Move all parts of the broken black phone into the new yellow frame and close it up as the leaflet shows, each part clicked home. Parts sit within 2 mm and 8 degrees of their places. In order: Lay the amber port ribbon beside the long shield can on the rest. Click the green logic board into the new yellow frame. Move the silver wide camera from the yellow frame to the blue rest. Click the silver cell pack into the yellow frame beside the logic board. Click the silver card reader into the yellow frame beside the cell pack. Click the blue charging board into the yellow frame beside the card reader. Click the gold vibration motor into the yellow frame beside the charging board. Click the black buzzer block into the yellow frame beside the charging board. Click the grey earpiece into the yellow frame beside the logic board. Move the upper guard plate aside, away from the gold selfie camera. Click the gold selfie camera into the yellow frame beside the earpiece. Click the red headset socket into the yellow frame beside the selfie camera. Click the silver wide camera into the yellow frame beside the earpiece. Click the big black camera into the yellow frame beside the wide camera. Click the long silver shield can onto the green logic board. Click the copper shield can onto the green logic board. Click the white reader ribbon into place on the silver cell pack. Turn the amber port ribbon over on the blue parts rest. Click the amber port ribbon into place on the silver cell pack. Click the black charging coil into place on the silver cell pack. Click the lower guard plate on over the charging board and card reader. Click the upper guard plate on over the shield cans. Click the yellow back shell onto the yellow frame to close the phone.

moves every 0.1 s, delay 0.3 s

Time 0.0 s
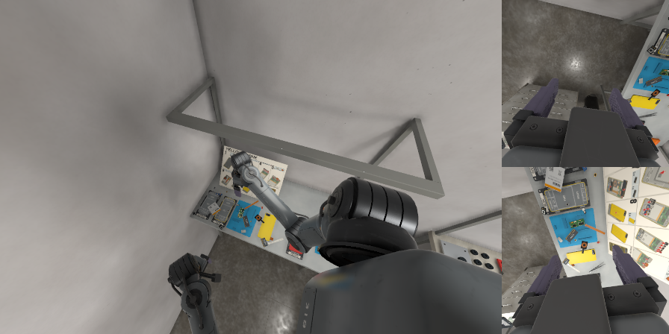C553 R486688361500600500537500593094e542652292 L447697265500600500537500593094e489649185 E432553

hold
B500505500
B500518500
B500534500
B500545500
B500548499
B500541499
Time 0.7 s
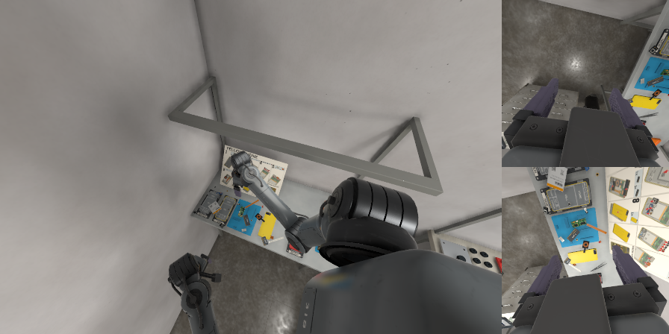C553 R488692359500600500537500593094e545656292 L450701263500600500537500593094e492653185 E432553

B500527500
B500510500
B500500496
B501497490
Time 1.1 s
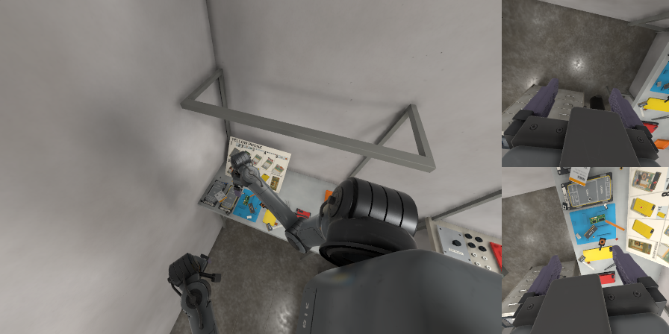C553 R487690357500600500537500593094e544653291 L449699261500600500537500593094e491651183 E432553

B503497483
B505497476
B506497470
B506497464
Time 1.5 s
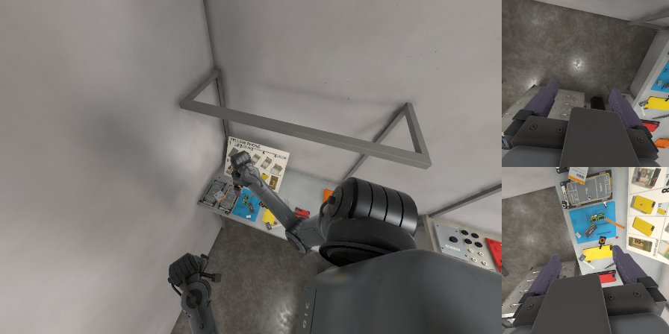C553 R488693357500600500537500593094e545657289 L450702261500600500537500593094e493654182 E432553

B507497458
B508496452
B510495446
B511494442
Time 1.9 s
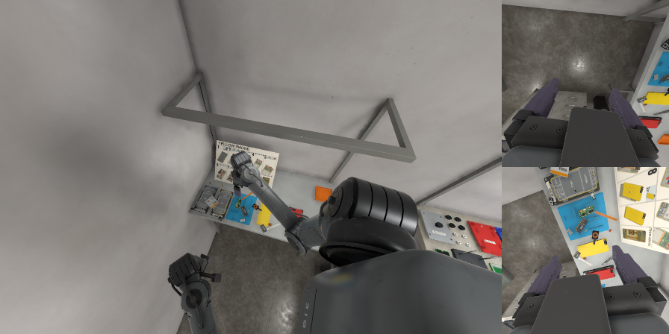C554 R490692359500600500539500592094e544655289 L450701264500600500539500592094e490653182 E432553

B511494437
B511493433
B512493429
B513493426
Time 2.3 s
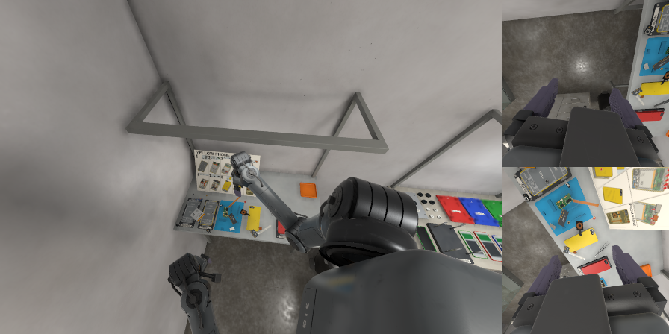C554 R492690359500600500540500592094e545654289 L451699265500600500540500592094e491652182 E432553

B514492423
B514491421
B512490419
B510489418
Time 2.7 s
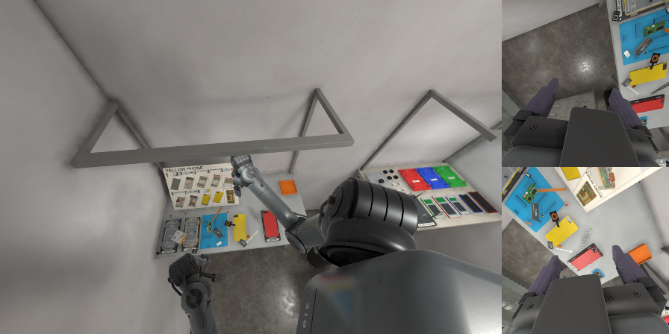C554 R497689364500600500538500592094e551652295 L457698269500600500538500592094e500650187 E432553

B509488417
B510488417
B512489418
B513490419
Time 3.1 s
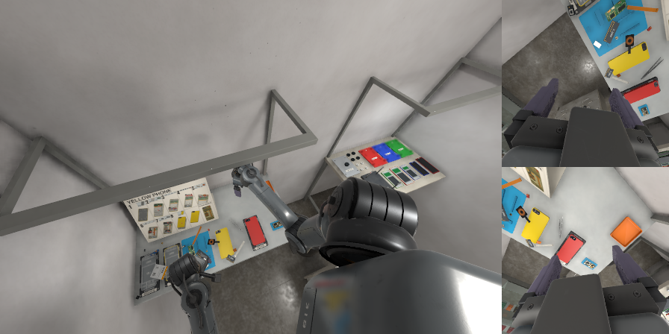C553 R489691358500600500537500593094e545655290 L450700262500600500537500593094e492652183 E432553

B513490420
B513491422
B513492425
B512493428
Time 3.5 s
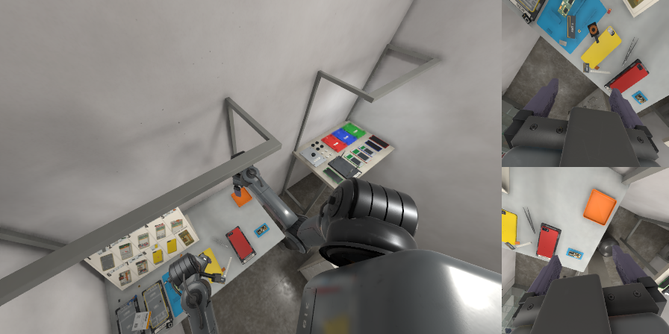C553 R493692363500600500540500591094e545656292 L451701268500600500540500591094e491653185 E432553

B512493431
B511494436
B510494441
B510494445
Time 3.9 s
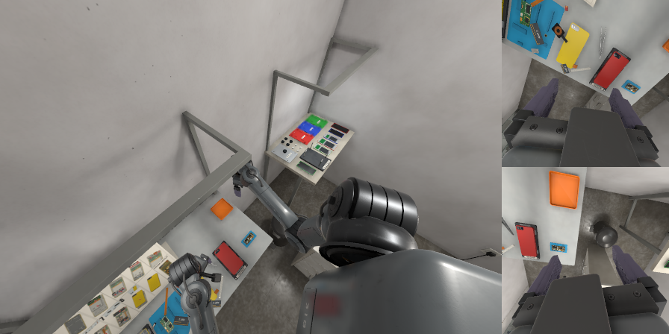C554 R493692360500600500540500592094e545656289 L451701265500600500540500592094e492654183 E432553

B509495450
B508496455
B507497462
B506497468
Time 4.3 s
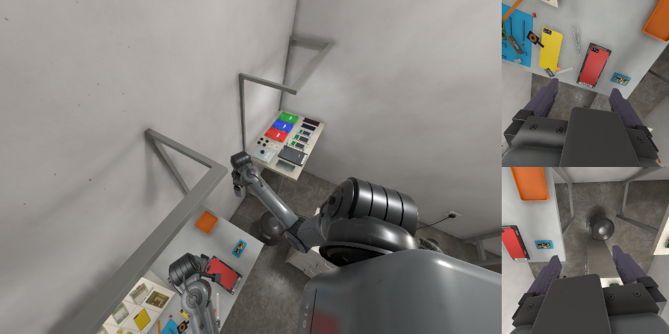C553 R493690361500600500538500593094e548654292 L455699266500600500538500593094e497651184 E432553

B504497474
B503498481
B502499488
B501500494
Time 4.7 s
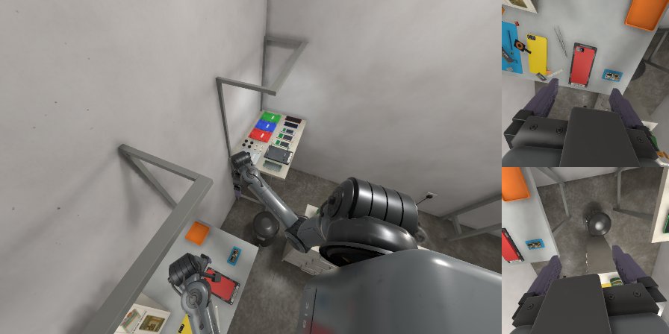C553 R489690359500600500538500593094e545653290 L451699264500600500538500593094e492651184 E432553

hold
hold
hold
hold
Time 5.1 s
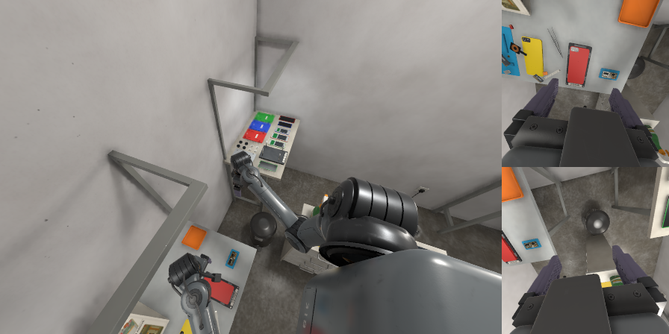C554 R487692358500600500537500593094e543655290 L449701262500600500537500593094e491653182 E432553

E503500
E515502
E537504
E564507
E592510
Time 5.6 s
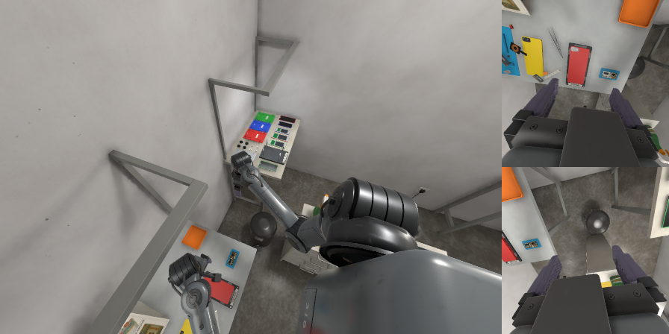C554 R487692358500600500537500593094e543655290 L449701262500600500537500593094e491653182 E432553

E617513
E638515
E654517
E665518
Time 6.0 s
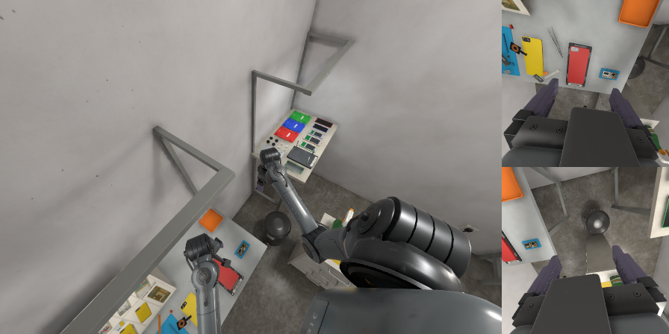C556 R512693354500600500557500582094e551656274 L453702269500600500557500582094e476654182 E445555

E670518
E668518
E661517
E648516
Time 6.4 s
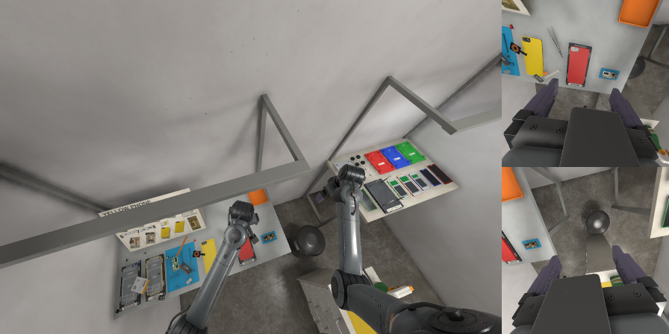C559 R592690323500600500595500531094e575653236 L494699291500600500595500531094e459651208 E488560

E629514
E606511
E579508
E549505
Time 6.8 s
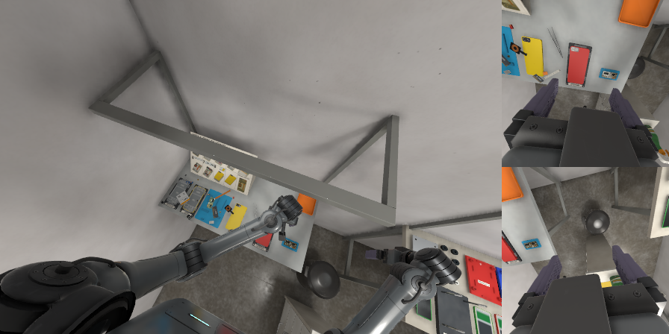C563 R626684240500600500592500460094e556647186 L531693281500600500592500460094e450645242 E528564

hold
hold
hold
hold
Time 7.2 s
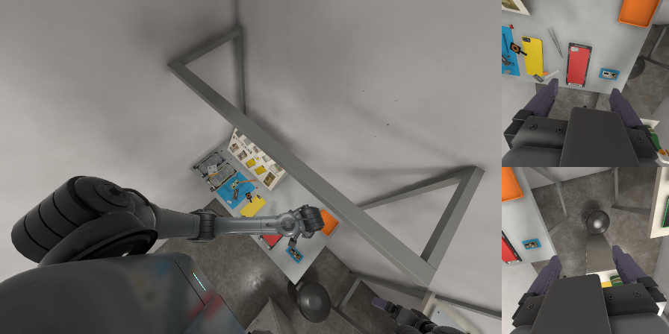C566 R619686191500600500570500429094e534649167 L547695264500600500570500429094e457647258 E546566

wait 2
L494500504
L486501509500501500500
L474503516500502500500
L466503522500502500500
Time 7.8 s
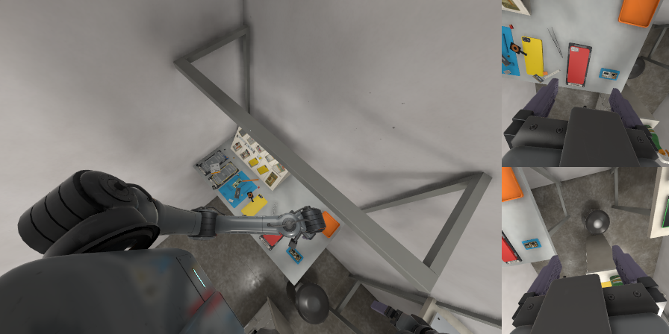C565 R621687193500600500566500425094e534651174 L553696271500600500566500425094e463649269 E548566

L460503526500502500500
L459503526500502500500
L459504526500502500500
L459504527500503500500
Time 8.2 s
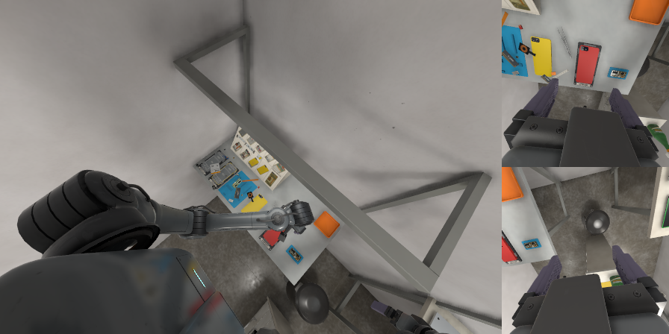C565 R621687193500600500566500425094e534651174 L542697277500600500565500424094e452651270 E548566

L459504527500503501500
L459503526500502501500
L459503527501502500500
L458503527501502500500
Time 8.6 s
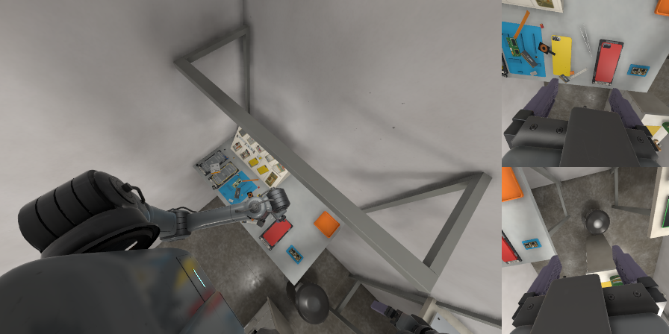C565 R621687193500600500566500425094e535651174 L524699289501600500562499421094e436652268 E548566

L459503526500502500500
L460504526500503501500
L459504527
L459503527501502500500
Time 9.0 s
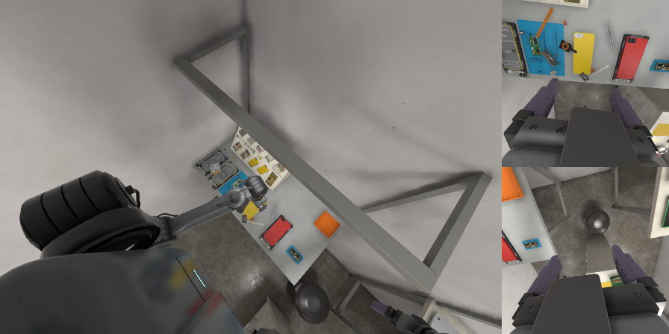C565 R621687193500600500566500425094e534651174 L506700302500600500559500419094e425650261 E548566

L459503526500503500500
L459503526
L461503526501502500500
L464503524501502500500
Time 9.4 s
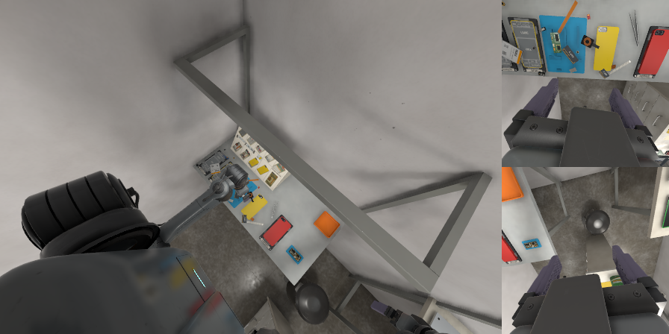C565 R621687193500600500566500425094e534651174 L488701314500600500556500417094e422649251 E548566

L473502519
L483501512500501501500
L492501506
hold
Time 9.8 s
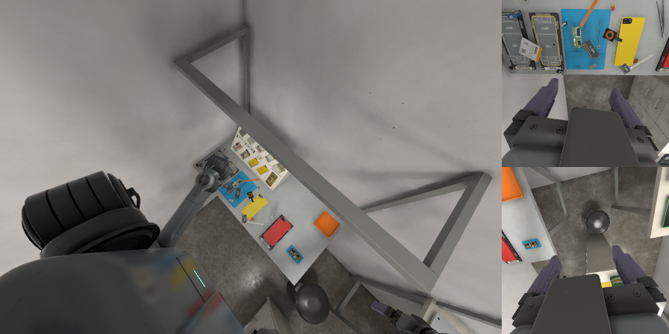C565 R621687193500600500566500425094e534651174 L470703325501600500553499415094e428648244 E548566

hold
hold
hold
R500504500e500504500 L501504500e500504499
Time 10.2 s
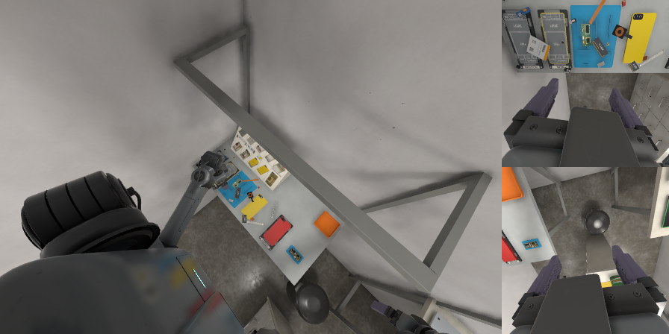C565 R621687193500600500566500425094e534651174 L465703328500600500552500415094e430648245 E548566

R500511500e500511500 L500511500e500510499
R500518500e500517500 L500517499e500517499
R500523500e499520500 L500523499e500520499
R500525500e499521501 L500526500e500520500
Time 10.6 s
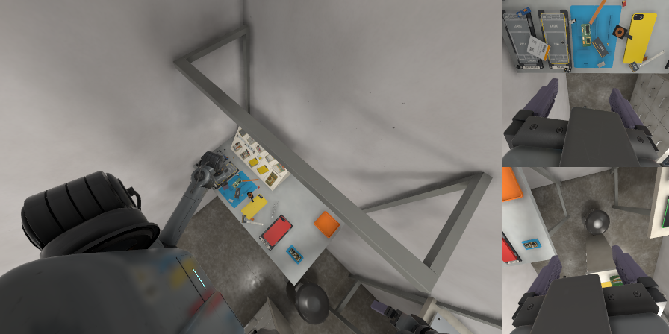C565 R621688193500600500566500425094e534651174 L465704328500600500552500415094e430649245 E548566

R500523500e499520501 L500523500e500520500
R500520500e500520500 L500519501e500520500
R500518500e500520500 L501518500e500520500
R500519500e500520500 L500519500e500520499
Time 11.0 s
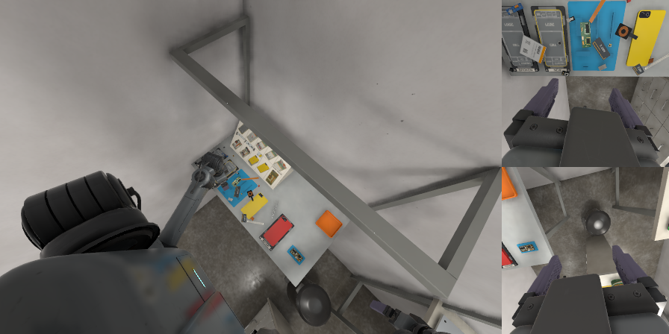C566 R619690189500600500566500425094e532653170 L463706324500600500552500414094e427651241 E548566

R500521500e500520500 L500520500e500520499
R500520500e500520500 L500520500e500520500
R500519500e500520500 L500519500e499520500
R500517500e500520499 L500517500e499520500
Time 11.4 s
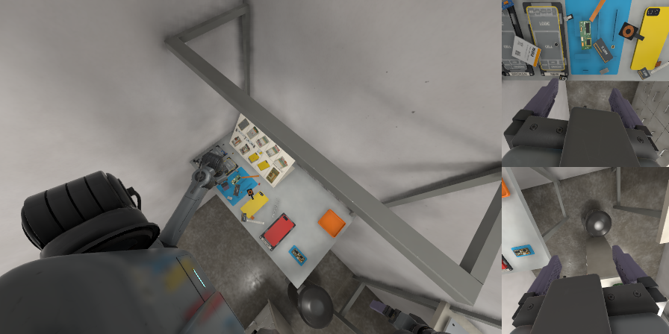C566 R618692189500600500567500425094e531654169 L462708323500600500552500415094e426651239 E548566

R500512500e501519499 L500513500e500519499
R500506500e501511499 Le500511499
hold
R500500500
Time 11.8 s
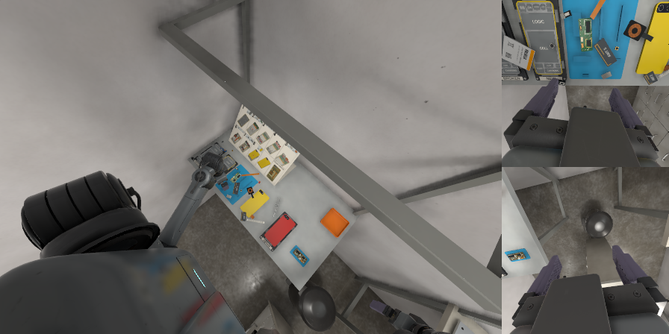C566 R617690188500600500567500426094e531652168 L460706321500600500553500415094e425650237 E548566

hold
hold
L506503503500502500460
L514507507500505500460
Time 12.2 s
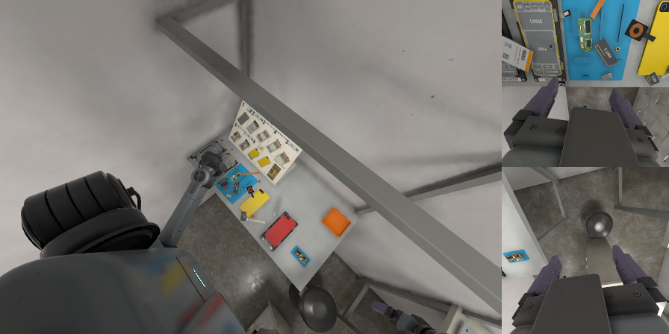C566 R613689185500600500567500426094e526652165 L456704318500600500553500415094e421650235 E548566

L525512513500508501460
L533516518500511502460
L538517520500513502460
L541518521500514501460
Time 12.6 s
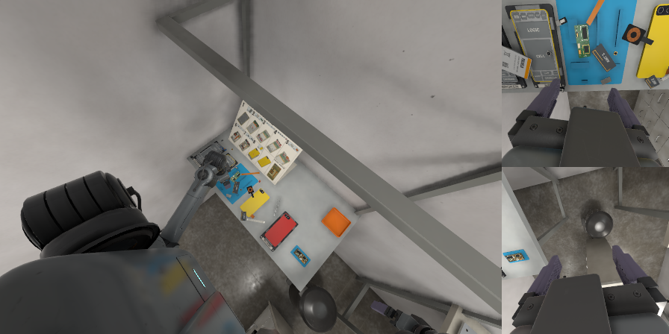C566 R612689185500600500567500426094e526652165 L460707320500600500548500412081e421650237 E548566

L541518521499514501462
L540518520499513502500
L536517519500512502500
L529516515500511501500
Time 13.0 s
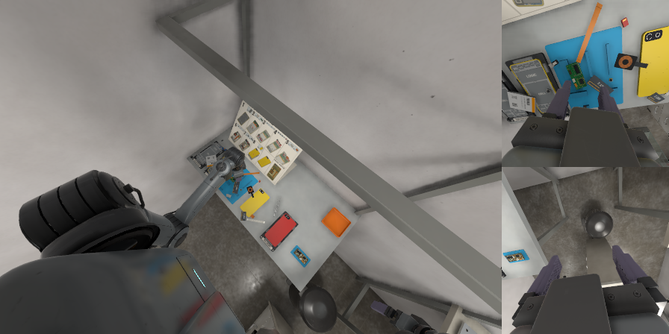C566 R612689185500600500567500426094e526652165 L477715329497600500530501404044e426653254 E548566

L517516508
L506514503
L500509500
hold
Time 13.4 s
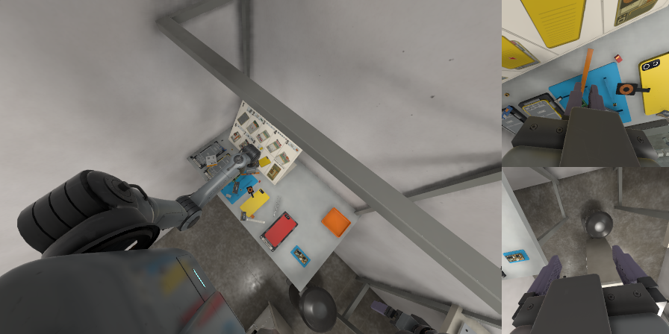C566 R613689185500600500567500426094e526652164 L492722337494600500513500401016e435652269 E548566

hold
L500500500500501500500
hold
hold
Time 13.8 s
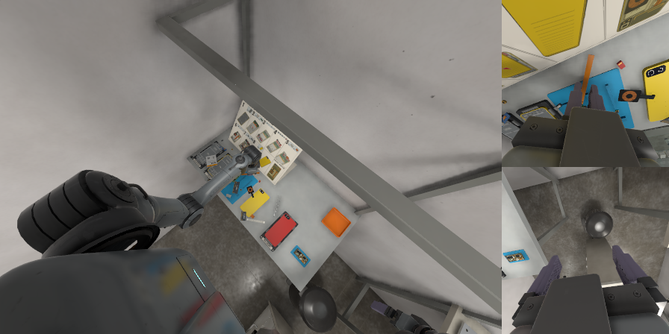C566 R613689185500600500567500426094e526652165 L492725337494600500513501401016e437652271 E548566

L500504500499500500500
L500508500
L500509500
L500508500
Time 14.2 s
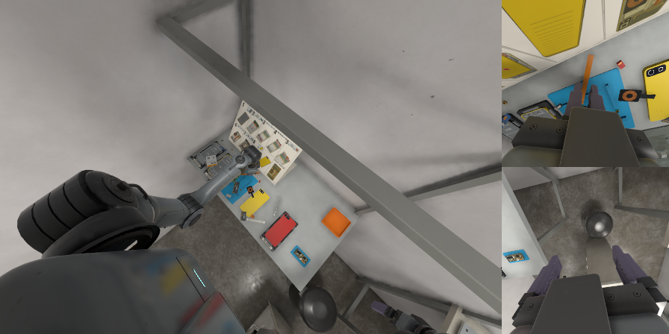C566 R612689185500600500567500426094e526652165 L492726337494600500512500401016e437652271 E548566

L500507501
L500506500
L500503500
hold
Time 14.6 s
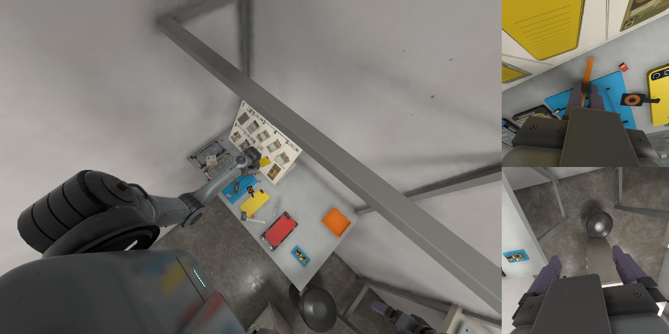C566 R612689185500600500567500426094e526652165 L492729337494600499512500401016e438652272 E548566

L499502500500500500497
L499502500500500500496
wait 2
L499502500500500500497
hold
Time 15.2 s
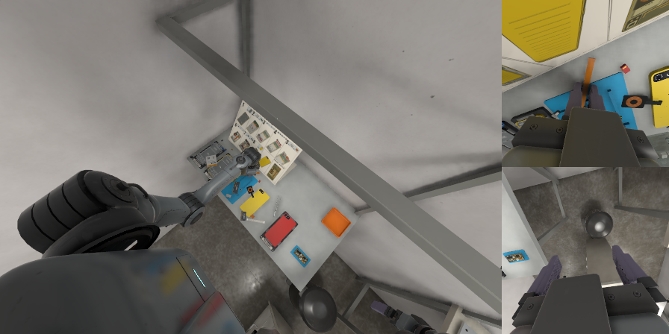C566 R613689185500600500567500426094e526652165 L492730337494600499512499401016e438652272 E548566

L499502500500500500497
hold
hold
hold
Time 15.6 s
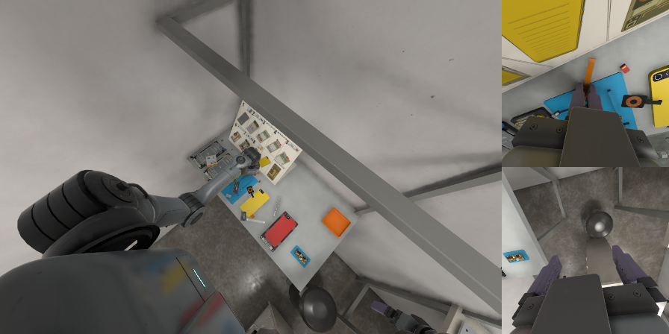C566 R612689185500600500567500426094e526652165 L492730337495600498511499401009e438652272 E548566

L499496500
L499489499501499501500
L497478494501497500500
L492472485500494500500
L485481471500489499500
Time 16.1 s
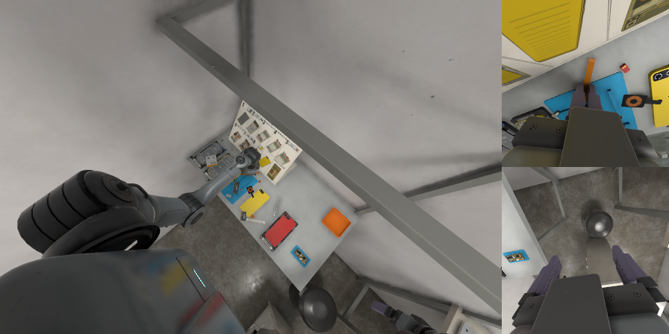C566 R612689185500600500567500426094e526652165 L492730337495600498511499401009e438652272 E548566

L478494460501484498500
L475501454501481498500
L475501454501481498500
L476500455501481498500
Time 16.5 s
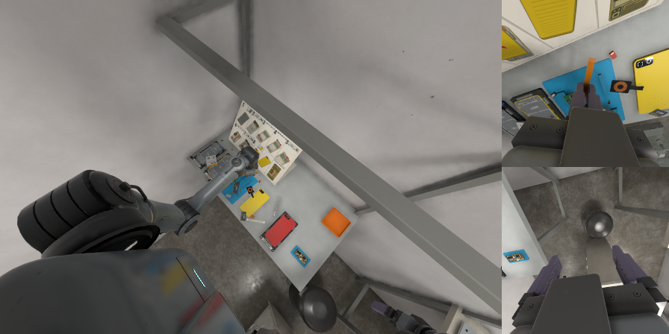C566 R613689185500600500567500426094e526652165 L489720331495600499521500402009e432653263 E548566

L476501455500481498500
L478502459500483498500
L482504465500485499500
L488508477500490499500
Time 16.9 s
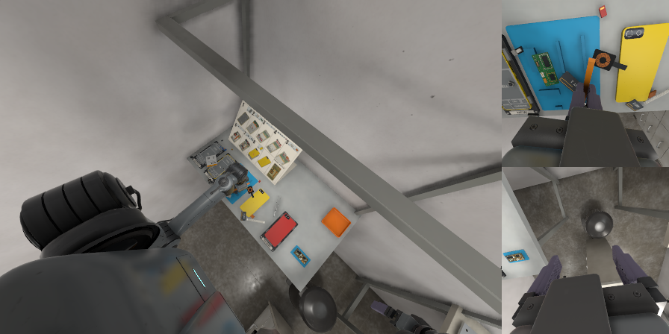C566 R613689185500600500567500426094e526652165 L478720311499600500548501412009e418651245 E548566

L494511489500496500500
L498513496500499500500
L499514499
L500514499
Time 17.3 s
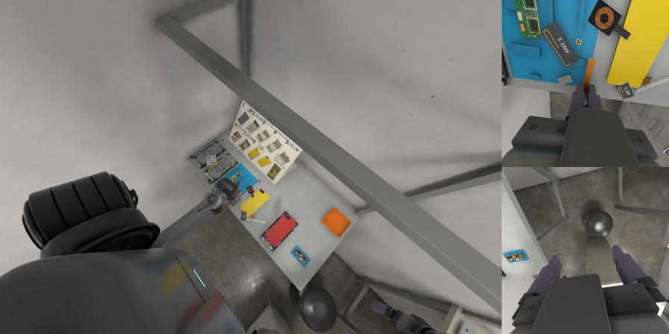C566 R612689185500600500567500426094e526652165 L470721296501600500565500424009e408646232 E548566

L501512499
L500507500
hold
hold
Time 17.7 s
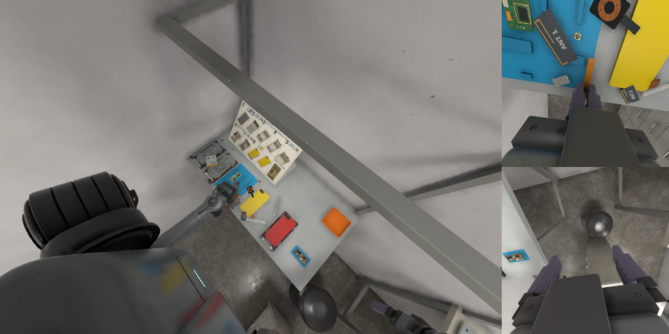C566 R612689185500600500567500426094e526652165 L469728294501600500567499426009e409646231 E548566

hold
L500501501
L500502501500500500505
hold
hold
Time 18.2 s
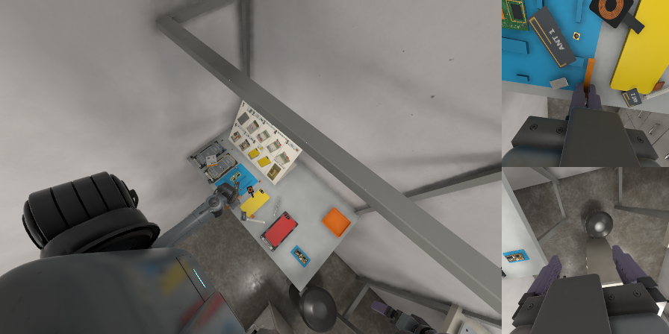C566 R612689185500600500567500426094e526652165 L469730294501600500567499426009e410647231 E548566

hold
hold
L500498500
L500495500
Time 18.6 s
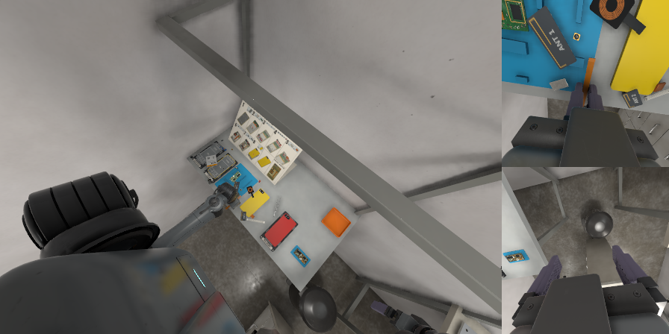C566 R612689185500600500567500426094e526652165 L469730294501600500567499426014e410647231 E548566

L500494500
L500494500
hold
hold
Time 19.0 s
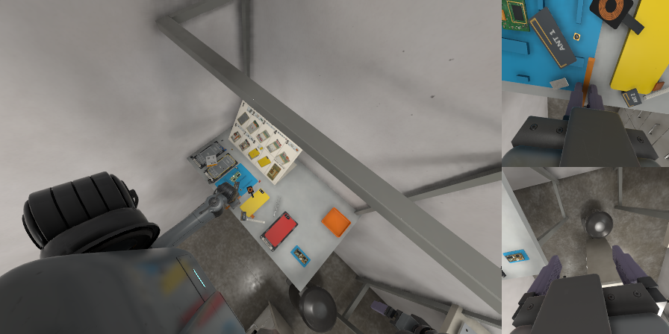C566 R612689185500600500567500426094e526652165 L469730294501600500567499426014e410647231 E548566

hold
L500493500500500500540
L500486502500502500540
L502485511500513500540
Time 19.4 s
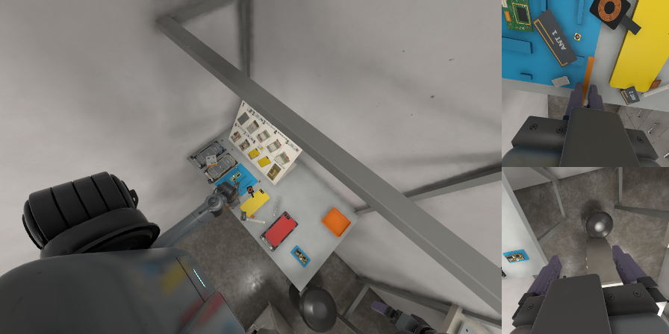C566 R612689185500600500567500426094e526652165 L469728294501600500567499426014e409646231 E548566

L503489522501526501540
L504494530501536501538
L505498534501540502500
L506499534501541502500
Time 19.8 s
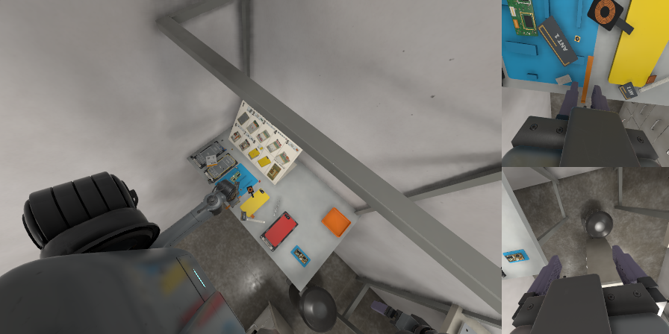C566 R612689185500600500567500426094e526652165 L469724295501600500564499423027e409647232 E548566

L504499535501541502500
L504500534501541502500
L505500534501541502500
L504500532500539502500
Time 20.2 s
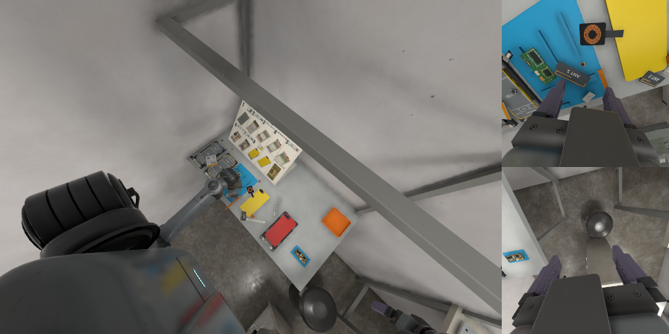C566 R613689185500600500567500426094e526652165 L472721311499600502506502400072e414650242 E548566

L503502527500534501500
L501507517500520501500
L499511508e498500509
L499508502
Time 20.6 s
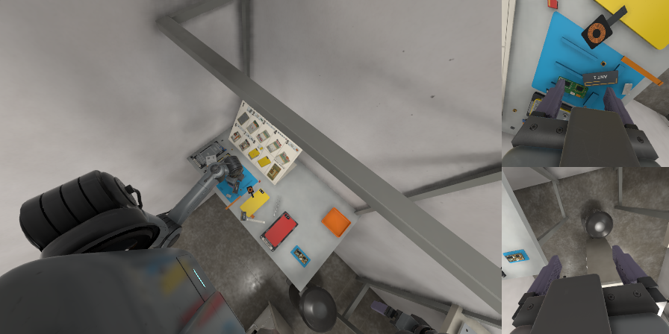C566 R612689185500600500567500426094e526652165 L473721324498600504453502412072e420653255 E548566

L500503499
hold
hold
L499505501500500499500
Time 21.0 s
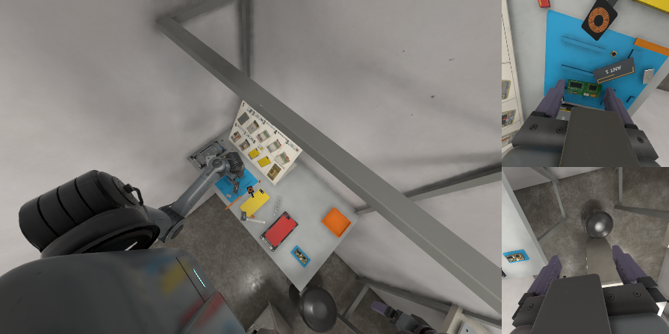C566 R612689185500600500567500426094e526652165 L474725330498600504432501426072e421653260 E548566

L499509501500501499500
L498510502
L499508502
L499505501
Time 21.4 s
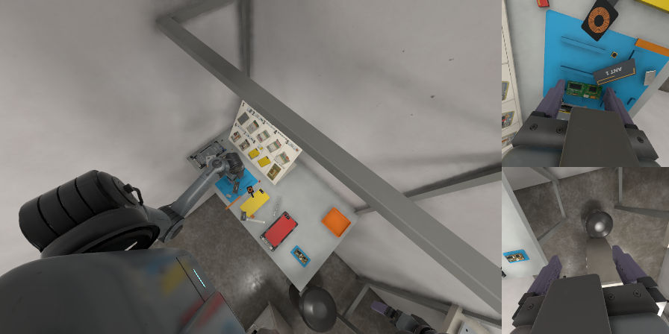C566 R613689185500600500567500426094e526652165 L474726330498600504432502426072e421653260 E548566

L500502500
hold
hold
L500500500500500500497
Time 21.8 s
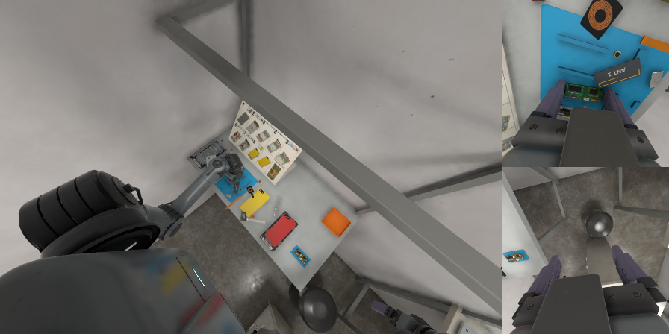C566 R613689185500600500567500426094e526652165 L473729331498600504432502427072e420652262 E548566

hold
hold
hold
L500500500500500500497
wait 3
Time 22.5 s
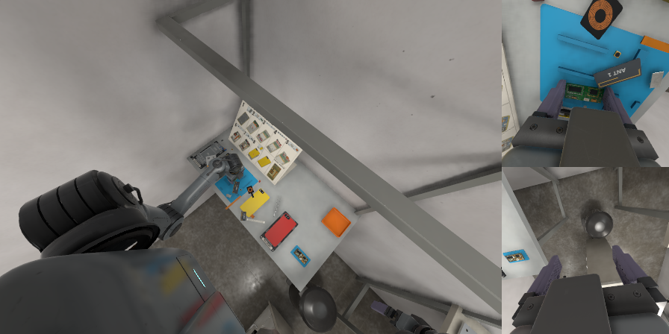C566 R612689185500600500567500426094e526652165 L473729331499600504432502427068e420652262 E548566

L500494500
L500487500500498500500
L498481505501491499500
L495479511501483497500
L491486519501471495500
L488495525502461494500
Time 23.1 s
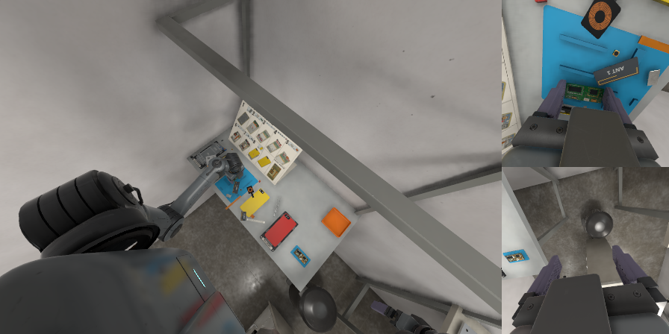C566 R612689185500600500567500426094e526652165 L473727331499600504433502426068e421653261 E548566

L487498528501456494500
L486499528500456493500
L487500528500456492500
L487500527500457492500
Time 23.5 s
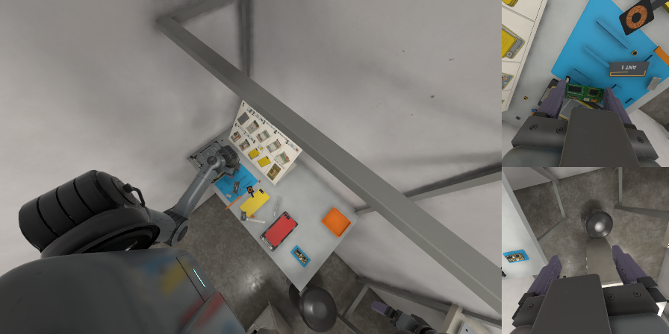C566 R613689185500600500567500426094e526652165 L469721339503600506469507405068e426653257 E548566

L488500525499459493500
L490502521498464493500
L493507514499478495500
L497511507500491499500
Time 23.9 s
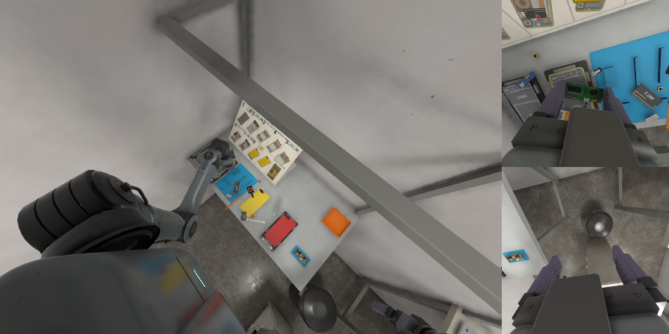C566 R612689185500600500567500426094e526652165 L463720351510599510537506407068e434653259 E548566

L499512502500498500500
L500511501
L500507500
hold
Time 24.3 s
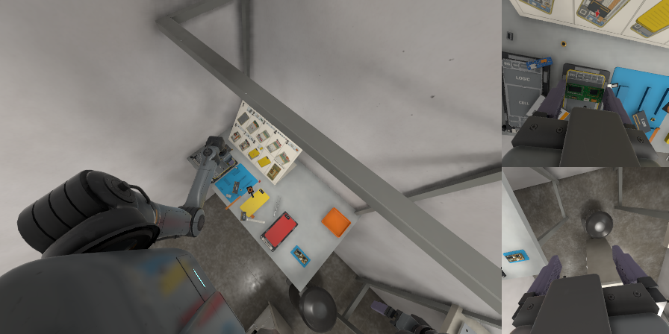C566 R612689185500600500567500426094e526652165 L460723357513598512568500426068e439653263 E548566

hold
hold
L500501501500500500490
L500502501500500500505
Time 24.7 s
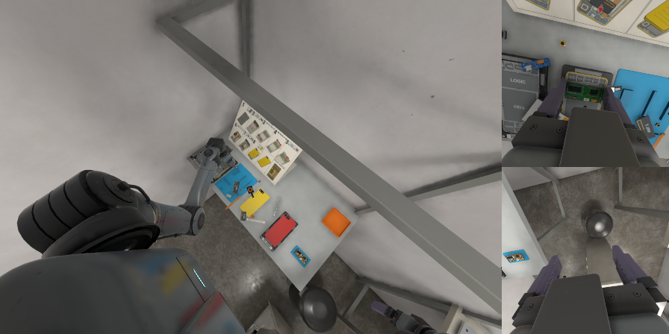C566 R612689185500600500567500426094e526652165 L460726358513598512568500426068e439653264 E548566

hold
hold
hold
hold
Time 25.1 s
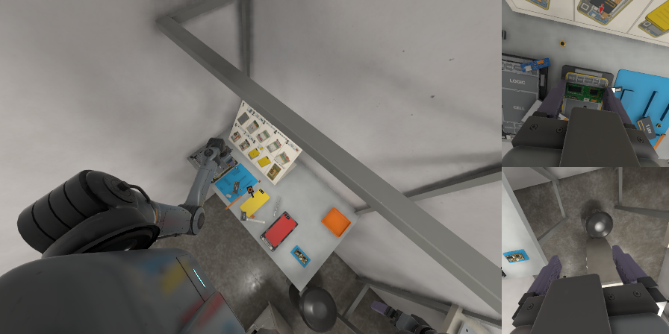C566 R612689185500600500567500426094e526652165 L460727358513598512568500426068e439652264 E548566

L500498500
L500495500499500501500
L499496498497500504500
L498499498494500507500
L497500497492500508500
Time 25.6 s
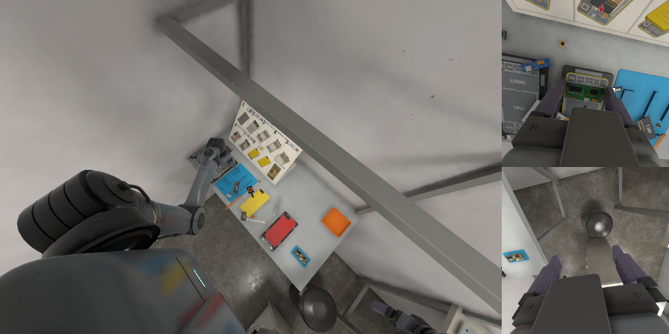C566 R612689185500600500567500426094e526652165 L460727358513598512568500426073e439652264 E548566

L498498498492500508500
L498499498495500505500
hold
hold
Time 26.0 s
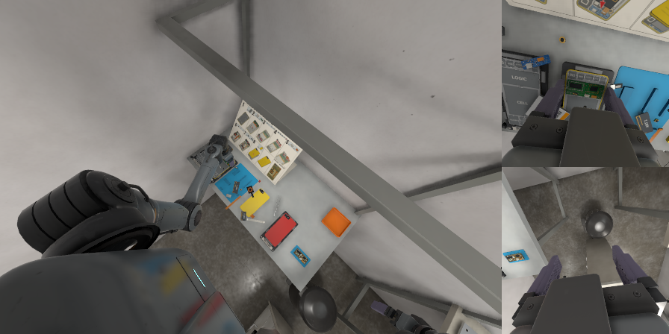C566 R612689185500600500567500426094e526652165 L459726357504600504567500426073e436652269 E548566

L500501500500500500460
L500500501500500500460
L500500501500500500460
L500500500
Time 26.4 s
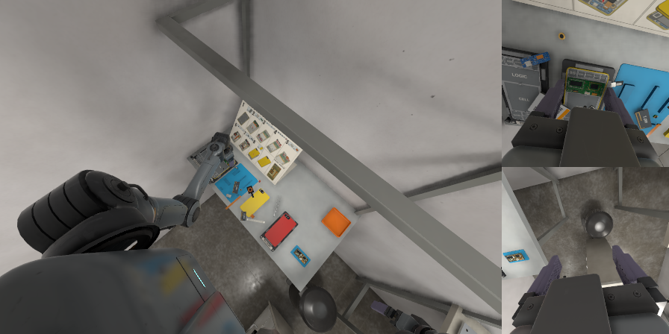C566 R612689185500600500567500426094e526652165 L459725356500600500567500426073e435652271 E548566

hold
L500500500500500500471
hold
hold
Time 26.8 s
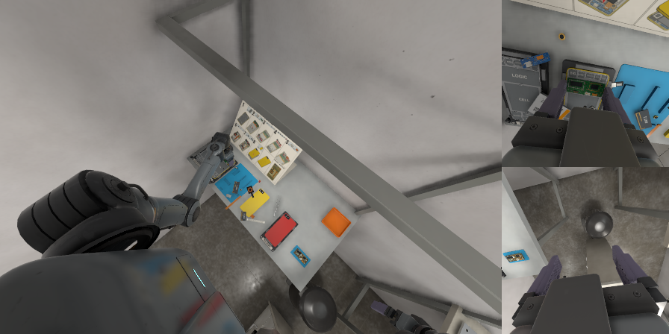C566 R612689185500600500567500426094e526652165 L459726357500600500567500426059e435652272 E548566

hold
L500502500
L500505500
L500506499
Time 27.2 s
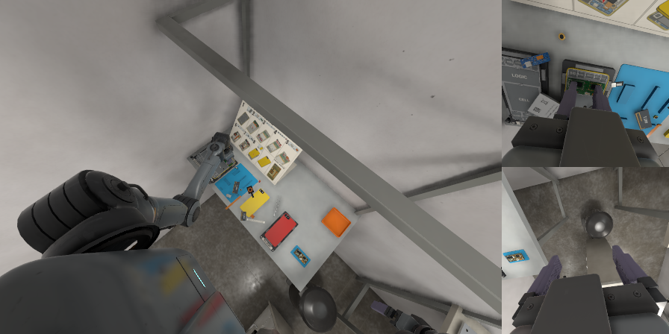C566 R612689185500600500567500426094e526652165 L459726357500600500567500426030e435652272 E548566

L500507497
L500509495
L500511493
L500513492
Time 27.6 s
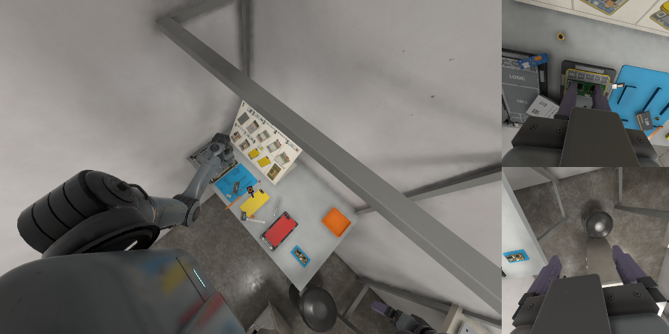C566 R612689185500600500567500426094e526652165 L459727357500600500567500426030e435652272 E548566

L500516491
hold
hold
L500508495
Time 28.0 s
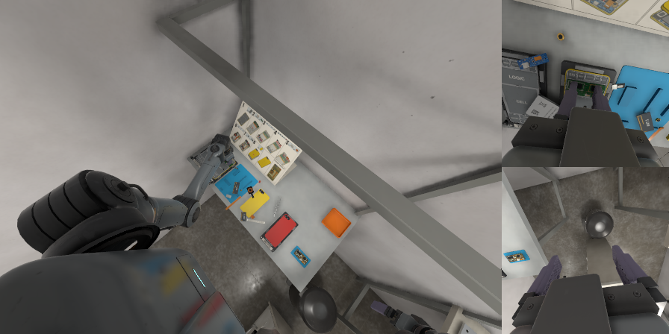C566 R612689185500600500567500426094e526652164 L459728356500600501567501426030e435652271 E548566

L500500499499500500485
L500493500
L499488499500502500500
L496488491500515500500
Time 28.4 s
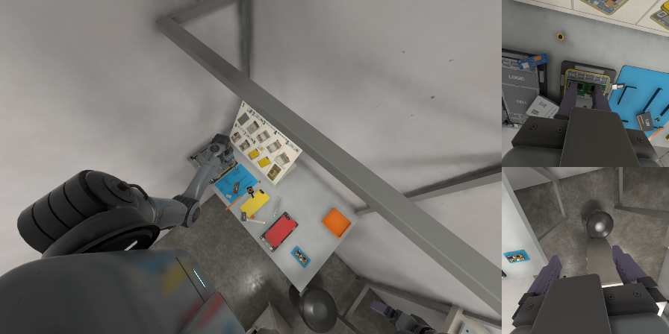C566 R612689185500600500567500426094e526652164 L459727356500600500567500426030e435652271 E548566

L492493480500528500500
L490497474500535500500
L490499475500535500500
L493502483500525500500
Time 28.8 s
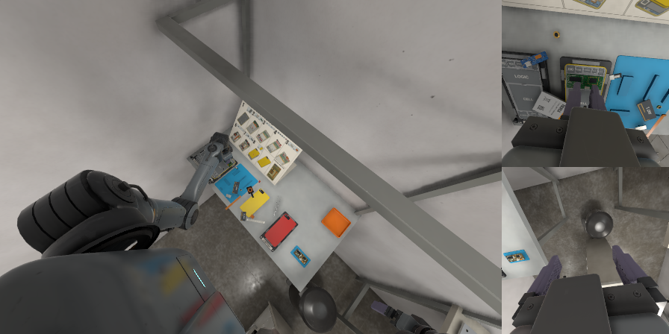C566 R613689185500600500567500426094e526652164 L458723354500600500555500416015e433652269 E548566

L496505491500514500500
L499504497500506500500
hold
L500500500
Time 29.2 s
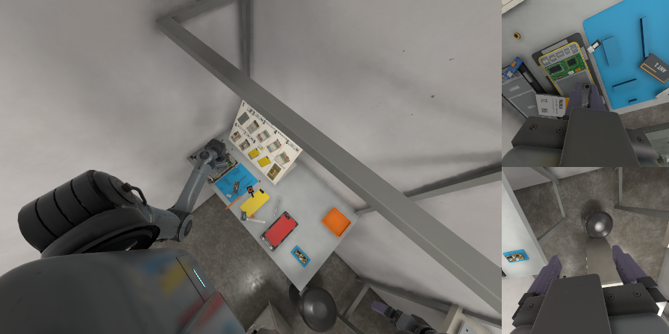C566 R612689185500600500567500426094e526652165 L454723345500600500514500401015e429653260 E548566

hold
L500501500
L500504499499500500500
L500507499
L500508500
L500507500
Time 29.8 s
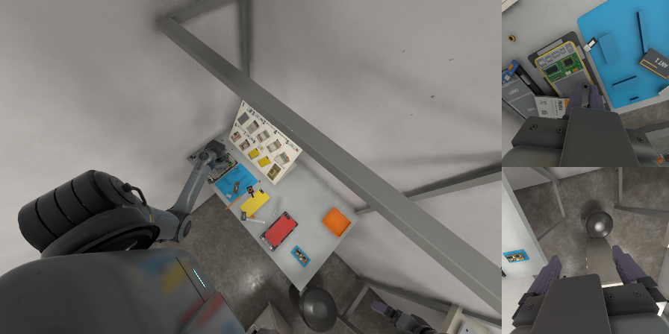C566 R612689185500600500567500426094e526652165 L454724344500600500511500401015e428653259 E548566

L500504500
hold
hold
L500500500500500500497
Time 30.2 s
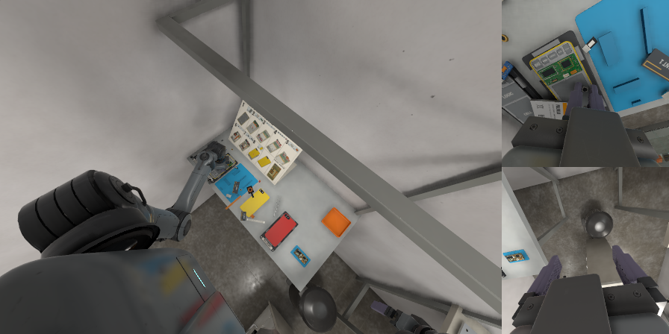C566 R612689185500600500567500426094e526652165 L454727344500600499511500401015e428653260 E548566

hold
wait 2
L500501500500500500497
hold
L500500500500500500497
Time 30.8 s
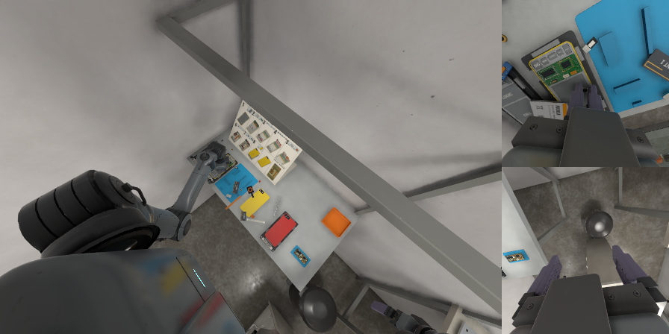C566 R612689185500600500567500426094e526652165 L454727344500600500511500401012e428653260 E548566

hold
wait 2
L500496500
L501491499500498500500
L504488495500489500500
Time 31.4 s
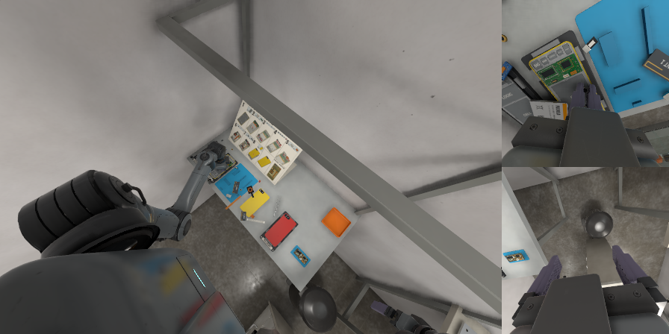C566 R612689185500600500567500426094e526652165 L454727344500600500511500401009e428653260 E548566

L508489490500480500500
L512493484500471500500
L514498481499465500500
L512503485500470500500
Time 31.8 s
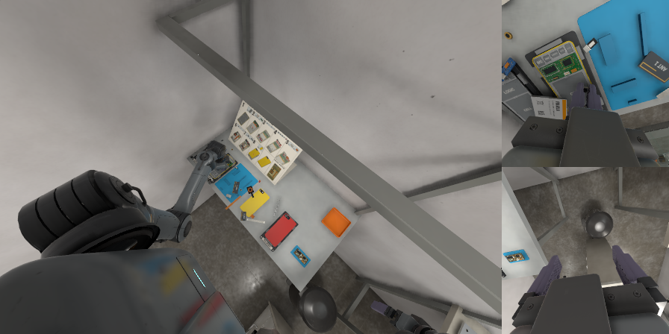C566 R612689185500600500567500426094e526652165 L455724343500600500519500402009e429653258 E548566

L508507490500479500500
L504510495500489500500
L502512498
L501512500
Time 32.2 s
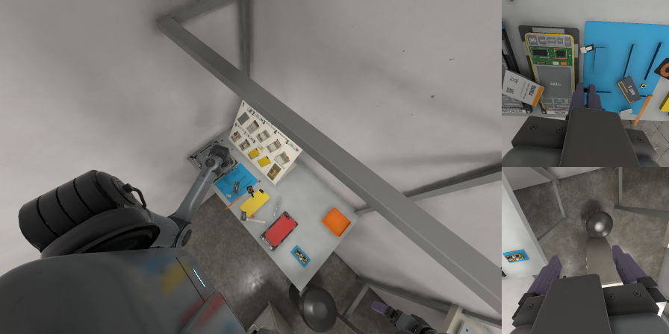C566 R612689185500600500567500426094e526652165 L460722337500600499556499417009e429653253 E548566

L500510500500500500500
hold
hold
hold
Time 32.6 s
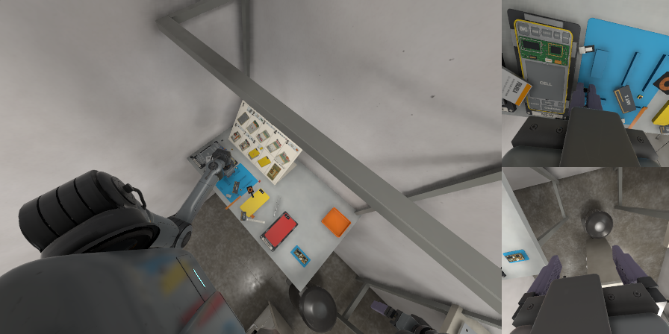C566 R612689185500600500567500426094e526652165 L461728335500600499568499426009e429653252 E548566

L500502500
L500504500500500500505
hold
hold
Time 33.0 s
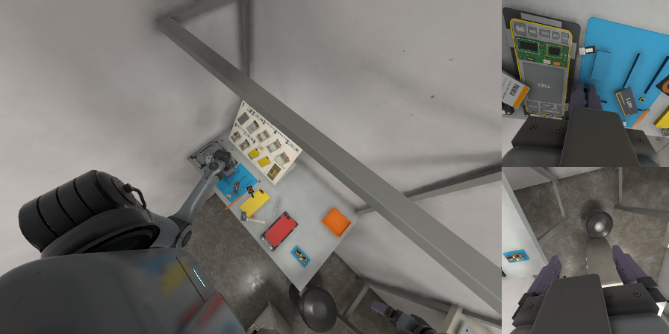C566 R612689185500600500567500426094e526652165 L461729335500600499568499426009e429653253 E548566

hold
hold
hold
hold
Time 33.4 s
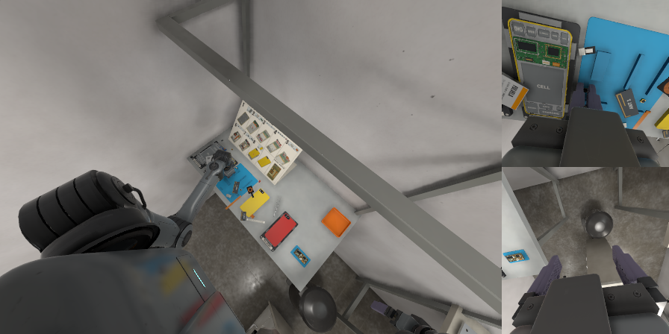C566 R612689185500600500567500426094e526652165 L461730335500600499568499426009e429653253 E548566

L500498500
L500496500
L500495500
L500495500
hold
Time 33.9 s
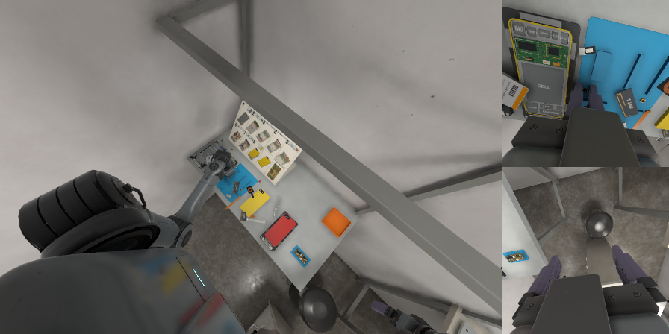C566 R612689185500600500567500426094e526652165 L461729335500600499568500426014e429653253 E548566

hold
hold
L500492500500500500540
L497485502500501500540
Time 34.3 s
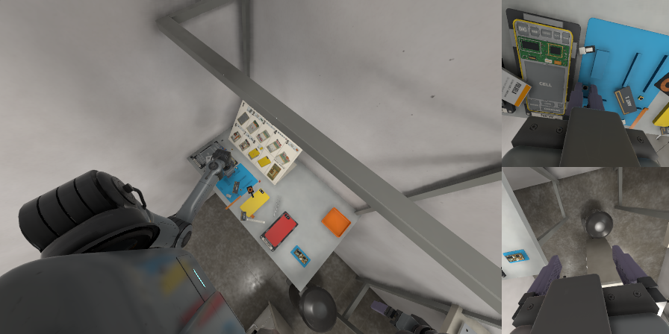C566 R612689185500600500567500426094e526652165 L461728335500600499568499426014e429653252 E548566

L485486512500508500540
L472490524500516500540
L464494531500520500540
L462498533500521500538
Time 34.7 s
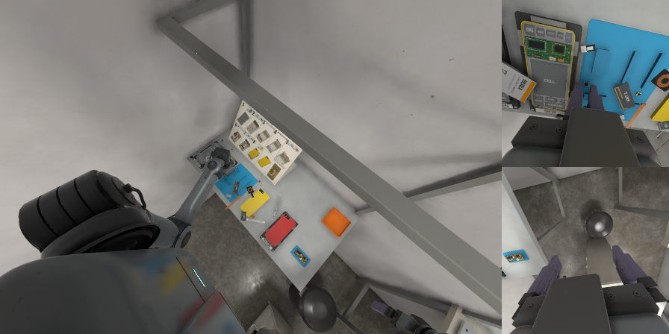C566 R613689185500600500567500426094e526652165 L461724335500600499567499426014e429653252 E548566

L462500532500521500500
L465500530500520500500
L475503522500515500500
L487506512501508500500
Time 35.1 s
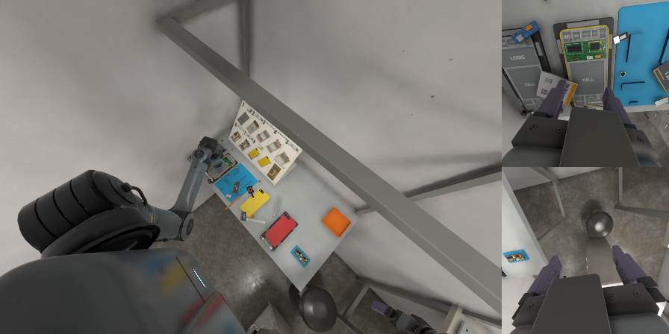C566 R613689185500600500567500426094e526652165 L444722349500600499540499409076e430653260 E548566

L495505503
L498502500500500501500
hold
L500499501500500500500
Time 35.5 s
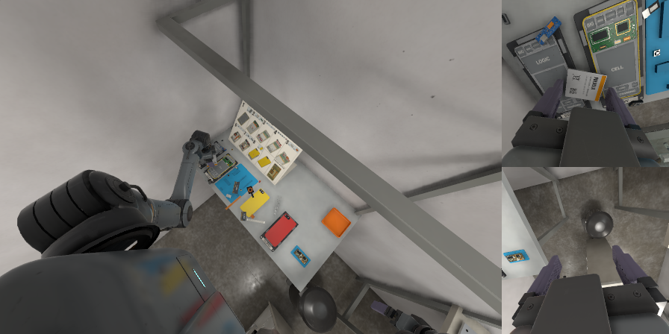C566 R613689185500600500567500426094e526652165 L435723357500600500522500403078e428652269 E548566

hold
hold
L501504499
L501508499
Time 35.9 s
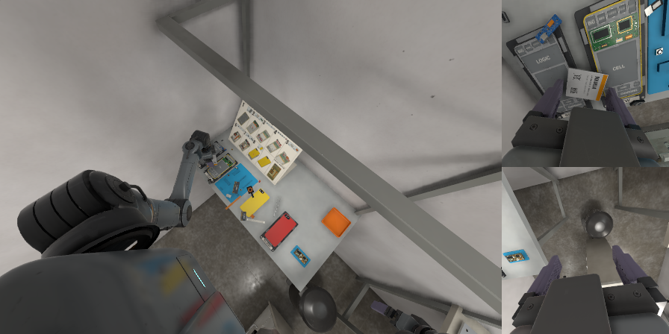C566 R612689185500600500567500426094e526652165 L435723357500600499522500403078e428652269 E548566

L500509499
L500508500
L500505500
hold
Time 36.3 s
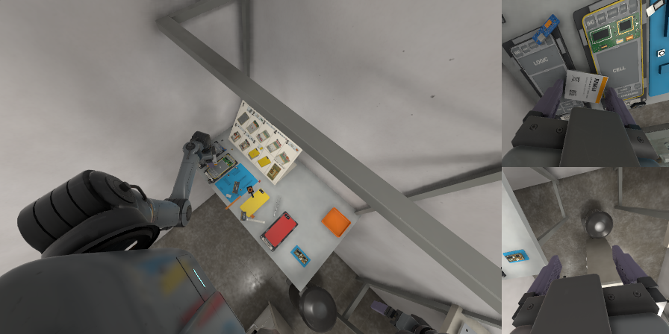C566 R612689185500600500567500426094e526652165 L435725357500600500522500403078e427652270 E548566

hold
L500500500500500500497
hold
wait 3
L500500500500500500497
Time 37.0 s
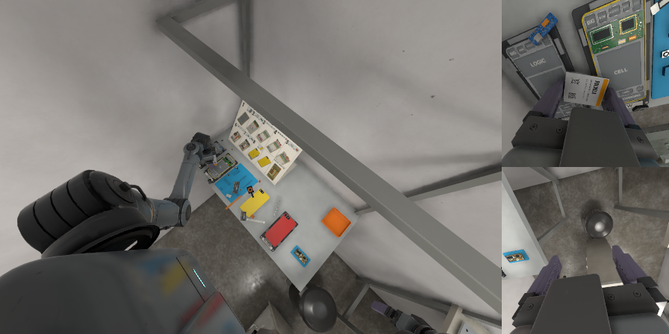C566 R612689185500600500567500426094e526652165 L435727357500600500522500403078e427652270 E548566

hold
L500500500500500500497
hold
hold
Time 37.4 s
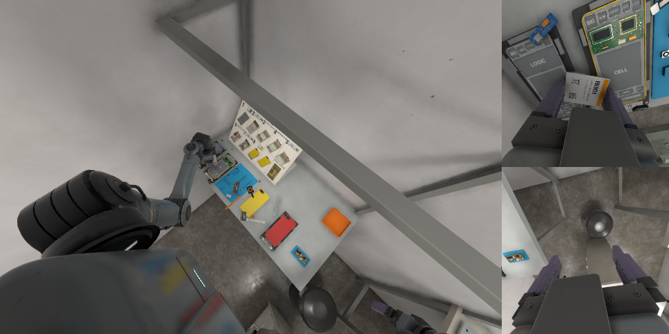C566 R612689185500600500567500426094e526652165 L435727357500600500522500403072e427652270 E548566

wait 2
L500494500
L500488500500498500500
L503488498500486500500
L507491495500472500500
L510495493500462500500
L510498493500458500500
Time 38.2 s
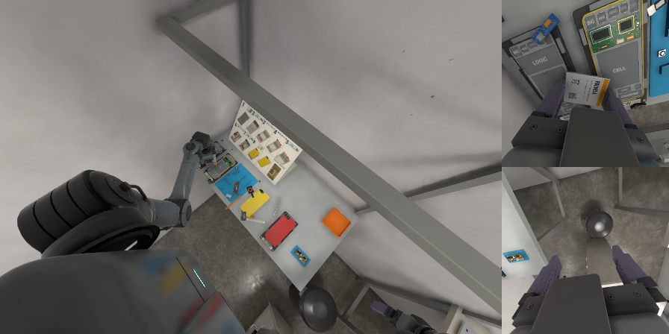C566 R612689185500600500567500426094e526652165 L435725357500600500524500403071e427652269 E548566

L510500493500456500500
L510500493500456500500
L511500493500457500500
L510500494500457501500
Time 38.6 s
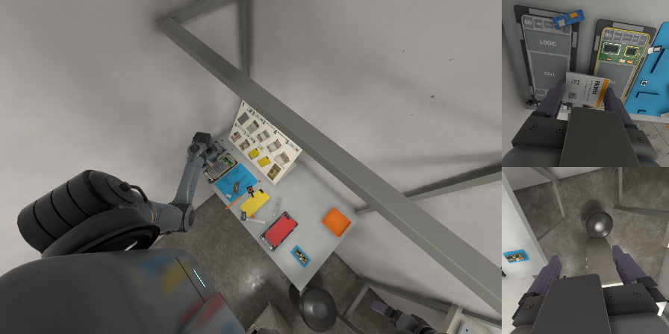C566 R613689185500600500567500426094e526652165 L438722355500600499564499423071e431653265 E548566

L510500493500456501500
L510500493500456500500
L510500493500456500500e512499502
L510501494500459500500e513499503
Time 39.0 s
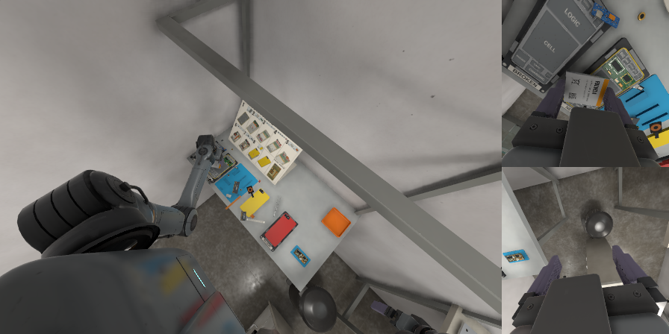C566 R612689185500600500567500426094e526652165 L443722352500600500598500479071e433653263 E548566

L508503495500468500500
L505506496500479500500
L502509498500490500500
L501510500500497500500
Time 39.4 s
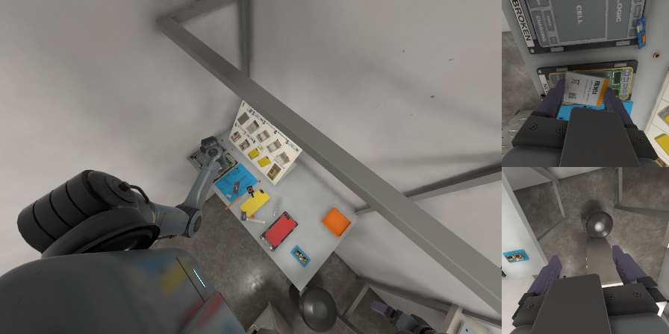C566 R613689185500600500567500426094e526652165 L448722348500600500586500551071e437653263 E548566

L500507500
hold
hold
hold
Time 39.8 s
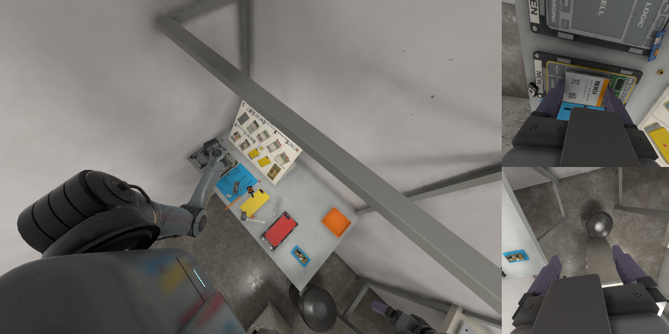C566 R613689185500600500567500426094e526652165 L449726347500600500574500568071e442652263 E548566

L499501500500500500490
L499502500500500501505
hold
hold
hold
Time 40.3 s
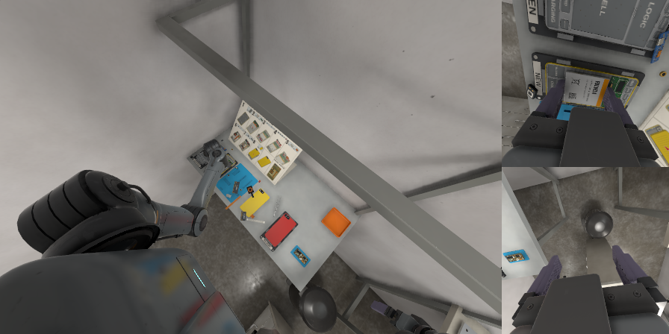C566 R612689185500600500567500426094e526652165 L449727347500600500574500568071e442652263 E548566

hold
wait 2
L500497500
L500495500500500500460
L500496500500500500460
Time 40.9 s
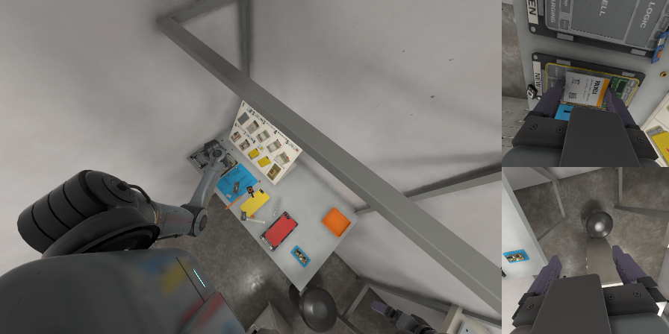C566 R612689185500600500567500426094e526652165 L449727347499600500574500568076e442652263 E548566

L499499500500500500460
hold
L500500500500500500460
L501499500500500500471
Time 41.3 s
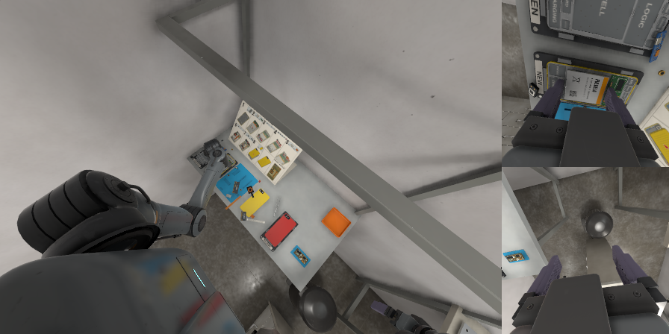C566 R612689185500600500567500426094e526652165 L449726347500600500574500568076e441652263 E548566

hold
hold
hold
hold
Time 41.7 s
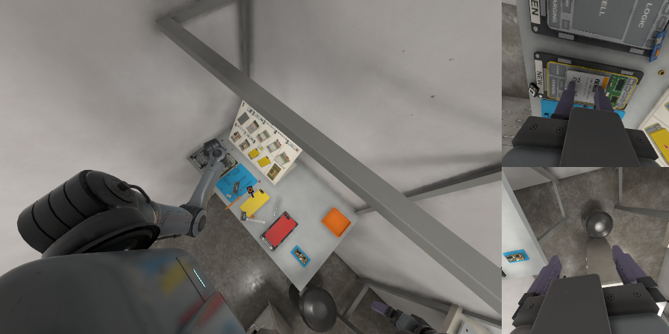C566 R613689185500600500567500426094e526652165 L449726347500600500574500567036e441652263 E548566

L500501500
L500503499
L500506498
L500508497
L501510495
L501513493
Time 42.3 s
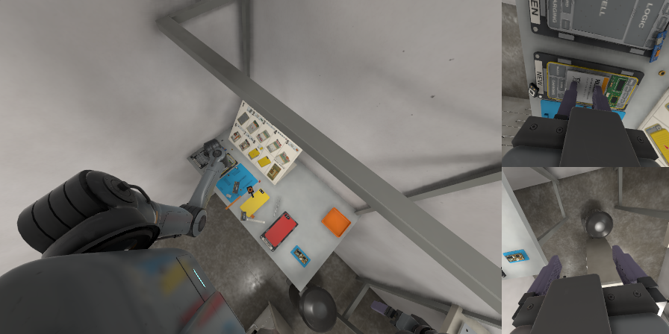C566 R612689185500600500567500426094e526652165 L449726347499600500574500568030e441652263 E548566

L501515492
L501516492
hold
hold
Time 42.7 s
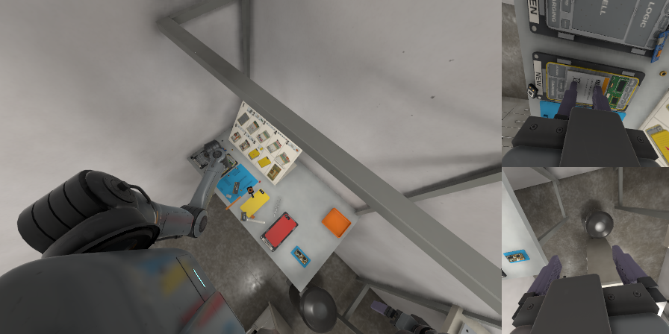C566 R612689185500600500567500426094e526652164 L449727347500600501574500568030e442652262 E548566

L500508496
L500499499499500500489
L501491500
L506485502499499499500
L525487502495496494500
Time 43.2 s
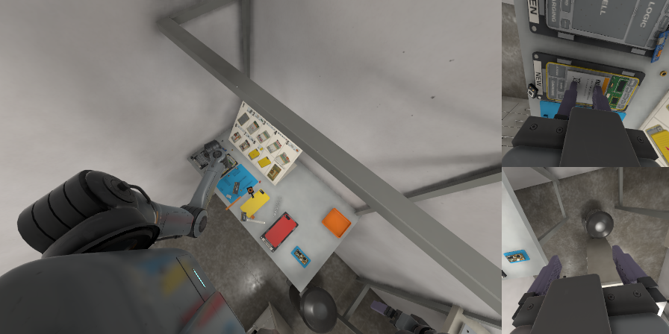C566 R612689185500600500567500426094e526652164 L449727347500600500574500568030e442652263 E548566

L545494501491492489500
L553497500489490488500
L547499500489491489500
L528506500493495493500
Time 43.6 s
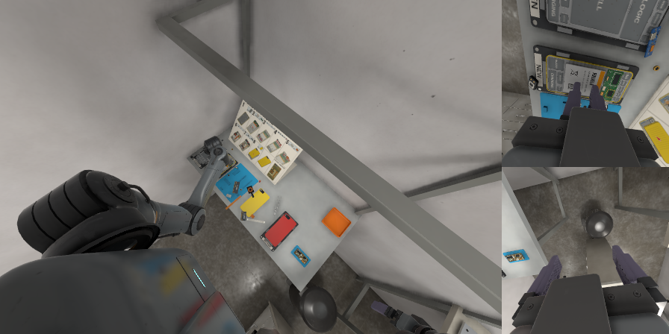C566 R612689185500600500567500426094e526652165 L453722347504600496572500570019e441652266 E548566

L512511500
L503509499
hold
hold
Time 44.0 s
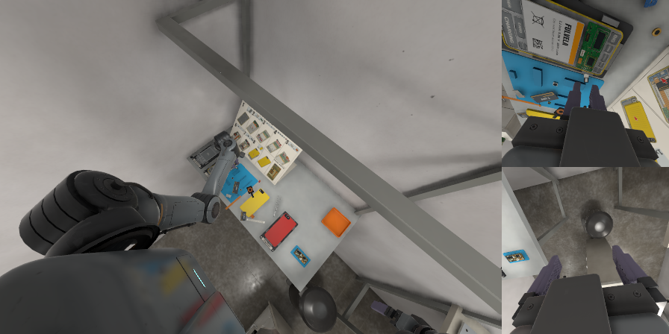C566 R613689185500600500567500426094e526652164 L472723347520597484563500578019e454648274 E548566

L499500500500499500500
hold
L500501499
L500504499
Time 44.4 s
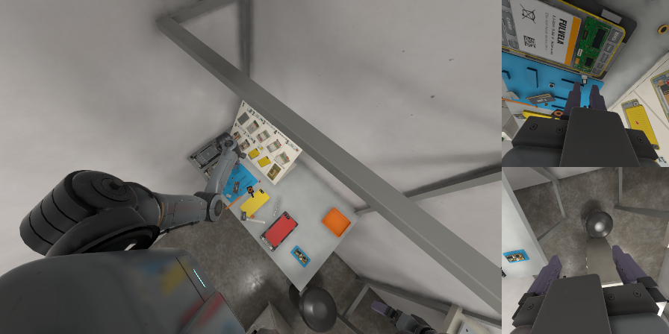C566 R612689185500600500567500426094e526652165 L473725347520597483563500578019e455648274 E548566

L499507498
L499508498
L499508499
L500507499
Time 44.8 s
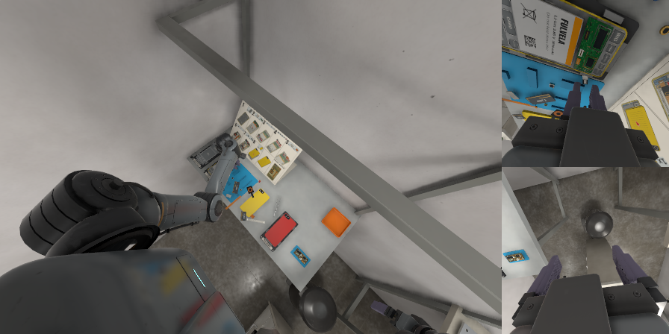C566 R612689185500600500567500426094e526652165 L473726347520597483562500578019e456648274 E548566

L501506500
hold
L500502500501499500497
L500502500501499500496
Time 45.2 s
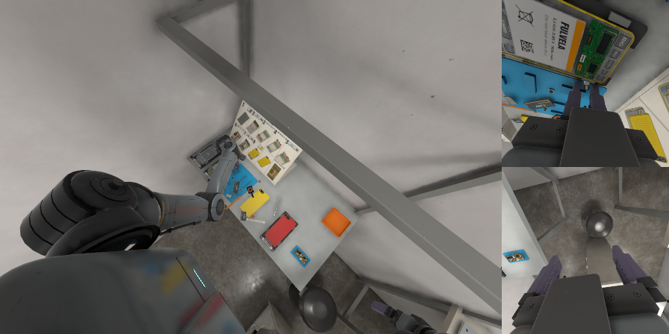C566 R612689185500600500567500426094e526652165 L473729346520597483562500578019e457647274 E548566

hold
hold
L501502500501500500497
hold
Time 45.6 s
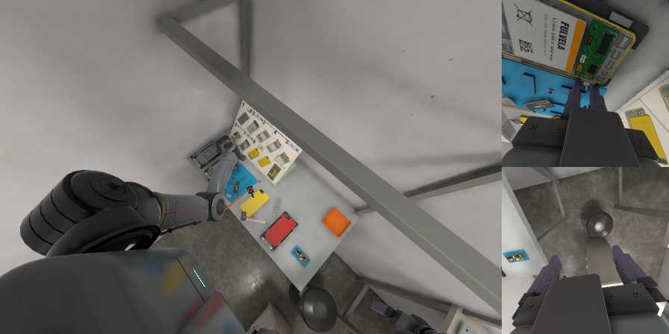C566 R612689185500600500567500426094e526652165 L473729346520597484562500579019e457647274 E548566

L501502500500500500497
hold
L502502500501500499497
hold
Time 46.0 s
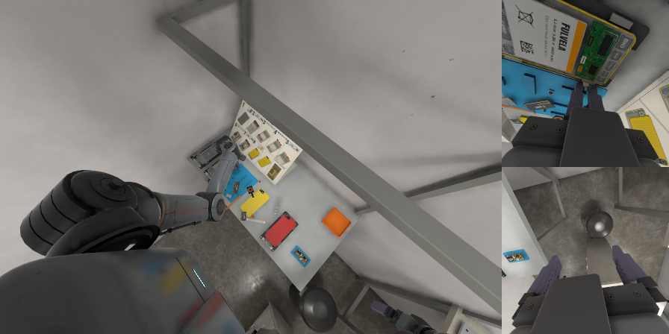C566 R612689185500600500567500426094e526652165 L473729346520597484562500579013e457647274 E548566

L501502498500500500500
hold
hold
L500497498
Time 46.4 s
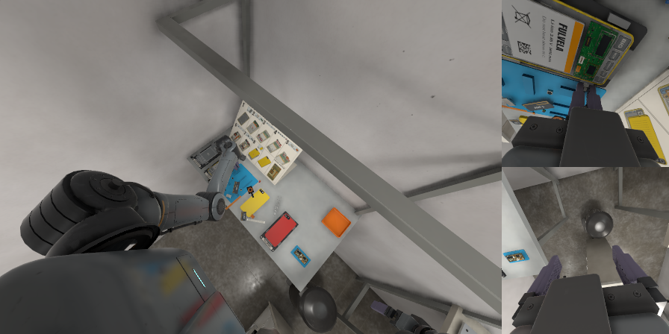C566 R612689185500600500567500426094e526652164 L473729347521597484562500579009e458647274 E548566

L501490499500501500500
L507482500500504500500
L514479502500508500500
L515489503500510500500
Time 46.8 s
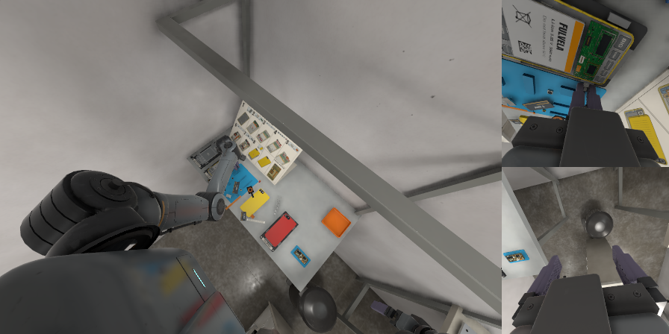C566 R613689185500600500567500426094e526652164 L473729346520597484562500579009e457647274 E548566

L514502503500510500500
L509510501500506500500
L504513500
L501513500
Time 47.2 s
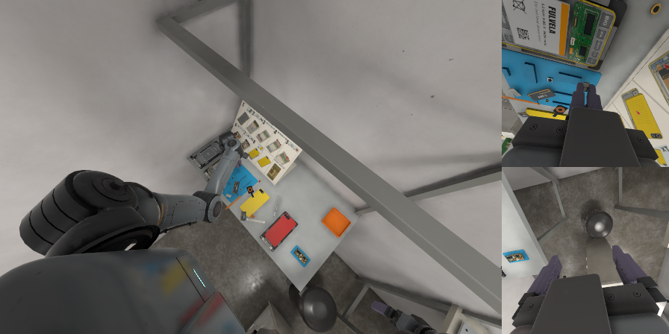C566 R612689185500600500567500426094e526652165 L477722347518597482570500572009e454648275 E548566

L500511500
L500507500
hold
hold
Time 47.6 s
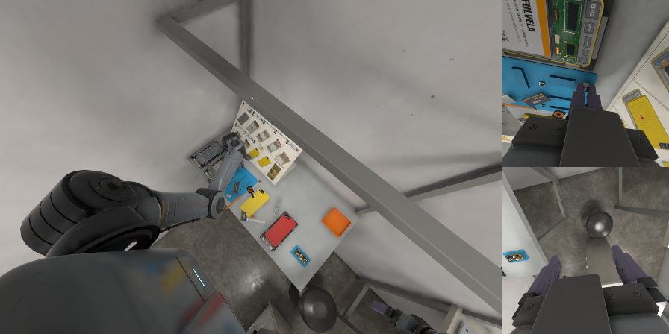C566 R612689185500600500567500426094e526652165 L480727347517597481573500568009e457646277 E548566

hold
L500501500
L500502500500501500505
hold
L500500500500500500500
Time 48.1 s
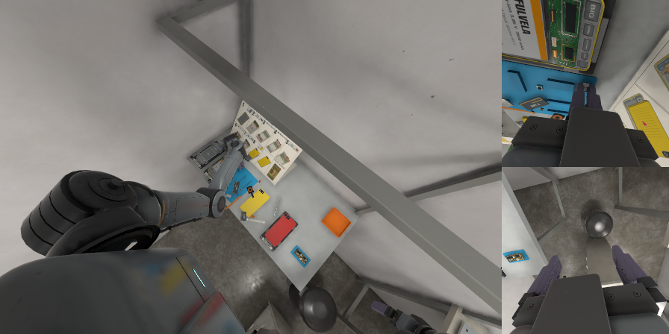C566 R612689185500600500567500426094e526652165 L480729347517597481573500568009e458646277 E548566

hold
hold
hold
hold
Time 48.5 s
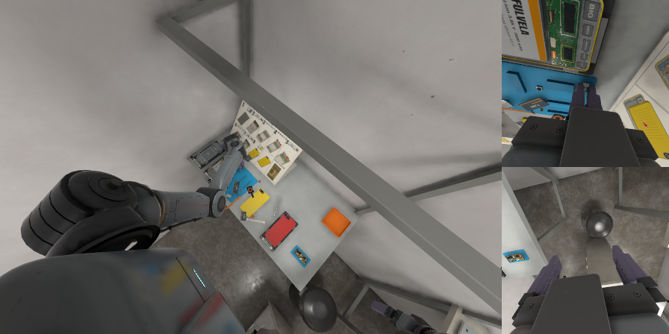C566 R612689185500600500567500426094e526652165 L480729347517597481574500567009e458646278 E548566

L500498500
L500496500
L500495500
L500496500
L500497500
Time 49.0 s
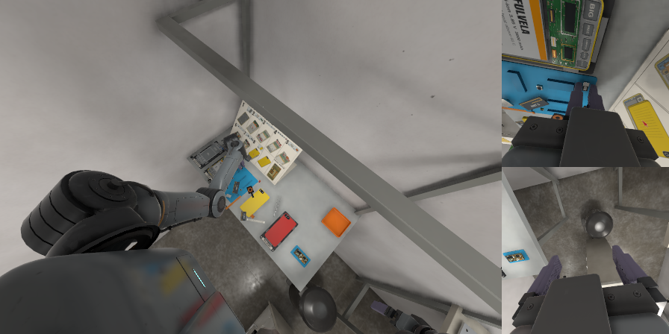C566 R612689185500600500567500426094e526652165 L480729347517597481574500568014e458646277 E548566

hold
hold
hold
L500494500500500500513
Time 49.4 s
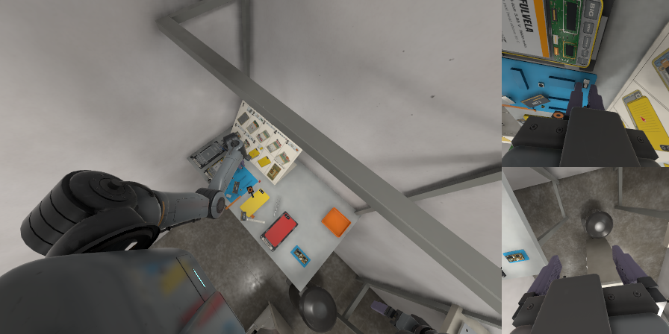C566 R612689185500600500567500426094e526652165 L480727347517597481574500568014e457646277 E548566

L500487500500502499500
L498489500504515499500
L498495499508528499500
L498499499509535498500
L499500500510538498500
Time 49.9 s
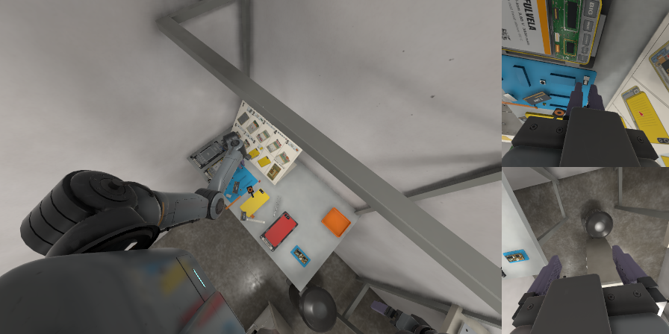C566 R613689185500600500567500426094e526652165 L480725347517597481574500567014e456647276 E548566

L498500501510539499500
L498501500509540501500
L498501500508540501500
L498501500507539501500
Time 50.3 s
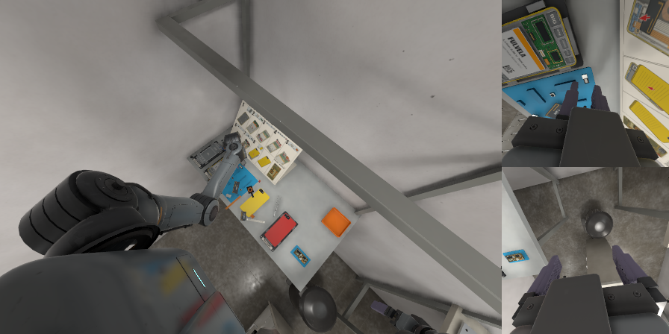C566 R612689185500600500567500426094e526652165 L479723347512598487597491522027e451650271 E548566

L498501500506539502500
L498501500505536503500
L499503500504526502500
L500505500502514501500
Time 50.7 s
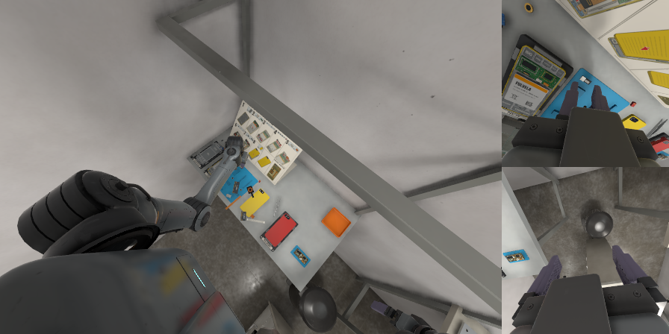C566 R612689185500600500567500426094e526652165 L479723347505600494594493468027e443652268 E548566

L500505499
L500502500500501500500
L500500500
hold
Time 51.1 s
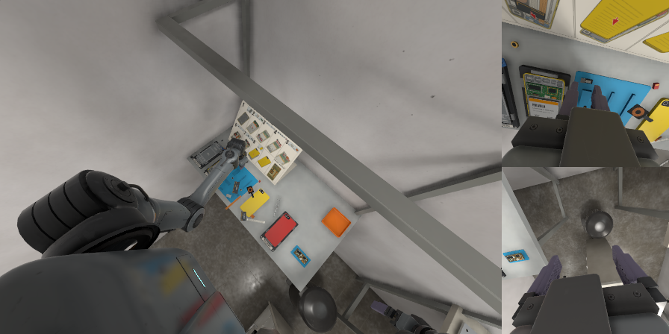C566 R612689185500600500567500426094e526652165 L478724347500600500570500429027e438652268 E548566

hold
L500504500
L501508500
L501508500
L501508500
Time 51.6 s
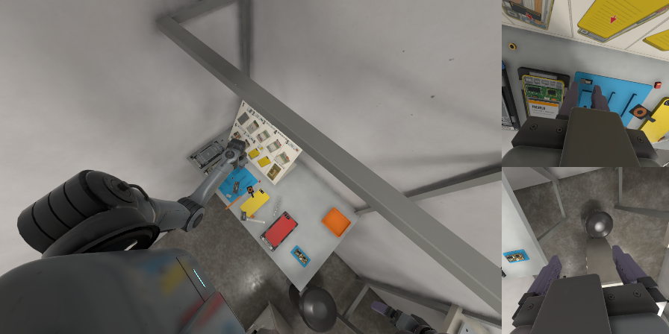C566 R612689185500600500567500426094e526652165 L478725347500600500568500427027e438652268 E548566

L500507500
L500506500
hold
hold
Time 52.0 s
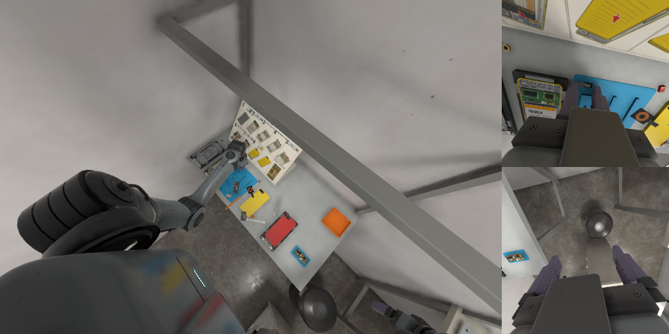C566 R612689185500600500567500426094e526652165 L478728347500600500568500427027e439652269 E548566

L500500500500500500497
hold
hold
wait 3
L500500500500500500497
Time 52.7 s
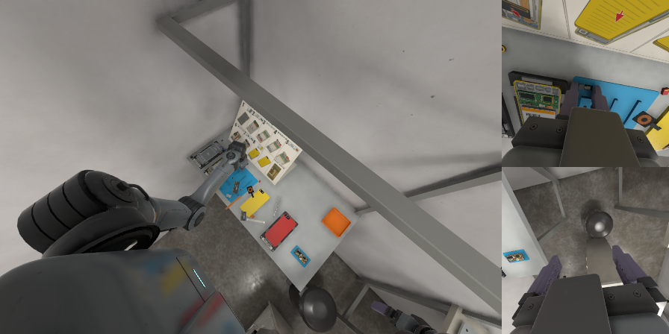C566 R612689185500600500567500426094e526652165 L478730347500600500568500427027e439652269 E548566

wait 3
L500494500
L498487499
L490480498
L480478495
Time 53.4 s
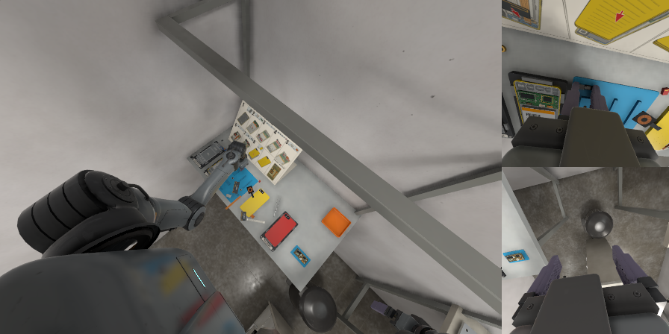C566 R612689185500600500567500426094e526652165 L478730347500600500568500427023e439652269 E548566

L466485491500501500500
L455495488
L450501487
L450501488
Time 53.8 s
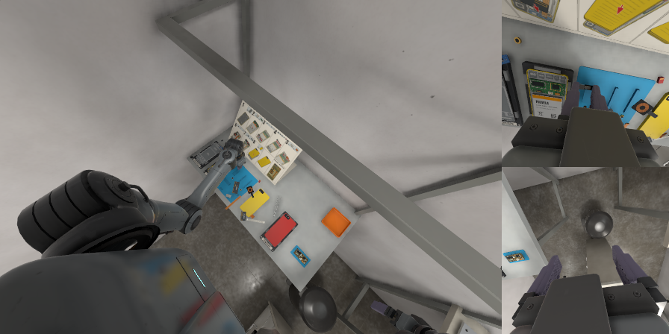C566 R613689185500600500567500426094e526652165 L474722346500600500568500427023e435653266 E548566

L453500489
L459501490
L473506494
L487511497
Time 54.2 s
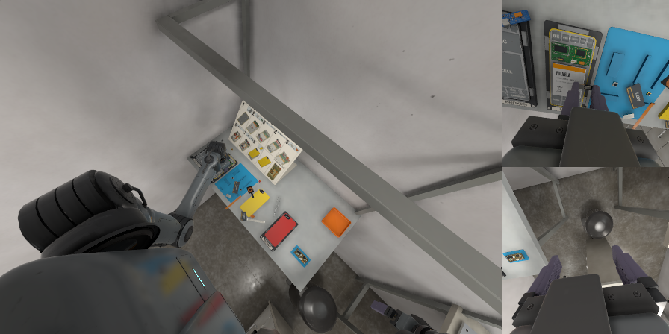C566 R613689185500600500567500426094e526652165 L453721341500600500568500426023e430653254 E548566

L496512499
L499511500
L500507500
hold
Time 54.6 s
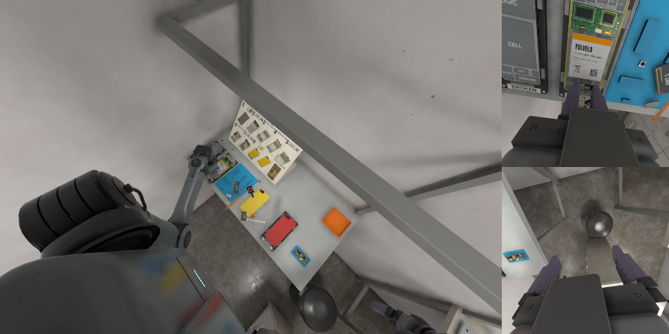C566 R612689185500600500567500426094e526652165 L440724338500600500568500426023e429653249 E548566

L500500500
hold
L500500501500500500490
L500502501
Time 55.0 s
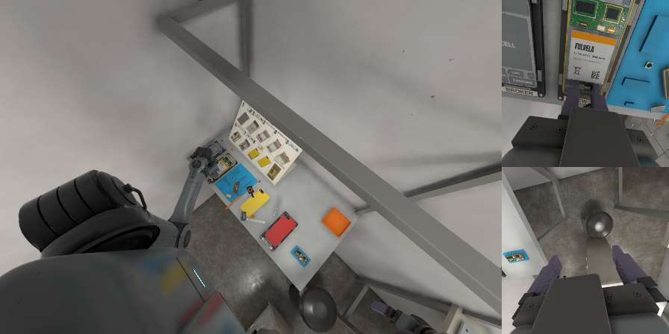C566 R612689185500600500567500426094e526652165 L440727338500600500568500426023e429653250 E548566

L501503501500501500505
L501502500
hold
L500500500
hold
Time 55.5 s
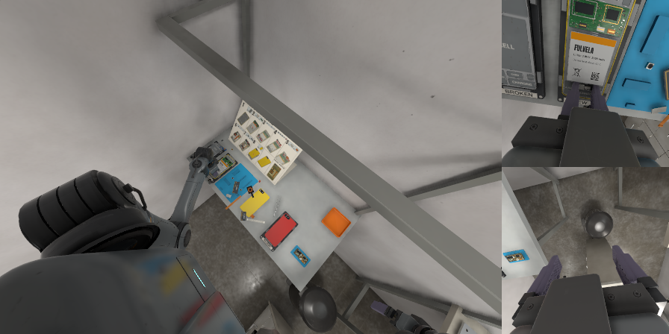C566 R612689185500600500567500426094e526652165 L440727338500600500567500426023e429653250 E548566

L500497500
L500495500500500500472
hold
L500499500
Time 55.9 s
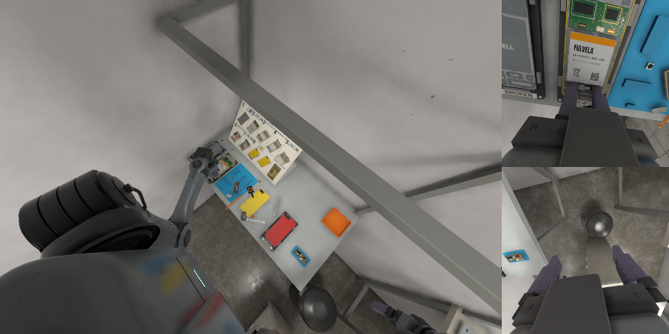C566 R612689185500600500567500426094e526652165 L440727338500600500567500426028e429653250 E548566

hold
hold
hold
hold
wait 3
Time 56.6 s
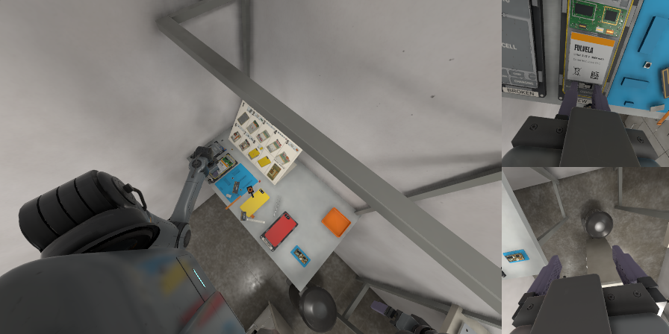C566 R612689185500600500567500426094e526652165 L440726338500600500567500426028e429653250 E548566

hold
hold
L500501500
L500503499
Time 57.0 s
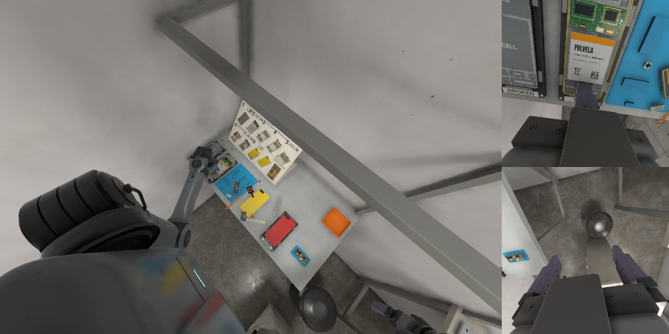C566 R612689185500600500567500426094e526652165 L440726338500600500567500426000e429653250 E548566

L500506499
L501508497
L501509496
L501513494
L501515493
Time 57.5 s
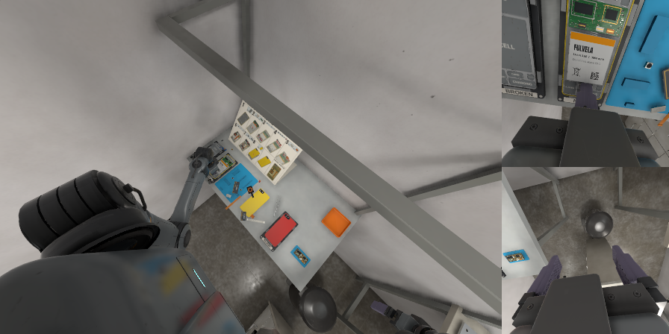C566 R612689185500600500567500426094e526652165 L440727338500600500567500426000e429653250 E548566

L501516492
hold
hold
hold
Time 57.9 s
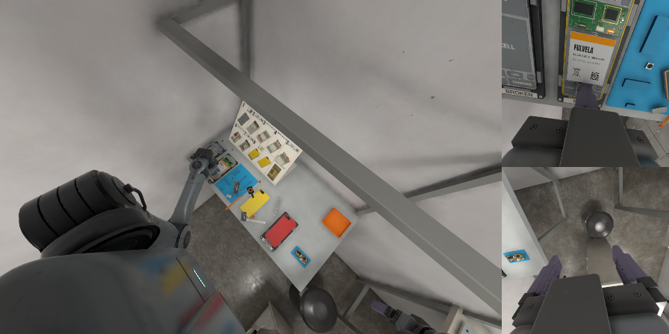C566 R612689185500600500567500426094e526652164 L440728338500600501567501426000e429653249 E548566

L501507497
L500499500498500500540
L500492501499500500540
L501485504500499501540
L505484517499495504540
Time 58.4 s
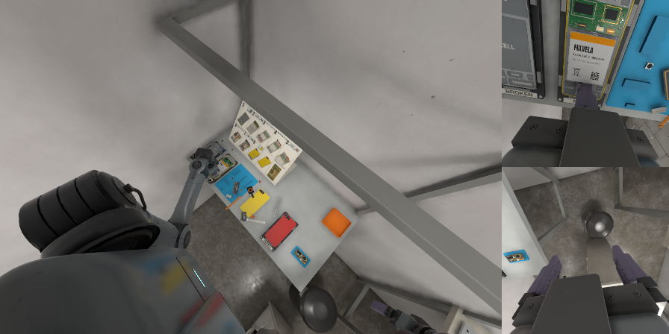C566 R612689185500600500567500426094e526652164 L440727338500600501567501426000e429653249 E548566

L511488533499491507540
L515492544499488508539
L516496546499487509500
L516497546500487509500
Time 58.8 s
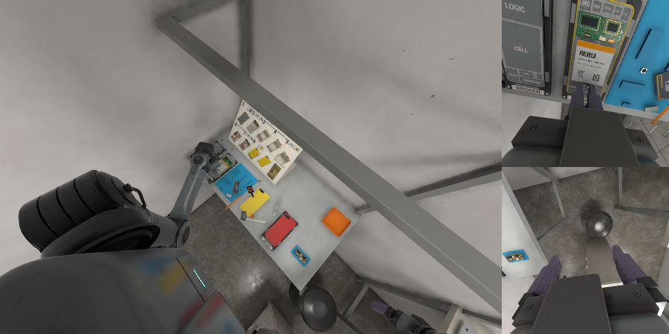C566 R612688184500600500567500426094e526652165 L442722343496600499571502429018e428653253 E548566

L515497546500487510500
L515497546501487510500
L515497545502488509500
L510503535501490507500
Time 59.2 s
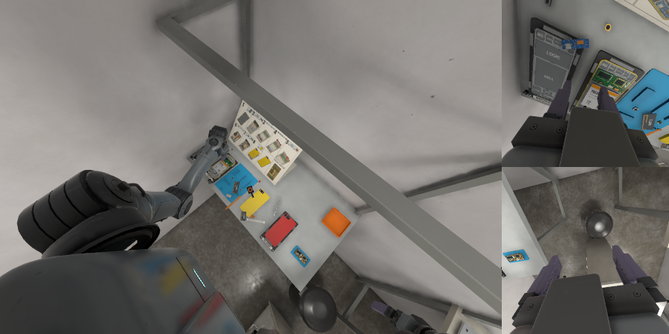C566 R612689185500600500567500426094e526652165 L448720361484599496581511442050e427650278 E548566

L504508523501493505500
L499512508501497503500
L496513499
L497510496500500500500
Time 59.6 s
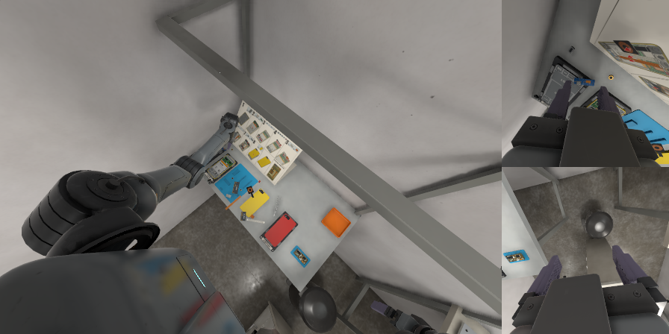C566 R613689185500600500567500426094e526652164 L454720381471595493588524460050e438639303 E548566

hold
hold
hold
L498505499
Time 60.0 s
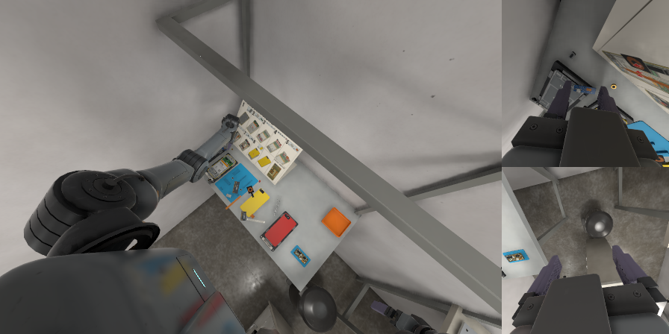C566 R612689184500600500567500426094e526652165 L453724381469595493588526461050e441636307 E548566

L497508498
L496508498501500500500
L497507498
L498505499
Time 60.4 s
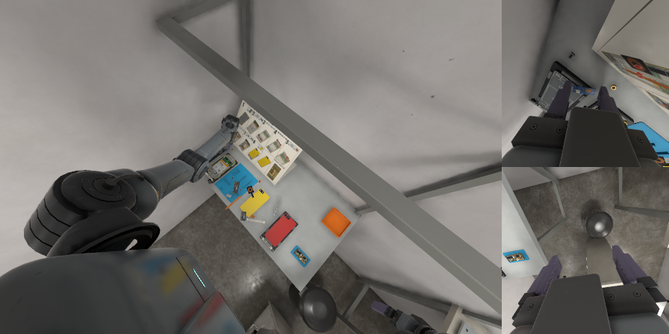C566 R613689185500600500567500426094e526652165 L452726381469595493588526461050e442636307 E548566

hold
L500500500
L500500500500500500497
hold
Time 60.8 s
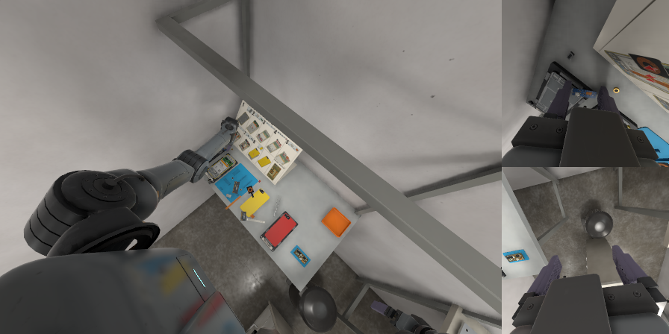C566 R612689185500600500567500426094e526652165 L451728380469595494588526461050e441636307 E548566

L500500500
hold
L500500499500500500497
hold
L500500500500500500497
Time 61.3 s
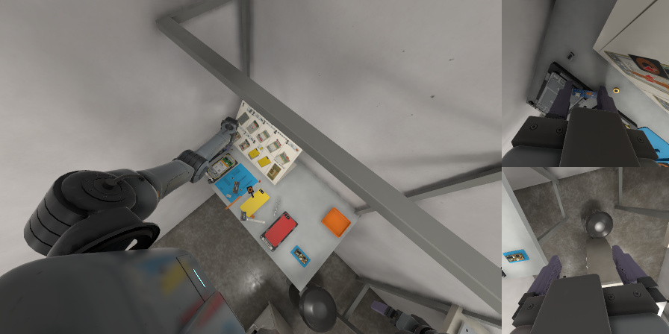C566 R612689185500600500567500426094e526652165 L451728380469595494588526461047e441636307 E548566

hold
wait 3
Le496500501
Le492499502
Le491499503
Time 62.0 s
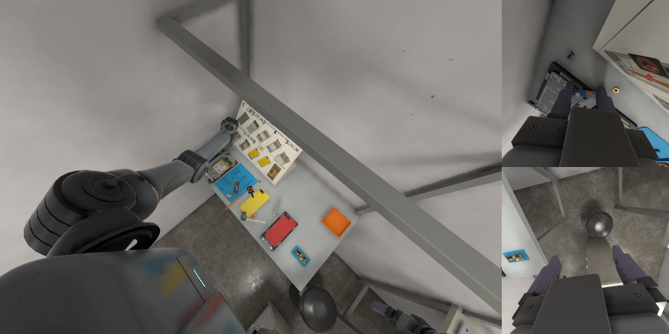C566 R612689185500600500567500426094e526652165 L452728380469595494588526461043e441636307 E548566

hold
Le494497506
hold
L500496501e494498504
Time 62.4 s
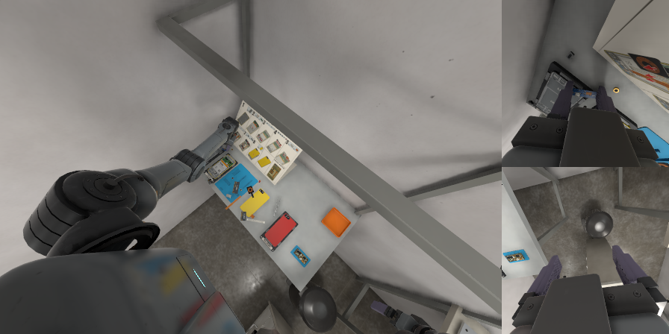C566 R612689185500600500567500426094e526652165 L451728380469595494588527461043e439636308 E548566

L502491500
L500480498500500499500
L498471492500501498500
L494478477500506494500
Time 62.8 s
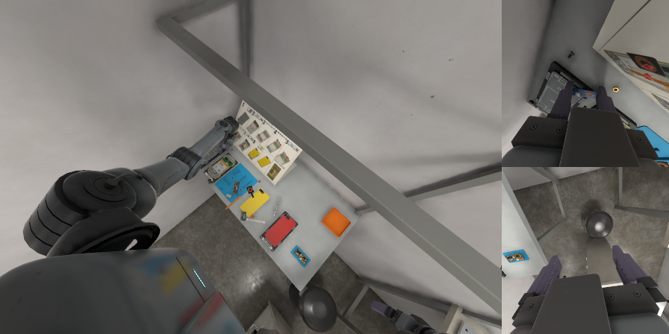C566 R613689185500600500567500426094e526652165 L452727380469595495588527461043e436635309 E548566

L491492462501511489500
L488501453502513487500
L487503453502514487500
L488503454503514488500
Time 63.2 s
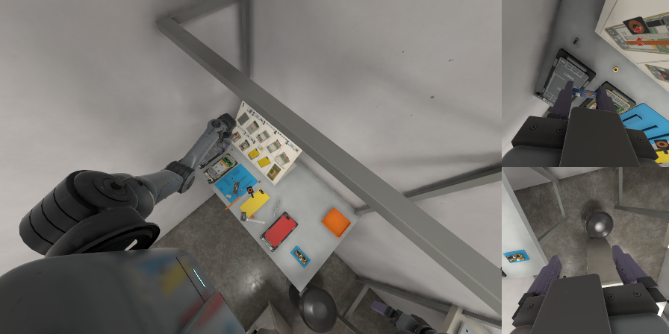C566 R613689185500600500567500426094e526652164 L451717374476597497587521456043e429642299 E548566

L489503454504513488500
L488503454504513488500
L489503457505513489500e508501448
L492505467504509492500e501499464
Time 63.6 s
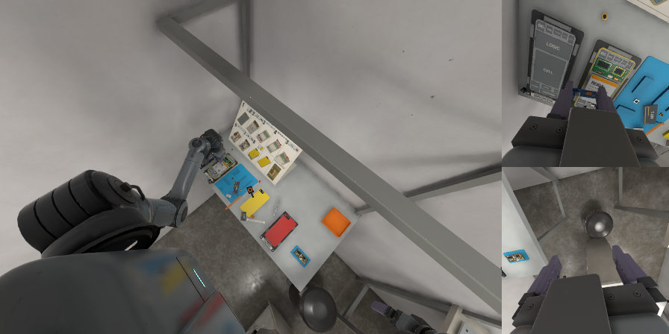C566 R612689185500600500567500426094e526652165 L445718354495600505579507439043e424652271 E548566

L495509480502506495500e496498480
L498512491501503497500
L500514496
L500513499
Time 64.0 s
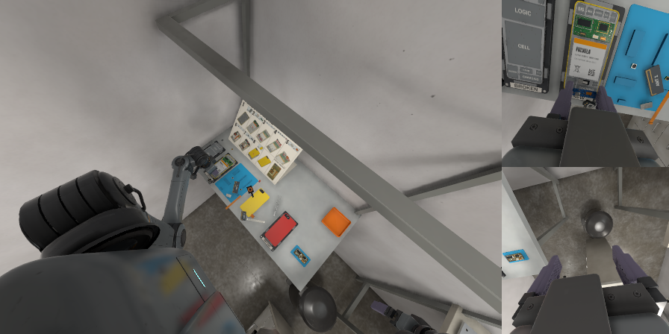C566 R612689184500600500567500426094e526652165 L441719338510599511569501428043e425653249 E548566

L500511501
L500507501
L500503500
hold
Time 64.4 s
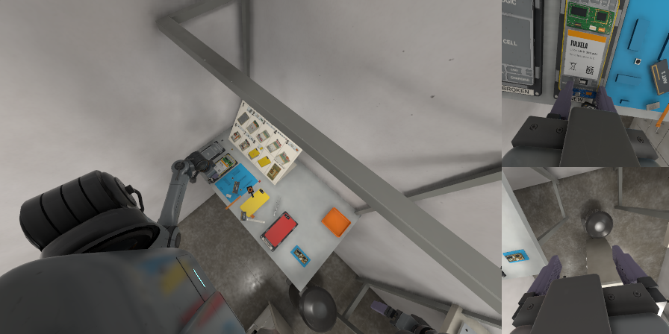C566 R612689185500600500567500426094e526652165 L441725336513599511567500426043e421652247 E548566

hold
L501500501500500501490
L502501501500500501505
hold
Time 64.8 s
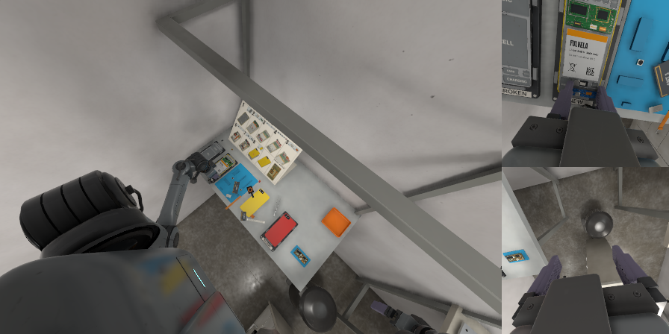C566 R612689185500600500567500426094e526652165 L441727336513599511567500426043e420652247 E548566

hold
hold
hold
hold
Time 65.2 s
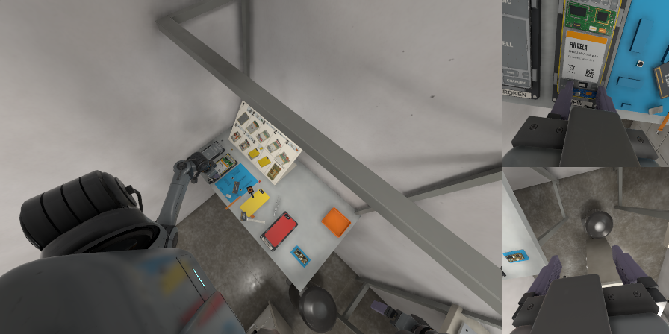C566 R612689185500600500567500426094e526652165 L441727336512599511567500426043e419652247 E548566

hold
L500497500
L500495500499500501500
L498496498496500503500
L496498497494500506500
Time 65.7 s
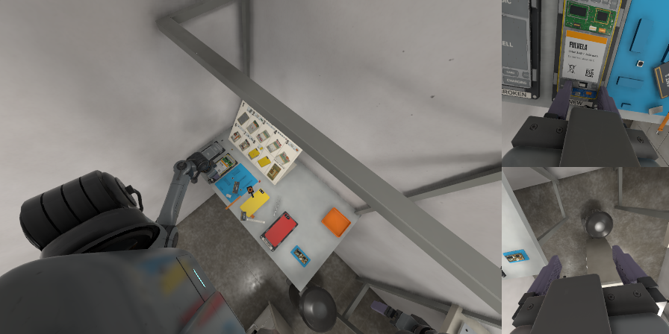C566 R612689185500600500567500426094e526652165 L441727336512599511567500426048e419652247 E548566

L495500496493500508500
L495500496493500507500
L497499497496500504500
hold
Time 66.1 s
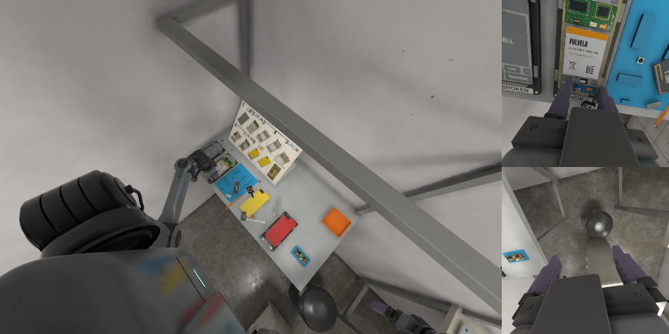C566 R613689185500600500567500426094e526652165 L440725335505600505567500426048e421652249 E548566

hold
L500500500500500500460
L500500501500500500460
L500500500500500500460
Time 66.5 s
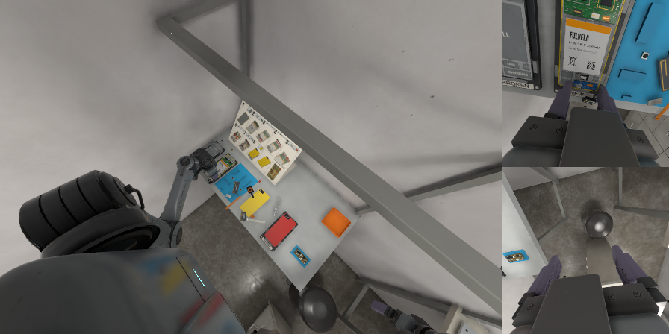C566 R612689185500600500567500426094e526652165 L439725334500600500567500426048e422653251 E548566

L500500500
L500500500500500500460
L500500500500500500472
hold
hold
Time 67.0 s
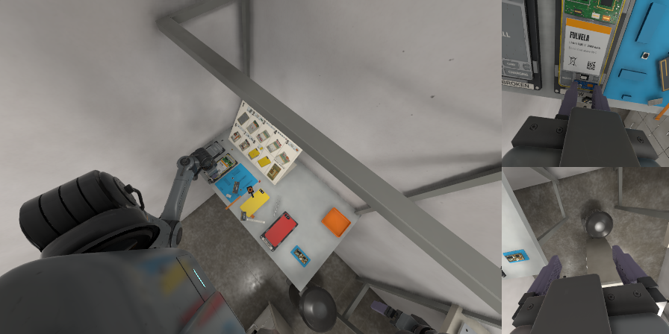C566 R612689185500600500567500426094e526652165 L439725334500600500567500426028e422653251 E548566

L500501500
L500503500
L500505500
L500506499
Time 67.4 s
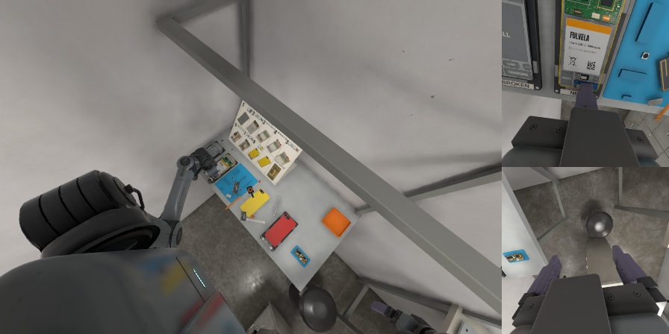C566 R612689185500600500567500426094e526652165 L439725334500600500567500426000e422653251 E548566

L501507498
L501508496
L501511495
L502513493
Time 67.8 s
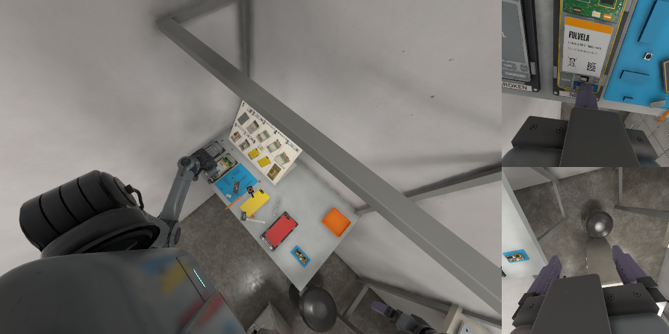C566 R612689185500600500567500426094e526652165 L439727334500600500567500426000e420652252 E548566

L502515492
hold
hold
hold
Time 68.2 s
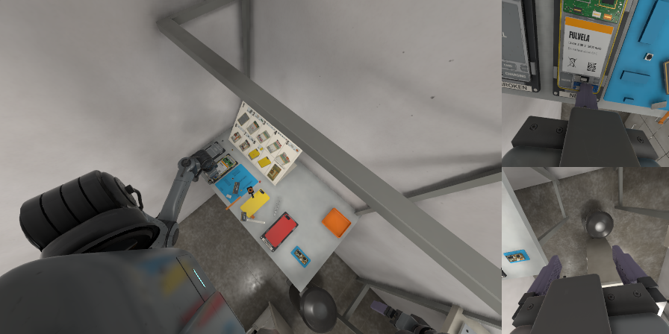C566 R612689185500600500567500426094e526652164 L439728334500600501567501426000e419652251 E548566

L501507496
L501499499498500500516
L500492500
L501485503
L508485516
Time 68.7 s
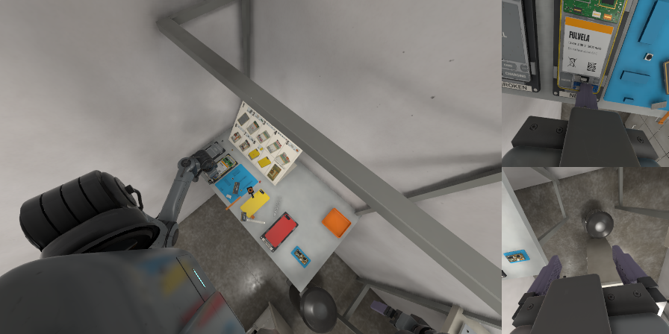C566 R612689185500600500567500426094e526652164 L439728334500600501568501426000e419652251 E548566

L517488529
L522493539
L523498542500499500500
L523500543
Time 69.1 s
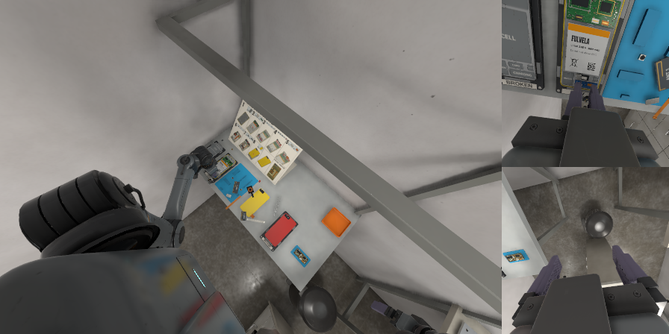C566 R612689184500600500567500426094e526652165 L441723336500600500567500426016e424653253 E548566

L524500543
L524499544
L524500543500499500500
L521501538
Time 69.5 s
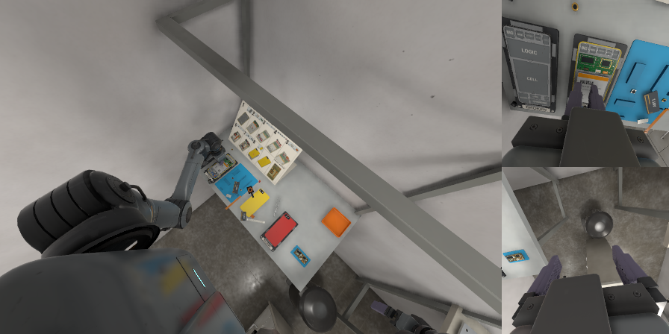C566 R612689185500600500567500426094e526652165 L451721354500600500568500427016e428652272 E548566

L517503531
L510508518
L503511506
L500509500
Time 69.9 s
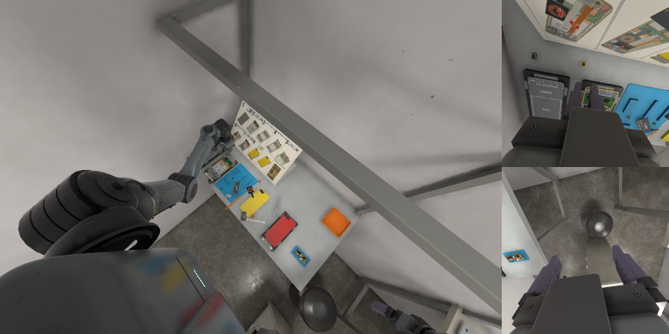C566 R612689185500600500567500426094e526652165 L460721371500600499569499427016e432645293 E548566

hold
hold
hold
hold
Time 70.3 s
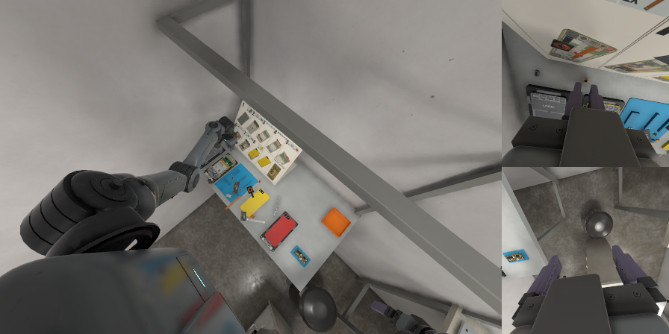C566 R612689184500600500567500426094e526652165 L463725377500600499569499427016e433642300 E548566

hold
L500504500
L500509500
L500510500
L500509500501499500500
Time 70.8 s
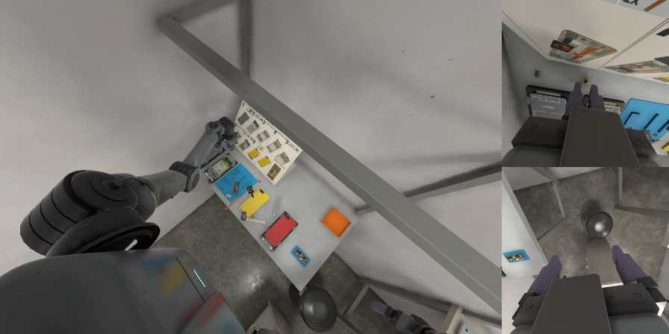C566 R612689185500600500567500426094e526652165 L463725378500600499569500427016e433642299 E548566

L500508500
L500507499500500500500
hold
hold
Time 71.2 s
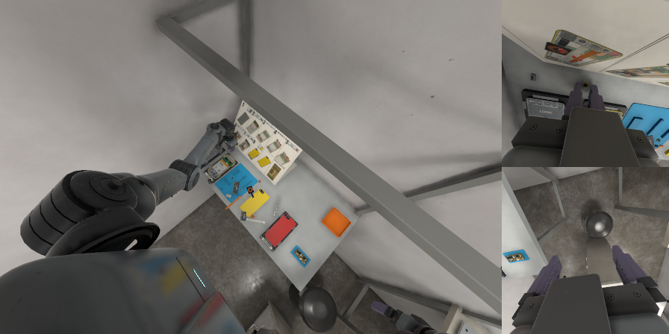C566 R613689185500600500567500426094e526652165 L463729378500600500569500428016e434641301 E548566

L500500500500500500497
hold
hold
hold
hold
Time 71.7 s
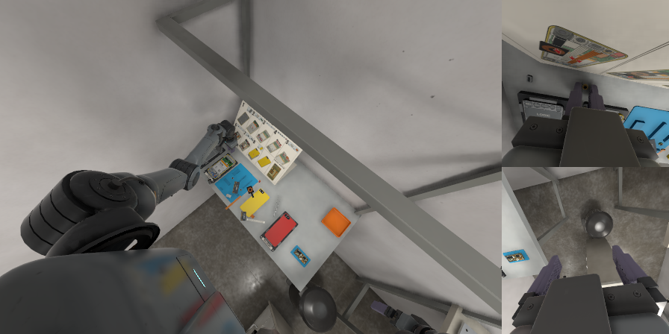C566 R612689185500600500567500426094e526652165 L464731377500600500569500428016e434641301 E548566

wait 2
L499500500500500500497
hold
L500500500500500500497
hold
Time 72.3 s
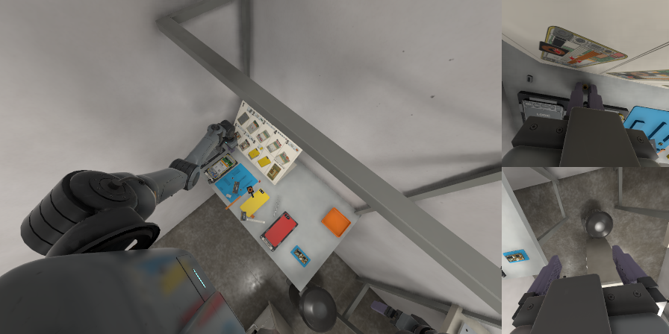C566 R612689185500600500567500426094e526652165 L464731377500600500569500428010e434641301 E548566

hold
L500500500
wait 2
L500494500
L500487499
L497480492
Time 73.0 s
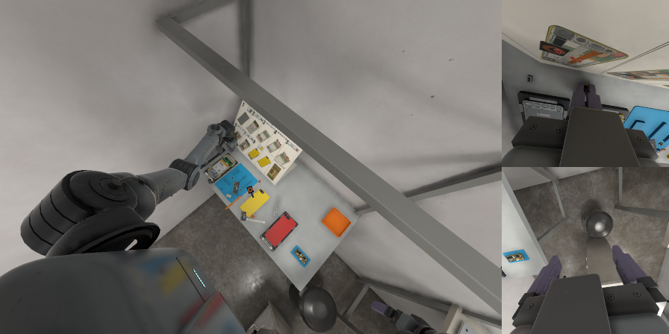C566 R612689185500600500567500426094e526652165 L463731377500600500569500428008e434641301 E548566

L494475483
L487483469
L481495457
L479501451500501500500
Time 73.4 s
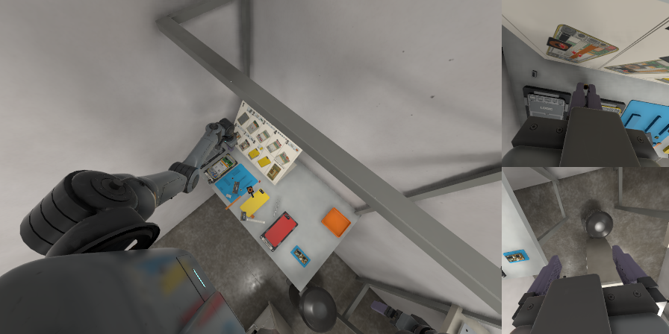C566 R613689185500600500567500426094e526652165 L463725376500600500569500428008e433643297 E548566

L479501452
L480501453
L480501453
L482502456
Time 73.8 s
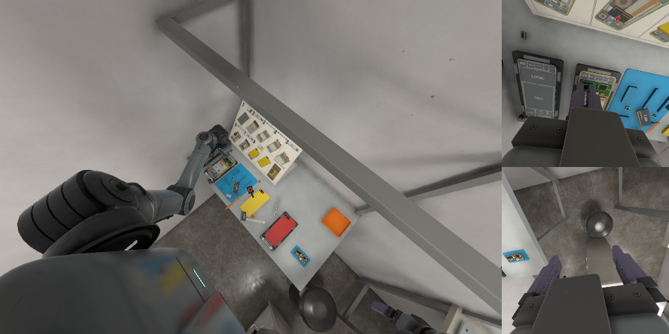C566 R612689184500600500567500426094e526652165 L456721360500600501569500427008e429651278 E548566

L484503464499501500500
L490507478
L496511490
L499512497
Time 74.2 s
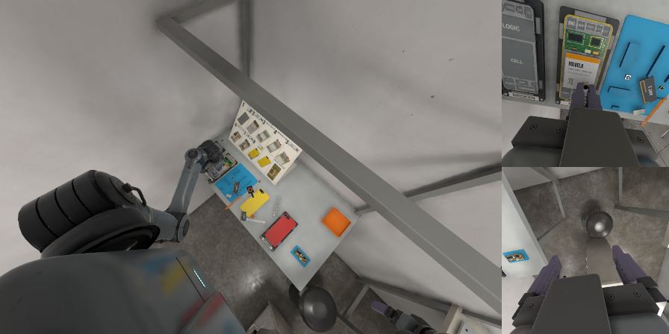C566 R612689184500600500567500426094e526652165 L447721339500600501568500427008e426653256 E548566

L500511499
L500507500
hold
hold
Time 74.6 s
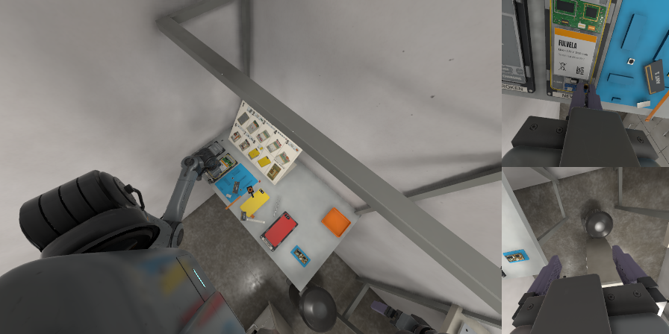C566 R612689185500600500567500426094e526652165 L444725333500600500568500426008e422653251 E548566

L501500500
hold
L500502501
L500503501501500500506
hold
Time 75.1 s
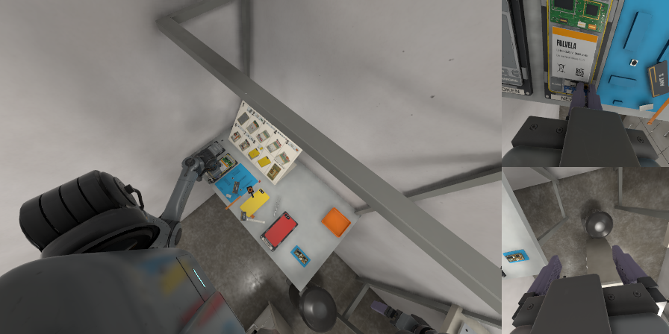C566 R612689185500600500567500426094e526652165 L444727333500600500568500426008e421653252 E548566

L500500500500500500500
hold
hold
L500498500
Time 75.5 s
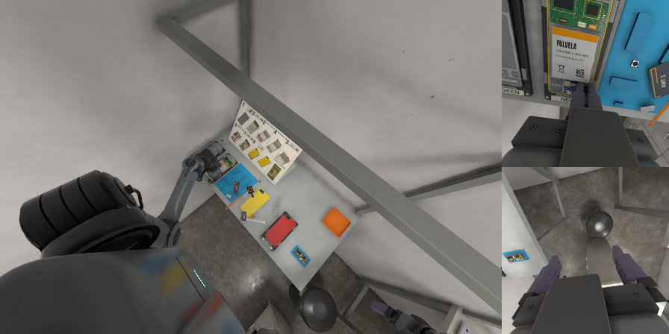C566 R612689185500600500567500426094e526652165 L444727333500600501568500426014e420652252 E548566

L500496500500500500486
hold
hold
L500500500
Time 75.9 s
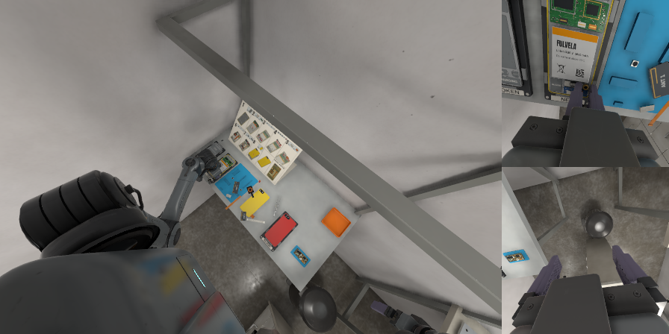C566 R612689185500600500567500426094e526652165 L444727333500600500568500427014e420652252 E548566

hold
hold
hold
L501503500
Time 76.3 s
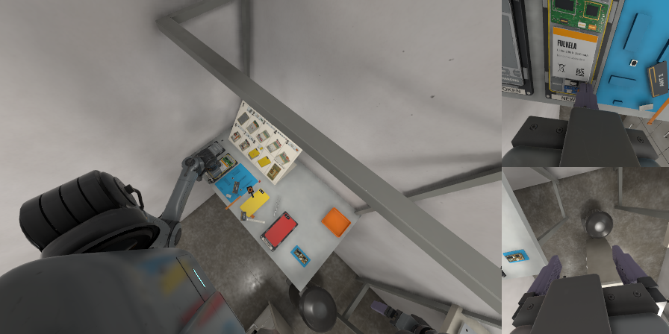C566 R612689185500600500567500426094e526652165 L444726333500600500568500426000e421653252 E548566

L501506499
L500507497
L500510495
L500513494
L501515492
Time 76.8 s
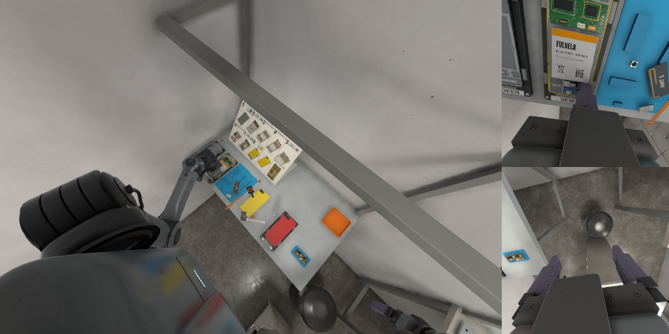C566 R612689185500600500567500426094e526652165 L445727333500600500568500427000e420652252 E548566

L501516492
hold
hold
L500508496
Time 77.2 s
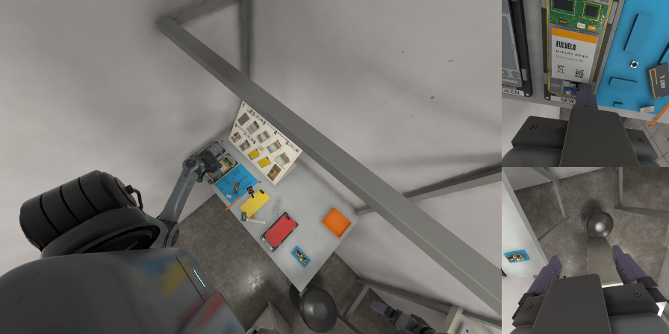C566 R612689185500600500567500426094e526652164 L445728333500600502568501427000e419652251 E548566

L500501499
L500499500e498500511
Le489499515
Le486498516
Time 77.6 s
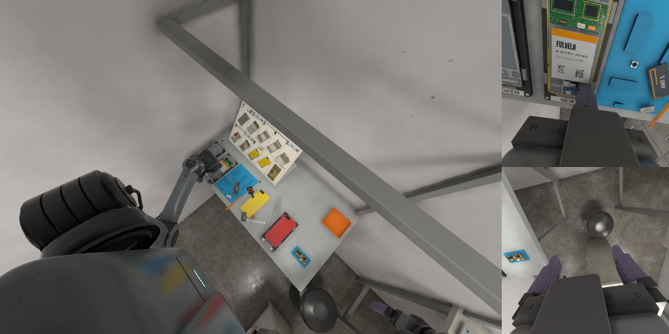C566 R612689185500600500567500426094e526652164 L445727333500600502568501427000e419652251 E548566

Le485497516
L500500500e483495518
Le481494519
Le479493521
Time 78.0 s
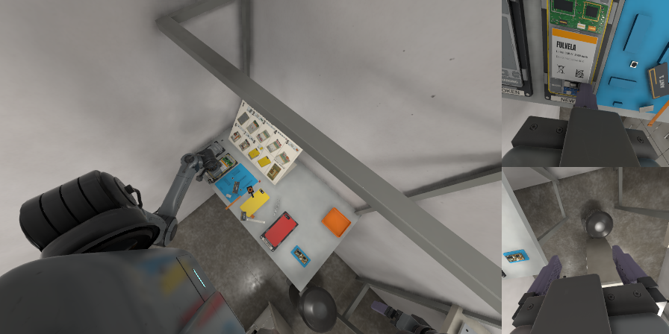C566 R612688185500600500567500426094e526652165 L445727333500600501568500427000e416652256 E548566

Le478491522
Le477489523
Le476487525
Le477485526
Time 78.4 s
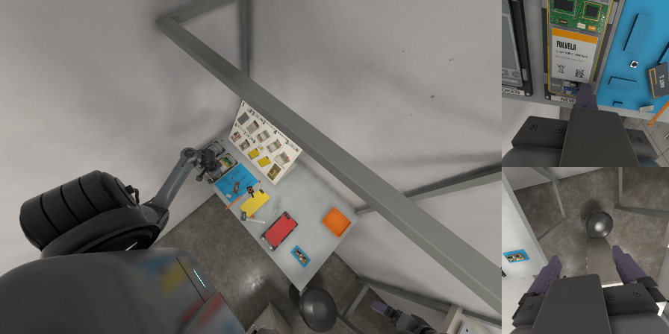C566 R612689185500600500567500426094e526652165 L445727333500600501568500427000e407650265 E548566

L500500500500500500525e478484527
L499494500500499500500e482486521
L498487498500497499500e489492508
L495488494503484494500
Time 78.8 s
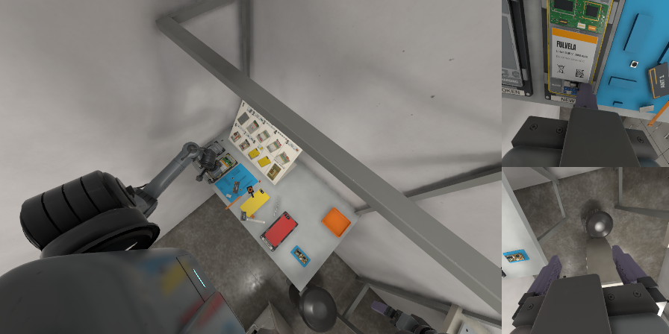C566 R612689185500600500567500426094e526652165 L445727333500600501568500427000e397644275 E548566

L490493489506468489500
L485496484506460486500
L484496486505458484500
L484495488504458482500
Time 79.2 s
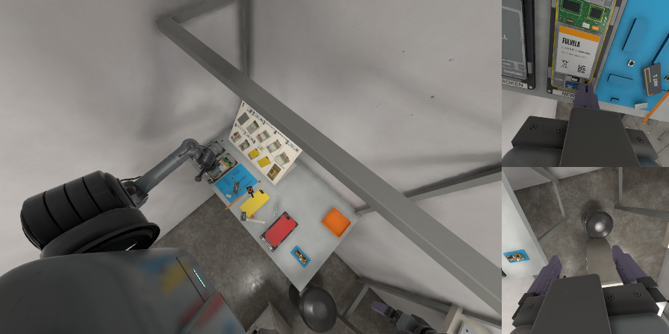C566 R613689185500600500567500426094e526652164 L444723333503600503575500434009e389640277 E548566

L484496487502460481500
L487500489501466483500
L492506494500474486500
L499511500500485491500
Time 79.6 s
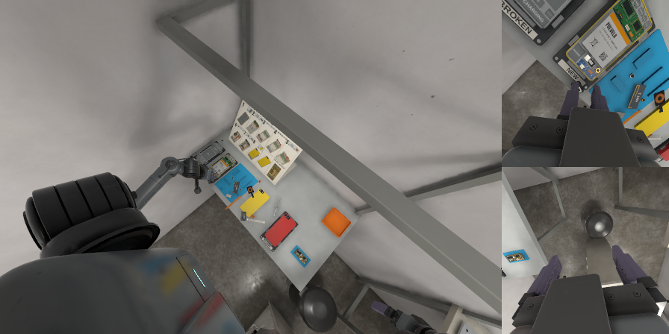C566 R612689185500600500567500426094e526652165 L437721326521596518598481491025e383639249 E548566

L504514503
L504510503
hold
hold
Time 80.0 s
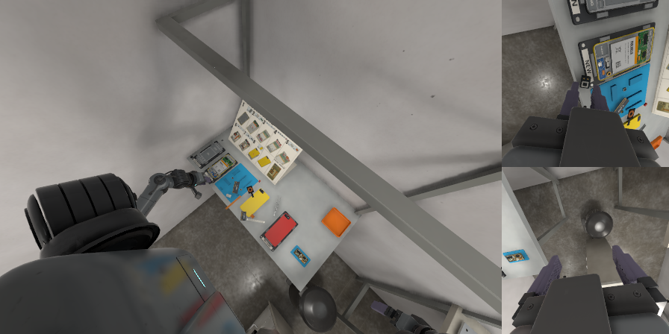C566 R612689185500600500567500426094e526652165 L433723323531591528588461529025e389638234 E548566

hold
L502504501
L502507502499500500500
L503507503
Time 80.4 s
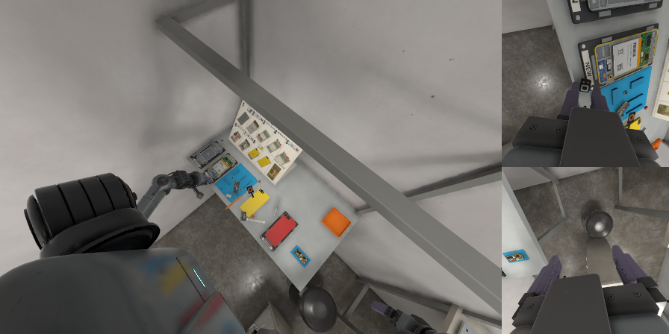C566 R612689185500600500567500426094e526652165 L434725324532591528587461529025e390639234 E548566

L502506503
L501504501
hold
hold
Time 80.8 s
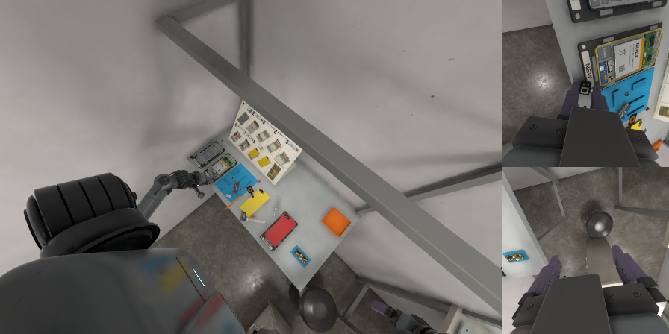C566 R612689185500600500567500426094e526652165 L435728325532591528587461529025e390640236 E548566

L500500500500500501497
hold
hold
hold
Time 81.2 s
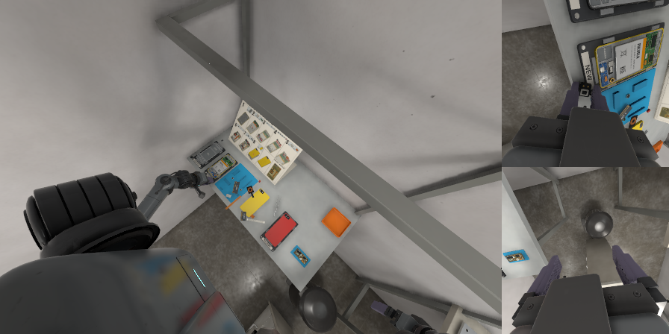C566 R612689185500600500567500426094e526652165 L435729325531591528587461529025e391641237 E548566

hold
L500500500500500499497
hold
L500500500500500500497
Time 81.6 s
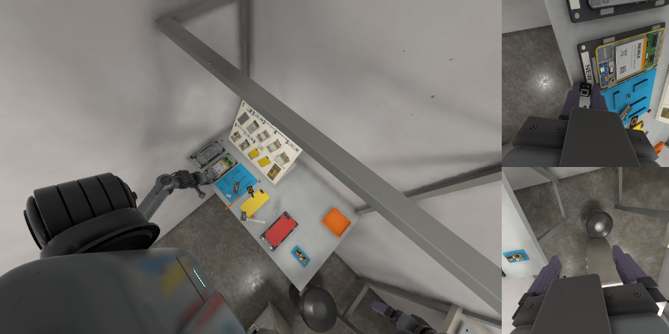C566 R612689185500600500567500426094e526652165 L435729325531591528588462529022e391641237 E548566

hold
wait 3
L499495499
L499488499
L500478502500501501500
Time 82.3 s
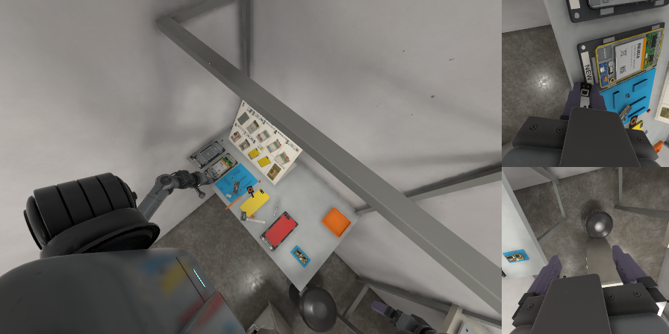C566 R612689185500600500567500426094e526652165 L435729325531591528587461529019e391641237 E548566

L501472506500504502500
L500480512501517509500
L500493515501530516500
L500500519500536519500
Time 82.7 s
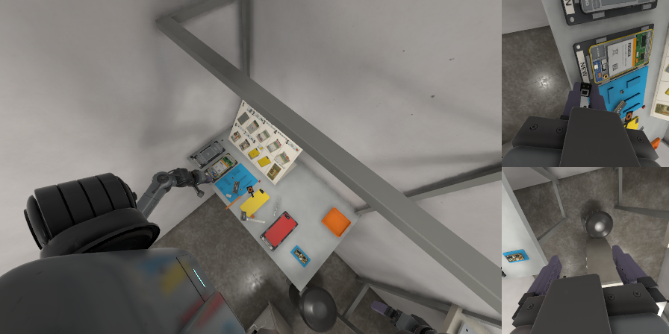C566 R612689185500600500567500426094e526652165 L435723325531591527588462528019e390640236 E548566

L500503519498538518500
L500504520496538516500
L500504520495538515500
L499504518494535513500
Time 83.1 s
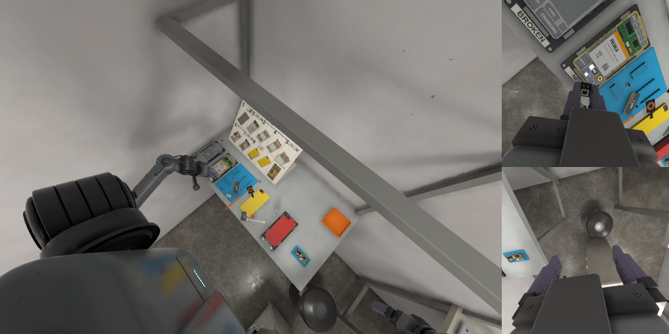C566 R612689185500600500567500426094e526652165 L435718332519597517597484484019e383639253 E548566

L499505514494530510500
L500508509496519506500
L500511504498507502500
L500512501
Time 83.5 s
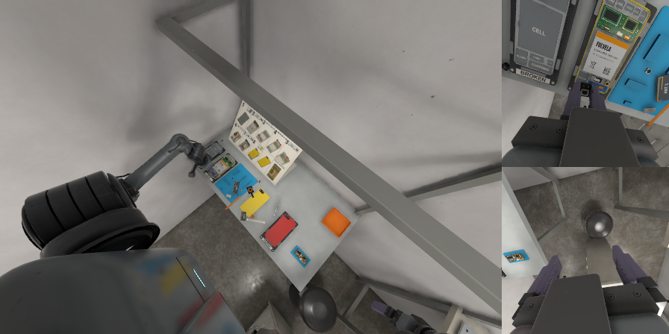C566 R613689185500600500567500426094e526652164 L435720341503600503576500435019e385636280 E548566

L500511500500500500500
L500507500
hold
hold
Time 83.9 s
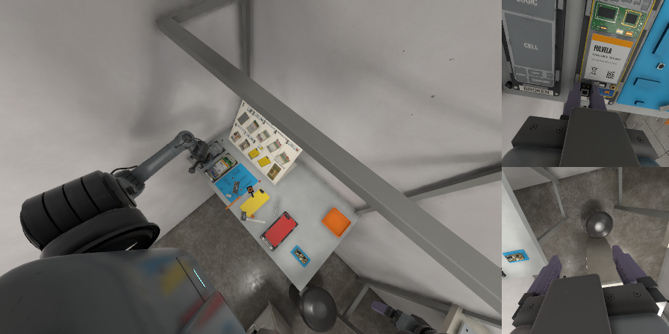C566 R612689185500600500567500426094e526652165 L435725343499600500568500427019e388635288 E548566

hold
L501502500500500500490
L501503500500500499505
hold
hold
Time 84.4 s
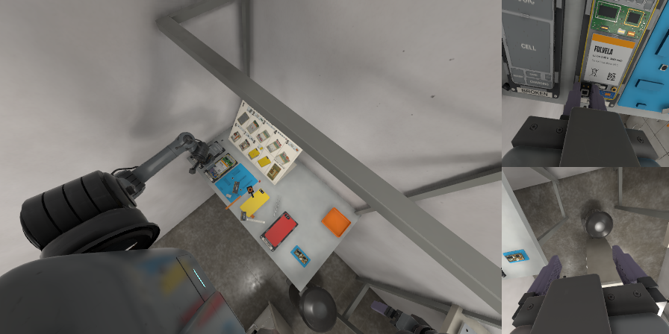C566 R612689185500600500567500426094e526652165 L435726343499600500568501427019e388636288 E548566

hold
hold
L500497500
L500495500500500500476
L500496500
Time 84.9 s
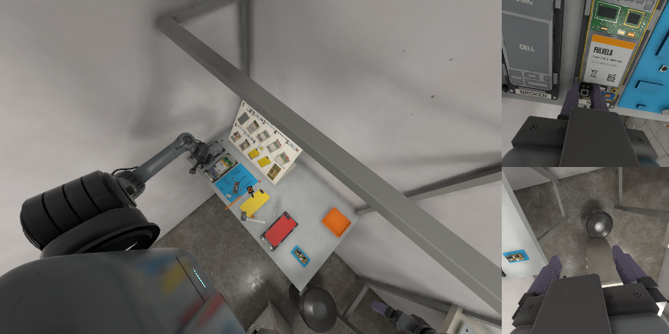C566 R613689185500600500567500426094e526652165 L435727343500600500568500427024e388636287 E548566

hold
hold
hold
hold
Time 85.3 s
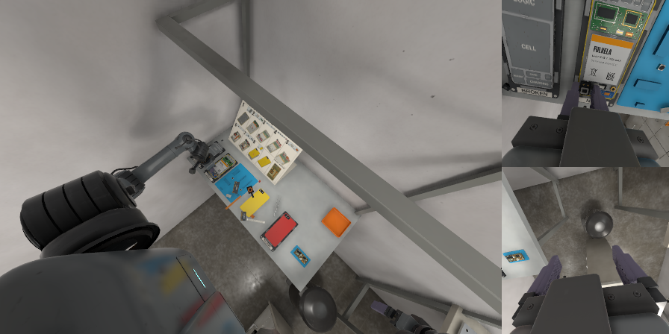C566 R612689185500600500567500426094e526652165 L435726342500600500568500427020e388636287 E548566

hold
L500503500
L500506499
L501508497
L501510495
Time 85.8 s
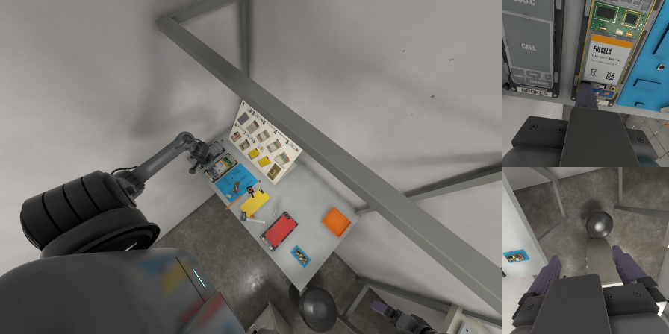C566 R612689185500600500567500426094e526652165 L435725342500600500568500427000e388636287 E548566

L501513493499500500500
L502516492
hold
L502516491
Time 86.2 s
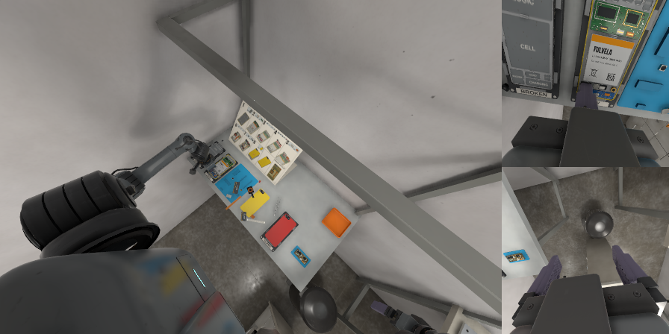C566 R612689185500600500567500426094e526652164 L435726342500600501568500427000e388636287 E548566

hold
hold
L501507496
L501499499499500500519
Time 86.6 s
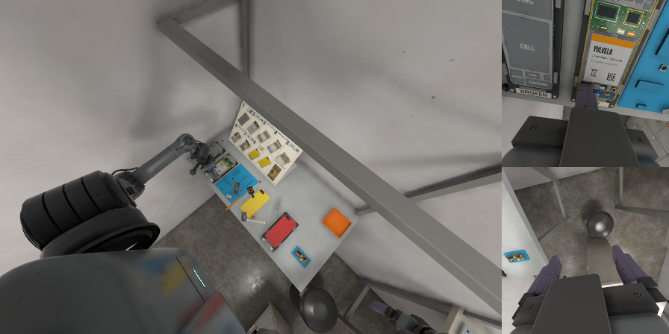C566 R612689185500600500567500426094e526652164 L435727342500600501568501427000e388636286 E548566

L501491501
L501483505500497500500
L504485523502484501500
L508491540503471501500
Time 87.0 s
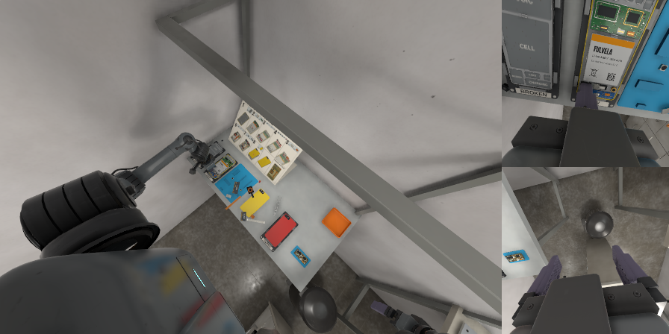C566 R612689185500600500567500426094e526652164 L435726342500600500568500426000e389636287 E548566

L512496549504464501500
L511498553505461501500
L511499552506460501500
L512499552506460500500
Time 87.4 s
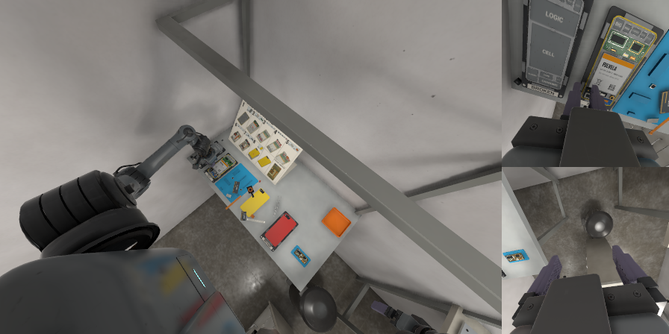C566 R613688185500600500567500426094e526652165 L437721351499600502583502444019e394636292 E548566

L512499553507460499500
L511500553508461499500
L509502546507465499500
L508505537506471499500
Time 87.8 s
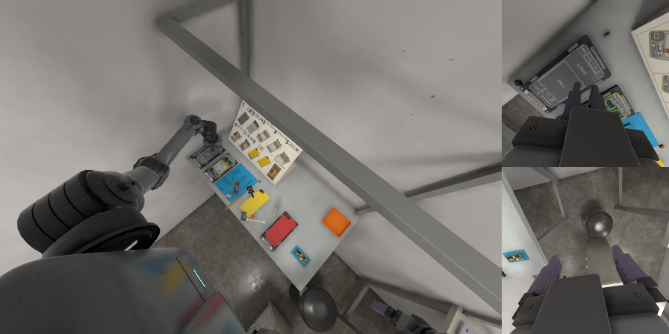C566 R612689185500600500567500426094e526652164 L442720372495600507600505494019e409637302 E548566

L504510522504484500500
L501513508502495500500
L499510501
hold
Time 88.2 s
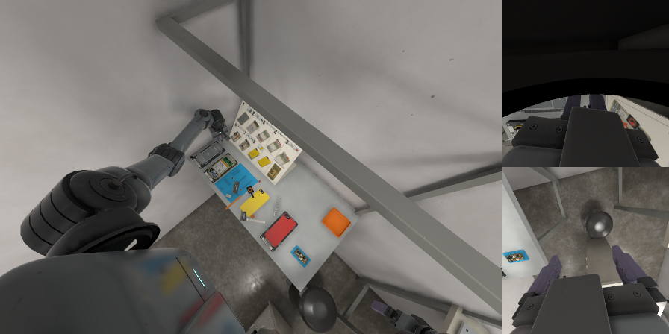C566 R613689185500600500567500426094e526652164 L446721393492599512588501548019e423632313 E548566

hold
hold
L499505500
L499509501
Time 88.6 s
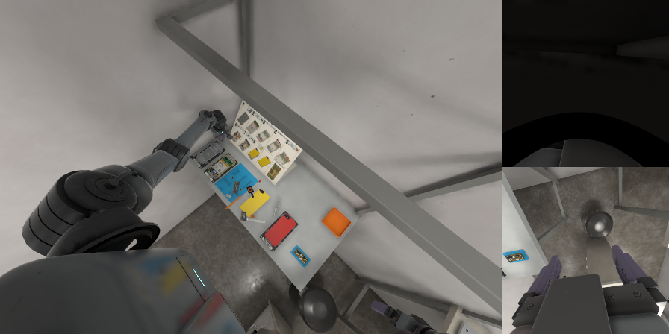C566 R612689185500600500567500426094e526652165 L447725397491599514583500556019e426630315 E548566

L500509501
L500508501501501501500
L500508500
L500507499
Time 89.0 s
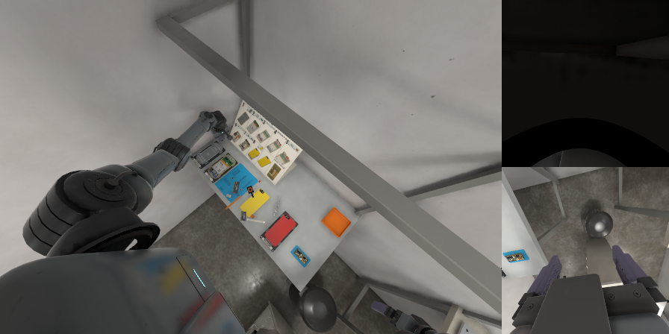C566 R612689185500600500567500426094e526652165 L447727397491599514583500556019e427630316 E548566

L500503500
hold
hold
L500500500500500500497
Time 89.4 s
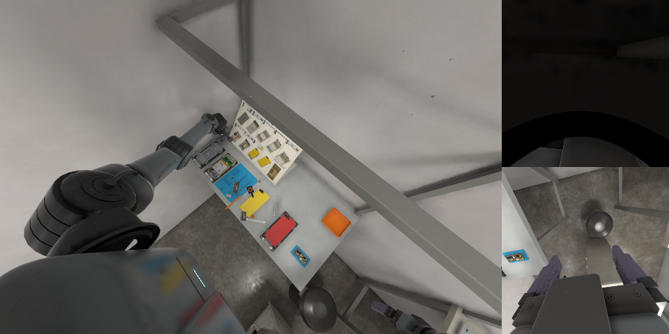C566 R613689185500600500567500426094e526652165 L447730397490598515583500555019e430629317 E548566

hold
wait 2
L500500500500500500497
hold
L500500500500500500497
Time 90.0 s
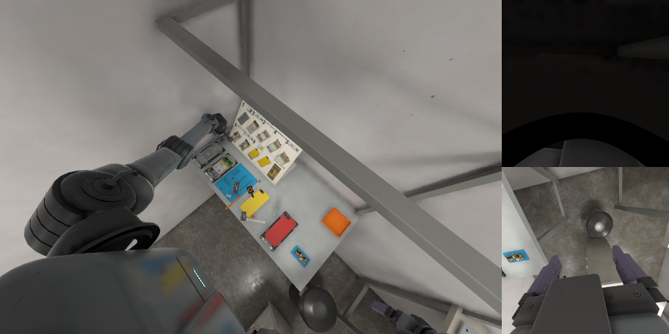C566 R612689185500600500567500426094e526652165 L447730397490598515583500555017e430629317 E548566

hold
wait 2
L500495500
L501487499500501500500
L503479495499505499500
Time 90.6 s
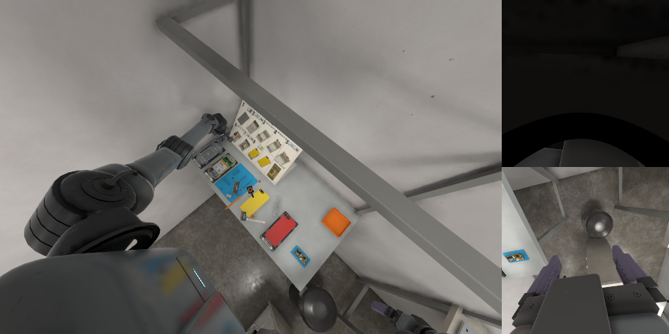C566 R612689185500600500567500426094e526652165 L447730397490598515583500555012e430629317 E548566

L506475488498513499500
L511482478498526500500
L516494468498538500500
L519501461497543499500
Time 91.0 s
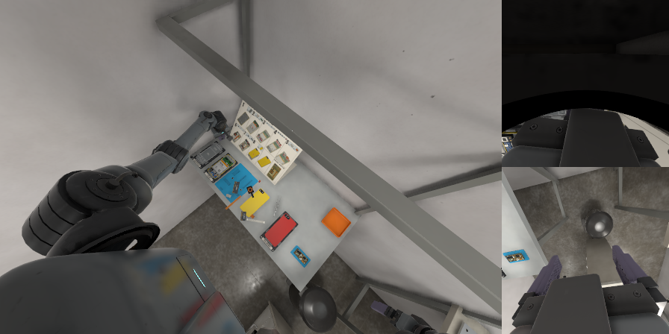C566 R613689185500600500567500426094e526652165 L448725396491599515585500552012e425631314 E548566

L520501461498544499500
L521500462500544499500e477501490
L521501462501544498500
L519503464501542498500
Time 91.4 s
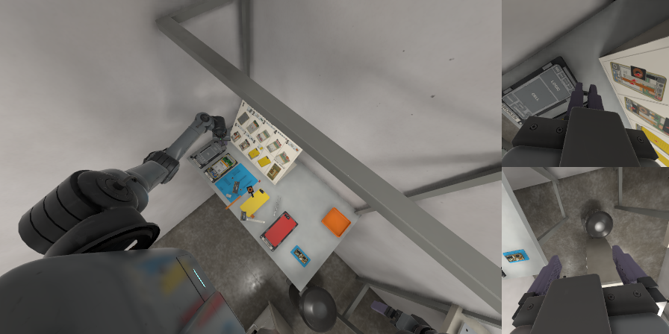C566 R612689185500600500567500426094e526652165 L455720381500599514600500496012e415636306 E548566

L516504468502537499500
L510507480501523499500
L505512491500509499500
L502513498
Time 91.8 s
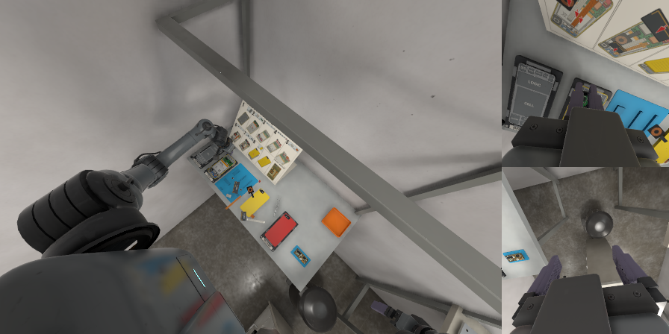C566 R612689185500600500567500426094e526652165 L463720367510599514582500442012e406636302 E548566

L501511499500501500500
L500507500
hold
hold
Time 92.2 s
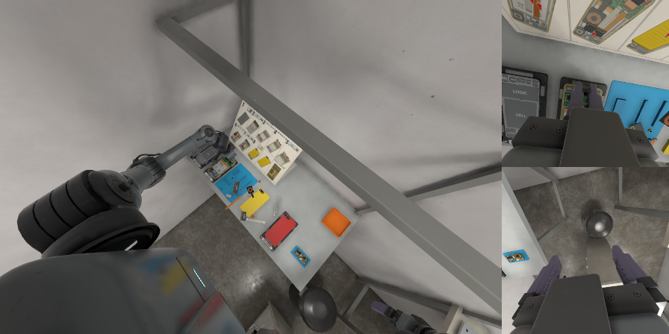C566 R613689185500600500567500426094e526652165 L465725361514598512568500426012e404636301 E548566

hold
L500501499500499500494
L500502499500498500505
L500502499
L500501500
hold
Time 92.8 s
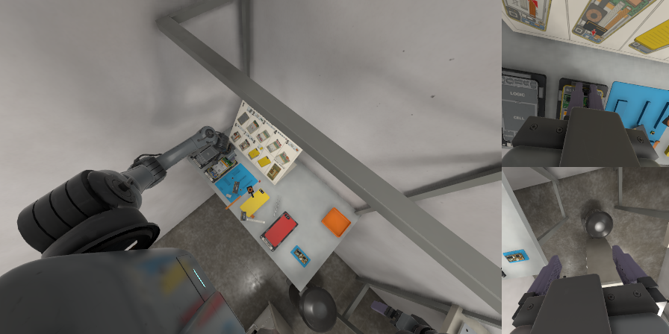C566 R612689185500600500567500426094e526652165 L465726361513598512568500426012e404636301 E548566

hold
hold
hold
L500497500
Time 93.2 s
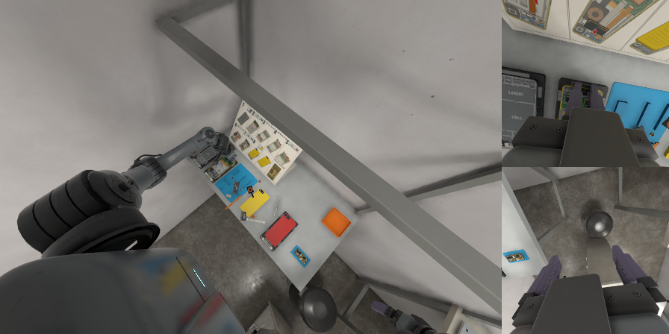C566 R612689185500600500567500426094e526652165 L465727361513598513568500427017e404636301 E548566

L500494500499500501500
L498495499496500504500
L498498498493500507500
L498500498492500508500
L498499498493500508500
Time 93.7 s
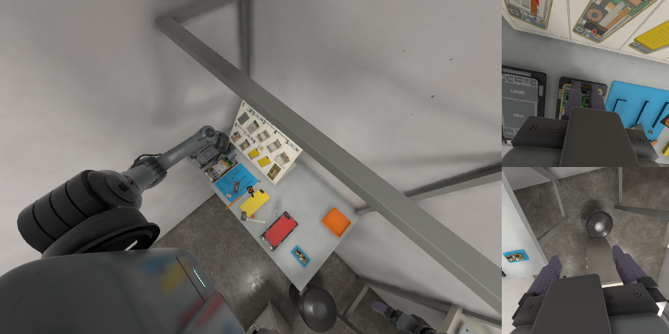C566 R612689185500600500567500426094e526652165 L465725361512599511568500427017e404636301 E548566

L498499499495500505500
L499500499498500502500
hold
L500500499500500500483
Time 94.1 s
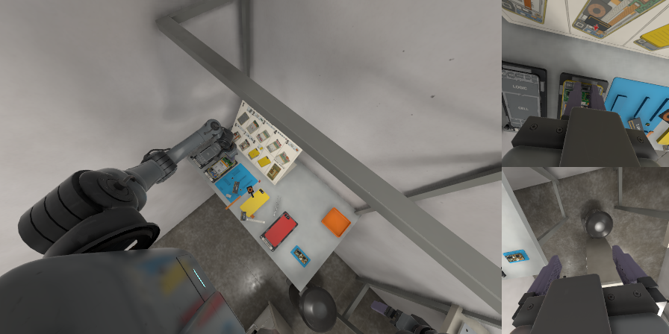C566 R613689185500600500567500426094e526652165 L464725360501600501568500427017e413635306 E548566

L501500500
hold
hold
hold
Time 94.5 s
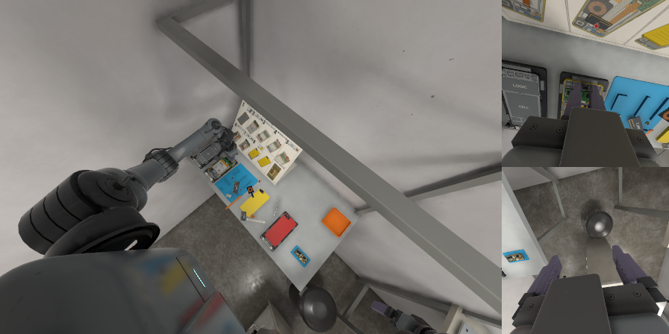C566 R613689185500600500567500426094e526652165 L464725360500600500568500427017e415635307 E548566

hold
hold
L500502500
L500505500
L500507498
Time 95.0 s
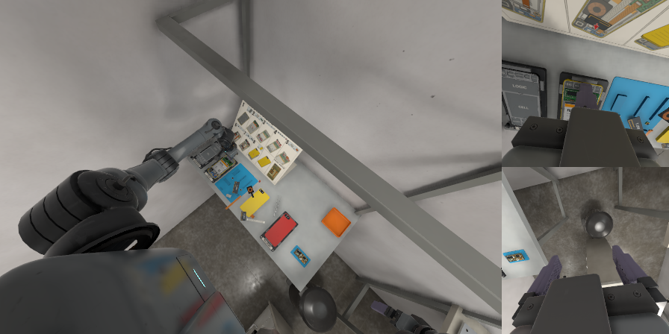C566 R612689185500600500567500426094e526652165 L464725360500600500568500427000e415635307 E548566

L500507497
L499508496
L499511494
L499513492
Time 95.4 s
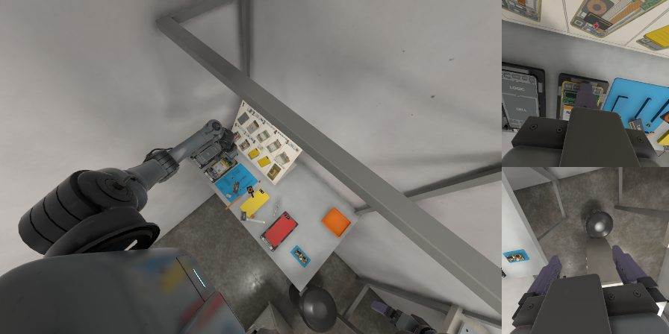C566 R612689185500600500567500426094e526652165 L464727360500600500568500427000e415635307 E548566

L499516491
hold
hold
L499508495
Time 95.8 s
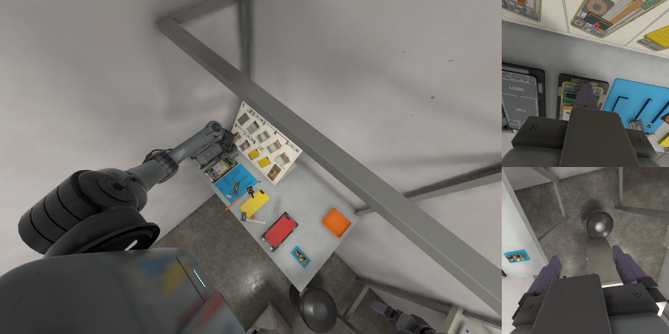C566 R612689185500600500567500426094e526652164 L464727360500600501568500427000e415636306 E548566

L499500499499500501540
L499492500499500500540
L500485498500498500540
L503485486500485500540
L506491470500470500540
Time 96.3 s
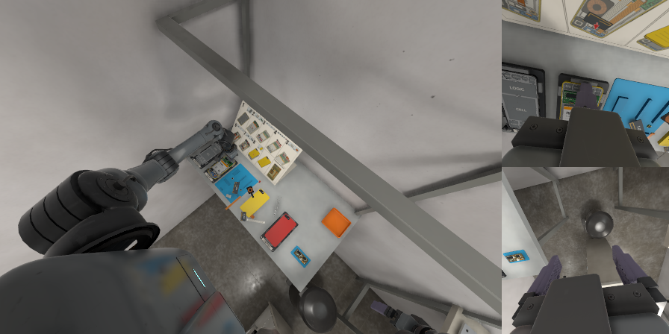C566 R612689185500600500567500426094e526652164 L464727360500600500568500427000e415636307 E548566

L508497460500461500540
L508500458500458500540
L509500459500457500529
L509500458499457500500
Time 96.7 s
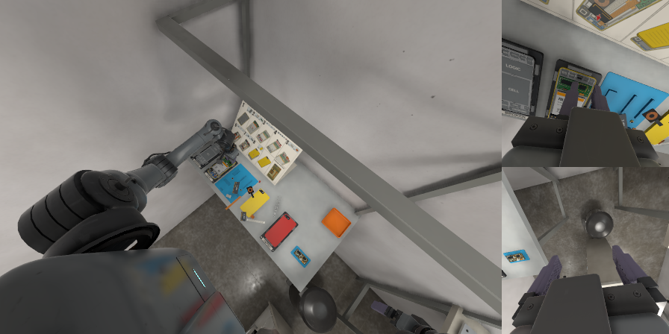C566 R613689185500600500567500426094e526652164 L466721353500600500583500445034e413639301 E548566

L509501458500457500500e519520440
L509501459500457500500e520517430
L507502459499459500500e510508439
L506503466500464500500e495502459
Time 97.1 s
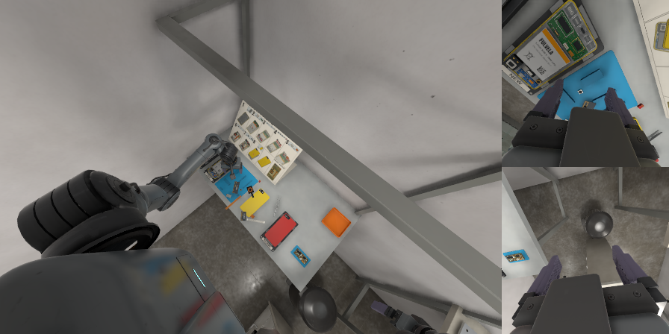C566 R612689185500600500567500426094e526652165 L469721337500600500600500498077e416648282 E548566

L504507480501478500500e485499485
L501511493e484498504
L500508500500500500500e490497507
hold
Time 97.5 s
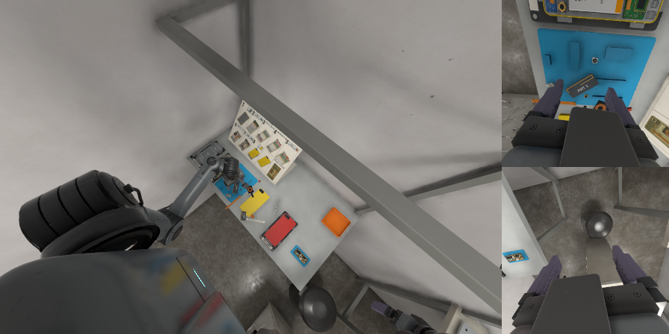C566 R613689184500600500567500426094e526652165 L473722318500600500577500563077e420653257 E548566

L501501499
hold
L500501500
L500504500
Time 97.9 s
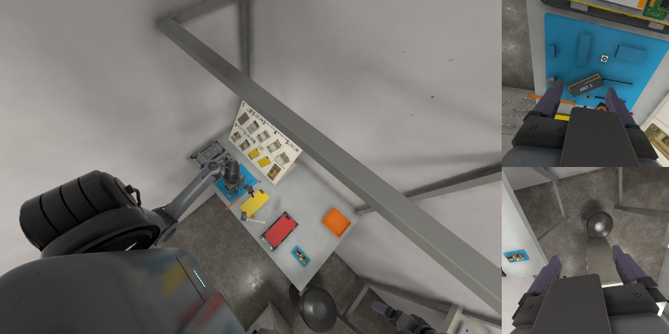C566 R613689185500600500567500426094e526652165 L473725316500600500573500568077e416652258 E548566

L500508499
L500509500
L500508500
L500505500
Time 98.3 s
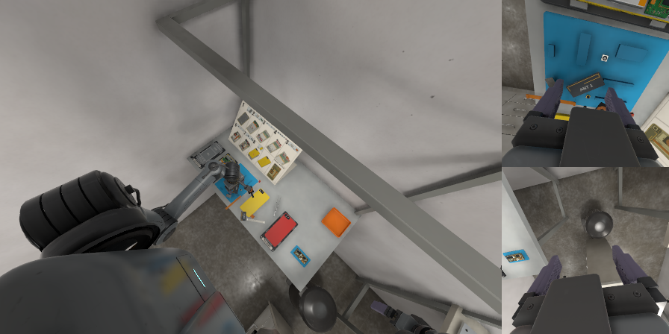C566 R612689185500600500567500426094e526652165 L473726316500600500573500568077e415652259 E548566

hold
hold
L500500500500500500497
hold
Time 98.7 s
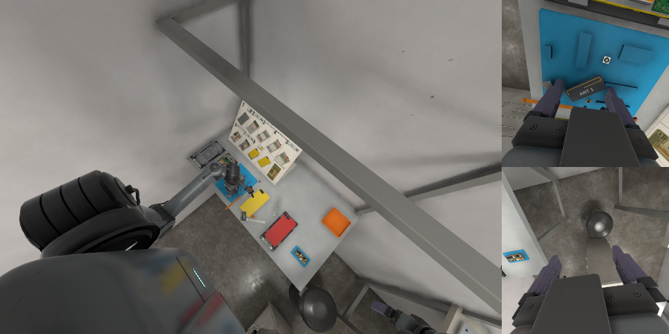C566 R612689185500600500567500426094e526652165 L473729316500600500574500568077e413651261 E548566

hold
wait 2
L501500500500500500497
hold
L500500500
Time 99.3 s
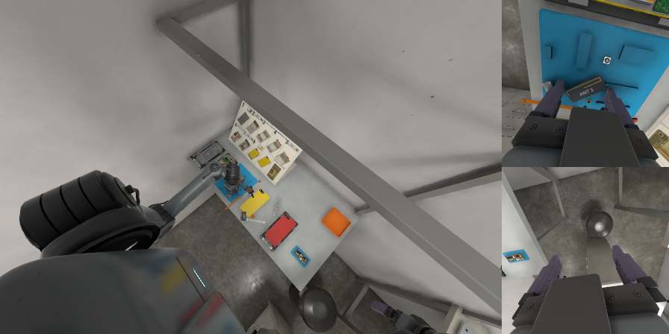C566 R612689185500600500567500426094e526652165 L473729316500600500574500568074e413651261 E548566

hold
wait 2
L500495500
L499489500500502500500
L496486500500510500500
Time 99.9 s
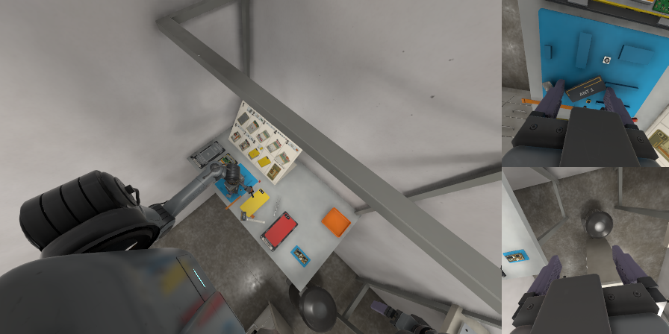C566 R612689185500600500567500426094e526652165 L473729316500600500574500568073e413651261 E548566

L492485501500519500500
L488490503500529500500
L486497504500537500500e495499509
L484500504500540501500e493499505
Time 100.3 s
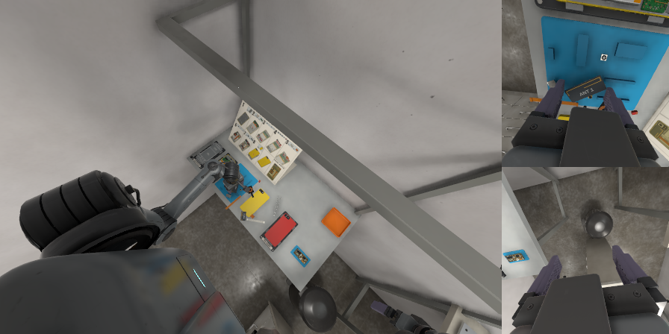C566 R613689185500600500567500426094e526652165 L473725316500600500578500563073e415652258 E548566

L483500503500541501500e494499499
L484500502500541500500e494499497
L484500504500540500500e493498499
L484501504500540500500e485496509
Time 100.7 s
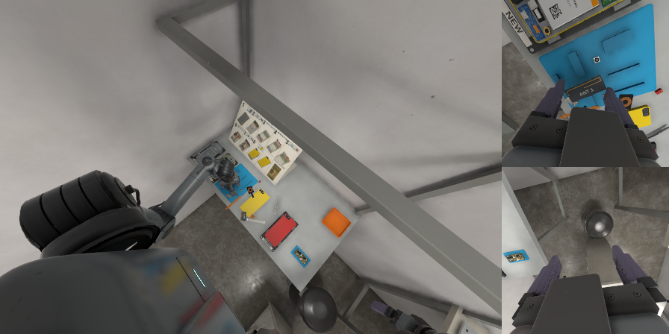C566 R612689185500600500567500426094e526652164 L466723317500600500600500508073e414652260 E548566

L485502503500539500500e475492519
L487503503500532500500
L492506502500522500500
L496510500500511500500
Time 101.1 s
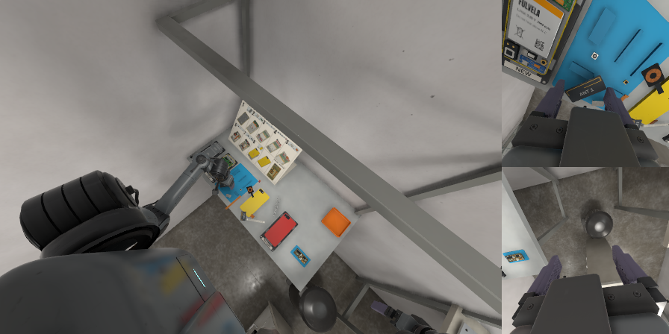C566 R613689185500600500567500426094e526652165 L460723318500600500589500455073e409650261 E548566

L498512500
L499512500
L500511501
L500506500
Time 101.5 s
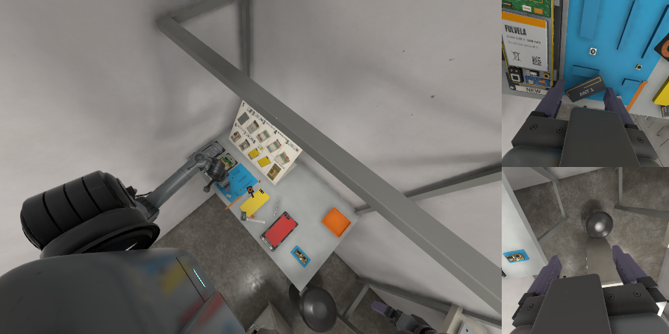C566 R613689185500600500567500426094e526652165 L455725319500600500568500427073e400647267 E548566

L500502500
L500501499500500500497
hold
hold
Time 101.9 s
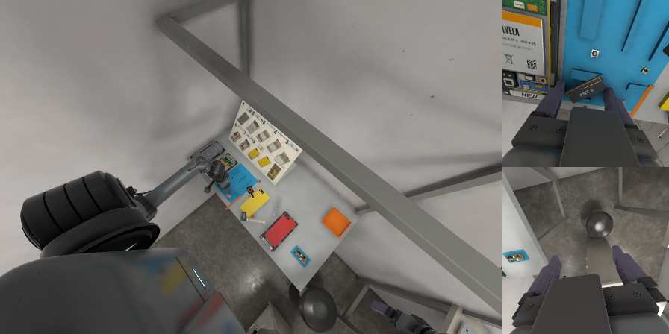C566 R612689185500600500567500426094e526652164 L455730320500600500568500427072e398646269 E548566

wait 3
L500502499
L500504499500500500506
hold
hold
L500502499
hold
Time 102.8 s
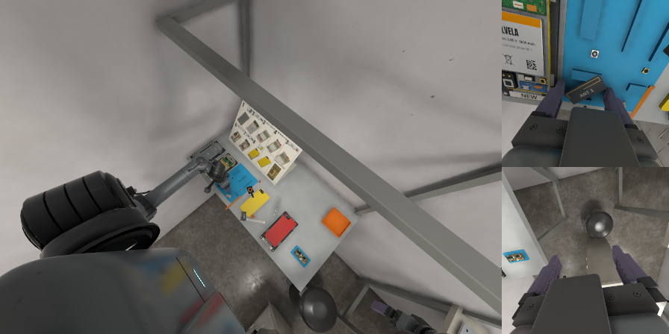C566 R612689185500600500567500426094e526652165 L455730320500600500568500426071e397646269 E548566

L500499500
L500497500
L500495500
L500495500
L500497500
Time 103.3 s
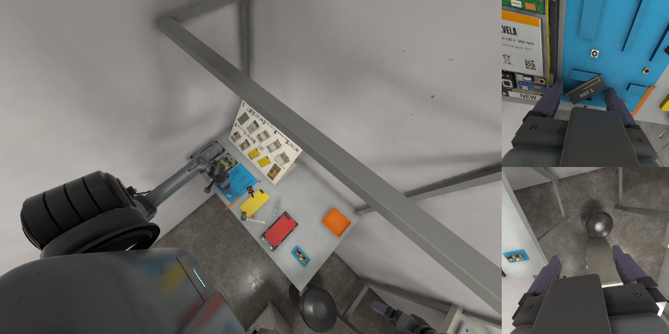C566 R612689185500600500567500426094e526652165 L455730320500600500568500426078e398646269 E548566

hold
hold
L500494500500500500460
L502488499500500500460
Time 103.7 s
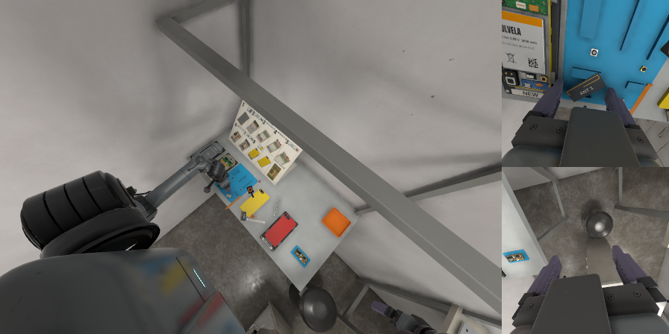C566 R612689185500600500567500426094e526652165 L455728319500600500568500426078e398646268 E548566

L513485497500503500460
L525486494499505500460
L536491491499507500460
L541498488500509501472
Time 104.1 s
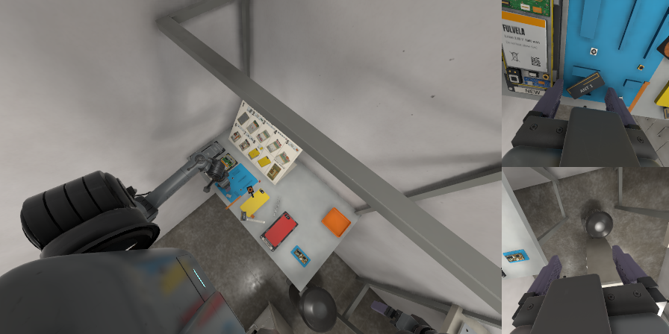C566 R612689185500600500567500426094e526652165 L455726319500600500568500426071e399647267 E548566

L539501488500508501500e529507497
L534501490500507500500e527506491
L522505493500505500500e512502497
L508509498e497499505
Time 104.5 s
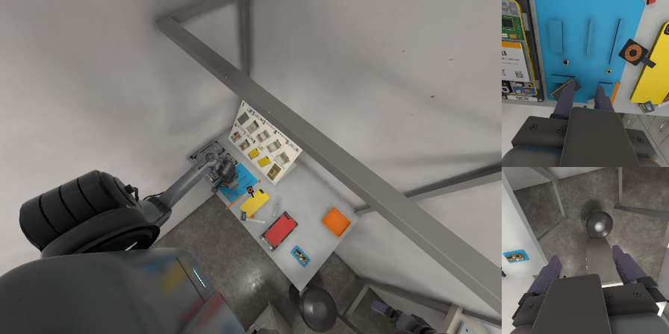C566 R612689185500600500567500426094e526652164 L470722315500600500560500420034e410650269 E548566

L501507501
hold
hold
hold
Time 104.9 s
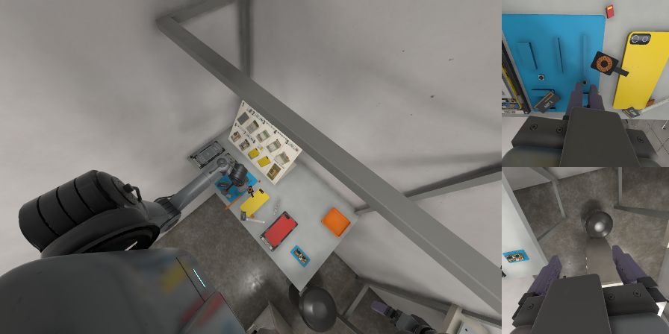C566 R613689185500600500567500426094e526652165 L480724313499600500554500416014e416651268 E548566

L499504500
L499508500499500499500
L499509500
L500508500
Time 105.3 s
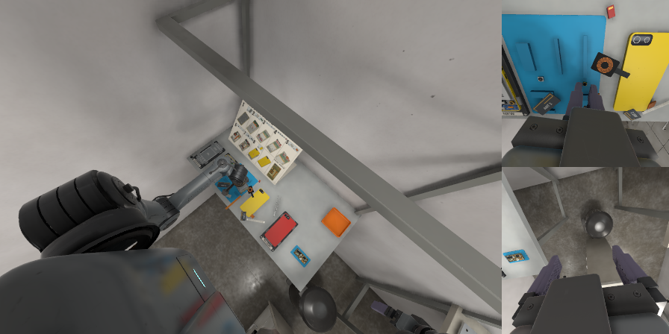C566 R612689185500600500567500426094e526652165 L480725313499600500554500416014e416651268 E548566

L500507500
L500505500
L500503500
hold
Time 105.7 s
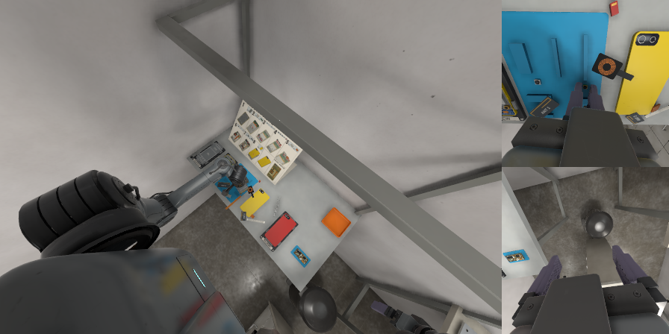C566 R612689185500600500567500426094e526652165 L480728313500600499554499416014e413650271 E548566

hold
L500500500500500500497
hold
hold
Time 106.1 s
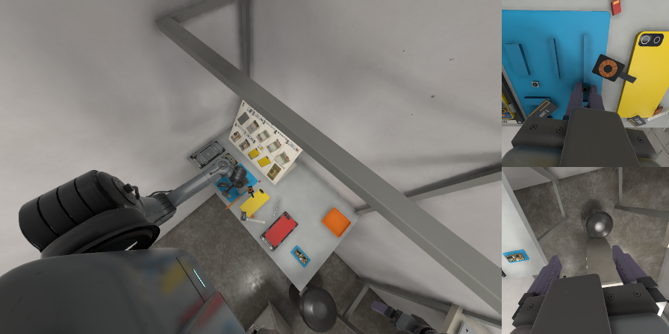C566 R612689185500600500567500426094e526652165 L479730313500600499554499416014e413650272 E548566

hold
L500500500500500500497
hold
hold
hold
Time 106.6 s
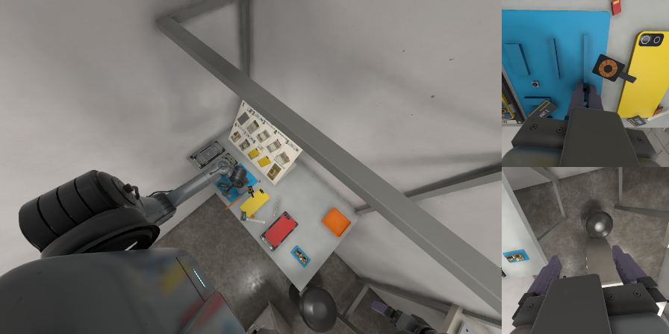C566 R612689185500600500567500426094e526652165 L479730313500600499554499416008e413650272 E548566

L500500500500500500497
hold
hold
L500494500
L500487501500501500500
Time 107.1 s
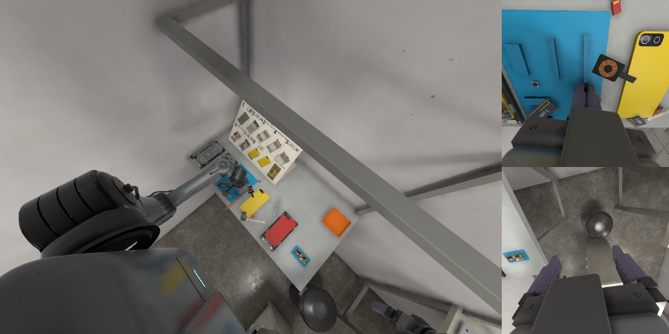C566 R612689185500600500567500426094e526652165 L479730313500600499554499416007e413650272 E548566

L499480507500506500500
L496476516500514500500e526505487
L491483531500526500500e525503499
L487495541500537500500e513499520
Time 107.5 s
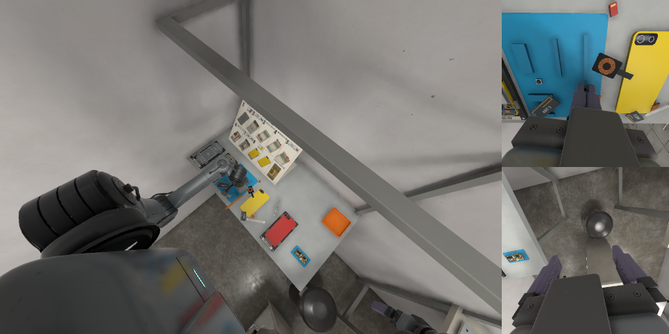C566 R612689185500600500567500426094e526652165 L479727313500600499553499415007e414651270 E548566

L484499549501542501500e504495533
L484500550500543501500e501492535
L486500548500544500500e497488538
L487500547500543500500e490483545
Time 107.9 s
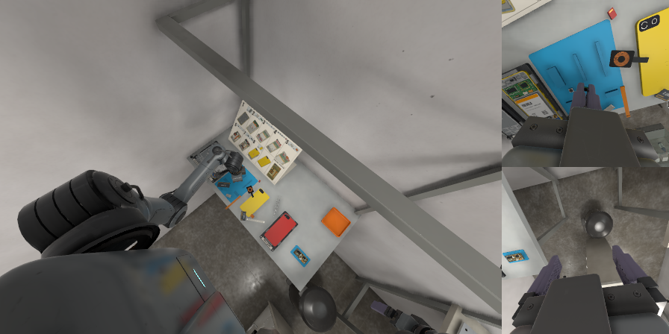C566 R613689184500600500567500426094e526652165 L476721325501600499518499402007e422652272 E548566

L486500545501539500500e487480546
L488501538501534500500e490480538
L493507523500521500500
L497511510500509500500
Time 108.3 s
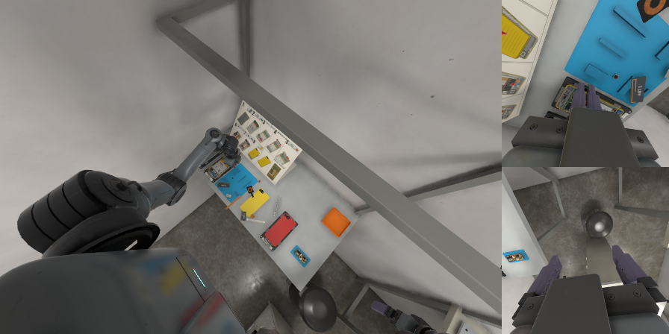C566 R613689184500600500567500426094e526652165 L470721346499600499454499411007e421646289 E548566

L499513502
L500511500
L500506500
L500502500
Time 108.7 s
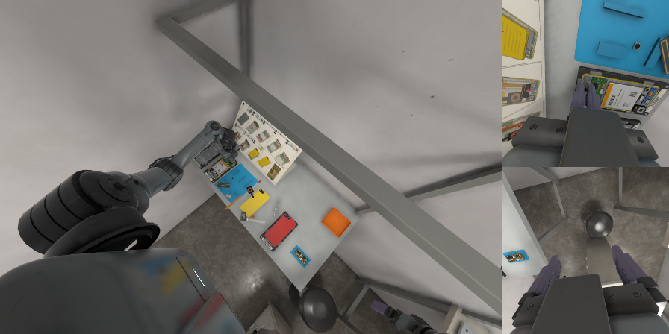C566 R613689185500600500567500426094e526652165 L466723358499600499427499432007e418640301 E548566

hold
hold
L500502499500501500500
L501504499500501499506
hold
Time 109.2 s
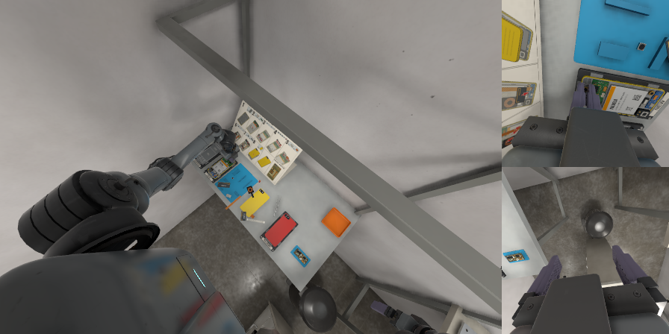C566 R612689185500600500567500426094e526652165 L466726358499600500427499432007e418640301 E548566

hold
hold
hold
L500498500
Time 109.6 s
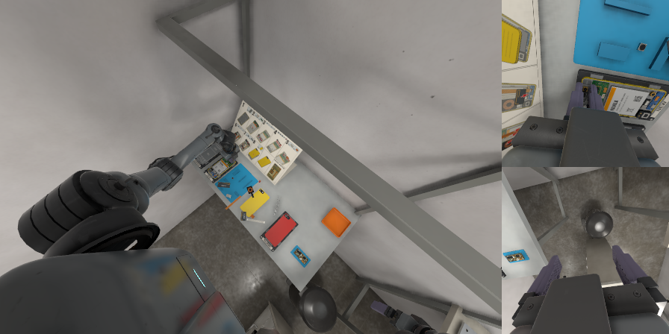C566 R612689185500600500567500426094e526652165 L466727358500600500426500432013e418640301 E548566

L500496499
L501496498
L503498496
L504499496
L504500496
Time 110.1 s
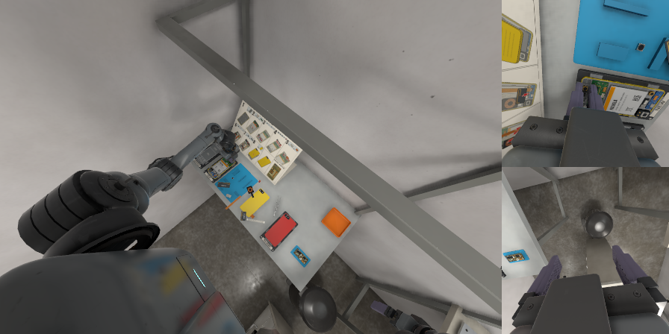C566 R612689185500600500567500426094e526652165 L466726358500600500426500432013e418640301 E548566

L502500498
hold
L500499500500500500487
hold
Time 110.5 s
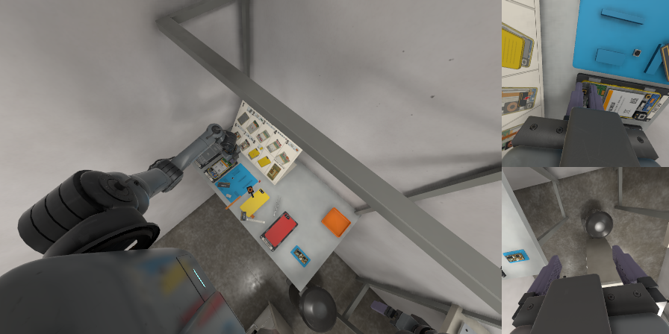C566 R612689185500600500567500426094e526652165 L468726356500600500426500432013e418641300 E548566

hold
hold
hold
hold
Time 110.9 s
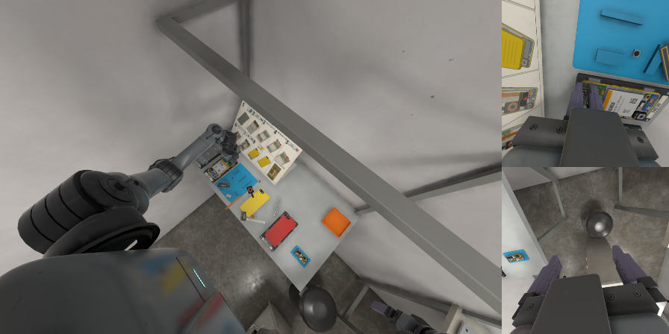C566 R612689185500600500567500426094e526652165 L468726356500600500426500432013e418641300 E548566

L500501500
L500504500
L500506499
L500507497
L500510495
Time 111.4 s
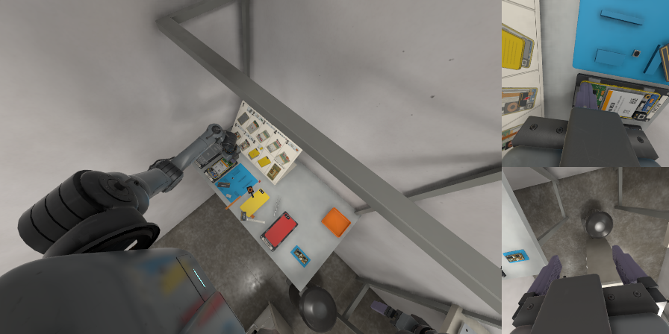C566 R612689185500600500567500426094e526652165 L468726356500600500426500432000e418641300 E548566

L500513493
L500515491
L499516491
hold
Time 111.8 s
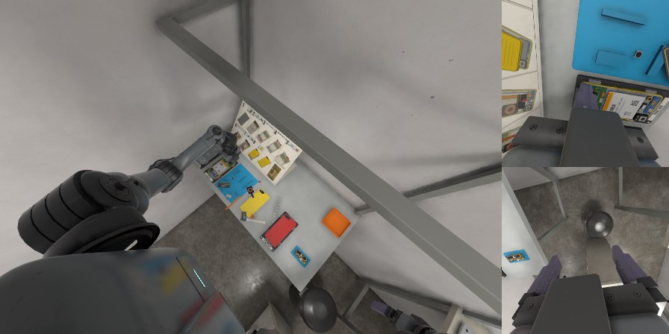C566 R612689185500600500567500426094e526652164 L468727356500600500426500432000e418641299 E548566

hold
L500508496
L500500499498500500519
L500492500
L502486499
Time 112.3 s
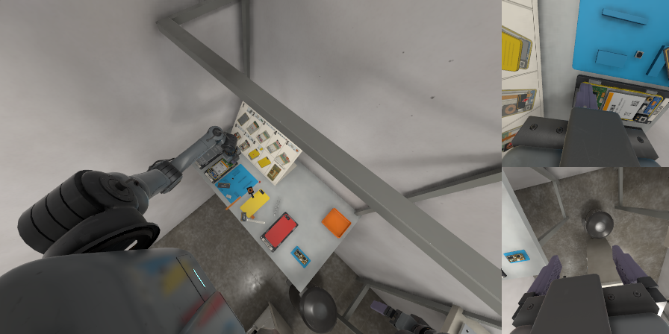C566 R612689185500600500567500426094e526652164 L468727356499600502426501432000e417641299 E548566

L513486491500497499500
L526490480500494499500e516510485
L535495472500492500500
L538499470500490500500
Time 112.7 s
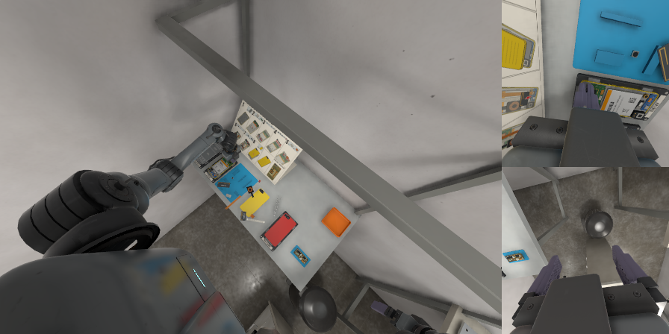C566 R612689185500600500567500426094e526652165 L468724356499600500426500432009e418641300 E548566

L539500471500490500500
L538500471500491500500
L539500470500491500500
L538501470499490500500
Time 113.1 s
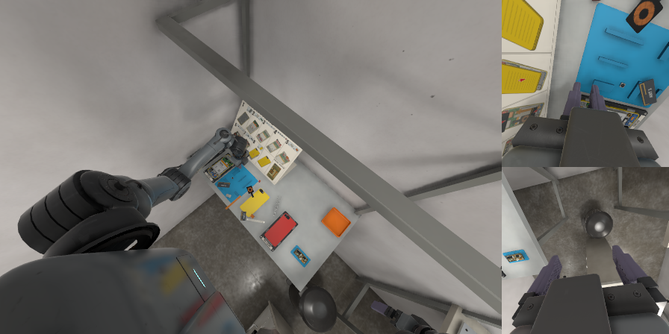C566 R613689185500600500567500426094e526652165 L482721345500600500435500424019e426645292 E548566

L534502473500491500500
L528504478500493500500
L516508488500496500500
L505511496
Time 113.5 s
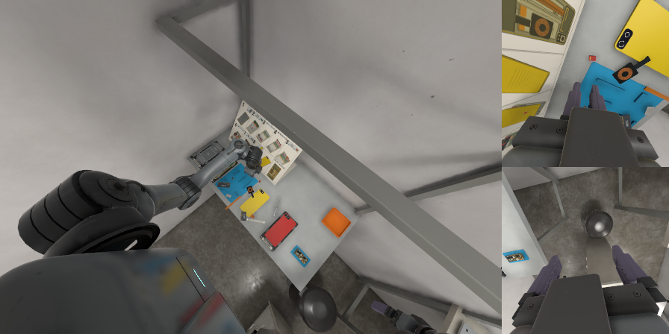C566 R612689185500600500567500426094e526652165 L499721332500600500447500415019e435648285 E548566

L499508500
hold
hold
hold
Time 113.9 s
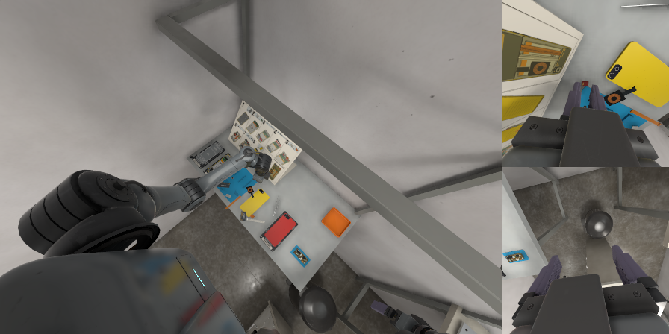C566 R613689185500600500567500426094e526652165 L507724326500600500453500412019e438648285 E548566

L500505500
L500509500
L500509500
L500508501
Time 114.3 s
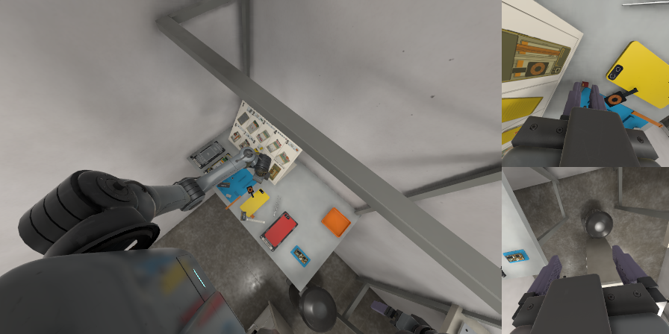C566 R612689185500600500567500426094e526652165 L507725326500600500453500412019e438648285 E548566

L500507500
L501506500
hold
hold
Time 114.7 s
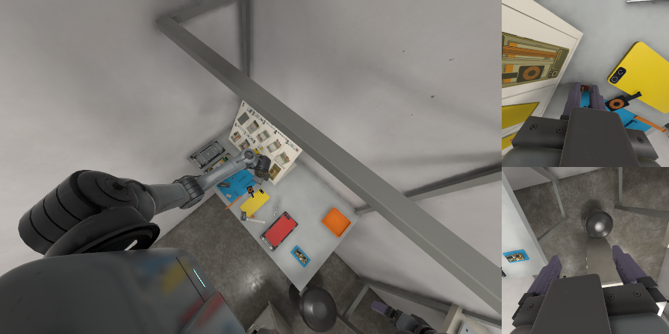C566 R612689185500600500567500426094e526652165 L507729326500600500453500412019e437648287 E548566

hold
L499500500500500500497
hold
hold
L500500501500500500497
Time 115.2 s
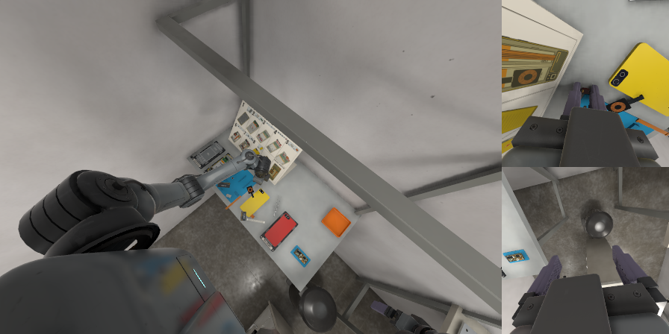C566 R612689185500600500567500426094e526652165 L507730325500600500453500412019e437647287 E548566

hold
L501500500500500500497
hold
hold
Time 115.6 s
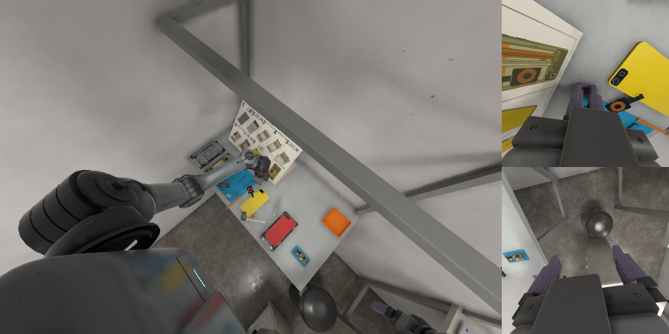C566 R613689185500600500567500426094e526652165 L507730326500600500453500412013e437647287 E548566

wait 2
L500494500
L499487500500499500500
L497480502500494500500
L493476505500486500500
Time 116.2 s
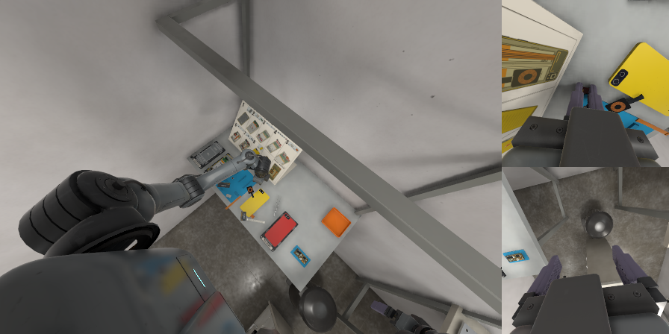C566 R612689185500600500567500426094e526652165 L507730325500600500453500412012e437647287 E548566

L487484510500473500500
L482494514500462500500
L479499515500457500500
L479500516500456500500
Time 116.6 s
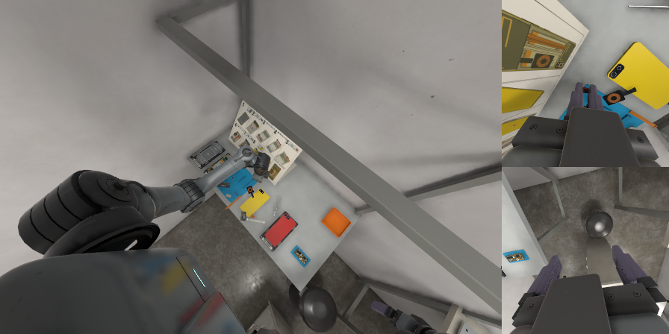C566 R613689185500600500567500426094e526652165 L505722327500600500462500407012e438649282 E548566

L479501516500456500500
L479500516500456500500
L479500516500456500500
L479500517500456500500
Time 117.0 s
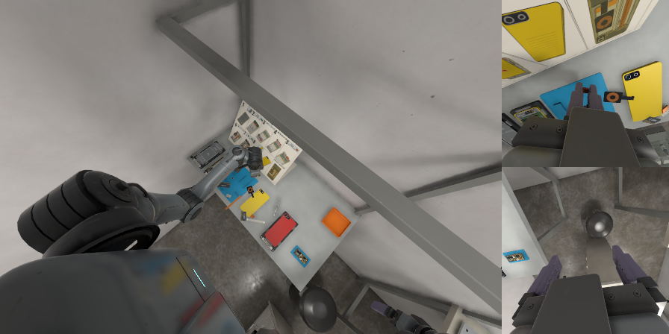C566 R612689185500600500567500426094e526652165 L497721333500600500524500403012e436651275 E548566

L479500516500457500500
L479500516501457501500
L479500516501457501500
L479500517500456500500
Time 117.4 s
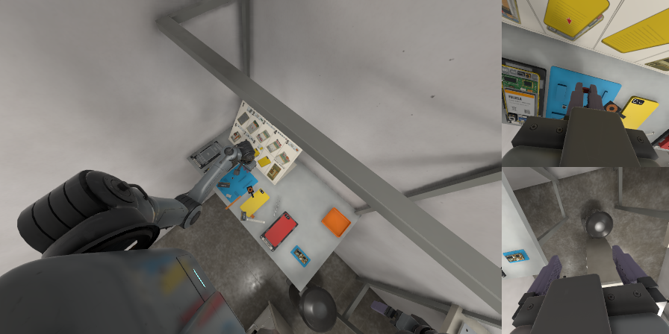C566 R612689185500600500567500426094e526652165 L488721340501600499580499440012e435652271 E548566

L480500516500456500500
L480500516500457500500
L481501514500460500500
L484502512501464501500
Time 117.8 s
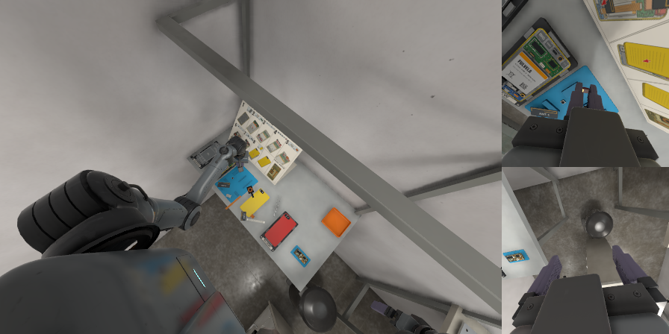C566 R612689185500600500567500426094e526652165 L478721348501600500600499503012e435652270 E548566

L490506508501477501500
L494510505500490500500
L497512502
L500511501
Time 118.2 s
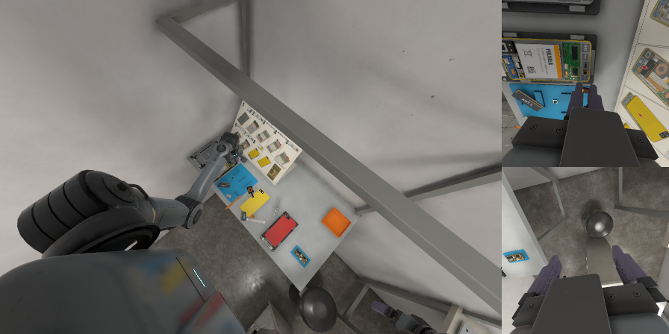C566 R612689185500600500567500426094e526652165 L470721354500600500579500561012e436652271 E548566

L501507500
hold
hold
L499502499500500500494
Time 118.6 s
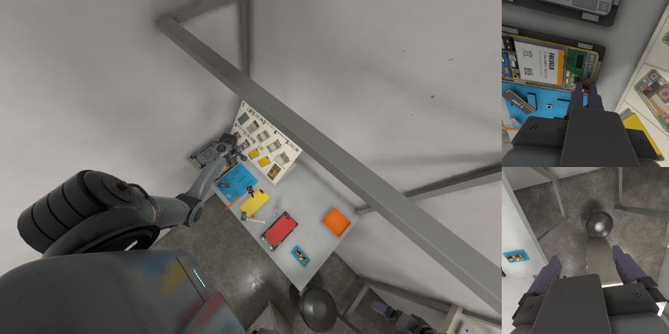C566 R612689185500600500567500426094e526652165 L468725355500600500573500568012e437652272 E548566

L500503499500500501505
hold
L500501500
hold
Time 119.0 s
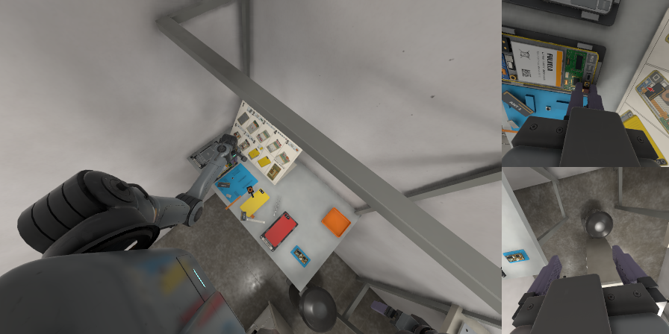C566 R612689185500600500567500426094e526652165 L468727355500600500574500568012e437652272 E548566

L500500500
L500497500
L500495500500500500483
L500496500
hold
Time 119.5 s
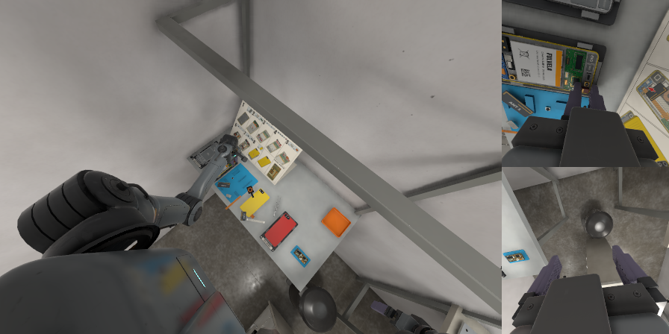C566 R612689185500600500567500426094e526652165 L468727355500600500574500568017e437652273 E548566

hold
hold
hold
hold
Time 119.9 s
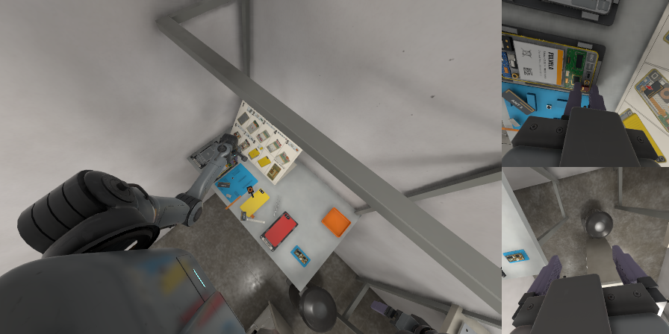C566 R612689185500600500567500426094e526652165 L468726355499600500574500568015e437652272 E548566

L500503499
L500506498
L500508497
L499511495
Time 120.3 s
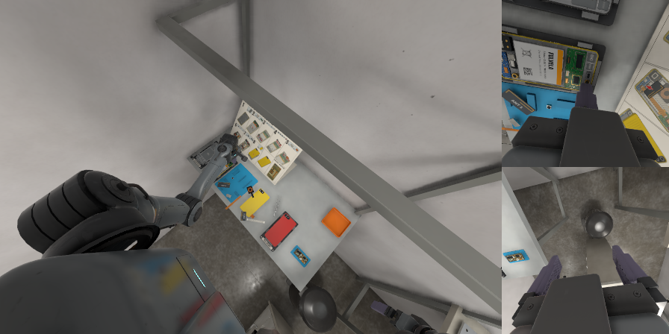C566 R612689185500600500567500426094e526652165 L468726355500600500574500568000e437652272 E548566

L499514493
L499517491
hold
hold
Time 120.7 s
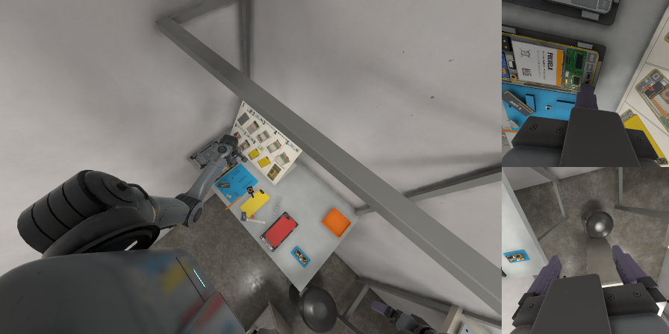C566 R612689185500600500567500426094e526652164 L468727355500600501574500568000e437652272 E548566

hold
L499508496
L500500499498500500516
L500494500
L500489498
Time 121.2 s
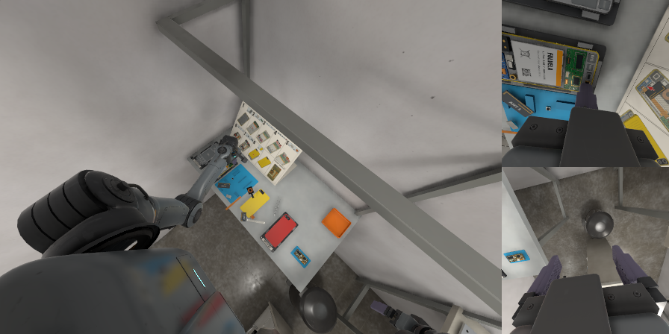C566 R612689185500600500567500426094e526652164 L468727355500600502574499568000e436652271 E548566

L500489487500501500500
L501493472
L501498460500501500500
L501500458500502500500
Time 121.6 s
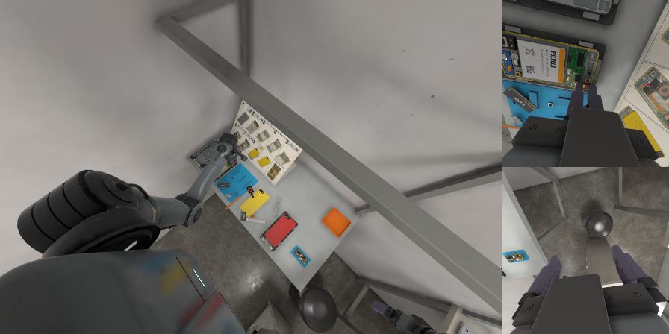C566 R613689185500600500567500426094e526652165 L468724355500600500574500568012e436652272 E548566

L501501461
L502502467500501500500
L501506480
L500509492
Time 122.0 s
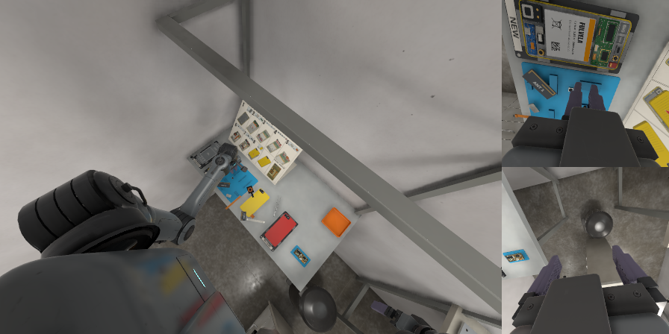C566 R613689185500600500567500426094e526652165 L469722339500600500575500566016e431653258 E548566

L500506499
hold
hold
hold
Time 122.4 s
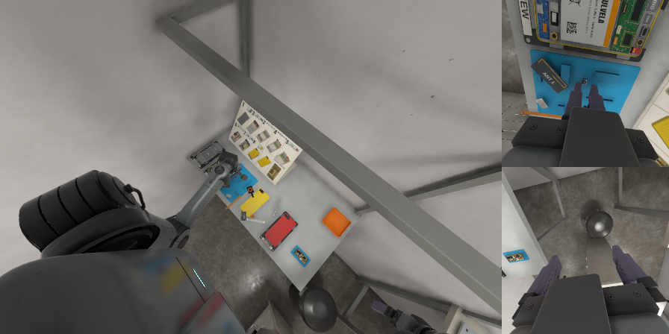C566 R612689185500600500567500426094e526652165 L469725330500600500576500565016e427653251 E548566

L500504498500500499500
L501507496
L500509495
L500508498
L500507499
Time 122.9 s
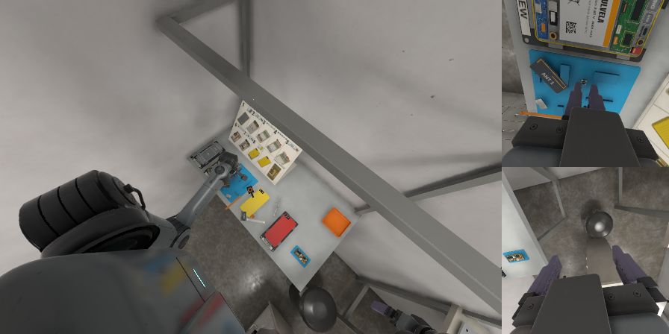C566 R612689185500600500567500426094e526652165 L469726330500600500576500565016e428653251 E548566

L500505500
L500503500
hold
hold
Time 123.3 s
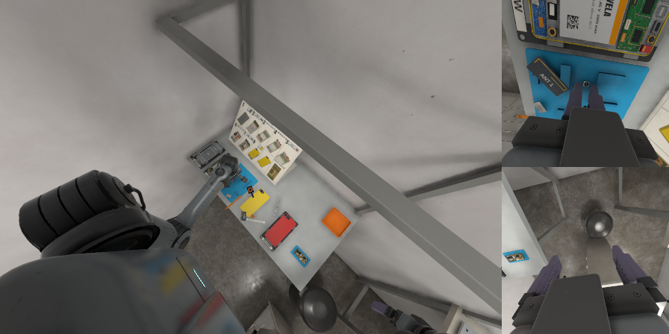C566 R612689185500600500567500426094e526652165 L469729328500600500576500565016e428653250 E548566

L500500500499501500497
hold
L500500500500500500500
L500500500500500500497
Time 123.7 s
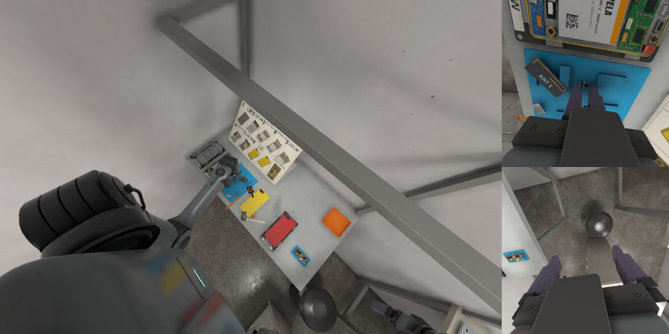C566 R612689185500600500567500426094e526652165 L469730328500600500576500565016e429653250 E548566

hold
L500500500500500500497
hold
hold
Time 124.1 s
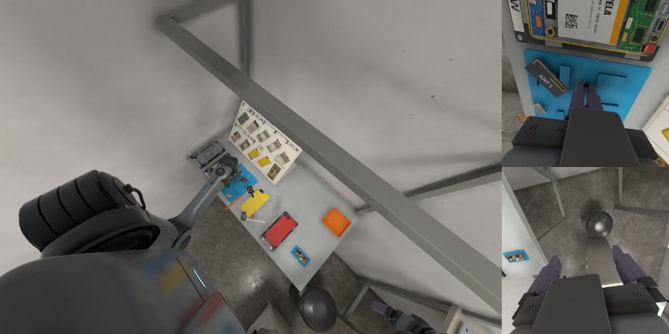C566 R612689185500600500567500426094e526652165 L469730328501600499576500565010e429653250 E548566

hold
hold
L500496500
L500490501
L499482506
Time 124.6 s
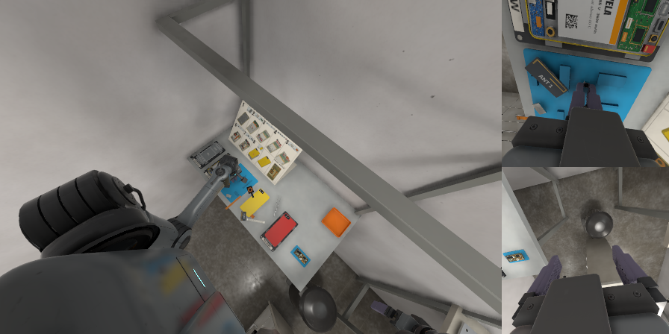C566 R612689185500600500567500426094e526652165 L469730328501600499576500565009e429653250 E548566

L497477514500499500500
L495484529
L493495541500499500500
L492499546
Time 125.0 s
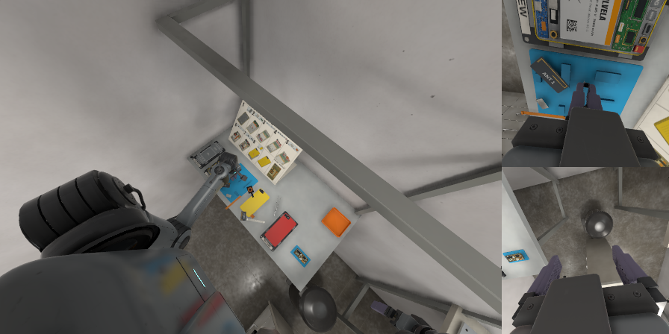C566 R612689184500600500567500426094e526652165 L469724330501600499576500565009e428653250 E548566

L492500545500499500500
L493500541
L494501534500499500500
L496505521
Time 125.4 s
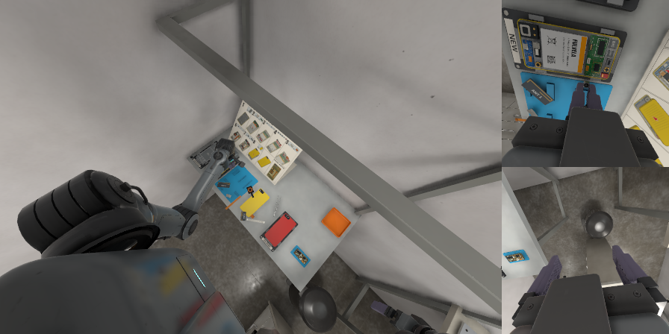C566 R612689185500600500567500426094e526652165 L466721347501600499575500566009e433653262 E548566

L498510510
L499512503
L500510501
L500506500
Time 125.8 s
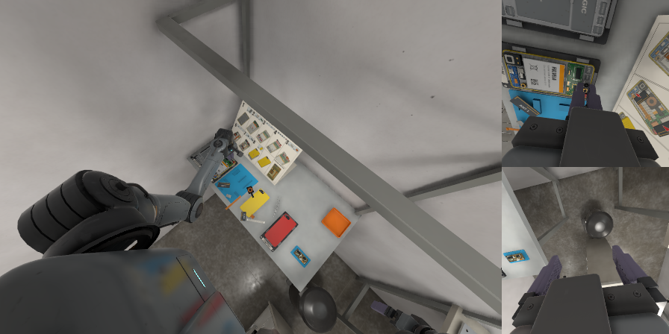C566 R612689185500600500567500426094e526652164 L464722360501600499574500567009e437651275 E548566

hold
hold
hold
L500501499500499500500
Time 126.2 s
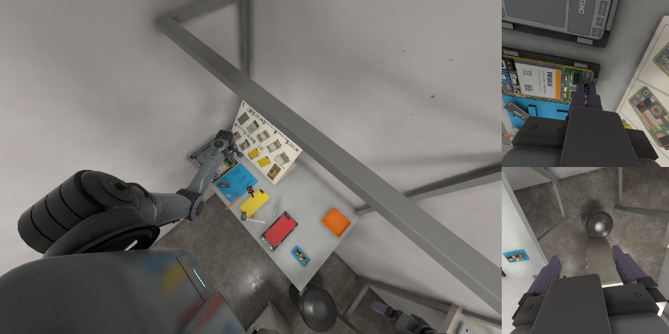C566 R612689185500600500567500426094e526652165 L463727361501600499574500567009e438651277 E548566

L500502499500499500505
hold
hold
hold
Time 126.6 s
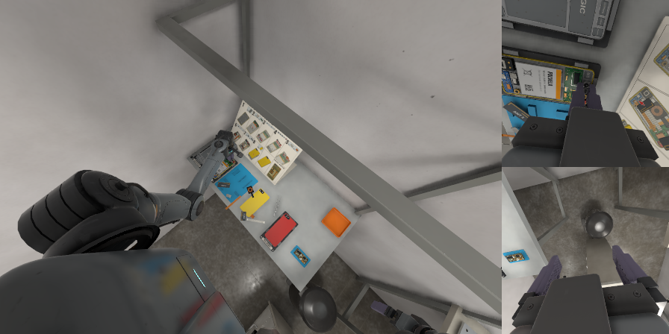C566 R612689185500600500567500426094e526652165 L463727360501600499574500567009e438651276 E548566

hold
L500497500
L500494501
L498495502
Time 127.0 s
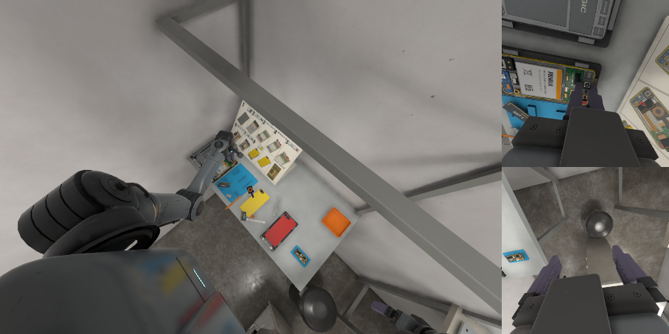C566 R612689185500600500567500426094e526652165 L463727360501600499574500568014e438651276 E548566

L496498504
L495500505501500500500
L496500505
hold
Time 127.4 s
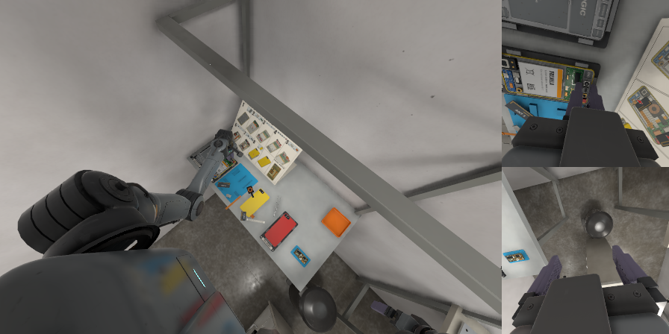C566 R613689185500600500567500426094e526652165 L463725361501600499574500567014e438651276 E548566

hold
L500500500500500501486
hold
hold
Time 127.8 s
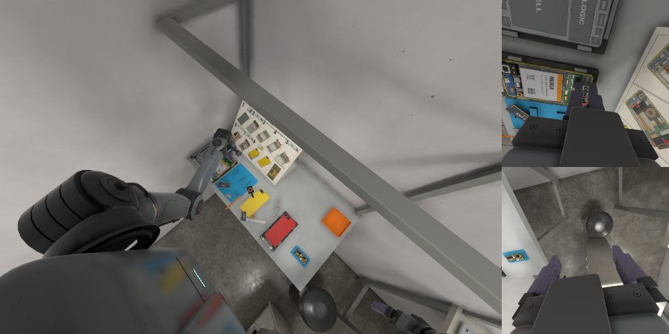C566 R612689185500600500567500426094e526652165 L462725362501600500574499567014e437651277 E548566

hold
hold
L500502500
L500504500
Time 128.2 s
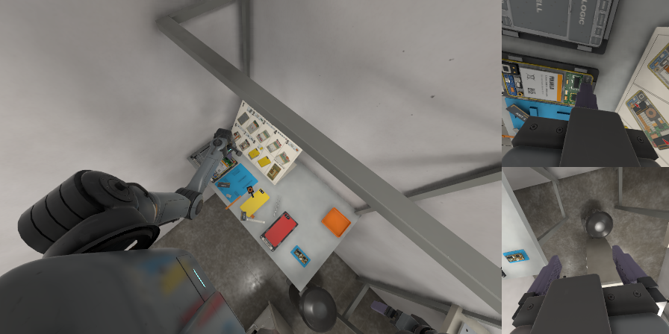C566 R612689185500600500567500426094e526652165 L462725362500600500574500567000e437650277 E548566

L500505499
L500506497
L500509495e497501498
L500511494e497501498
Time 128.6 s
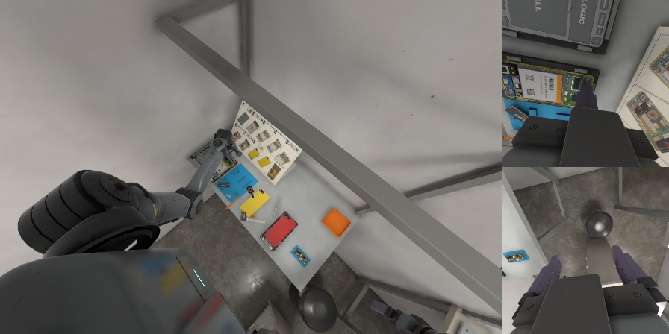C566 R612689185500600500567500426094e526652165 L462726362500600500574500567000e437650278 E548566

L500513492e499501498
L500515491e499501498
hold
hold
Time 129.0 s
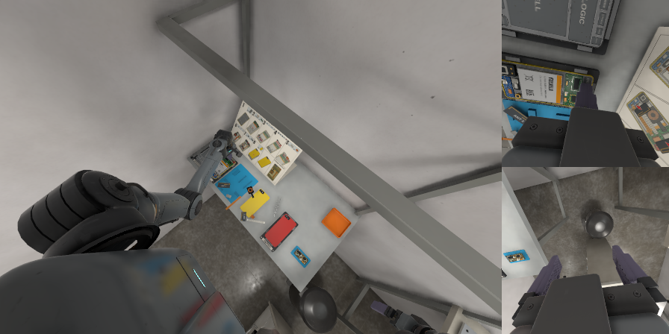C566 R612689185500600500567500426094e526652164 L462727362500600501574499568000e436651277 E548566

hold
L500507496
L500499500498500500524
L500492501
L497485501501500500500
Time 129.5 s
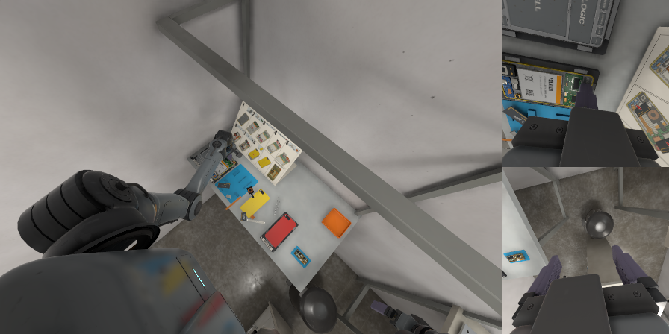C566 R612689185500600500567500426094e526652164 L462727362500600501574499568000e436651276 E548566

L482485502504500503500
L465490501506500506500
L454494502508500507500
L450497502509500508500
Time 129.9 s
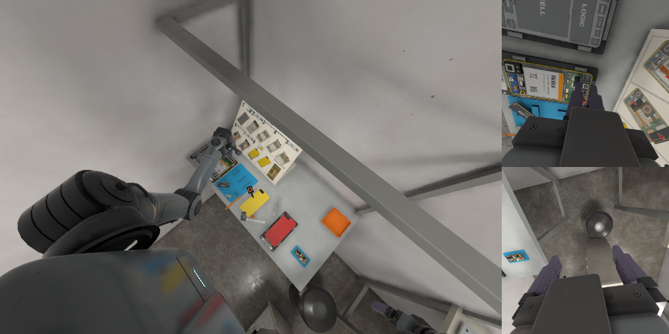C566 R613688185500600500567500426094e526652164 L461723363500600501574500568013e436651277 E548566

L449499503509500509500
L449499503510500509500
L449498503510500509500
L449499502509500509500
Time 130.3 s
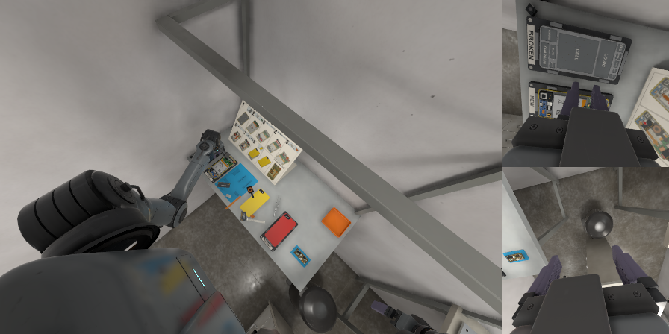C566 R612689185500600500567500426094e526652165 L440720364488598514574500568024e423652271 E548566

L449498503510500509500
L451499503510500508500e464488492
L462504502507500507500
L476509501504500505500
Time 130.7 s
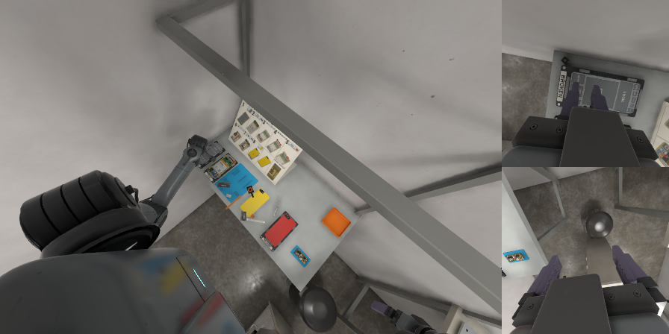C566 R613689185500600500567500426094e526652165 L417719365475593528574500568024e407649266 E548566

L489513500502500502500
L496514500
L500509500
hold
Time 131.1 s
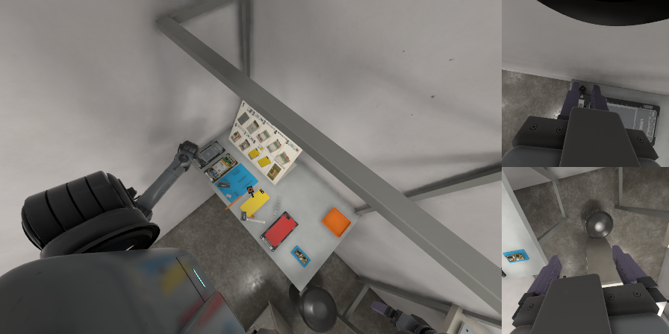C566 R613689185500600500567500426094e526652165 L403722366466587536574500568024e395645264 E548566

hold
hold
L499503501
L498506503501501500500
L498507503
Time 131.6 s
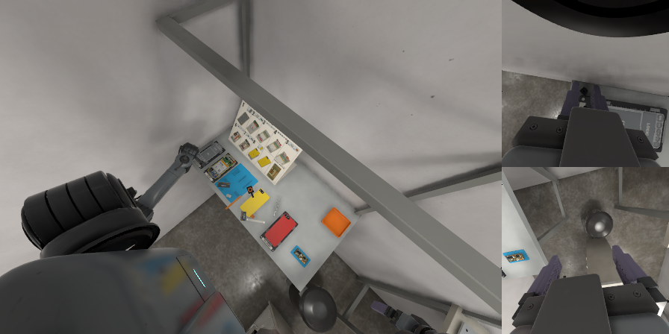C566 R612689185500600500567500426094e526652165 L402725366466587537574500568024e396646264 E548566

L498507501
L499506500
L500505500
L500504500
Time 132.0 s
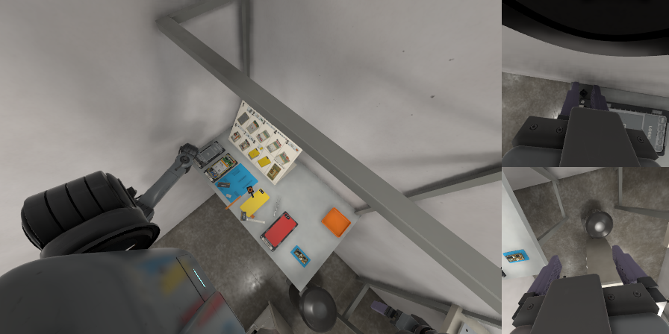C566 R612689185500600500567500426094e526652165 L402727367467586538574499567024e396646265 E548566

hold
L500500500
L500500500500500500497
hold
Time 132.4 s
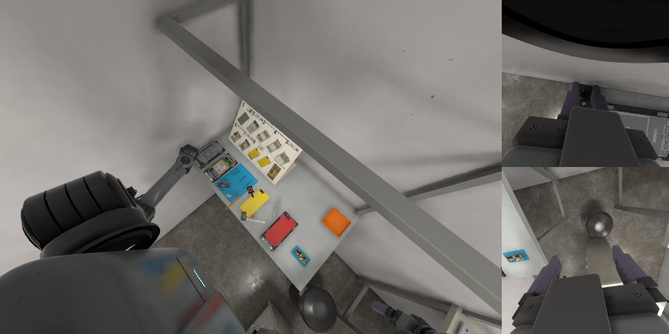C566 R612689185500600500567500426094e526652165 L401729367467587538574499567024e397646266 E548566

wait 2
L500500500500500500497
hold
L500500500500500500497
hold
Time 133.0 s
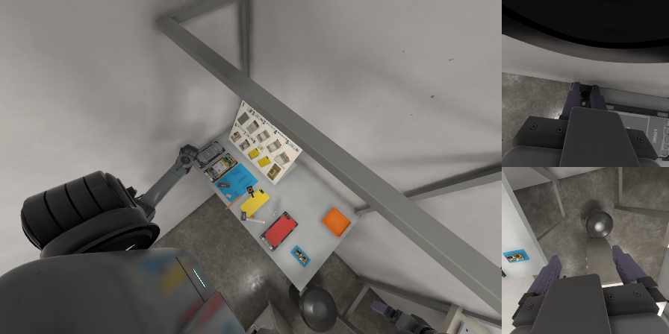C566 R612689185500600500567500426094e526652165 L401729367467587538574500567021e397646266 E548566

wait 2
L500494500
L501487500
L503476501
L509469502
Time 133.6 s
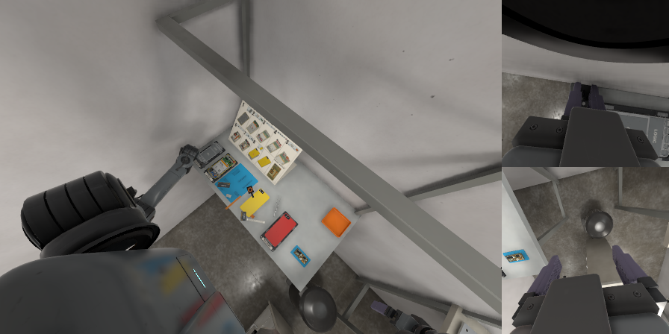C566 R613689185500600500567500426094e526652165 L401729367467587538574500567017e397646266 E548566

L525477506
L541490511
L549497513
L549500513
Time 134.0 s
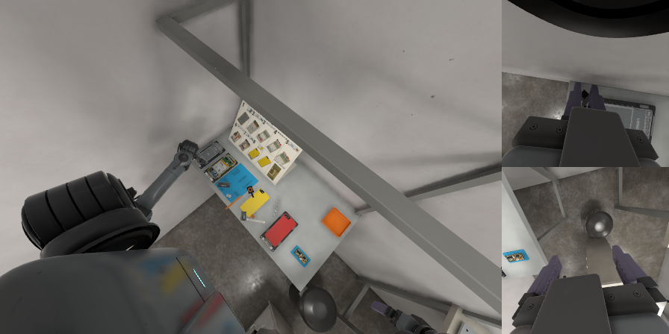C566 R612689185500600500567500426094e526652165 L405718367467586538574499567017e395645264 E548566

L548501512
L549500512e520498531
L549500512e524498531
L548500512500500501500
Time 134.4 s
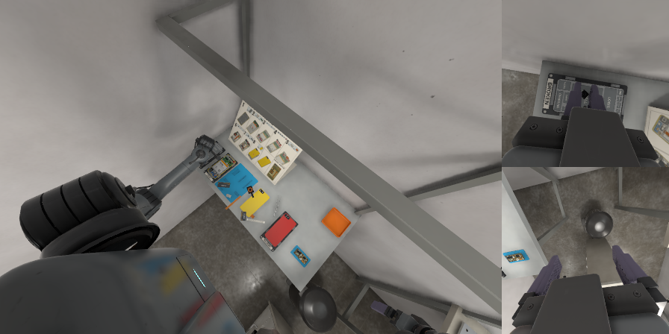C566 R612689185500600500567500426094e526652165 L426717373467586538574500567017e401646275 E548566

L548500511
L544500510
L532505508500500499500
L518509505
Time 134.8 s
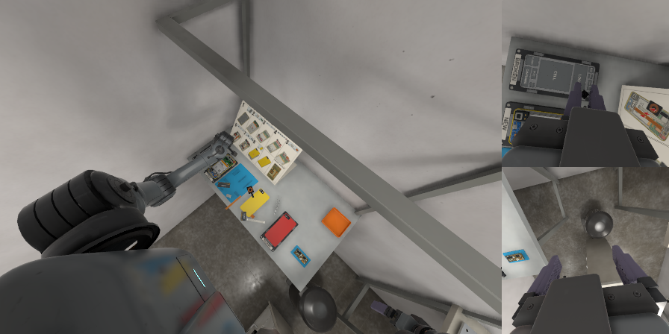C566 R613689185500600500567500426094e526652165 L447717378466586538574500567017e411645288 E548566

L508513501
L504514500500500500500
L501515500
L500514500
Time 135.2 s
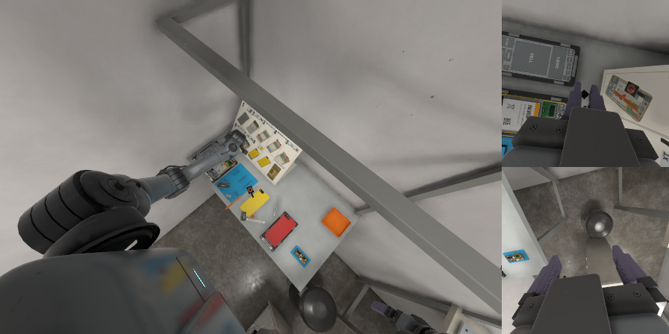C566 R613689185500600500567500426094e526652164 L459719381466586538574500567017e423644295 E548566

L500513499
L500511500
L500506500
hold
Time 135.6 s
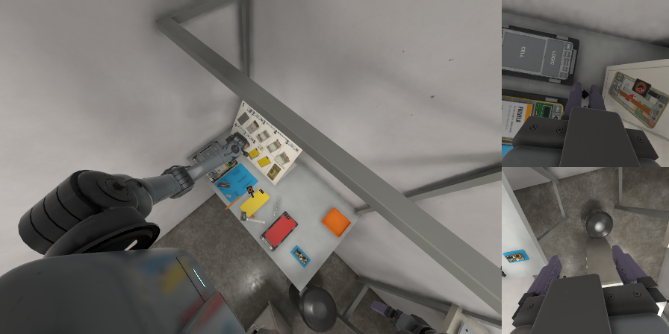C566 R612689185500600500567500426094e526652165 L460726381466586538574500567017e428644295 E548566

hold
L500502500
L500503500500500500505
hold
hold
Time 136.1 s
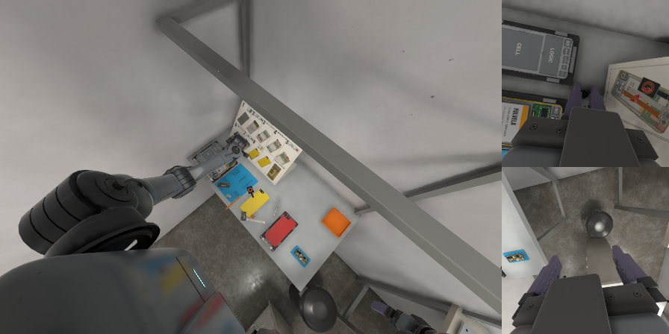C566 R612689185500600500567500426094e526652165 L460728381466586538574500567017e430644295 E548566

hold
hold
hold
hold
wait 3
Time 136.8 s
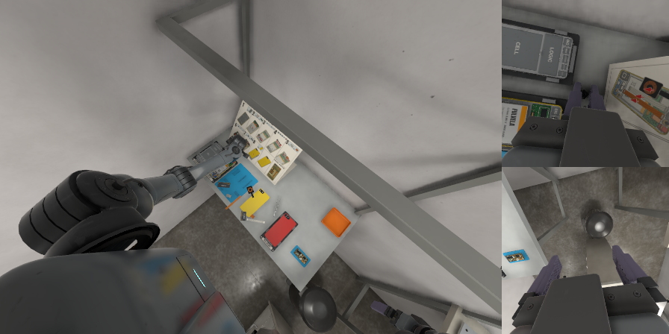C566 R612689185500600500567500426094e526652165 L460729381466586538574500567017e430644295 E548566

hold
L500497501
L500494501
L500493500
L500494500
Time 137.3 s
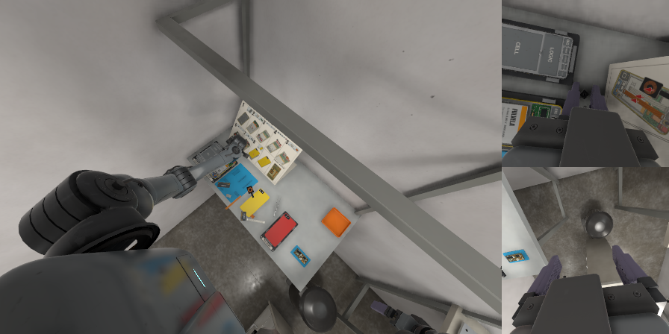C566 R612689185500600500567500426094e526652165 L460729381466586538574500567022e430644295 E548566

L500496500
hold
hold
L499492500500500500496
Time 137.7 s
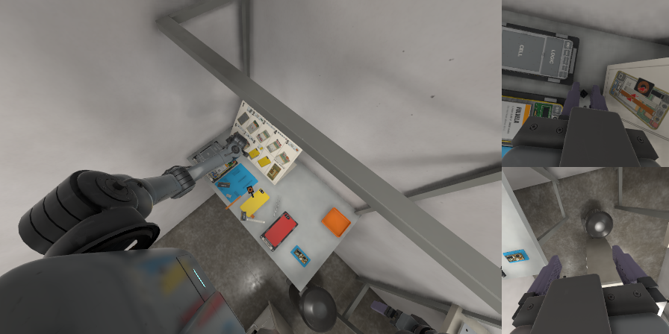C566 R612689185500600500567500426094e526652165 L460727381466586538574500567022e429644295 E548566

L500486500497503499500
L501491500486514496500
L502499498475525492500
L501502498472531489500
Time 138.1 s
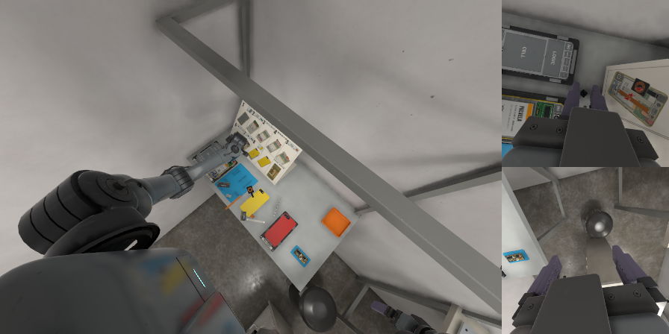C566 R613689185500600500567500426094e526652165 L460725381466586538574500567022e427644295 E548566

L502504497474531487500
L502505497482524488500
L502506498490514492500
L500504498495506497500
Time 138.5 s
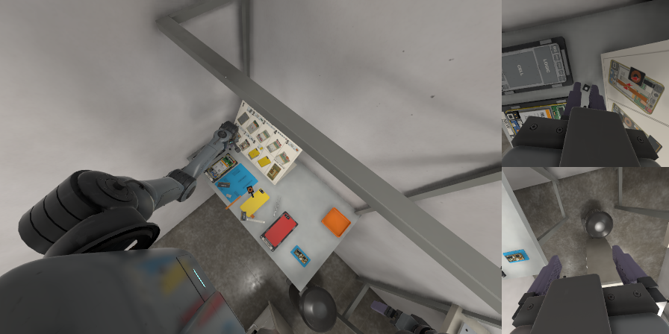C566 R612689185500600500567500426094e526652165 L460723380485597517592508538018e430645293 E548566

L500501500
hold
hold
L500504500500500499500
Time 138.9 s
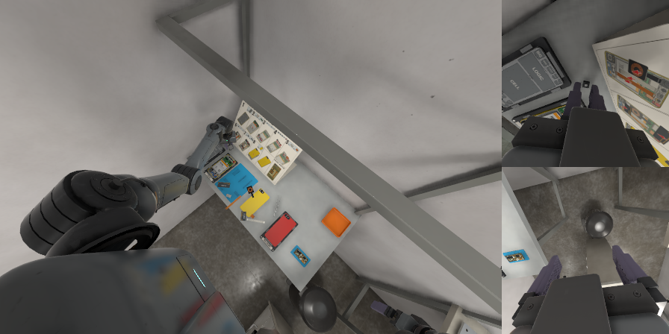C566 R612689185500600500567500426094e526652165 L461725379499600500599501513018e435643297 E548566

L501507500
L500508500
L500508500
L500508500
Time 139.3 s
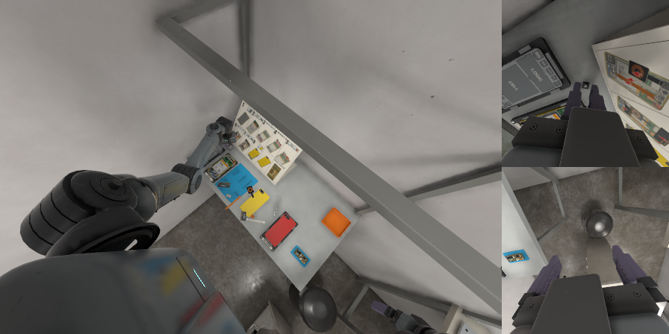C566 R612689185500600500567500426094e526652165 L461726379500600500599500513018e436643298 E548566

L501506500
L500503500
hold
hold
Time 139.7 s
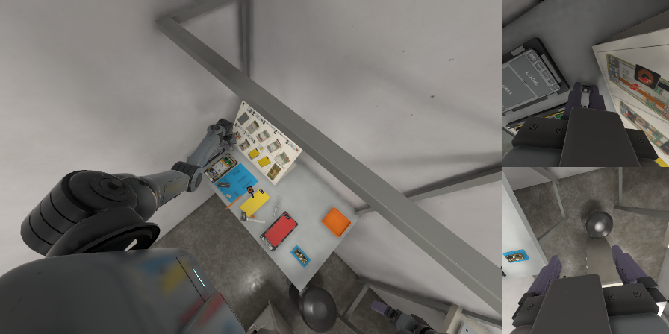C566 R612689185500600500567500426094e526652165 L461729379500600500599500513018e436642299 E548566

L500500500500500500497
hold
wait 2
L500500500500500500497
hold
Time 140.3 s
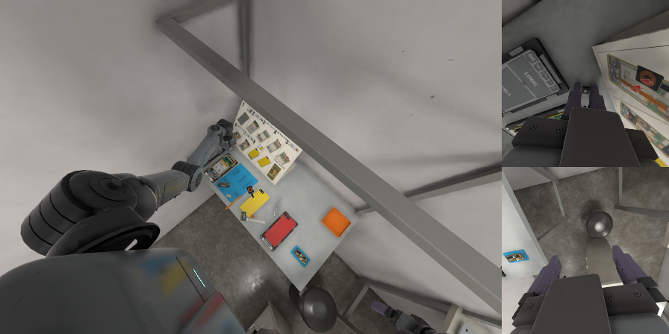C566 R612689185500600500567500426094e526652165 L461730379500600500599500513017e436642300 E548566

L500500500500500500497
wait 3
L501494500
L501488499500498500500
L499482494500492500500
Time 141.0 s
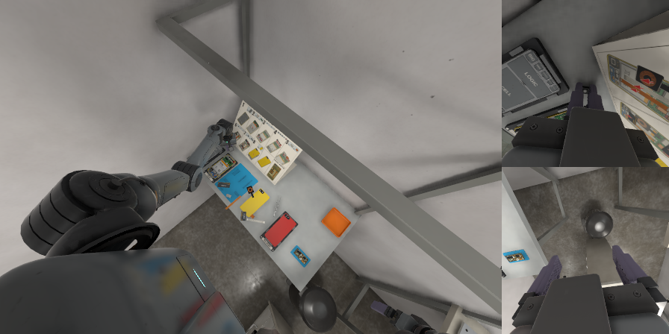C566 R612689185500600500567500426094e526652165 L461730379500600500599500513012e436642300 E548566

L497480486500483500500
L496487476500471500500
L495497470500463500500
L496504474500468500500
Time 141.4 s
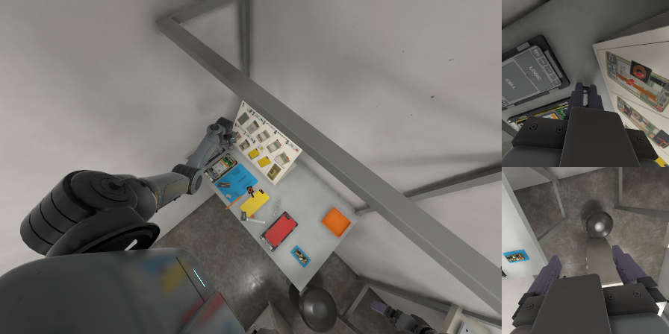C566 R613689185500600500567500426094e526652165 L461725378500600500598500518012e436644296 E548566

L497507483500479500500
L499509493500490500500
L499510498
L500506500
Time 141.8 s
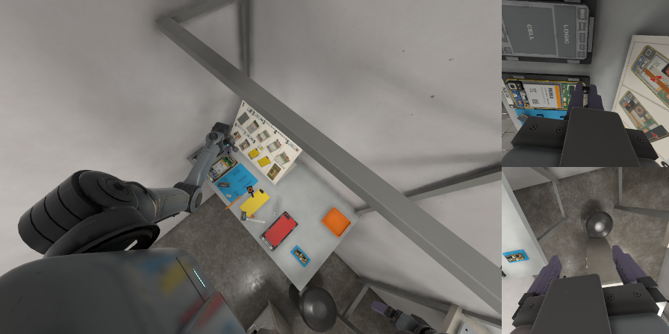C566 R612689184500600500567500426094e526652165 L459723367500600500580499560012e436649282 E548566

L500502500
L500500500500500500500
L500500500
L500500500500500500494
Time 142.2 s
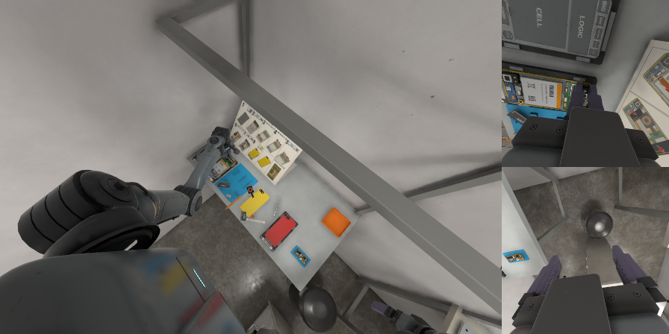C566 R612689185500600500567500426094e526652165 L459726365500600500574500567012e436650280 E548566

L500502501500500501500
L501504501500500501505
hold
hold
hold
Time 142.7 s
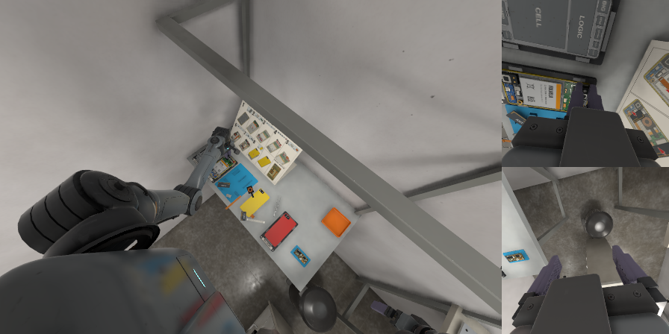C566 R612689185500600500567500426094e526652165 L459727366500600500574500568012e436650280 E548566

hold
hold
hold
L500497500
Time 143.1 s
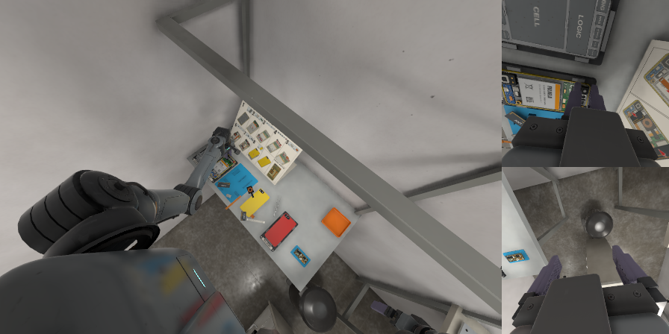C566 R612689185500600500567500426094e526652165 L459727366499600500574500567017e436650281 E548566

L500494500500500500483
hold
hold
hold
hold
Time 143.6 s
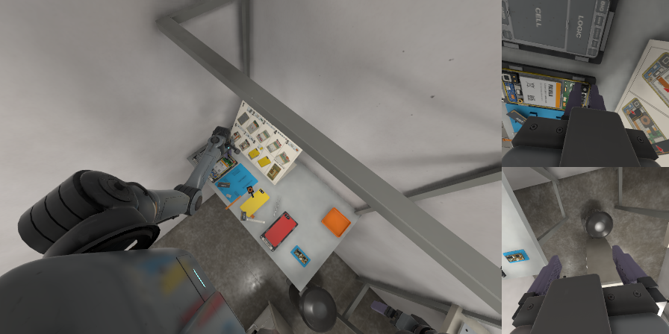C566 R612689185500600500567500426094e526652165 L459726366500600500574500567017e436650280 E548566

hold
hold
L500503499
L500506497
L500508496
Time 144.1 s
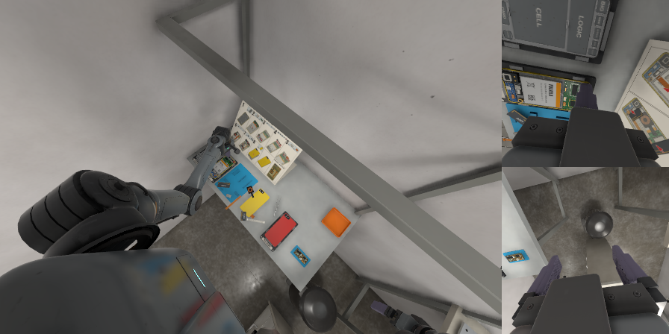C566 R612689185500600500567500426094e526652165 L459726366500600500574500567000e436650280 E548566

L500511494
L500513492499500500500
L500516490
hold
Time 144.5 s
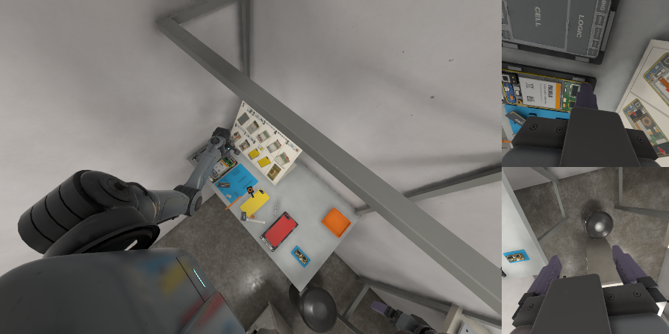C566 R612689185500600500567500426094e526652164 L459727365500600501574500568000e436650280 E548566

hold
L500508495
L500500499498500500533
L500492500
L500485497500501500500
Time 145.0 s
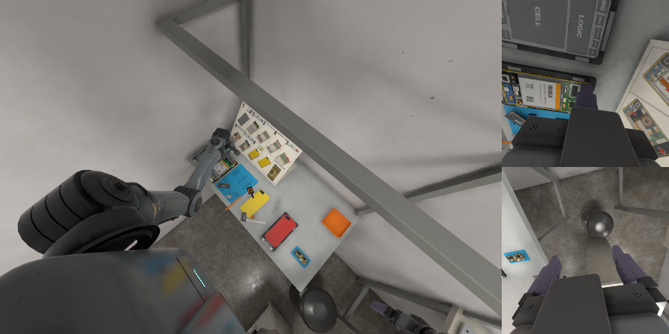C566 R612689185500600500567500426094e526652164 L459727365500600501574499568000e436650279 E548566

L501485482500509500500
L503491464500518500500
L504497453500523500500
L504500450499525500500
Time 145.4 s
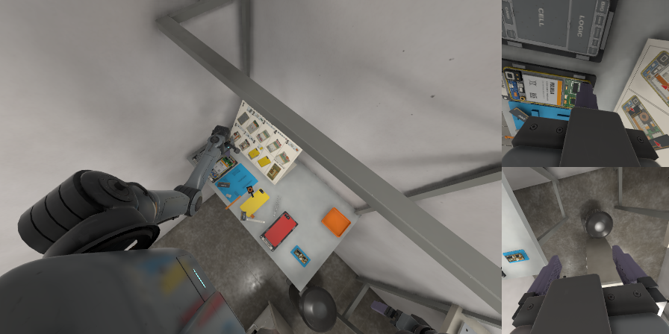C566 R613689185500600500567500426094e526652165 L459723365500600500574500567005e436650279 E548566

L503500450499525500500
L503500449500525500500
L503501449500526500500
L504501449500526500500
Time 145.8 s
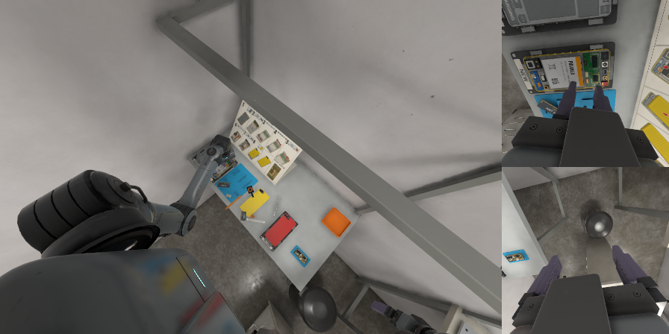C566 R613689185500600500567500426094e526652165 L460721347500600500592500540033e431653262 E548566

L504501450499525500500
L503501451499524500500
L503502457500522500500
L503505465500518500500
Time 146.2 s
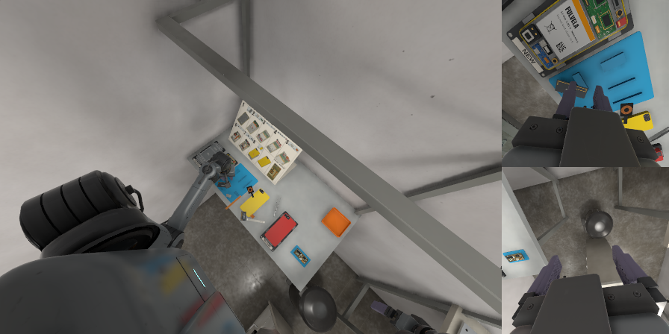C566 R613689185500600500567500426094e526652165 L462720324499600501600501502033e422652244 E548566

L501510480499511500500e484497500
L501513494e493500506
L500509501e499501504
Le501500501
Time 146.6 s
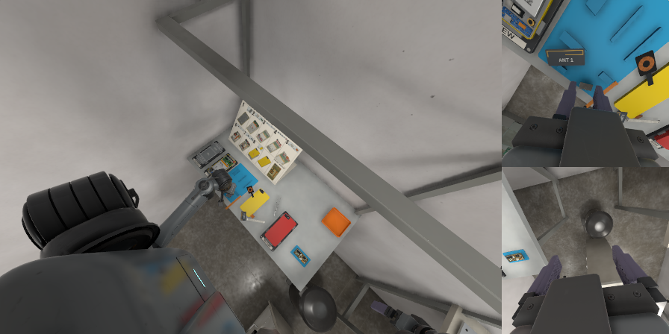C566 R612689185500600500567500426094e526652165 L463721306499600501596501472033e410648235 E548566

hold
hold
L499504500500499499500
L498508500
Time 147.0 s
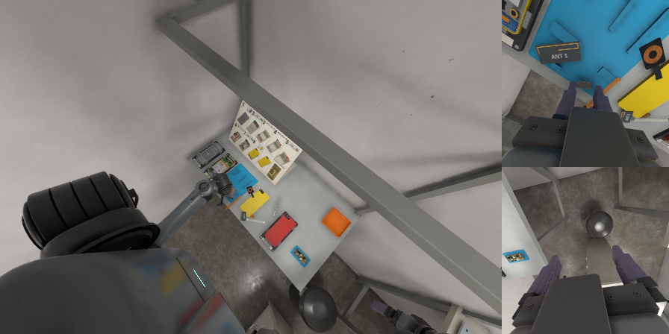C566 R613689185500600500567500426094e526652165 L463725303499600500594501465033e408648237 E548566

L498509500
L500507501
hold
L500501500
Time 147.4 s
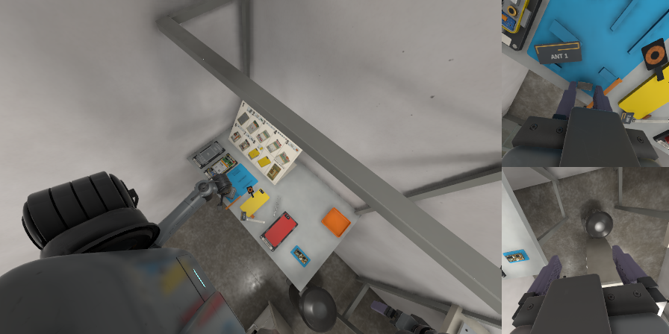C566 R612689185500600500567500426094e526652165 L463727303500600500594500466033e408648237 E548566

L500501500500500500497
hold
hold
hold
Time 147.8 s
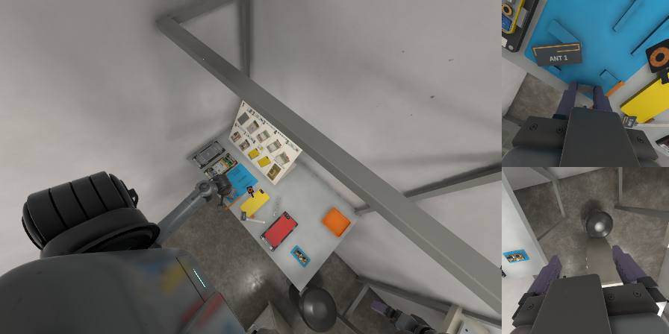C566 R612689185500600500567500426094e526652165 L463729303500600500594500466033e407648238 E548566

L500499499500500500497
hold
L500500500500500500497
hold
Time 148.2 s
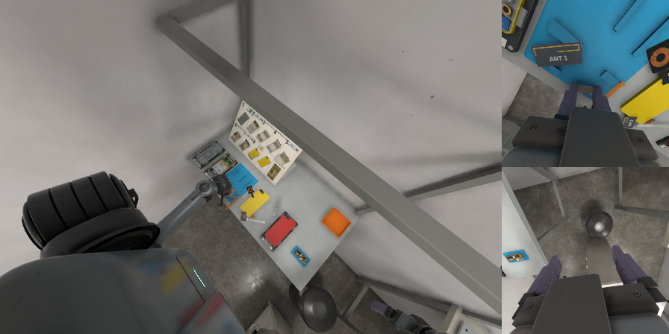C566 R612689185500600500567500426094e526652165 L463729303500600500594500466030e407648238 E548566

hold
hold
L500495500
L500489501
L499482508500502500500
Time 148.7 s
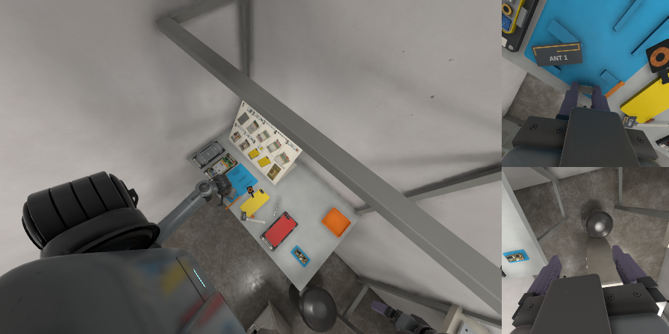C566 R612689185500600500567500426094e526652165 L463729303500600500594500466027e407648238 E548566

L498478518500505500500
L497485532500508500500
L495496544500510500500
L494500549500511500500
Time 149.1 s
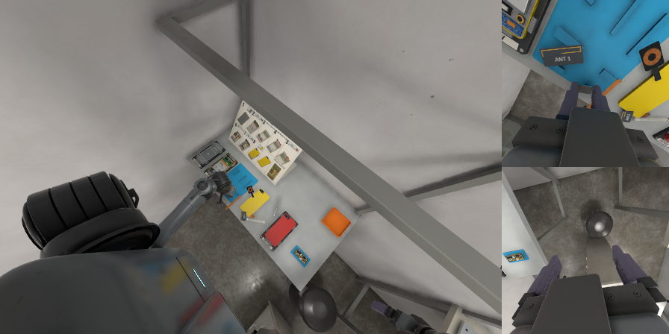C566 R612689185500600500567500426094e526652165 L463724305500600500594500465027e410648236 E548566

L495500549500512500500
L495500549500512501500
L494499549500512501500
L494499549500512500500
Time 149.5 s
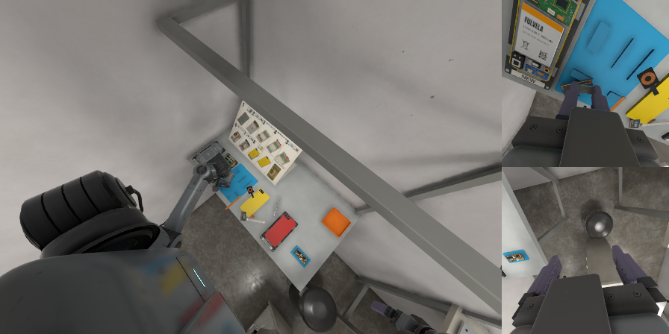C566 R612689185500600500567500426094e526652165 L460721325501600500587499450027e422652244 E548566

L494500548500512500500
L495500543501510500500
L496501536501509500500
L497506522500506500500
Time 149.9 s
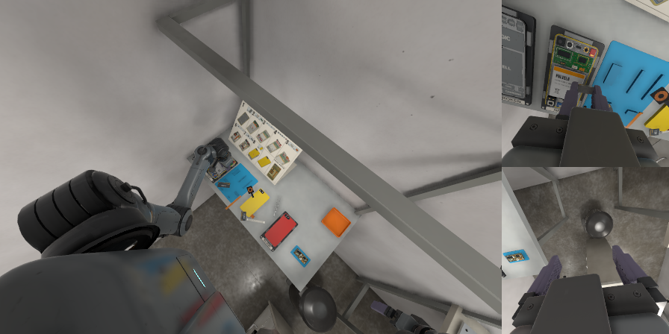C566 R612689185500600500567500426094e526652165 L458721344500600499577499436027e428653264 E548566

L499510511
L500512503
L500511500
L500506500
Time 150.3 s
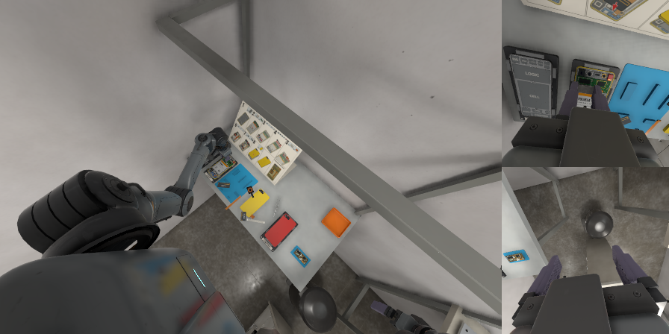C566 R612689185500600500567500426094e526652164 L457722359500600500568499427027e428650279 E548566

L500502500
L500500500
hold
L500500500500500500490
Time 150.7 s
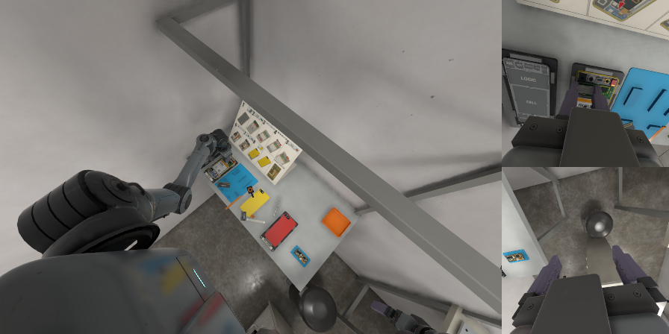C566 R612689185500600500567500426094e526652165 L457726360500600500568499427027e426649282 E548566

L500502500
L500503500500501500505
hold
L500501500
hold
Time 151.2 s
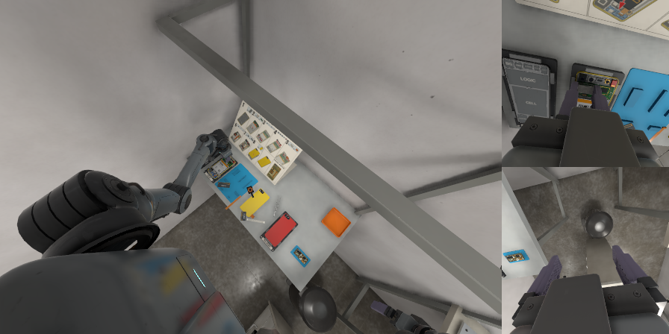C566 R612689185500600500567500426094e526652165 L457727360500600500568499427027e426649282 E548566

L500499500
L500497500
L500495500
L500496500
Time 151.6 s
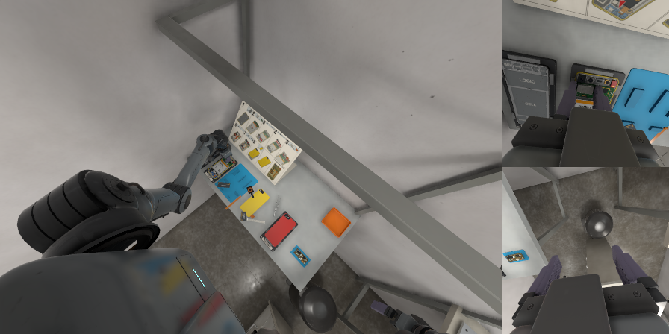C566 R612689185500600500567500426094e526652165 L457727360500600500567499426032e426649282 E548566

hold
hold
L500500500500500500468
hold
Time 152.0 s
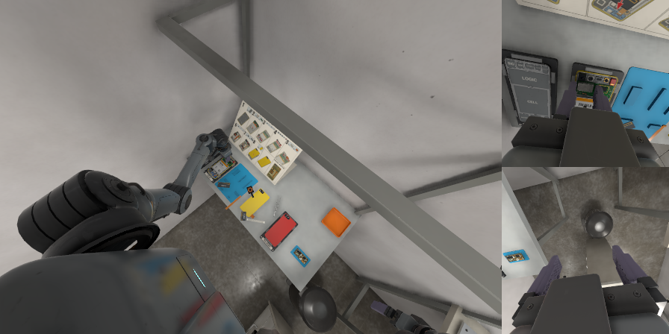C566 R612689185500600500567500426094e526652165 L456726360500600500567500426032e426650282 E548566

hold
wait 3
L500501499
L501503499
L501506498
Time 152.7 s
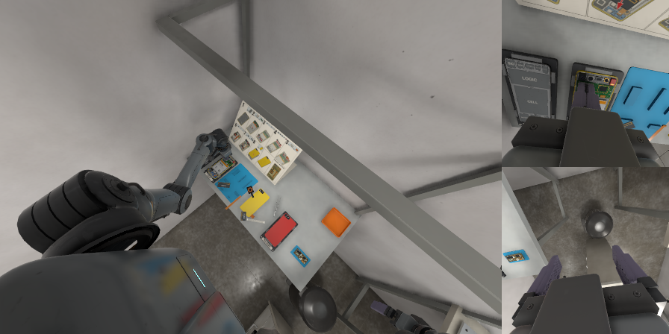C566 R612689185500600500567500426094e526652165 L456726360500600500567500426000e426650282 E548566

L500508497
L500510495
L500513493
L500515491
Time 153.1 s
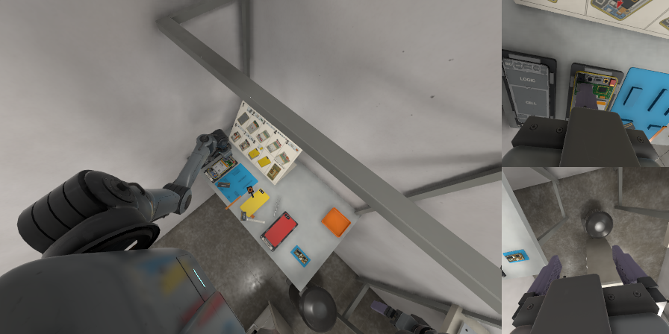C566 R612689185500600500567500426094e526652165 L457726360500600500567500426000e426649282 E548566

L500516491
L500516491499500501500
hold
hold
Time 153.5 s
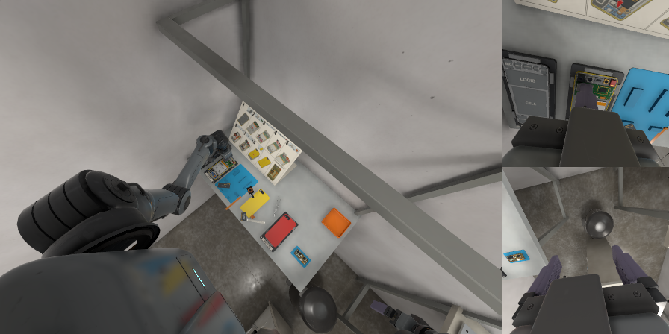C566 R612689185500600500567500426094e526652164 L457727360500600501567500426000e425650281 E548566

L500508495
L500499499498500500522
L500491500
L501484498500501500500
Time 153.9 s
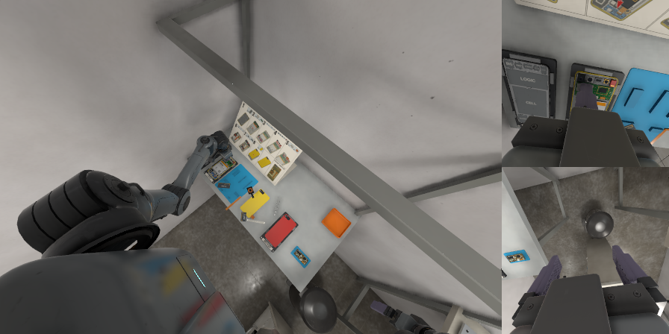C566 R612689185500600500567500426094e526652164 L457727360500600502567501426000e425650280 E548566

L508485484501508501500
L516491466502516502500
L521497456502521502500
L522499454502522502500
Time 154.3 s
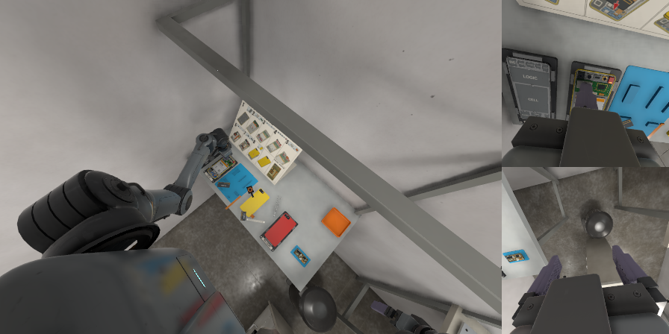C566 R612689185500600500567500426094e526652165 L457723360500600500567500426000e427650280 E548566

L522499455502522503500
L523500454501522503500
L523501454501522503500
L523500454501522503500
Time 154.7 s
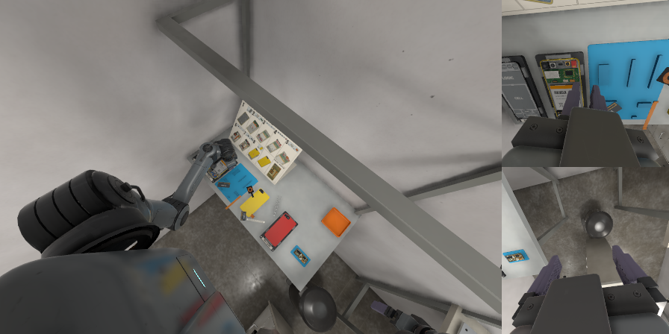C566 R613689184500600500567500426094e526652165 L464721345498600503547504412022e424652267 E548566

L522500454501522503500
L522500454501522504500
L523500454500522504500
L523500454500522504500
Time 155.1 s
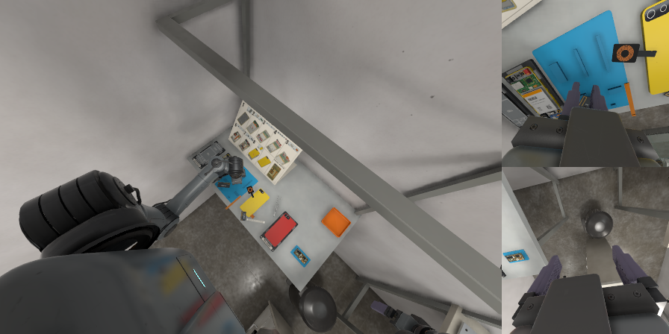C566 R612689185500600500567500426094e526652165 L475720322494599508510509401022e415652262 E548566

L523500455500522504500
L522500455500522505500
L523499454500521505500
L522500455500521505500e523504501
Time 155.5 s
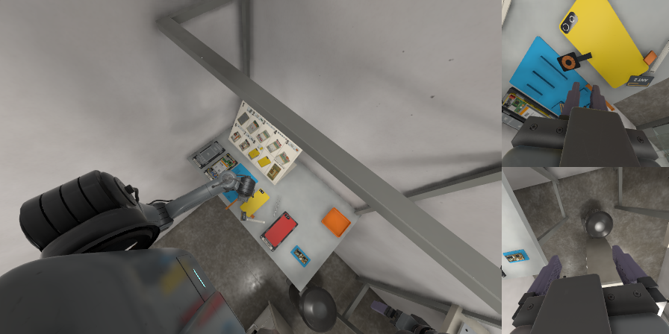C566 R613689185500600500567500426094e526652165 L485720301491599512475510404022e411651265 E548566

L517505465500517504500
L511509477500512503500
L503513491499507502500
L498514500
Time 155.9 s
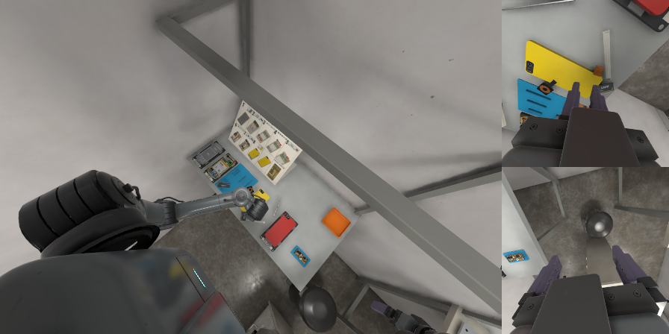C566 R612689185500600500567500426094e526652164 L494720283489598516448508415022e418652267 E548566

L497509503
hold
hold
hold
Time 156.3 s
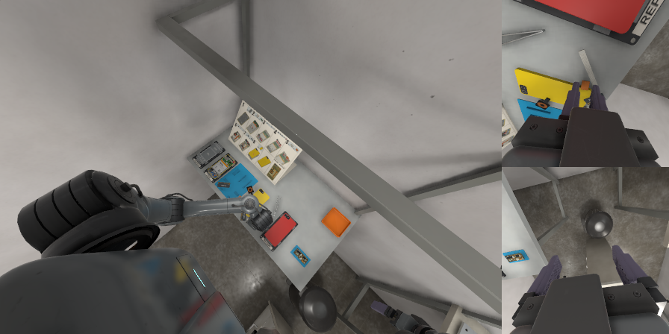C566 R612689185500600500567500426094e526652165 L497725275487598517435505424022e423652272 E548566

L499504501
L498508502
L497508503
L497507503
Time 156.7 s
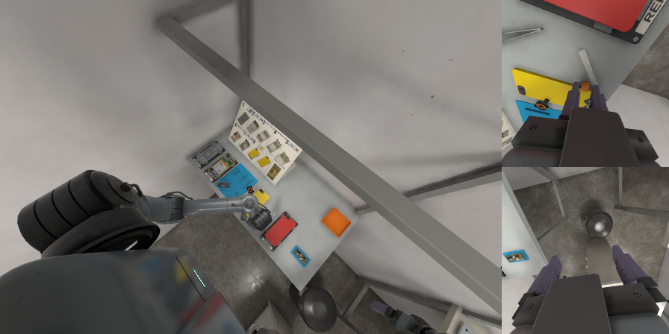C566 R612689185500600500567500426094e526652165 L497725275487598517435505424022e422651273 E548566

hold
L500501500500500501500
hold
L500500499500500500497
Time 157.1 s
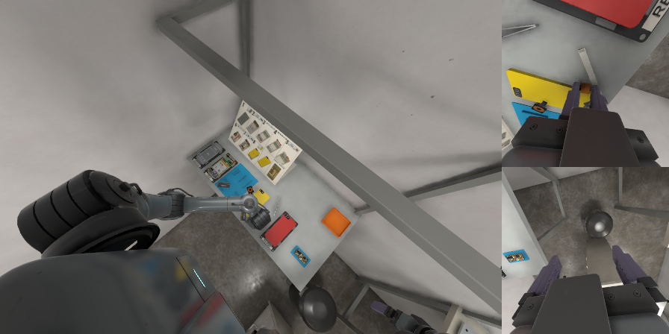C566 R612689185500600500567500426094e526652165 L496729276487598517435505424022e422651276 E548566

hold
hold
hold
L500500500500500500497
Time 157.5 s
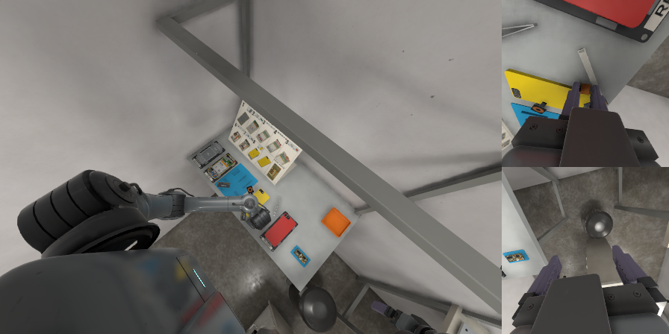C566 R613689185500600500567500426094e526652165 L496729277487598517435504424022e423651276 E548566

hold
L500500500500500500497
hold
hold
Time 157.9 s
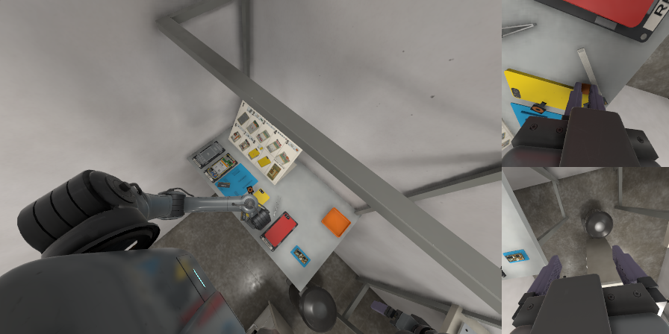C566 R612689185500600500567500426094e526652165 L496729276487598517435505424016e422651276 E548566

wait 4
L501495499
L502487499
L499476503500500499497
L495469512499500499500
L487479527497501498500
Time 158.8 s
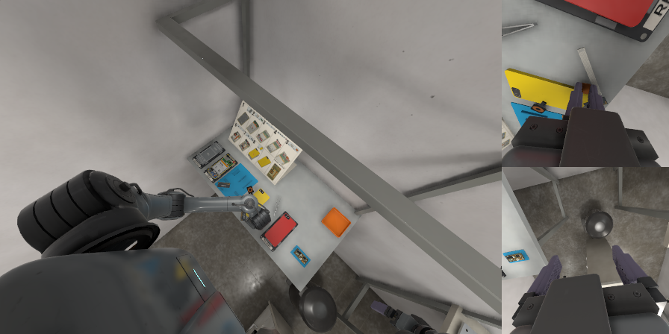C566 R612689185500600500567500426094e526652165 L496728276487598517435505424013e422651275 E548566

L482493540496502497500
L480499547495502497497
L484500538496502497500
L492500517
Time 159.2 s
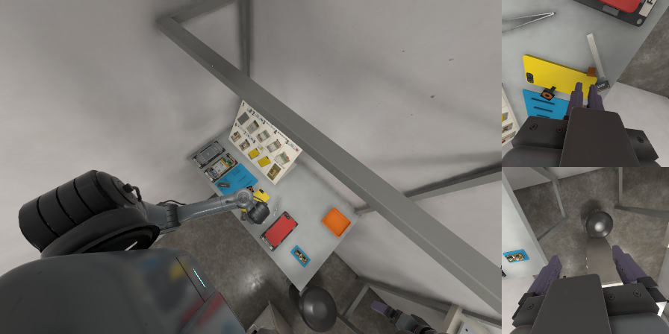C566 R612689185500600500567500426094e526652165 L495718280489598515435504424013e418652264 E548566

hold
hold
L500500500500500500500
hold
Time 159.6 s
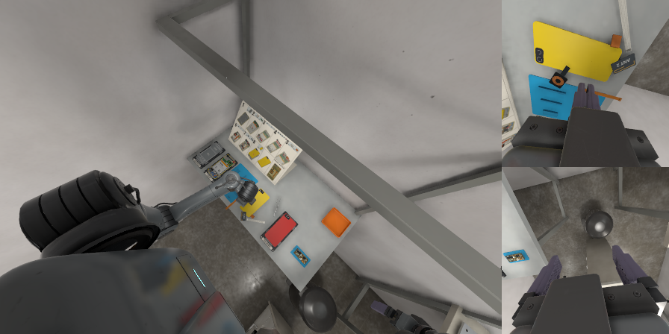C566 R612689185500600500567500426094e526652165 L487718297493599509433503426004e416652261 E548566

hold
hold
hold
hold
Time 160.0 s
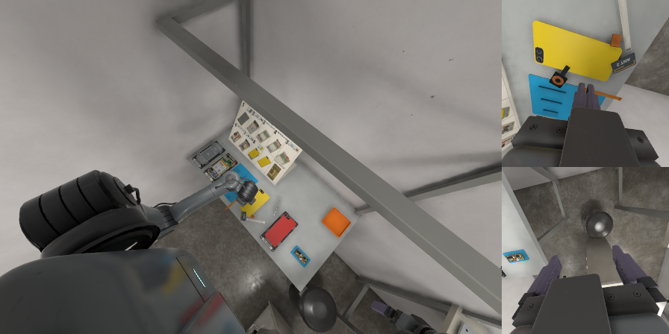C566 R612689185500600500567500426094e526652165 L487718297493599509433503426004e416652261 E548566

L502501495501500501518
L505502489502499503500
L509503480503499505500
L513505472504499506500
L515506466505499507500
L515506465506498508500
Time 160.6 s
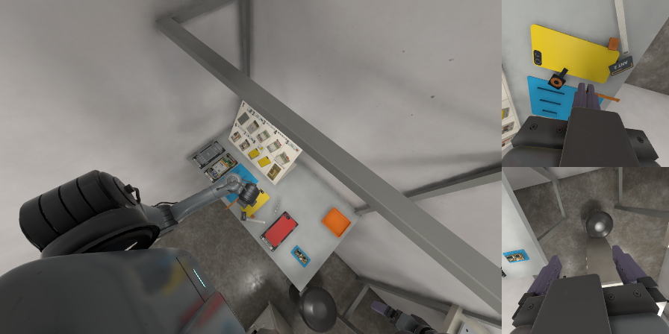C566 R612689185500600500567500426094e526652165 L488718295492599511433503426004e416652262 E548566

L513507471505498507500
L508509480503499505500
L502511491
L498510499500500501500
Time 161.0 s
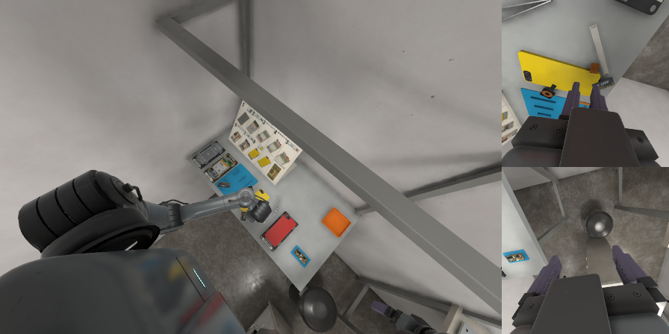C566 R612689185500600500567500426094e526652164 L493720282482597517434501425022e423653265 E548566

L497506502
hold
hold
hold
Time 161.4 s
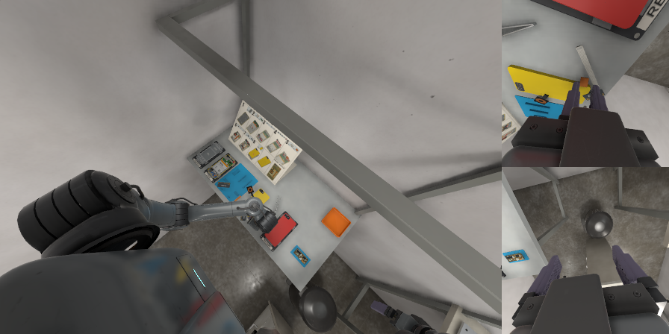C566 R612689185500600500567500426094e526652165 L496725276475595521435500424022e427653267 E548566

L500503503501501497500
L499507505502501495500
L498508506501500496500
L498507503
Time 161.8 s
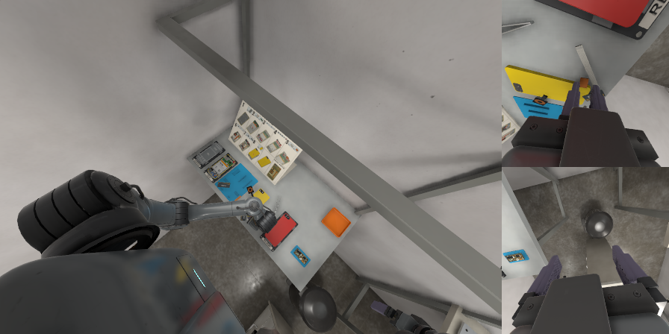C566 R613689185500600500567500426094e526652165 L495726276476595521435500424022e427653268 E548566

L499505501
hold
hold
L500500500500500500497
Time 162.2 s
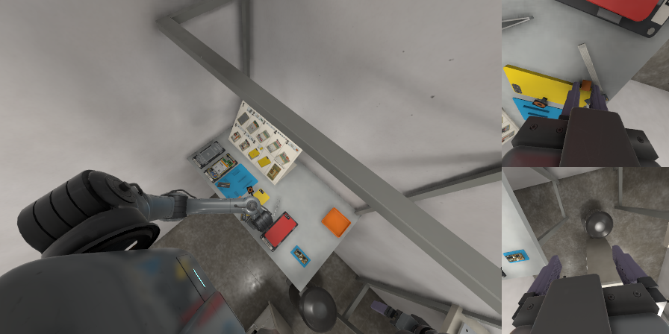C566 R613689185500600500567500426094e526652165 L495729277481595522435504424022e425651275 E548566

hold
hold
hold
L500499500500500500497
hold
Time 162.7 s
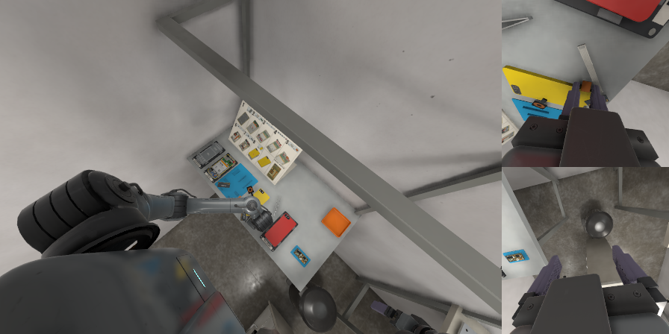C566 R612689185500600500567500426094e526652165 L495729278481596522435504424022e425651275 E548566

L500500500500500500497
hold
hold
hold
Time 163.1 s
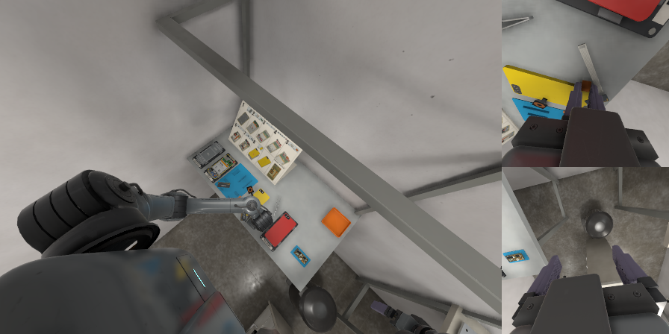C566 R612689185500600500567500426094e526652165 L495729278481596522435504424016e425651275 E548566

L501494499
L501487499
L499476502
L494469511499501499500
L487478527497502498500
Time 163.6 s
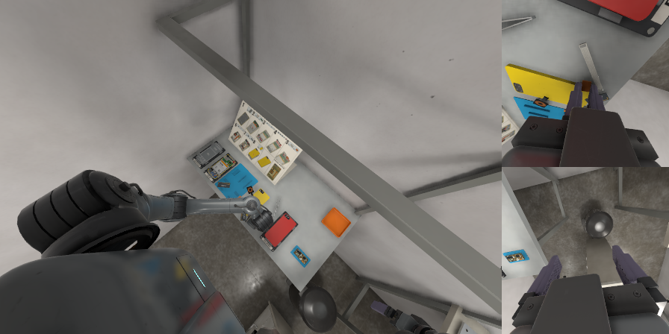C566 R612689185500600500567500426094e526652165 L495727278481596522435505424015e425651274 E548566

L481492541496502497500
L480499547495502496500
L480501547495502496500
L480501546495502496500
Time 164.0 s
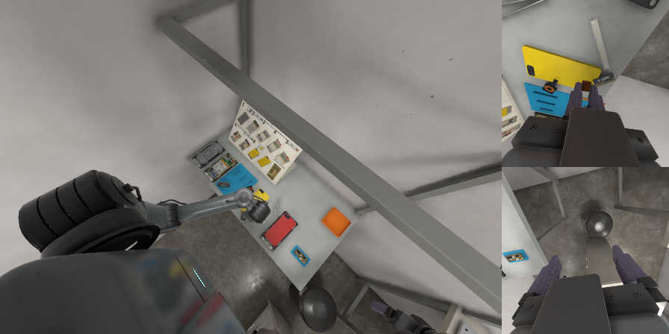C566 R612689184500600500567500426094e526652165 L491717286483597519434504425015e419652265 E548566

L481501546495502496500
L481501546495502496500
L480500547495502496500
L480500548495502496500e520502505
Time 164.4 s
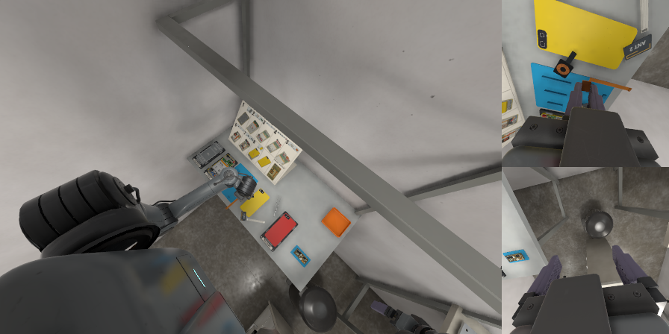C566 R612689185500600500567500426094e526652165 L482718306490599512431502427015e415652263 E548566

L481500547496502496500e522501509
L480500546496502496500e522500516
L480499547495502496500e523498523
L480499546495501496500e517494532
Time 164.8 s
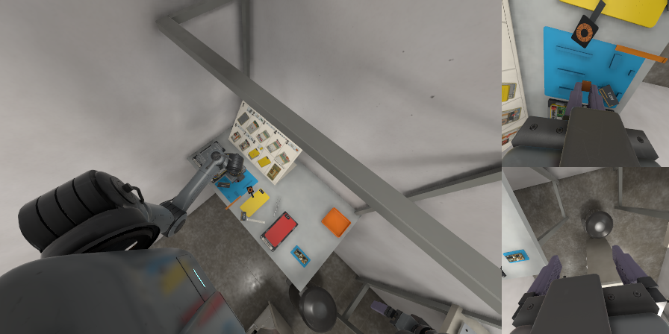C566 R612689185500600500567500426094e526652165 L475718325496600504429500429015e422653264 E548566

L482500543496501496500e507491539
L485503534497502497500e496491534
L490507523e491493525
L495511511
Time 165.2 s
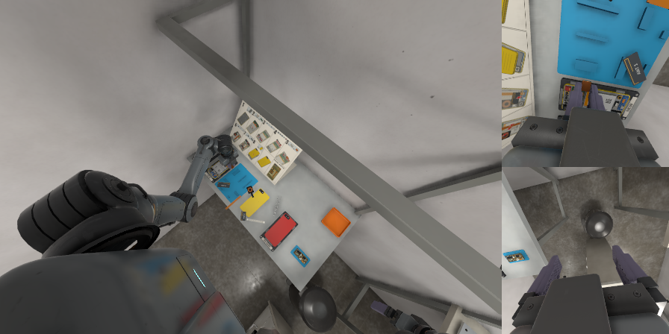C566 R613689185500600500567500426094e526652165 L465718347504600496427500431015e432651275 E548566

L498514504500500500500
L499514500
L500511500
L500506500
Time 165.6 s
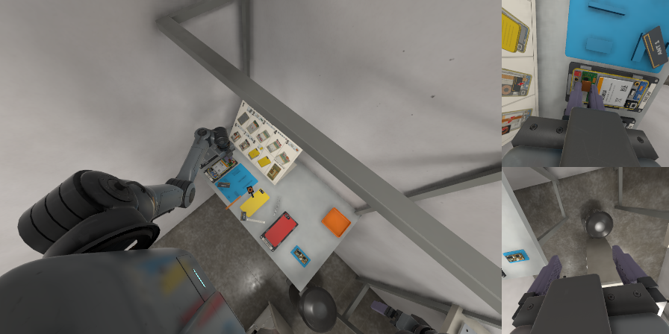C566 R612689185500600500567500426094e526652164 L462721356506600493426500433015e429648286 E548566

hold
L500501500
hold
L500500500500500500492
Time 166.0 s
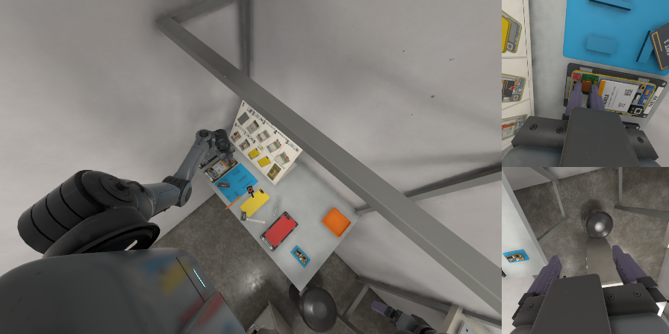C566 R613689185500600500567500426094e526652165 L461726356506600493426500433015e426647288 E548566

L500501500
L500502500500499500505
L500502500
hold
hold
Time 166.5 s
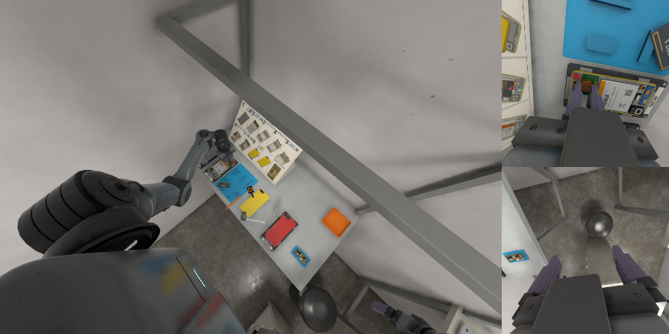C566 R612689185500600500567500426094e526652165 L461726356506600493426500433015e426647288 E548566

hold
hold
L500499500
L500497500
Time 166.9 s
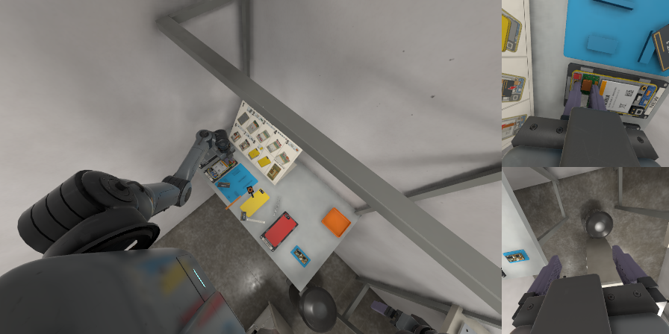C566 R613689185500600500567500426094e526652165 L461726356506600493427500432020e426647288 E548566

L500495500
L501496499502500501500
L503499497504500503500
L503500495504500504500
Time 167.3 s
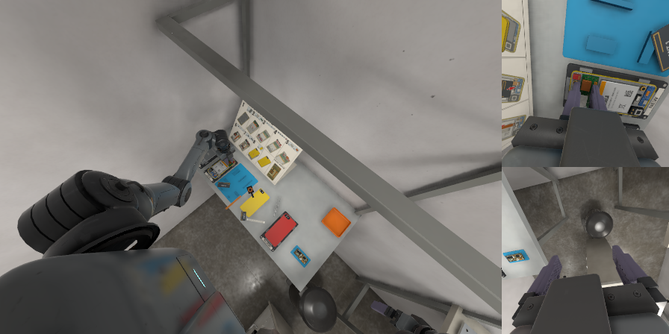C566 R612689185500600500567500426094e526652165 L461726356506600493427500432020e426647288 E548566

L503499496504500504500
hold
L501500500
hold
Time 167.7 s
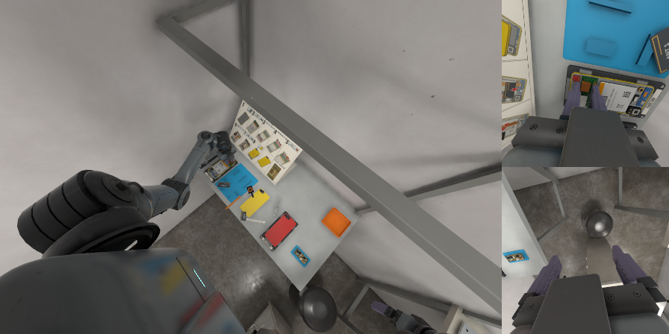C566 R613689185500600500567500426094e526652165 L462725355502600498427500432020e424648285 E548566

L500500500500500500480
hold
hold
hold
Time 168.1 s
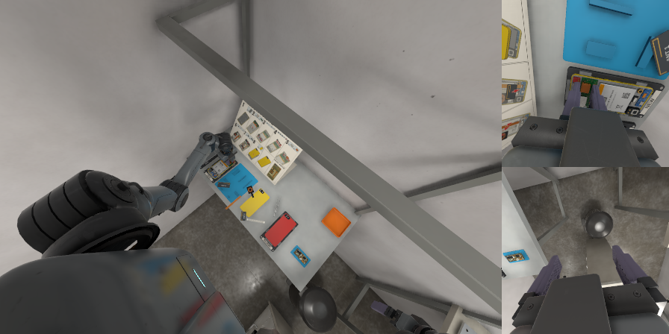C566 R613689185500600500567500426094e526652165 L463725354500600500427500432020e423649284 E548566

hold
hold
L500501500
L500504500
L500506499
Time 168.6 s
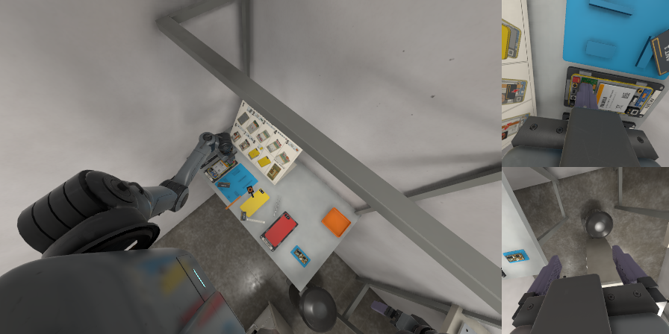C566 R612689185500600500567500426094e526652165 L463725354500600500427500432000e423649284 E548566

L500506498
L500507496
L500509495
L500512493
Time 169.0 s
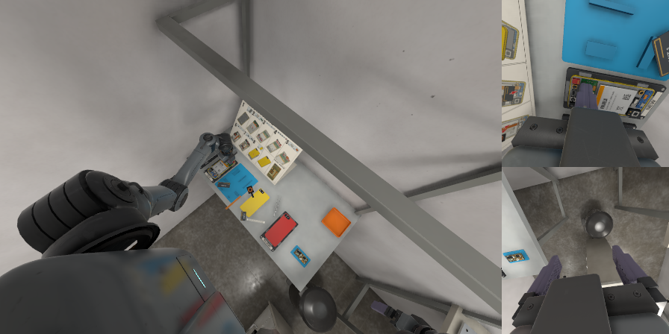C566 R612689185500600500567500426094e526652165 L463726354500600500427500432000e423648284 E548566

L500515492
L500516491
hold
hold
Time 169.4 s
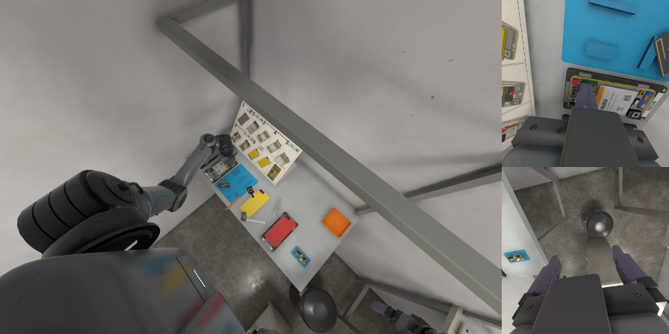C566 R612689185500600500567500426094e526652164 L463727354500600501427501432000e422648284 E548566

L500508495
L500499499498500500516
L500491500
L502483498
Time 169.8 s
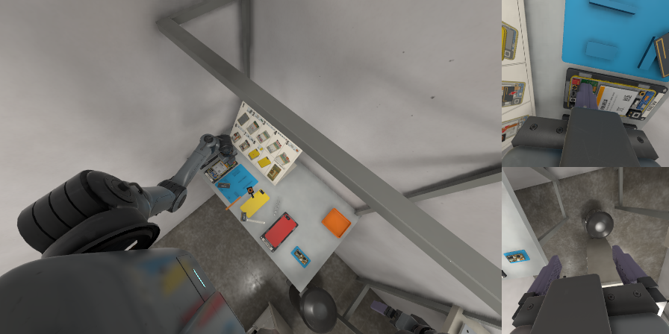C566 R612689185500600500567500426094e526652164 L463727354500600501427501432000e422649283 E548566

L509485482500496500500
L517492463500492500500
L520498452500490500500
L521499451500489500500
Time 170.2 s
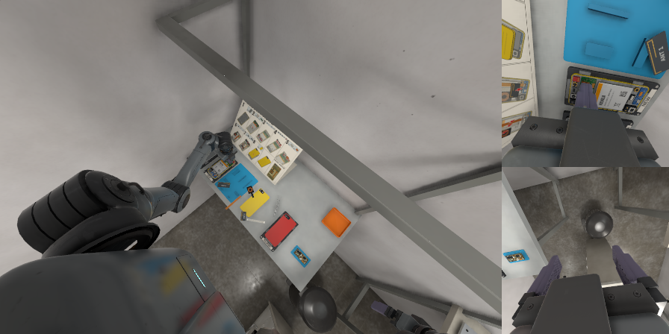C566 R612688185500600500567500426094e526652164 L463723354500600499427500432000e425649283 E548566

L522500452500488500500
L523501451500488500500
L522501451500489500500
L522500451500490500500
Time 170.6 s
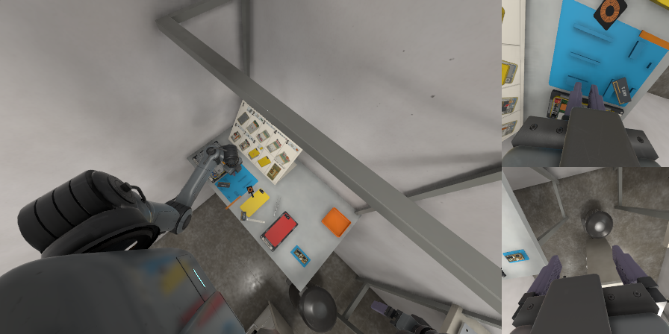C566 R612689185500600500567500426094e526652165 L472720332500600500439500421016e427653266 E548566

L522500451499489500500
L522501451499489500500
L522501451500489500500
L522500452500489500500
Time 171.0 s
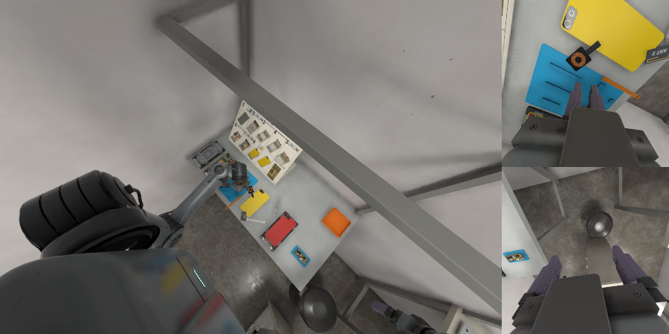C566 R612689185500600500567500426094e526652165 L483720311500600500454500411016e422653254 E548566

L522500452500489499500
L522501452500489499500
L520502456499490500500
L517504463499492500500
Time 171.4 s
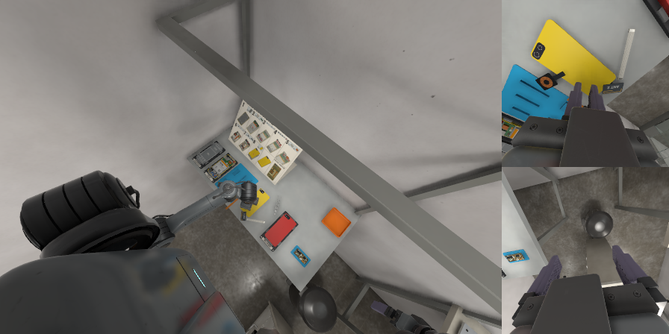C566 R612689185500600500567500426094e526652165 L491720292500600500468500405016e415652251 E548566

L510509478
L503513493500499499500
L500509500
L500503500500500500500
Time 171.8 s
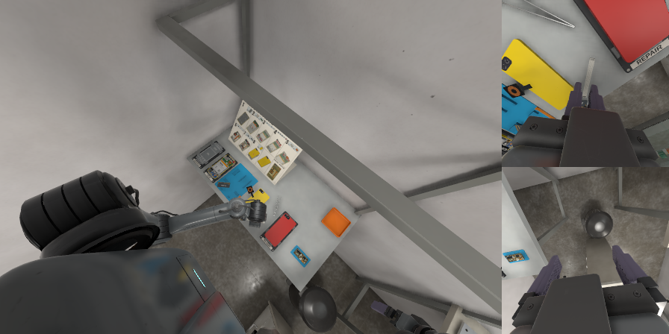C566 R613689185500600500567500426094e526652165 L500721272500600500482500402016e413652255 E548566

hold
hold
L500504501
L500509502499500500500
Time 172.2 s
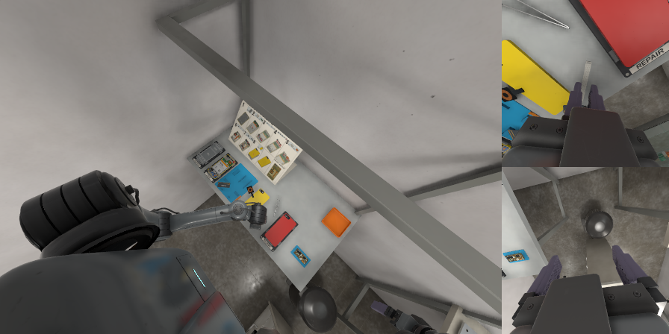C566 R612689185500600500567500426094e526652165 L501725270500600500484500401016e414652258 E548566

L500510502
L500509500
L499508500
L499507500
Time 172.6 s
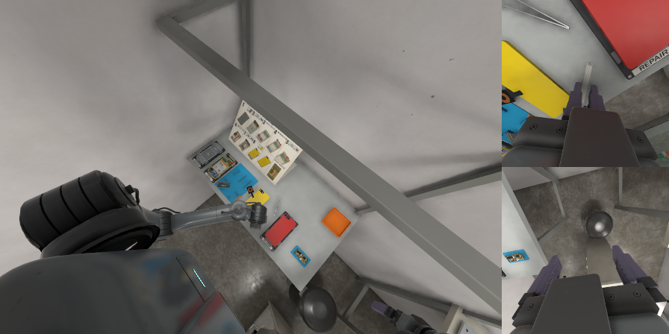C566 R612689185500600500567500426094e526652165 L501727271500600499484499401016e414652258 E548566

hold
hold
L500500500500500500497
hold
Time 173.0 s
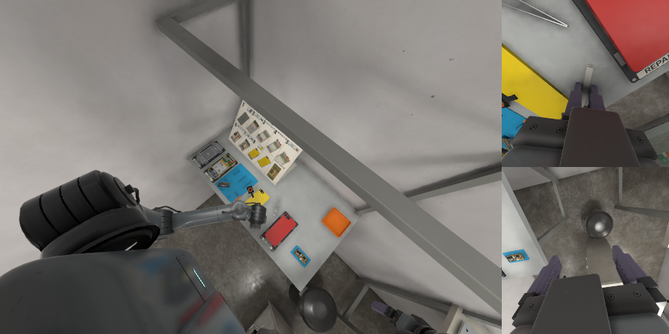C566 R612689185500600500567500426094e526652165 L500731271500600499484499401016e415652259 E548566

hold
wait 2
L500500500500500500497
hold
L500500500500500500497
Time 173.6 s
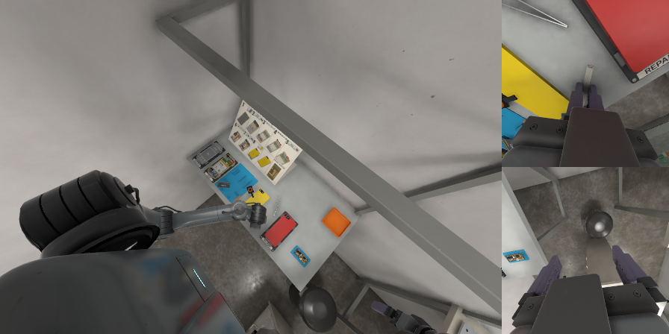C566 R612689185500600500567500426094e526652165 L500731271500600499484499401013e415652259 E548566

hold
hold
hold
hold
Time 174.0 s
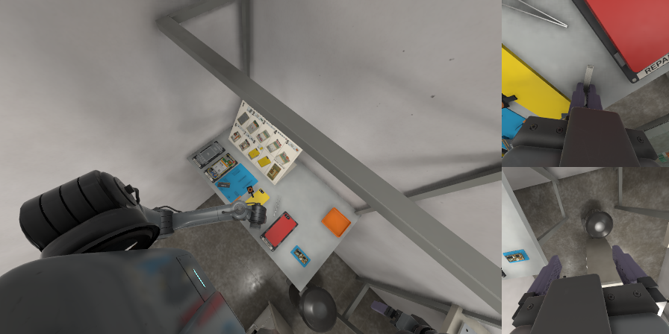C566 R612689185500600500567500426094e526652165 L500731271500600499484499401009e415652259 E548566

L500495500
L500488501
L497478505500498500500
L492472511500496500500
L483481524500491500500
L475493536500487501500
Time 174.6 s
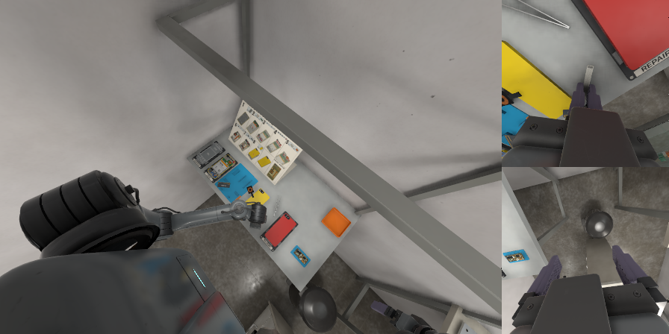C566 R613689185500600500567500426094e526652165 L500727271500600499484499401009e414652258 E548566

L471499542500486501500
L472500542500486500500
L472501541501485500500
L472501541501485500500
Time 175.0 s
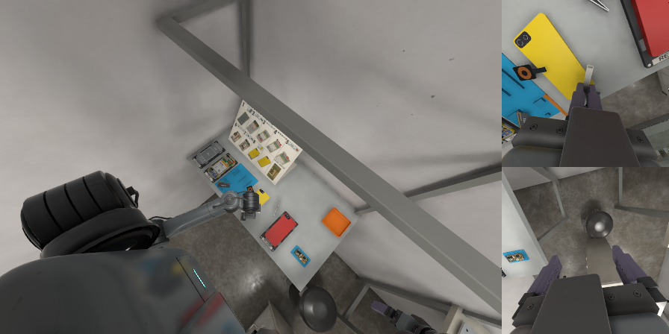C566 R612689185500600500567500426094e526652165 L492720283500600499499499400009e411651250 E548566

L472500542500486500500
L473499542500486500500
L473500542501485500500
L472500542501485501500
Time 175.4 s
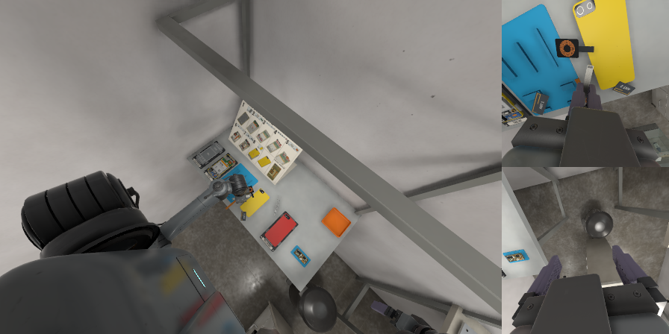C566 R612689185500600500567500426094e526652165 L481720299501600499519499402009e413650243 E548566

L472500542500486501500
L473499542500486500500
L473499542501486500500
L472500541501486500500
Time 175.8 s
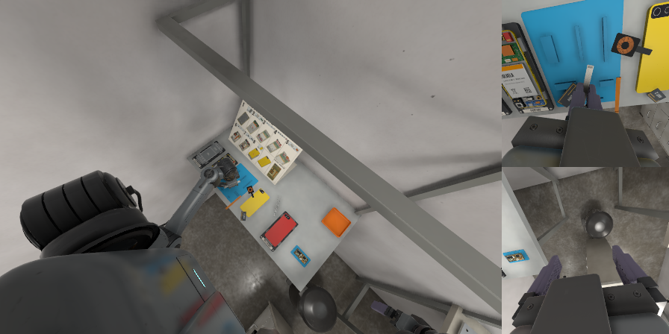C566 R612689185500600500567500426094e526652165 L467720320501600499542499409009e422652244 E548566

L474500537500487500500
L479501530500489501500
L487506520501493501500
L493511509501497500500
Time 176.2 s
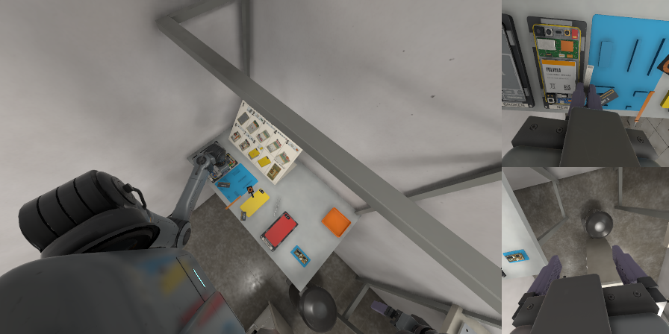C566 R612689185500600500567500426094e526652165 L455720338502600500561499421009e429653253 E548566

L498512502500499500500
L500511500
L500506501
hold
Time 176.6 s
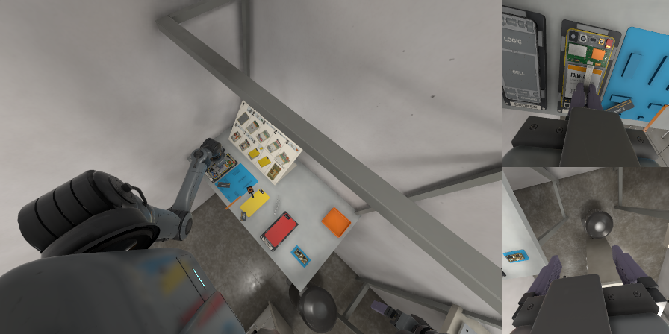C566 R612689185500600500567500426094e526652165 L450724346501600500568499427009e429653260 E548566

hold
hold
L501502500500500501500
L501504500499500502505
hold
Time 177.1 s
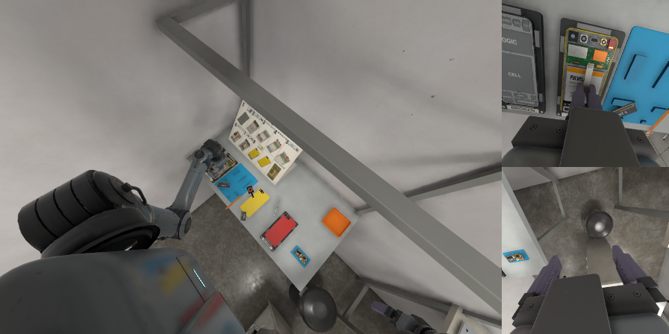C566 R612689185500600500567500426094e526652165 L450726346501600500568499427009e428653261 E548566

hold
hold
hold
L500498499
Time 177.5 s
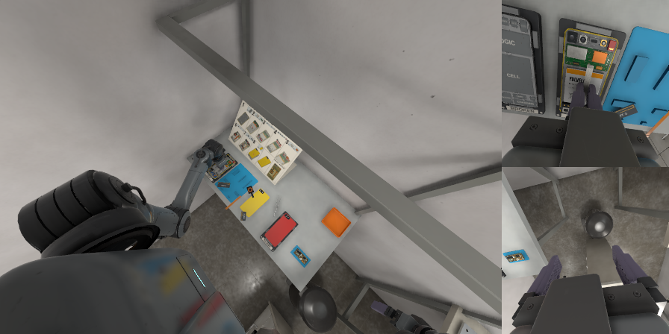C566 R612689185500600500567500426094e526652165 L450727346499600499568500427009e427653262 E548566

L500496499500500500486
hold
hold
hold
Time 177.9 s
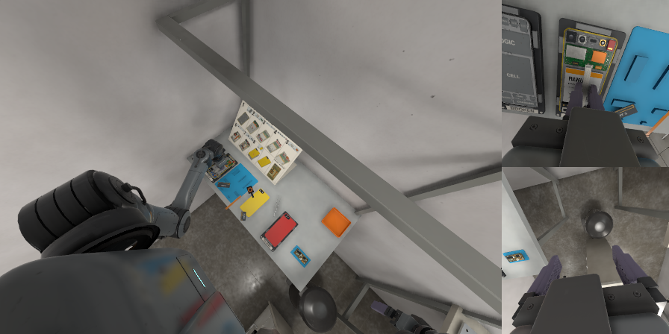C566 R612689185500600500567500426094e526652165 L450726346499600499568500427014e427653262 E548566

hold
hold
hold
L501503500
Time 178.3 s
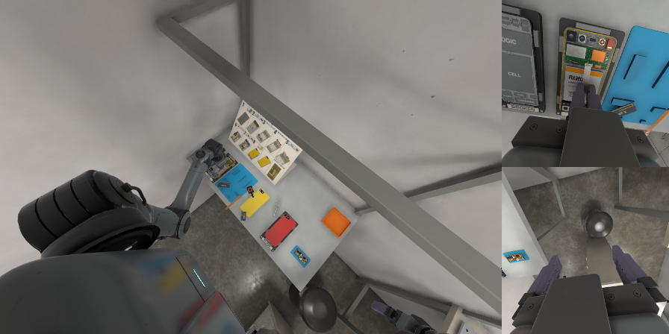C566 R612689185500600500567500426094e526652165 L450726346499600499568500427001e427653262 E548566

L501506499501500499500
L500507497
L500510494
L500513493
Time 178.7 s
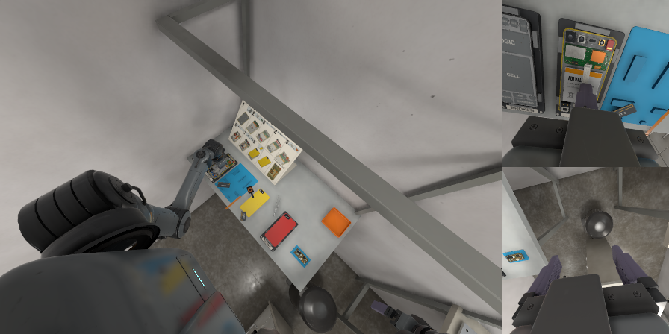C566 R612689185500600500567500426094e526652165 L450726346499600499568500427000e427653262 E548566

L500515492
L500516491
hold
hold
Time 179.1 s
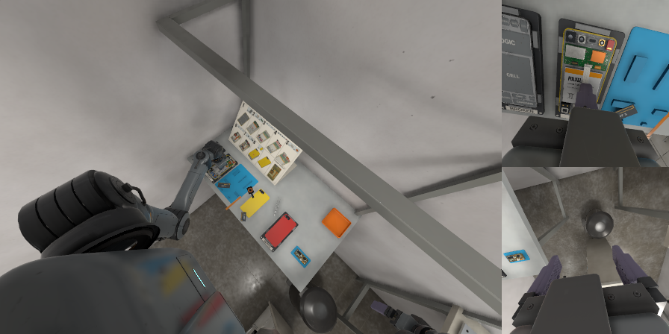C566 R612689185500600500567500426094e526652164 L450727346500600501568501427000e426653261 E548566

L500508496
L500501499
L500499500e499499505
Le494498507
Le491498510
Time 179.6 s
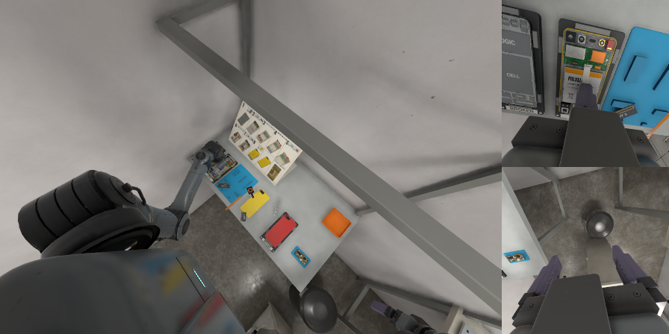C566 R612689185500600500567500426094e526652164 L450727345500600501568501427000e427653261 E548566

Le490498512
Le490497513
Le489497514
L500500501e487496516
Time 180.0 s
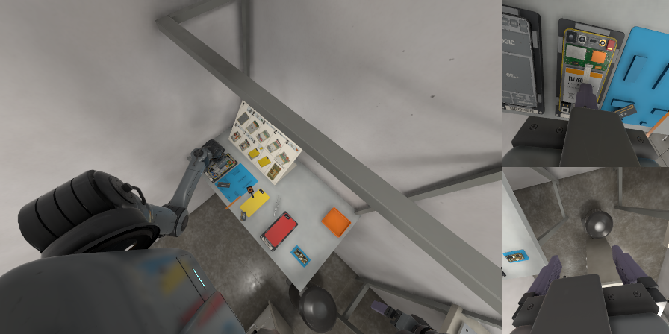C566 R612689185500600500567500426094e526652165 L450726346500600500568500427000e424653264 E548566

Le485495517
Le484494519
Le482493520
L500500500500500500517e480491521
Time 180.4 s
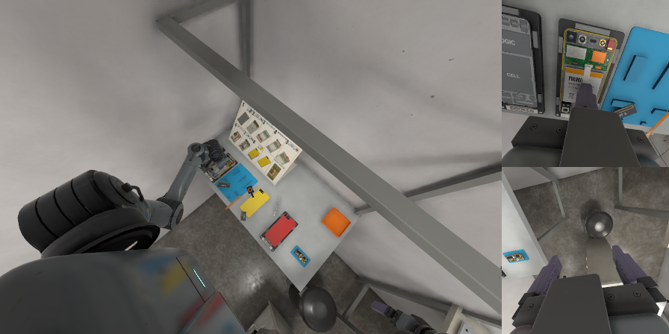C566 R612689185500600500567500426094e526652165 L450726346500600500568500427000e419651270 E548566

L499494500e488493514
L499486499e501499504
L503483491503493494500
L504483480509485488500
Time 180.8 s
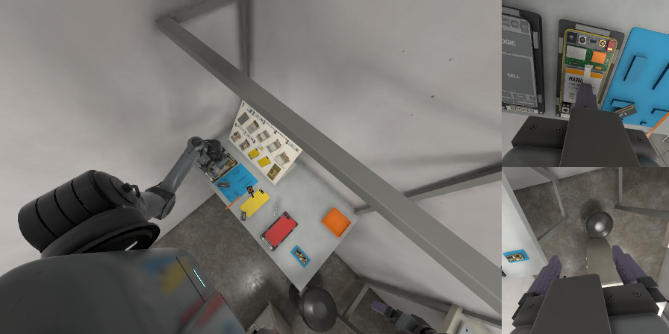C566 R612689185500600500567500426094e526652165 L450726346500600501568501427000e411648279 E548566

L504489466512478481500e462498428
L506495460513474475500e461488411
L506496459513472470500
L505495459512471467500
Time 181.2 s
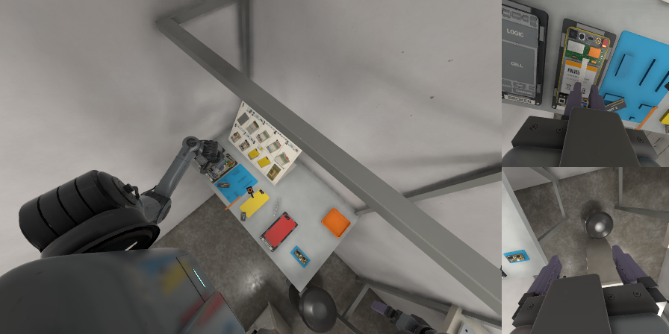C566 R613689185500600500567500426094e526652164 L451720342508599507575499434017e407649270 E548566

L503495458510472465500
L503494457508475463500e507470435
L503493457505478461500e489469458
L501493457503480460500e480474476
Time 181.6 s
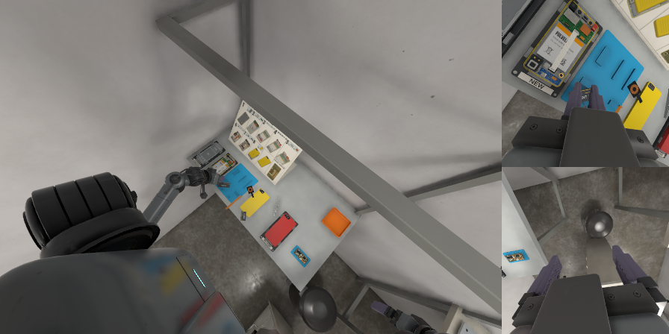C566 R612689185500600500567500426094e526652165 L454717324540585533590471467017e398642230 E548566

L502493455501484458500e488484486
L503493453500488457500e499495495
L502496456499491458500e500505508
L501501460499495461500e500515521
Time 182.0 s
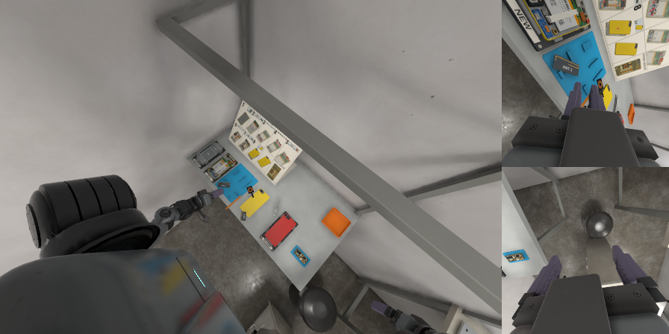C566 R612689185500600500567500426094e526652165 L455714305564551557566425492017e395630210 E548566

L501511473500498473500
L502524490500499488500
L503528500
L502524503
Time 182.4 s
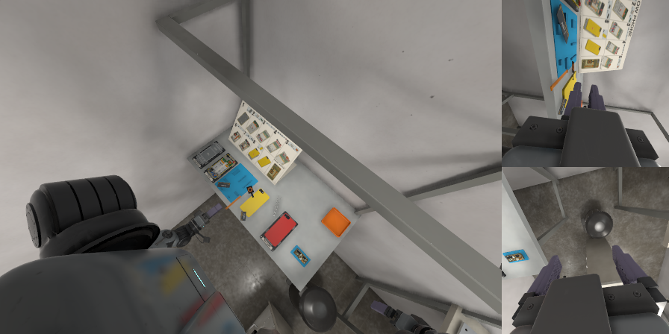C566 R612689185500600500567500426094e526652165 L456713285574507567510400500017e395631212 E548566

L501516502
hold
hold
L500501500
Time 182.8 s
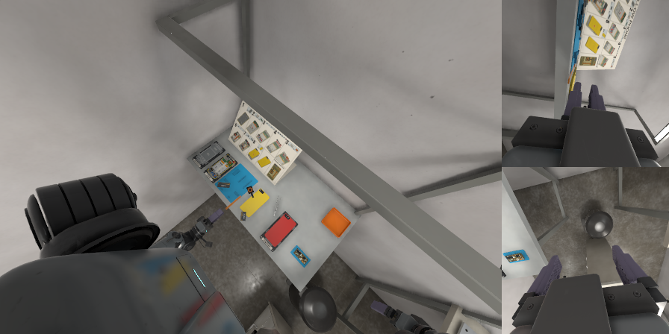C566 R612689185500600500567500426094e526652165 L457723283574499567499400500017e398640224 E548566

L501507501
L503513503500501501500
L505513505
L506509506
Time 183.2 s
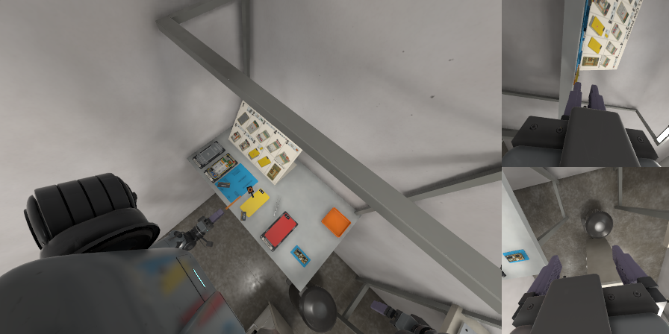C566 R612689185500600500567500426094e526652165 L457725283574499567499400500017e399641226 E548566

L507505506
L507502506
L507500507
L507500506
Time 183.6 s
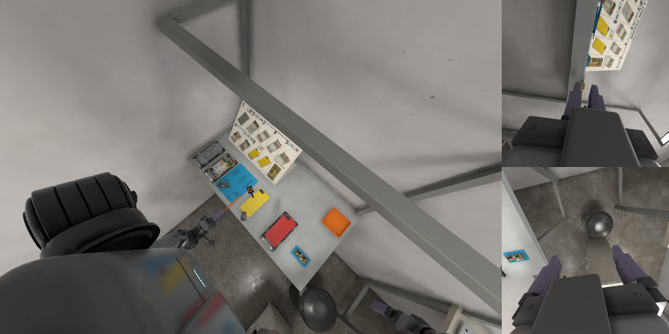C566 R612689185500600500567500426094e526652165 L459730285575500567500400500017e402644232 E548566

L504500503
L501500501
hold
L500500500500500500497
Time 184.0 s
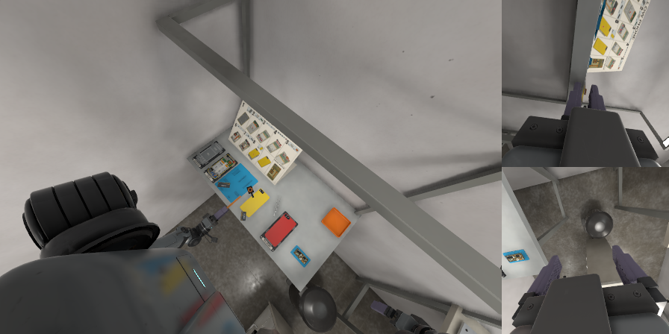C566 R612689185500600500567500426094e526652165 L462730288575500567500400500017e404645233 E548566

hold
hold
L500500500500500500497
hold
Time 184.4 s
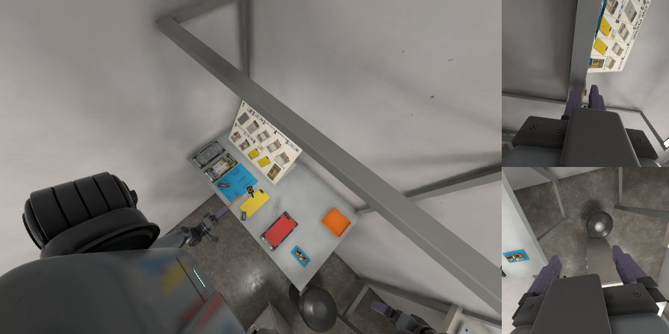C566 R612689185500600500567500426094e526652165 L462730288575500567500400500017e404645233 E548566

L500500500500500500497
hold
L500500500500500500497
hold
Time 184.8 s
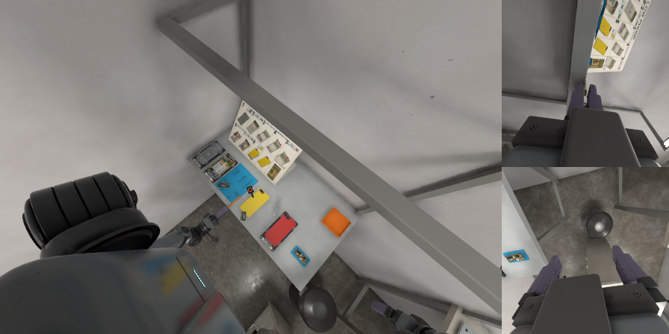C566 R612689185500600500567500426094e526652165 L462730288575500567500400500011e404645233 E548566

hold
hold
hold
L500493500
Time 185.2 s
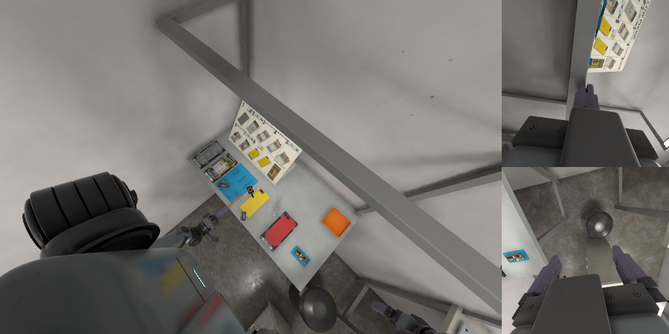C566 R612689185500600500567500426094e526652165 L462730288575500567500400500002e404645233 E548566

L500487500502500501500
L499489499508500508500
L500493500517500515500
L500496500526500523500
L500499500532499529500
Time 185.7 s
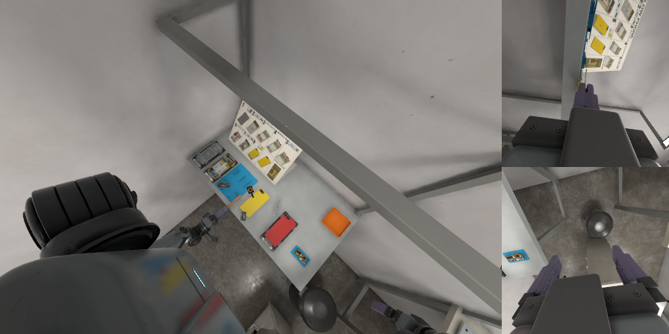C566 R612689185500600500567500426094e526652165 L462727288575500567502400497002e403644230 E548566

L500500500535499532500
L500500500536500532500
L500500500536500532500
L500500500535499532500
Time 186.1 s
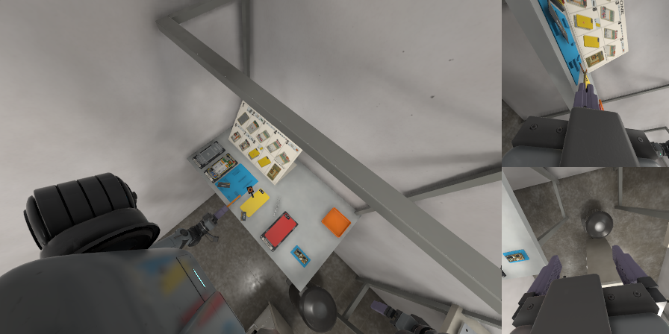C566 R612689185500600500567500426094e526652165 L462726288574500567538418458002e400642227 E548566

L500500500535499532500
L500500500535499532500
L500500500535499532500
L500500500536500533500
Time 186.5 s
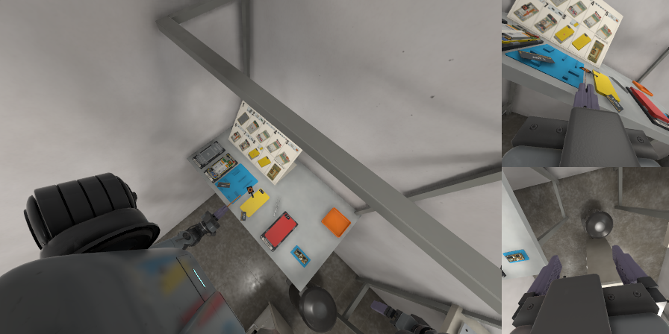C566 R612689185500600500567500426094e526652165 L462726288574500567565477428002e398641228 E548566

L500500500536500533500
L500500500535499532500
L500500500535499532500
L500500500535500531500
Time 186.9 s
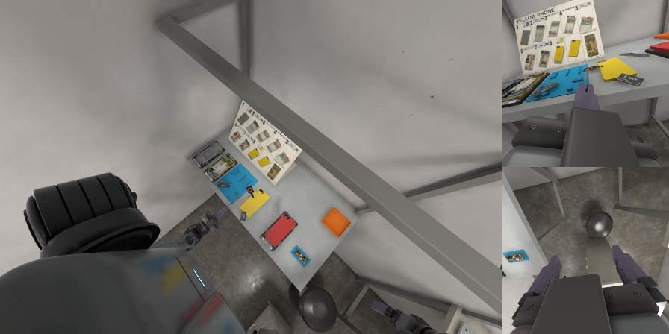C566 R612689185500600500567500426094e526652165 L462726288574500567559549436002e397642231 E548566

L500500500534500530500
L501501500531499527500
L501507500519499517500
L500512500508500507500
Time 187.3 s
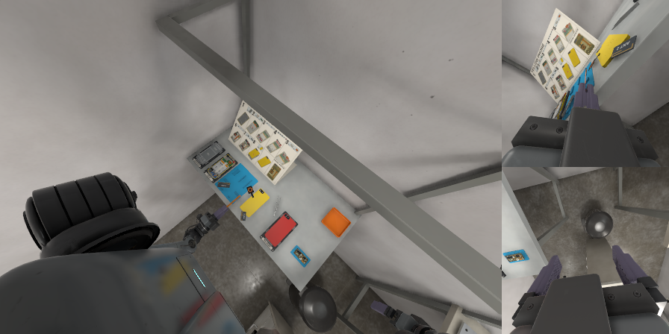C566 R612689185500600500567500426094e526652165 L462726288574499567523595477002e398643234 E548566

L500511500502500502500
L500507500500500501515
L500503500
hold
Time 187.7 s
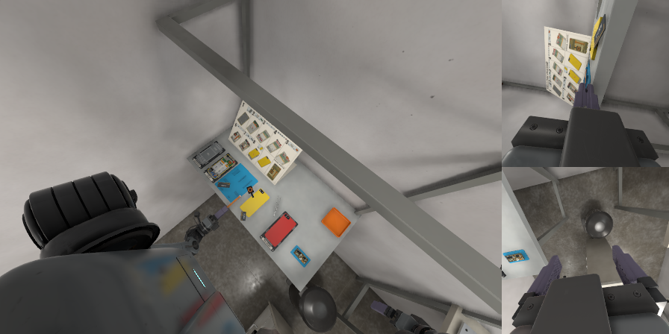C566 R612689185500600500567500426094e526652165 L462729288574498567501600502002e403646236 E548566

hold
hold
hold
L495501496
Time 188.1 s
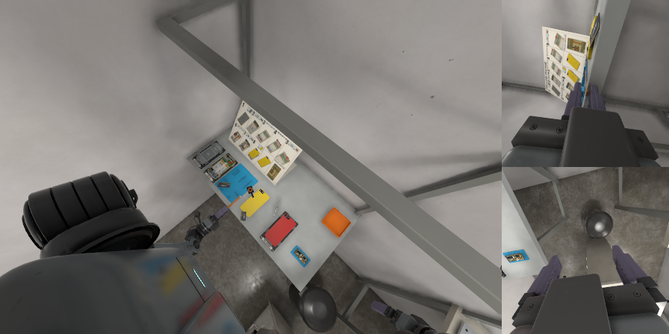C566 R612689185500600500567500426094e526652165 L462730288574499567500600501017e406647237 E548566

L491500493
L489498490
L490493490
L491480492
L493469496498500500500
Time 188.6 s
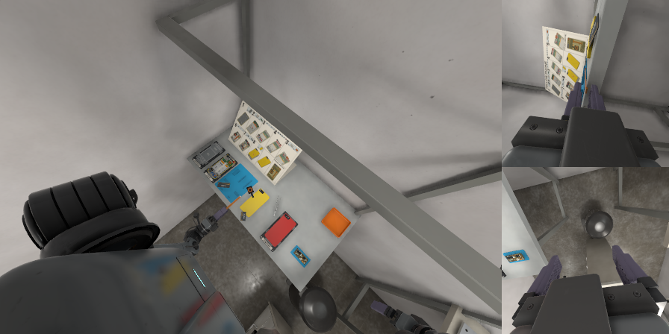C566 R613689185500600500567500426094e526652165 L460730286574499567500600501017e405647236 E548566

L498475501485499500500
L506487506471497500500
L512497509463495501500
L514503510460493502500
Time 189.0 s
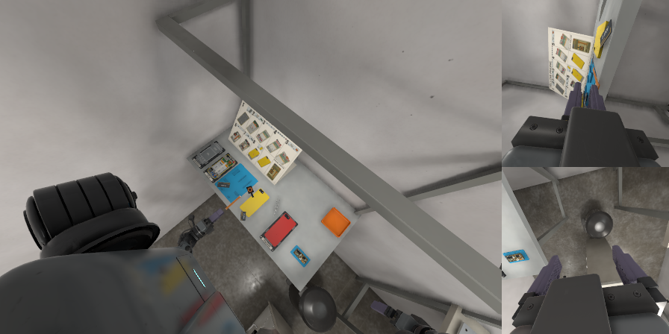C566 R613689185500600500567500426094e526652165 L457724283574499567500600501017e393641233 E548566

L513504510460489503500
L512504509461486504500
L512504509462483506500
L511503510463480507500
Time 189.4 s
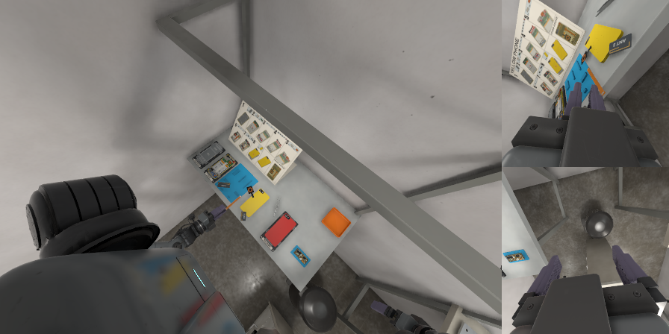C566 R612689185500600500567500426094e526652165 L460720287568536563501587450017e373629239 E548566

L510502509465477509500
L509503508467475511500
L509502508469473512500
L508501509472472514500
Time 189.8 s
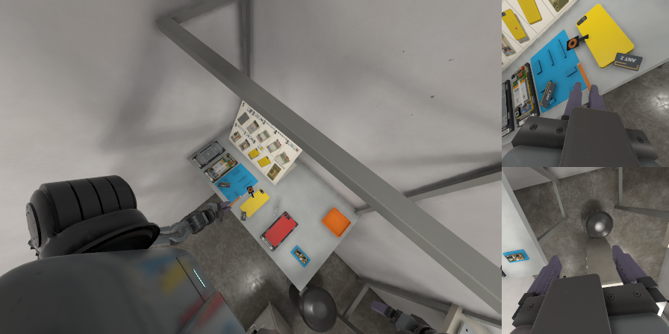C566 R612689185500600500567500426094e526652165 L466721291550573546515545412017e371627242 E548566

L507501508475472517500
L506503505479475516500
L505507502487484510500
L502511500494494505500
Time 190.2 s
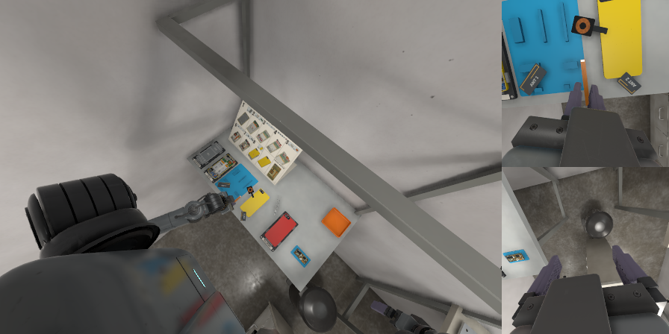C566 R612689185500600500567500426094e526652165 L469722294525594524542512410017e385638240 E548566

L499509500
hold
hold
hold
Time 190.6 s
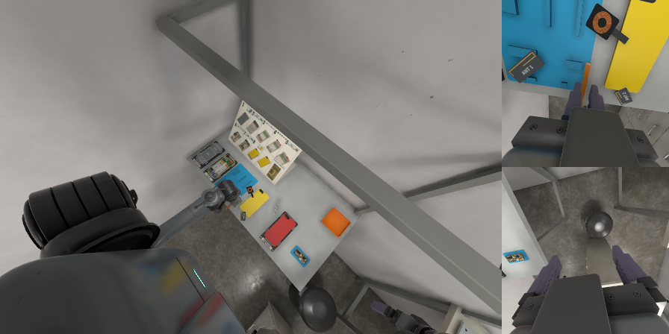C566 R612689185500600500567500426094e526652165 L472724296502600502567501425017e405647237 E548566

L502496501
L503494501500499499500
L504499502
L503505502
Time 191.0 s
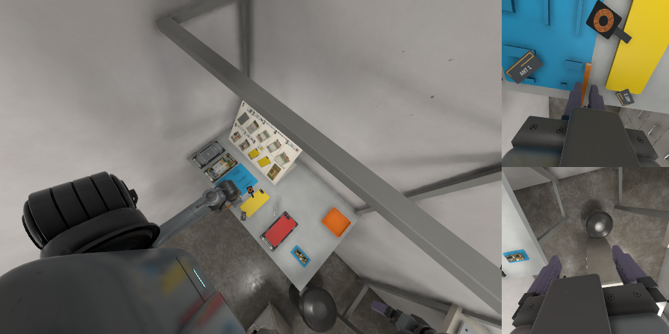C566 R612689185500600500567500426094e526652165 L472725296502600502566501425017e405647238 E548566

L502504502
hold
hold
L500505500
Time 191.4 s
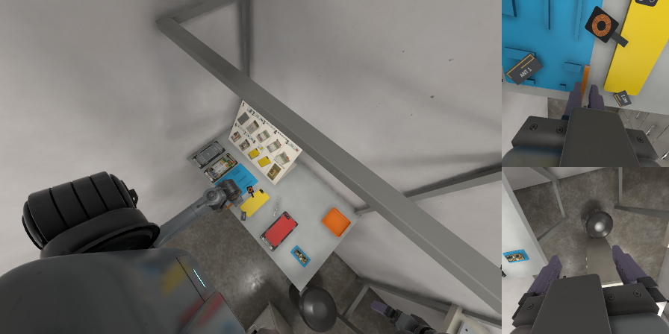C566 R612689185500600500567500426094e526652165 L473724297502600502567500426017e406647238 E548566

L499509501
L499509501
L500509501
L500508501
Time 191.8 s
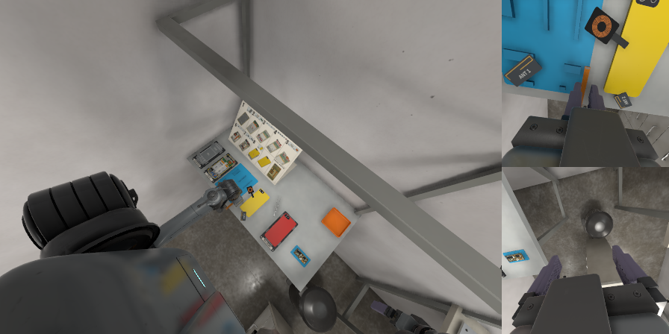C566 R612689185500600500567500426094e526652165 L473725297502600502567500426017e406648238 E548566

L500506500
L500503500
hold
L500502500500501499497
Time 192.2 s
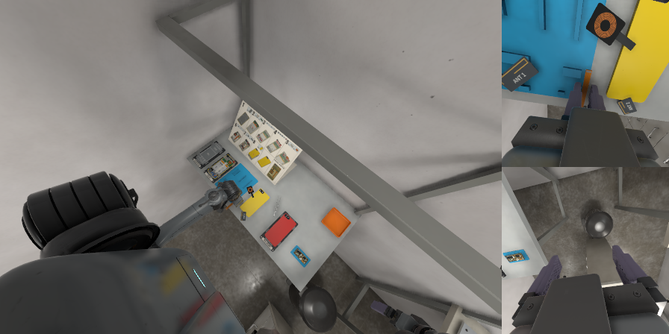C566 R613689185500600500567500426094e526652165 L473730298502600502567500426017e407648239 E548566

hold
L500502500500500500500
L500502500500500500496
hold
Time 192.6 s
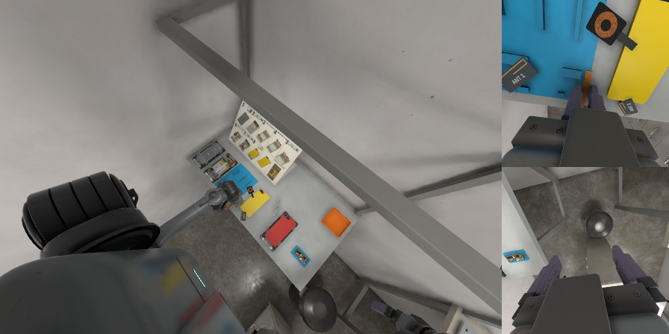C566 R612689185500600500567500426094e526652165 L473730298503600502567500425017e407648239 E548566

L501502499500500500497
hold
L500502499500500499497
hold
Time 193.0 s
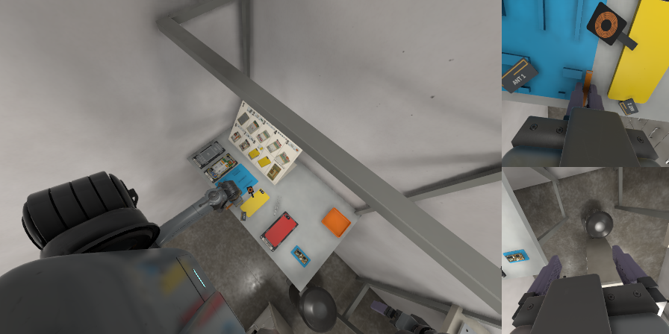C566 R612689185500600500567500426094e526652165 L473730298503600502567500425013e407648239 E548566

hold
hold
hold
L500496499
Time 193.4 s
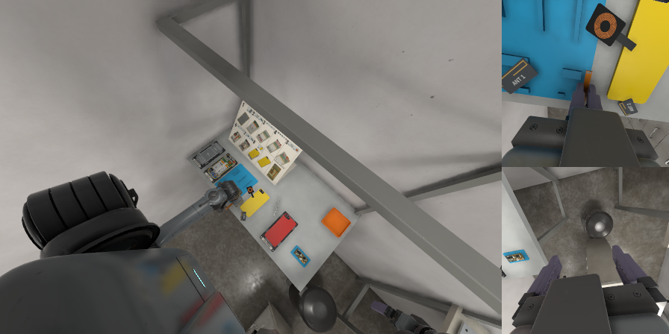C566 R612689185500600500567500426094e526652165 L473730298503600502566500425009e407648239 E548566

L499488500
L496478507500499500497
L496477511
L498488506
hold
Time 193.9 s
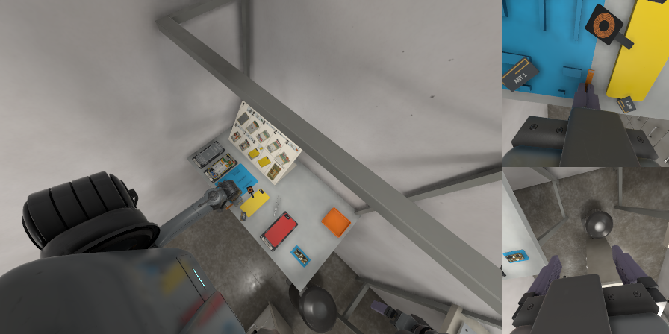C566 R613689185500600500567500426094e526652165 L473729298503600502566500425004e407648238 E548566

hold
hold
hold
L497500494500501500516
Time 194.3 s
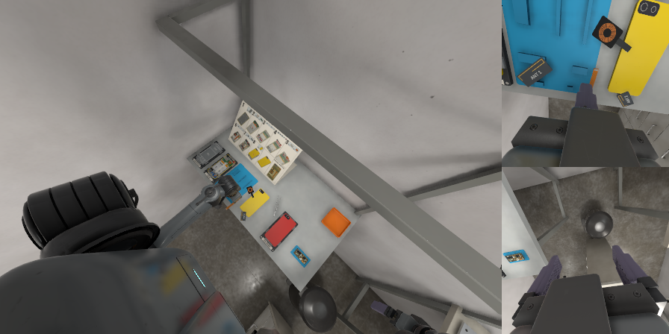C566 R612689185500600500567500426094e526652165 L472722300503600502567499426000e409648236 E548566

L493501487
L486502477500502501500
L484503472500503501500
L488506479500502500500
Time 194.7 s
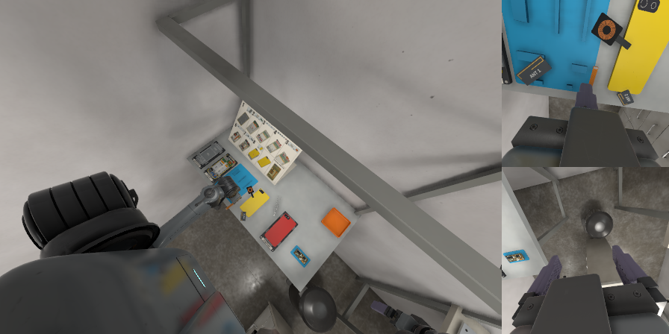C566 R613689185500600500567500426094e526652165 L471722299503600502566500425000e408647235 E548566

L494509490500501500500
L499506497
hold
hold
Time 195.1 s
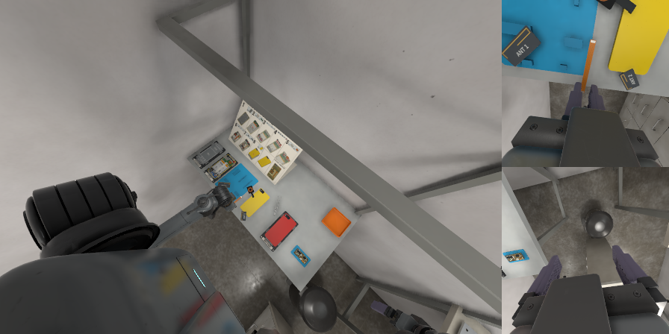C566 R612689184500600500567500426094e526652165 L466724290502600502564500423016e398643232 E548566

L499505501
L499509502
L499510502
L499510502
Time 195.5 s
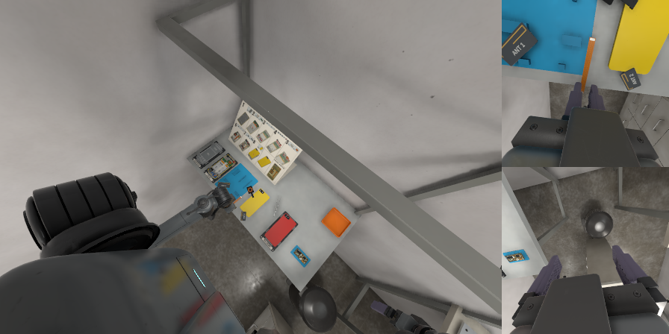C566 R612689185500600500567500426094e526652165 L465725289502600502564500423016e397643233 E548566

L499509501
L500507501
hold
L501501500500501499500
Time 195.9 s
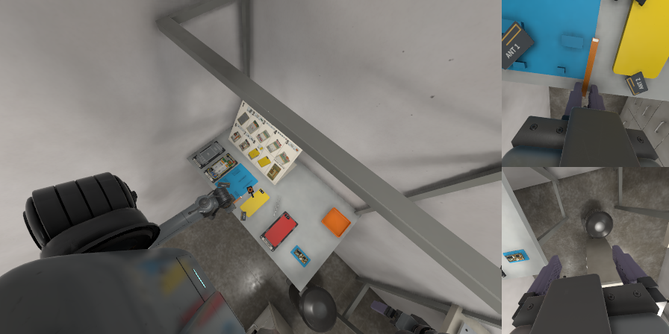C566 R612689185500600500567500426094e526652165 L465730290502600502564500423016e398644234 E548566

hold
L500501500500500500500
L500501500500500500497
hold
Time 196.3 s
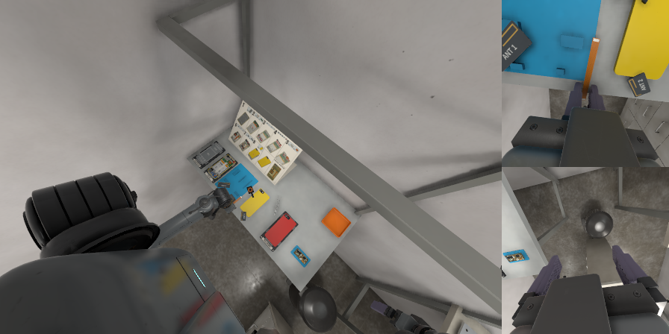C566 R612689185500600500567500426094e526652165 L465731290502600502564500423016e399644234 E548566

hold
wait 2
L501501500500500500497
hold
L501501500500500499497
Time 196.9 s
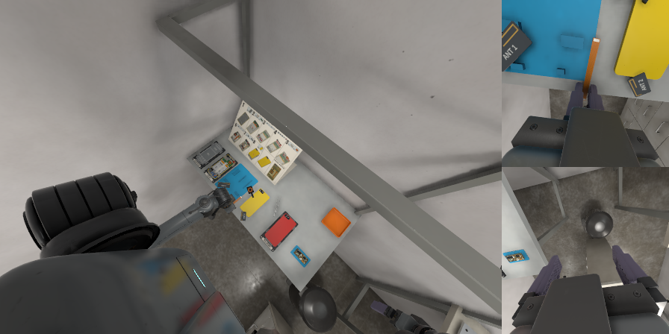C566 R612689185500600500567500426094e526652165 L465731290502600502563500423013e399644234 E548566

hold
hold
hold
hold
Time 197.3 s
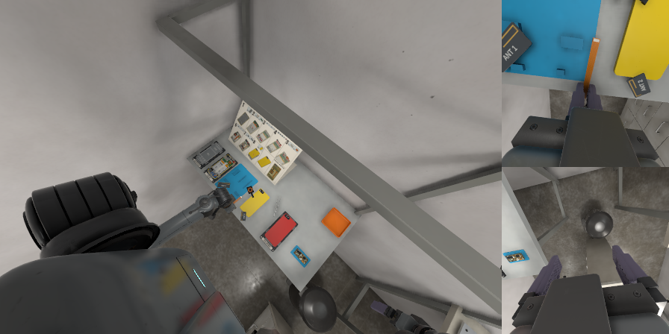C566 R612689185500600500567500426094e526652165 L465731290502600502563500423009e399644234 E548566

L500495499
L499488501
L498479506500499500497
L497477509
L498488505
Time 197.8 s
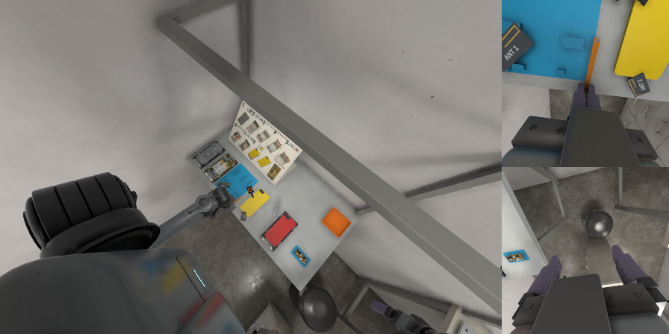C566 R612689185500600500567500426094e526652165 L465731290503600502563500423006e399644233 E548566

hold
hold
L500500499500500500516
L498500496
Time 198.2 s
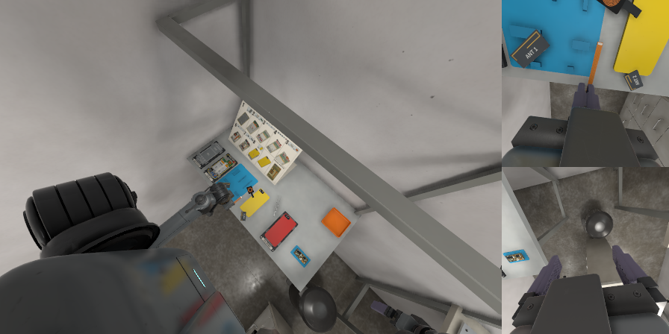C566 R613689185500600500567500426094e526652165 L464722292503600502564500423004e401643230 E548566

L496501491
L493502484
L491502481
L494505486
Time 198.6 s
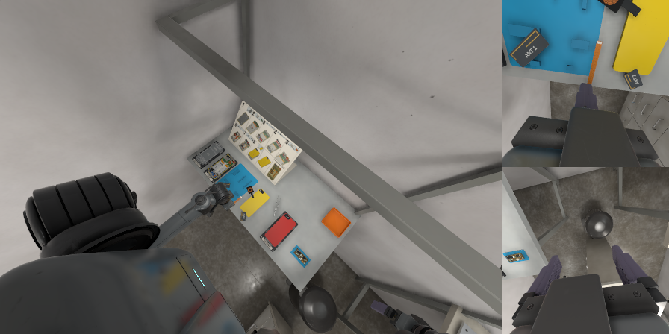C566 R613689185500600500567500426094e526652165 L464722291503600502564500423000e400643229 E548566

L497508494
hold
hold
hold
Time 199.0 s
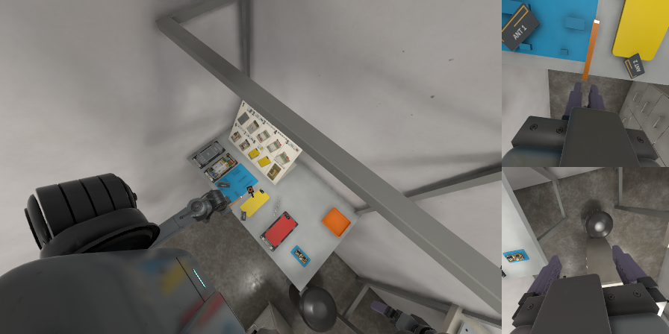C566 R612689185500600500567500426094e526652165 L460723285503600502564500423016e393639229 E548566

L500505502500500501500
L500510503
L499511503
L499511502500501500500
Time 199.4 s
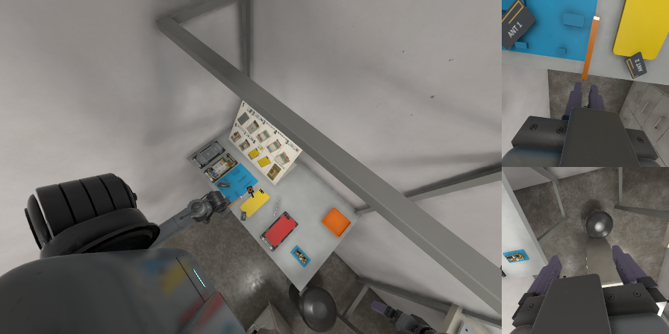C566 R612689185500600500567500426094e526652165 L460725284503600502564500423016e393639229 E548566

L500510501
L501507500
L500504500
hold
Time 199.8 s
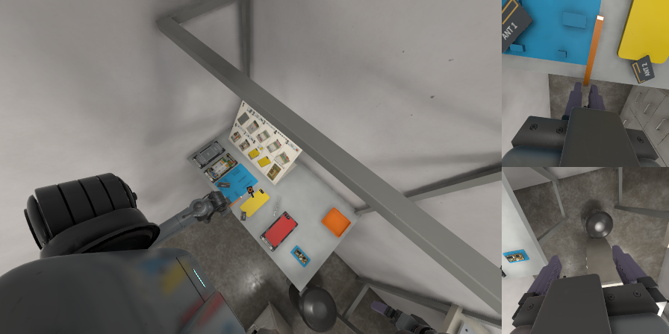C566 R612689185500600500567500426094e526652165 L460729285502600502564500423016e394641231 E548566

L500500500
L500500500500500500497
hold
L500500500
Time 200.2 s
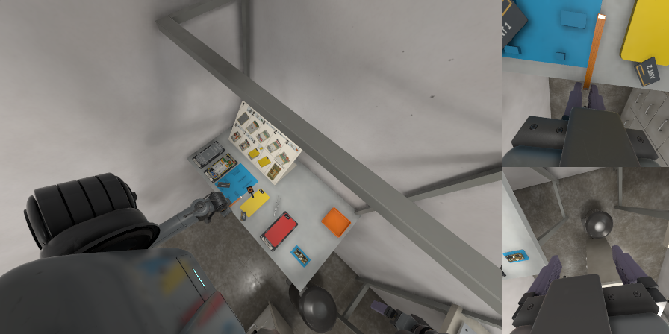C566 R612689185500600500567500426094e526652165 L460732286502600502563500423016e394641232 E548566

L500500500500500500497
hold
L500500500500500500497
hold
hold
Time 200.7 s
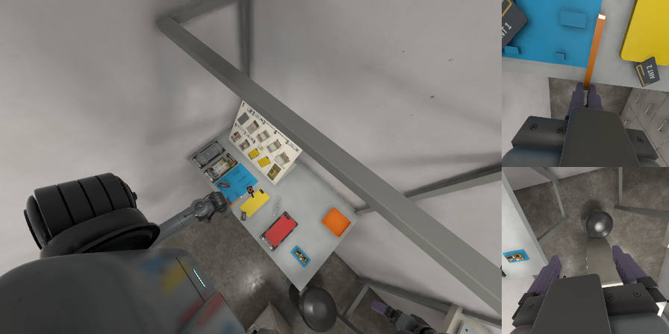C566 R612689185500600500567500426094e526652165 L460732286502600502563500423010e394641232 E548566

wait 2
L500494500
L500486501
L498477507
L494473517500499500500
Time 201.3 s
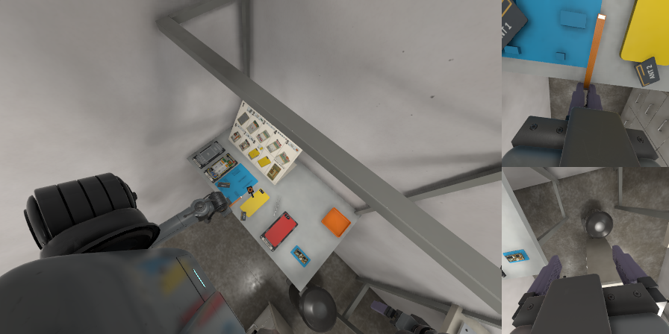C566 R612689185500600500567500426094e526652165 L460732286502600502563500423009e394641232 E548566

L487482531499498501500
L482494543
L480499548499499501500
L480500549
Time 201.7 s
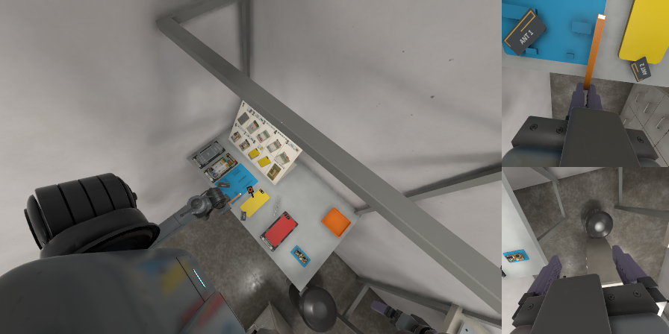C566 R612689185500600500567500426094e526652165 L459723289502600502564500423009e397641227 E548566

L480500549500498501500
L480500548500498501500
L481500546500498502500
L483500541
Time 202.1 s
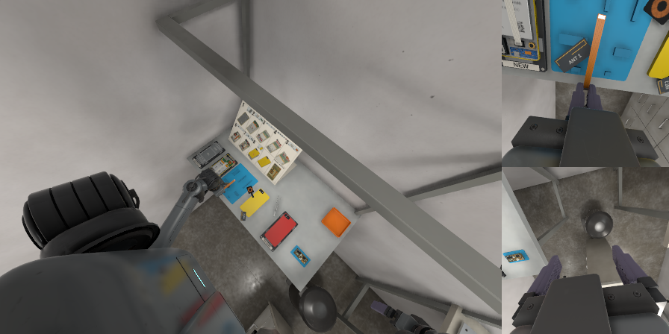C566 R613689185500600500567500426094e526652165 L451721306501600500565499424009e417647228 E548566

L488505528500499501500
L494510513
L497512504
L499511501
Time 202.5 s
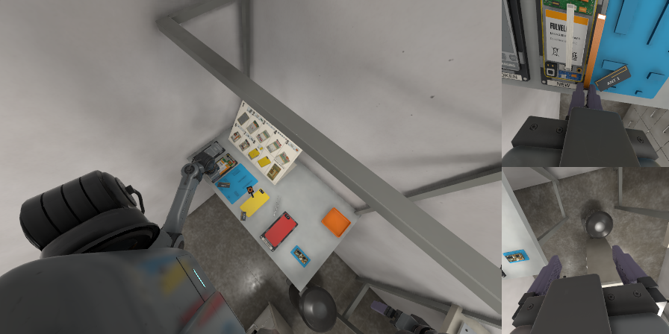C566 R612689185500600500567500426094e526652165 L442721329500600500567500426009e425652243 E548566

L500507500500500500500
hold
hold
L500500500
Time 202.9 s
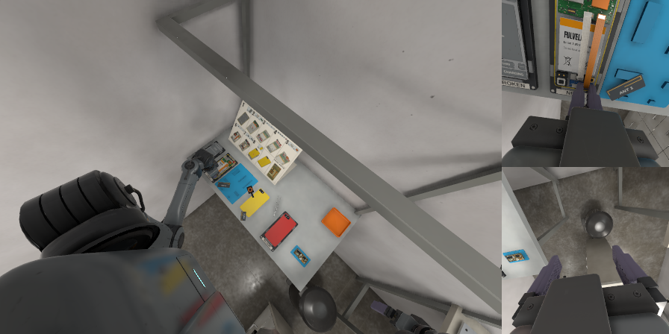C566 R612689185500600500567500426094e526652165 L441726333499600499568500426009e424652248 E548566

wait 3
L500501500500500500495
L501501501500500500510
L501501501500500500505
hold
hold
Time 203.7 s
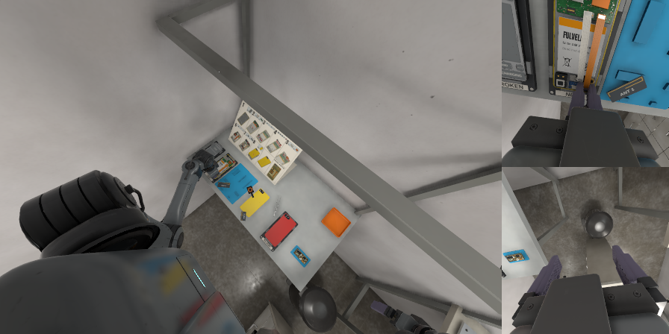C566 R612689185500600500567500426094e526652165 L441727333499600500568500426009e423652248 E548566

hold
hold
hold
L500497500
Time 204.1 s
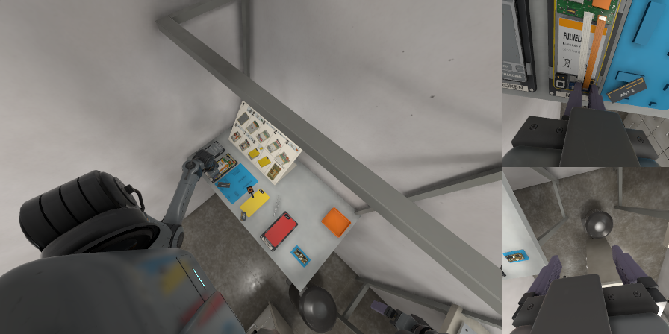C566 R612689185500600500567500426094e526652165 L441727333499600500568500426016e423653248 E548566

L500495501
L506496505
L512498510
L516499514
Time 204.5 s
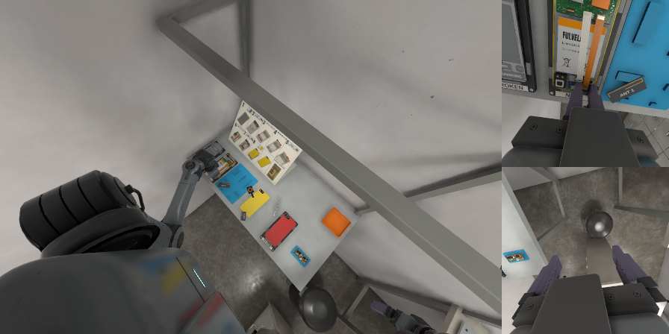C566 R612689185500600500567500426094e526652165 L441727333499600500568500426014e424653248 E548566

L518499516
L518500515
L514500512
L508500507500500499500
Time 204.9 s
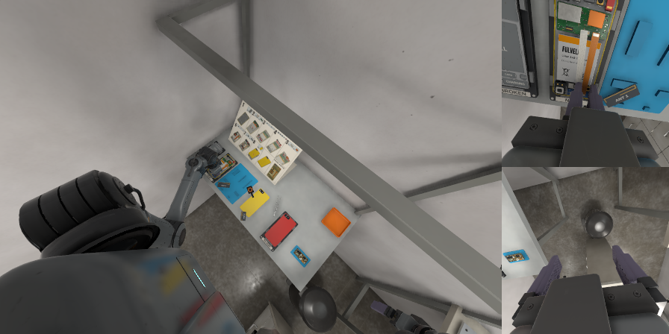C566 R613689185500600500567500426094e526652165 L445726337499600500568500426014e425653252 E548566

hold
hold
L499500500501500500486
hold
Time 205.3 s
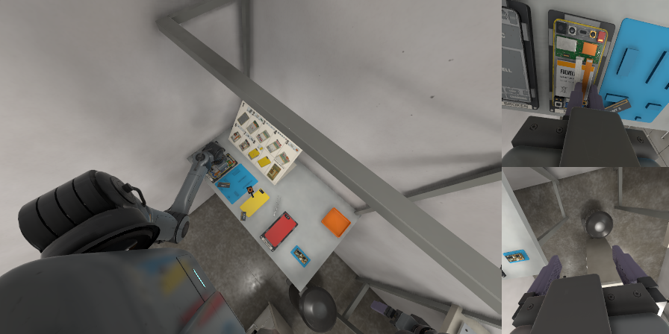C566 R613689185500600500567500426094e526652165 L451726342499600499568500426014e427653258 E548566

L500500500500500500500
hold
hold
hold
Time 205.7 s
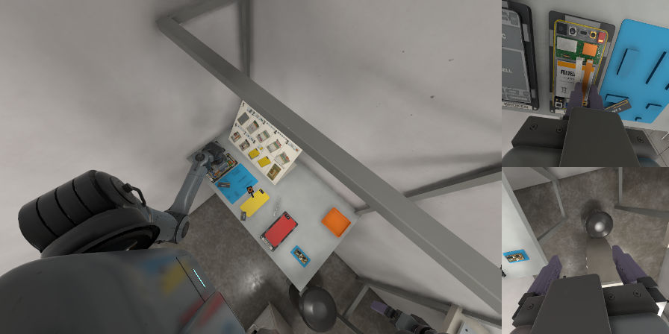C566 R612689185500600500567500426094e526652165 L451726342500600500568500426014e426653258 E548566

hold
L500503499
L500506498
L500508497
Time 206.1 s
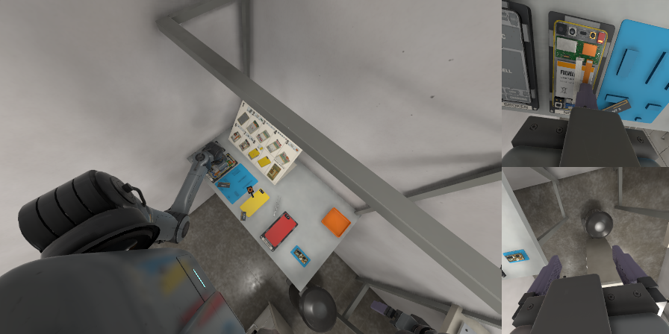C566 R612689185500600500567500426094e526652165 L451726342500600500568500426000e426653258 E548566

L500509496
L500512494
L500515493
L500515492
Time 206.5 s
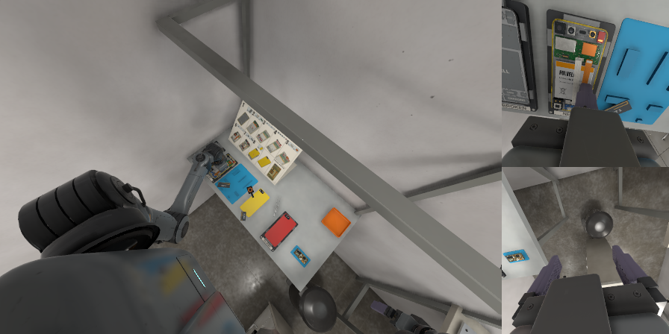C566 R612689185500600500567500426094e526652165 L451727342500600500568500426000e426653258 E548566

hold
hold
L500507496
L500499500499500500538
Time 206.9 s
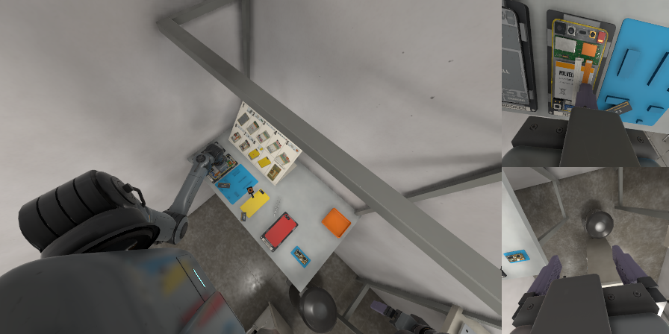C566 R612689185500600500567500426094e526652164 L452727342500600501568501426000e425653257 E548566

L500491501
L502485499499498500500
L515486490498488499500
L530491479498476499500
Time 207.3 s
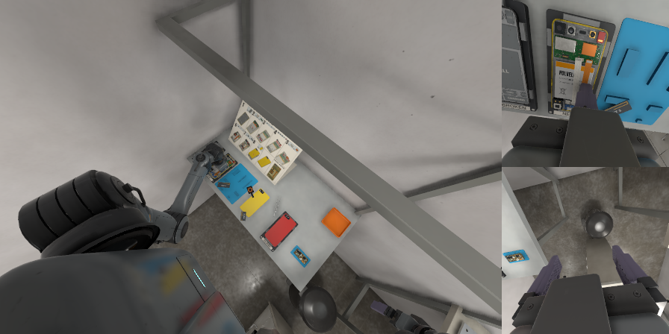C566 R612689185500600500567500426094e526652165 L451727342500600500568500426000e426653258 E548566

L539496472497470500500
L541499471497467500500
L541500471497466500500
L542500470496466500500
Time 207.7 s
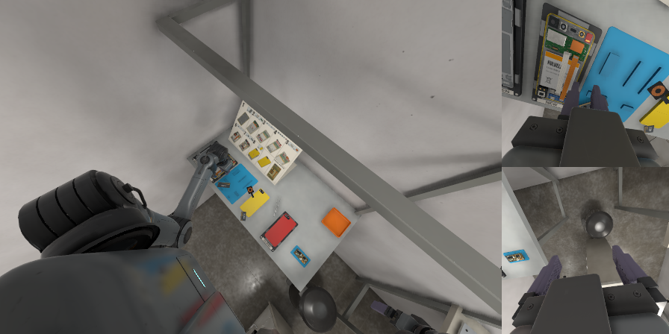C566 R613689185500600500567500426094e526652165 L458721337501600498580498440023e429653254 E548566

L543500470496467501500
L541500472496468501500
L535502475496471501500
L528505480497476501500
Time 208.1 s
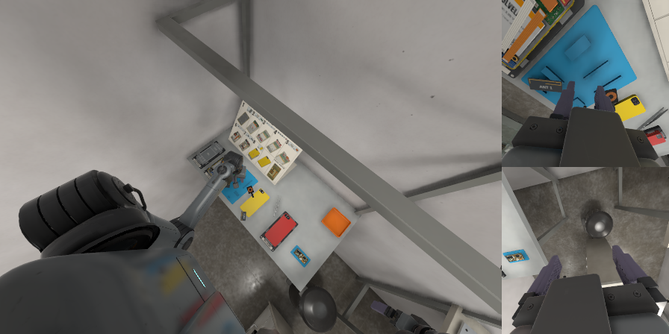C566 R613689185500600500567500426094e526652165 L479721322503600493600497494038e431653249 E548566

L517509488498487501500
L506512495
L501509499500500500500
hold
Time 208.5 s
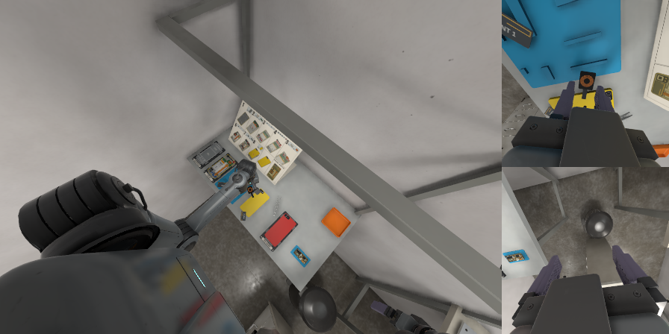C566 R613689185500600500567500426094e526652165 L493722312504599490594500534038e435653249 E548566

hold
hold
L499504500
L499508499
L499508499
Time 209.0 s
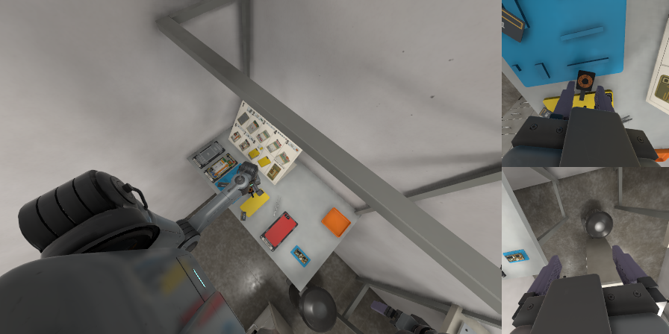C566 R613689185500600500567500426094e526652165 L494725312504599489594500535038e436653249 E548566

L500507500
L500507500
L500506500
L500504499500499500500
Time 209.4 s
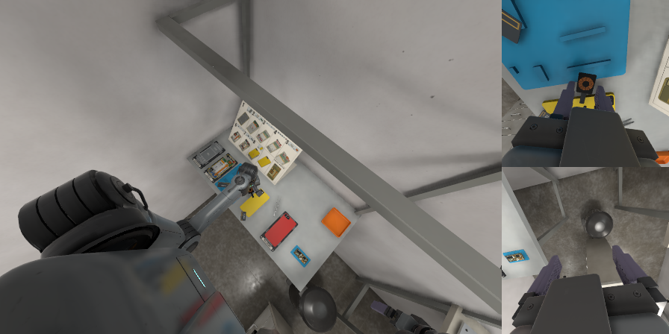C566 R613689185500600500567500426094e526652165 L493728311504599489594500535038e437653249 E548566

L500501500
hold
L500500500500500500497
hold
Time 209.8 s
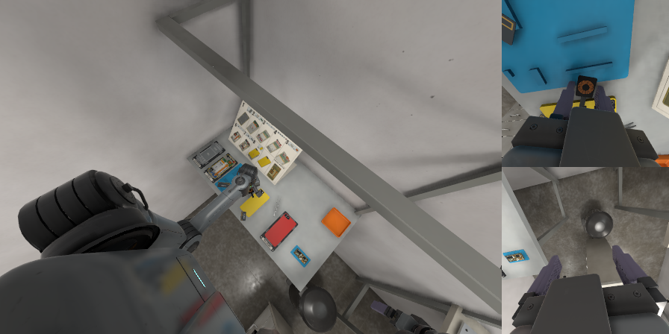C566 R612689185500600500567500426094e526652165 L494730311504599489594500535038e438653249 E548566

hold
hold
L500500500500500500497
hold
L500500500500500500497
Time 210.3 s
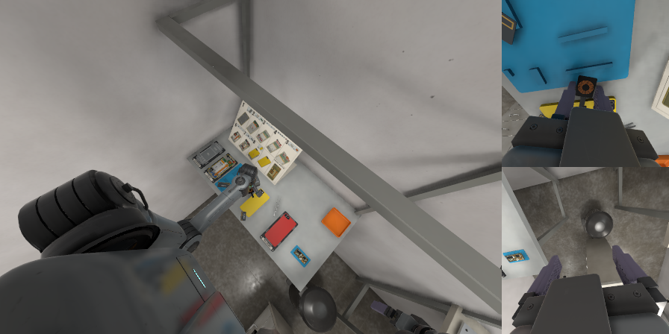C566 R612689185500600500567500426094e526652165 L494730311504599489594500535035e438653249 E548566

hold
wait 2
L500494500
L499487500
L496478503500497500500
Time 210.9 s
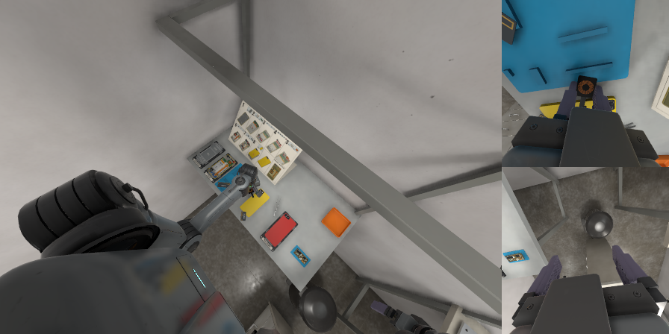C566 R612689185500600500567500426094e526652165 L494730311504599489594500535031e438653249 E548566

L492472507500491501500
L481480516501477503500
L471493525501465504500
L465500529500459504500
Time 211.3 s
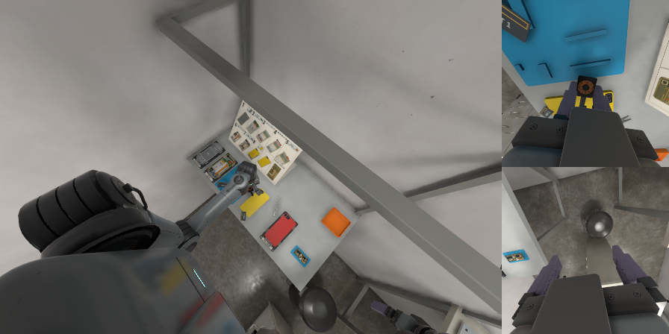C566 R612689185500600500567500426094e526652165 L492723312504599490592500539031e436653248 E548566

L465500530501457504500
L465500530501457504500
L465501531501458504500
L465500531502458504500
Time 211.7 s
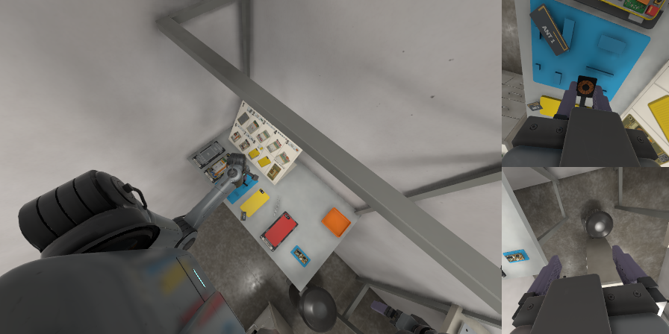C566 R612689185500600500567500426094e526652165 L481719322504600492566503575031e433653251 E548566

L464500530502457503500
L464500530502457502500
L466501529502459502500
L470502526502463502500
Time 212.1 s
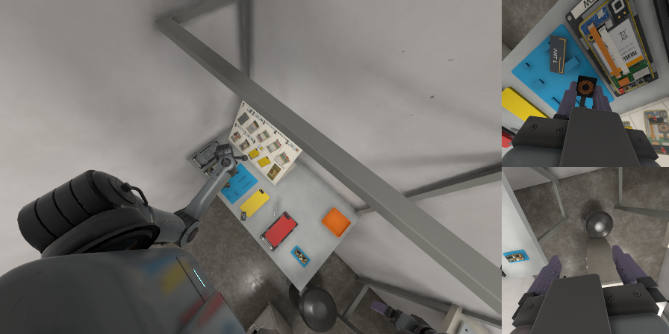C566 R613689185500600500567500426094e526652165 L466719335502600496505504600031e435653257 E548566

L476503521501469502500e508498516
L485508513501482501500
L493512505
L499513500500499500500
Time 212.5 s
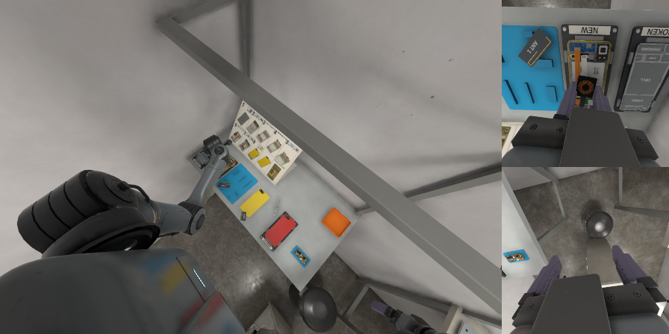C566 R612689185500600500567500426094e526652165 L451720348501600499445501584031e439652265 E548566

L500511500
L500506500
L500502500
hold
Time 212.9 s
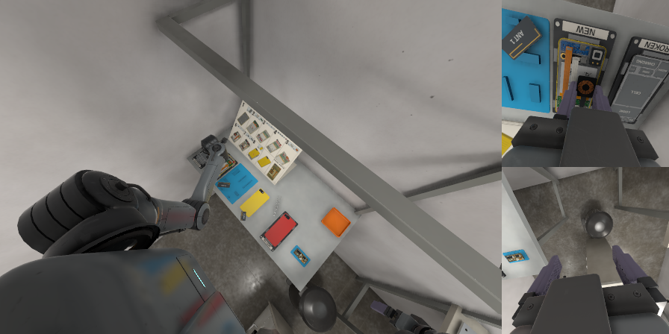C566 R613689185500600500567500426094e526652165 L447725351501600500432500573031e443651268 E548566

hold
L500501500500501500490
L501503501500502501505
hold
hold
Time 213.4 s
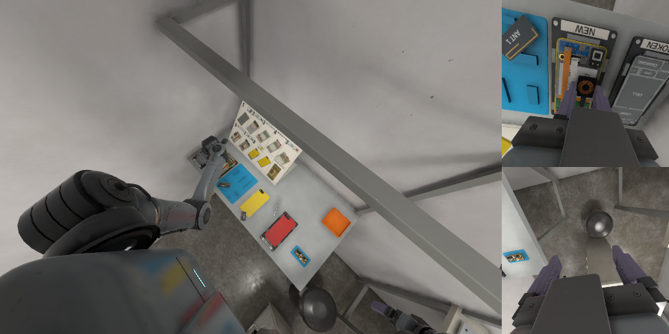C566 R612689185500600500567500426094e526652165 L447726351500600500432500574031e445651268 E548566

L500500500
hold
hold
hold
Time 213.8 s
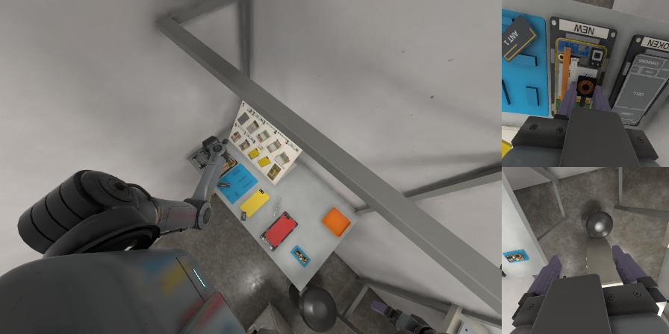C566 R612689185500600500567500426094e526652165 L447727351500600500434500575036e445651269 E548566

L500498500
L500496500
L502497502
L504498504
L504499503
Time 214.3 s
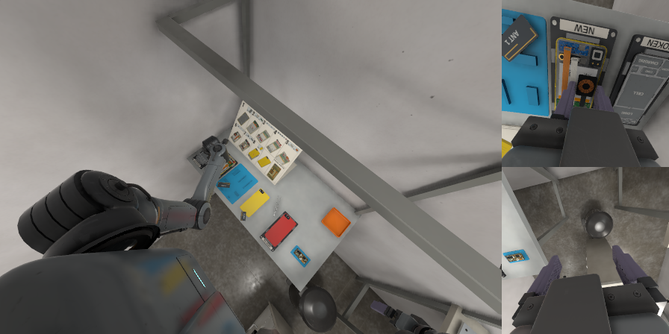C566 R613689185500600500567500426094e526652165 L447726351500600500433500575036e445651269 E548566

hold
hold
L500500500500500500464
hold
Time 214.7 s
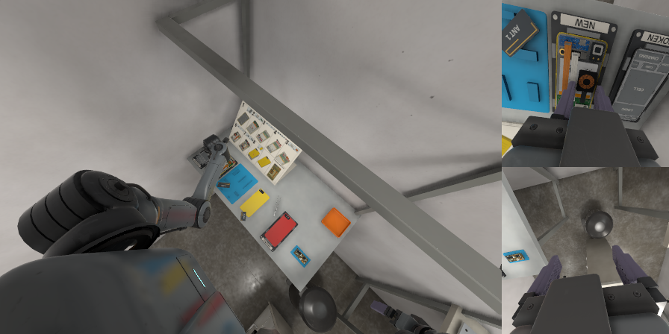C566 R613689185500600500567500426094e526652165 L448726352500600500434500575036e444651270 E548566

hold
hold
hold
hold
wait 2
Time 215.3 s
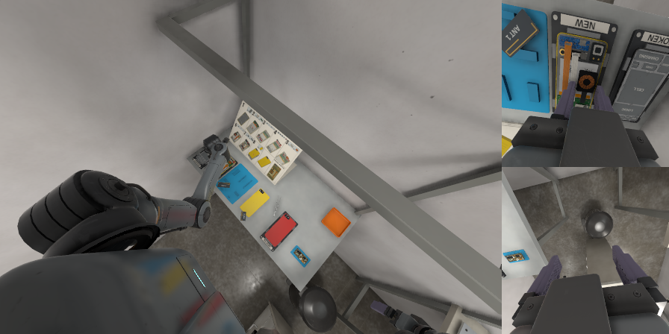C566 R612689185500600500567500426094e526652165 L448726352500600500434500575029e445651270 E548566

hold
L500503499
L500506498
L501508497
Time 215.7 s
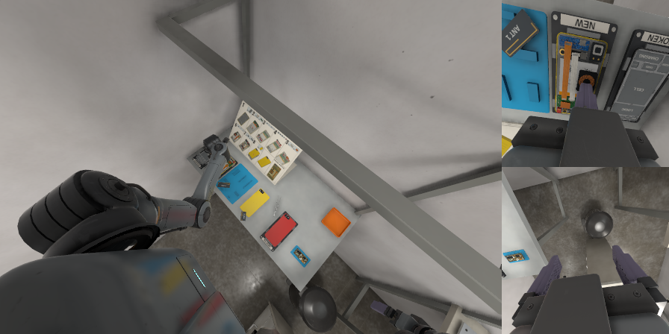C566 R612689185500600500567500426094e526652165 L448726352500600500433500575000e445651270 E548566

L501510496
L501513493
L501516492
L501516492
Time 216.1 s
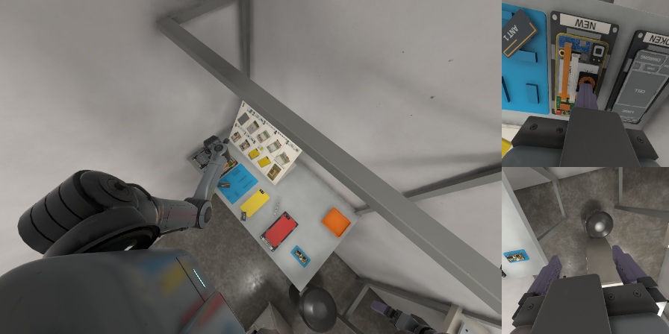C566 R612689185500600500567500426094e526652165 L448727352500600501433499575000e446651269 E548566

hold
hold
hold
hold
L501514493
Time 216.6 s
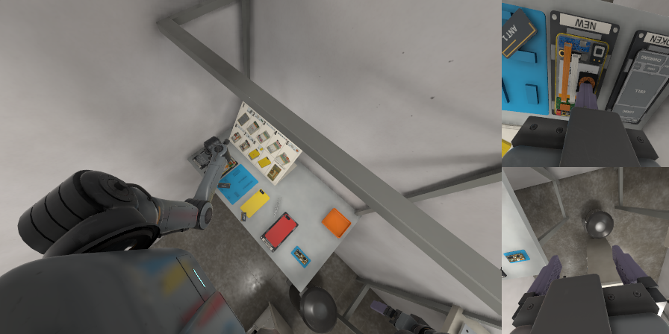C566 R612690185500600500567500426094e526652164 L448727352499600501433499575000e446651268 E548566

L501507496
L500500500
L500499501e494501501
Le492501498
L500498501500500500533
L500492500e491501497
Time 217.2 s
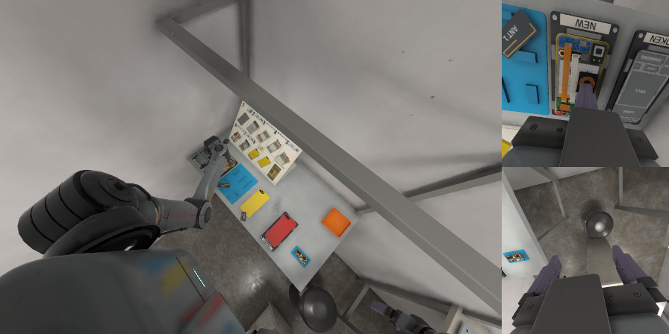C566 R612689185500600500567500426094e526652164 L448727352499600500433499575000e445651269 E548566

L501486497500502500500
L506487484500515499500
L515490470500529498500
L520496459500537498500
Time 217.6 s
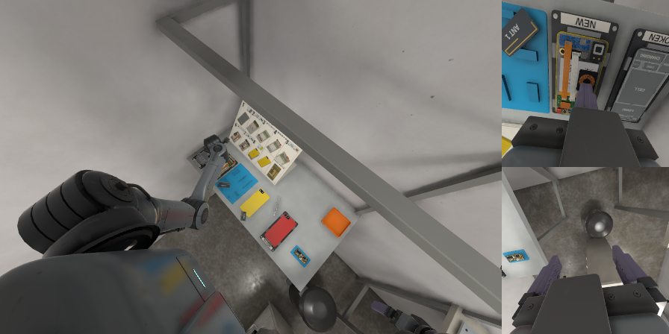C566 R613689185500600500567500426094e526652165 L449725352499600500433500575000e442652269 E548566

L521499456500541498500
L521500455501542498500
L521500455501542497500
L521500455501542497500
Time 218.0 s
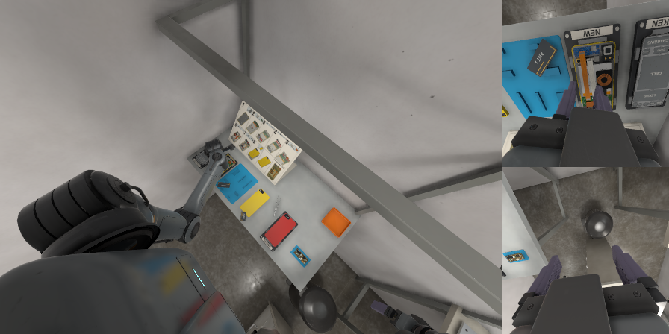C566 R613689185500600500567500426094e526652165 L453720343501600500459500591033e435653257 E548566

L522500456501542498500
L522500456502542498500
L521500455502542497500e478490473
L521500455502542497500
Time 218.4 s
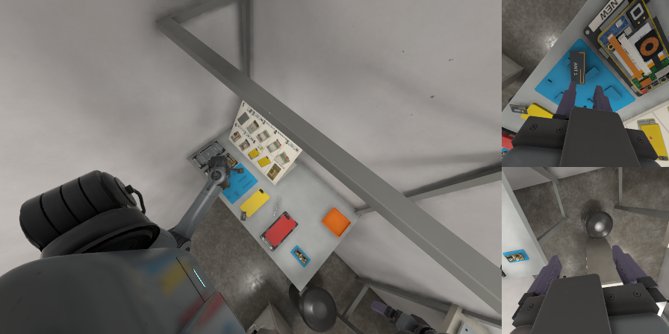C566 R613689185500600500567500426094e526652165 L463720321505600500530499596033e429651239 E548566

L521500456503542497500
L522499456503542497500
L521500457503540497500
L517504465502533497500
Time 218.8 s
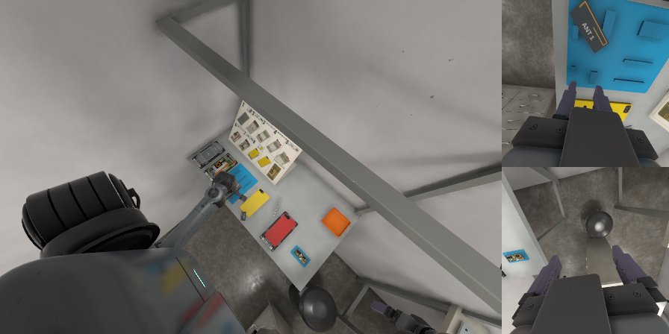C566 R613689185500600500567500426094e526652165 L472720303507600499577495564033e418647228 E548566

L513508475502524498500
L509512488501513499500
L504514499
L502509502
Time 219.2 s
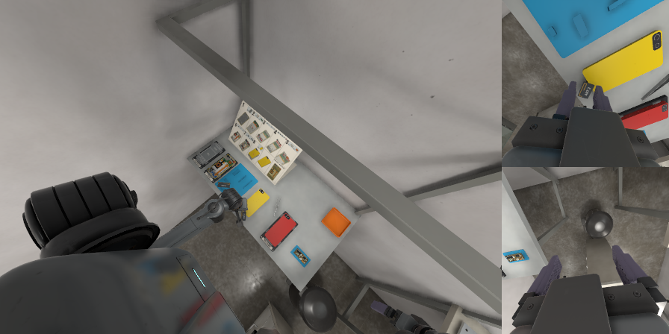C566 R612689185500600500567500426094e526652165 L481720283511599498599489502033e406645229 E548566

L500503501500500500500
hold
hold
L500505500
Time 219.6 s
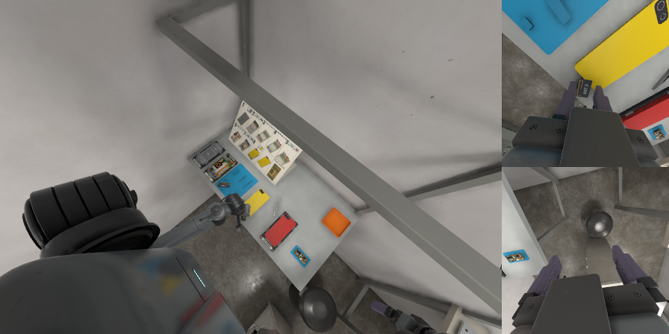C566 R613689185500600500567500426094e526652165 L484725280512599498599488490033e405646232 E548566

L500510500
L500510501
L501508501
L501505501
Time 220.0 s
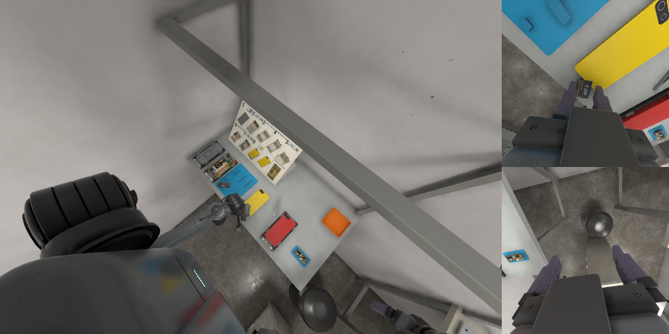C566 R612689185500600500567500426094e526652165 L484726280512599498599488490033e405646232 E548566

hold
hold
L499500500500500500497
hold
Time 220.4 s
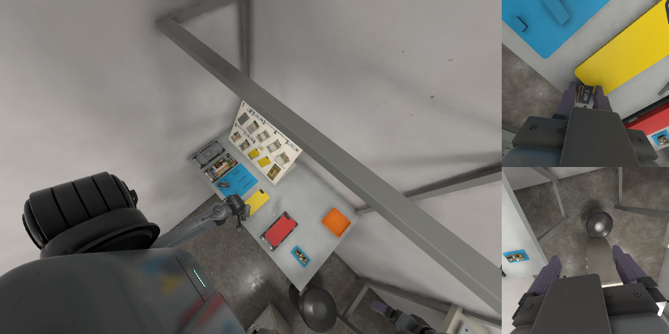C566 R612689185500600500567500426094e526652165 L484730280512599498599488490033e406646233 E548566

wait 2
L500500500500500500497
hold
L500500500500500500497
hold
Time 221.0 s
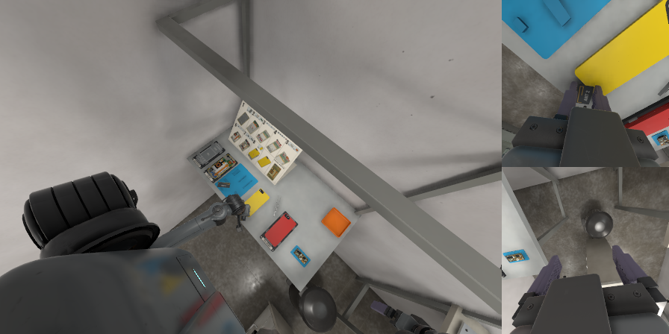C566 R612689185500600500567500426094e526652165 L484730280512599498599488490030e406646233 E548566

hold
hold
L500494499
L499487500
L497477503500503500500
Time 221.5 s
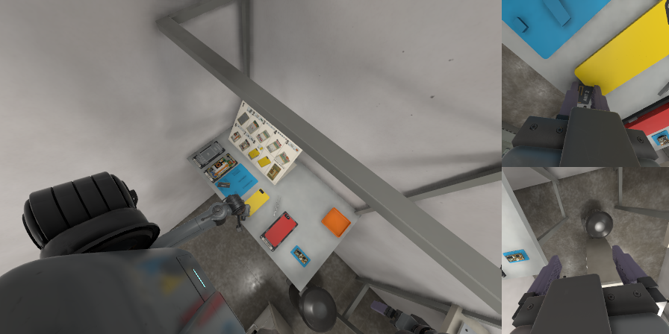C566 R612689185500600500567500426094e526652165 L484730280512599498599488490026e406646233 E548566

L494471509501509501500
L486479520504523502500
L478492530506537503500
L473499534506543504500
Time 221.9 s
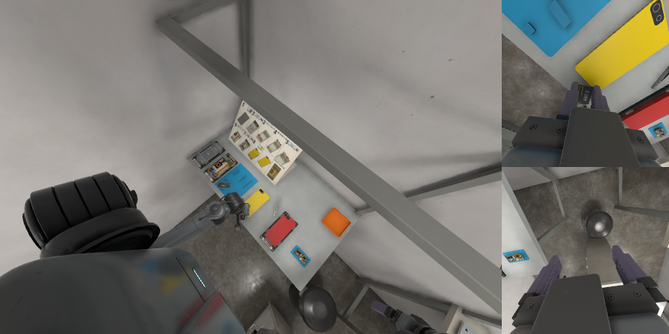C566 R612689185500600500567500426094e526652165 L483722281512599498598488486026e405645231 E548566

L473501535505543505500
L473501535504543505500
L473500536503543505500
L473500535503544506500
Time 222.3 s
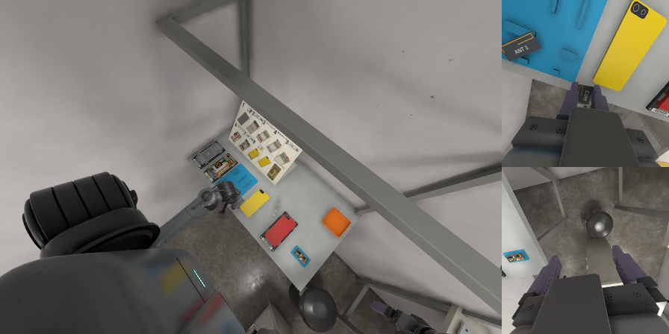C566 R612689185500600500567500426094e526652165 L475718292507600501581495442026e405646233 E548566

L473501535503544506500
L472500536502543507500
L473500536501543507500e494503538
L474500536500543507500
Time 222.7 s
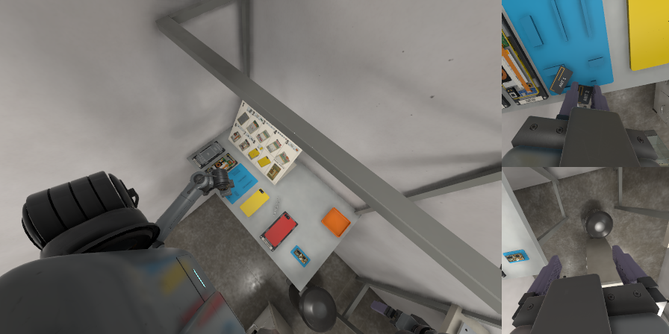C566 R613689185500600500567500426094e526652165 L463718308501600504528503404026e409649239 E548566

L473500535500542507500
L478502529500537507500
L483505521499529506500
L490510512499516503500
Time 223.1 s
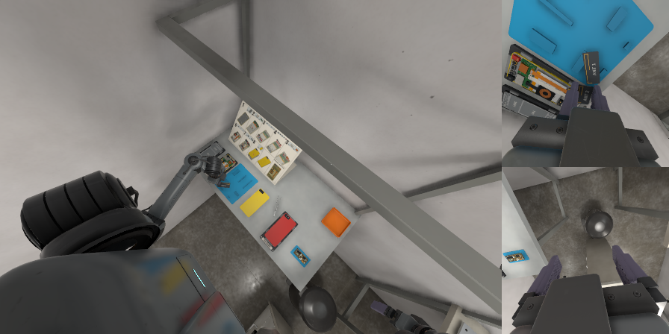C566 R612689185500600500567500426094e526652165 L449719326494599508455504411026e406650256 E548566

L496513505
L499513501
L500511500500500500500
L500507500
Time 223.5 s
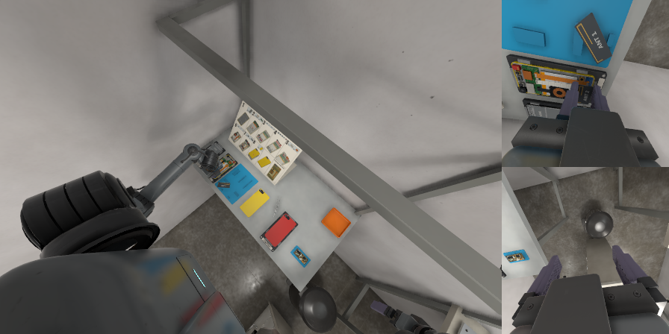C566 R612689185500600500567500426094e526652165 L443722334490599510426499433026e396645271 E548566

hold
hold
hold
L501501500499500499490
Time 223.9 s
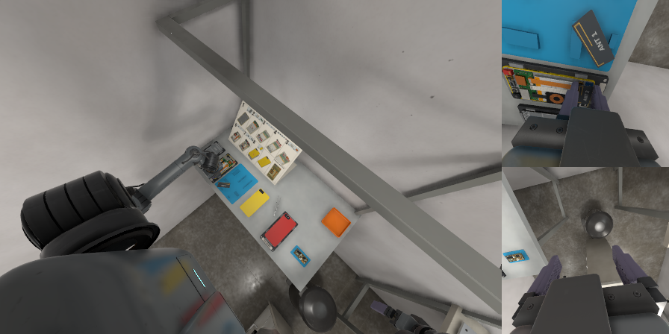C566 R612689185500600500567500426094e526652165 L443726334490599510426499433026e393643274 E548566

L501503499499500498505
hold
hold
hold
hold
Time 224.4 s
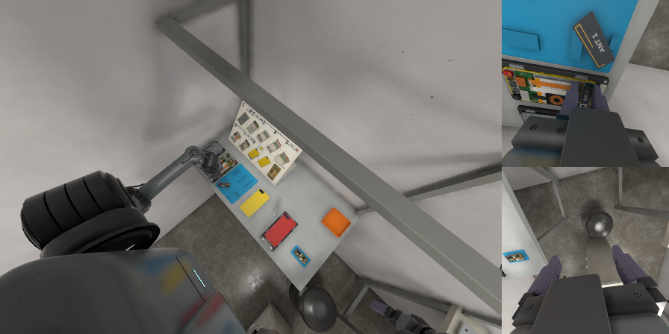C566 R612689185500600500567500426094e526652165 L443727334492599509426500433026e393643274 E548566

hold
hold
hold
hold
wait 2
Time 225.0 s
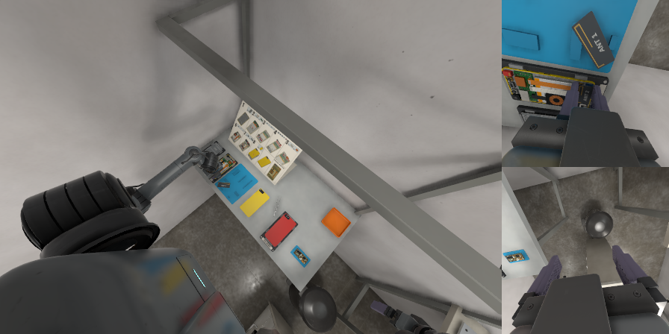C566 R612689185500600500567500426094e526652165 L443727334492599509426500433031e393643274 E548566

L500497500
L500494501499500499500
L499496503497500498500
L496498505495500496500
L495499505494500495500e509504503
L496500505495500495500
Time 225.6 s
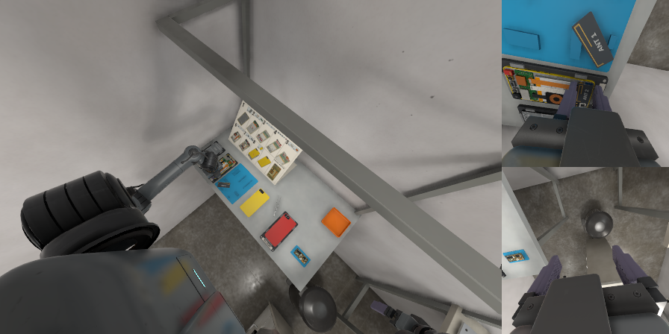C566 R612689185500600500567500426094e526652165 L443725334492599509426500433031e394643273 E548566

L498500502497500497500
hold
hold
L500500500500500500469
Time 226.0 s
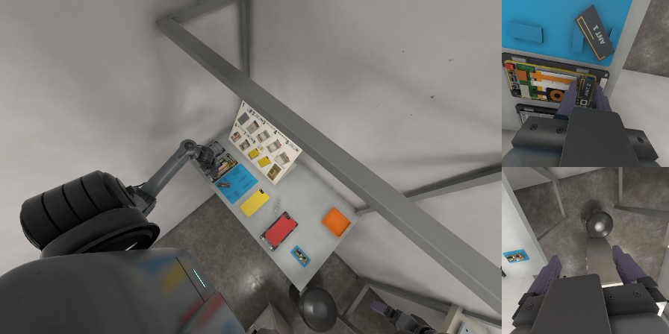C566 R613689185500600500567500426094e526652165 L441725336499600501426500433031e397644275 E548566

hold
hold
hold
hold
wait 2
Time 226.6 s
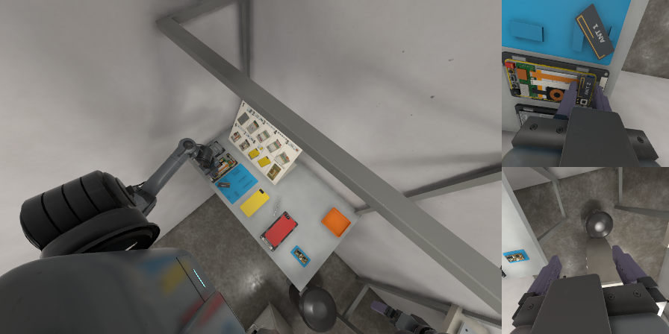C566 R612689185500600500567500426094e526652165 L441725336500600500426500433031e397644275 E548566

hold
L500501500
L500503500
L500505500
L500506499
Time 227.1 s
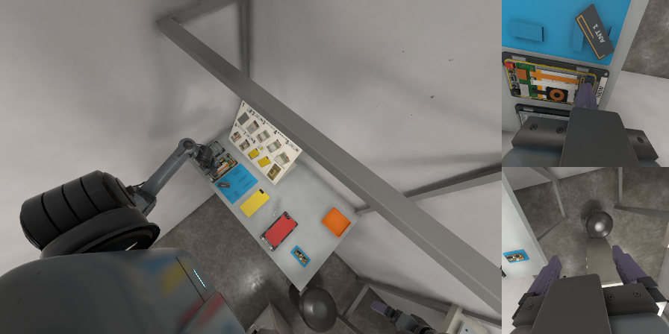C566 R612689185500600500567500426094e526652165 L441725336500600500426500433000e397644275 E548566

L500506498
L501508496
L501511494
L501513493
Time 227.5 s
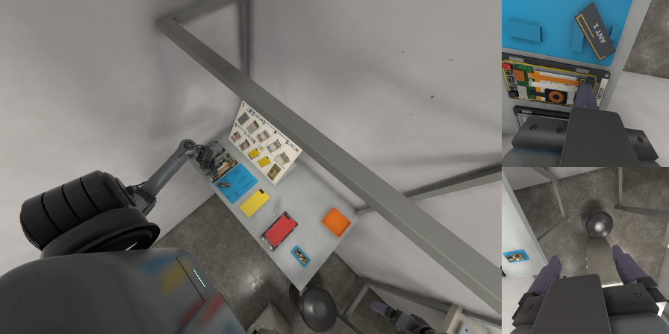C566 R612689185500600500567500426094e526652165 L441726336500600500426500433000e397644276 E548566

L501515492
hold
hold
L500507496
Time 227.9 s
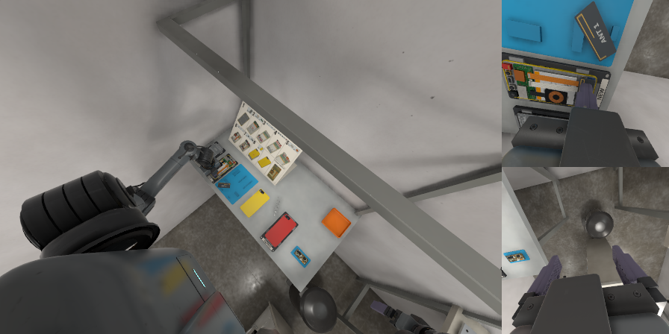C566 R612689185500600500567500426094e526652164 L441727336500600501426501433000e396644275 E548566

L500499499498500500540
L500492499499499500540
L501487499500495500540e507503496
L504490495500481500540e515508487
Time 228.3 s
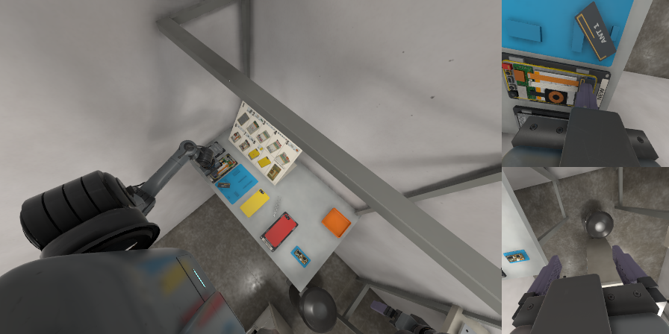C566 R612689185500600500567500426094e526652164 L441726336500600501426501433000e396644275 E548566

L508496491500466500540e521512480
L509500488500459500540e524512475
L509500488500457500540e529512471
L510500489500457500539e537512463
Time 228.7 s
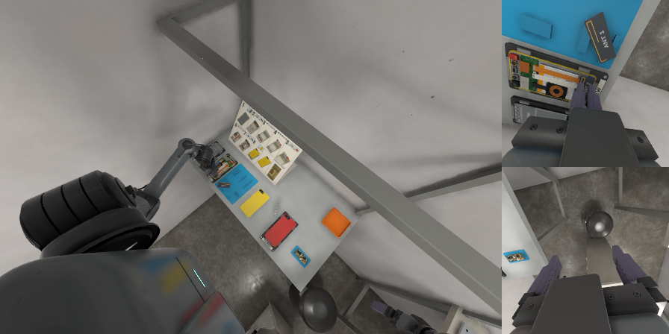C566 R612689185500600500567500426094e526652164 L442722335500600500436500424008e400646273 E548566

L510500488500458500500e536508460
L509500487500458500500e522503466
L508500488500458501500
L508500489500458501500
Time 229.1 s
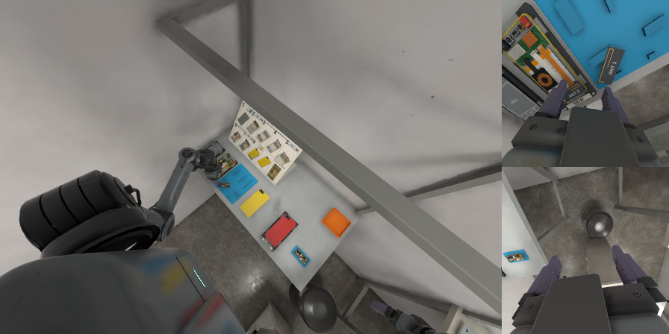C566 R613689185500600500567500426094e526652164 L446722329501600500503500400072e414652260 E548566

L509500488500458500500
L509500488500458500500
L509500488501458500500
L509501489501459500500
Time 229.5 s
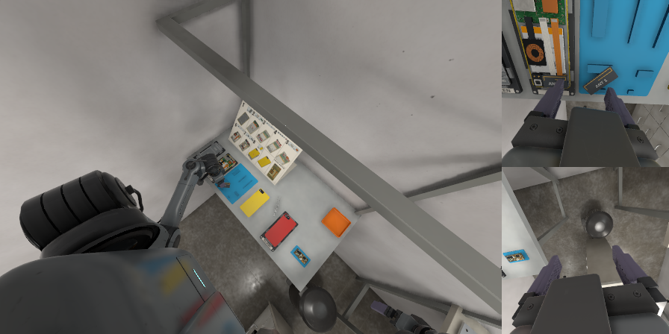C566 R612689185500600500567500426094e526652165 L450722325500600500557500418075e421652247 E548566

L508502490500462500500
L506505493500474500500
L503509496500488500500
L500507499
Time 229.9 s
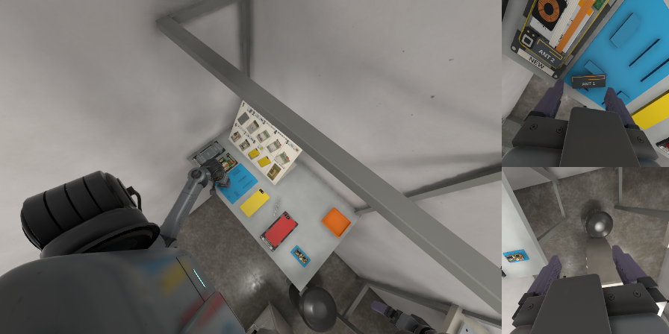C566 R612689185500600500567500426094e526652165 L454722319500600500595500468075e420651239 E548566

hold
hold
L500500500500500500500
L500501500
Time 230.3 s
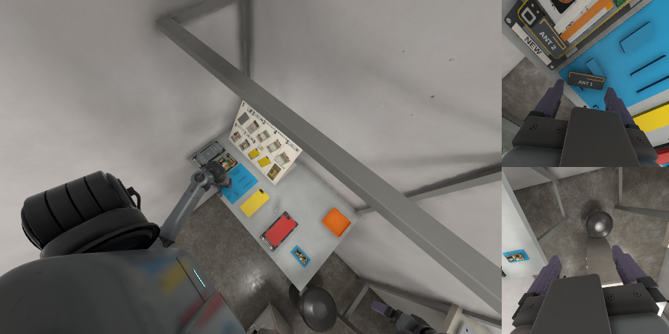C566 R612689185500600500567500426094e526652165 L455725317500600500600500493075e418650238 E548566

L500505500
L499509501
L499510501
L500508501
hold
L500501500
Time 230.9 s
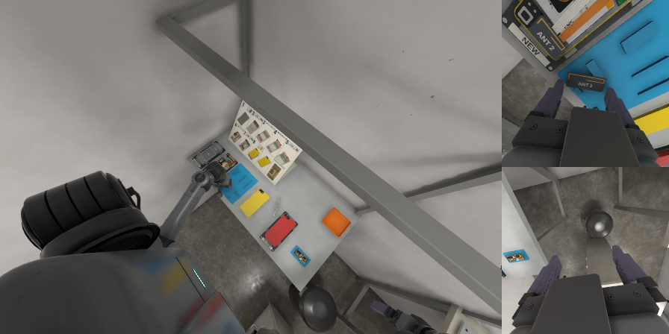C566 R612689185500600500567500426094e526652165 L455727317500600500600500493075e417650239 E548566

L500500500500500500497
hold
hold
hold
L500500500500500500497
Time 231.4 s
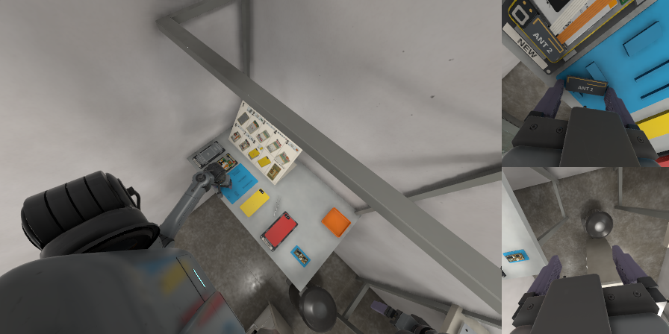C566 R612689185500600500567500426094e526652165 L455729318500600500600500493075e417650240 E548566

hold
L500500500500500500497
hold
hold
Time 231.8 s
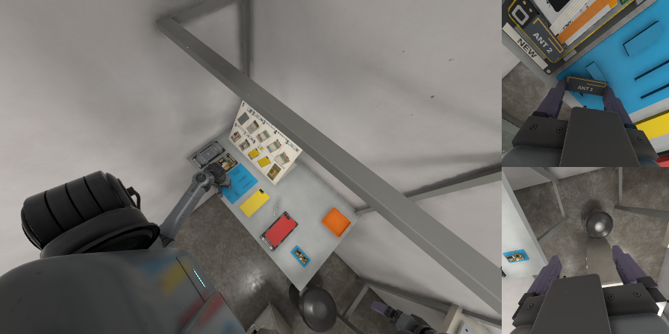C566 R612689185500600500567500426094e526652165 L455729318500600500600500493070e417650240 E548566

hold
L500495500
L500490501500501500500
L501484508500505500500
L501481517500510500500
L502486531500517500500
L503495542500524500500
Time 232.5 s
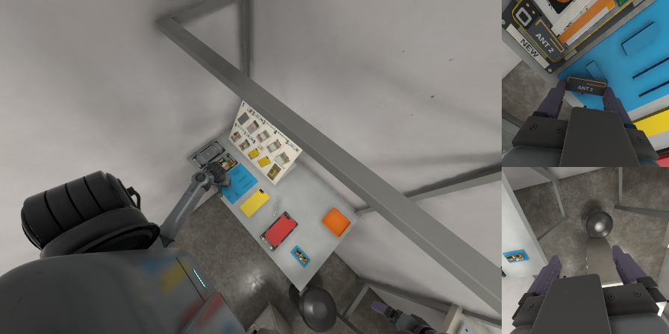C566 R612689185500600500567500426094e526652165 L455727318500600500600500492069e418650239 E548566

L503499548500528500500
L502500547500528500500
L502500544500526500500
L502500541500524500500
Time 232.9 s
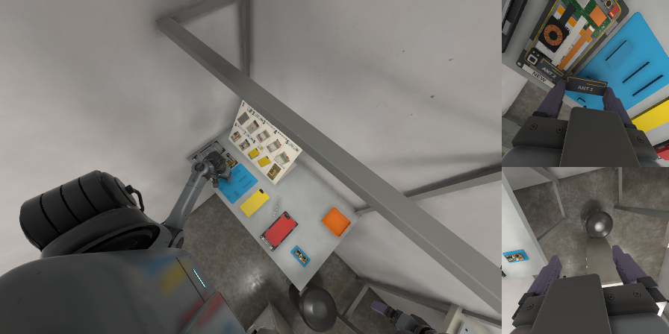C566 R613689185500600500567500426094e526652165 L456722330500600500595500467069e425653249 E548566

L502503530500517500500
L501506518500510500500
L500510506500505500500
L500510502
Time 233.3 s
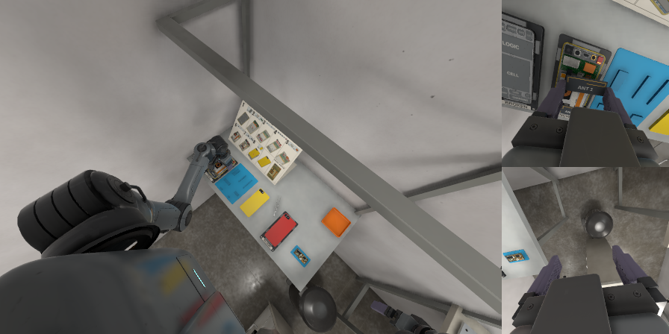C566 R613689185500600500567500426094e526652165 L457722350500600500574500432069e428652270 E548566

L500506500
hold
hold
L500502499500499500490
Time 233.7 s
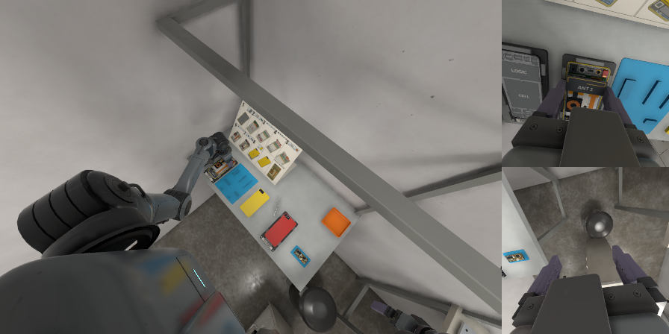C566 R612689185500600500567500426094e526652165 L457725355500600500567500426069e426651277 E548566

L500504499500499500505
hold
hold
hold
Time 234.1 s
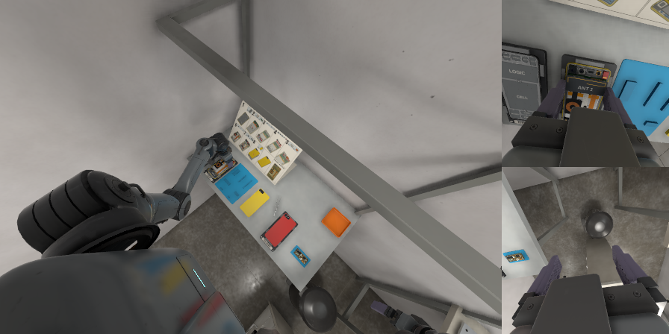C566 R612689185500600500567500426094e526652165 L457726355500600500567500426069e426651277 E548566

hold
hold
hold
L500497500
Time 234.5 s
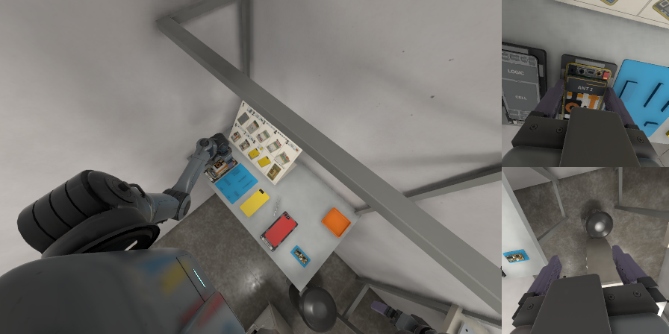C566 R612689185500600500567500426094e526652165 L457727355500600500568500426074e426651277 E548566

L501495500
L502496502
L503498503
L503499504
L504499504
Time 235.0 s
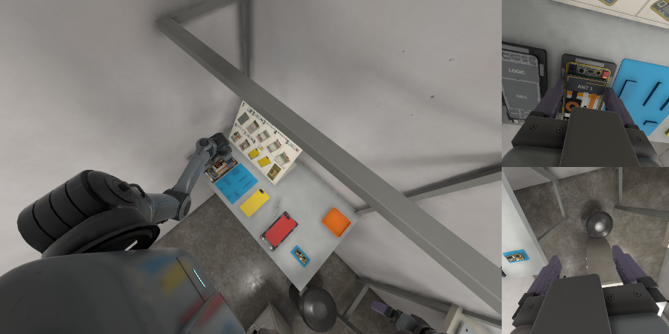C566 R612689185500600500567500426094e526652165 L458726355500600500567500426074e426651276 E548566

hold
hold
L500501499500500500460
L500501500500500500460
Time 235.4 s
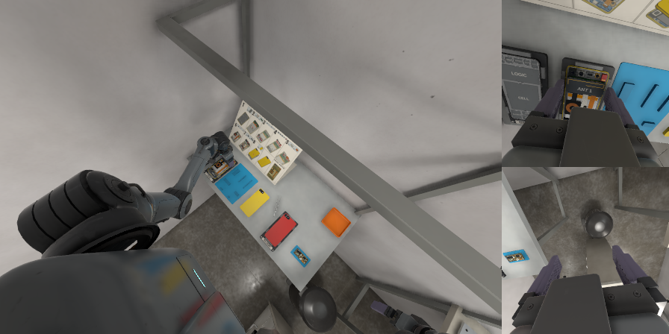C566 R612689185500600500567500426094e526652165 L459725356500600500567500426074e427651278 E548566

L500500500500500500460
L500499500500500500460
hold
hold
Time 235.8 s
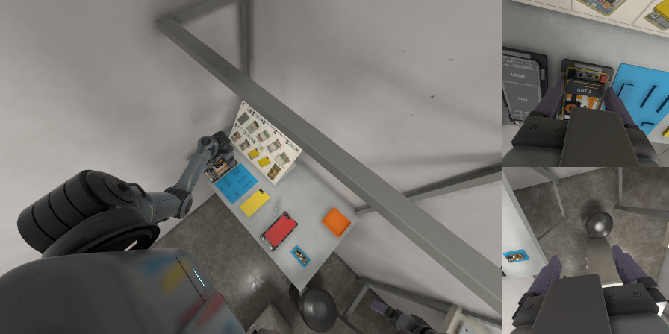C566 R612689185500600500567500426094e526652165 L459725356500600500568500426070e427651278 E548566

hold
hold
L500501500
L500503499
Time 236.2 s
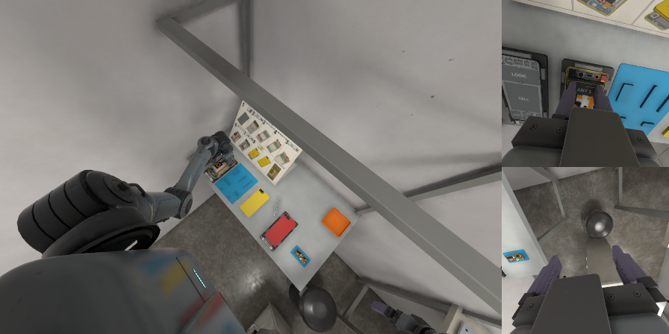C566 R612689185500600500567500426094e526652165 L459725356500600500568500426034e427651278 E548566

L500506499
L500508497
L500510495
L500514493
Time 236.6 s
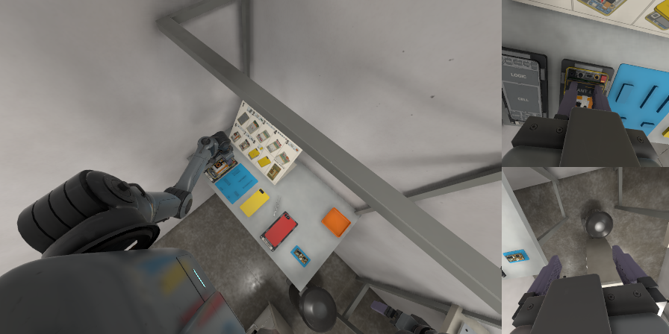C566 R612689185500600500567500426094e526652165 L459725356500600500568500426030e427651278 E548566

L500516491
L500516491
hold
hold
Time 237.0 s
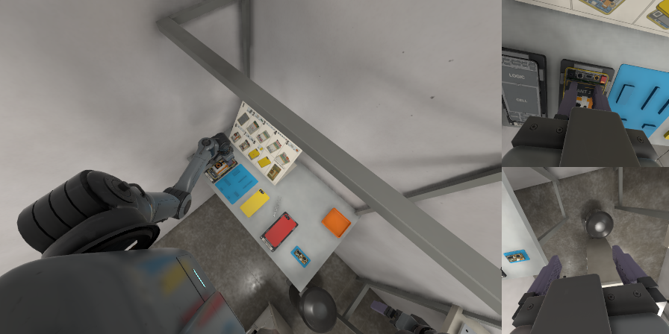C566 R612689185500600500567500426094e526652164 L459727356500600501568500426030e426651278 E548566

L500508496
L500500500499500500540
L500492501500500500540
L501485498500500500540
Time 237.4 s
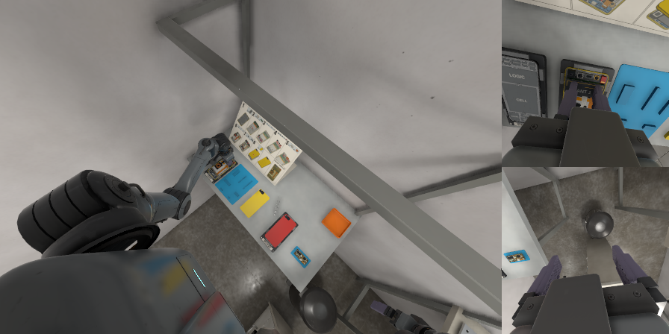C566 R612689185500600500567500426094e526652164 L459727356500600501568500426030e426651277 E548566

L510486486500500500540
L520491471500500500540
L526497460500500500533
L527499458
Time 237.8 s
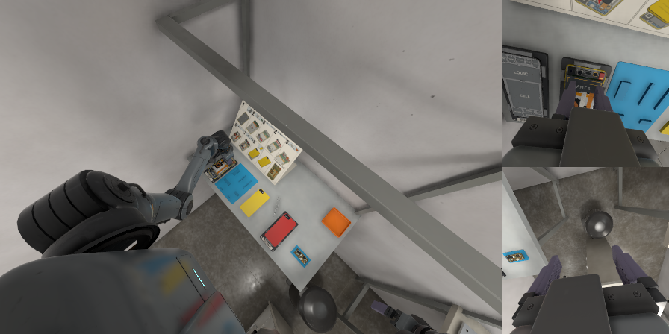C566 R612689185500600500567500426094e526652165 L460722355500600500568500426041e428651277 E548566

L527500459
L528501459
L528501458
L528500458
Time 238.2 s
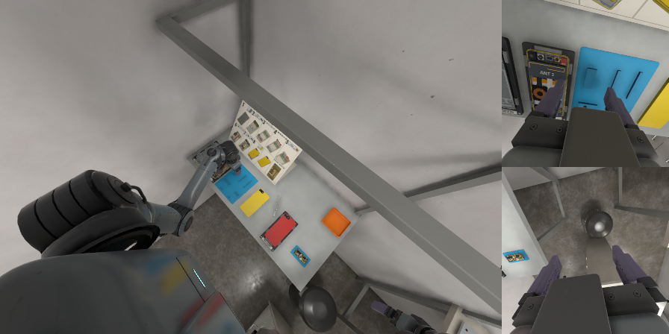C566 R612689185500600500567500426094e526652165 L471720338500600500568500426081e429653264 E548566

L528500458
L528501458
L528501459
L527501460
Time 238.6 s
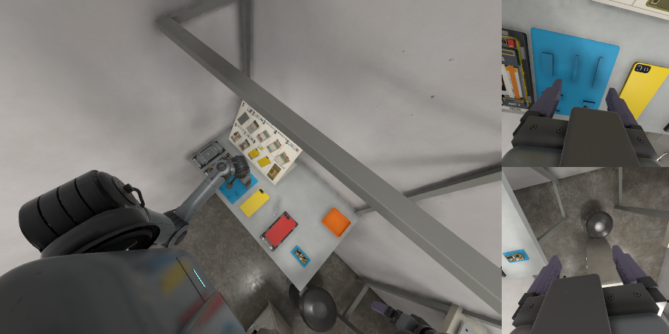C566 R612689185500600500567500426094e526652165 L484720319500600500568500426082e425653256 E548566

L524502464499500500500
L519505471
L511509484500500500500
L504512495
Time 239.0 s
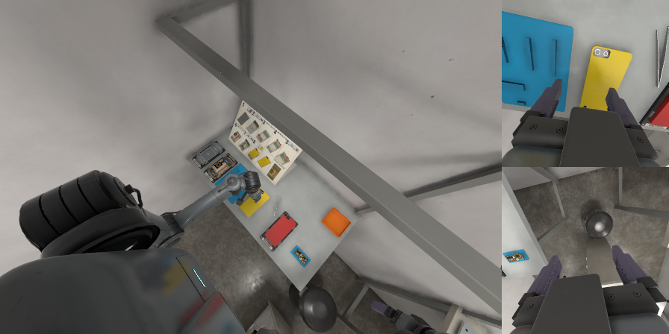C566 R612689185500600500567500426094e526652164 L496721301500600500568500426082e422653254 E548566

L500509500
hold
hold
hold
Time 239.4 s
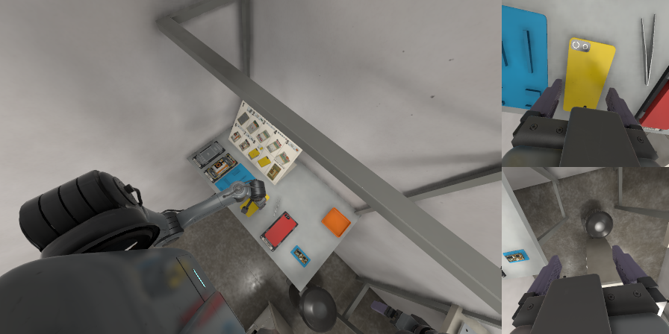C566 R612689185500600500567500426094e526652165 L500724295499600500568501426082e421653256 E548566

L500504500
L499507500e501500506
L499508500
L500507501499500500500
L500507500
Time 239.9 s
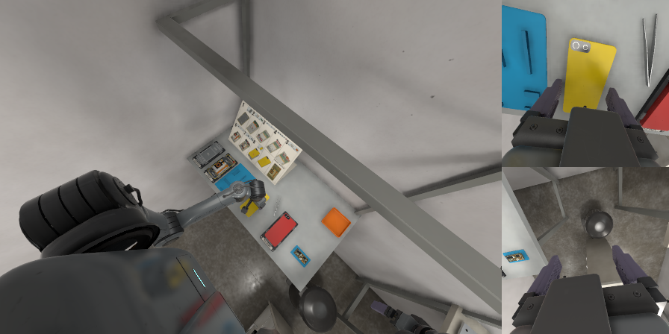C566 R612689185500600500567500426094e526652165 L500726295500600500568500426082e421653257 E548566

L501505499500500500500
L500503500
hold
hold
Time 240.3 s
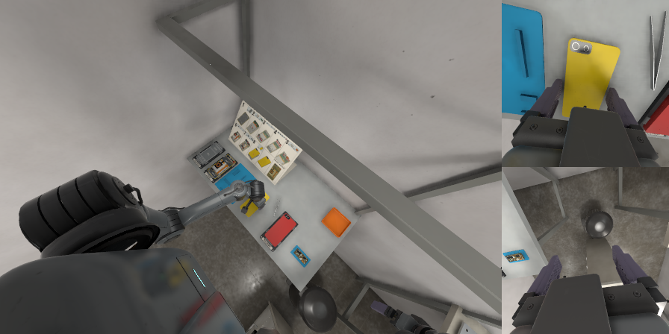C566 R613689185500600500567500426094e526652165 L500729295500600499568500426082e422653258 E548566

L500500500500500500497
hold
hold
hold
L499500500500500500497
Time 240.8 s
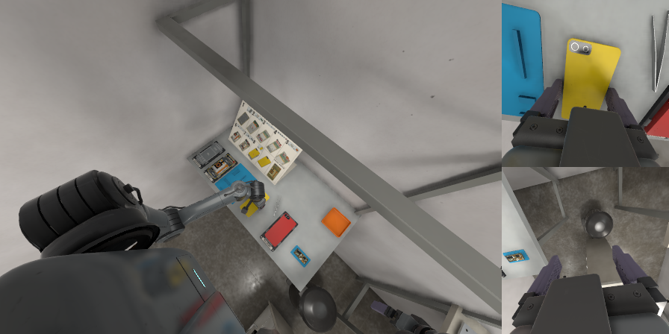C566 R612689185500600500567500426094e526652165 L500730295499600499568500426082e422653259 E548566

hold
L500500500500500500497
hold
hold
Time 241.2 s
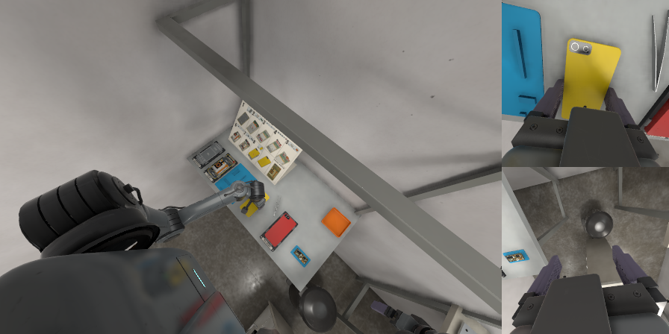C566 R612689185500600500567500426094e526652165 L499730295499600499568500426076e422653259 E548566

hold
L500494500
L499487501
L495477505
L489472512
L477481524
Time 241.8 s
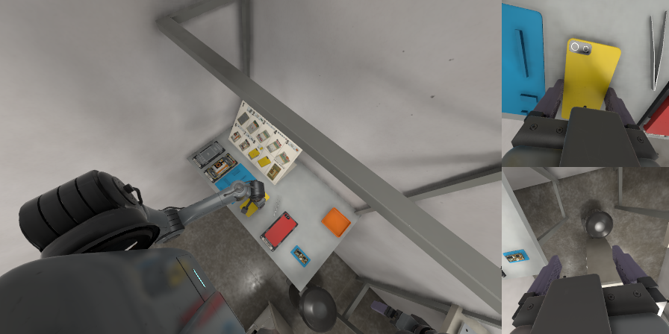C566 R612689185500600500567500426094e526652165 L499729295499600499568500426075e422653259 E548566

L468494535
L464500539
L465500539
L465500538
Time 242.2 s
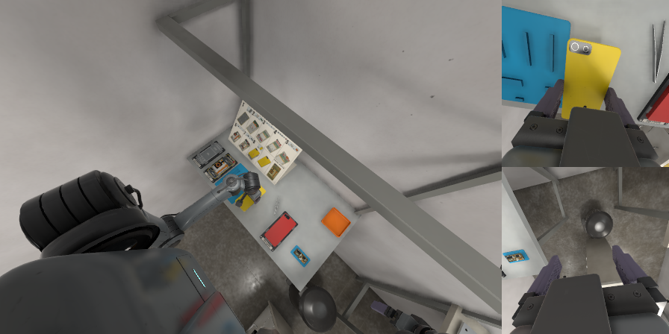C566 R613689185500600500567500426094e526652165 L492719303500600499568500426075e422653252 E548566

L464500539
L464500539
L465499539
L464499539
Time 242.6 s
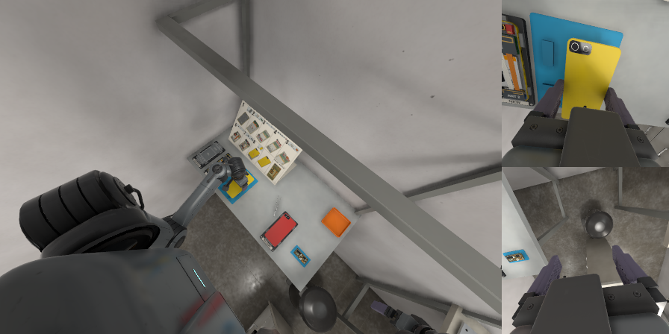C566 R613689185500600500567500426094e526652165 L476719320500600499568499426075e425653251 E548566

L465500538
L469501534
L474502529
L483507518
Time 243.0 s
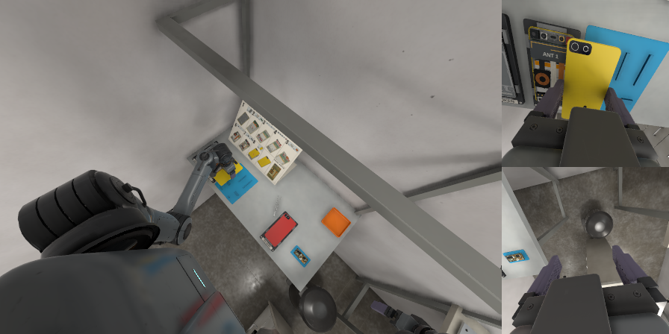C566 R613689185500600500567500426094e526652165 L460719338500600499568500426075e428653257 E548566

L492511508
L498513502e488498508
L500512501e490498507
L500507500e494499503
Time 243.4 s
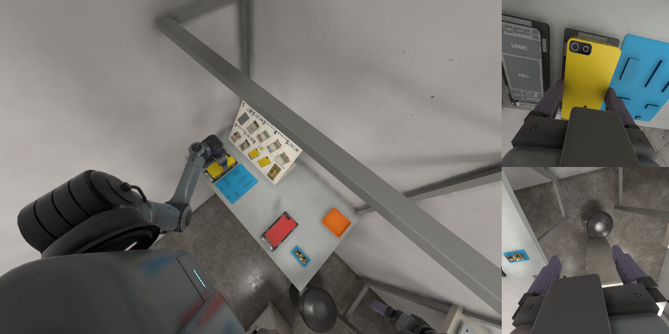C566 R612689185500600500567500426094e526652165 L451722348500600499568500426075e428653266 E548566

hold
hold
hold
L500501501500500499490
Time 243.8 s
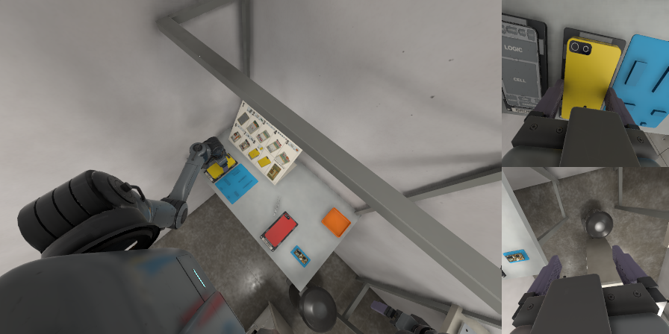C566 R612689185500600500567500426094e526652165 L451726349499600499568500426075e424652269 E548566

L501502501500500499505
L501502501
hold
hold
L500499500
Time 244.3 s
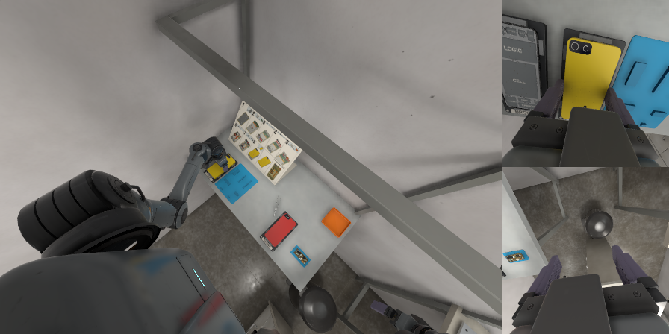C566 R612689185500600500567500426094e526652165 L451726349500600499568499426076e424652269 E548566

L500497500
L500495500
L500496500
hold
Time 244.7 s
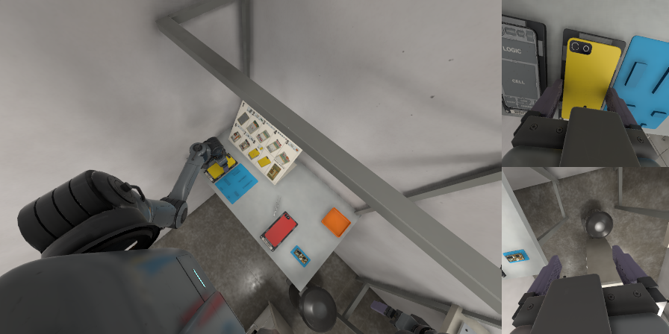C566 R612689185500600500567500426094e526652165 L451726349500600499568499426080e424652269 E548566

hold
L500500500500500500460
L500500500500500500460
L500500500500500500460
hold
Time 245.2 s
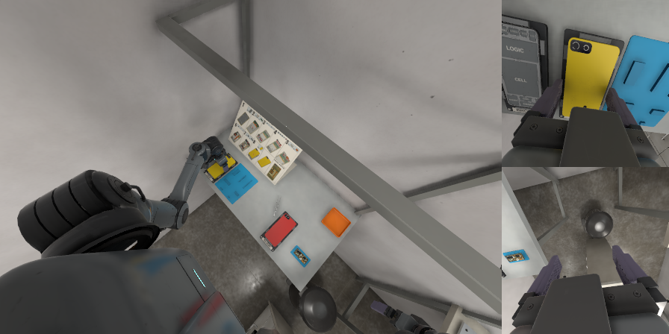C566 R612689185500600500567500426094e526652165 L451725349500600499568499426080e424652269 E548566

hold
L500500500500500500460
L500500500500500500472
hold
hold
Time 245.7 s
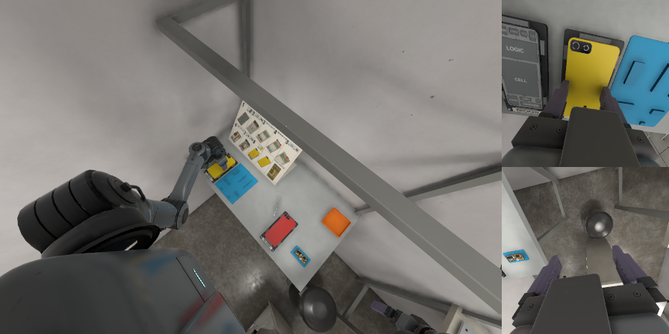C566 R612689185500600500567500426094e526652165 L451725349500600499568499426050e424652269 E548566

hold
hold
L500503499
L500506498
L500508496
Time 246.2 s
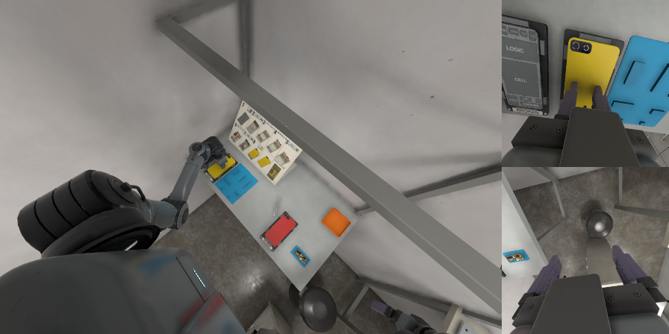C566 R612689185500600500567500426094e526652165 L451725349500600499568499426030e424652269 E548566

L500510495
L500513493
L500516492
L500516491
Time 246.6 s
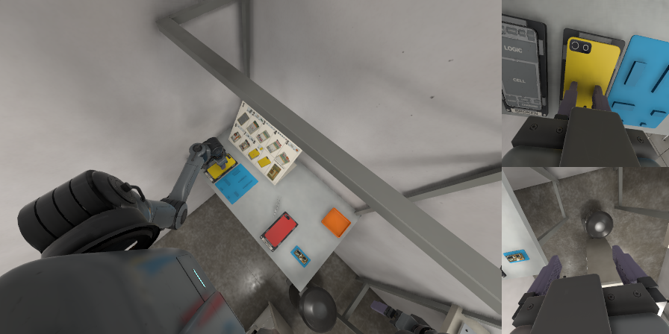C566 R612689185500600500567500426094e526652164 L451726349500600500568500426030e423652269 E548566

hold
hold
L500507496
L500499499
L500493500
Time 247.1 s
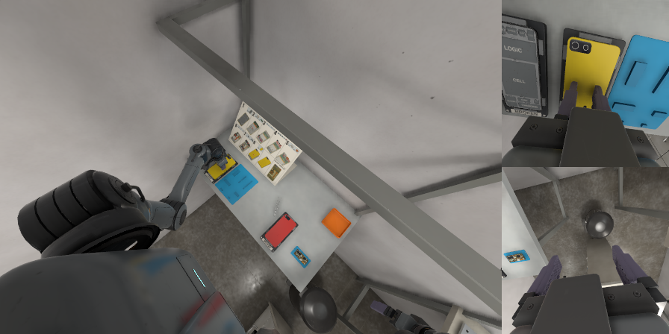C566 R612689185500600500567500426094e526652164 L451726348500600501568500426030e423652268 E548566

L500489501
L500491502e507500494
Le507501491
Le506501490
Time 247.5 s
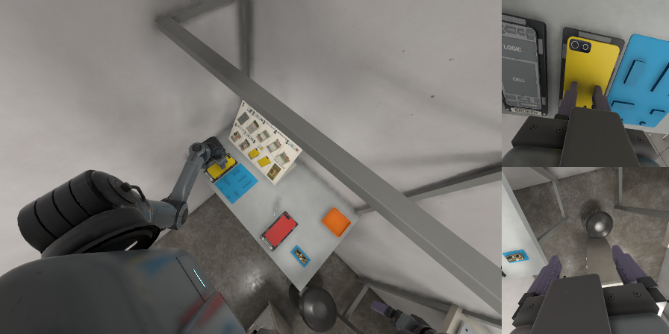C566 R612689184500600500567500426094e526652165 L451725348500600499568499426030e425652269 E548566

hold
Le504501492
hold
Le504501493
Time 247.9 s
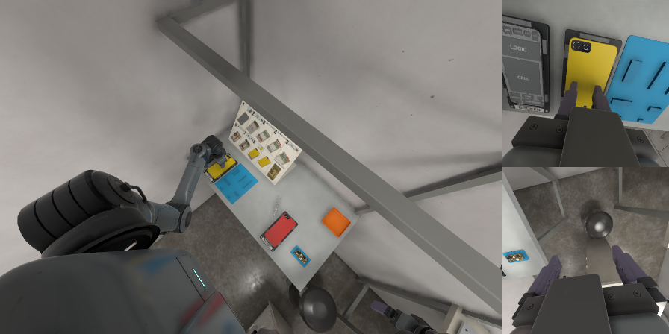C566 R613689185500600500567500426094e526652165 L451723349500600499568499426030e428653265 E548566

L500499500501500500540
L501489498500500500540
L500476496500500500540
L501466493500500500540
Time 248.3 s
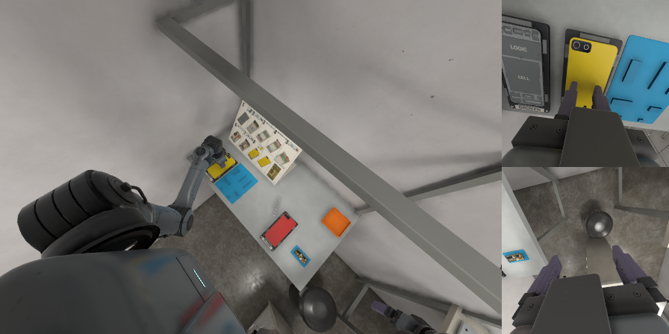C566 R612689185500600500567500426094e526652165 L451723349500600499568499426030e430653263 E548566

L501462488500500500540
L501461487500500500540e502500486
L501464488500500500527e500499489
L501473491e502499494
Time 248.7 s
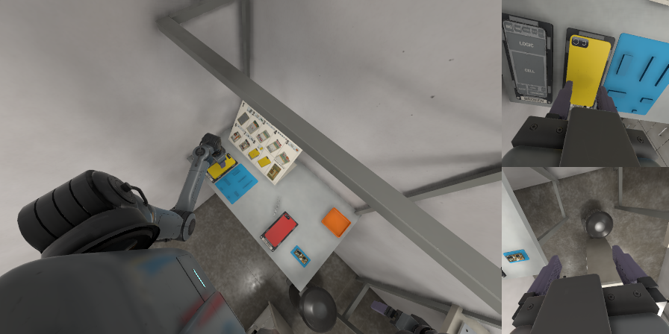C566 R612689185500600500567500426094e526652165 L451715347501600500568499426045e432653259 E548566

L501483495
L500492497
hold
hold
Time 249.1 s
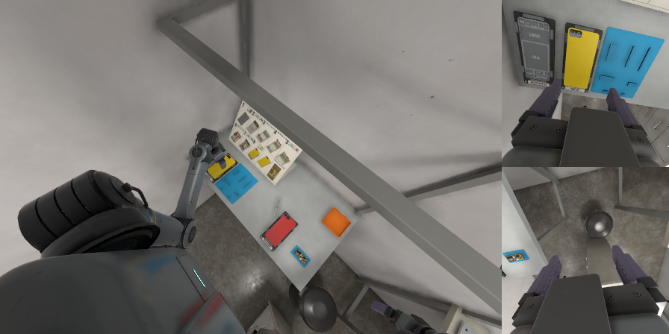C566 R612689185500600500567500426094e526652165 L451699342501600500568500426084e433653254 E548566

hold
hold
hold
hold
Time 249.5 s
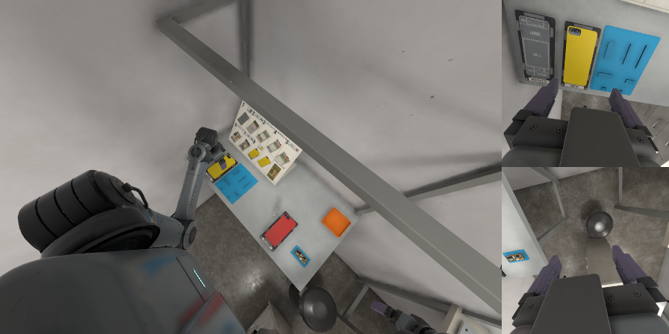C566 R612689185500600500567500426094e526652165 L451696341501600500568499426094e433653253 E548566

hold
hold
hold
hold
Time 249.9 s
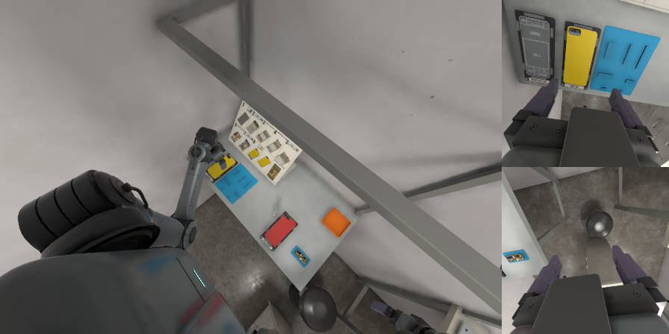C566 R612689185500600500567500426094e526652165 L451696341501600500568499426094e433653253 E548566

hold
hold
hold
hold
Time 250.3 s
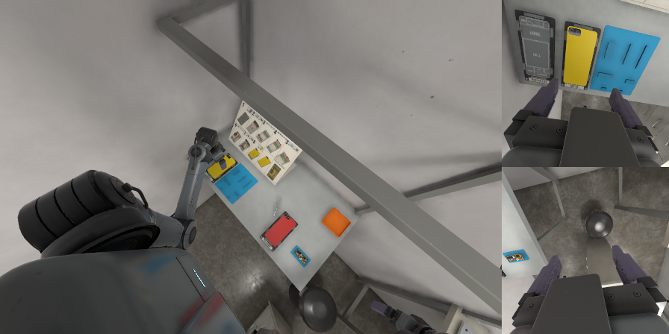C566 R612689185500600500567500426094e526652165 L451696341501600500568500426094e433653253 E548566

done
